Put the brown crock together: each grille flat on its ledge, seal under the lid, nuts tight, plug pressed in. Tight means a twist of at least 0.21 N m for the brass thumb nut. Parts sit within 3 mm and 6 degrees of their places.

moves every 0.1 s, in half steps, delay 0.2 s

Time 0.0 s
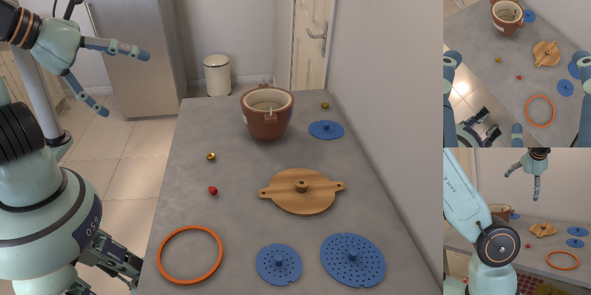C537 R443560393560568543538523410142t500418647i571541647m429541647e345507427

hold
B501502500
B504506501
B509512503
B513518505
B517524506
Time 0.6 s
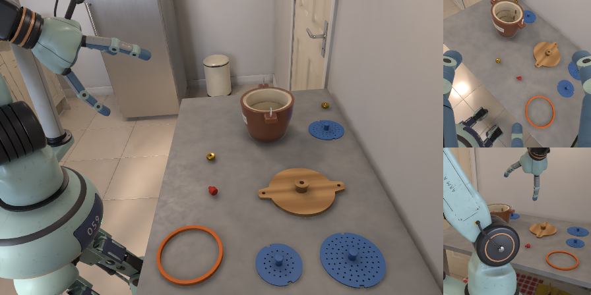C537 R444560394560568543538523410142t500418647i571541647m429541647e345507428

B520528506
B522531507
B523533508
B524535508
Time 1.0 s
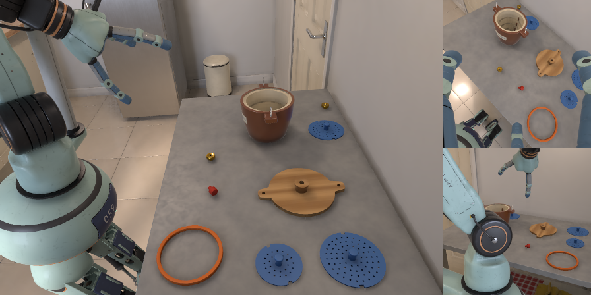C537 R454560408559568544540523411142t500418647i571541647m429541647e355507440

B524535508
B523534507
B522531507
B519528507
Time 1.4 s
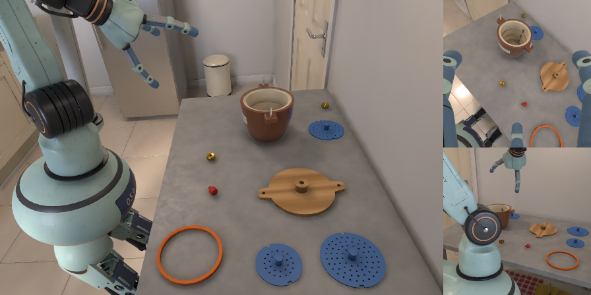C537 R464560423558568545542523412142t500418647i571541647m429541647e363507451

B517524506
B513519504
B509513503
B505507502
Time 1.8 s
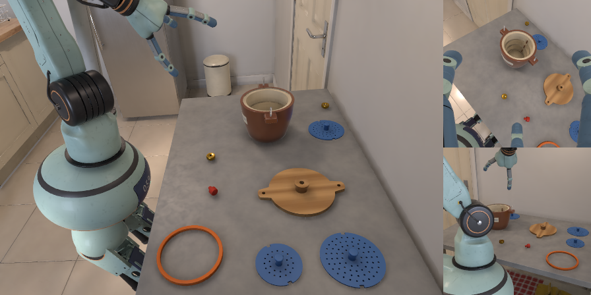C537 R473560436557568546543523413142t500418647i571541647m429541647e372507462

hold
hold
hold
hold
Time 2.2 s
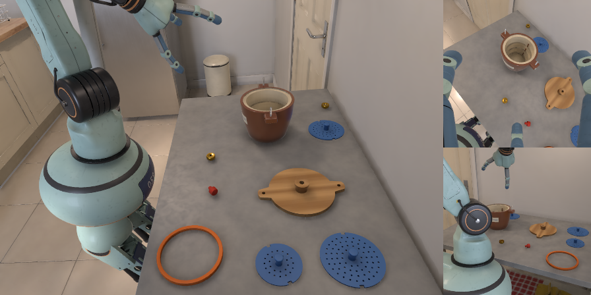C537 R475560438557568546544523413142t500418647i571541647m429541647e374507466

hold
R506508493494494502500t500511500i491495500m509495500
R514518486488488507500t500512500i490494500m510494500
R524526475480484510500t500511500i490495500m510495500
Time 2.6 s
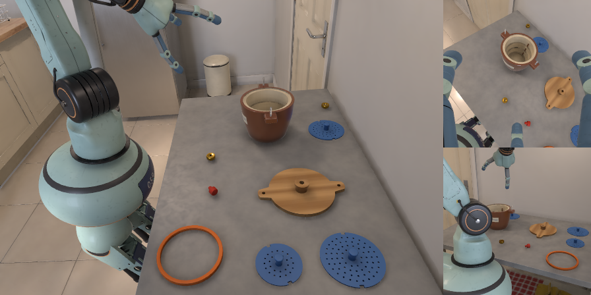C537 R475561438555569546545522413142t500420647i569540647m431540647e375507464

R533532465475482513500t500507499i491495499m509495499
R539536458472482512500t500506500i491495500m509495500
R543538452472482512500t500505500i491494500m509494500
R547542441472482512500t500506500i490494500m510494500
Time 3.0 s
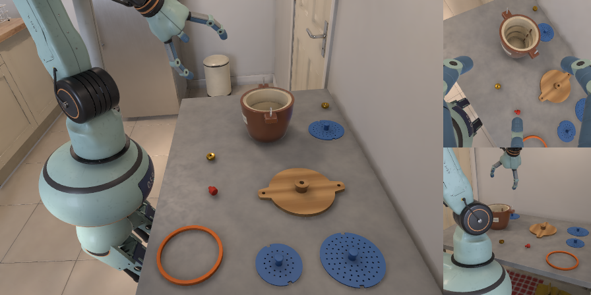C537 R482568430543581540555511417114t500434647i556532647m444532647e383500452

R553542435472482510500t500507500i490494500m510494500
R554542428471486508500t500508500i490495500m510494500
R552544422473488507500t500508500i490494500m510494500
R549546421475490508500t500508500i490494500m510494500
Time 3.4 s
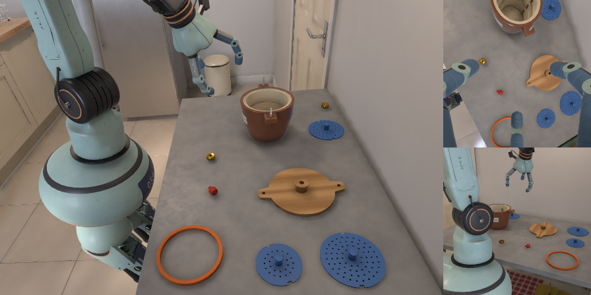C537 R493577416531591527566499424092t500441647i544526647m456526647e400496440

R548546422477490507500t500508500i490494500m510494500
R545548421480490508500t500508500i489494500m511494500
R542550420482492508500t500511500i489494500m511494500
R541554422483492507500t500512500i489494500m511494500
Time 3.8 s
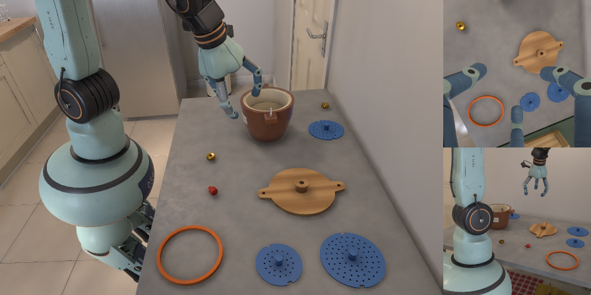C537 R503588398523596514572492431067t500451647i533519647m467519647e418497430

R538558424483492507500t500512500i495497500m505497500
R533562423486492508500t500512500i495497500m505497500
R531564424489492509500t500513500
R526568426489494509500t500503499i494496498m506496498
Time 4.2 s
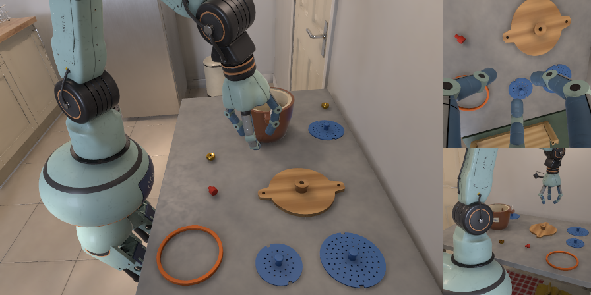C537 R512601381517599504578490438044t500466647i524514647m476514647e435502419

R522570428490494508500t500509496i485491493m515492493
R517574432494494507500t500503499i496498499m504498499
R514578434497496508500t500510498i492496497m508496497
R509582433497498508500t500512496i491495495m509494495
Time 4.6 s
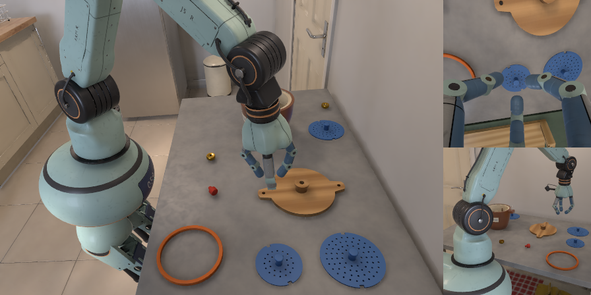C537 R517614367510599499581492442024t500474645i515508644m485509644e446508411

R505582439499498507500t500498502i507504503m493504503
R497578447501498508500t500494503
R494570455500500506500i512507505m488507505
R493552468500500504500
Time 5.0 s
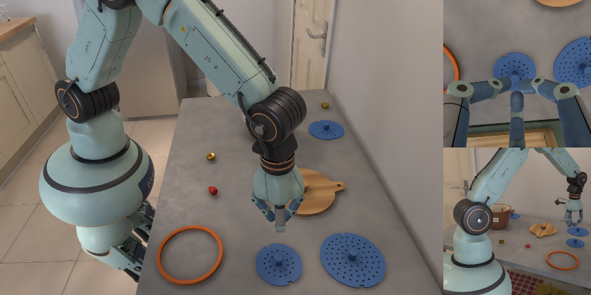C537 R518634352502600500583498445023t500478646i516509645m484509645e460523396

R497530482
R497514493500500500500
R499504498
hold
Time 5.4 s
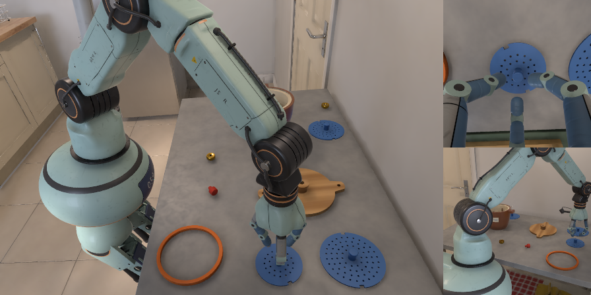C537 R517642347500600500583500445033t500475647i521512646m479512646e463528392

hold
R502510499t500501500i499499500m501499500
R504520500i500499500m501500500
R504530500t500504498i495497498m505497498
R502534499500502500500t500503500i497498500m503499500
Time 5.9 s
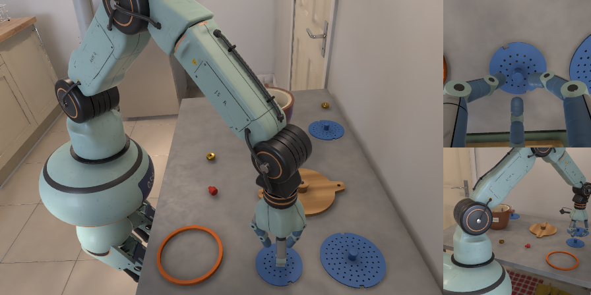C537 R517643347500600500583500445033t500475647i521512646m479512646e464529391

R500530500t500504498i495498498m504497498
R500522500t500502501i498499501m502499501
R500516500t500503501i497499501m503498501
R500508500
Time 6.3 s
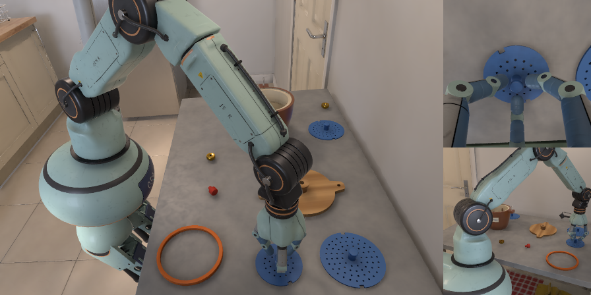C537 R518650347500600500583500444024t500479645i517510645m483510645e467533390

Rt500504500i497498500m504498500
Rt500505500i496497500m504497500
R500500500t500505500i496497500m504497500
Rt500505500i496498500m504498500
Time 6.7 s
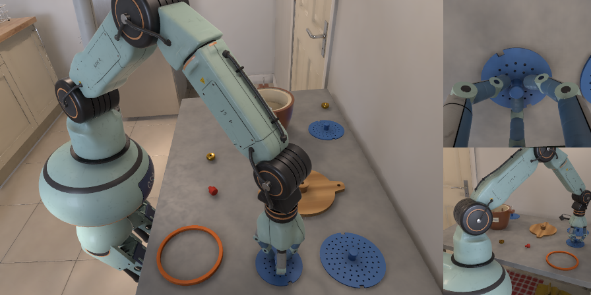C537 R518652347500600500583500444018t500483647i515509647m486508647e467533389

Rt500501499i499499499m502499499
Rt500506497i493496496m507496496
R500500500t500510494i487492492m513492492
R500490500t500514493i483491490m517490490
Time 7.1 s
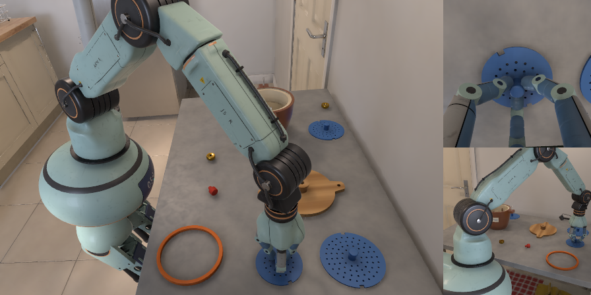C537 R518652347500600500583500444013t500485647i513507647m488507647e467533389

R500476504500498500500
R501466523497494497500t500512494i485491491m516491490
R503460544492488492500
R504450566489482485500
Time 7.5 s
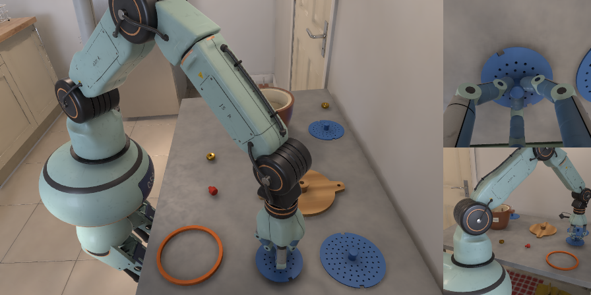C537 R518648349501600499584498446010t500487646i511507646m489507646e465530392

R502444582487478479500
R501442591486476478500
R504444594487476479500
R505446595488474481500
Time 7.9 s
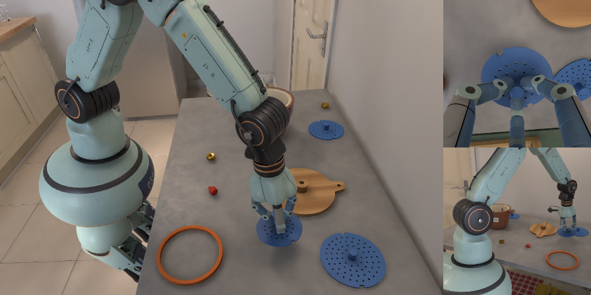C537 R519636366516598491590481461010t500487646i512506646m489507646e456515406

R504448594490474482500
R505448595494474485500
R506450597495474489500
R506452597498474494500
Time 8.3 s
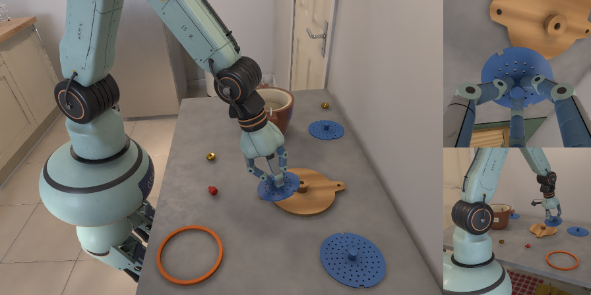C537 R520624387532594487592466481010t500487646i512506646m489507646e443505420

R509452598499472498500
R509454598500472500500
R509456598501472502500
R507458601502472504500
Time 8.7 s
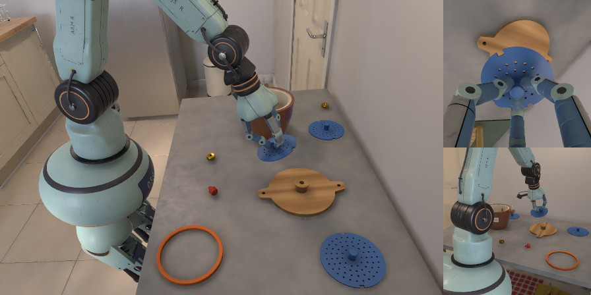C537 R522613409537593492593463501010t500487646i512506646m489507646e433500428

R509462600500472504500
R510466602501472508500
R511468604501472513500
R512472606500470515500
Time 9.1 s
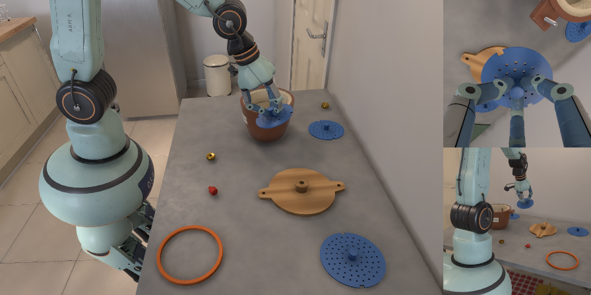C537 R523605431535594499592466521010t500487646i512506646m489507646e429499431

R512480606500470520500
R511490604497470525500
R511502599496472528500i484492490m515490490
R511522593494474528500
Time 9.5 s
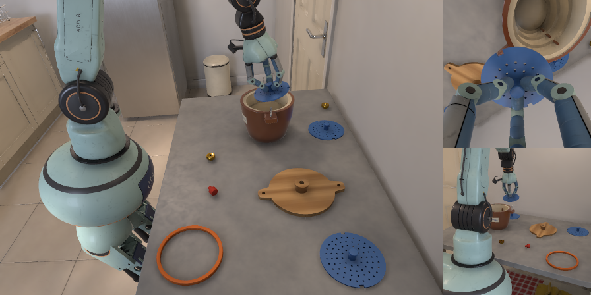C537 R524600454521598503589480542010t500487646i512506646m489507646e435501435

R510542587494476526500
R507558564495484519500
R504564535498490512500
R500552515
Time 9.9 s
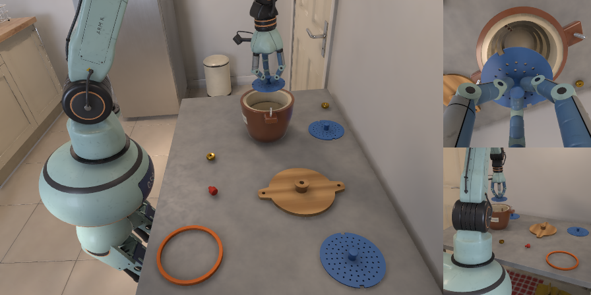C537 R526608472502600500583498556010t500487646i511507646m489506646e451509444

R500534504
R501516502
hold
hold
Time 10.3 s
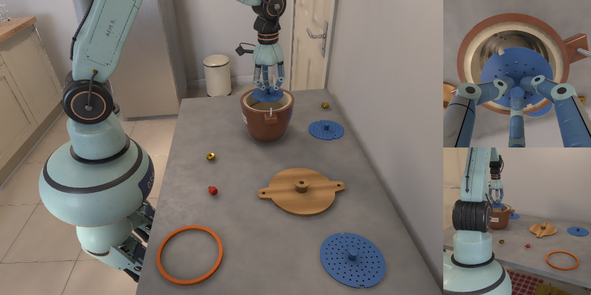C537 R526617474500600500581500558010t500487646i511507646m489506646e455512446

R499500498
R499502498
R498508496499498498500
R495516493
R495530493499500498500
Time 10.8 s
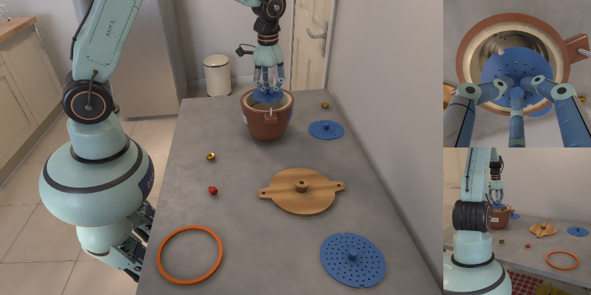C537 R526617474500600500581500558010t500487646i511507646m489506646e455512446

R498544496
R499550498
R500550500
R500548500
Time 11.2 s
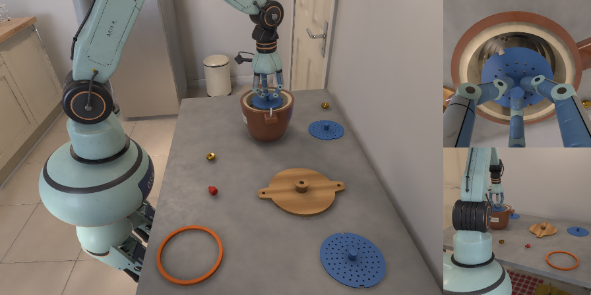C537 R525625473501600500581499559010t500487646i511507646m489506646e458514447

R500548500
R500538500
R500524500i485491491
R498510501
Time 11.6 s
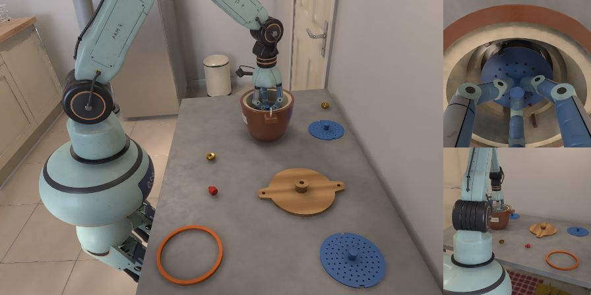C537 R525634473501600500581499559010t500487646i511507646m489506646e462517448

hold
R500500500
hold
hold
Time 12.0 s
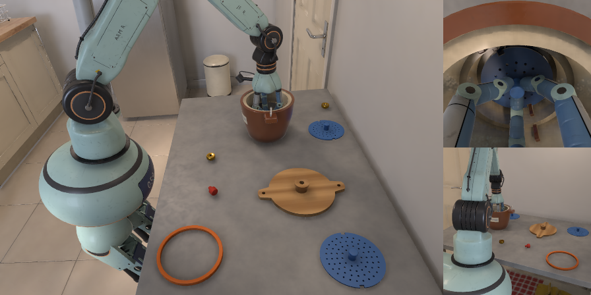C537 R525638473501600500581499559010t500487646i511506646m489506646e463518449

hold
R500502500
R500506500
R502508499
R502510499
R500510500
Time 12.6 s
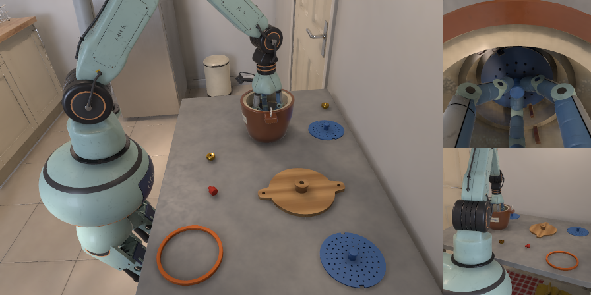C537 R525639473501600500581499559010t500487646i511506646m489506646e464519449

R498510501
R498512501
R500512500
R500512500
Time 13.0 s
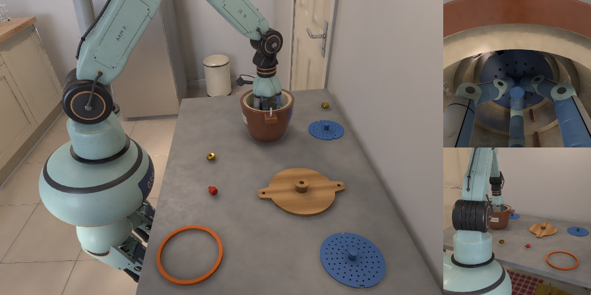C537 R525641473501600500581499559010t500487646i511506646m489506646e465520449

R500510500
R500510500
R500510500
R500510500
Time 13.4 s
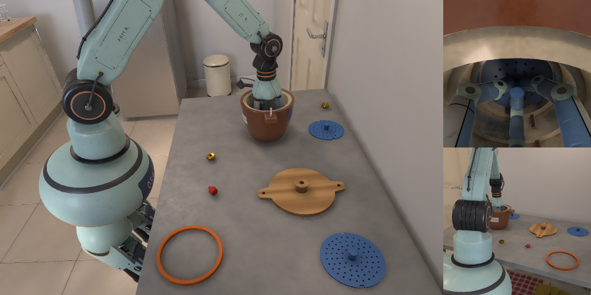C537 R525644473501600500581499559010t500487646i511506646m489506646e466521450

R500510500
R500512500
R500512500
R500510500
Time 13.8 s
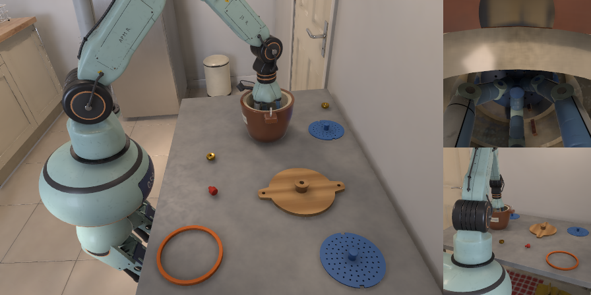C537 R525646473501600500581499559010t500487646i511506646m489506646e467522450

R500508500
R500506500
hold
R500500500
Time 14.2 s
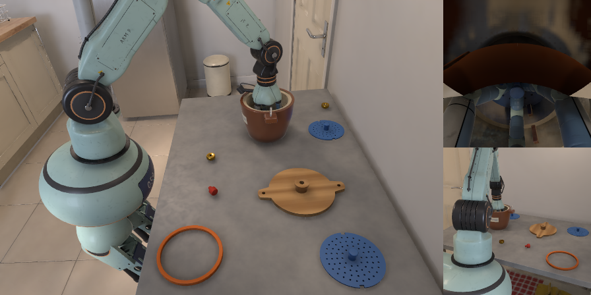C537 R525648473501600500581499559010t500487646i511506646m489506646e468523450

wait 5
R499500498t500506497i492496496m508495495
Rt500499500i499500500m501500500
Rt500498500i502501500m498501500
Rt500497500i502501500m498501500
hold
hold
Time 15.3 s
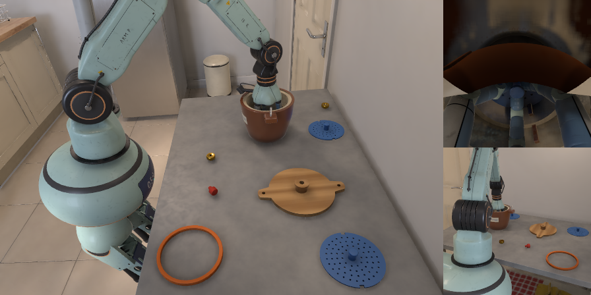C537 R525648473501600500581499559016t500484646i513508646m486507646e468523450

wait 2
R500488500t500497500i504502500m496502500
R500472500
R500452500t500497500i504502500m496502500
R500436500
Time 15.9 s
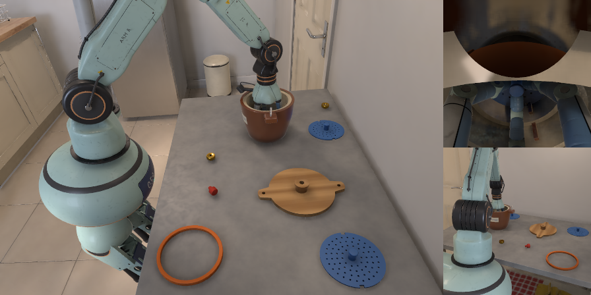C537 R525645473501600500581499559021t500481646i516509646m484509646e467522450

R501418502m499501500
R501410502
R506422500499502498500
R514440498502504495500t500495500i504502500m496502500
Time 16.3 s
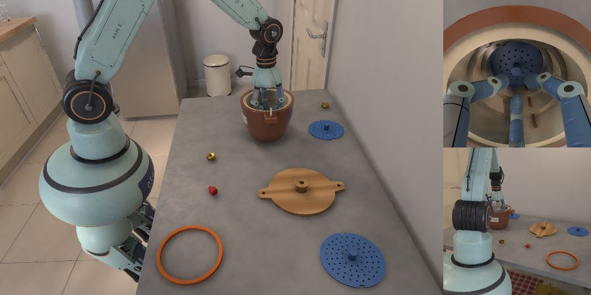C537 R525628473502600500581499559025t500480646i518510646m482510646e459515447

R532456498505510485500
R548464495510516476500
R559470495511520474500
R567474494511522474500
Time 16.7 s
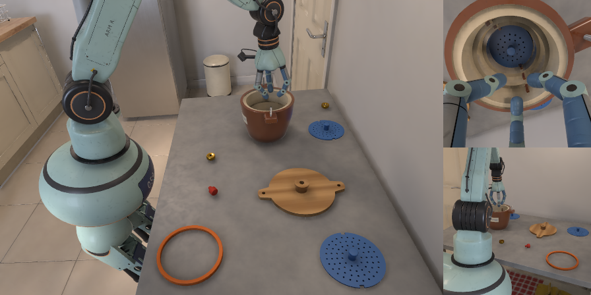C537 R532617473513599503584488552033t500475646i521512646m479512646e454511445

R582480494509526481500
R595486493510528492500
R601502493507530501500
R597518494504530509500
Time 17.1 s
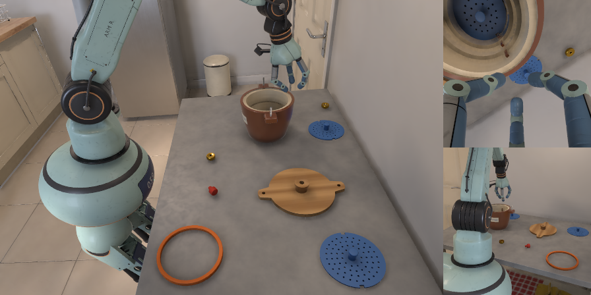C537 R550612472526596507590473534034t500475646i522512646m478512646e459514444

R585536497500526520500
R570550497497520525500
R557572496496516526500
R544586497495512524500
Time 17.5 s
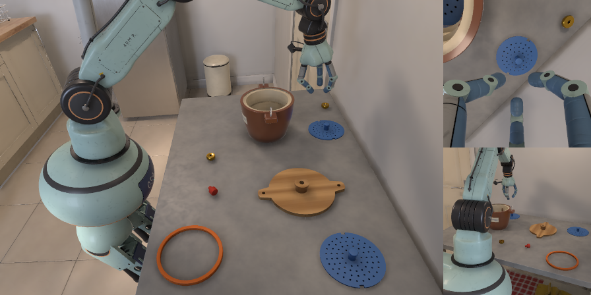C537 R568619470513599503598486515034t500475646i522512646m478512646e479535447

R528590499498508516500
R515582500499504507500
R506558500499502503500
R503536501
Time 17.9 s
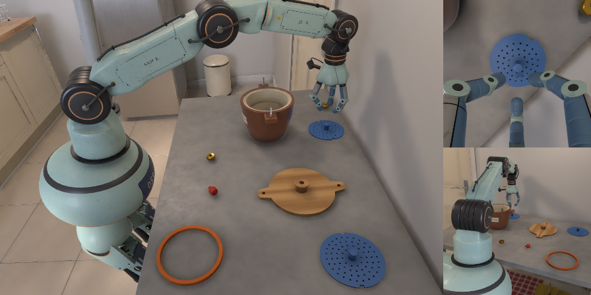C537 R575636470500600500600500508034t500475646i522512646m478512646e490556450

R502516499
hold
R500500500
hold
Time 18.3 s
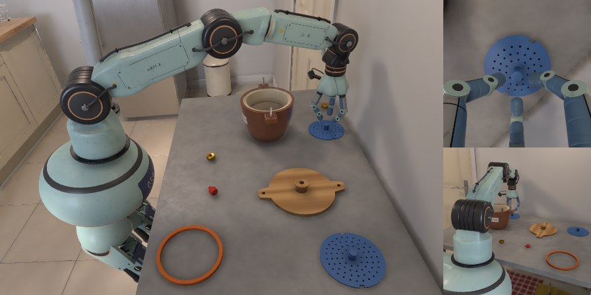C537 R575642470499600500600501508034t500475646i522512646m478512646e493563450

R501502502m501500500
R501510502t500504499i495498498m505498498
R498520501t500503500i497499500m503499500
R498528501500502500500t500503499i496498499m504498499
R498532501t500502501i499499501m501499501
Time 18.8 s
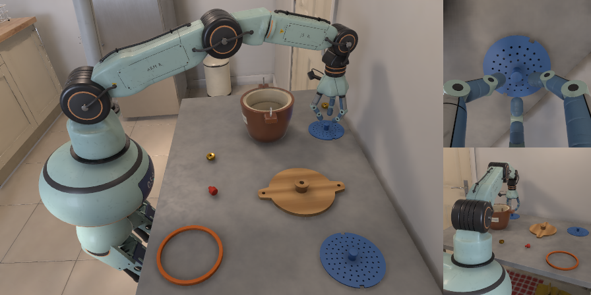C537 R575644470500600500600500508031t500476646i520511645m480511646e493564450

R498530501t500502499i497498499m503498499
R500522500t500502501i498499501m502499501
R500514500t500504501i497499501m503498501
R500508500t500503501i498499501
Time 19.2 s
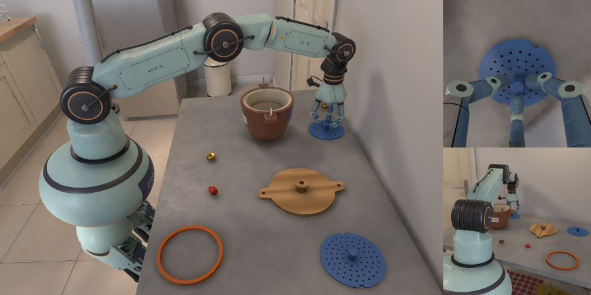C537 R575650470499600500600501507026t500479646i518510646m482510646e493566450

Rt500505500i496498500m504498500
Rt500505500i496497500m505497500
Rt500505500i496498500
Rt500505500i496498500m505497500
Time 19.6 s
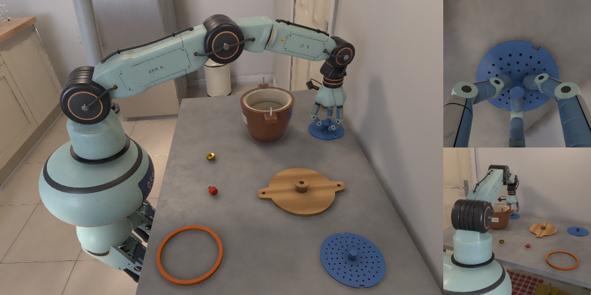C537 R575652470500600500600500507017t500484647i514508646m486508647e493567451

Rt500503498i496498497m505498497
Rt500508495i490494493m511494493
R501500502t500512493i484491490m516491489
R501488502
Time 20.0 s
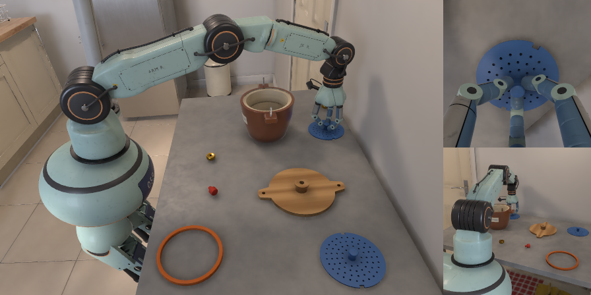C537 R575652470500600500600500507012t500486646i513507646m488507647e493567451

R500476500
R499458498
R497442499499498498500
R494424500501494497500
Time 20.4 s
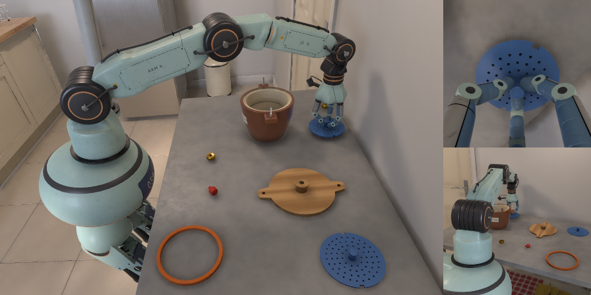C537 R575647470500600500600500507011t500487646i512507646m489507646e493564450

R490410502502492495500
R481402501502486490500
R470400502502478484500
R458402502502468478500
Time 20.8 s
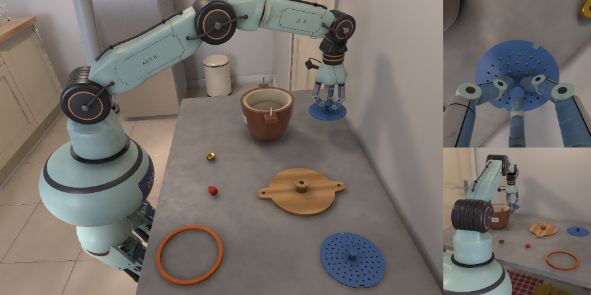C537 R573631470504600501599496512011t500487646i512507646m489507646e489554450

R445410503500458474500
R430428503496448476500
R421450503492442480500
R417474504488436486500
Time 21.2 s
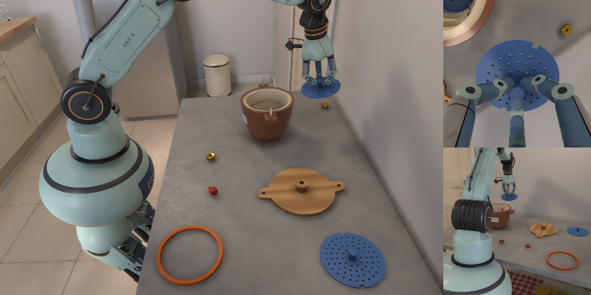C537 R563610471521598505590479539011t500487646i512507646m489507646e473527447

R415494505485434495500
R418510506483436507500
R420520505480436515500
R424532506481438523500
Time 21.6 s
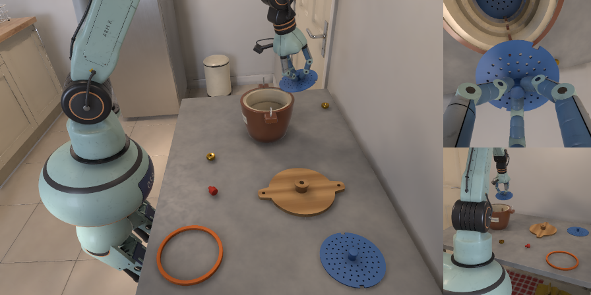C537 R543606472525597507554480582011t500487646i512507646m489507646e453510443

R431540507483444531500
R450544504487456527500
R467548503493470520500
R481556501496484512500
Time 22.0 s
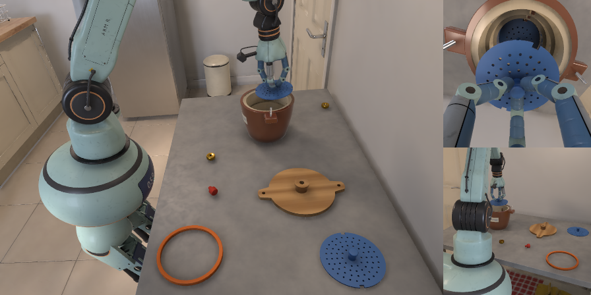C537 R529613473507600502521497598011t500487646i512507646m489507646e452510444

R496560500
R500550500
R500532500
R500516500
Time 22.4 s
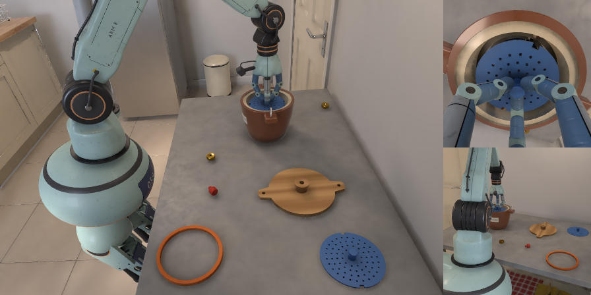C537 R525626473500600500510500599011t500487646i512507646m489507646e459515447

hold
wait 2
R500502500
R499506498499502498500
R499508498m515490491
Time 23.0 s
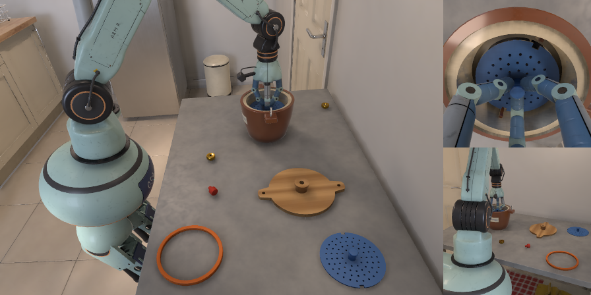C537 R525629473500600500511500599011t500487646i512507646m489507646e460515447

R500508500
R500510500
R500512500
R500512500
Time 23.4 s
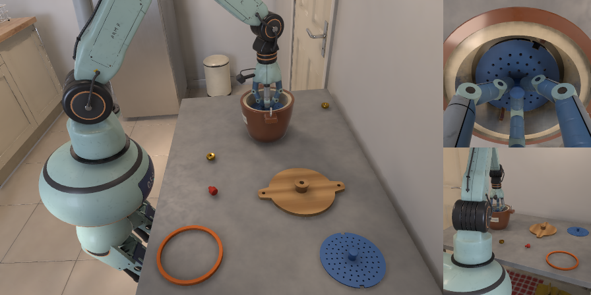C537 R525630473501600500511500599011t500487646i512507646m489506646e460516448

R500510500
R500510500
R498510501
R498510501
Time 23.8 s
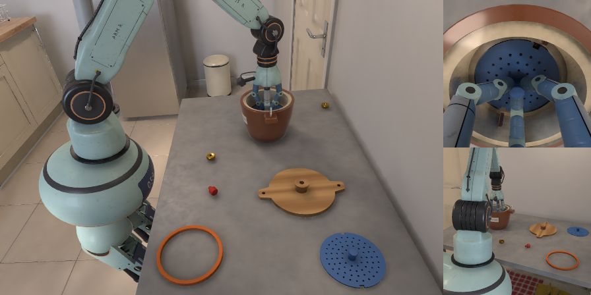C537 R525633473501600500511500599011t500487646i512507646m489506646e462517448

R500510500
R500510500
R500512500
R500512500
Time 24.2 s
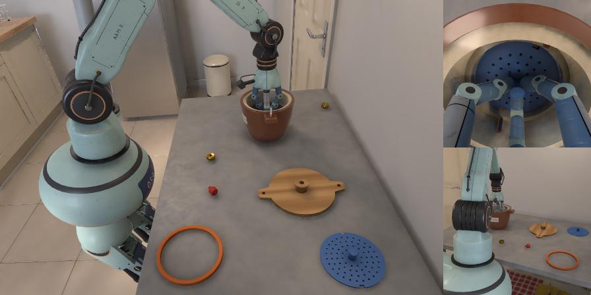C537 R525635473501600500511500599011t500487646i512507646m489506646e462518448

R500510500
R500510500
R500510500
R500508500
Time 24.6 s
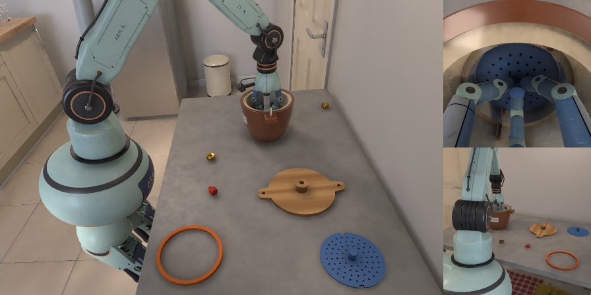C537 R525638473501600500511500599011t500487646i512507646m489506646e464519449

R500508500
R500506500
R500500500
hold
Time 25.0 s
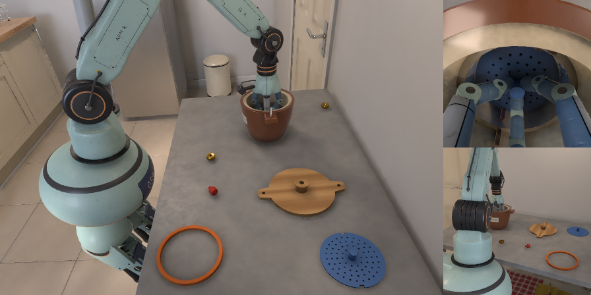C537 R525639473501600500511500599010t500487646i512507646m489506646e464519449

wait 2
Rt500512494i486492492m515491490
hold
Rt500511494i488493493m514492491
Rt500505498i494497498m506496497
Rt500499500i501500500m499500500
Rt500497500i502501500m498501500
Rt500495500i504502500m496502500
hold
Ri503502500
Rt500498500m497502500
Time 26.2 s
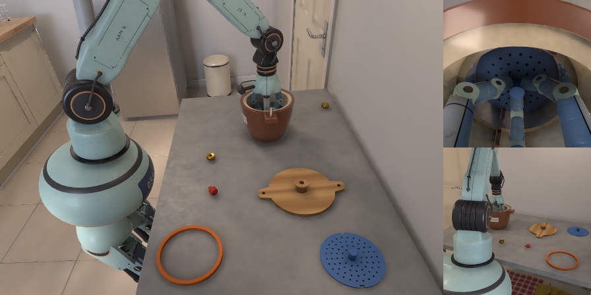C537 R525639473501600500511500599017t500483646i515508646m486508646e464519449

hold
hold
hold
R500488500t500499500i501501500
R500472500
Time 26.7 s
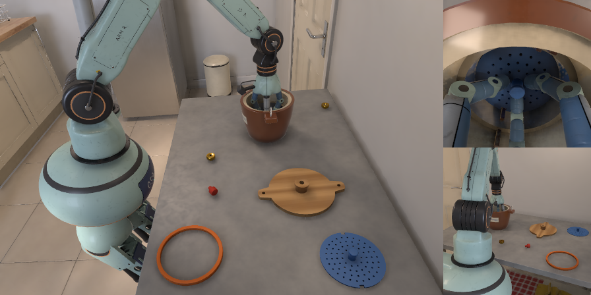C537 R525639473501600500511500599024t500480646i517510646m482510646e464519449

R500450500
R500432500t500495500i504502500m496503500
R502414495499500498500
R503406486500498496500
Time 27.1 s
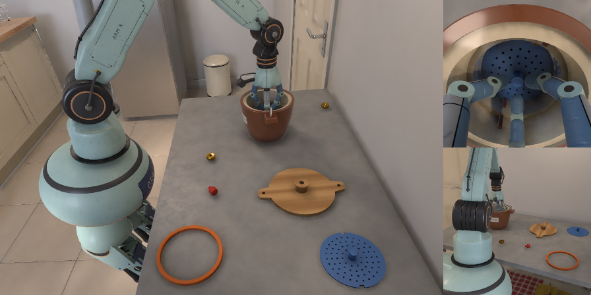C537 R525631473501600500511500599025t500479646i518510646m482510646e461517448

R508414462504494488500
R513430438505490476500
R515452427505488470500
R515466422501486467500
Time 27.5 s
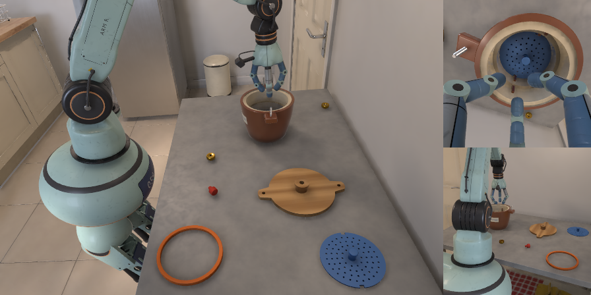C537 R527612467509600502508497600034t500475646i521512646m478513646e451509443

R517478417497486467500
R521484409492488466500
R521490405489488468500
R522496402484488472500
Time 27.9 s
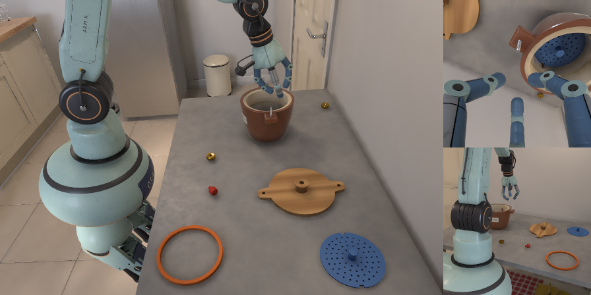C537 R532605447536593504496497600034t500475646i521512646m478513646e436501434

R523502399483488479500
R525506399480488484500
R527510398479488491500
R525512399480488498500
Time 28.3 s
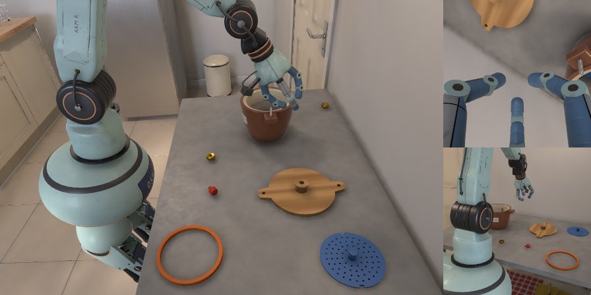C537 R538605425551586498486510598034t500475646i521512646m478513646e435501430

R527516398478490500500
R525520399479490502500
R526524400481488506500
R525526399483488511500
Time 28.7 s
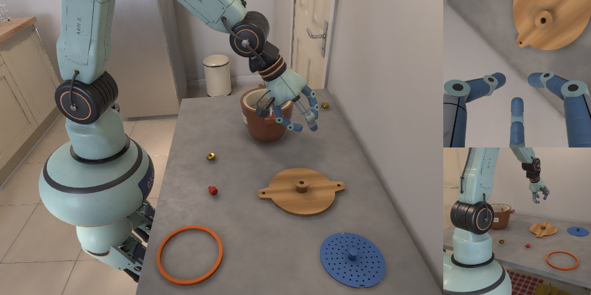C537 R543608402552585490477525594034t500475646i521512646m478513646e442504425

R526530400487490516500
R526532402491490521500
R527536404494488528500
R527540409498486531500
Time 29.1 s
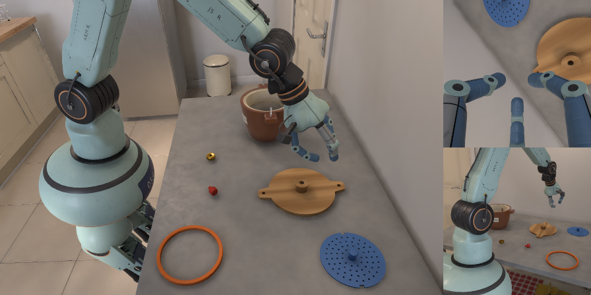C537 R549614380542590486465530589034t500475646i521512646m478513646e455512416

R525542414502488532500
R523546419507488532500
R521552426511488532500
R522560432510490530500
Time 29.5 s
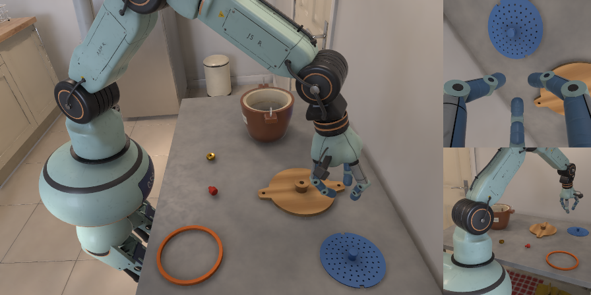C537 R554623361520598492450517585034t500475646i521512646m478513646e470529402

R517568443510492524500
R513570458507492517500
R507554475503496507500
R503534492
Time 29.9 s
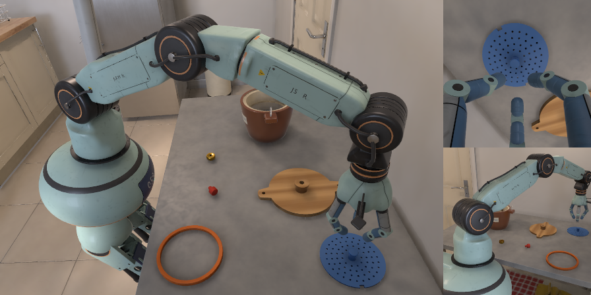C537 R557638349500600500442500582034t500475646i521512646m478513646e482558390

R502514499
hold
hold
R500500500
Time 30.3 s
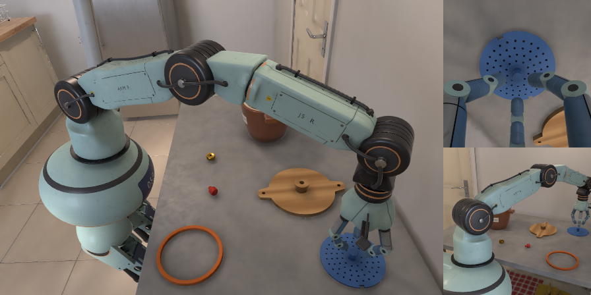C537 R557643348500600500442500582034t500475646i521512646m478513646e483562389

R500502500
R500510500t500503499i496498498m505497498
R499520503t500503500i498499500m503498500
R499528503t500503499i497498499m504498499
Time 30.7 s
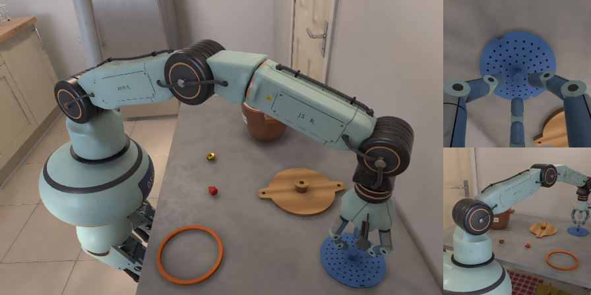C537 R557643348500600500442500582033t500475646i521512646m479512646e483562389

R500530500t500502501i499500501m501499501
R500528500t500502499i497499499m503498499
R500524500t500502501i498499501m502499501
R500514500t500504501m503498501
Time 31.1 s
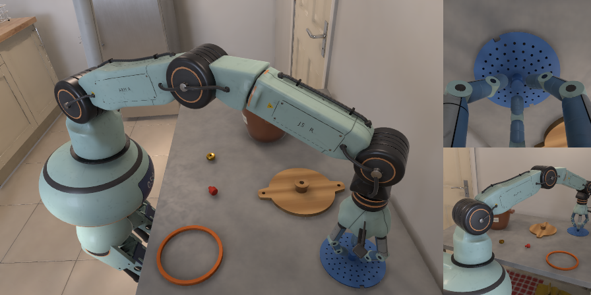C537 R557650348500600500442500582026t500478646i518511646m482510646e484564389

R500508500t500503501i498499501
Rt500504500i497498500m504498500
Rt500505500i497498501m505497500
Rt500505500i497498500
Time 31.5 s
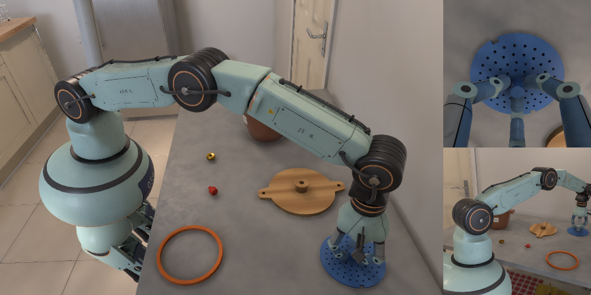C537 R557652348500600500442500582020t500482647i516509646m485509647e484566389

Rt500505500i496498500m505497500
Rt500500499i495497500m500500499
Rt500503498i496498498m505497497
Rt500508496i491494495m511494494
R500492500t500511495i489494493m514492493
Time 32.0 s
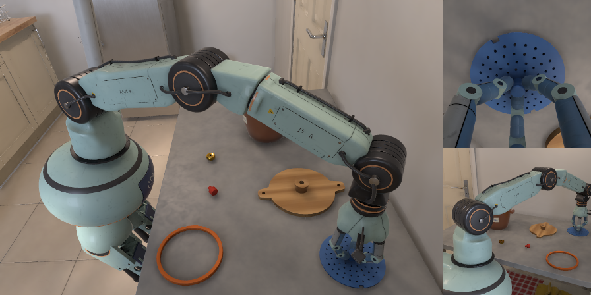C537 R557652348500600500442500582013t500485647i513507647m488507647e484565389

R500480500m512493493
R500464500
R500452500t500509496
R500446500
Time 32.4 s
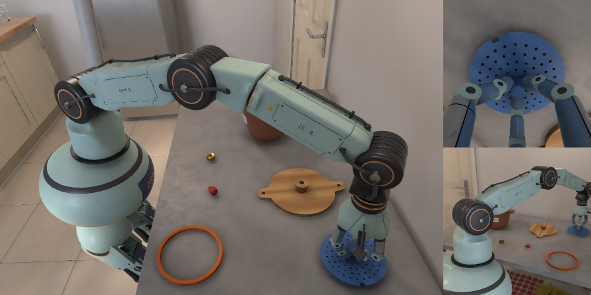C537 R557648348500600500442500582011t500487646i512507646m489506646e484563389

R500446500
R500460500
R500474500
hold
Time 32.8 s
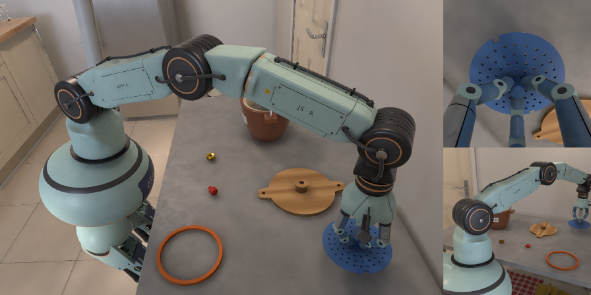C537 R557637348500600500442500582011t500487646i512507646m489506646e483559389

R500498500
hold
hold
B500502500
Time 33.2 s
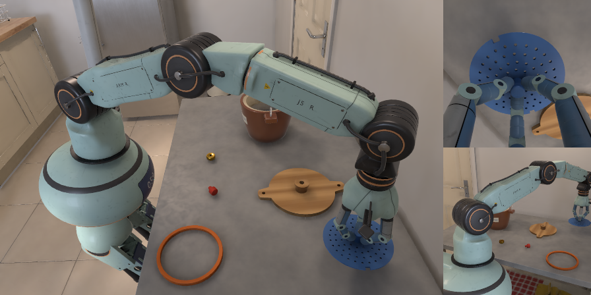C537 R557635348500600500442500582011t500487646i512507646m489506646e482559389

B502506500
B504513500
B505519500
B506525500
B508529500
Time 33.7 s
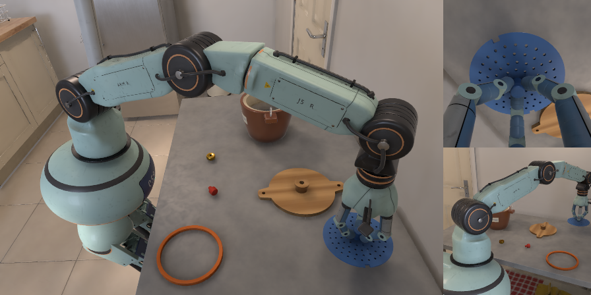C537 R558636351500600500442500582011t500487646i512507646m489506646e484559395

B509532500
B509533500
B509533499
Ri489493494m511493494 B509532499
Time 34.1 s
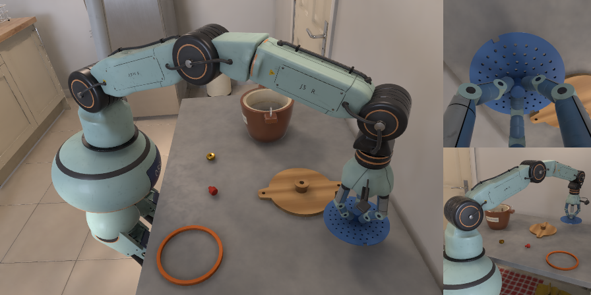C537 R562635363500600500442500582011t500487646i512507646m489506646e487559405

B508530500
B507525500
B505520500
B503514500
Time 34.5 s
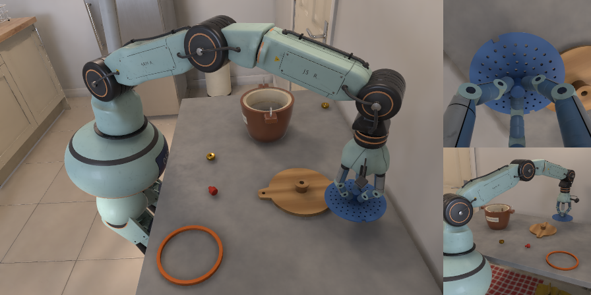C537 R566635379500600500442500582011t500487646i512507646m489506646e492559421

B502507500
hold
hold
hold
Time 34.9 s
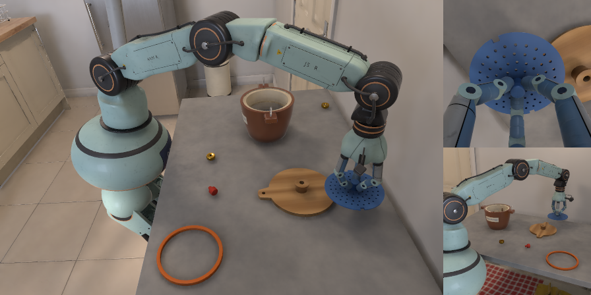C537 R567635384500600500442500582011t500487646i512507646m489506647e493559425

hold
hold
hold
hold
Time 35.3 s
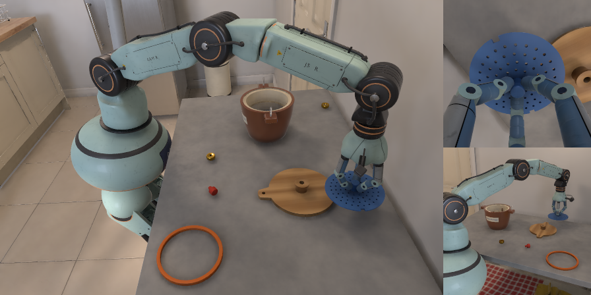C537 R567635383500600500442500582011t500487646i512507646m489506647e493559425

R500488500
R499476503
R499462509498504496500
R498450522496510491500
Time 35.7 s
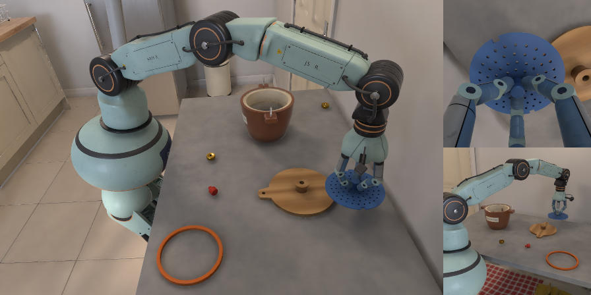C537 R567633383500600500442500582011t500487646i512507646m489506647e492557425

R495444541492518480500
R492442558488524470500t500510496i488492493m512492493
R486442575488530462500t500511495i486491491m514492492
R482448586492534456500t500513494i485490490m516491491
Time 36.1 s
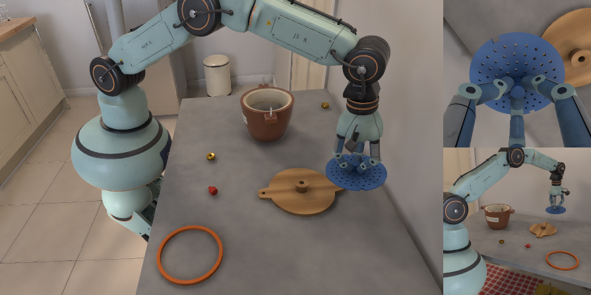C537 R567622392515599493454513588011t500487646i512507646m489506646e484535434

R478452592499536455500m516491490
R473458591507536460500
R469462593516538465500t500510495i488492493m512492493
R468466594522536474500t500509496i489493494m511493494
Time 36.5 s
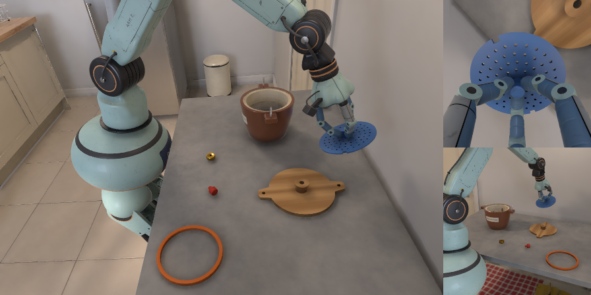C537 R563610411543589484486524596010t500487647i512507646m489506646e466513450

R466470594526536485500i489493493
R462474592531536491500t500510495i487492492m513492492
R460478590533536497500t500512494i486491491m515491491
R455484588533536501500t500513493i485490490m516490490
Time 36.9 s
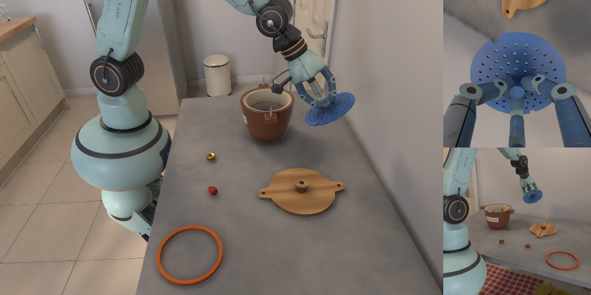C537 R555603432552584487517505598011t500487647i512507646m489506647e452504460

R450488588534538510500
R447492587534538520500
R444502584531540533500
R441510581527542543500
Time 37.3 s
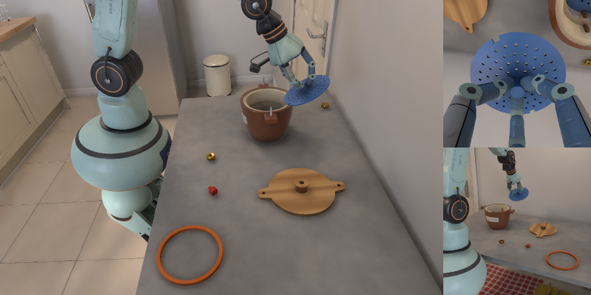C537 R544601451544590494545484588010t500487646i512507646m489506647e443500465

R442524574519540546500
R445538566514538548500
R455550553508530540500
R469560535504520524500
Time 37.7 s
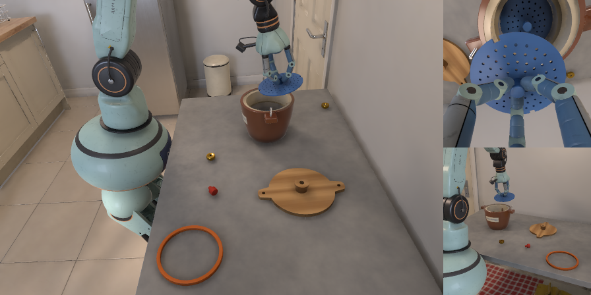C537 R531604466517599499571489569010t500487646i512507646m489506647e444500466

R483552516503510512500
R492538506t500512494i486491491m515491491
R498520501501500502500t500510495i487492492m513492492
Rt500509496i490493494m511493494
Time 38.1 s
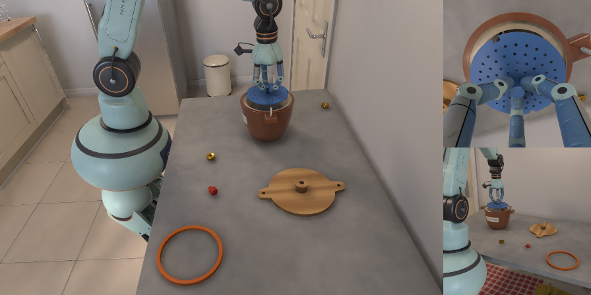C537 R525617473501600500581499559010t500487646i512507646m489506647e454504468

hold
R500500500
hold
R500502500498500501500
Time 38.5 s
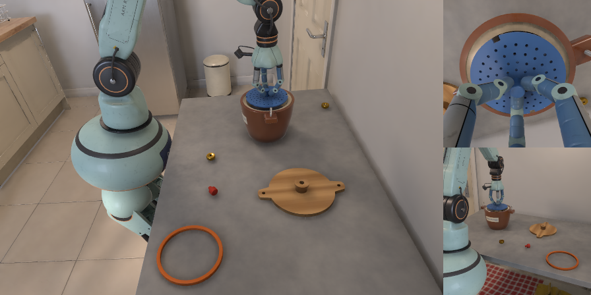C537 R525618473500600500581500559011t500487647i512507646m489506647e455505468

R503506501496496500500
R503510501496496500500
R500510500
R500510500
R500510500
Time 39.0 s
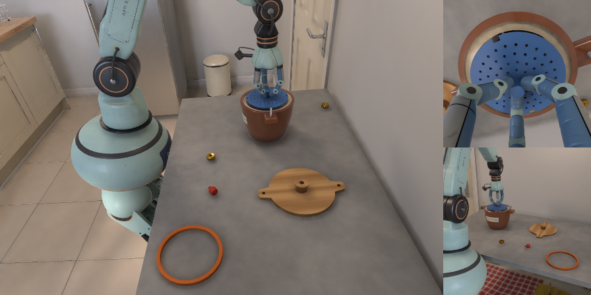C537 R525619473500600498580501560011t500487647i512507646m489506647e456505469

R500512500
R500510500
R500510500
R499510498
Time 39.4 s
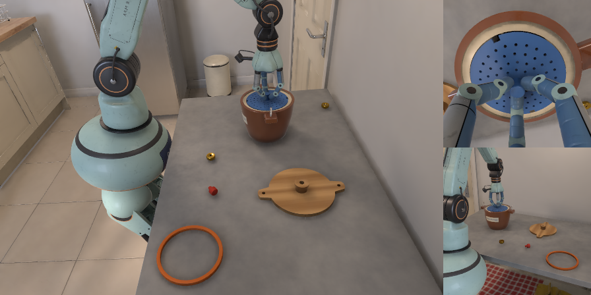C537 R525622473500600498580501561011t500487647i512507646m489506647e457506469

R499510498
R500510500
R500512500
R500512500
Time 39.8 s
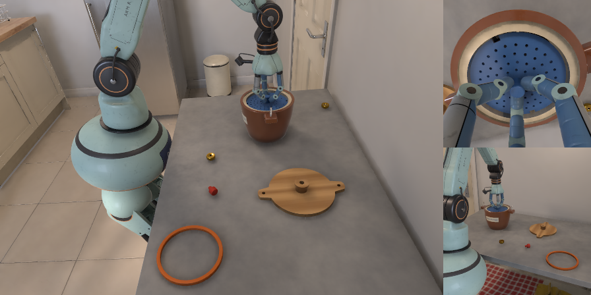C537 R525624473500600498580501560011t500487647i512507646m489506647e458506469

R500510500
R500510500
R500510500
R500510500
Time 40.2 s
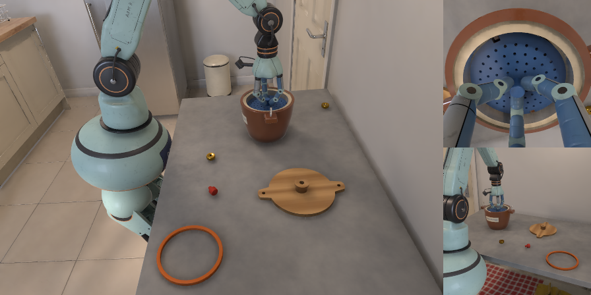C537 R525626473500600498580501561011t500487647i512507646m489506647e460507469

R500510500
R500510500
R500510500
R500512500
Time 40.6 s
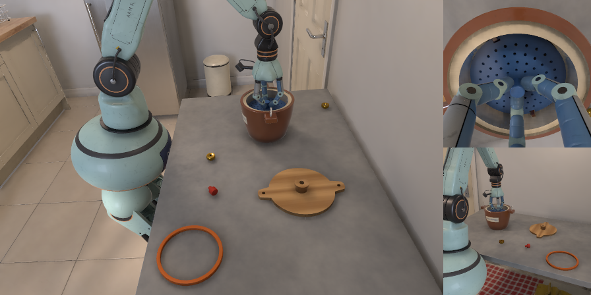C537 R525629473500600498580501561011t500487647i512507646m489506647e461508469

R500510500
R500508500
Rt499510495i489494494
R500500500t499511494i487493492m513492492
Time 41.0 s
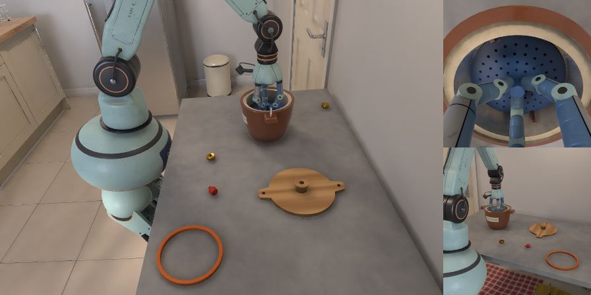C537 R525631473500600498580501561011t500487647i512507646m489506647e463509469

Rt499511494
R500500500t499511494
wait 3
Rt500506498i494496497m507496497
Rt500501500i499500500m501500500
Rt500498500i502501500m498501500
Rt500496500i503502500m496502500
Rt500494499i505503499m494503499
Rt500494500i505503500m494503500
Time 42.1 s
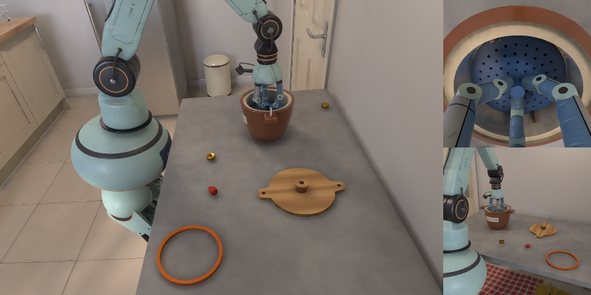C537 R525631473500600498580501561014t500485647i514508646m488507647e462509469

Rt500497500i502501500m496502500
hold
hold
hold
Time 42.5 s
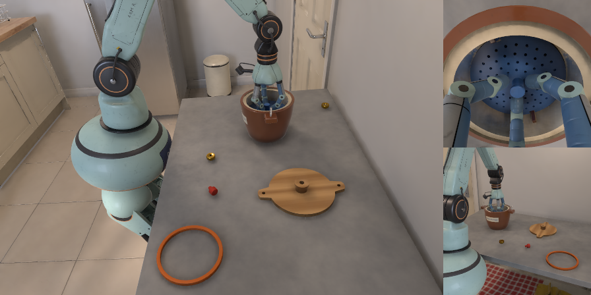C537 R525631473500600498580501561025t500479647i518511646m482510647e462509469

R500488500t500499500i501500501
R500472500
R499452498
R497434493499500498500t500494500i505503500m495503500
R484428472499502492500
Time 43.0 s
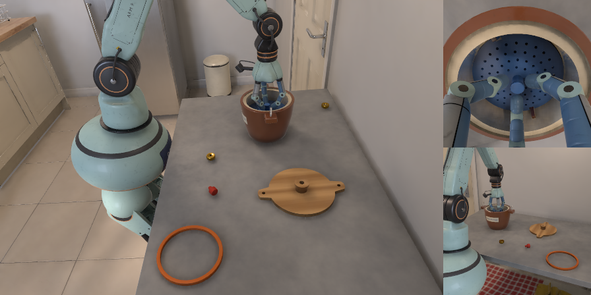C537 R525628473500600498580501560026t500479647i518510647m482510647e461508469

R471430445500504485500
R460448424500506478500t500492500i507504500m493505500
R453472413497506477500t500495500i505503500m495503500
R451488410493506479500t500489500i510506500m490506500
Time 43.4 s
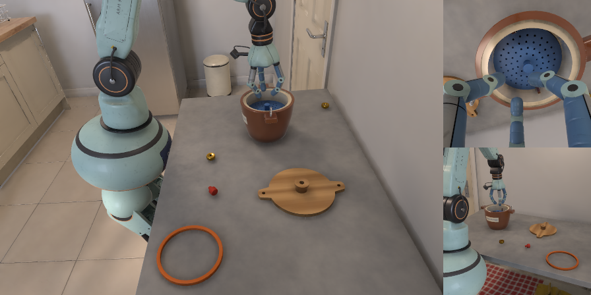C537 R521611464509600498581494559037t500473647i523513647m477513647e441499466

R453498407492508482500t500496500i504503500m495503500
R452506405490508487500t500488500i511507500m489507500
R450512406490508491500t500496500i504502500m496502500
R452514405490508496500t500486500i513507500m488507500
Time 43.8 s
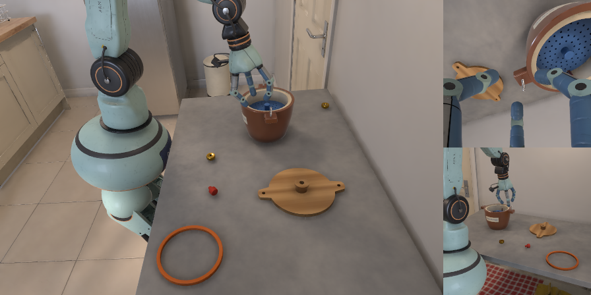C537 R512609446523597494582484556055t500464647i530518647m470518647e430497466

R454518406491508499500t500496500i504502500m496502500
R454522406492510501500t500485500i513508500m487508500
R453524409491510504500t500496500i504502500m496502500
R453526409491508504500t500485500i513508500m487508500
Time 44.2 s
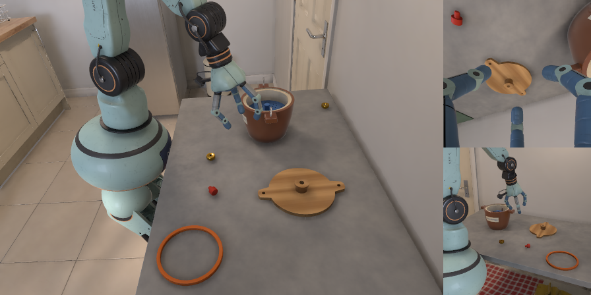C537 R501612423527595486584483551077t500453647i540523647m460523647e428497466

R453528409491508504500t500495499i505503499m495503499
R453530409493508505500t500484499i514508499m486508499
R455532408497508508500t500496499i505503499m495503499
R457534407500510511500t500485500i514508500m486508500
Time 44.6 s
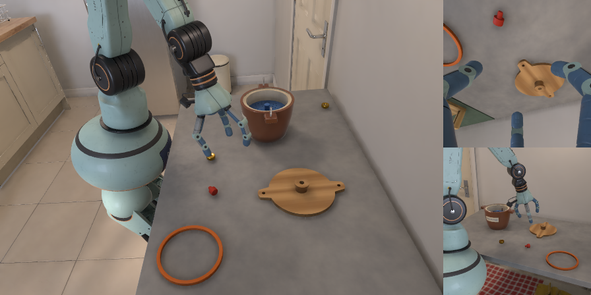C537 R491618403524595480587488547101t500441647i550529647m450529647e434498459

R456536406505510513500t500499500i502501500m498501500
R455540408511508515500t500488500i511506500m489506500
R458542409513506516500t500489501i510506500m490506500
R459544411516506517500t500489500
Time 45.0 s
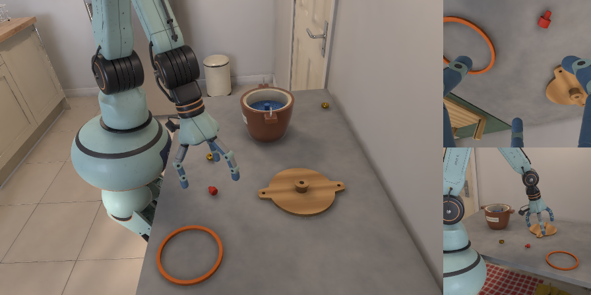C537 R481625383516597482591493541124t500430647i560535647m440535647e441503443

R460546415517508515500t500494500
R462548420518506512500m499500500
R468548433515504509500t500499500
R479540459507504506500
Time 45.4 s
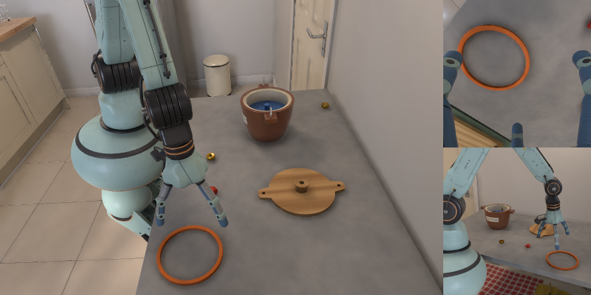C537 R472635364504600494593498536142t500418647i571541647m429541647e446513422

R490528482502502504500
R498512494
hold
R500500500
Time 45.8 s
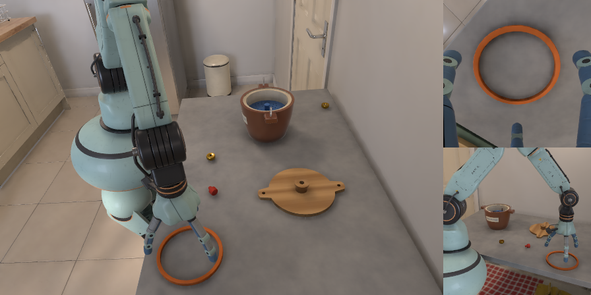C537 R468642356500600500594500534142t500418647i571541647m429541647e447519414

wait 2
Rt500496498i504502498m496503498
Rt500487491i512507492m488507492
Rt500478485i520511486m480512486
Rt500478483i521512484m479512484
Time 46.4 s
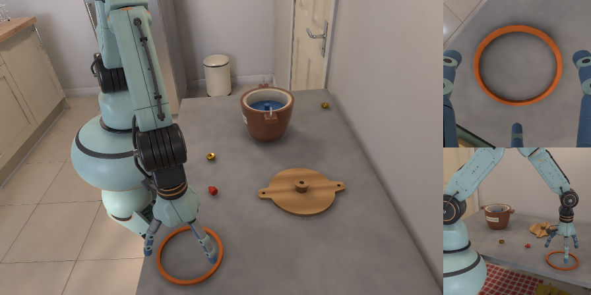C537 R467643356500600500594500534142t500416646i573542646m427542646e447519414

Rt500485487
Rt500493493
hold
hold
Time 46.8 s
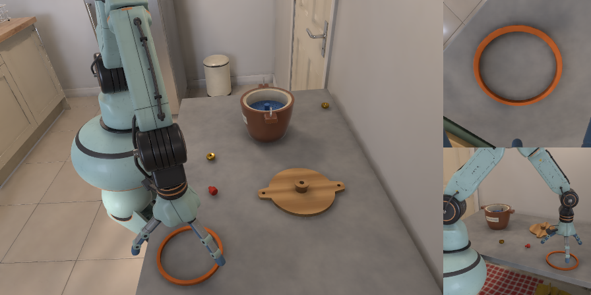C537 R467643356500600500594500534142t500393629i593554632m407554632e447519414

R502508499t500506505i494497503m506497503
R502520499t500512511i489493508m511493508
R502532499t500512510m510494507
R502540499t500506505i492495506m504498503
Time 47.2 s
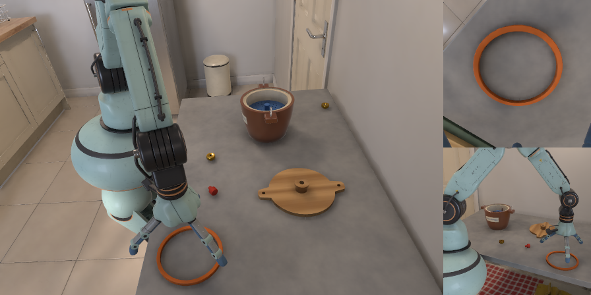C537 R468644356500600500594500534142t500394629i592553632m408553631e448520413

R502536499t500504503i498499501m503499502
R502532499t500503501i496498502m504498502
R500526500t500506503i492496504m508495505
R500520500t500501501i499500501m502499502
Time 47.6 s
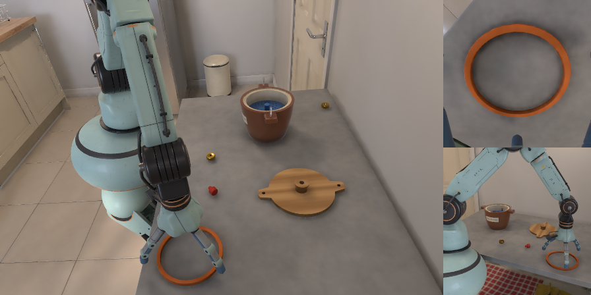C537 R468651355500600500594500534142t500403637i584548638m415549636e449523410

Rt500499500
R500502500m498501499
Rt500505503i496498503m504497503
Ri495497504m505497504
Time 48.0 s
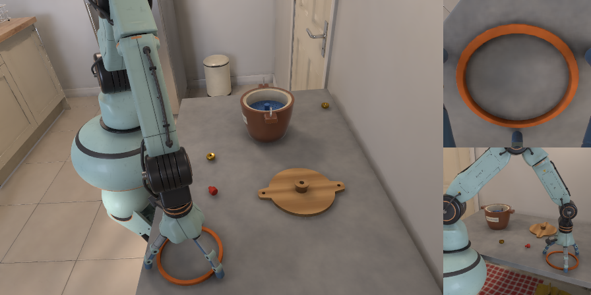C537 R468655355500600500594500534142t500406639i582547639m418548639e450526408

Rt500505504i495497504
Rt500503502i495497503m504498503
Rt500503502i495497503m505497503
Rt500504502i495497503m505497503
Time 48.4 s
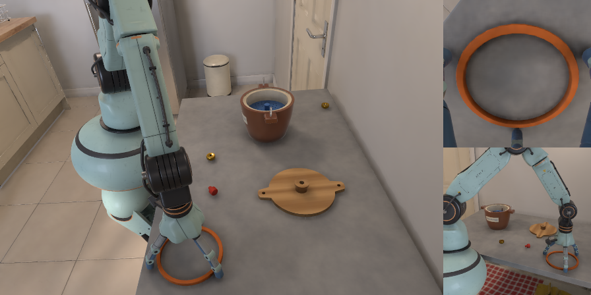C537 R468655355500600500594500534142t500411643i577545643m422545642e450526408

Rm505497503
Rt500503502i497498502m504498502
Rt500503502i496497502m504498502
Rt500504502m499500500
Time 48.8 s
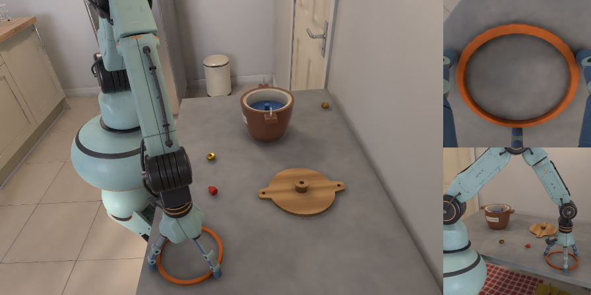C537 R468655355500600500594500534142t500414645i574543645m426542645e450526408

Rt500505501i499500500
Rt500502501i498499501m502499501
Rt500505502i494496503m509495504
Rt500508503i488492505m514492505
Rt500510503i486492505m515492505
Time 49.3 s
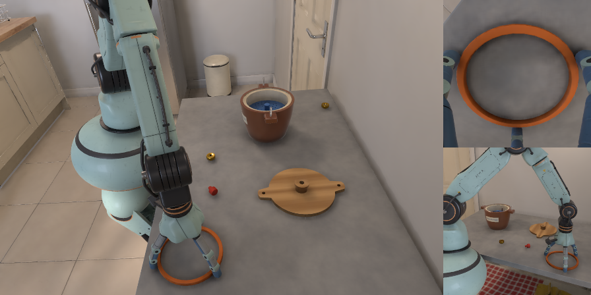C537 R468655355500600500594500534142t500417646i572542646m428542646e450526408

hold
R500502500502500499500
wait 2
R500492500
R501478502
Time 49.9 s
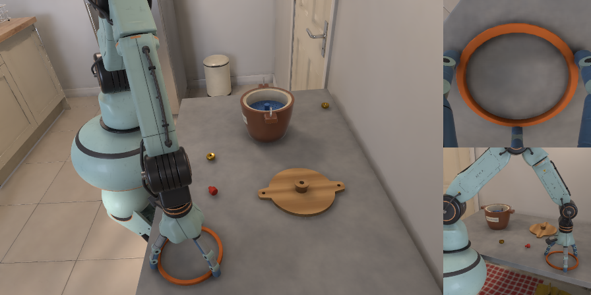C537 R468655355500600500594500534142t500417646i572541646m429541646e450526408

R504462509499502498500
R511450521497502499500
R520442542495502498500
R529440559491506495500
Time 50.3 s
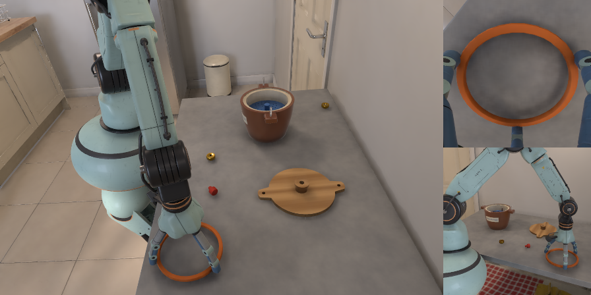C537 R469650356501600500594499533142t500418646i572541646m429541646e449523411

R534442572491506493500
R538446580492506492500
R540450581492506490500
R540452581494506490500
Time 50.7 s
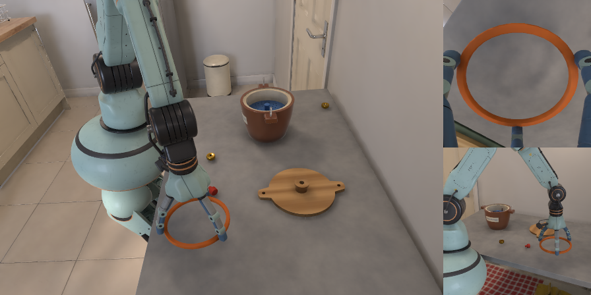C537 R476636371505600492595498530142t500418646i572541646m429541646e447509431

R540456585495508489500
R540460585495508489500
R543460586500506489500
R543462586502506490500
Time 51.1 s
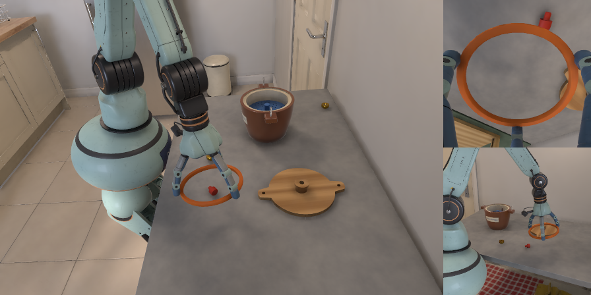C537 R484626389512598486597492525142t500418646i572541646m429541646e441501449

R543464588506506493500
R545466587509506496500
R545470587509506496500m513494504
R545472587509506496500
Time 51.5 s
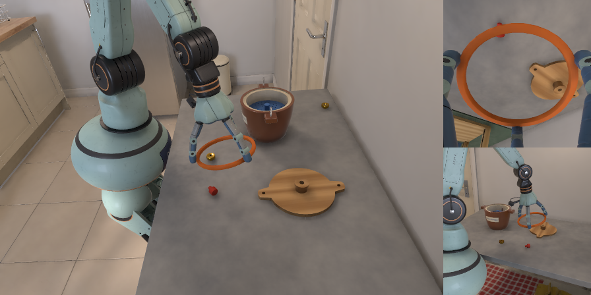C537 R494617409517598486597486519142t500418646i572541646m429541646e434498461

R545472587510506498500
R546474589510506498500
R547476591511506500500
R547478591510506502500
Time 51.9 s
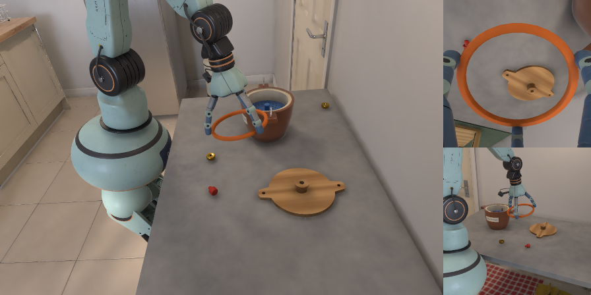C537 R503611428518598491598483513142t500418646i572541646m429542646e430497465

R549480590509506507500
R549486590510508509500
R549492592509508511500
R549498592508506514500
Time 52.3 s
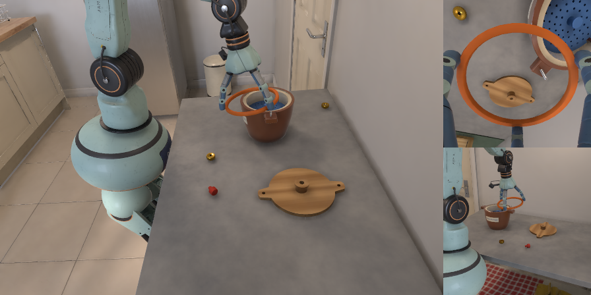C537 R513606449514599496599486507142t500418646i572541646m429542646e434498466

R548514588505506517500
R543530577504506516500
R527548549504504509500
R510558520
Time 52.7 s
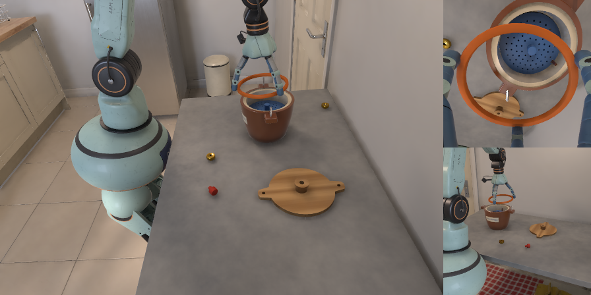C537 R523608468503600498600497501142t500418646i572541646m429542646e448502468

R502548504
R500532500
R500516500
hold
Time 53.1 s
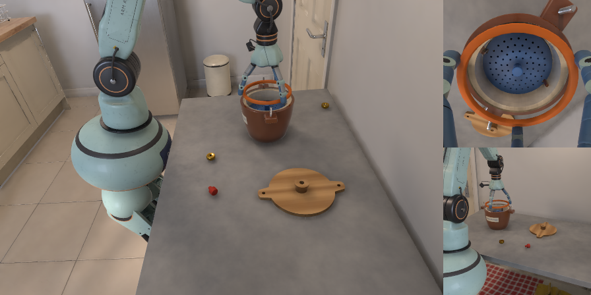C537 R525618473500600500600500500142t500418646i572541646m429542646e455505468

hold
R500500500
R500504500498500501500
R500508500
R500510500498500501500
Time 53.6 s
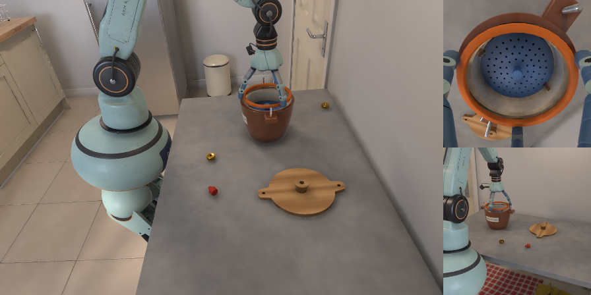C537 R525620473501600500600499500142t500418646i572541646m429542646e456505468

R500510500
R500510500
R500508500i486494505
R500500500
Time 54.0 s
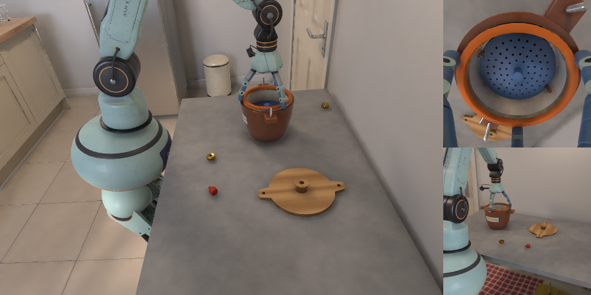C537 R525621473500600499600500500142t500418646i572541646m429542646e457506469

hold
hold
hold
hold
hold
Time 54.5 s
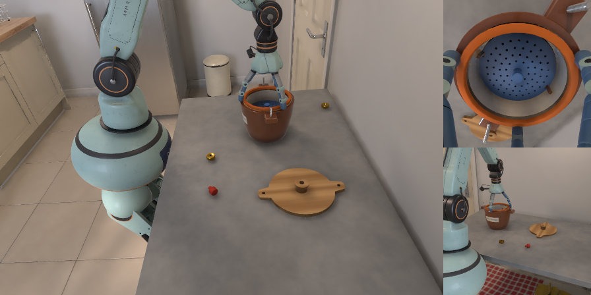C537 R525622473500600499600500500142t500417646i572542646m428542646e457506469

Rt500507502i489495504m511494504
Rt500503501i495498502m504498502
Rt500499500i501500500m499500500
Rt500497499i503501498m498501499
Rt500495498i504502497m497502498
Rt500493496i506503496m494503496
Rt500495497i505503496m496502497
Rt500498498i501501499
hold
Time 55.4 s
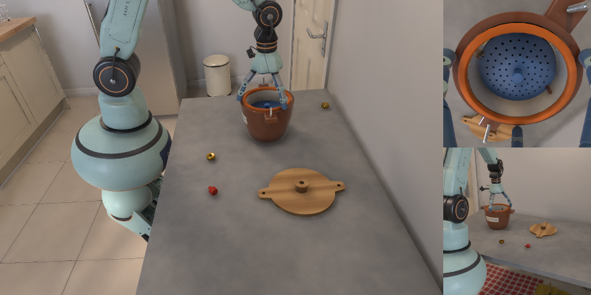C537 R525622473500600499600500500142t500410643i578545642m423544643e457506469

Rt500501500
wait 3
R500486500
R498472496499502498500t500505503i497498503m504498503
R496454484501506493500t500511504i492495504m509495504
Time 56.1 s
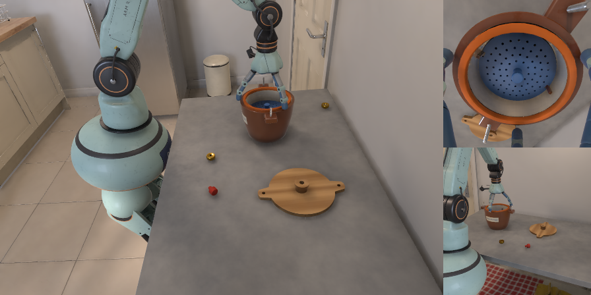C537 R525622473500600499600500500142t500411642i577545642m423545642e456505469

R490442470501510487500i491494504m509495504
R486448456499514477500t500508502i490494503m509495503
R484460446498516470500i488493501m512493501
R485474439500518470500t500502500i489494500m511493500
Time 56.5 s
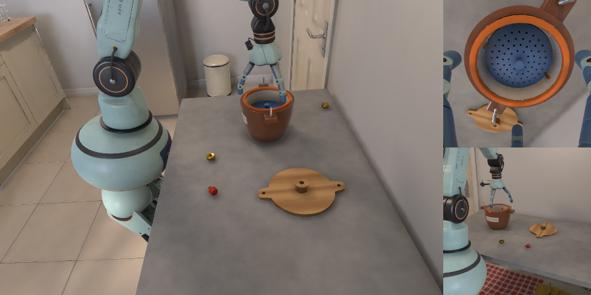C537 R524611468508600499599492494142t500421646i569540646m431540646e444500467

R488486434498520470500t500503500i490495500m510494500
R492496428497524471500t500509500i490495500m510494500
R495504420498528475500t500510500i490494500m511494500
R502514410499530481500t500510500i490494500m510494500
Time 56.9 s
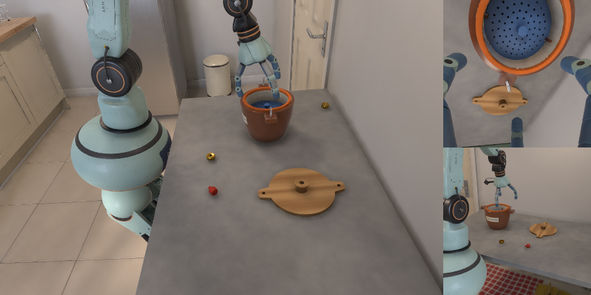C537 R522606454531595496593469480121t500425647i557533647m443533647e431497466

R511522402499532487500t500509500i490494500m510494500
R519532399501534493500t500509500i490494500m510494500
R526540402504534498500t500509500i490494500m510494500
R533544408508532508500t500509500i490494500m510494500
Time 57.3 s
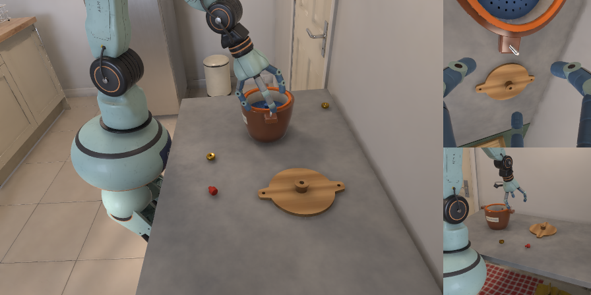C537 R523609434541590488581458459094t500438647i545526647m455526647e436498463

R535546418513528516500t500510500i491495500m509495500
R536546431514524522500t500510500i496497500m504498500
R537546439514522524500t500511500i496498500m504498500
R534548447515520526500t500512500
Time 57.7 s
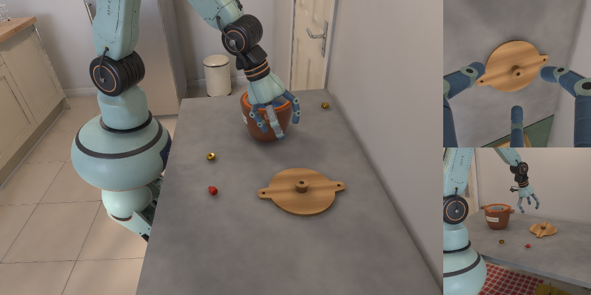C537 R530619415530594487572468439070t500450647i534520647m466519647e454506452

R533550454516518528500t500501499i496498499m504498499
R532556458515516526500t500504499i492495498m508495498
R529562466511512521500i498499500m502499500
R518552480507508512500t500507499i496497499m504498499
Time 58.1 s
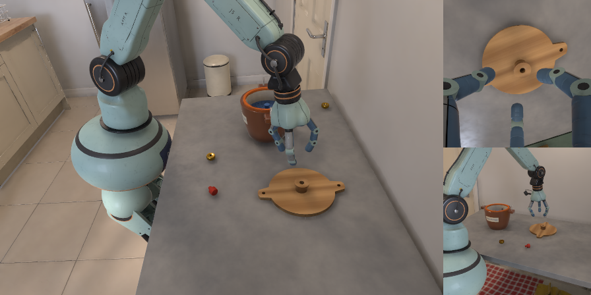C537 R536628405511599494568488427059t500460647i531518647m469518647e468516443

R507534491t500503501i504502501m496502501
R501516497t500502501
Rm496502501
hold
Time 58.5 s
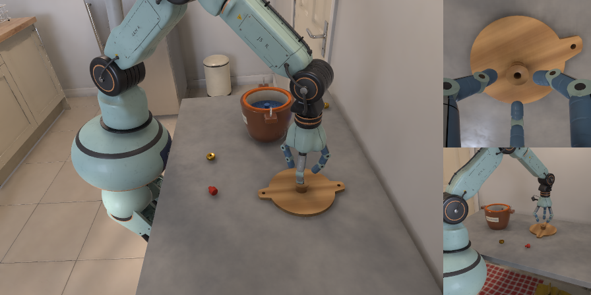C537 R540640400500600500563500423051t500464646i528516646m472516646e478528436

R500500500
R500502500
R500510500
R500522500t500501500i499500500m501500500
R500532500t500505499i494497499m506497499
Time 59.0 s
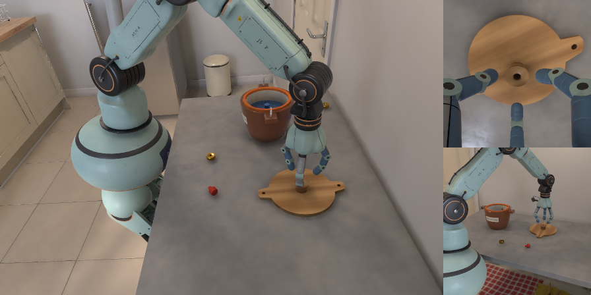C537 R540640400500600500563500423055t500464647i531518647m469518647e479528436

R502536499t500503500i497499500m503499500
R500534500t500507498i492496498m508496498
R500526500t500504500i497498500m503498500
R500516500t500504500i497498500m503498500
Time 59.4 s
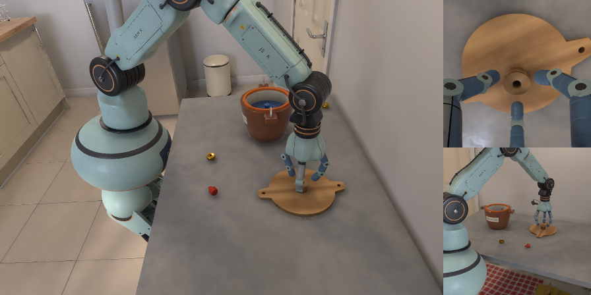C537 R540647400500600500563500423048t500468646i527516646m473516646e481532434

R500508500t500503501i498498501m502498501
Rt500504501i497498501m503498501
Rt500504500i497498500
Rt500505500i496498500m504498500
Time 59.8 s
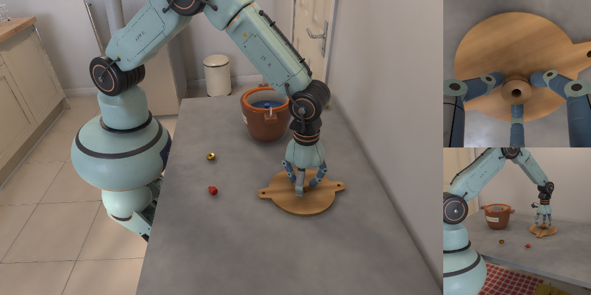C537 R540650400500600500563500423040t500472646i524514646m476514646e482533434

Rt500501500i496498500m505497500
Ri499500500m501499500
Rt500510496i489493495m512493495
R500498500t500519491i478487487m522487487
R501488502t500525487i472484481m529483480
R501474502t500523488m528484481
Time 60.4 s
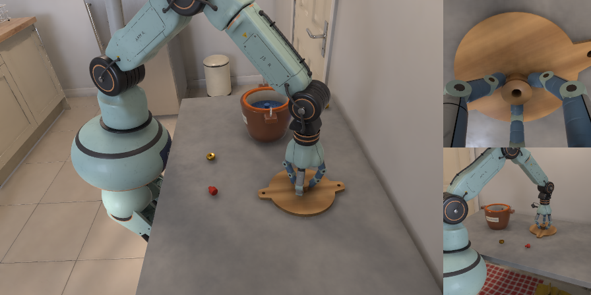C537 R540650400500600500563500423031t500476647i520512646m480512647e482533434

R498458501i473484483
R499440503m527484482
R499420507497496497500
R497406514495490493500
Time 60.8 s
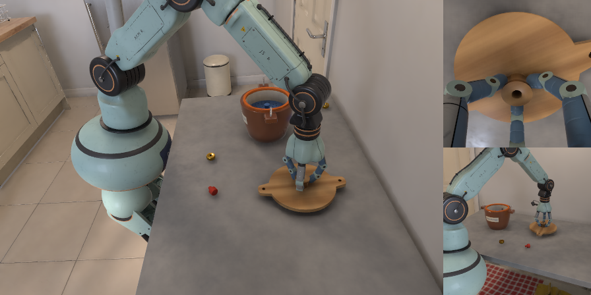C537 R540643400501600500563500423029t500477646i519511646m481511646e479529436

R492400527492486486500
R491400536487480479500
R488406548483472475500
R484412561481466469500
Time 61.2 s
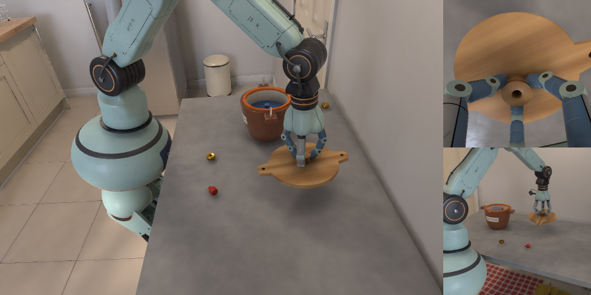C537 R540623404509599495569490429029t500477646i519511646m480511646e466514445

R482424572479460470500
R479436580478454474500
R479448589480450482500
R479462595482448492500
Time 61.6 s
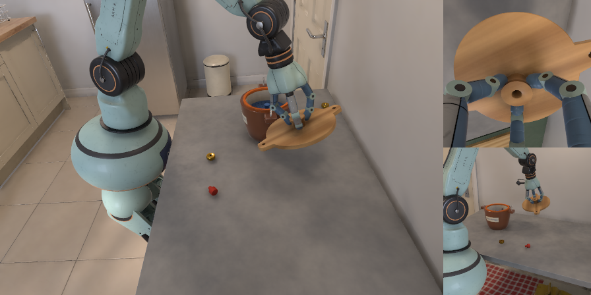C537 R537605418534593486581463454029t500477646i519511646m480511646e445501459

R481476599483444501500
R481486601486442508500
R482496603491442519500
R483506600493442529500
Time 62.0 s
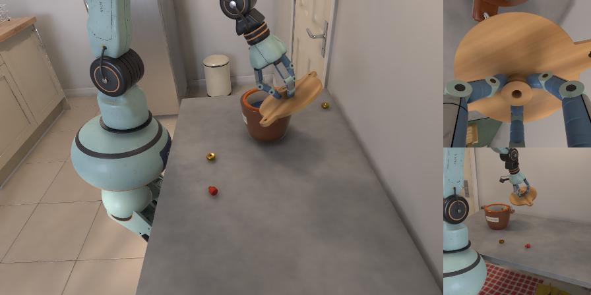C537 R532597440544589489589455496029t500477646i519511646m481511646e432497466

R485518595495444539500
R489526587497448545500
R490534576499454544500
R493540561499464539500
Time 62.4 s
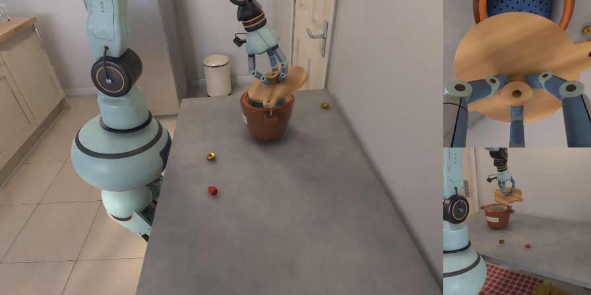C537 R527600461525597498590478537029t500477646i520511646m481511646e438498466

R496536538500478526500
R497528519501488513500
R497514508
hold
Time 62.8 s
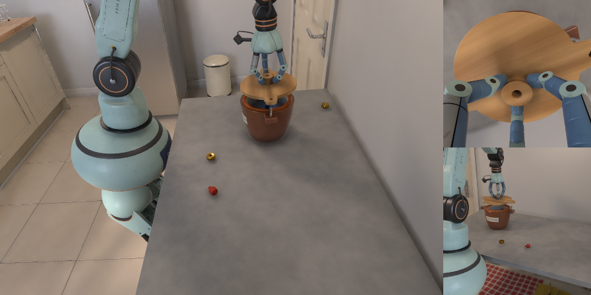C537 R526607472502600500582498557029t500477646i520511646m481511646e448502468

R500500500
hold
hold
R500502500498502501500
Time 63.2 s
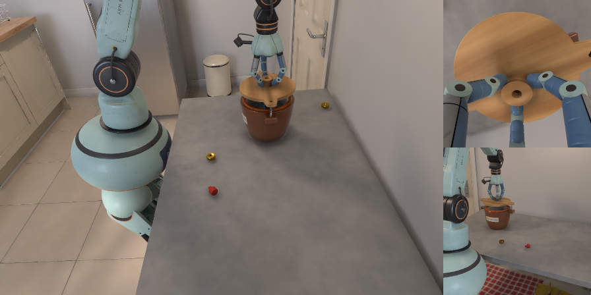C537 R525609473500600500581500559029t500477646i520511646m481511646e450503468

R500506500
R500508500
R500510500
R500510500
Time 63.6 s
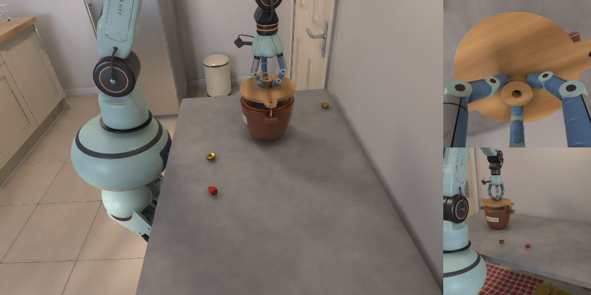C537 R525610473500600500582500558029t500477646i520511646m481511646e451503468

R500508500
R499508498
R499508498
R500508500
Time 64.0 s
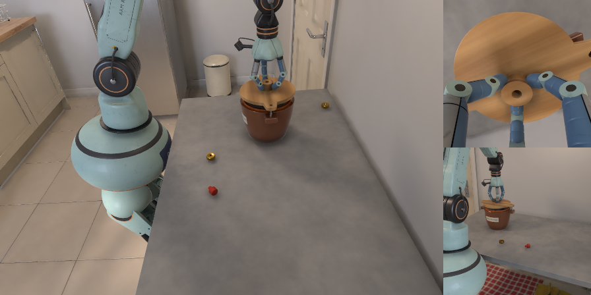C537 R525612473500600500582500558029t500477646i520511646m481511646e452503468

R500508500
R500508500
R500508500498500501500
R500510500
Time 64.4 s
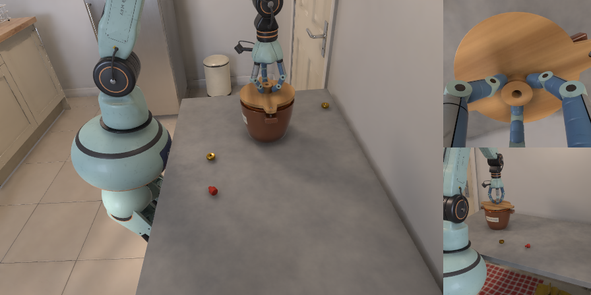C537 R525615473500600500582500558029t500477646i520511646m481511646e453504468

R500510500
R500508500
R500504500
R500498500
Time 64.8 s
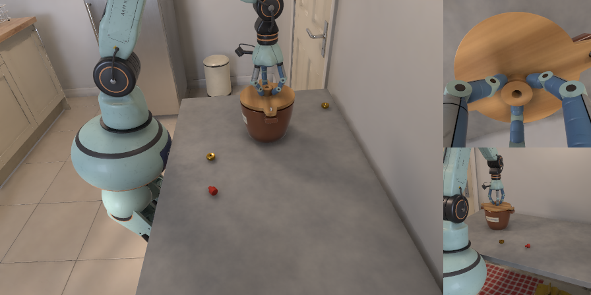C537 R525617473500600499582501558029t500477646i520511645m481511646e455505469

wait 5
R500500500t500517492i479489488m521487488
Rt500506498i492496497m508495497
Rt500499500i501500500m499500500
Rt500497500i503501500m497501500
Rt500495500i504502500m496502500
Rt500492500i507504500m493504500
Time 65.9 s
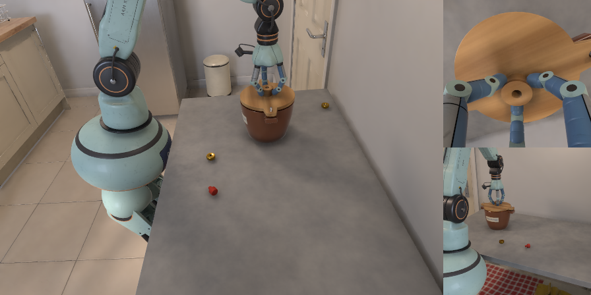C537 R525616473500600499582501558033t500476646i521512646m479512646e454504469

hold
Rt500496500
hold
hold
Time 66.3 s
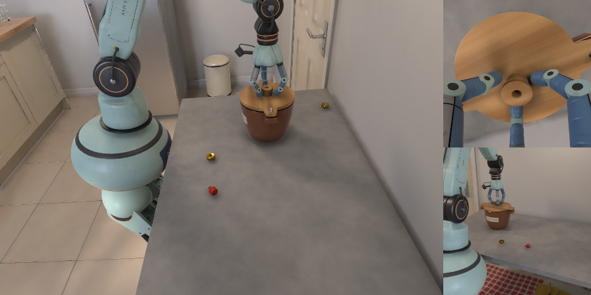C537 R525616473500600499582501558047t500468646i527515646m473515646e454504469

hold
R501488502
R503472503501498497500t500504500i497499500m503498500
R512452508501490491500t500505499i493497499m508496498
R526442515500480480500t500503500i497499500m503499500
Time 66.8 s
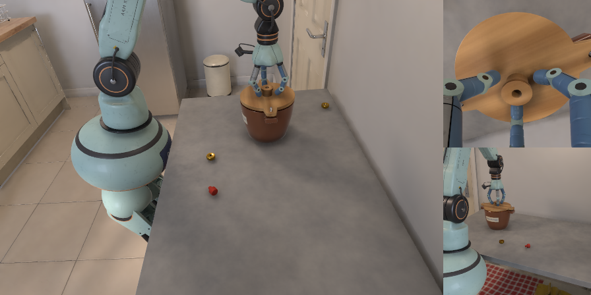C537 R525615473500600499582501558049t500467646i528516646m472516647e454504469

R544452527499468466500t500507498i491495497m510495497
R561470537497456456500t500499501i501501501m499501501
R573494545494448455500t500499501m498501501
R581514549491446458500
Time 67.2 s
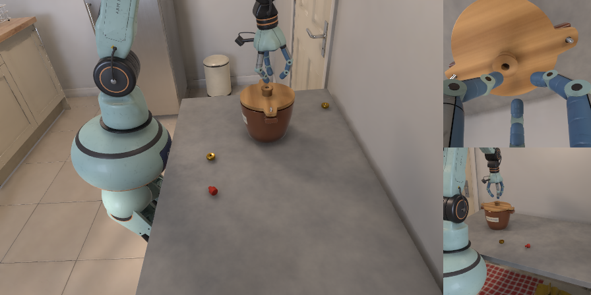C537 R533604478519598500568486572035t500474645i522513645m479513645e446501469

R584532550488446470500i502501501
R584542550482446484500
R585552547481446491500
R583558548480448498500
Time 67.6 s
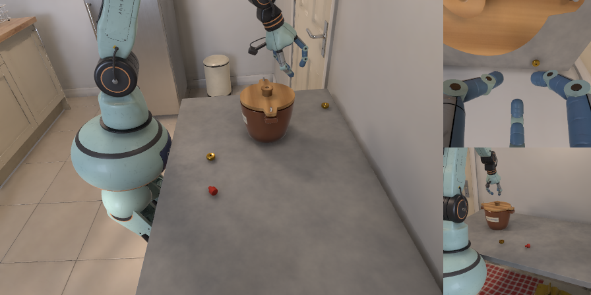C537 R552608489542591506528481594041t500471647i525515647m476514647e456505472

R578564546480450510500
R577568544479452522500
R576576542481456532500
R570582538483458537500
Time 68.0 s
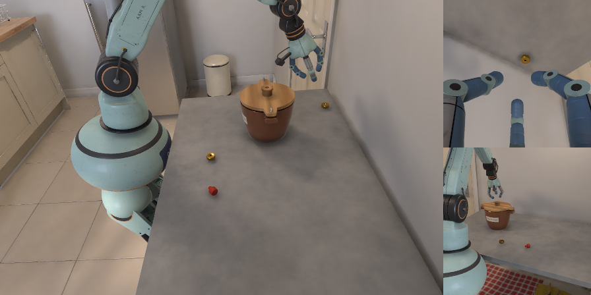C537 R569620499535593508490496599042t500471647i525515647m475514647e477521478

R556582531486464534500
R540574522491474525500
R521556513495486515500
R509536505
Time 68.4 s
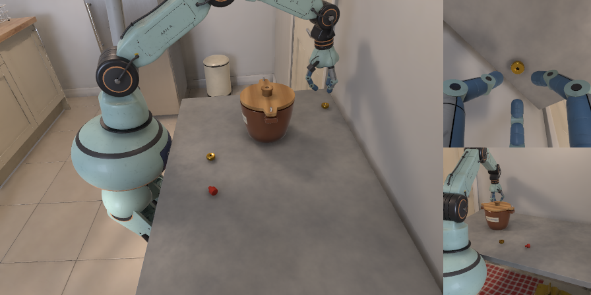C537 R582638507508600502462501592042t500471647i525515647m475514647e499552486

R503516501
hold
hold
R503500501
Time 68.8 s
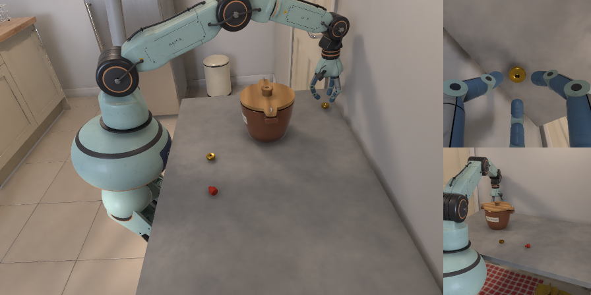C537 R584645508503600501458501591042t500471647i525515647m475514647e501558486

hold
R500504500500498500500
R497512499
R499522498t500503499i497498499m503498499
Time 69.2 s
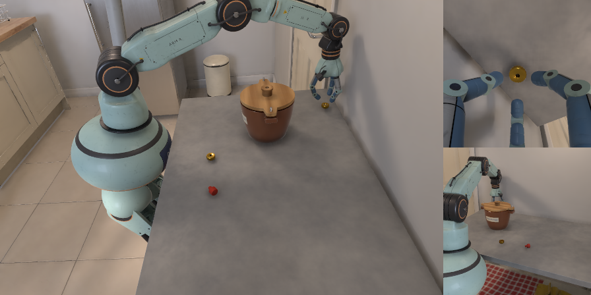C537 R584645508503600501458501591042t500471647i525515647m475514647e501558486

R499530498t500506498i492495497m508495497
R500530500t500502499i497498499m503498499
R500524500t500506498i492495497m508496497
R500516500t500502502i499499502m501499502
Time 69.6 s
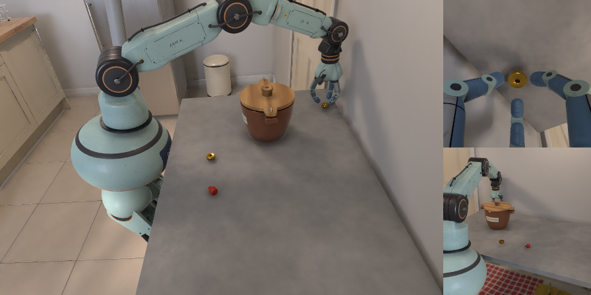C537 R584650508503600501457501590033t500475645i521512645m479512645e502561487

R500510500
R500506500t500501502i504503502m495502502
Rt500505500
Rt500506500m497502500
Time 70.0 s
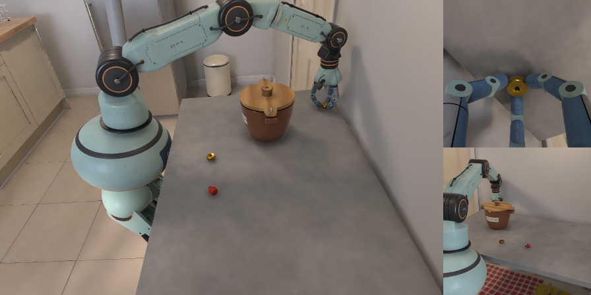C537 R584653508503600501457501590028t500477647i519511647m481511646e502562487

Rt500506500
Rt500506500
Rt500506499
Rt500506499
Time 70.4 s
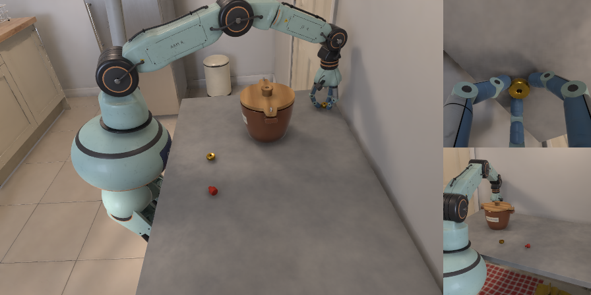C537 R584654508503600501457501590029t500483647i522513647m478512646e502562487

Rt500506500
Rt500505500
Rt500505500
Rt500502499i498498499m502499499
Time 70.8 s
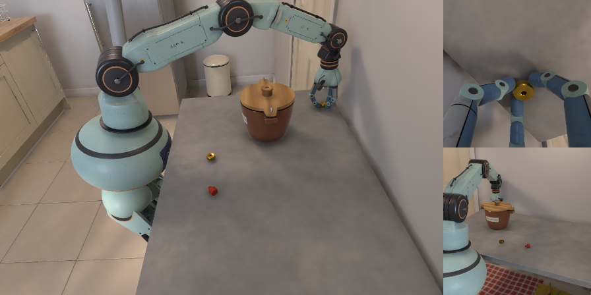C537 R584654508503600501457501590025t500490647i522513647m478513646e502562487

Rt500507496i490494496m510494496
Rt500512493i483490492m517490492
Rt500509495i486492494m513493494
Rt500506497i489495496m512495495
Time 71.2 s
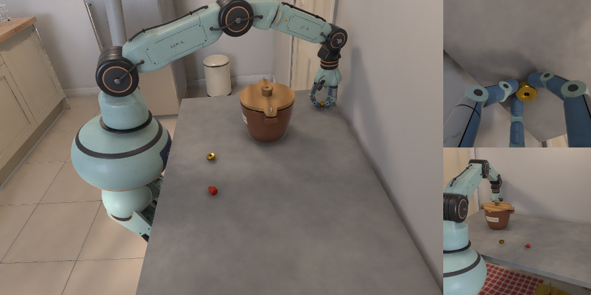C537 R584654508503600501457501590018t500495645i520511646m480511646e502562487

Rt500500499m504498499
Rt500490502i502501501m498502501
Rt500483503i510506503m490506503
Rt500473505i513508504m487509504
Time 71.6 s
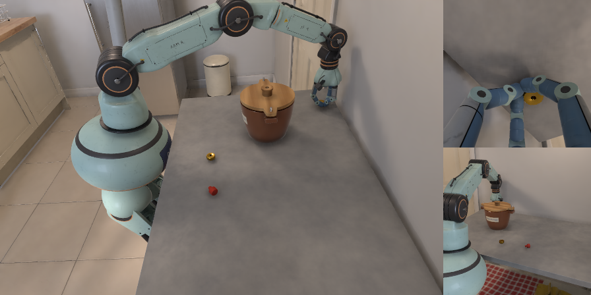C537 R584654508503600501457501590002t500501642i511506643m489506642e502562487

Rt500478503i512507503
hold
hold
hold
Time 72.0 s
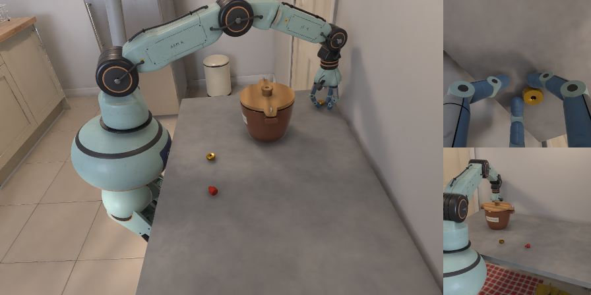C537 R584654508503600501457501590037t500474647i523513646m477514646e502562487

hold
hold
R496500506
R495500513501500502500
R493502520500500504500
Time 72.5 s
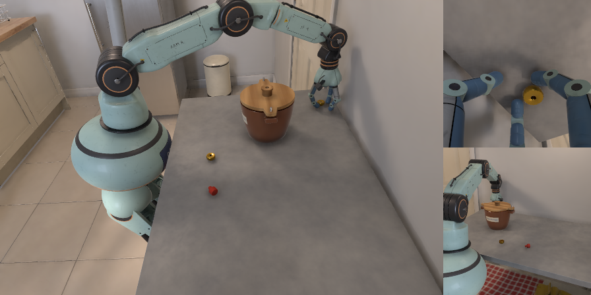C537 R583654508503600501457501590042t500471646i525514646m475515646e502562487

R490502522t500503500i497499500m502498500
R491500521499500503500t500504499i495497499m505497499
R494500516499500503500t500509497i488494496m511493496
R497502508t500514495i482490492m518490492
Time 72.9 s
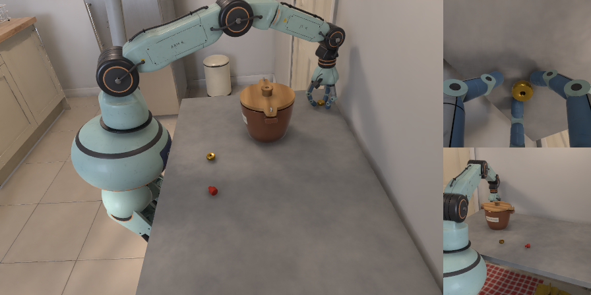C537 R581654512501600500457500590037t500473646i523513646m477513646e502563489

Rt500501500i498499500m502499500
Rt500495503i506503503m494504503
Rt500494503i507504503m493504503
Rt500498501i502501501m499501501
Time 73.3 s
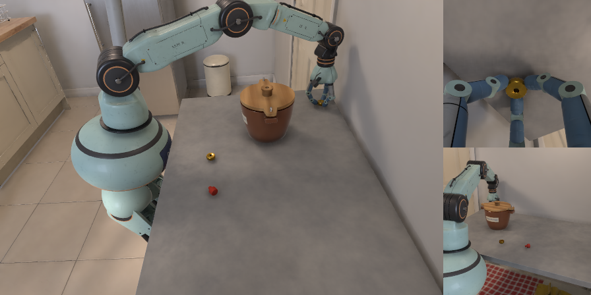C537 R581654513500600500457500590027t500477645i518510645m482510645e502564490

Rt500505498i493496497m508496497
Rt500510496i486492494m514492494
Rt500511496i486492494m514492494
hold
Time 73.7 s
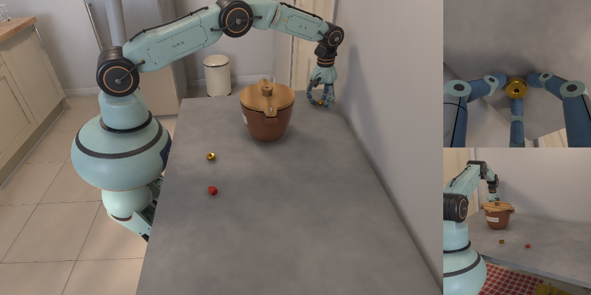C537 R581654513500600500457500590024t500478645i517509645m483510645e502564490

hold
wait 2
R500486500
R500472500
R498450501
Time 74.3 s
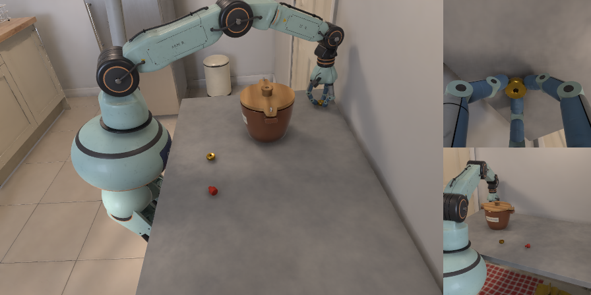C537 R581654513500600500457500590023t500479645i516509645m484509645e502563490

R497434499
R497426499
R497424499
R498422501
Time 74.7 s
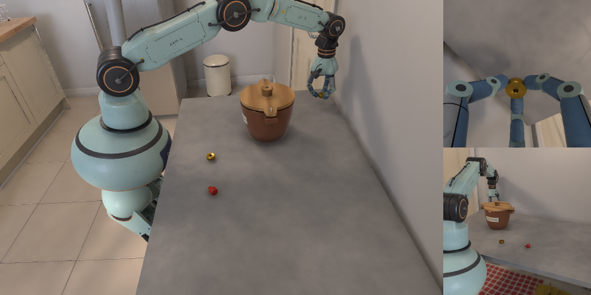C537 R581642513500600500457500590023t500479645i516509645m484509645e500556489

R497422499
R497424499
R497422499
R497426499
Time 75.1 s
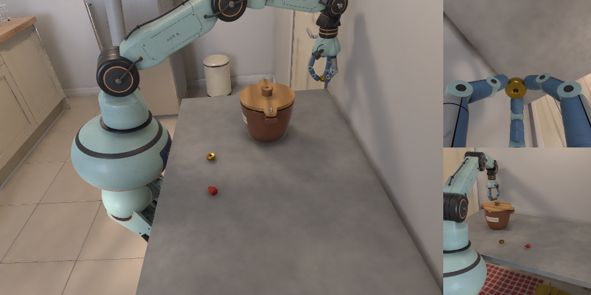C537 R580624513501600500457500590023t500479645i516509645m484509645e497550489

R498428501
R498448501
R499468498
R499484498
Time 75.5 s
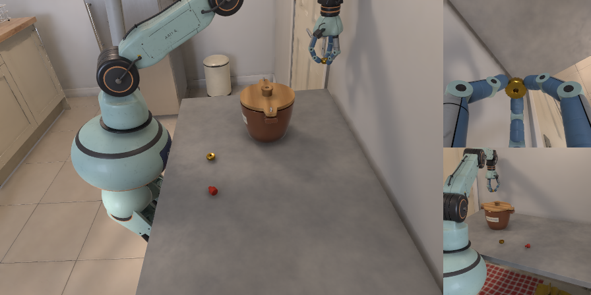C537 R580610513501600500457500590023t500479645i516509645m484509645e496548488

hold
hold
hold
B496498500
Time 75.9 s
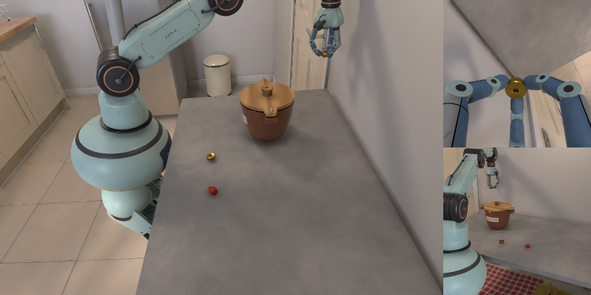C537 R579605513500600500457500590023t500479645i516509645m484509645e496548488

B485494500
B470489500
B459484500
B454482499
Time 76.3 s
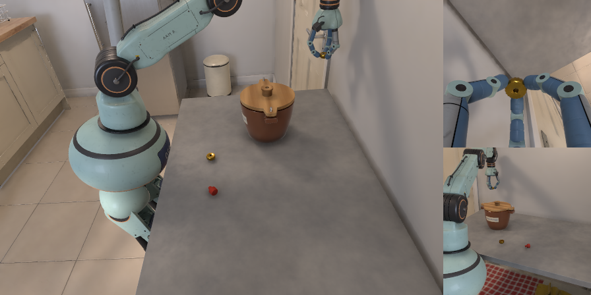C537 R574606511500600500457500590023t500479645i516509645m484509645e490548486

B458483499
B469487500
R508504503 B483493500
hold
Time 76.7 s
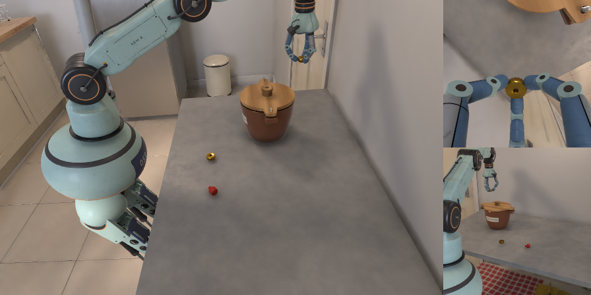C537 R555605504501600500458500591023t500479645i516509645m484509645e475548480

hold
hold
hold
hold
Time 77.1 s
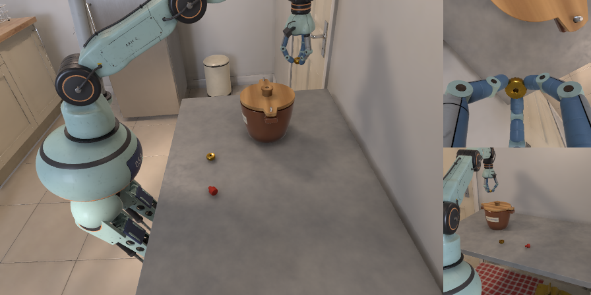C537 R555606503500600500458500591023t500479645i516509645m484509645e471548479

hold
hold
R500490500t500510496i488493494m513493493
R498478496501498497500t500512495i486492493m515491492
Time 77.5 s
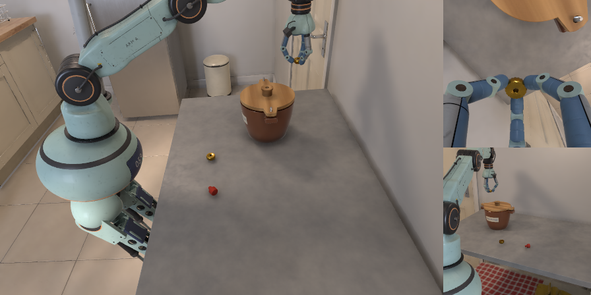C537 R554605503500600500458500591023t500479645i516509645m484509645e471548479

R491478484502494488500
R483484470504488479500i485491492
R476488462504484474500
R472494460503482471500
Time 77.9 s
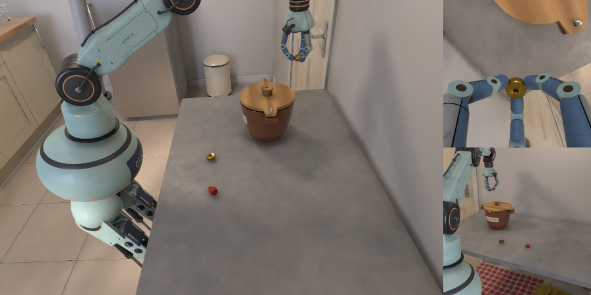C537 R553602500509600502453502588022t500479645i516509645m484509645e464535475

R473496455500480470500
R471498451499480472500
R467500447496478474500
R464502439491476478500
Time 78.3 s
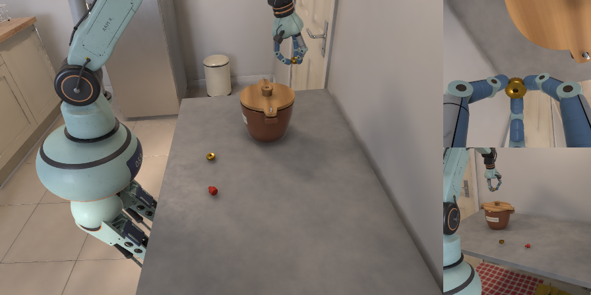C537 R547601490530595506442513581022t500479645i516509645m484509645e448517468

R461502432486472486500
R461504427482472494500
R461506427481472501500
R462508429482472508500
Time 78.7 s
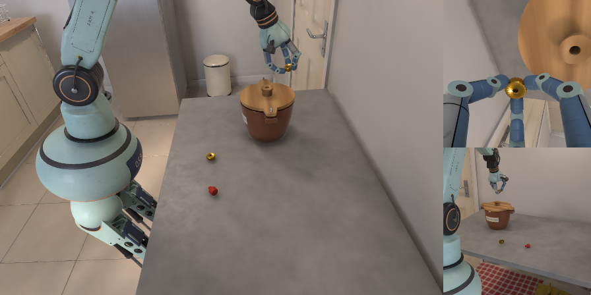C537 R539601475540592505429527565022t500479645i516509645m484509645e436508462

R467508436485474515500
R471508441485476521500
R476508447489478526500
R478508453493480529500
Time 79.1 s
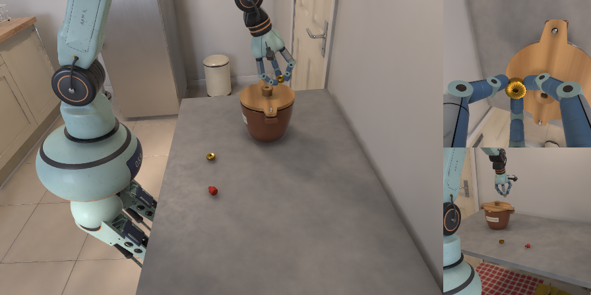C537 R531603461530595501415526546022t500479645i516509645m484509645e434507458

R480510456495480530500
R481512460497482529500
R485514469498486522500
R491514478499490513500
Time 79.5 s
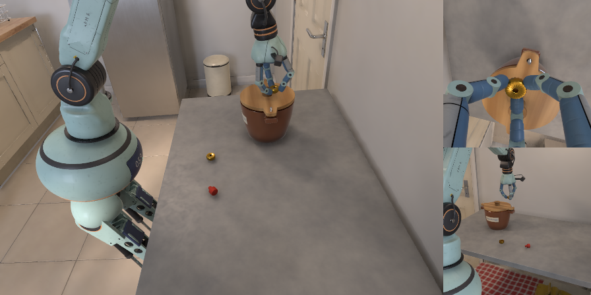C537 R527605452511599500406510533022t500479645i516509645m484509645e439510455

R495508487499494507500
hold
hold
hold
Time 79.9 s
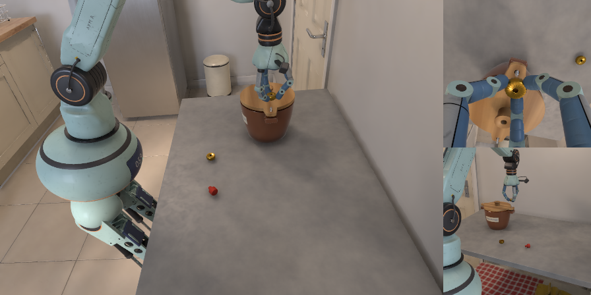C537 R525607447502600500404502526022t500479645i516509645m484509645e443513454

hold
R498502501
R499506503
R501510502
R500512500
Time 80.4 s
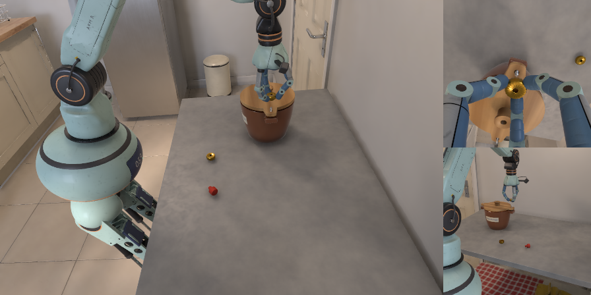C537 R525608448502600500404502526022t500479645i516509645m484509645e443513454

R500510500
R500510500
R500510500
R500510500
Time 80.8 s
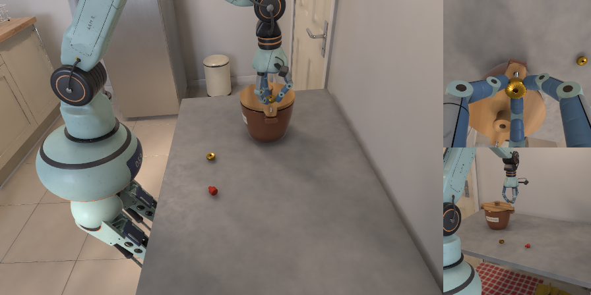C537 R525610448502600500404502526022t500479645i516509645m484509645e444514454

R500510500
R500510500
R500510500
R500512500
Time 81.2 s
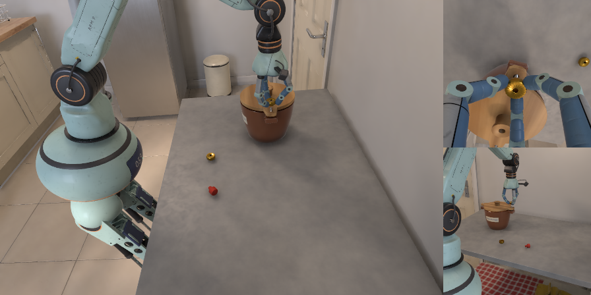C537 R525613448502600500404502526022t500479645i516509645m484509645e445514454

R500512500
R500510500
R500510500
R500510500t500512494i486491492m516492491
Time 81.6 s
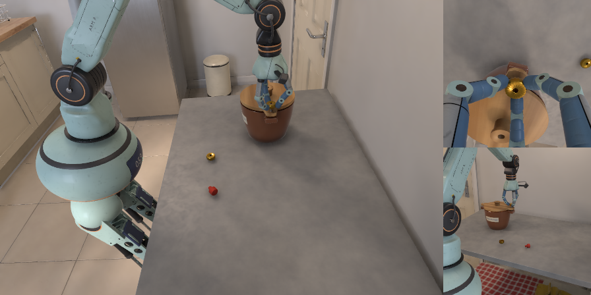C537 R525615448502600500404502526022t500479645i516509645m484509645e446515453

R500506500
hold
hold
R500504500499530503500
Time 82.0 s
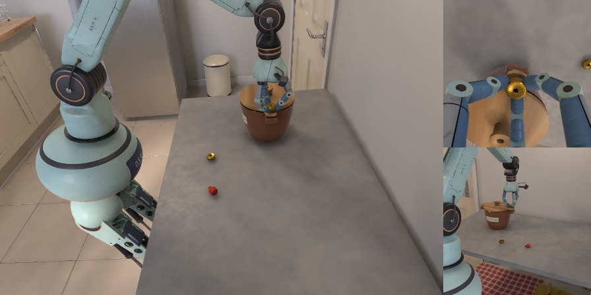C537 R525616448502600500404502526022t500479645i516508645m484509645e446515453

R501504502500564504500
R501502502501590502500
R501502502500608500500i485493492m514491492
R501504502500616500500
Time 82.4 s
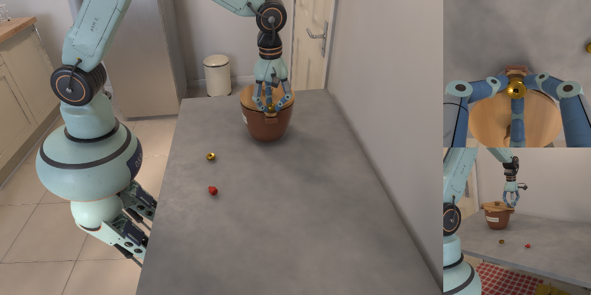C537 R525616448500600499423501564022t500479645i517508645m485510644e447516454

R501504502501618502500
R500502500501618502500
R500502500500620500500
R500502500500620500500
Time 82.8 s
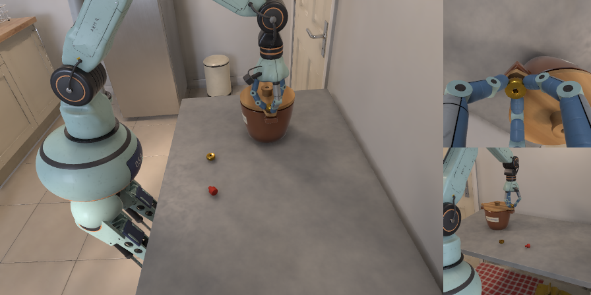C537 R525617448499600499500501600022t500479645i516508645m484509645e448516454

R500502500502620499500
R500502500502618499500
R500502500500618500500
R500502500501616502500
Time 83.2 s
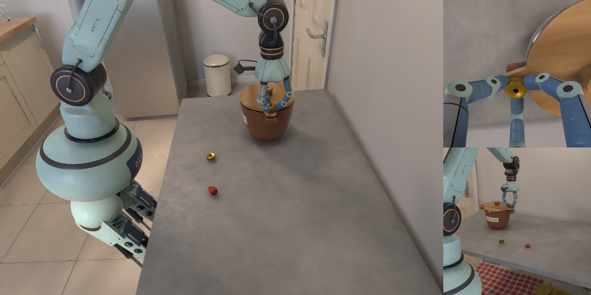C537 R525617448500600500571500571022t500479645i516508644m484509645e448516453

R499502498501618502500
R499502498500618500500
R500502500500616500500m514490492
R498502501500618500500
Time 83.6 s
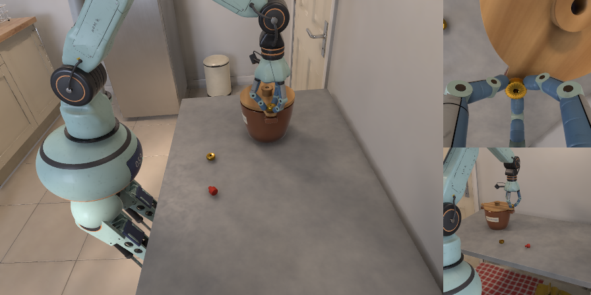C537 R526617448500600500598500478022t500479645i516509644m484510645e448516453

R497502499500618500500
R498502501500618500500
R498502501500616500500
R498502501500614500500
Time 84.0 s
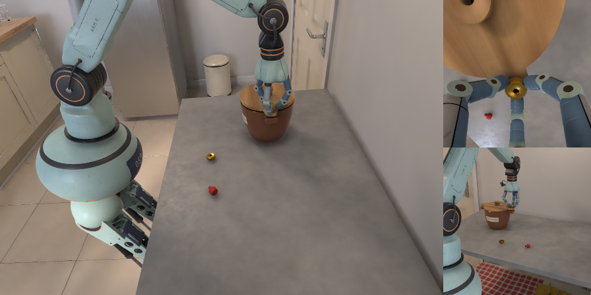C537 R525617447500600501553500415022t500479645i516509645m484509645e448516453

R498502501500616500500
R498502501500616500500
R498502501500616500500
R499502503500616500500
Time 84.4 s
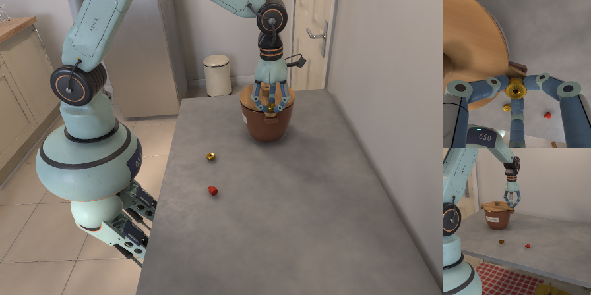C537 R525617447501600500457501410022t500479645i516509644m484509645e447516453

R499502503500614500500t500509497i489494495m511492494
R499502503500598500500t500503499i496498498m504497498
R499502503500574500500t500499500i501501500m499501500
R501502502500542500500
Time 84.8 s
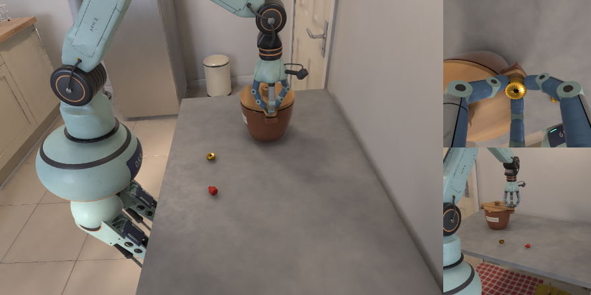C537 R525617447501600500407501463022t500479645i516509645m484509645e447516453

R500502500
Ri499500500
R500500500500500500500m500499500
hold
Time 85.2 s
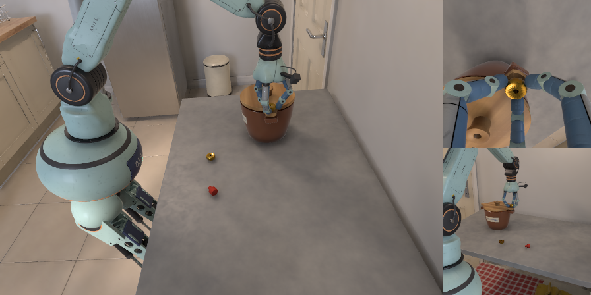C537 R525617448501600500401501489026t500477645i518510645m483510645e447516453

Rt500497500i502501500m497501500
hold
Rt500497500
Ri503502500m497502500
Rt500498501i504503501m496502501
Ri504503501
Rt500498501m497502501
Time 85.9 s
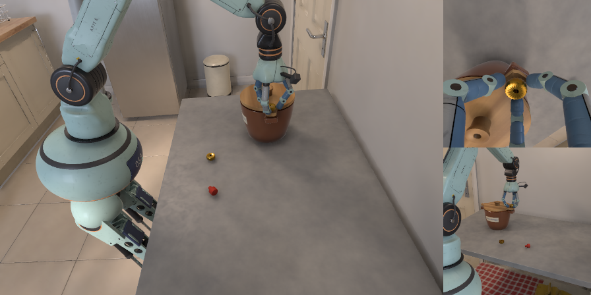C537 R525617448501600500401501489033t500474645i521511645m479512645e447516453

Rm498501501
Ri501501501
R500500500500496500500
R501500502500470500500
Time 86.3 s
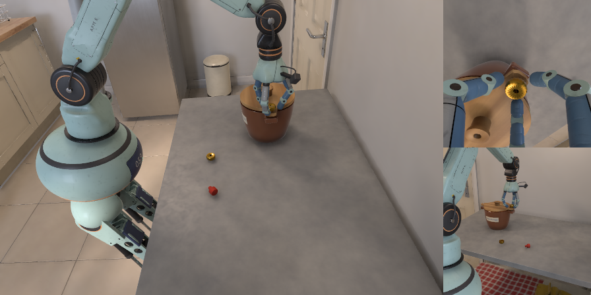C537 R525617448501600500401501488039t500472646i524514646m476514646e447516453

R503498501500440500500
R502498499500412500500
R500500500500394500500
R500500500500386500500
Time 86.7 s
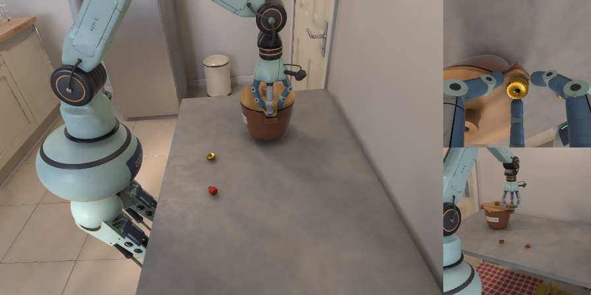C537 R525617448501600500414501449040t500472646i524514647m476514646e447516453

R500500500500382500500
R500500500500384500500
R500500500500382500500
R500500500500382500500
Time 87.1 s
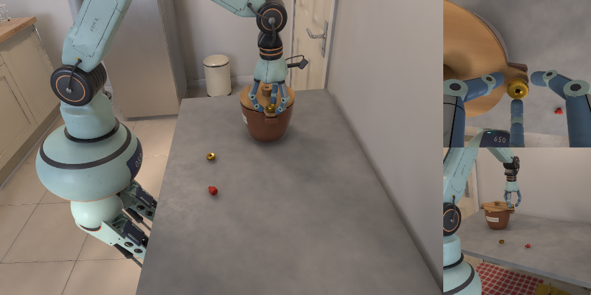C537 R525617448500600500485501401040t500472646i524514647m476514646e447516453

R500500500500384500500
R500500500500384500500
R500502500500382500500
R500502500500384500500
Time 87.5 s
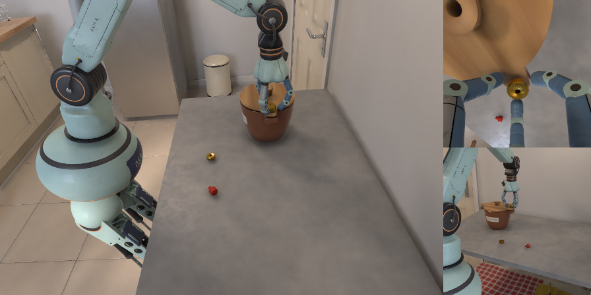C537 R525617448500600501568500426040t500472646i524514647m476514646e447516453

R500500500500384500500
R500500500500382500500
R500500500500384500500
R500500500500384500500
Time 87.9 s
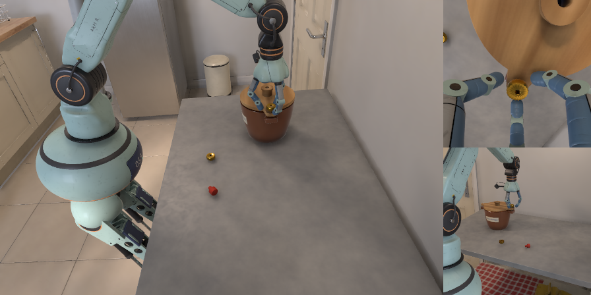C537 R525617448500600500600500507040t500472646i524514647m476514646e447516453

R500500500500382500500
R500500500500382500500
R500500500500384500500
R500500500500384500500
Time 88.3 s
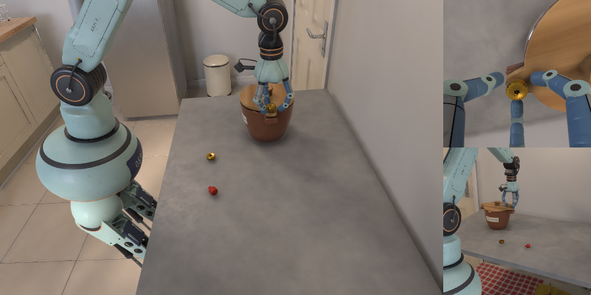C537 R525617448499600500557500582040t500472646i524514647m476514646e448516453

R500500500500386500500
R500500500500384500500
R500500500500382500500
R500500500499384498500
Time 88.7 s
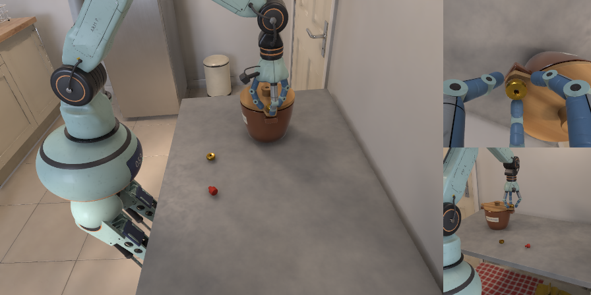C537 R525617448499600500472500596040t500472646i524514647m476514646e448516453

R500500500499388498500t500503500i497498500m503499500
R500500500500402500500t500503499i494497498m505497498
R500500500500428500500t500503500i496497500m504498500
R500500500500460500500t500504500i496497500m503498500
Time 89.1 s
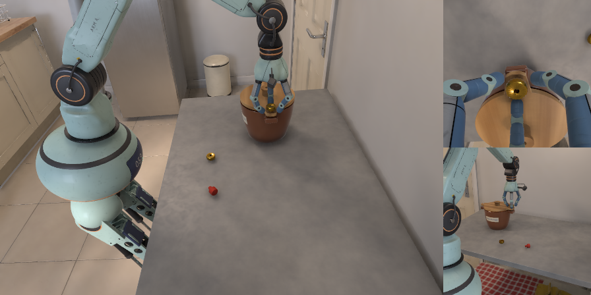C537 R525617448500600499410500544036t500474646i522513647m478513646e447516453

R500500500500486500500t500503501i497498501m502499501
R500500500t500503500i496498500m503498500
Rt500504500i495498500m503498500
Rt500504500i499500499m504498500
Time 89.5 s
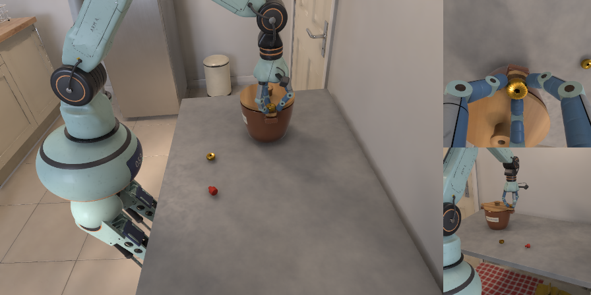C537 R525617448500600499404500527028t500478646i518510647m481511646e447516453

Rt500499500
Rt500503498i494496497m504498498
Rt500508496i486492494m510494494
Rt500511495i484491492m512493493
R500500500500504500500t500510496i485492493
R500498500500530500500i486492493
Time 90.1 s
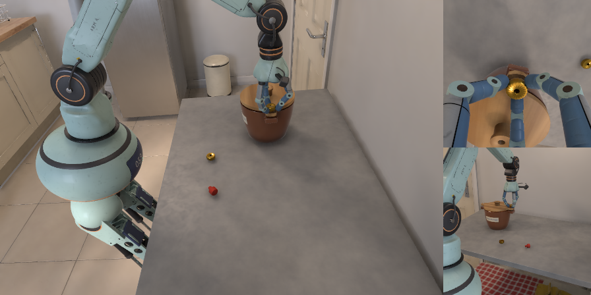C537 R525617448500600499404500527023t500480646i517509646m483509646e447516453

R500498500500560500500
R500498500500588500500
R500498500500606500500t500510496i485492493m512493494
R500500500500616500500t500512495i483491491m514492492
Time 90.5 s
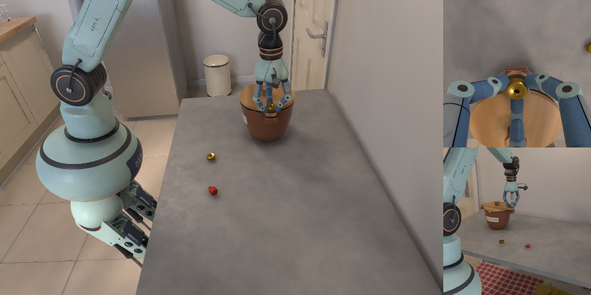C537 R525617448500600499423500564023t500480646i517509646m484509646e447516453

R500498500500618500500t500513494i481490490m516491491
R500498500500616500500i481489489m517490490
R500498500500618500500t500514494
R500498500500618500500
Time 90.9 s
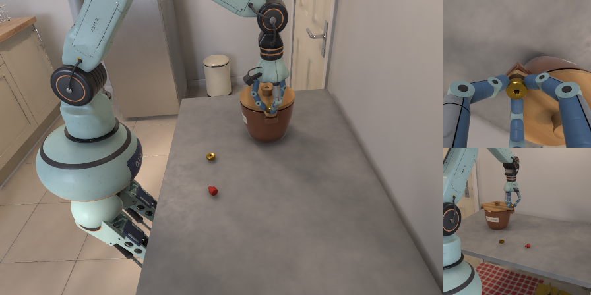C537 R525617448500600499501501600022t500480646i516509646m483509646e448516453

R500498500500616500500
R500498500500616500500
R498498501500616500500
R498498501500616500500
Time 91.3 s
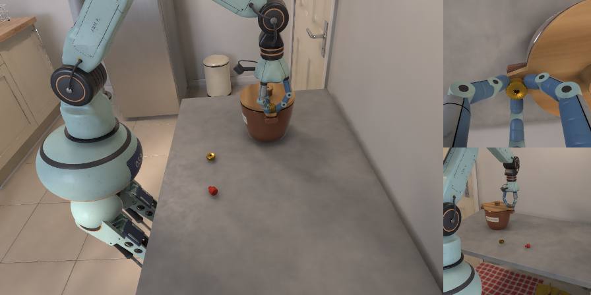C537 R525617448499600500579501562022t500481646i516509646m483509646e448516453

R498498501500616500500
R498498501500616500500
R498498501500618500500
R498498501500618500500
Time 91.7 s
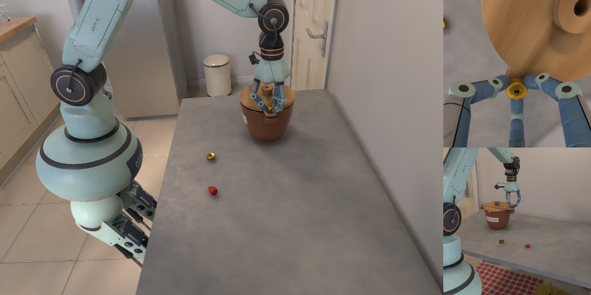C537 R525617448499600500598501478022t500481646i516509646m483509646e448516453

R498498501500618500500
R498498501500616500500
R498498501500616500500
R498498501500618500500
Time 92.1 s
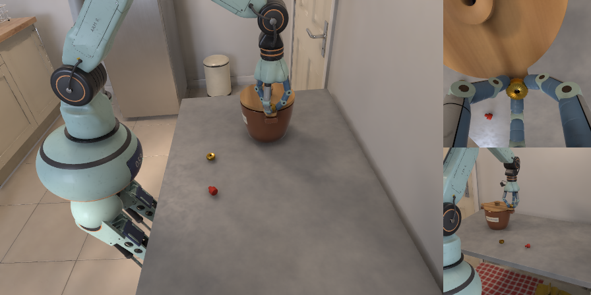C537 R525617448500600501554501416022t500481646i516509646m484510646e448516453

R499498503500618500500
R499498503500618500500
R499498503498618501500
R499498503498616501500i481490489
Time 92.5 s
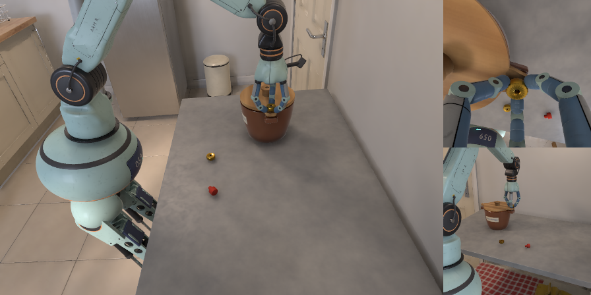C537 R525617448501600501457501410022t500481646i517509646m484510646e447516453

R499498503500612500500t500510495i485493492m513493493
R500498500500598500500t500503499i495497498m505497498
R500498500500574500500t500499500i501500500m499500500
R500498500500542500500t500497500i503501500m497501500
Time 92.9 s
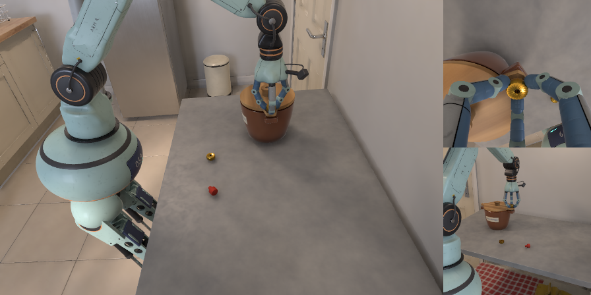C537 R525617448500600500405500470023t500480646i517509646m484510646e447516453

R500498500500514500500t500495500i504502500m495502500
Rt500492500i507505499m492504500
Ri506504500m494503501
Rt500497500i503503500
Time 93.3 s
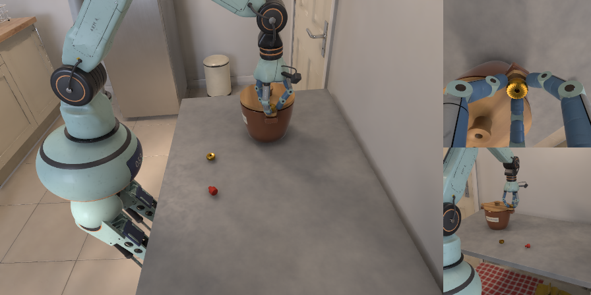C537 R525617448500600500401500489033t500475646i521511647m479512646e447516453

R500500500500496500500
R500502500500470500500
R500502500500440500500
R500502500500412500500
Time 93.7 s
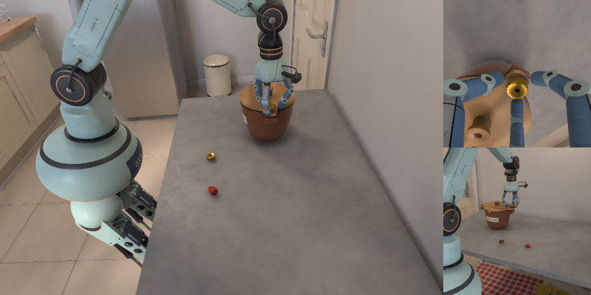C537 R525617448500600500402500479041t500472646i525514647m475514647e447516453

R500500500500392500500
R500500500500386500500
R500500500500384500500
R500500500500384500500
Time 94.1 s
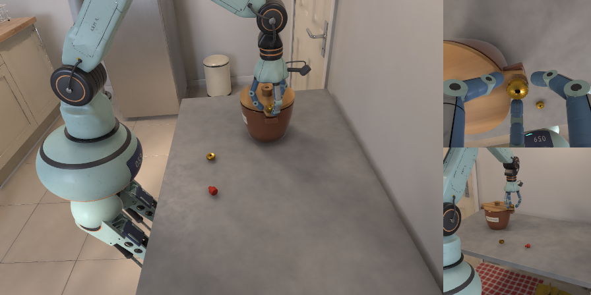C537 R525617448500600500435500424041t500472646i525514647m475514647e447516453

R500500500500382500500
R500500500500382500500
R500500500500384500500
R500500500500382500500
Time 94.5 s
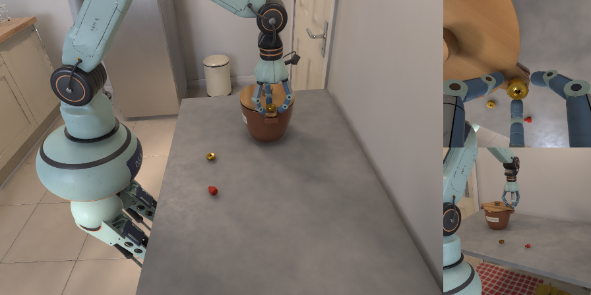C537 R525617448500600500529500404041t500472646i524514647m475514647e447516453

R500500500501384502500
R500500500501384502500
R500500500500382500500
R500500500500384500500
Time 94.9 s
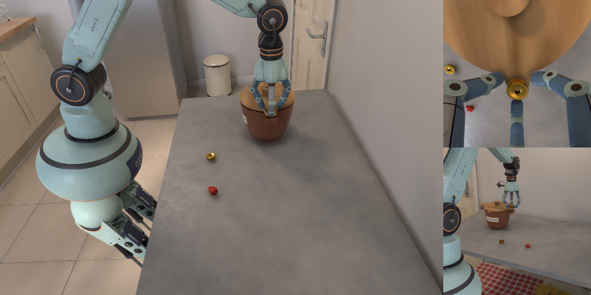C537 R525617448499600500593501463041t500472646i524514647m475514647e448516453

R500500500500384500500
R500500500500384500500
R500500500500384500500
R500500500500384500500
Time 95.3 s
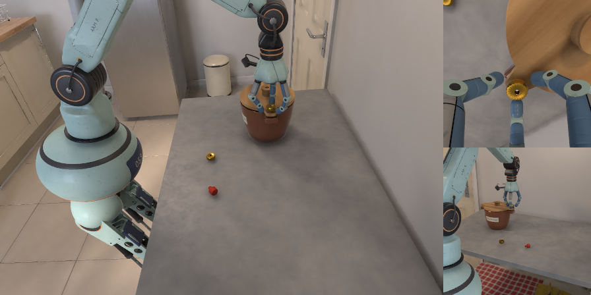C537 R525617448500600500587500549041t500472646i524514647m475514647e448516453

R500500500500384500500
R500500500500384500500
R500500500500384500500
R500500500500384500500
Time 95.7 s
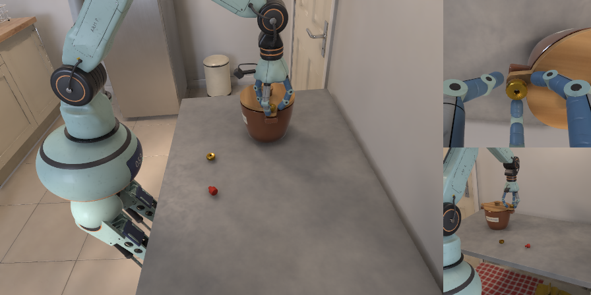C537 R525617448500600500527500596041t500472646i524514647m475514647e448516453

R500500500500382500500
R500500500500384500500
R500500500500386500500t500503500i497498500m503499500
R500500500500402500500t500503499i495497498m506497498
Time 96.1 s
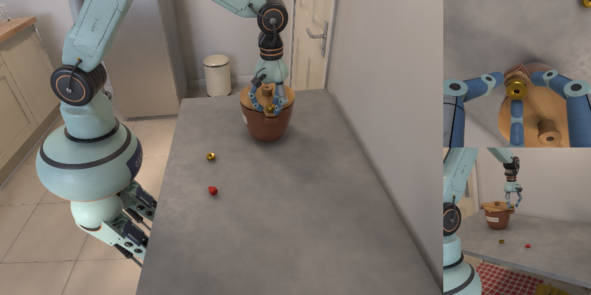C537 R525617448500600500434500575041t500472646i524514647m475514647e448516453

R500500500500426500500t500503500i496498500m504498500
R500500500500458500500t500504500i496498500m504498500
R500500500500486500500t500503501m503498501
Rt500503500i497498500m504498500
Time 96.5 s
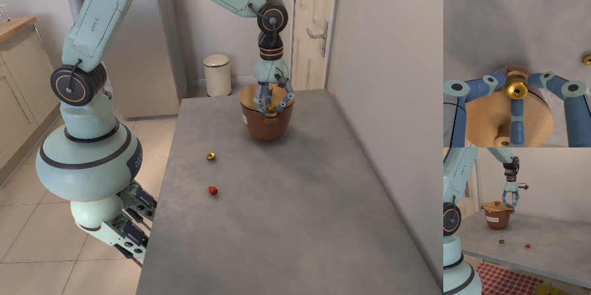C537 R525617448500600499404500528032t500476646i520512646m480512646e448516453

Rt500504500i496498500m504497500
Rt500504500i496498500m505497500
Rt500502500i501500500m501500500
Rt500504498i494496497m508496496
Rt500510495i486492493m514492492
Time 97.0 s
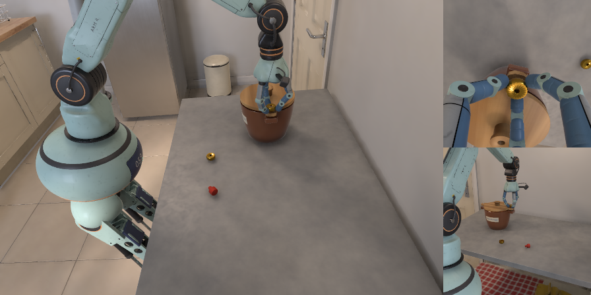C537 R525617448500600499404500527025t500479647i518511647m483510647e448516453

Rt500514493i481489489m520489488
R500500500500506500500m519489489
R500498500500530500500
R500498500500560500500i483490490
R500498500499588498500m517489490
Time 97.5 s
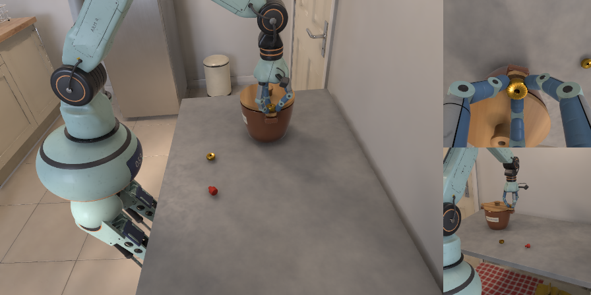C537 R525617448500600499405500531022t500480646i517510646m485509646e448516453

R500498500500608500500
R500498500500614500500
R499498498500616500500
R499498498500618500500
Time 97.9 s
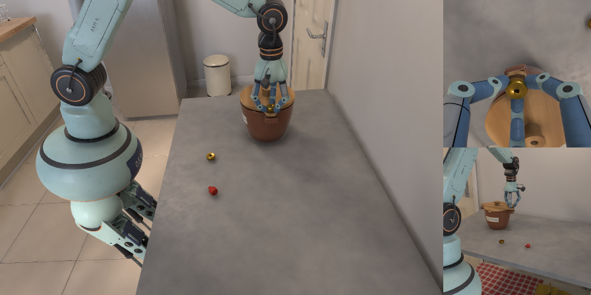C537 R525617448500600500448500585022t500480646i517509646m484509646e448516454

R499498498500616500500
R498498501500616500500
R498498501500616500500
R498498501500618500500
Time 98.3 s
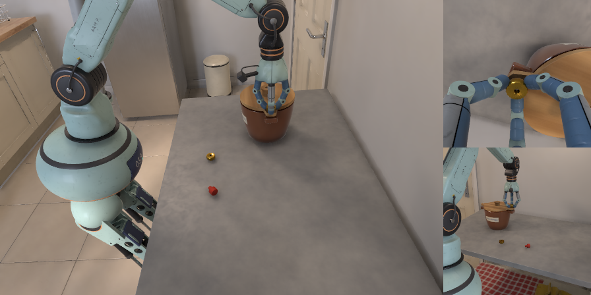C537 R525617448500600500533500594022t500480646i516510646m484509646e448516453

R498498501500616500500
R498498501500616500500
R498498501502616499500
R498498501502618499500
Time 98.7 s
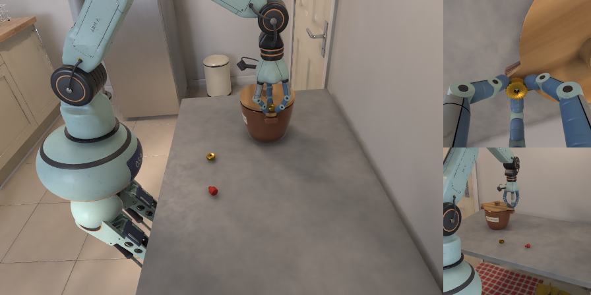C537 R525617448500600500594500533022t500480646i516510646m484509646e448516453

R498498501501616502500
R499498503501616502500
R499498503500616500500
R499498503499618498500
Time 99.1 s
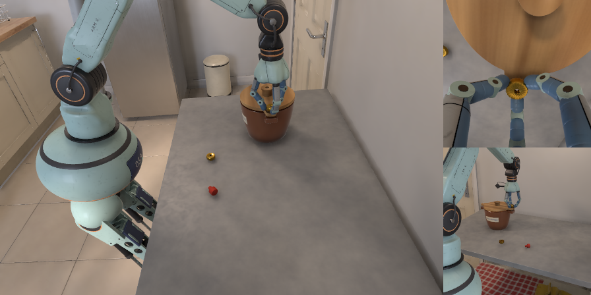C537 R525617447500600501590501456022t500480646i516510646m484509646e448516453

R499498503500616500500
R499498503500616500500
R499498503500618500500
R501498502500618500500
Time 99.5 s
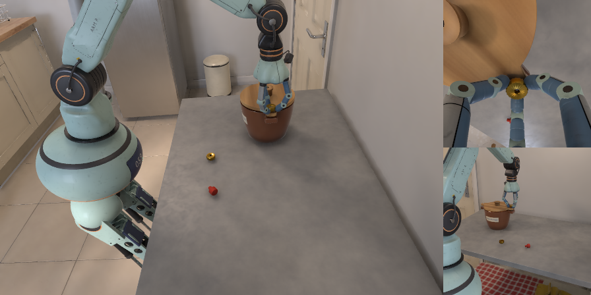C537 R525617447500600501512501401022t500480646i516510646m484509646e447516453

R501498502500616500500
R501498502500618500500
R501498502500614500500t500510495i487493493m513492492
R501498502500596500500t500503499i495497498m505497498
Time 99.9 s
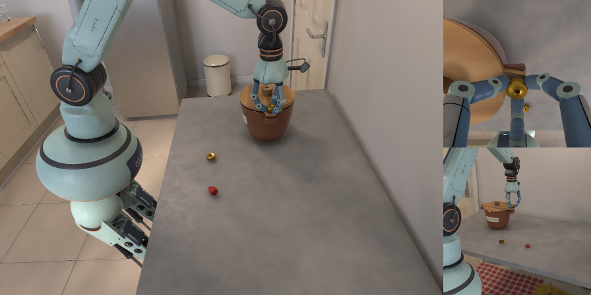C537 R525617448500600500430500429022t500480646i517510646m484509646e447516453

R501498502500574500500t500499500i501500500m499500500
R500498500498542501500t500497500i502501500m497501500
R500498500498514501500t500495500i503503500m495502500
R500500500500502500500t500492500i506504500m491504500
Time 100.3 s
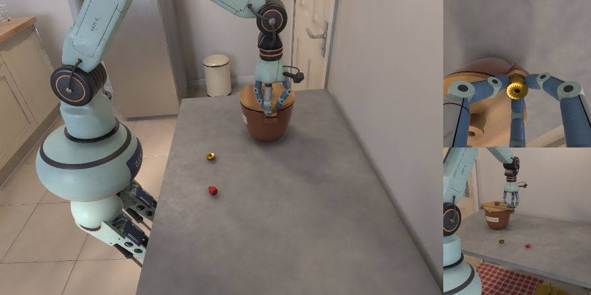C537 R525617448500600500402500483024t500479646i518510646m484511646e447516453

R500500500t500494500m493504500
Rm495502500
R500500500500494500500
R500500500500470500500
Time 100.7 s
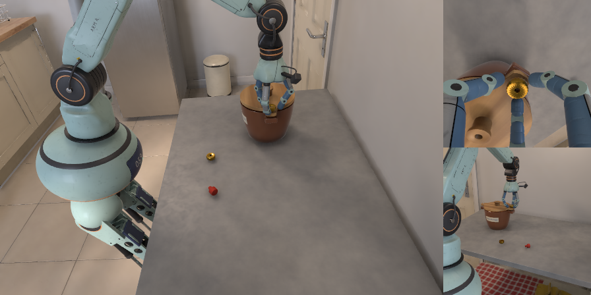C537 R525617448500600500401500489040t500472646i524514646m476514647e447516453

R500500500500440500500
R500500500500412500500
R500500500500392500500
R500500500500386500500
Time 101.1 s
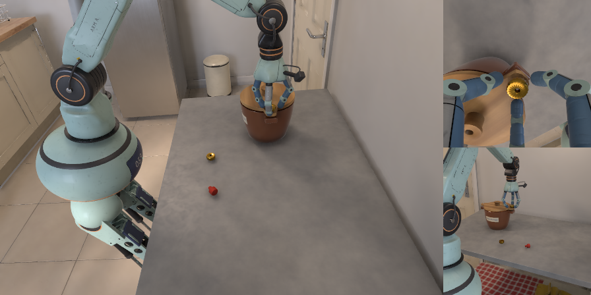C537 R525617448500600500410500457041t500471646i525514646m475514647e447516453

R500500500500384500500
R500500500500382500500
R499500498502384499500
R499500498502384499500
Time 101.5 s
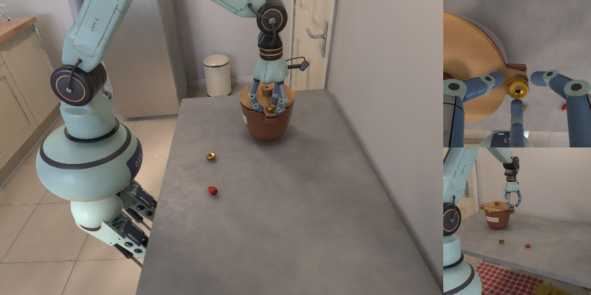C537 R525617448500600500474500403041t500471646i525514646m475514647e447516453

R500500500500382500500
R501500502500384500500
R500500500500384500500
R500500500500384500500
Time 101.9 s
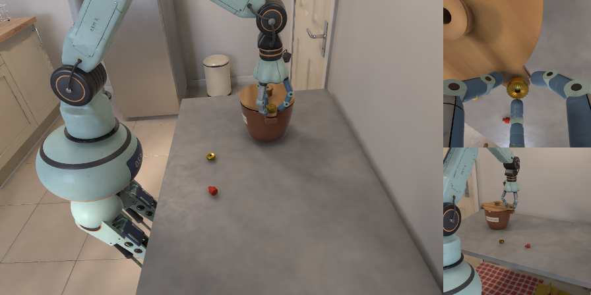C537 R525617448500600501559500420041t500471646i525514646m475514647e447516453

R500500500500384500500
R500500500500384500500
R500500500500384500500
R500500500500384500500
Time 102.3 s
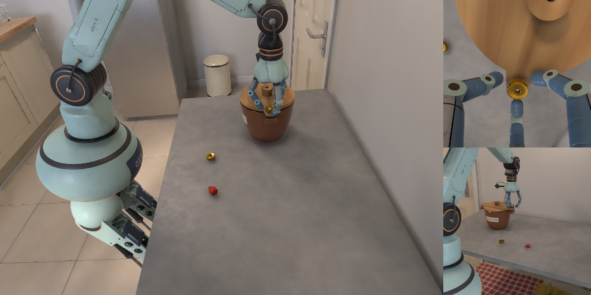C537 R525617448500600501600500496041t500471646i525514646m475514647e448516453

R500500500500384500500
R502500499500384500500
R502500499500384500500
R500500500499384498500
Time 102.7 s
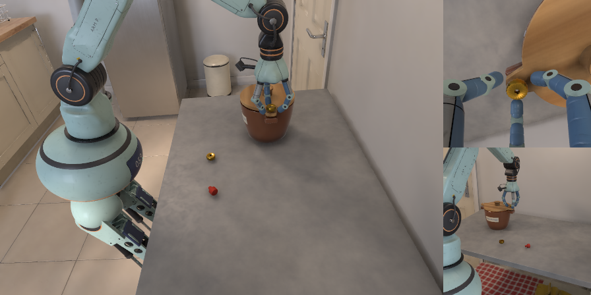C537 R525617448499600500566500575041t500471646i525514646m475514647e448516453

R498500501499382498500
R498500501500384500500
R500500500500382500500
R502500499500384500500
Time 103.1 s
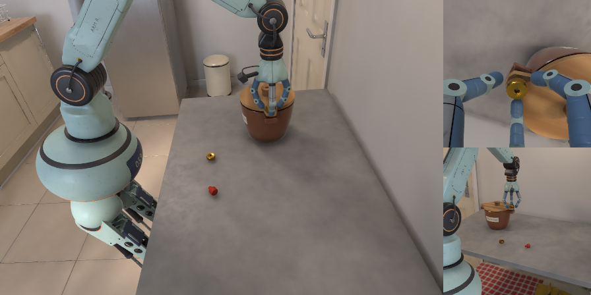C537 R525617448500600500494500600041t500471646i525514646m475514647e448516453

R500500500500386500500t500504500i497498500m503498500
R500500500500402500500t500502500i496498499m505498499
R500500500500426500500t500503501i496498500m504498500
R500500500500460500500t500503500i496498500m504498500
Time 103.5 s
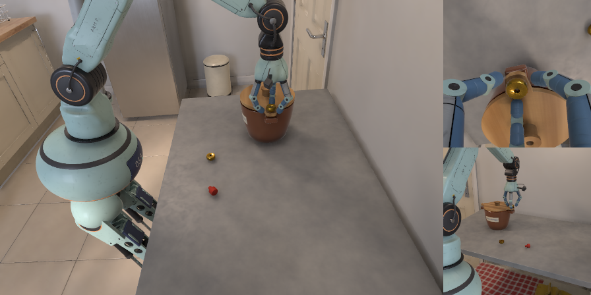C537 R525617448500600500414500551039t500473646i524513646m476513646e448516453

R500500500499486498500t500504501m503498501
Rt500505500i496498500m504498500
Rt500505500i496498500m504498500
Rt500505500i496498500m505497500
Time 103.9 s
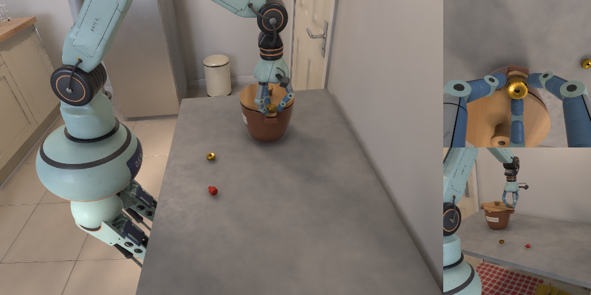C537 R525617448501600499404501526030t500477647i520511646m481511647e447516453

Rt500501500i500499500m501499500
Rt500506497i493496496m507495496
Rt500512494i486492492m514491491
Rt500516492i481489489m519489488
R500500500500506500500t500515493m518490489
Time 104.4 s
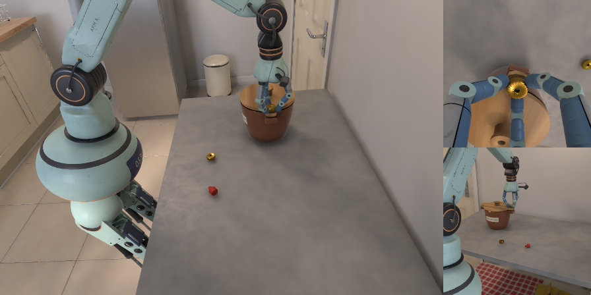C537 R525617448501600499404501527024t500480647i517510646m483510647e447516454

R500498500500530500500
R500498500500560500500
R500498500500588500500m517489490
R500498500500608500500
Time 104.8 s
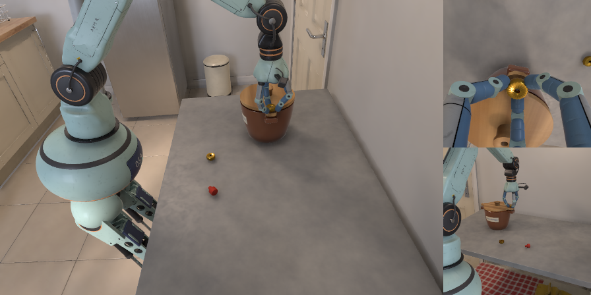C537 R525617448501600499409501542022t500481646i517509646m484510646e447516454

R500498500500616500500
R498498501500616500500
R498498501500616500500
R500498500502616499500i482492490
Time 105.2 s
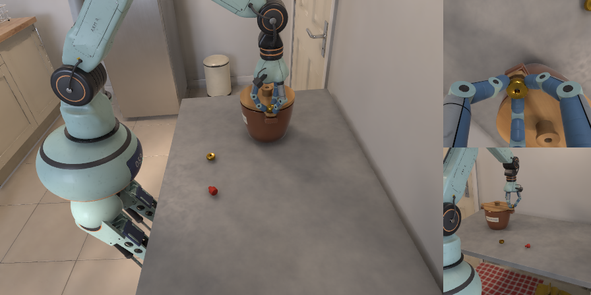C537 R525617448500600499458501591022t500481646i517509646m485510646e448516454

R500498500502616499500
R498498501501616502500
R498498501501616502500
R498498501500618500500
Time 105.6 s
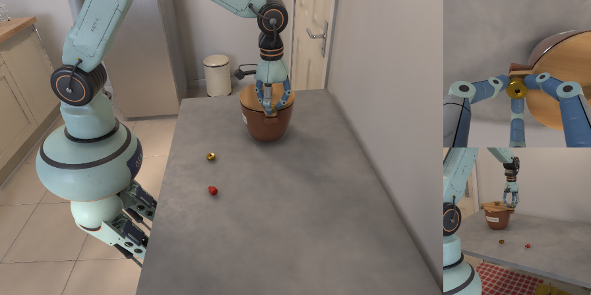C537 R525617448500600500554500584022t500481646i516509646m484510646e448516453

R498498501500616500500
R498498501500618500500
R500498500500616500500
R500498500500618500500
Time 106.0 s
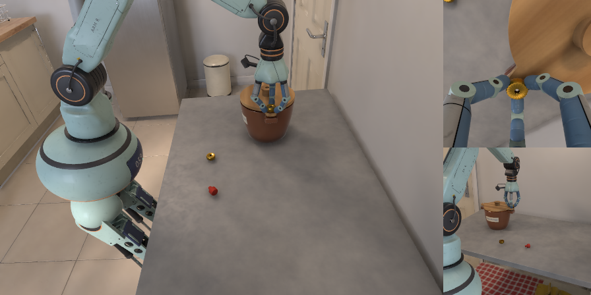C537 R525617448499600500599501512022t500481646i516510646m484510646e448516453

R498498501500616500500
R498498501500618500500i483490491m517488490
R500498500500616500500
R500498500500616500500
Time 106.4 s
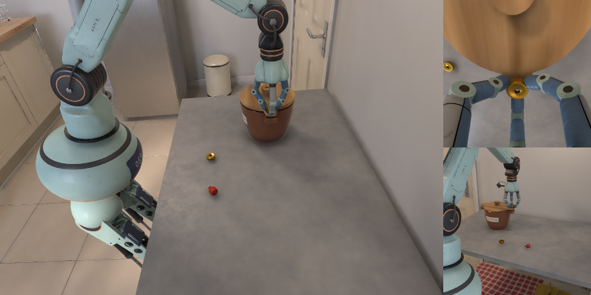C537 R525617448500600501578501438022t500481646i516510646m484510646e448516453

R498498501500618500500
R498498501500616500500
R501498502500618500500
R501498502500616500500
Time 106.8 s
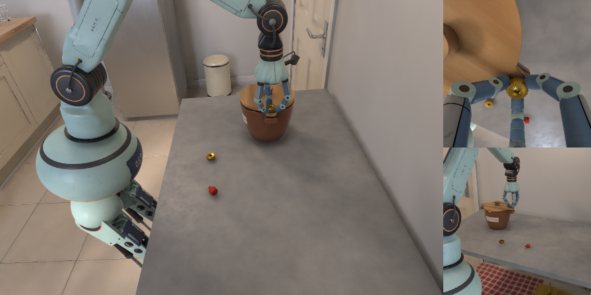C537 R525617448500600501489501401022t500481646i517510646m484510646e447516453

R500498500498616501500
R500498500498614501500t500510495i486492493m513491493
R500498500500598500500t500504499i495498498m505497498
R498498501500576500500t500499500i501501500m499501500
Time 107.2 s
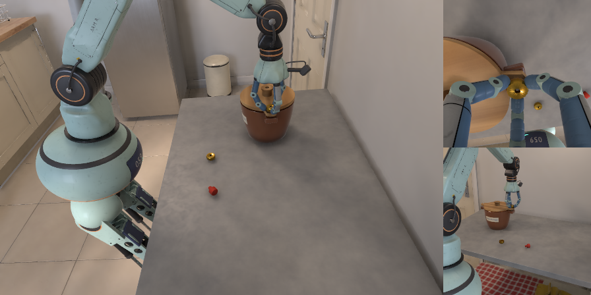C537 R525617448500600500416500445022t500481646i517510646m484510646e447516453

R500498500500542500500t500497500i503502500m497501500
Rt500495500i504503500m495502500
Rt500492500i507504500m492504500
Rt500494500i505503500m494503500
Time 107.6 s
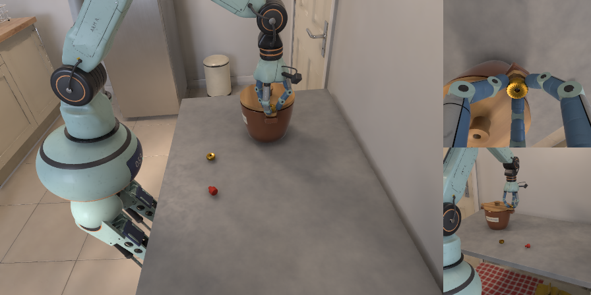C537 R525617448500600500401500488026t500479647i519510646m483511647e447516453

hold
R498498501
R498488501500498500500
R496476500499492498500t500499500i501501500m499500500
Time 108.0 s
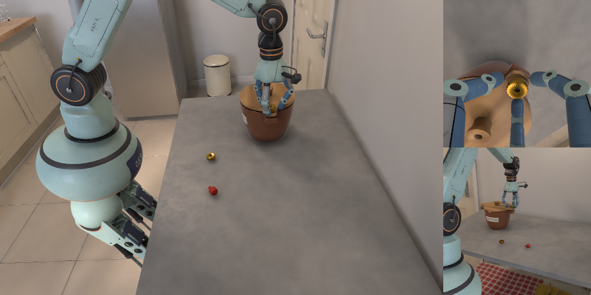C537 R525617448500600500401500489040t500472646i524514646m476514646e447516453

R484466498499470492500
R471464497496450486500
R464474496495438483500
R462488496492434482500
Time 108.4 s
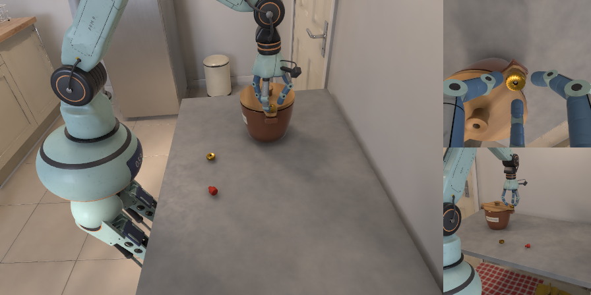C537 R523611448505600499404504473042t500471646i525515646m475514646e440511454

R462498496489434485500
R464502496486432488500
R464506496485432491500
R462510496486434493500
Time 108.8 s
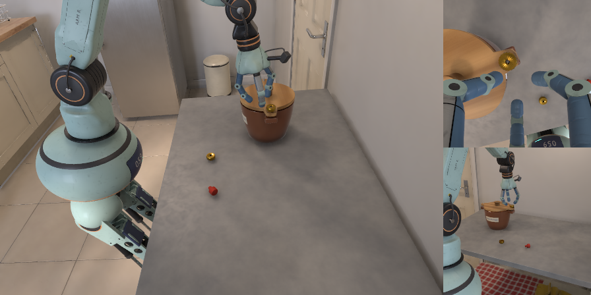C537 R515609447518598498430511430042t500471646i525515646m475514646e427504455

R461514495485432495500
R463514494485432500500
R464518496484432502500
R464520498484432502500
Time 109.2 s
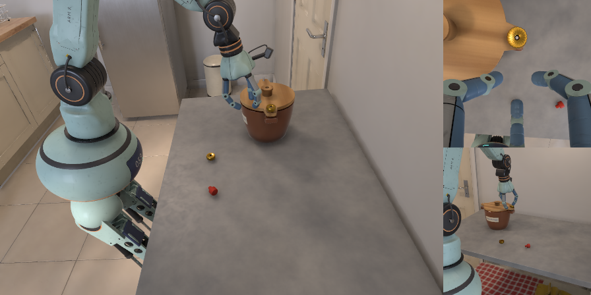C537 R508611446524597498469506405042t500471646i525515646m475514646e422501455

R464522496484434504500
R464522496483432505500
R464524496485432506500
R464528496486432508500
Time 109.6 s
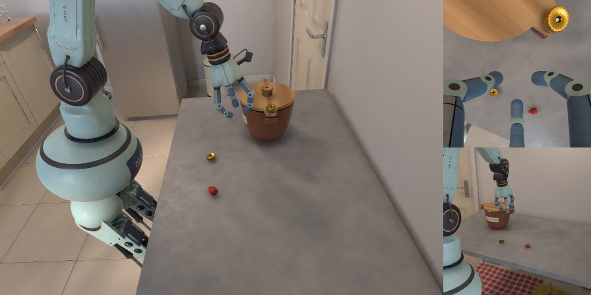C537 R498616445523597498526492404042t500471646i525515646m475514646e418500455

R464530496488434512500
R464532496488434514500
R465536495492432516500
R466540497494432518500
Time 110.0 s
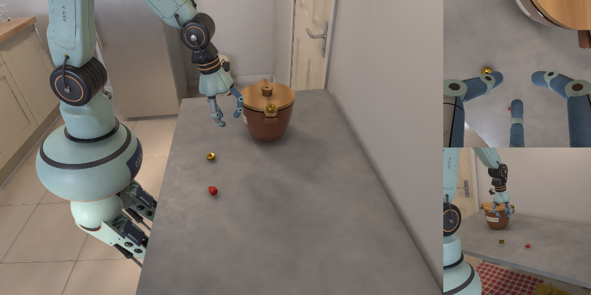C537 R491622444518598498566487426042t500471646i525515646m475514646e418500455

R466544497496432517500
R467550494497434514500
R470560495498440512500
R473564498499450509500
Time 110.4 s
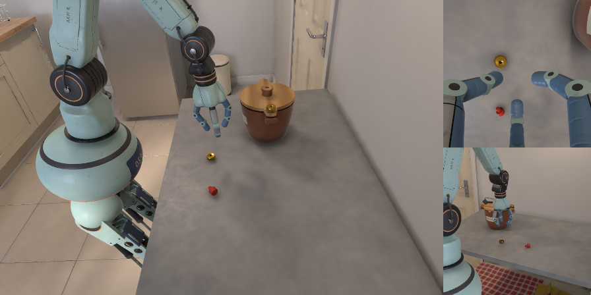C537 R482632443505600500597495477042t500471646i525515646m475514646e425503453

R482554499500468506500
R493534499501486502500
R497516499
hold
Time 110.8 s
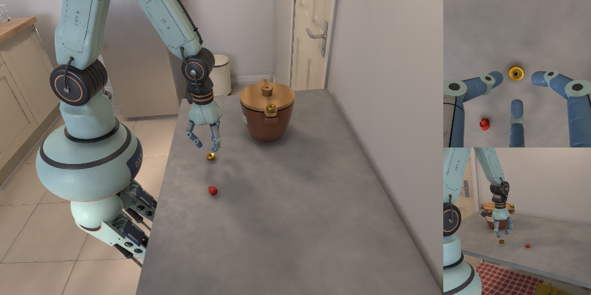C537 R477644442499600501600501508042t500471646i525515646m475514646e434507451

hold
hold
hold
R502508499
R504518498t500501500i500499500m501499500
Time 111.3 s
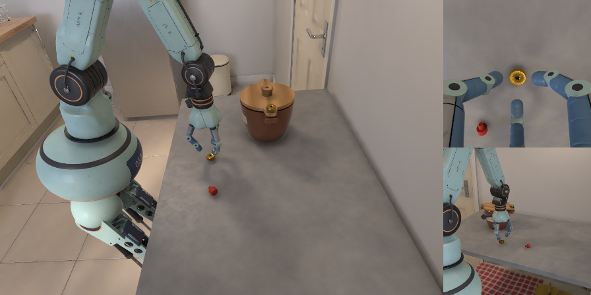C537 R477645442500600501600500509042t500471646i525515646m475514646e435508451

R504526498497500499500m501500500
R502530499m500501500
R500528500m500501500
R500520500t500505500i496498500m504498500
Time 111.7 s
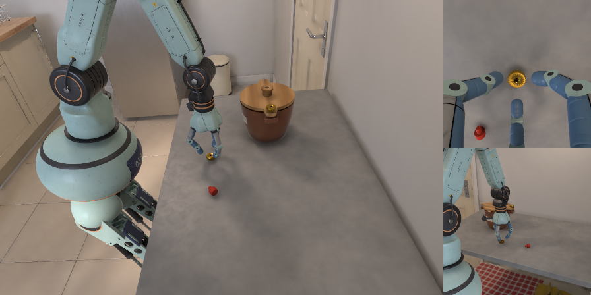C537 R478650442500600500600500509041t500472646i525514646m475514646e439511450

R498514501
R500508500m504497500
Rt500505500i496498500m504497500
R500500500i496498500m504497500
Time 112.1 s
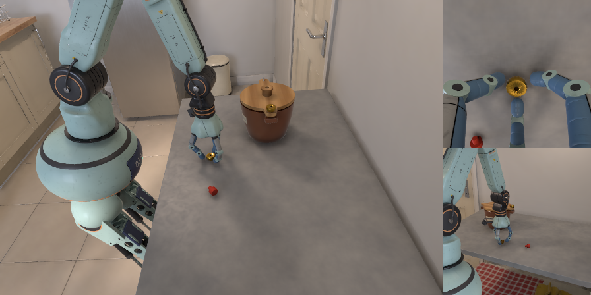C537 R477654442500600499600500509034t500476646i522513646m478513647e442512449

Rt500504500m504497500
Rt500505500i496498500m504498500
Rt500499500i496498500m501500500
Rt500501500i499500500m502499500
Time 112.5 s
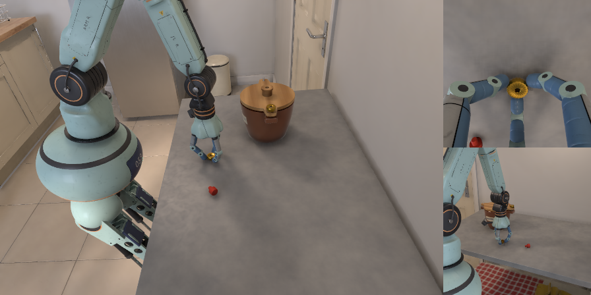C537 R478654442500600499600500509026t500480647i519511646m482510647e442512449

R500498500t500507497i493496497m509495496
R500488500t500512495i488493493m514491492
R500476500500498500500t500510495i489493494m512492493
R501456502500496500500t500511495i487492493m513492493
R504438505500492500500
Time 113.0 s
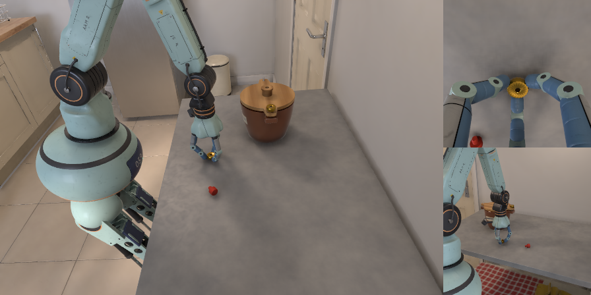C537 R478652442500600499600500509023t500481646i517510646m484510646e440511450

R512422514500478496500i488493494
R518410523498464490500t500512494i486492492m515491492
R524412531495452483500t500513494i484491491m516490491
R529422538492440475500t500515493i482489490m518489490
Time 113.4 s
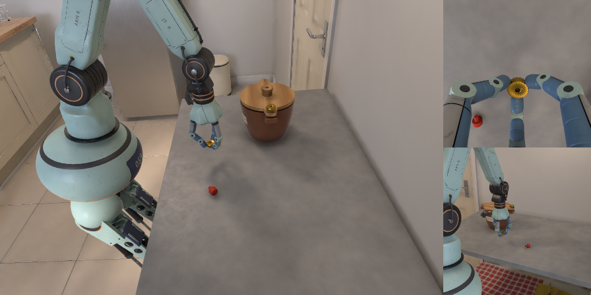C537 R480637444503600499598497522023t500481646i517510646m484509646e425503453

R532436541488436472500i483489490
R532448541488436472500
R532458541487434475500
R535464542484434478500
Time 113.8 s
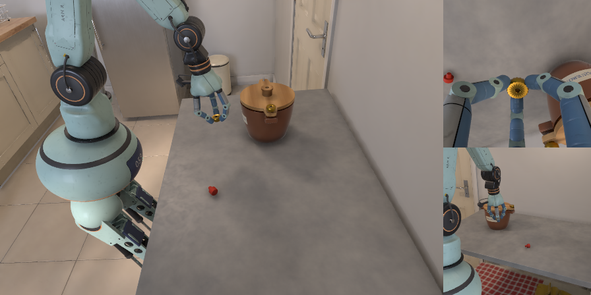C537 R486621452522597498577484562022t500481646i517510646m484509646e410498457

R535468542482434482500
R536472544480434484500
R537476543478434488500
R537478543476434490500
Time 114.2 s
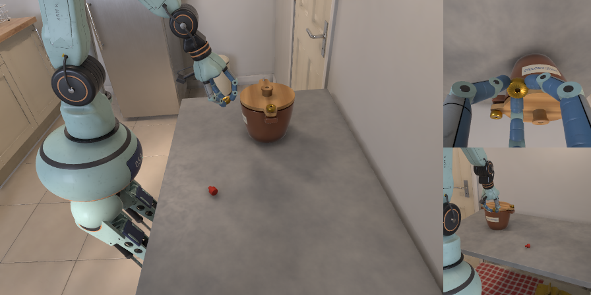C537 R494613462538593501533485593022t500481646i517510646m484509646e406497457

R538480545475434493500
R536484546475434493500
R538486545476434495500
R538488545475434497500
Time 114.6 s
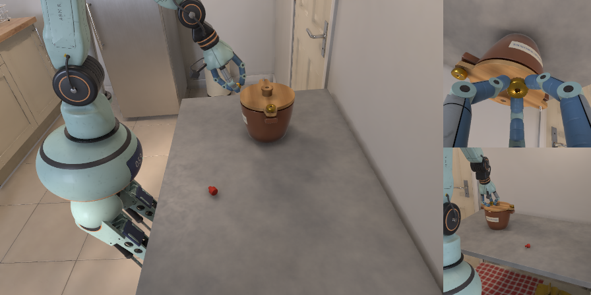C537 R503608472542590505482503598022t500481646i517510646m484509646e410498459

R537490543475434502500
R538490545474434506500
R538494545474434511500
R539496542476434516500
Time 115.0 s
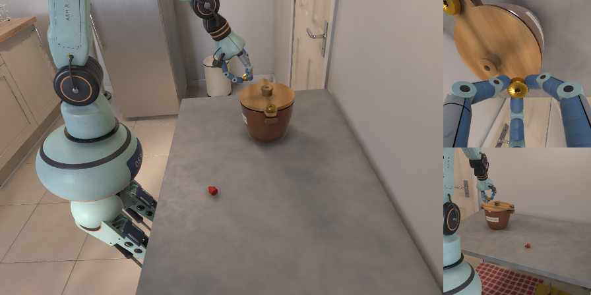C537 R511606481539592508437520575022t500481646i517510646m484509646e418500461

R538498540479436522500
R538500540480438526500
R537504541481438527500
R533506538486440528500
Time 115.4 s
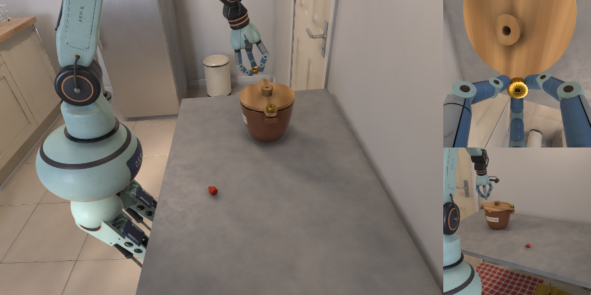C537 R519605491522597506407519531022t500481646i517510646m484509646e433507466

R527510528490454524500
R518512518495470515500
R508506510498484505500
hold
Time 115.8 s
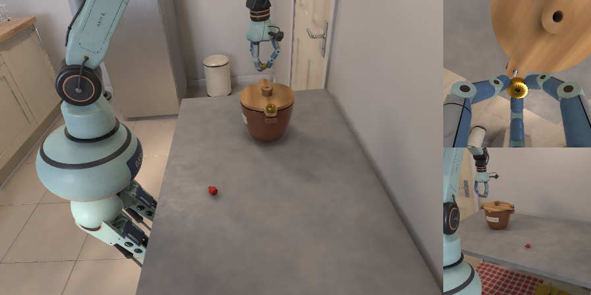C537 R525607498501600501400501491022t500481646i517510646m484509646e447517472

Ri484488490m518490490
hold
hold
hold
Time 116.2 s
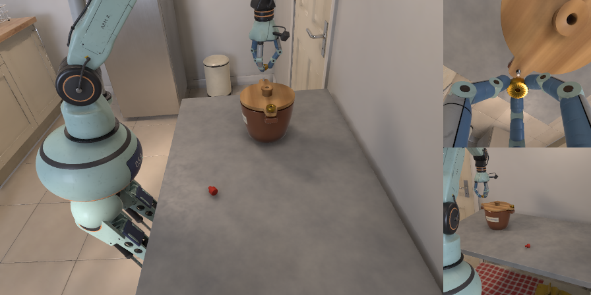C537 R525607499500600500401500487022t500481646i517510646m484509646e447517473

R498502501502500499500
R498506501
R497508499502500499500
R498510501
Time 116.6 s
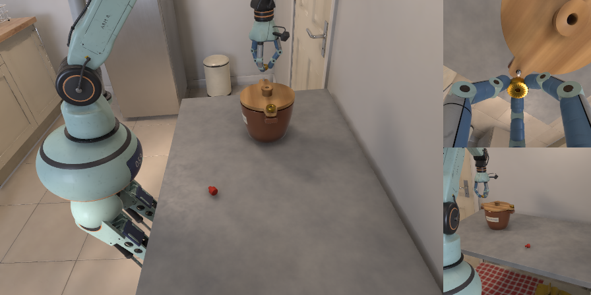C537 R525607499500600501401500487022t500481646i517509646m484509646e447517472

R498508501
R500508500
R500510500
R500510500
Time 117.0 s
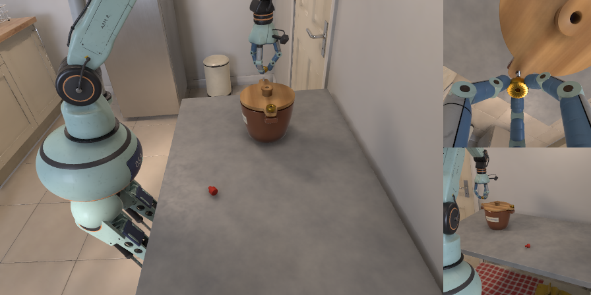C537 R525609499501600501401501487022t500481646i517509646m484509646e447517472

R500510500
R500510500
R500510500
R500510500
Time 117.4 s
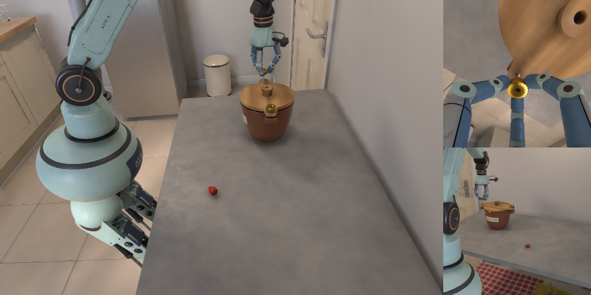C537 R525611499501600501401501487022t500481646i517509646m484509646e448518472

R500510500t500513494i485491492m514490492
R500510500t500510496i488493494m511492494
R500510500
R500510500
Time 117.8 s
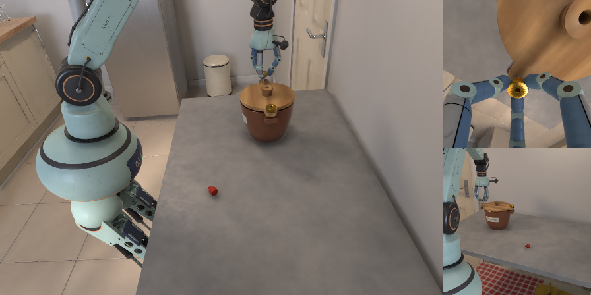C537 R525614499501600501401501487022t500481646i517510646m484509646e449519473

R500510500t500512494i488491493m513492493
R500506500
R501504502i486491493m514492493
Rt500513494i485490492m515491492
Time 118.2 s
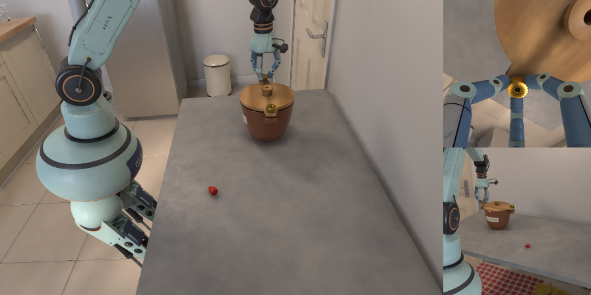C537 R525616499501600501401501487022t500481646i517510646m484509646e449519473

Rt500514494i484489491m516490491
Rt500515493i483488490m517489490
hold
R500504500498516501500
R500502500498544501500
R500502500499574503500
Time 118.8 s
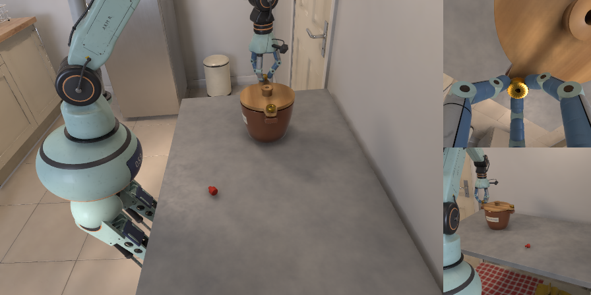C537 R525616499501600501401501488022t500482646i517510646m484509646e449519473

R500502500499598503500
R500502500498614501500
R498502501500618500500
R498502501500616500500
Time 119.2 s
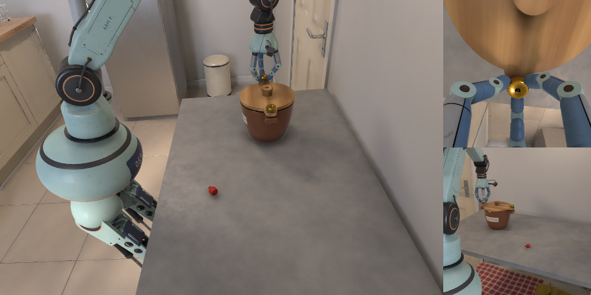C537 R525616499500600500418500558022t500481646i518509646m484509646e450519473

R498502501501618502500
R498502501501618502500
R498502501500616500500
R498502501500616500500
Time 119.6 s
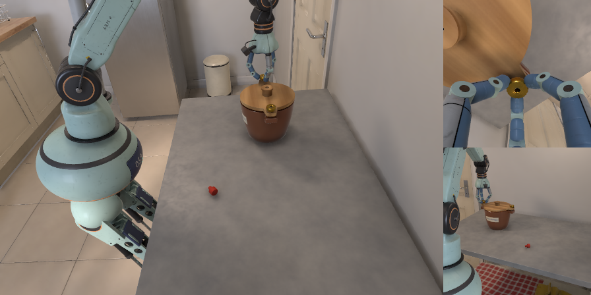C537 R525616499500600500494500600022t500481646i518509646m484509646e450519473

R498502501500616500500i482490490m516489491
R499502503501618502500
R499502503501616502500
R499502503500616500500
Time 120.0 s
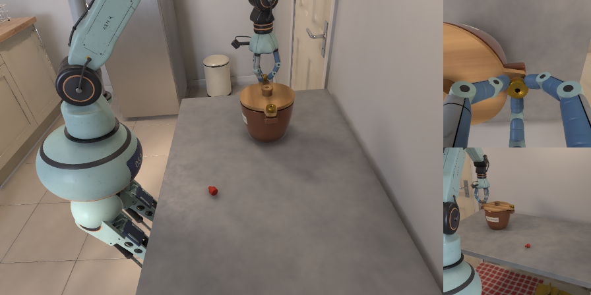C537 R525616499500600500574500567022t500481646i517509646m484509646e449519473

R499502503500618500500
R501502502500618500500
R501502502500618500500
R501502502500616500500
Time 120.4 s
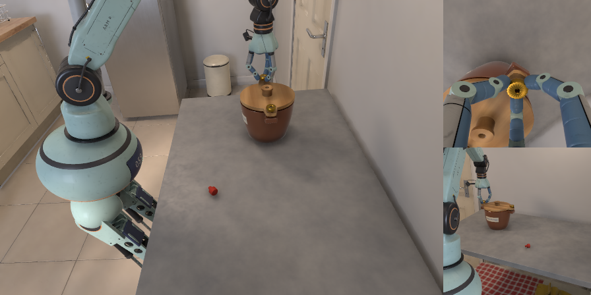C537 R525616499500600500600500496022t500481646i517510646m483509646e449519473

R501502502500618500500
R501502502499616498500
R501502502499616498500
R501502502502616499500
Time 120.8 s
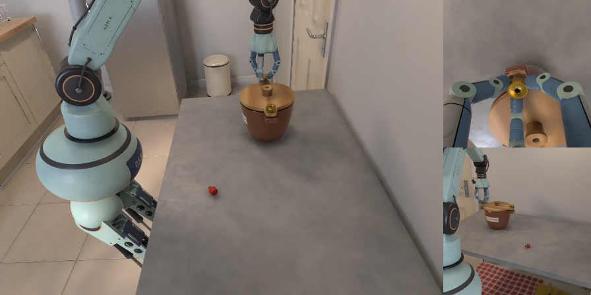C537 R525616499500600500559500419022t500481646i517510646m483509646e450520473

R500502500502616499500
R500502500500618500500
R501502502498618501500
R500502500498606501500t500508497i491494496m509494496
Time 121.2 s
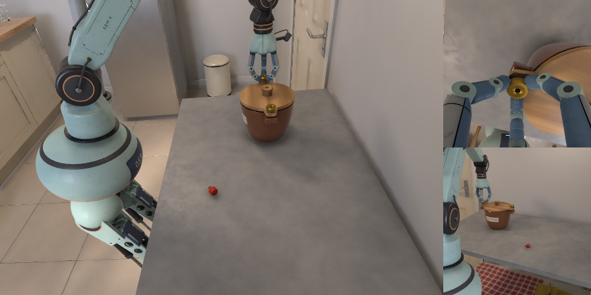C537 R525616499500600500464500407022t500481646i517510646m484509646e449519473

R500502500500588500500t500499500i499500500m500499500
R500502500500558500500t500498500i502501500m498501500
R500502500500526500500t500496500i503502500m496502500
Rt500492500i506504500m492504500
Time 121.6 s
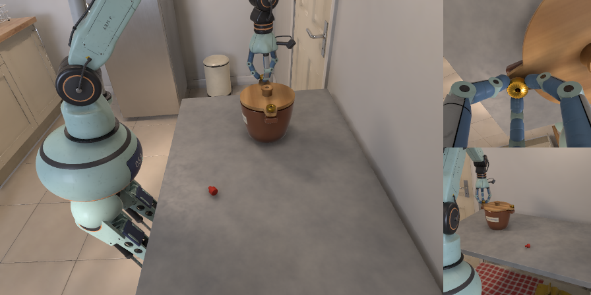C537 R525616499500600500415500448025t500479646i519510646m483510647e450520473

Rt500492500i507505500m493504500
Rt500495500i504503500m495503500
hold
R500500500500484500500
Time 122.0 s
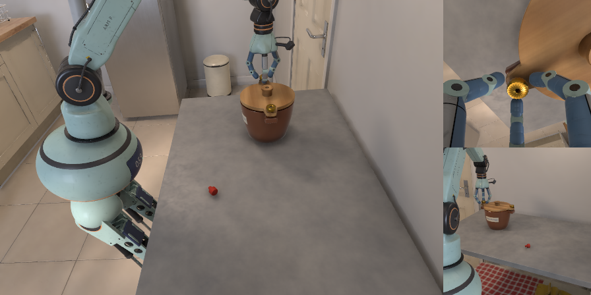C537 R525616499500600500413500450041t500472646i525514646m476514646e450520473

R500502500500456500500
R500502500500424500500
R500500500500400500500
R500500500500388500500
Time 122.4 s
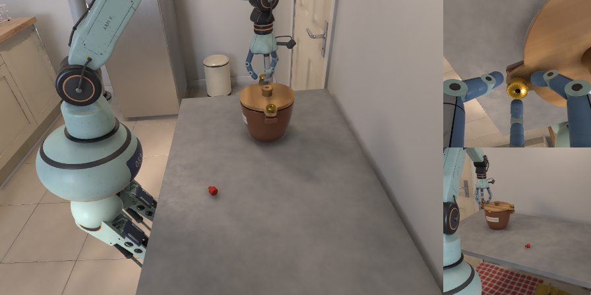C537 R525617499500600500434500425041t500471646i525515646m475514646e450520473

R500500500500384500500
R500500500500384500500
R500500500500382500500
R500500500500384500500
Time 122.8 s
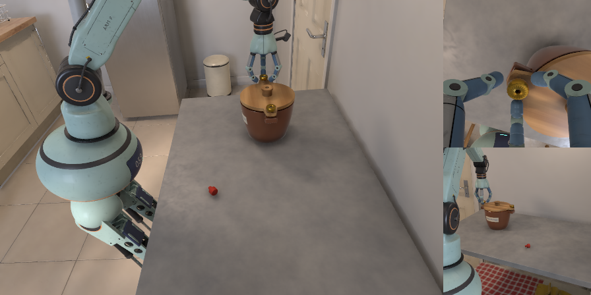C537 R525617499500600499503499400041t500471646i525515646m475514646e450520473

R500500500502384499500
R500500500500382500500
R501500497500384500500
R500500500500384500500
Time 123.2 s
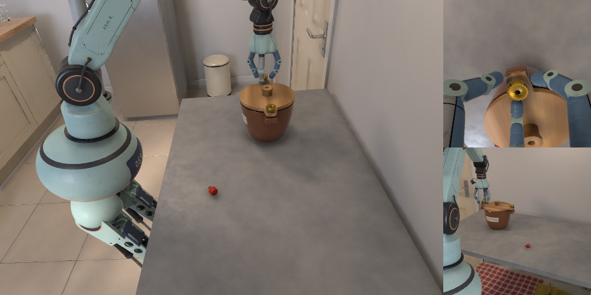C537 R525617499501600500586499450041t500471646i525515646m475514646e449519473

R500500500500384500500
R500500500500384500500
R500500500500382500500
R500500500500384500500
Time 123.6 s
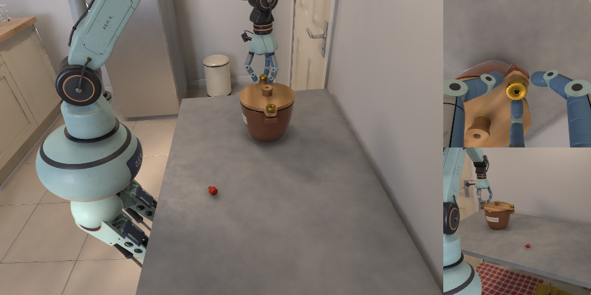C537 R525617499501600500593499536041t500471646i525515646m475514646e449519473

R500500500498384501500
R500500500498382501500
R501500502500382500500
R500500500500384500500
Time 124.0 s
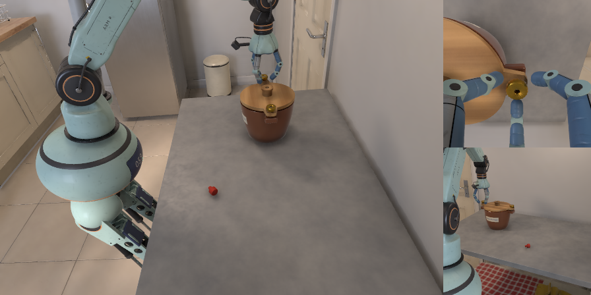C537 R525617499500600500531500595041t500471646i525515646m475514646e450519473

R500500500500382500500
R500500500500384500500
R500500500500384500500
R500500500500382500500
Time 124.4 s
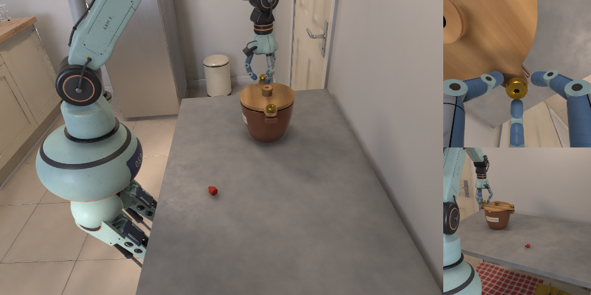C537 R525617499500600500445500584041t500471646i525515646m475514646e450520473

R500500500500384500500
R500500500500396500500t500501500i499499500m502499500
R500500500500412500500t500506498i493495498m508495497
R500500500500440500500t500505500i497498500m504498500
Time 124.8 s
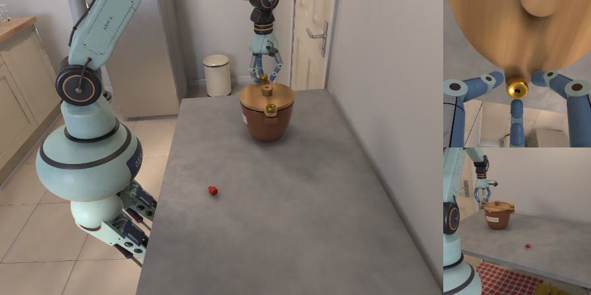C537 R525617499500600500401500513041t500472646i525515646m475514646e450520473

R500500500500476500500i497498501m503498501
Rt500502501i498499501m502499501
R500500500500500500500t500504501m503498501
Rt500504500i496498500m505498500
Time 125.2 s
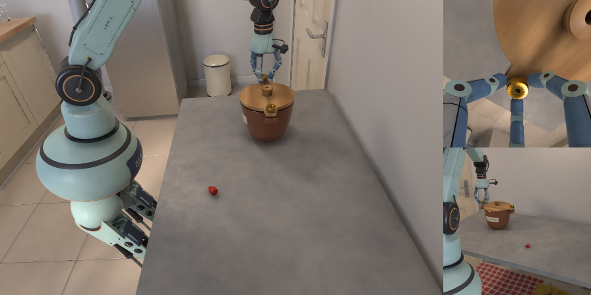C537 R525617499500600500401500487031t500477646i521512646m480511647e450520473

Rt500505500i496498500m504498500
Rt500501500i496498500m505497500
Rt500506498i494496497m507496497
Rt500511495i487492493m514492492
R500502500t500516492i481489489m519489488
R500502500500516500500
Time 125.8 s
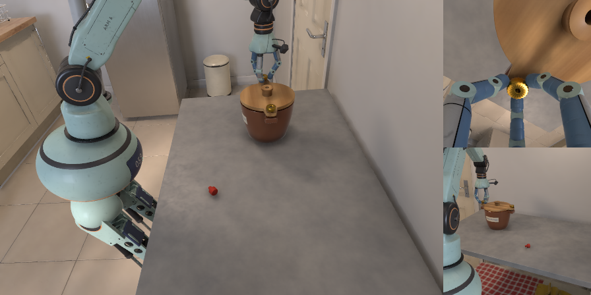C537 R525616499500600500401500486024t500480647i518510647m483509647e450520473

R500500500500544500500
R499500498500574500500
R499500498500600500500i482490490
R500500500500612500500
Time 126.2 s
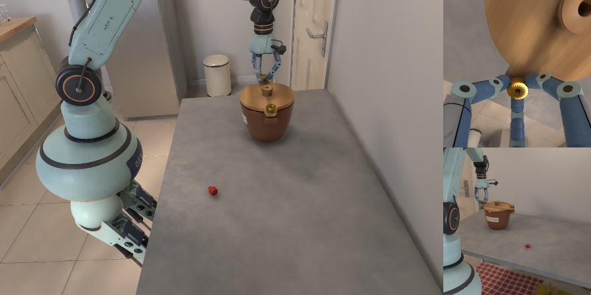C537 R525617499500600500400500502022t500481646i518510646m485509646e450520473

R500500500500616500500
R498500501500618500500
R498500501500616500500
R498500501500616500500
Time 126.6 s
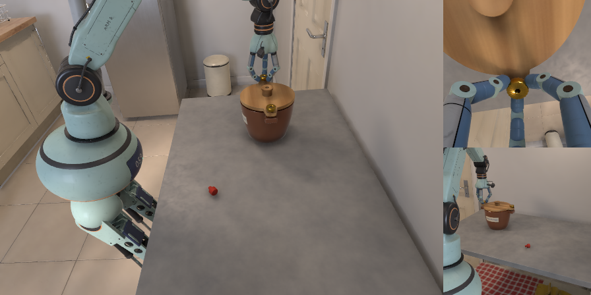C537 R525617499500600500442500581022t500481646i517509646m484509646e450520473

R498498501500616500500
R498498501500618500500
R498500501500618500500
R499498503500616500500
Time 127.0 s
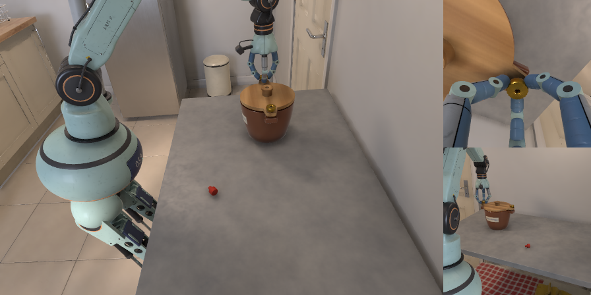C537 R525617499500600500526500596022t500481646i517509646m484509646e450519473

R499498503500616500500
R499500503502618499500i483491490m517488489
R499498503502618499500
R499498503500616500500
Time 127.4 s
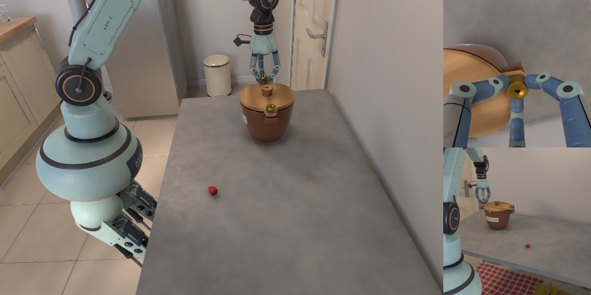C537 R525617498500600500587500550022t500481646i517509646m484509646e450520473

R501498502500616500500
R501498502500616500500
R501498502500618500500
R501498502500618500500
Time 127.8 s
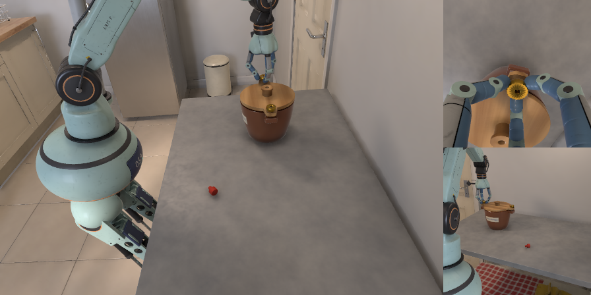C537 R525617499500600500589500454022t500481646i516510646m483508646e450520473

R501498502499616498500i485489491m519490489
R501498502499616498500
R501498502502616499500
R500498500502618499500
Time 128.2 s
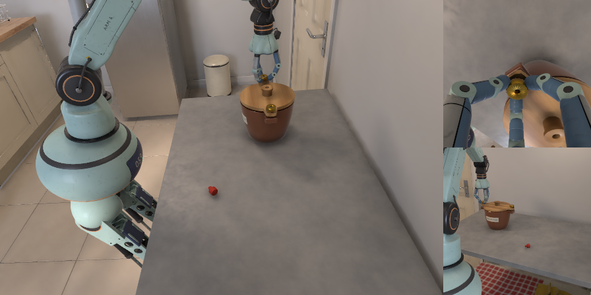C537 R525617499500600499530499405022t500481646i516511646m483508646e450520473

R500498500500616500500
R500498500498606501500t500507497i491495496m509494495
R500498500500588500500t500501500i499500500m500500501
R500498500500558500500t500498500i501501500m498501500
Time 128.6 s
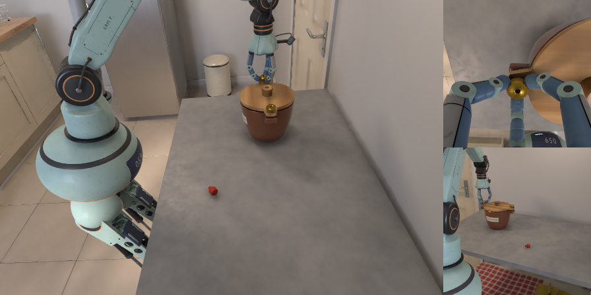C537 R525617499500600500436500423022t500481646i517510646m484509646e450520473

R500498500500526500500t500496500i503502500m496502500
Rt500492499i506505499m492504499
R500500500t500492500i507505500m492504500
Rt500495500i504503500m495503500
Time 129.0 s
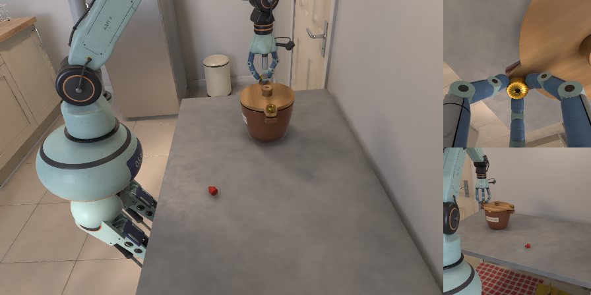C537 R525617499500600500413500451028t500478646i520511646m481511647e450520473

Rm498501500
R500502500500484500500
R500502500500454500500
R500502500500424500500
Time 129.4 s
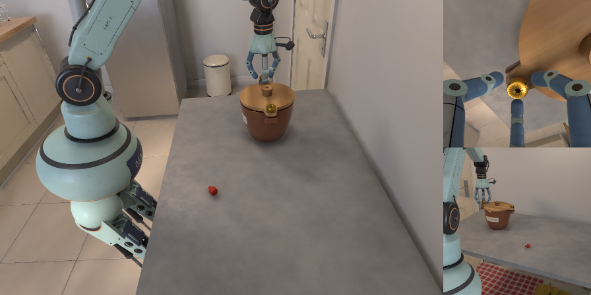C537 R525617499500600500413500450041t500472646i525515646m475514647e450520473

R500500500500402500500
R500500500500390500500
R500500500500384500500
R500500500500382500500
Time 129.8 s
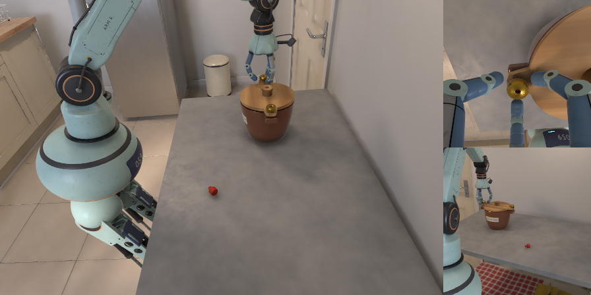C537 R525617499500600500460500408041t500472646i525515646m475514646e450520473

R500500500500382500500
R500500500500384500500
R500500500502382499500
R500500500502384499500
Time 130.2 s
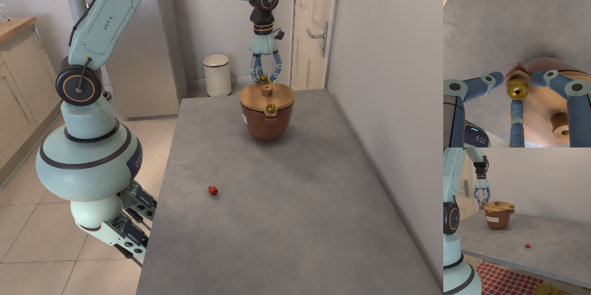C537 R525617499500600500536500407041t500472646i525515646m475514646e450520473

R499500498500384500500
R500500500500384500500
R500500500500384500500
R500500500500384500500
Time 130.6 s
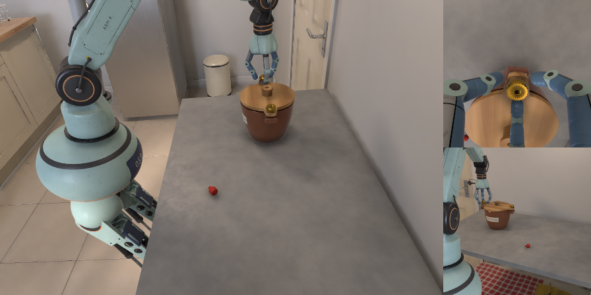C537 R525617499500600500595500470041t500472646i525515646m475514646e449519473

R500500500500384500500
R500500500500384500500
R500500500500384500500
R500500500500384500500
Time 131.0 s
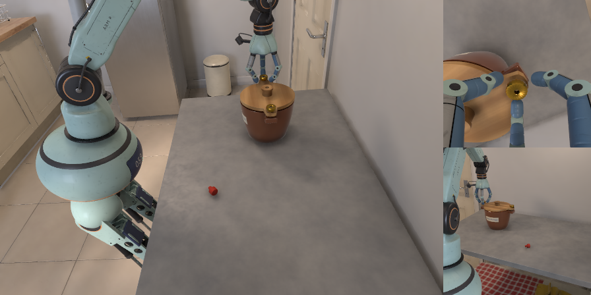C537 R525617499500600501583499556041t500472646i525515646m475514646e450519473

R500500500500384500500
R500500500500382500500
R500500500499382498500
R500500500499384498500
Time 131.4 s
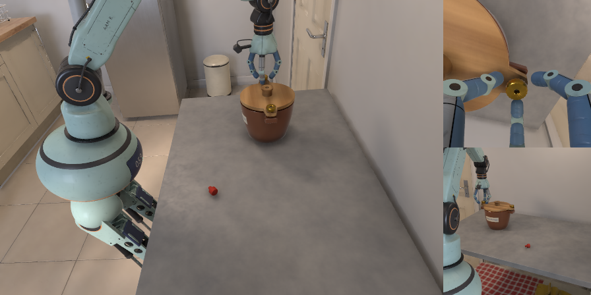C537 R525617499499600501498499600041t500472646i525515646m475514646e450520473

R500500500500384500500
R500500500500384500500
R500500500500382500500
R500500500500394500500t500501500i499499500m502499500
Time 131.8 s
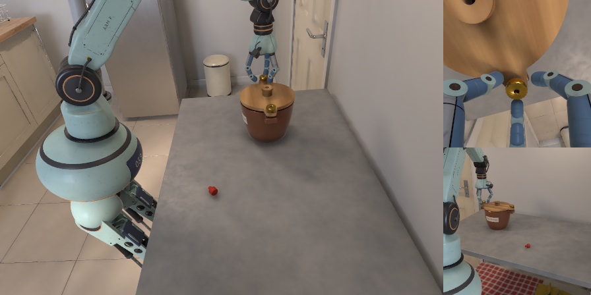C537 R525617499500600500421500561041t500472646i525515646m475514646e450520473

R500500500500414500500t500506498i493496498m508495497
R500500500500442500500t500504500i497498500m504498500
R500500500500476500500t500504501i497498501m503498501
Rt500502501i499499501m502499501
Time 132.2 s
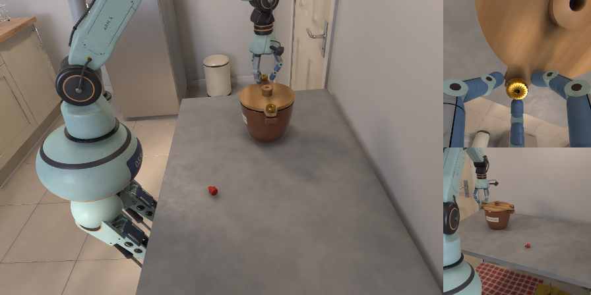C537 R525617499499600500400499492034t500475646i522513645m479512645e450520473

R500500500500500500500t500504501i497498501m503498501
Rt500505500i496498500m504497500
Rt500505500i496498500m504498500
Rt500501500i496497500m505497500
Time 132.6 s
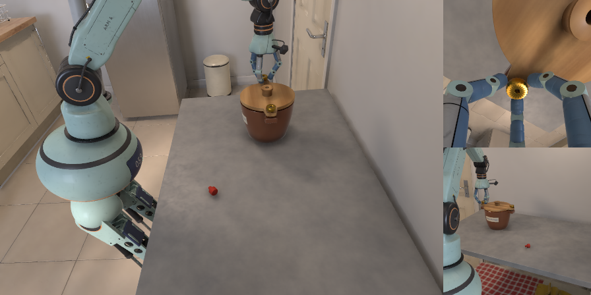C537 R525617499499600500401499486028t500478647i520511647m482511647e450520473

R500500500t500504498i496497498m505497498
Rt500510495i489493494m512493493
Rt500516492i482490489m518489488
R500500500500516500500t500516492i481489489m519489488
R500498500500544500500
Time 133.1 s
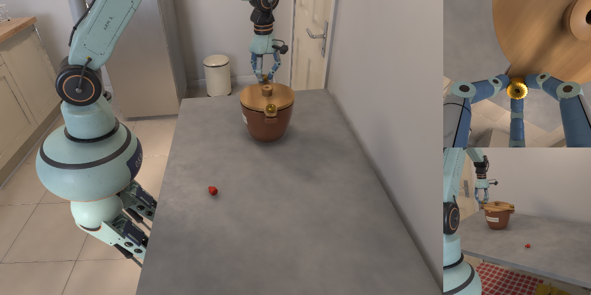C537 R525617499499600500401499486023t500481646i517510646m484509646e450520473

R500498500500574500500t500515493i482490490
R500498500500598500500
R500498500500614500500i481491490
R500498500500616500500
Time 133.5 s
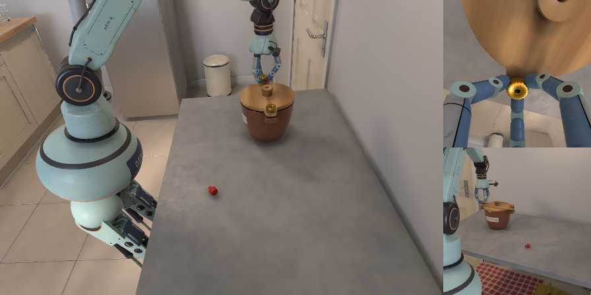C537 R525617499499600500407499538022t500481646i517509646m484509646e450520473

R500498500500616500500
R498498501500616500500
R498498501500618500500
R498498501500618500500
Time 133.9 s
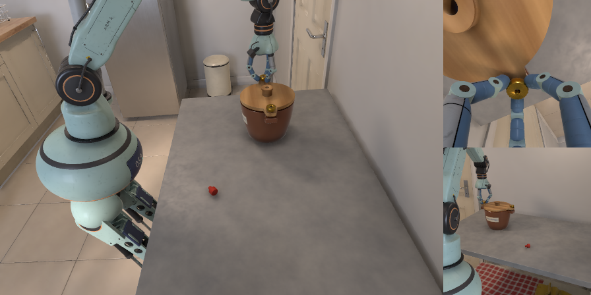C537 R525617499500600500461500592022t500481646i517509646m484509646e450520473

R498498501500618500500
R498498501500616500500
R498498501501618502500
R498498501501616502500
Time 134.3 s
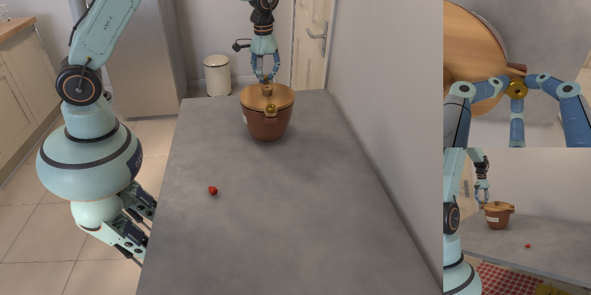C537 R525617499500600500557500582022t500481646i517509646m484509646e450519473

R499498503500616500500
R499498503500616500500
R499498503500616500500
R499498503500618500500m518487489
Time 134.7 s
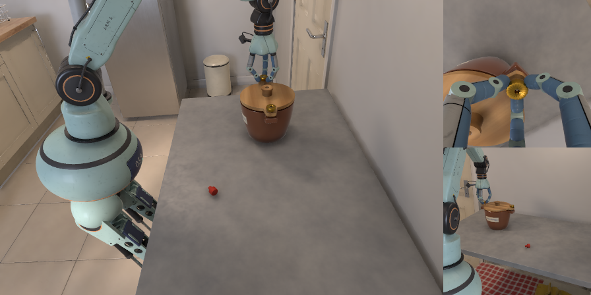C537 R525617498500600500600500508022t500481646i517510646m484510646e450520473

R499498503500616500500
R501498502500616500500
R501498502500618500500
R501498502499616498500
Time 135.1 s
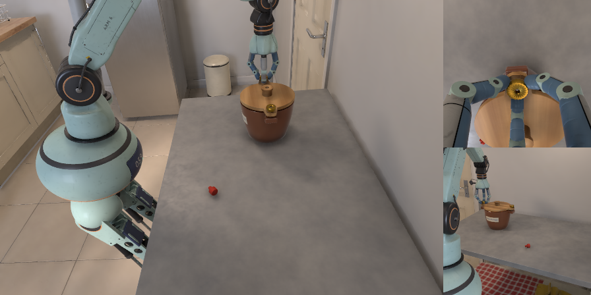C537 R525617499500600500568500427022t500481646i517510646m484509646e450520473

R501498502499616498500
R501498502502618499500
R501498502502618499500
R501498502500618500500
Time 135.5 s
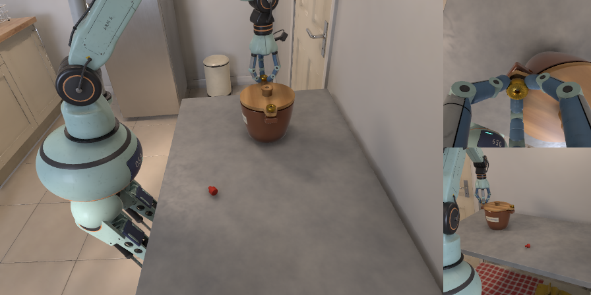C537 R525617499500600500486500401022t500481646i517510646m484509646e450520473

R500498500500606500500t500507497i490496495m510494495
R500498500500588500500t500501500i499501500m500499500
R500498500500558500500t500498500i501502500m498501500
R500498500500526500500t500496500i503503500m496502500
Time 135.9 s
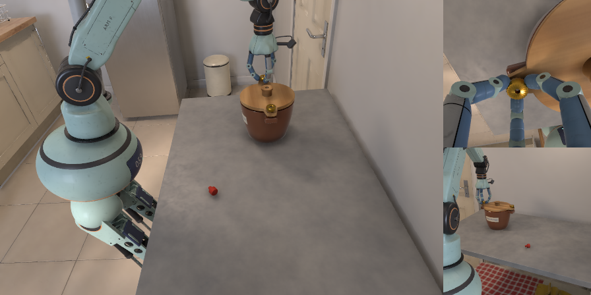C537 R525617499500600500420500441023t500480647i518510646m483510647e450520473

Rt500492500i506504500m492504500
Rt500492500i507504500m493504500
Rt500495500i504502500m495503500
hold
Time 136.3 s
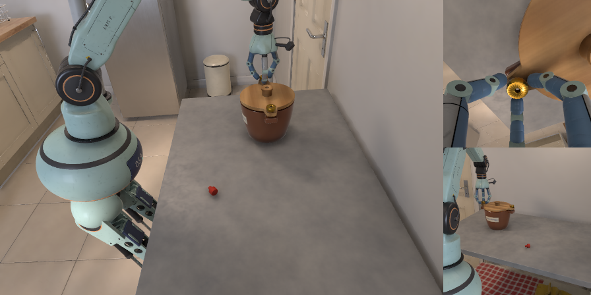C537 R525617499500600500413500450037t500473647i523514646m477513647e450520473

R500500500500484500500
R500500500500456500500
R500500500500426500500
R500500500500400500500
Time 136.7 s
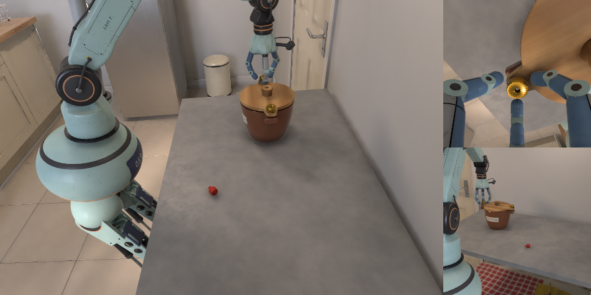C537 R525617499500600500422500437041t500472647i525514646m475514647e450520473

R500500500500388500500
R500500500500384500500
R500500500500382500500
R500500500500384500500
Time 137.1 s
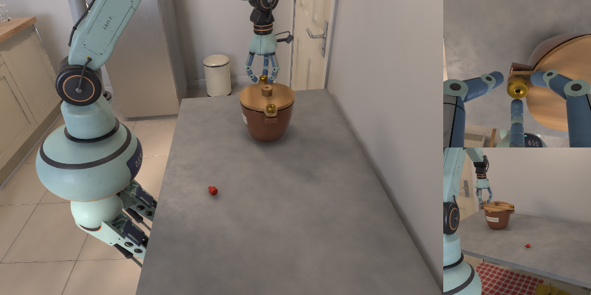C537 R525617499500600500493500400041t500472647i525514646m475514647e450520473

R500500500500384500500
R500500500500382500500
R500500500500384500500
R502500499500384500500
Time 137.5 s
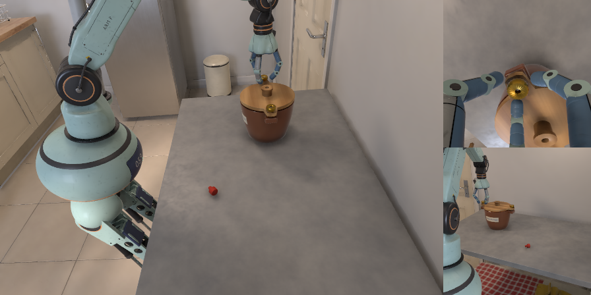C537 R525617499500600500573500432041t500472647i525514646m475514647e449519473

R502500499500384500500
R500500500500384500500
R500500500500384500500
R500500500500384500500
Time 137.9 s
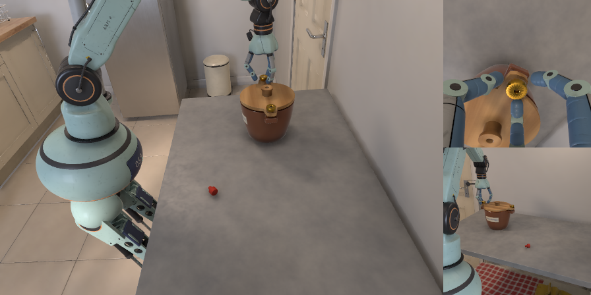C537 R525617499501600500600499503041t500472647i525514646m475514647e450519473

R500500500500382500500
R500500500500382500500
R500500500498384501500
R500500500498382501500
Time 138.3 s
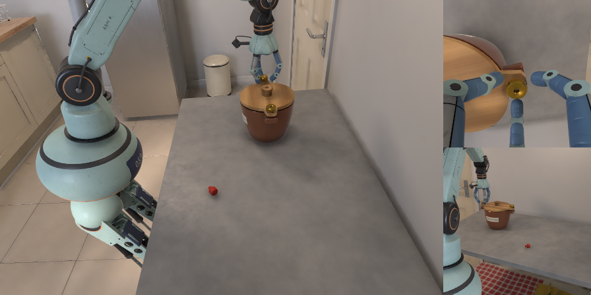C537 R525617499500600501551499586041t500472647i525514646m475514647e450519473

R500500500500382500500
R500500500500384500500
R500500500500384500500
R500500500500382500500
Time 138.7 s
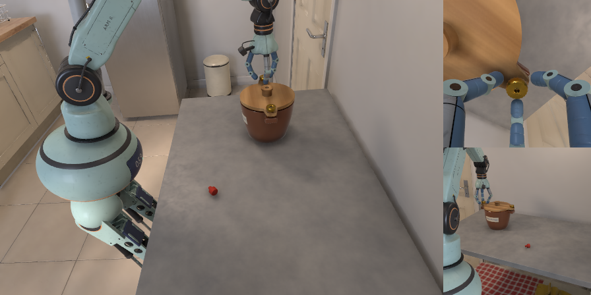C537 R525617499500600500476500597041t500472647i525514646m475514647e450520473

R500500500500384500500
R500500500500384500500
R500500500500394500500t500502499i498499499m503499499
R500500500500412500500t500507498i492495497m509495497
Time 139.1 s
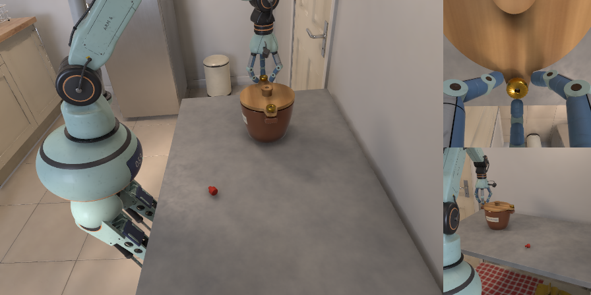C537 R525617499500600500409500542041t500472647i525514646m475514647e450520473

R498500501500442500500t500505500i496498500m504497500
R500500500500474500500m503498501
R500500500t500502501i499499501m501499501
Rt500504501i498498501m503498501
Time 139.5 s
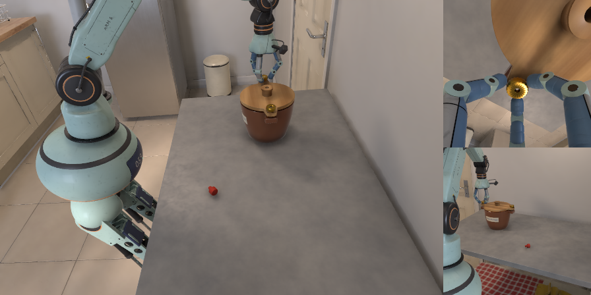C537 R525617499500600500401500486030t500477646i520512646m480511646e450520473

Rt500504500i497498500m504498500
Rt500505500i497498500m504498500
Rt500500499i500501500m505497500
Rt500506497i493496497m507496496
Rt500512495i486492493m514492492
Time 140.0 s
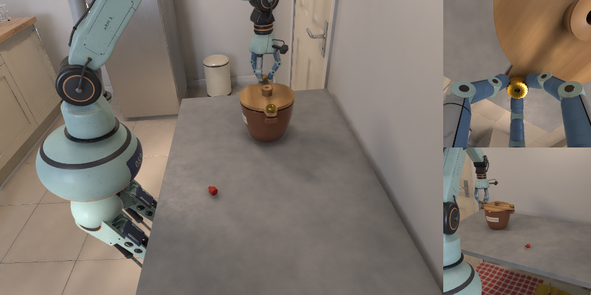C537 R525617499500600500401500486025t500479647i519511647m483510648e450520473

Rt500512495
R500500500500516500500
R500500500500544500500
R500500500500574500500
R499500498500600500500t500511495i486492493m513492493
R499500498500614500500t500512495i485492492m514491492
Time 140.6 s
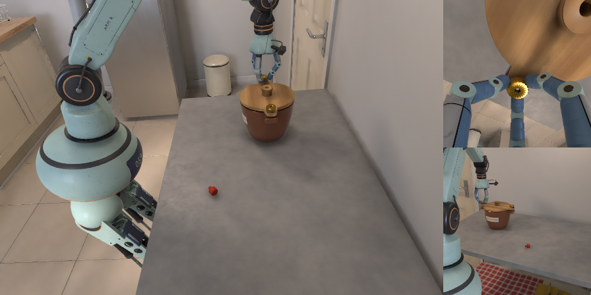C537 R525617499500600500400500509023t500481646i518510646m485509646e450520473

R500500500500616500500t500514494i483491491m516490491
R500500500500616500500t500515493i482490490m518489489
R498498501500616500500
R498498501500618500500
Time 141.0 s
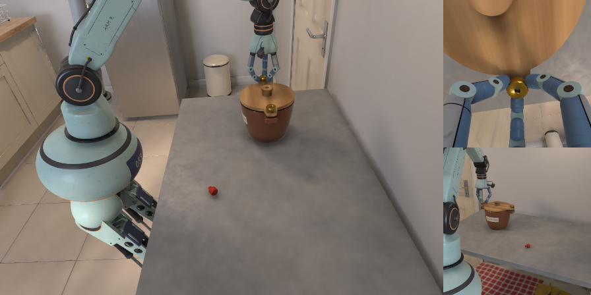C537 R525617499500600500441500581022t500481646i517510646m484509646e450520473

R498500501500618500500
R498498501500616500500
R498498501500618500500
R498498501500616500500
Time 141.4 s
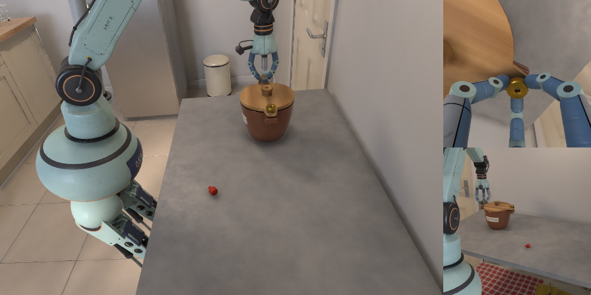C537 R525617499500600500527500596022t500481646i517510646m484509646e450520473

R498498501502618499500
R499498503502618499500
R499498503500616500500
R499498503500616500500
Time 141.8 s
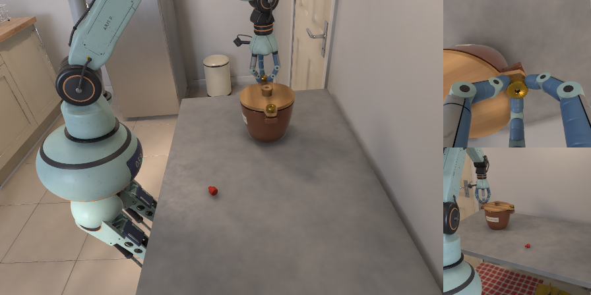C537 R525617498501600500592499539022t500481646i517510646m484509646e450519473

R499498503500618500500
R501498502500616500500
R501498502500616500500
R501498502502618499500
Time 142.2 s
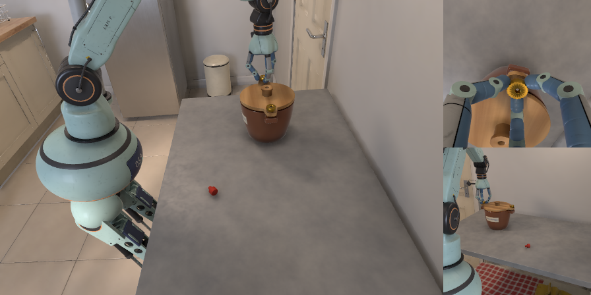C537 R525617498500600500588500453022t500481646i517510646m484509646e450520473

R501498502501616497500
R501498502499616498500
R501498502500618500500
R501498502500618500500
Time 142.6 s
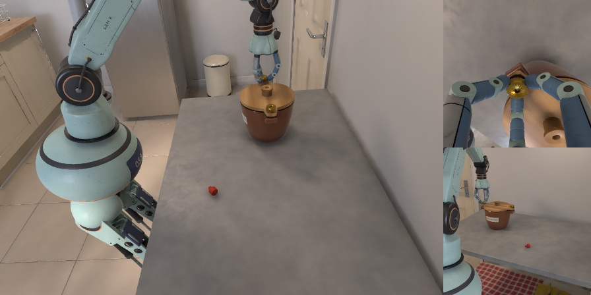C537 R525617499500600500519500402022t500481646i517510646m484509646e450519473

R503498501500616500500
R502498499500606500500t500507497i491494496m509494495
R500498500500586500500t500499500i499500500m501500500
R500498500500558500500t500498500i502501500m498501500
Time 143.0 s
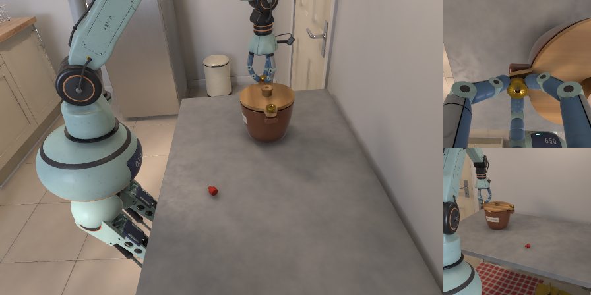C537 R525617499500600500444500417022t500481646i517510646m484509646e450520473

R500498500500526500500t500496500i503502500m496502500
Rt500492500i507504500m492504500
Rt500492500i507504500m492504500
Rt500495500i504502500m495503500
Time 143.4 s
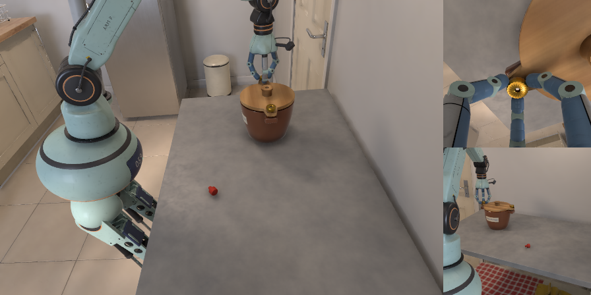C537 R525617499500600500413500450028t500478646i520511646m482511647e450520473

Ri501501500
R500500500500484500500
R500500500500456500500
R500500500500426500500
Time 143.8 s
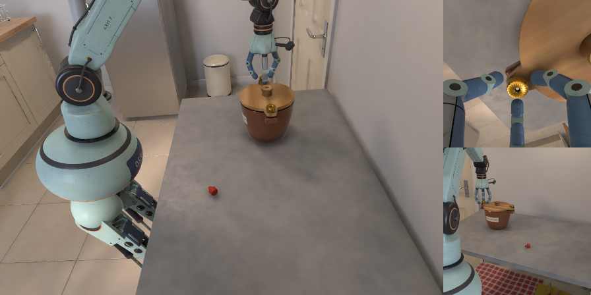C537 R525617499500600500414500449041t500471647i525514646m476514647e450520473

R500500500500402500500
R500500500500388500500
R500500500500384500500
R500500500500382500500
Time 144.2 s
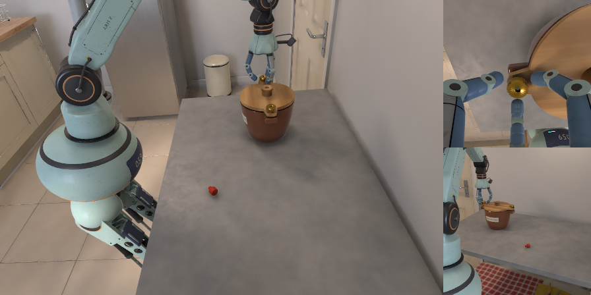C537 R525617499500600500450500413041t500471647i525514646m476514647e450520473

R500500500500382500500
R500500500500382500500
R500500500500382500500
R502500499500384500500
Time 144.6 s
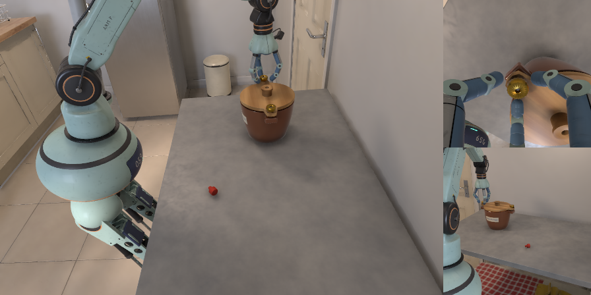C537 R525617499500600500546500411041t500471647i525514646m476515647e450519473

R502500499500384500500
R500500500500384500500
R500500500500384500500
R500500500500384500500
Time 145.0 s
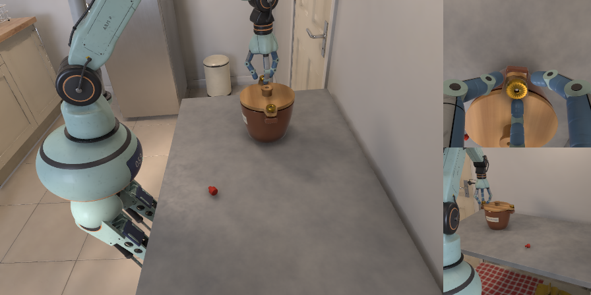C537 R525617499501600500598499481041t500471647i525514646m476515647e449519473

R500500500500382500500
R500500500500382500500
R500500500498384501500
R500500500498384501500
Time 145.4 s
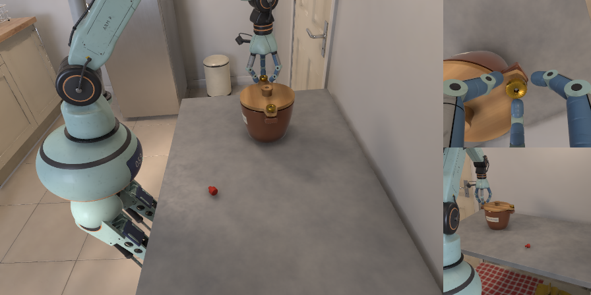C537 R525617499501600501576499565041t500471647i525514646m476515647e449519473

R500500500500384500500
R500500500500384500500
R500500500500382500500
R500500500500382500500
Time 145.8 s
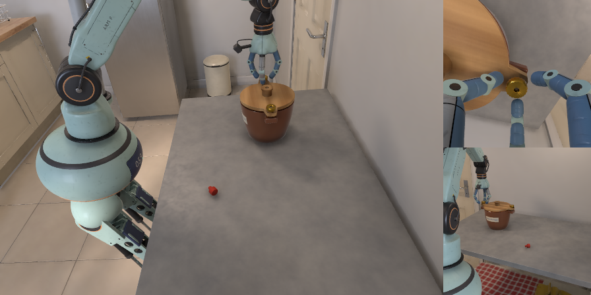C537 R525617499500600500498500600041t500471647i525514646m476515647e450520473

R500500500500384500500
R500500500500384500500
R500500500500382500500
R500500500500394500500t500502499i497498499m503498499
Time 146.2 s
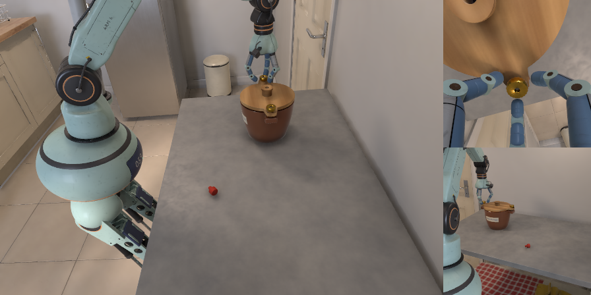C537 R525617499500600500421500561041t500471647i525514646m476515647e450520473

R498500501500414500500t500510497i488493495m512492495
R498502501500442500500t500504500i496498500m504497500
R500500500500474500500t500503501i498499501m502499501
Rt500501502i505503503m500500503
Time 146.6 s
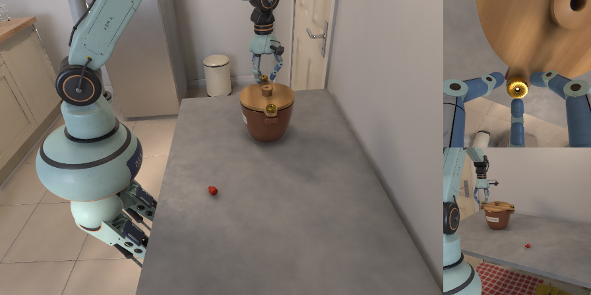C537 R525617499499600500400499498035t500474646i522512645m479512645e450520473

Rt500503501m502499501
Rt500505500m504498500
Rt500505500m505497500
Rt500501500i499499500m501499500
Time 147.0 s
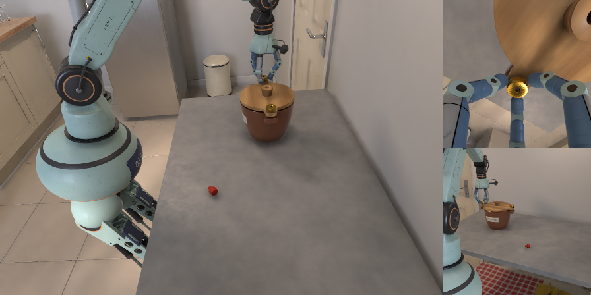C537 R525617499499600500401499486029t500479647i522513647m482510647e450520473

Rt500508496i489493495m510494494
Rt500515492i480488490m519489488
Rt500521489i476486486m525486484
Rt500518490i481489489m522487486
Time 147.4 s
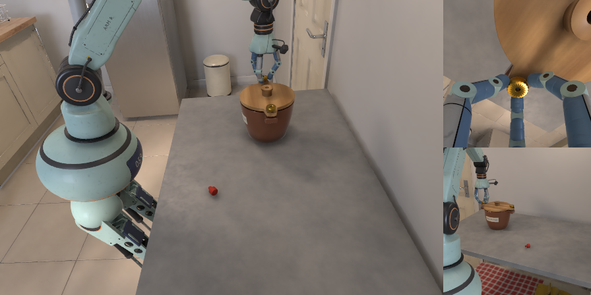C537 R525617499499600500401499486023t500481646i518510645m484509646e450520473

Rt500516492i484490491m519488488
Rt500518491i481489490m521487486
Rt500520489i479487487m524485483
Rt500522488i476486485m526484481
R499500498500512500500
R499500498500534500500
R499498498500560500500i477486485
R499498498500584500500
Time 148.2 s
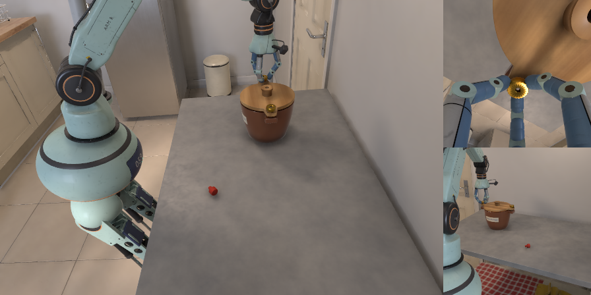C537 R525617499500600500400500494021t500482646i517510645m485509646e450520473

R499498498500598500500
R499498498500600500500
R497498499500600500500
R497498499500602500500
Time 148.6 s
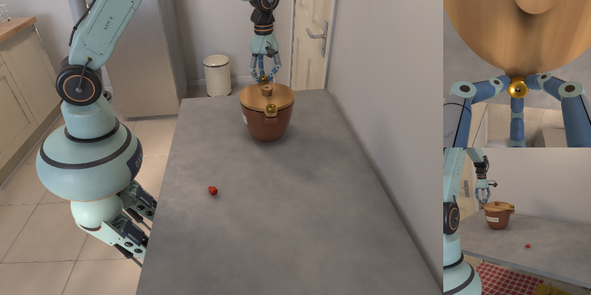C537 R525617499500600500416500555021t500482646i517510645m485509646e450520473

R497498499500602500500
R498498501500602500500
R498498501501600502500
R496498502501596502500m525483481
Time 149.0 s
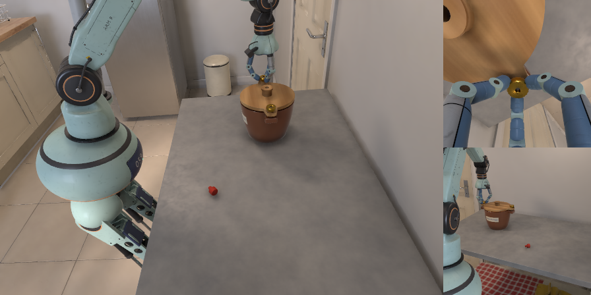C537 R525617499500600500478500597021t500482646i517510645m485509646e450520473

R496498502500590500500
R497498503500580500500
R497498503500570500500
R499498503500562500500
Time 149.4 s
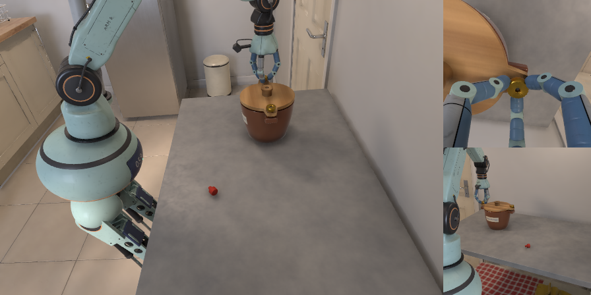C537 R525617498500600500546500589021t500482646i517510645m485508646e450520473

R499498503500558500500
R499498503500556500500
R499498503502556499500
R499498503502556499500
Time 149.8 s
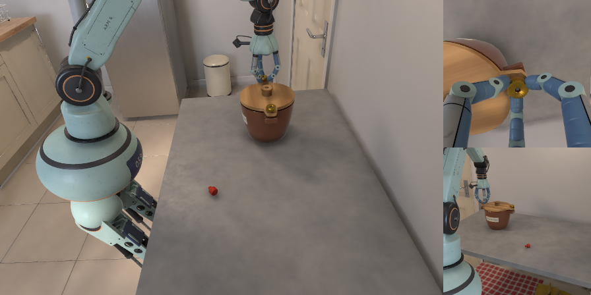C537 R525617498500600500581500559021t500482646i517510645m485508646e450520473

R499498503500556500500
R500498504500556500500
R500498504500554500500i478485486
R500498504500556500500
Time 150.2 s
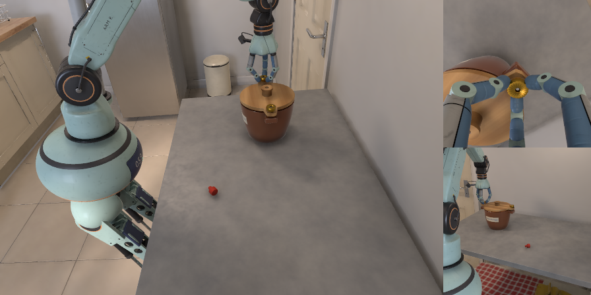C537 R525617498500600500597500526021t500482646i517510645m485508646e450520473

R500498504500556500500
R500498504502554499500
R502498504502556499500
R502498504500556500500
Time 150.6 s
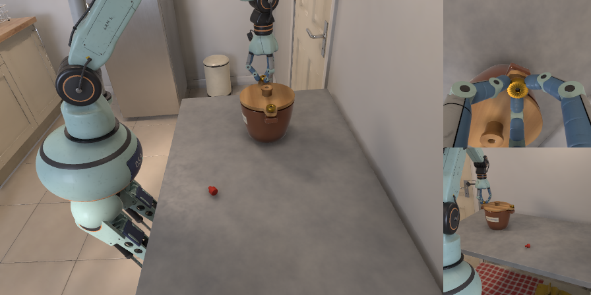C537 R525617498500600500599500484021t500482646i517510645m485509646e450520473

R502498504500556500500
R502498504499556498500t499522487m524481481
R502498504499556498500
R502498504500556500500
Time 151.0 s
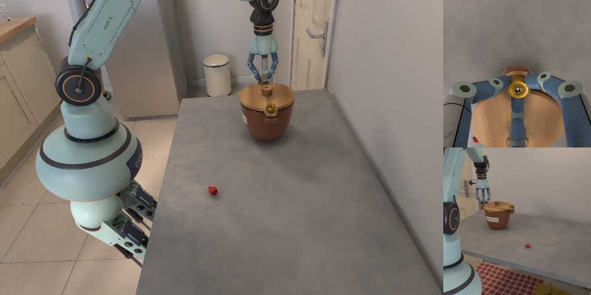C537 R525617498500600500584500446021t500482646i518509645m485509646e450520473

R502498504502556499500t499522488i476488486
R503498503502556499500
R502498504500556500500
R502498504500556500500m522479482
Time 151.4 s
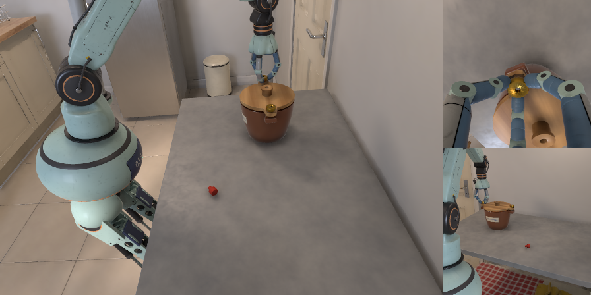C537 R525617498500600500550500414021t500482646i519508645m486510645e450520473

R503498501500548500500i474490486
R503498501500534500500t500523487i474492485m521476481
R503498501499524498500i473495486m520475481
R503498501499520498500
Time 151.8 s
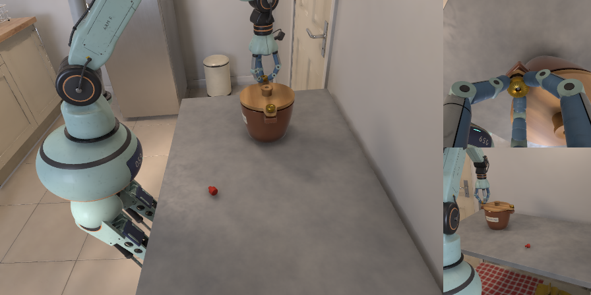C537 R525617499500600500516500401022t500482646i521505645m488511645e450520473

R502498499500518500500i471496486m520475481
R502498499500520500500
R502498499500520500500i471497486
R502498499500520500500
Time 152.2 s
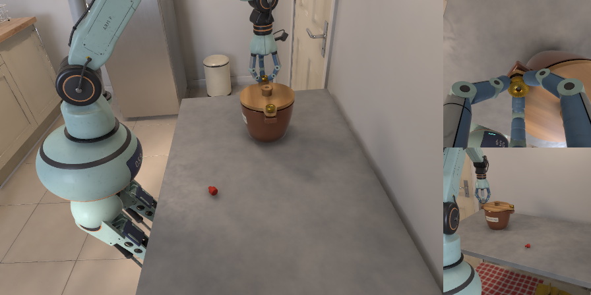C537 R525617499500600500502500400021t500482646i521505645m487509645e450520473

R500500500500496500500t500522488i470498485m521476481
hold
hold
hold
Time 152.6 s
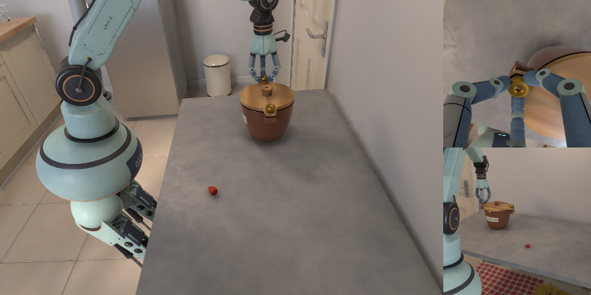C537 R525617499500600500499500400021t500482646i520506645m486508645e450520473

Ri470498485
R499500498500504500500
R501496497500508500500
R501494497502512499500t500521488i469499484
Rt500518489i468495482m523494486
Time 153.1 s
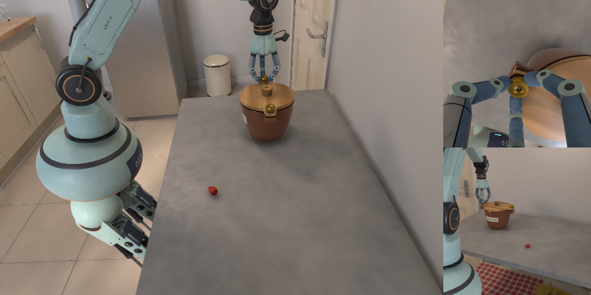C537 R525617499500600500497500400019t500485645i520509645m485496643e450520474

Rt500515492i479490488m521504491
Ri497488497m520505492
Rt500512494i503492503m521504492
Rt500495505i518501514m499515508
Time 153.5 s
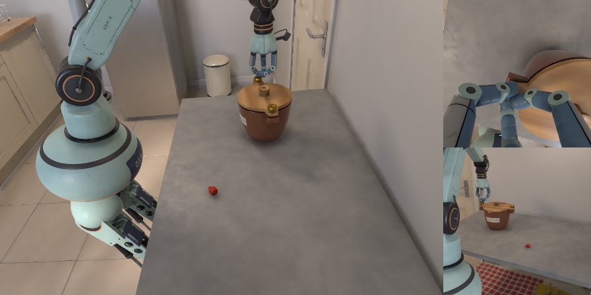C537 R525616499501600501493501400003t500494641i492504633m491490638e449519473

Rt500501505m500515508
R497504497i515501512m502514507
R500500500500500500500i506499506
Ri500497502m504512505
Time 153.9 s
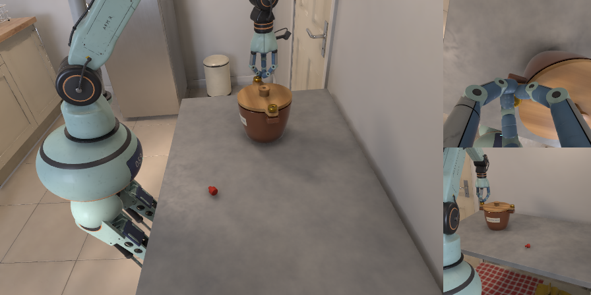C537 R525615499501600501493501400003t500494647i505506645m489491642e449519473

Ri497496500m505511503
Ri497496499m506511503
Rt500503498i497496498m504512501
R500500500500500500500t500508495i492494494m509509498
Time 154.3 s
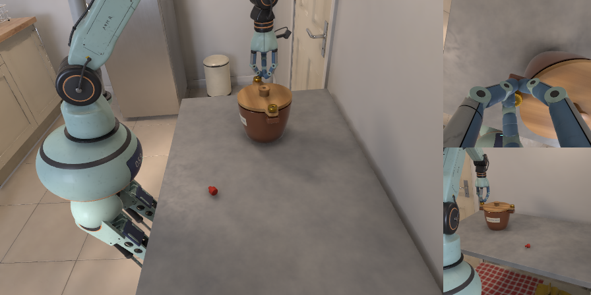C537 R526615499501600501493501400002t500493648i506505648m489492644e449519473

Rt500505497i495496496m505511500
Ri496496497
hold
Rm504508501
R500500500t500502499m504508501
hold
Rt500502498i497496497m504508500
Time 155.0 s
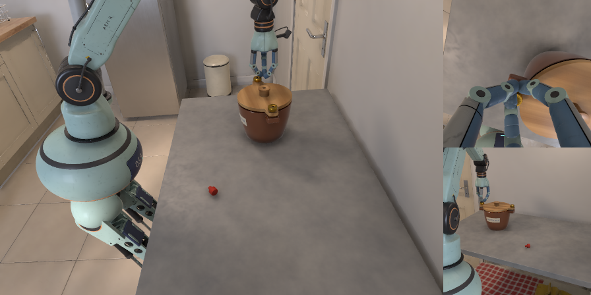C537 R526615499501600501493501400000t500495646i505506646m489497644e449519473

hold
Ri497496498m502506501
Rt500497500i501499499m499507502
Rt500485501i511504501m490512503
Rt500476501i519509500m483517503
Rt500480500i519510501m481517503
Rt500487500i513507500m482515503
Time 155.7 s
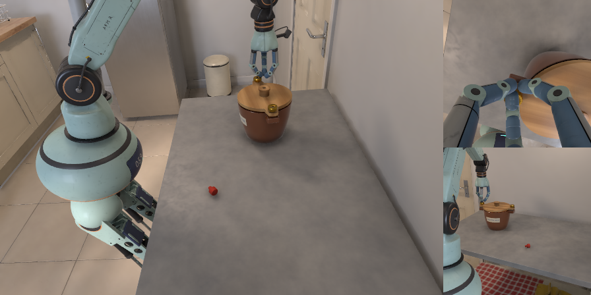C537 R526614500501600501493501400016t500482647i513509646m486503643e449519473

Ri506503500m485514504
Rt500498500m488512504
Rm490511504
Rt500501500i500499500m491510505
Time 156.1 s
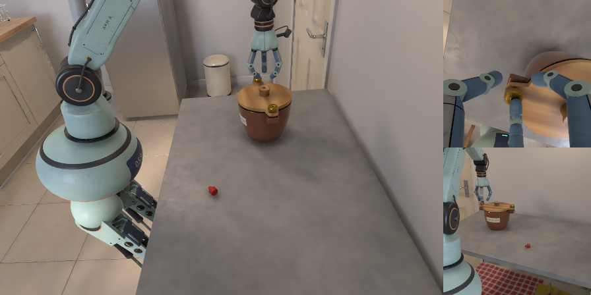C537 R526614500501600501493501400042t500470647i525515647m476513644e449519473

hold
Rm492509505
hold
Rm491509505
R498502496
R498496494t500501500m491509505
R489492494
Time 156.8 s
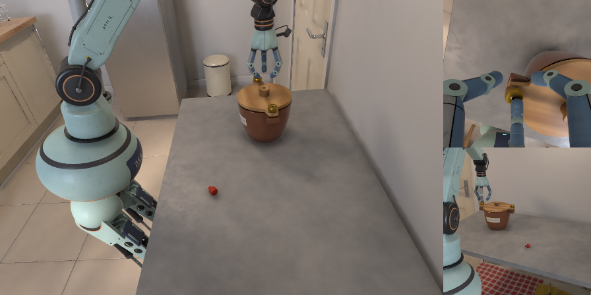C537 R526613500501600501493501400042t500471647i525515647m476515647e449519473

R481488495
R477494497m501498499
R476508499m506494497
R485518500m507493497
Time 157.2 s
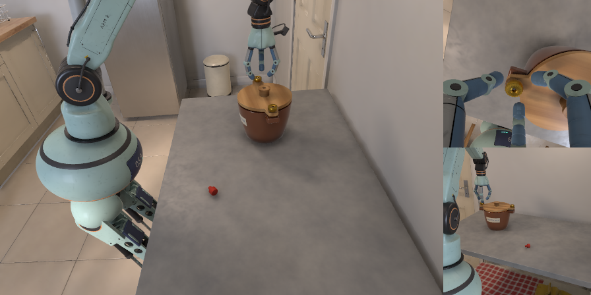C537 R522612498501600501493501400048t500472647i525515647m468522650e446516472

R496520500
R499514498
R500506500m501499499
hold
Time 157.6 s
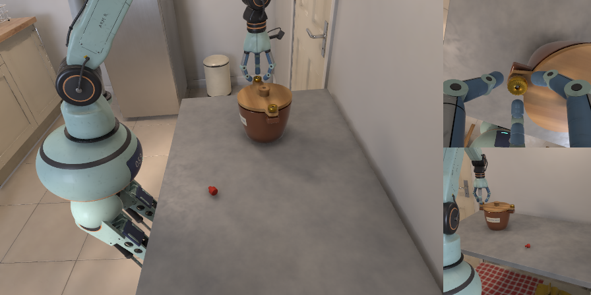C537 R520615498501600501493501400042t500472647i525515647m475515647e445516472

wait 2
R499506498498500501500t500502500i497498500m502498500
R498512496t500505498i495497498m505497498
R499510498499500503500t500505500i496498500m504498500
Rt500505500i496498500m504498500
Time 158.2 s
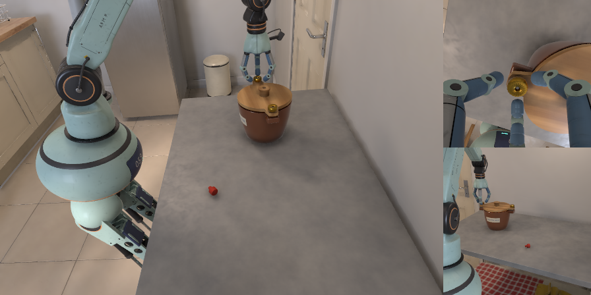C537 R520616498501600500493500400041t500472647i525514647m476514646e446516472

hold
Rt500504500i497498500m503498500
Rt500505500i496498500m503498500
Ri496498500m503498500
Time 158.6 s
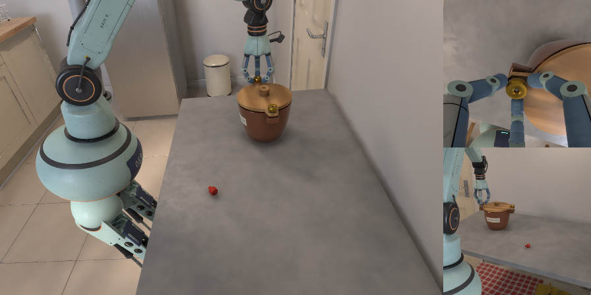C537 R520617498500600500493500400029t500478646i520512646m480512646e446517472

Rt500499500i496498500m499500500
Rt500506497i494496497m506496497
Rt500515493i484490491m517490491
Rt500519491i481488488m521488488
Rt500517492i481489489
hold
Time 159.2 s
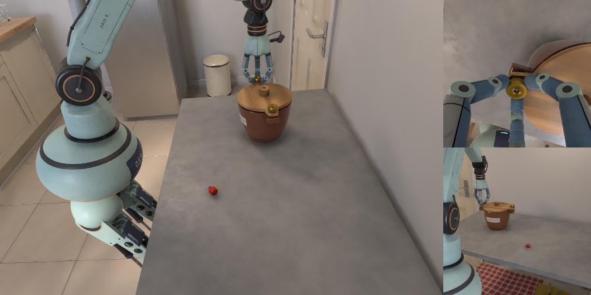C537 R520617498500600500493500400022t500481646i516509646m483510646e446517472

Ri481489488m519487488
Rt500517491i480489488m520487488
Rt500518491i480488487
Ri479488487m521487487
R499498498500502500500t500519490m522486486
R499498498500514500500i478487486
R500500500500526500500t500520490
R500500500500520500500t500522488i474486483m525484483
Rt500523488i473487482m525482483
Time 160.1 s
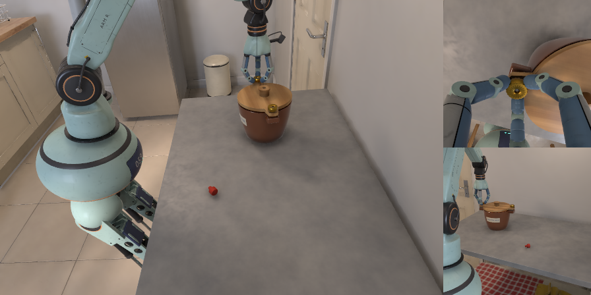C537 R520617498499600500483500402022t500481646i517508646m484511646e446517472

Ri472488482
Rm524482483
R500498500499504498500
R500498500500516500500
R499498498500528500500
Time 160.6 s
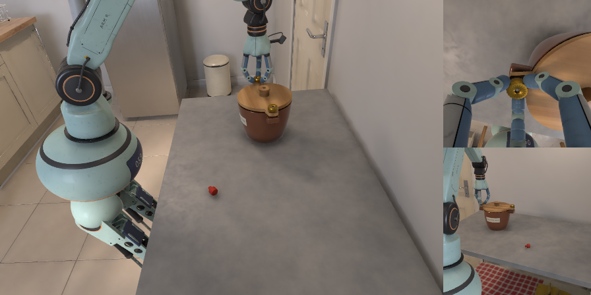C537 R520617498500600500479500402021t500482646i517508646m485511645e446516472

R501498497500522500500i471489481m523481482
Ri470491481m521480483
hold
hold
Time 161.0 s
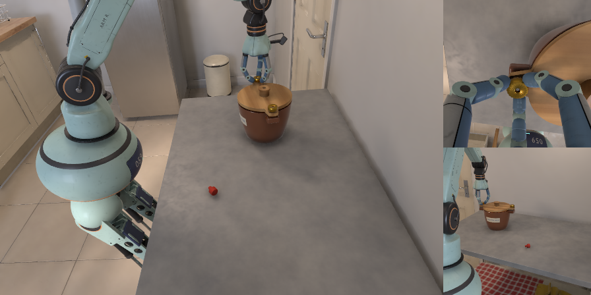C537 R519617498500600500467500406021t500482646i518506646m486512645e446516472

Rt500512495i484494492m512489493
Rt500501500i500499500m501500500
Rt500498500i502501500m498501500
R502500499t500496500i503502500m496502500
Rt500492499i506506500m492503500
Rt500492499i505506500m491502500
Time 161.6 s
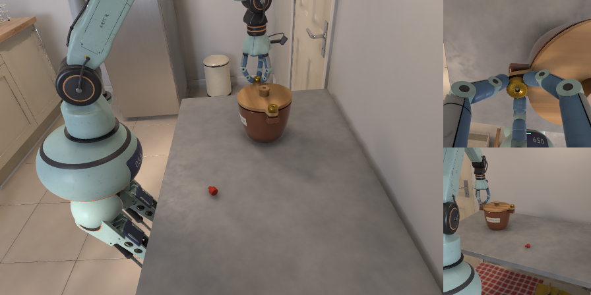C537 R520617498500600500466500406027t500478647i521507646m484514646e446517472

Rt500495500i503506501m493501501
Rm497499500
hold
Rm500499500
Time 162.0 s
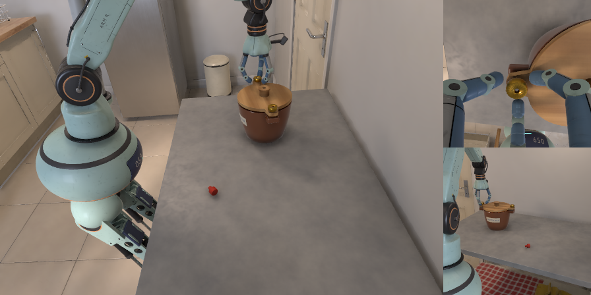C537 R520617498500600500466500406040t500471647i525513647m476514646e446517472

Ri500502500
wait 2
R500488500
R499474498500496500500
R502462488500478500500
R502460478500456500500
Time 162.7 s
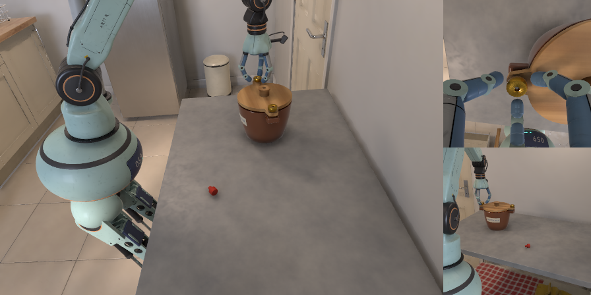C537 R520614498500600500467500406041t500471647i524515647m476514646e445516472

R503468471500442500500i500499500
R504478468498434501500
R505486465500432500500
R505490465500430500500
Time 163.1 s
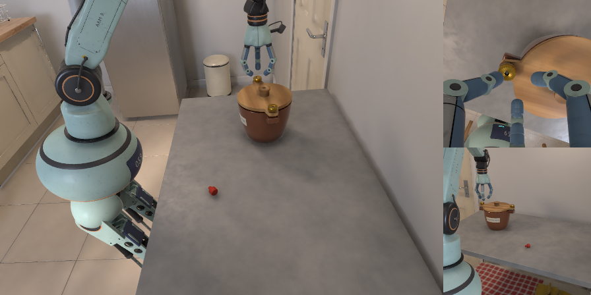C537 R520607492500600500507500400041t500471647i524514647m476514646e443514469

R505492465500430500500
R505494465500430500500
R505494465500430500500
R503496466500430500500
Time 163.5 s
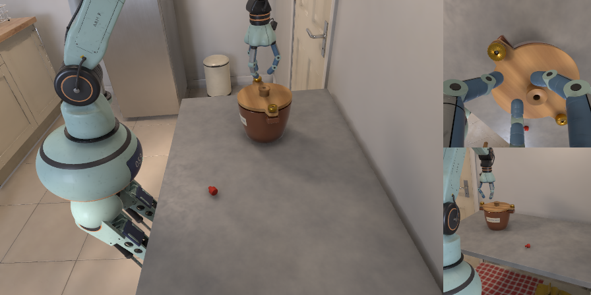C537 R521605484500600500557500418041t500471647i524514647m476514646e442513466

R503496466500430500500
R504498464500430500500
R505498465497430499500
R505498465497430499500
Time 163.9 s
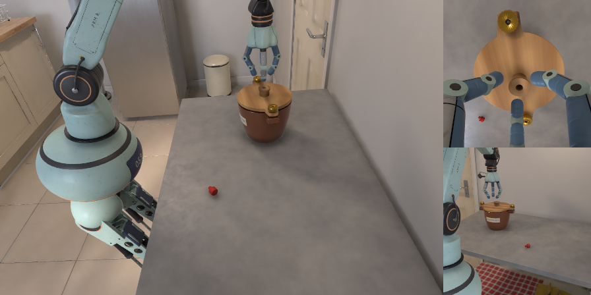C537 R522605477500600501591500459041t500471647i524514647m476514646e442512463

R503498466500430500500
R504500464500430500500
R505502465500430500500
R505502465500430500500
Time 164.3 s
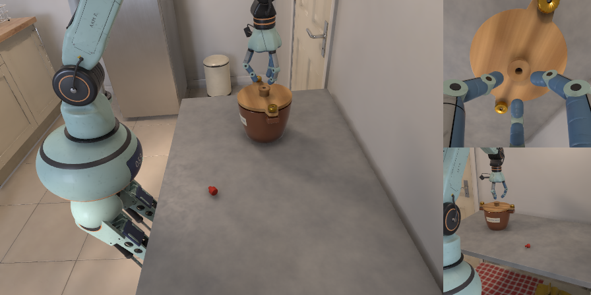C537 R523604469501600500599499511041t500471647i524514647m476514646e442512461

R503502466500430500500
R503502466500430500500
R505502465498432501500
R505504465497430499500
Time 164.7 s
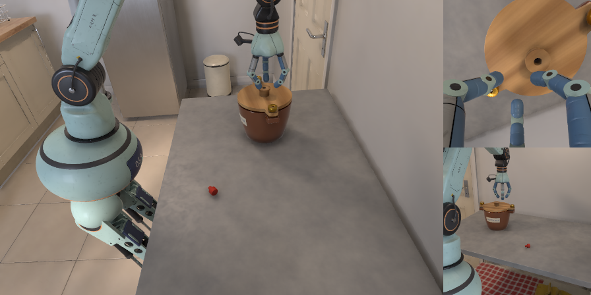C537 R524605461500600501580499561041t500471647i524514647m476514646e443512458

R503506466500430500500
R502506464500432500500
R505508465500430500500
R504510468500432500500
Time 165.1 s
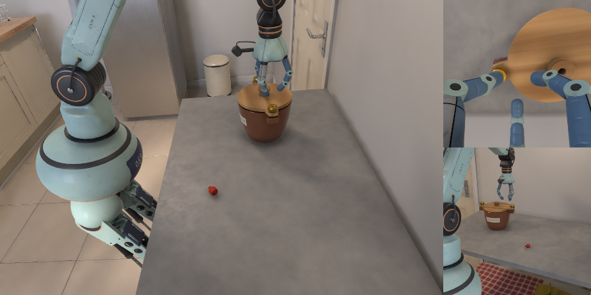C537 R525606453500600501538499592041t500471647i524514647m476514646e444513455

R503512475500448500500
R501512482499466498500
R501508491499484498500
hold
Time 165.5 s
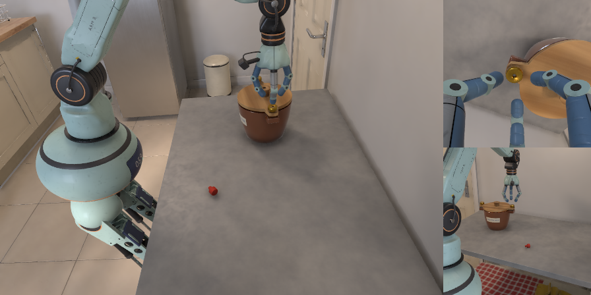C537 R526608448500600501501499600041t500471647i524514647m476514646e445514454

hold
R501508502
R501518502498500501500
R500526500
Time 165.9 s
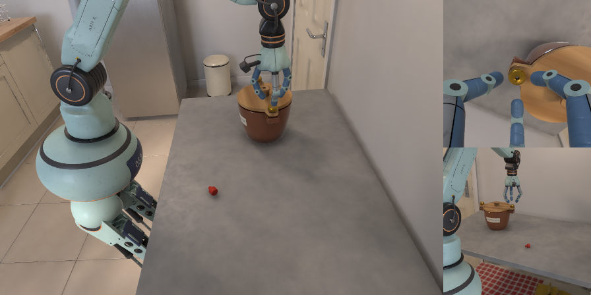C537 R526609448501600501497499600041t500471647i524514647m476514646e446515453

R500528500
R500524500
R501520502t500504500i497499500m503498500
R501514502t500506498i493496497m507496497
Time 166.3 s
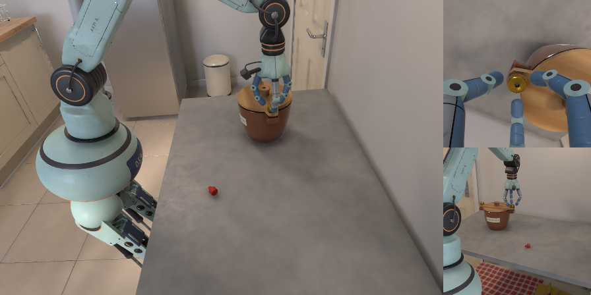C537 R526615448500600500497500600041t500471647i524514647m476514646e448516453

R500508500t500503500i498499500m502499500
Rt500507497i490494496m509495496
Rt500498501i502501501m498501501
R500500500t500505498i494497498m505497498
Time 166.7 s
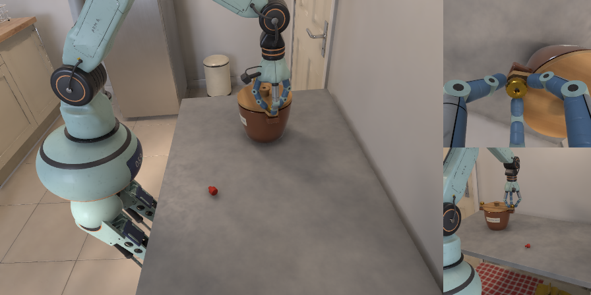C537 R526617448500600500497500600030t500477646i520511645m480512645e448517453

Rt500510496i487493494m513492494
Rt500520491i477486486m523486486
Rt500519491i477486485m524486485
hold
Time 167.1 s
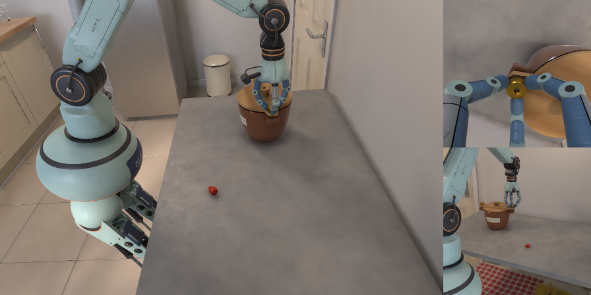C537 R526617448500600500497500600022t500480644i516509644m484509644e448517453

Rm522487486
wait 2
R500500500500520500500
R500500500500542500500
R500498500500560500500
R500498500500574500500
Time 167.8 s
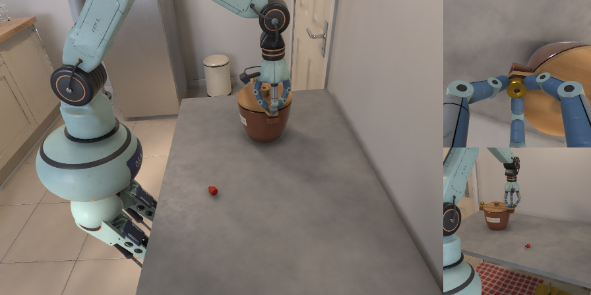C537 R526617448500600500513500599022t500481645i517508644m485511644e448517453

R498500501500582500500t500512494i482494491m513488492
R497500499502582499500t500511495i483495492m511488493
R498498501502578499500t500513494i481494491m513487492
R500500500500574500500t500515493i479492488m516486489
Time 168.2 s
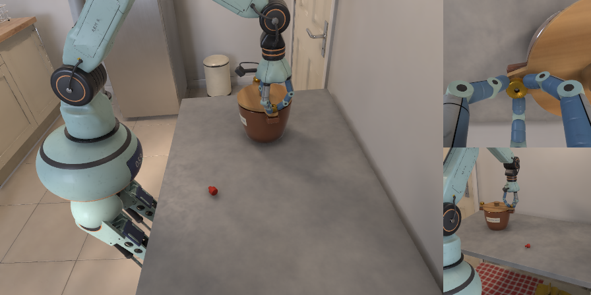C537 R526617448500600500560500580022t500480645i517508644m485511644e448517453

R500500500500570500500t500517491i477490486m519484486
R500500500500564500500t500516492i478491487m518485487
R500500500500556500500t500511495i483494492m512488492
R498498501500550500500i483495492
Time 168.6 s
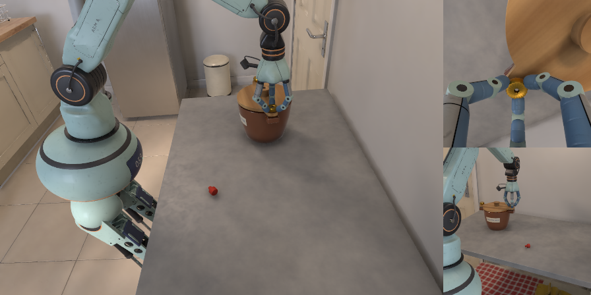C537 R526617448500600500595500532022t500481645i517508644m485510644e448517453

R498498501500546500500
R500500500500546500500t500514493i480493489m515486489
R500500500500546500500t500516492i478491487m518484487
R498500501500546500500t500518490i475490484m520483485
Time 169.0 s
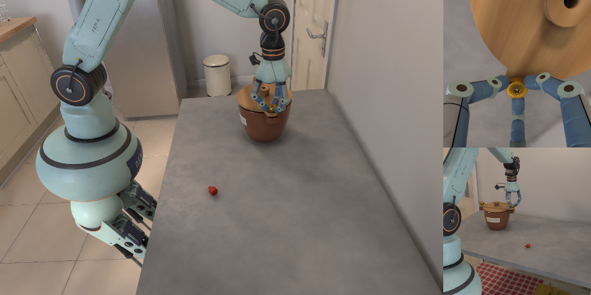C537 R526617448500600500600500495022t500480645i517509644m484511644e448517453

R498500501500546500500i475490485
R500498500502544499500
R500498500502544499500t500517491
R500498500500546500500
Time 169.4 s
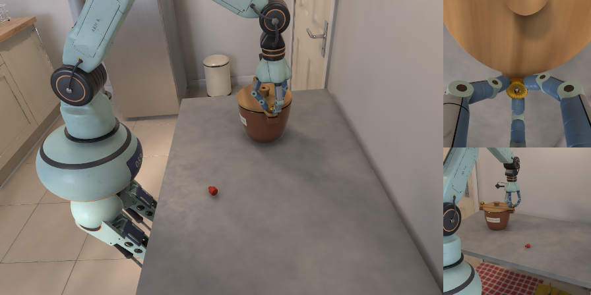C537 R526617448500600500592500462021t500481644i516509644m485511644e448517453

R498498501500546500500
R498498501500546500500
R500498500500546500500
R500498500500544500500i475491485m519482485
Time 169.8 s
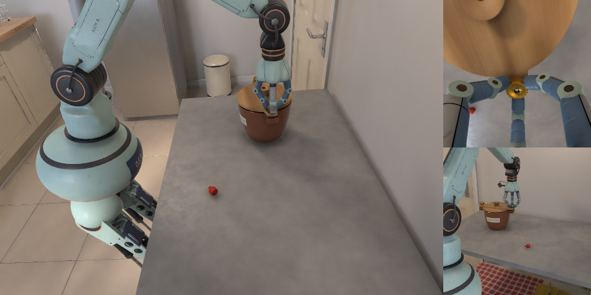C537 R526617448500600500577500436021t500481644i516509644m485511644e448517453

R498498501500532500500
R498498501500522500500
R498498501500518500500
R498498501500516500500
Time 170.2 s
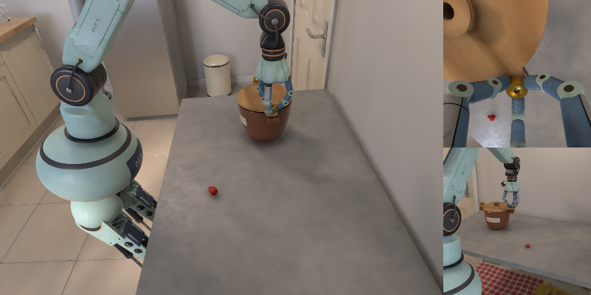C537 R526617448500600500554500416021t500481644i516509644m485511644e448517453

R500498500500516500500
R500498500500516500500
R498498501500516500500
R498498501500514500500i475492485m519481485
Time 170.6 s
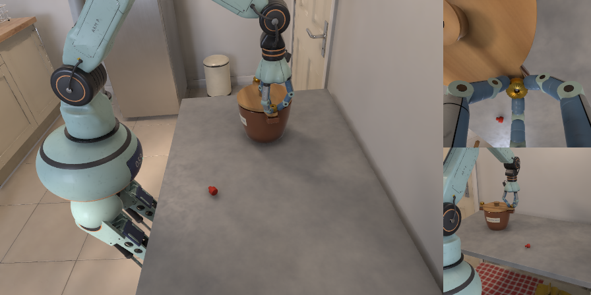C537 R526617448500600500544500410021t500481644i516509644m485511644e449517453

R498498501500514500500
R498498501500516500500
R500498500500516500500
R500498500500516500500
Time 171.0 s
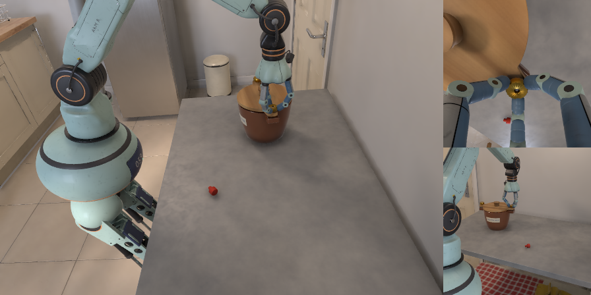C537 R526617448500600500536500407021t500481644i516509644m485510644e448517453

R498498501500516500500
R498498501500516500500
R500498500500516500500i474493485m518480485
R498498501500518500500
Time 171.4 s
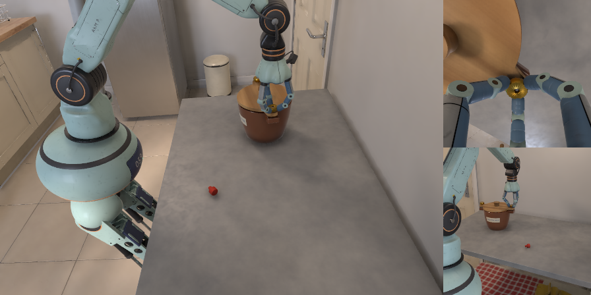C537 R526617448500600500523500403021t500481644i516509644m485510644e448517453

R498498501500518500500
R500498500500516500500
R500498500500516500500
R498498501500516500500
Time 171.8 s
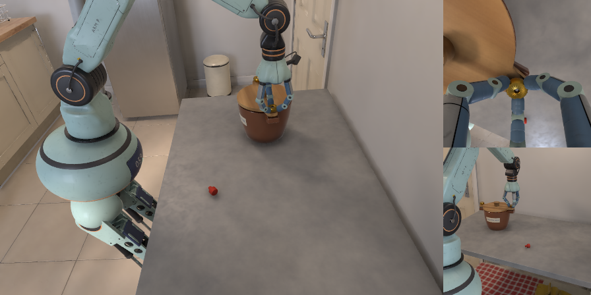C537 R526617448500600500511500401021t500481644i516509644m484510644e449517453

R500500500500494500500
hold
hold
hold
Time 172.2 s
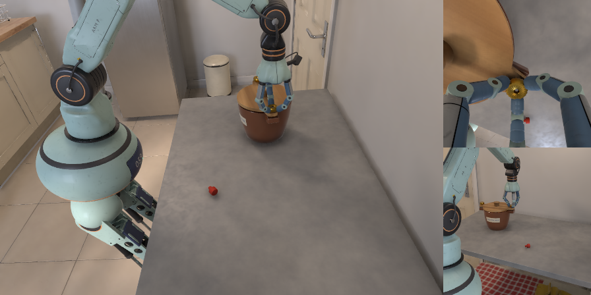C537 R526617448500600500511500401021t500481644i515510644m484509644e449517453

hold
R498500501500504500500
R498500501500508500500
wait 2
R500500500500502500500t500513494i482493490m515485489
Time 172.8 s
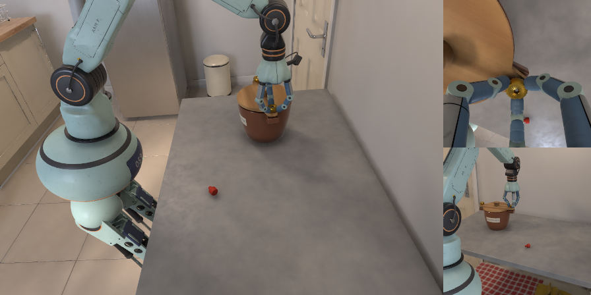C537 R526617448500600500509500400021t500481644i515509644m484510644e449517453

Rt500505498i493498497m505494497
Rt500499500i501501500m499500500
Rt500497500i502502500m497501500
Rt500497500i502502500m497501500
hold
Ri501501500
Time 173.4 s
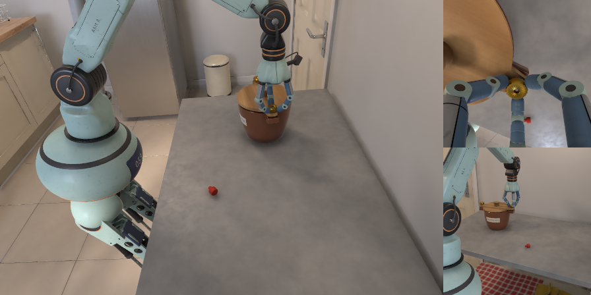C537 R526617448500600500508500400027t500478645i518510644m481511644e449517453

Rt500498501i503502501m497501501
Rt500496501i504503501m496502501
Ri505503502m496502502
Rt500497501
Rt500498501m498501501
hold
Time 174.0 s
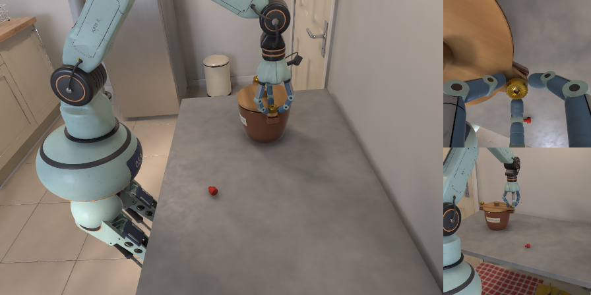C537 R526617448500600500508500400036t500474646i522513645m478513645e449517453

Rm500500501
R498500501t500504499i494496498m506496498
R498498501t500510497i487492495m513492495
Rt500517493i479487489m521488489
Rt500521490i475485485m525486485
Rm523487485
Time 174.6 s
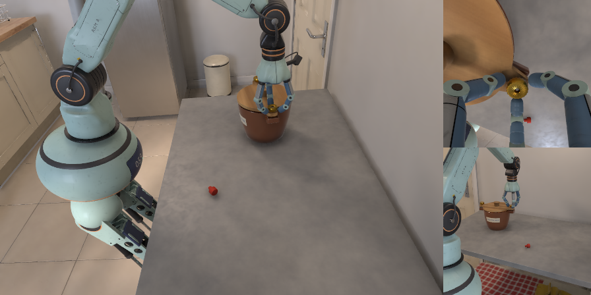C537 R526617448500600500508500400025t500479645i518510644m483510644e448517453

hold
hold
Rm522487486
hold
hold
R499498503
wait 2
R498498501500508500500
R498498501500514500500
R498498501500510500500i477488486
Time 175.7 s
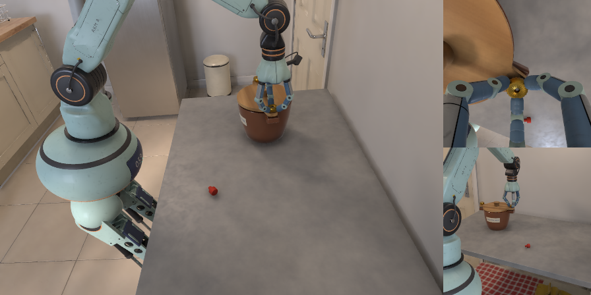C537 R526617448500600500507500400022t500481644i516509644m484509644e448517453

hold
hold
R501498502500516500500i475489485m521486486
R501498502500530500500
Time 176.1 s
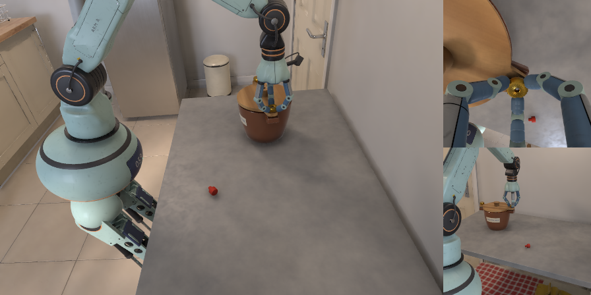C537 R526617448500600500501500400022t500481644i517509644m485510644e448517453

R501498502500522500500
hold
R500498500t500516492i473492484m520484486
hold
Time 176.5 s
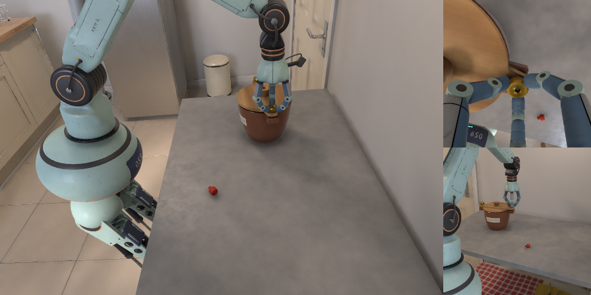C537 R526617448500600500487500401022t500481644i518507644m485511644e448517453

R500498500500502500500
R500498500500514500500
R500498500500526500500
R500498500500520500500i472494484m519483486
hold
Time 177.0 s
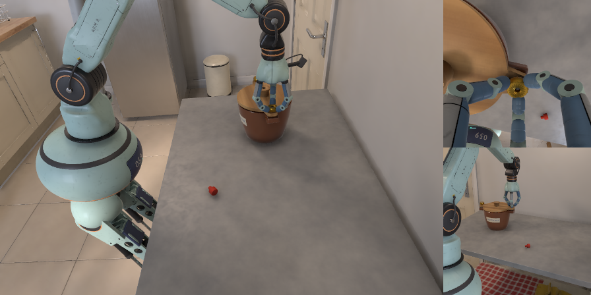C537 R526617448500600500477500403022t500481644i518507644m486511644e448517453

hold
Rt500512494i480492489m515488490
Rt500504498i492499497m505495497
Rt500499500i501501500m499500500
Rt500497500i502502500m497501500
Rt500497500i502502500m497501500
hold
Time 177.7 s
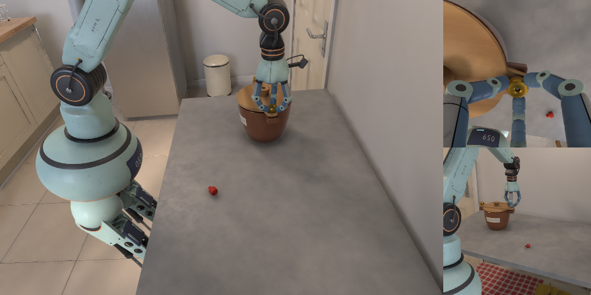C537 R526617448500600500475500403025t500480644i520507645m485512644e448517453

hold
Rt500498501i502503501m496501501
Rt500496502i502504502m495501502
Rt500496502i503504502m494501502
Rt500496501i502503501
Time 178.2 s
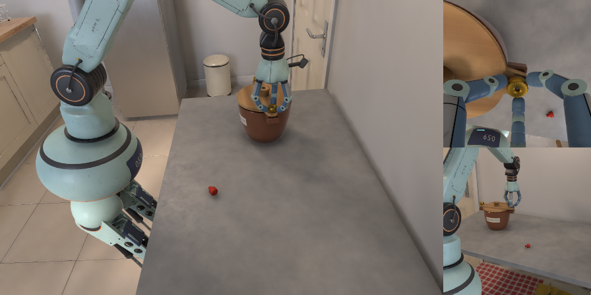C537 R526617448500600500474500403031t500476645i522510645m481513645e448517453

Rm497501501
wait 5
R500502500
hold
hold
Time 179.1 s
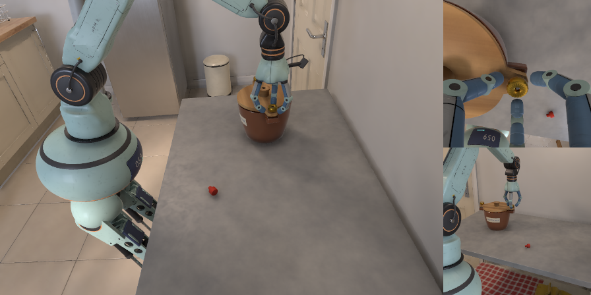C537 R526617448500600500474500403040t500472646i524514646m476514647e448517453

hold
R499488498
R496474495499500498500t500499500i501501500m499501500
R485466485499502487500
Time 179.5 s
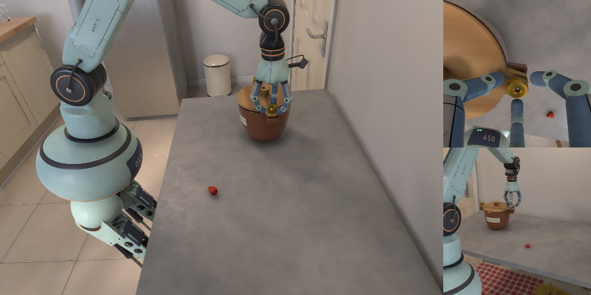C537 R526616447500600500474500403040t500472646i524514646m476514647e448516453

R471464473496504476500
R459472463496504469500
R453486455494504466500
R445502445492506466500
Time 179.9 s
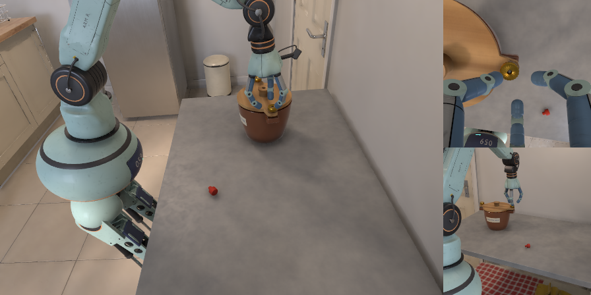C537 R521609442516599498472503404043t500471646i525514646m475515647e435508453

R437514437491506473500
R433524433491506484500
R432534431494508496500
R437542431496508506500
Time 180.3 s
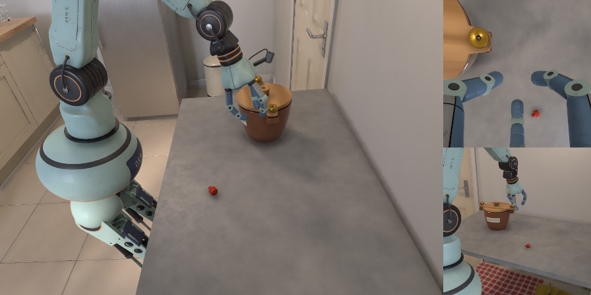C537 R508612428535593492469503405043t500471646i525515646m475515647e420501452

R437548433498508512500
R443552437502506521500
R447554440506506530500
R454558446511506532500
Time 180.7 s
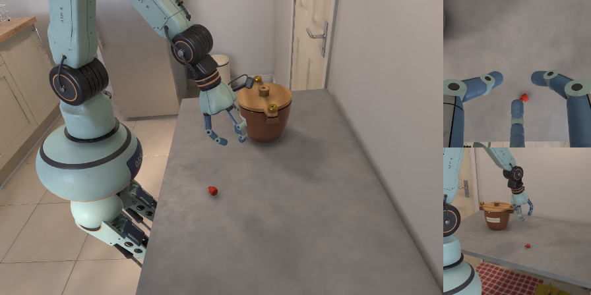C537 R494622414527596490464500407043t500471646i525515646m475515647e422502448

R460564452513506531500
R466570460512504528500
R472570468508502518500
R484554483504502509500
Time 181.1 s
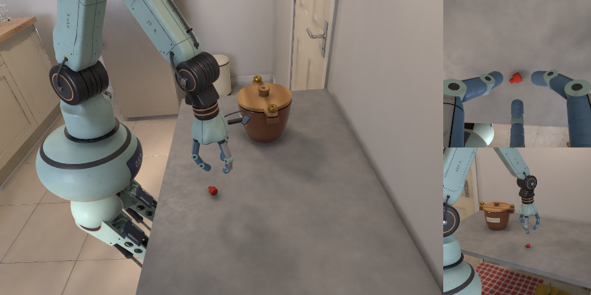C537 R485634404506600497460500408043t500471646i525515646m475515647e430507440

R495532493
R497516499
hold
hold
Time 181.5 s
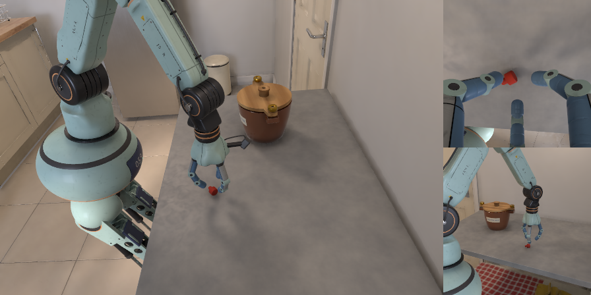C537 R482645401500600500460500409043t500471646i525515646m475515647e439514432

hold
R502510499
R502520499500502500500i499500500m501499500
R502528499t500503499i495497498m505497498
R502532499t500499500i499500500m500499500
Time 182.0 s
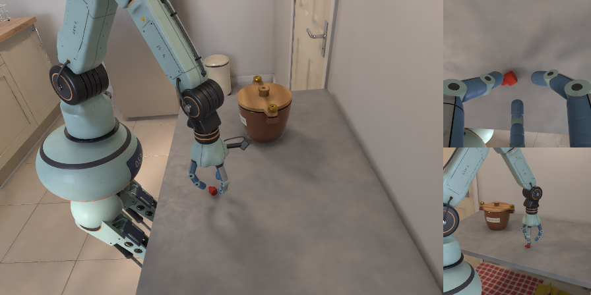C537 R482646401500600500460500409043t500471646i525515646m475515647e439514432

R500530500t500503500i496498499m504497499
R500522500t500498501i502501501m499501501
R498512501t500503500i497498499m504498499
Rt500500501i502501501m498501501
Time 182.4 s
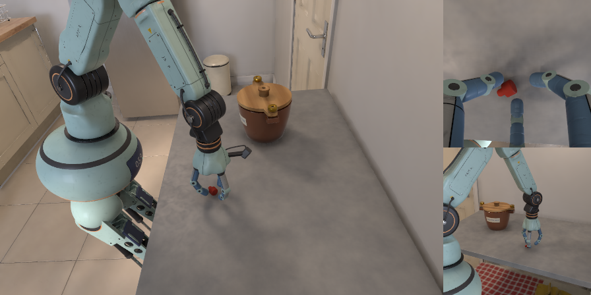C537 R482653400500600500459500409037t500472646i522513646m477513646e444518429

R500500500
Rt500504500i498498501m503498501
Rt500506500m504498500
Ri496497500m505497500
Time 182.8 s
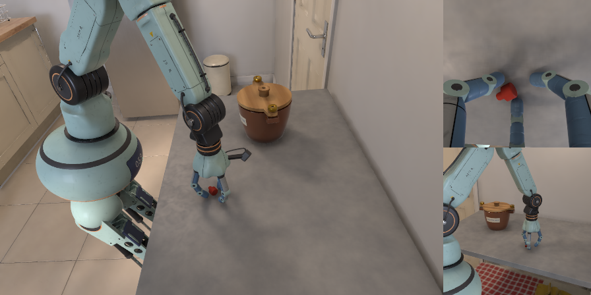C537 R482654400500600500459500409038t500473647i523514647m477513647e444519429

Rt500505500i495498500m505497500
Rt500505500i495498500m505498500
Rt500505500i495498500m505497500
Rt500500499i495497500m500500499
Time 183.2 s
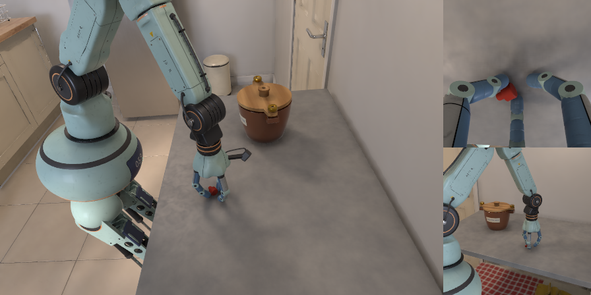C537 R482654400500600500459500409026t500479647i519511647m482510647e444519429

Rt500499499i495497500
Ri495497500
Ri495497500
Ri495497500
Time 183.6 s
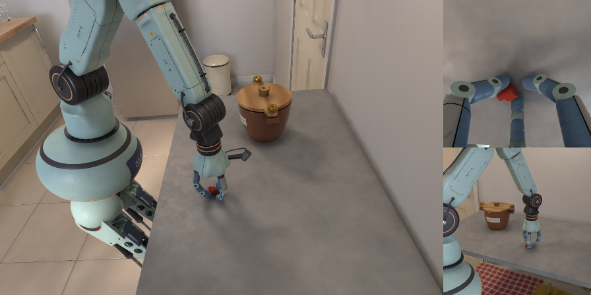C537 R482654400500600500459500409021t500479646i512507647m482511647e444519429

Ri495497499
Ri495497499
Ri498499499
Rt500504499i496497497m505496498
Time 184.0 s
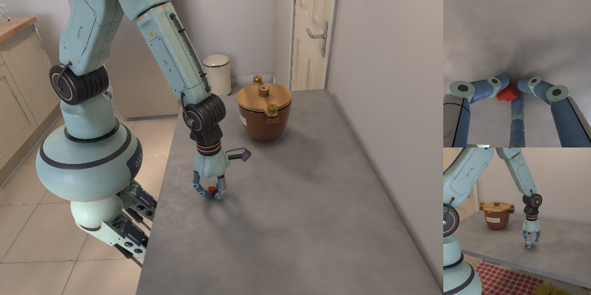C537 R482654400500600500459500409017t500479646i507504646m482511646e444519429

Rt500508497i492495494m510494495
Rt500510496i490494493m512492494
hold
Rt500507497i495497498m508493496
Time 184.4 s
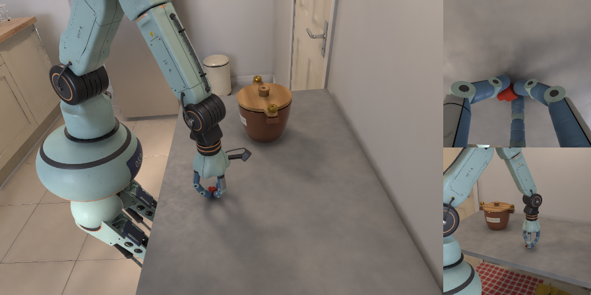C537 R482654400500600500459500409011t500481646i502501643m485511645e444519429

Rt500506498i498499499m505494497
hold
hold
R500488500i497498498
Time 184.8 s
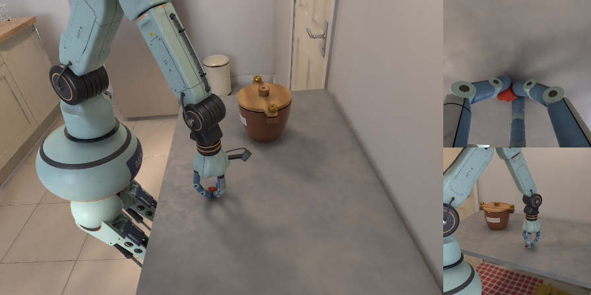C537 R482654400500600500459500409011t500481646i502501644m485510646e444519429

R501474502
R507460512504492494500
R513450527510482487500
R523440545514472477500i496498498m506492497
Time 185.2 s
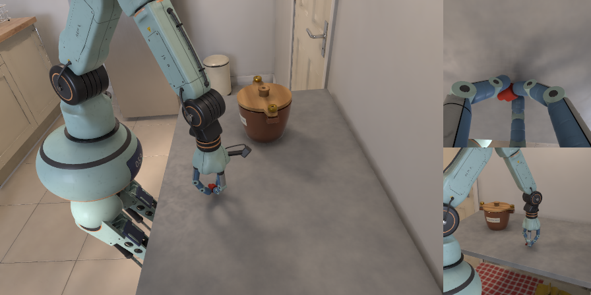C537 R483648402502600501461502408011t500481646i502501644m485511646e441516431

R531434559518464466500t500508496i495498497m507492496
R537434567518458460500i494497496m508491495
R538436571518454454500t500509496m509491495
R540438574516454450500
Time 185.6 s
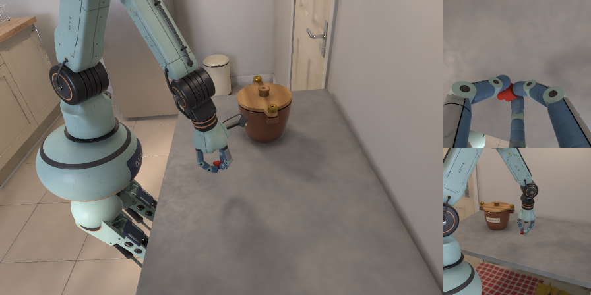C537 R489636412519597513484517403010t500481646i502501643m484510646e433510436

R540440576513456447500
R541444578509458444500
R544446579506460441500
R544448579502462438500
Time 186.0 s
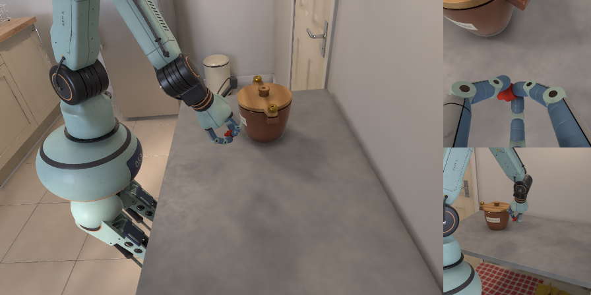C537 R499621432548580536530523407010t500482646i501501643m484510646e424504442

R545452581501466435500
R545454581498470432500
R545458581495474431500
R545464581495478431500
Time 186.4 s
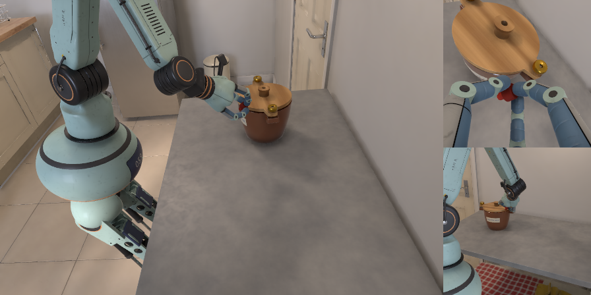C537 R508610448567556549557505418010t500482646i501501643m484510646e424504443

R545470581492482430500
R541486572491488437500i495497497m509490494
R534502562492494445500
R520518537497498467500
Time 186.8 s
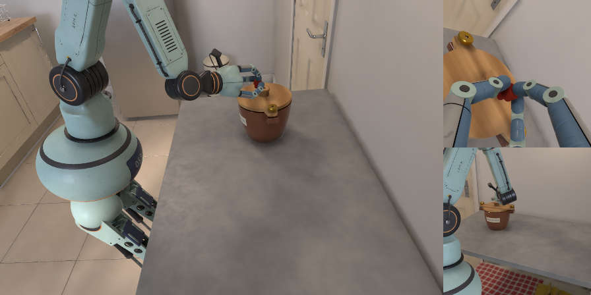C537 R519601467579518559561465429010t500482646i501501643m484510646e438511444

R505526513501498487500
R499518503t500508497i498498499m508491496
Rt500506497i500499500m506492497
R500502500500500500500
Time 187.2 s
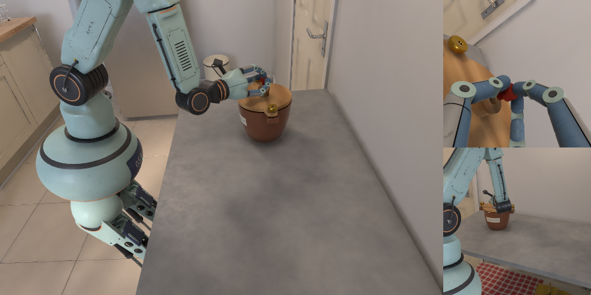C537 R522605472580506560555455430010t500481646i501501643m484510646e448518443

hold
Ri499499499
hold
R498502501497500497500
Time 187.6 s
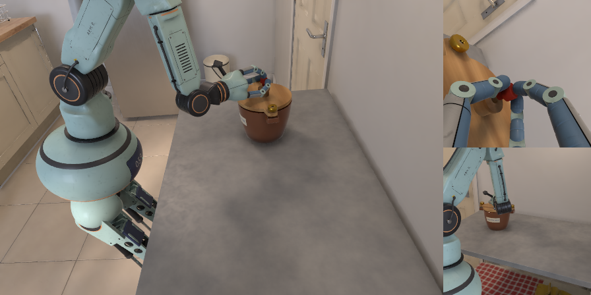C537 R522605472580506560555455430011t500481646i502501644m483509646e448518443

R499508503492500492500
R499512503492500492500
R498512501
R500512500499500498500
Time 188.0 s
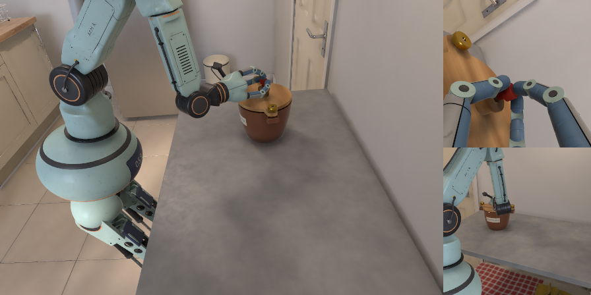C537 R522606472580505559553450432011t500481646i502501644m483509646e450520443

R500514500
R500514500
R502514499t500507497i497498498m508491495
R501516497t500508497i495497497m508490494
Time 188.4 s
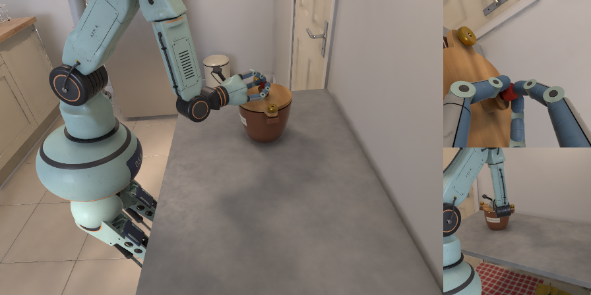C537 R521609473580504559553449432011t500481646i503501644m484510646e452522442

R501518497t500509496i493496496m508489493
R504514498t500508497m508489494
Rm508488494
Ri492495495m510492495
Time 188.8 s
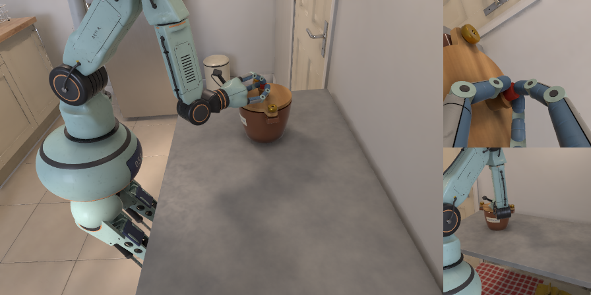C537 R521610473580504560553449432010t500482645i503502644m485511646e454523442

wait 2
R503508497
R504504498
R502500499
R502498499
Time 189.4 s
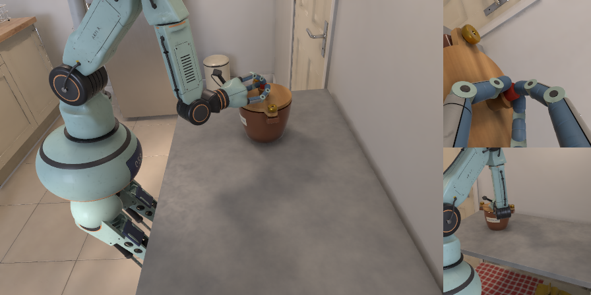C537 R521610473580504560553449432010t500483645i503502644m486512646e454523442

R502498499
hold
hold
Rt500504498i497498498m505496497
Rt500501500i500501500m501500500
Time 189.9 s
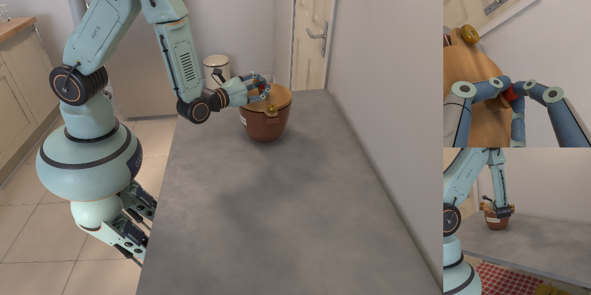C537 R521610473580505559553449432010t500482646i502501644m485511646e453523442

Rt500498500i502501500m498501500
Rt500496500i504502500m497502500
hold
Rm498501500
Rt500498500m501500500
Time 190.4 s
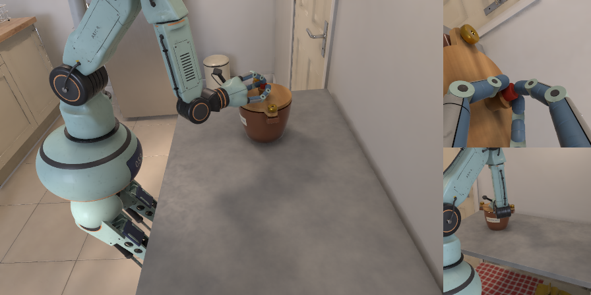C537 R522610472580504559553449432017t500479646i505503644m482512646e453522442

hold
hold
Rm501499500
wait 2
R500492500
R498480501
R493470499499500503500t500501500i505503501
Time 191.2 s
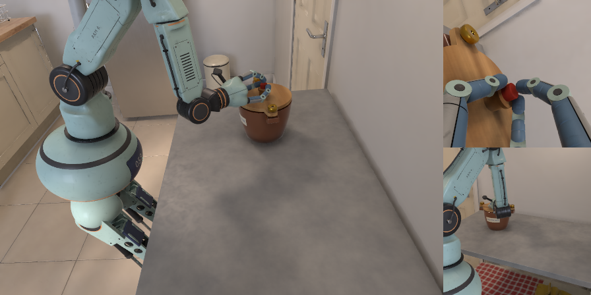C537 R522610472580505559553449432018t500477646i506503644m483512646e453522442

R487462495497500508500t500497501i515509502m494502500
R474454489491502515500t500488500i523513502m487506500
R459450485485502521500t500488501i520512502m487506500
R451450481482504525500
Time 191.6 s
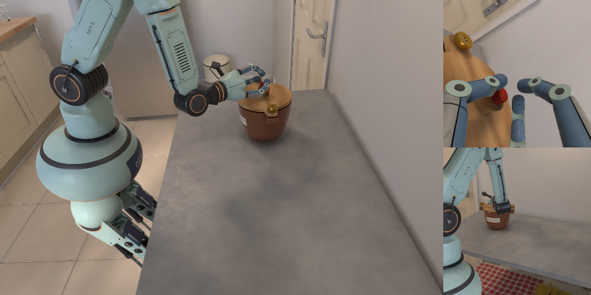C537 R519603472580509559555450433026t500476646i514508645m481512646e441512445

R449454482481504527500
R449458482482504529500
R451460481482504529500
R452466483481504527500
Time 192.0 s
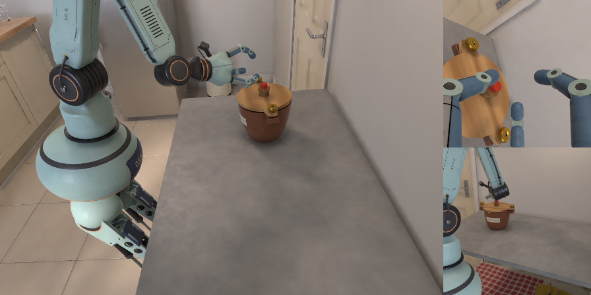C537 R508593468578532554562452438053t500465647i530517647m470518646e413499453

R454472482480504526500i501500500
R466488486484504520500
R479500491490502513500
hold
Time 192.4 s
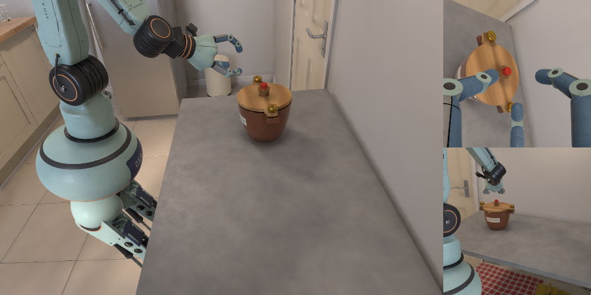C537 R498587463572553545569456442054t500465647i530518647m470518646e392496460

R500502500499500503500
hold
hold
hold
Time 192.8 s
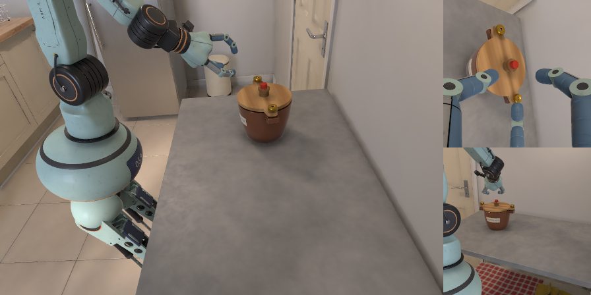C537 R496587462570557543570458443055t500465647i531518647m470518646e391496461

hold
hold
hold
hold
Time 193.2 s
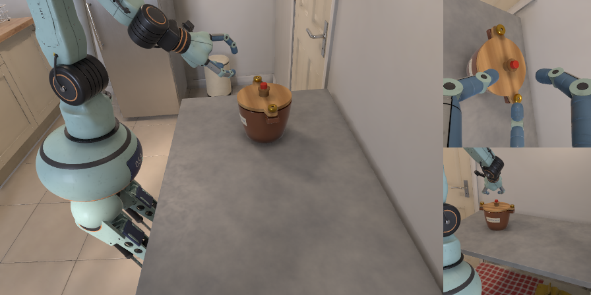C537 R496587463570557543570458443055t500465647i531518647m470518646e391496461

hold
hold
hold
hold
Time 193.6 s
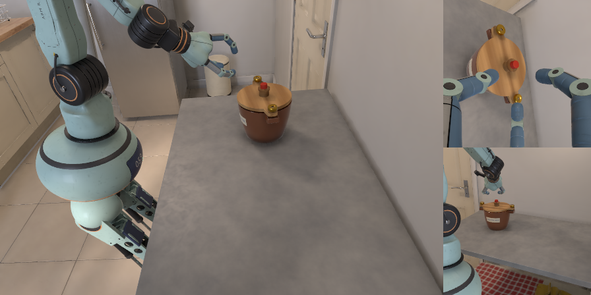C537 R496587463570557543570458443055t500465647i531518647m470518646e391496461

done
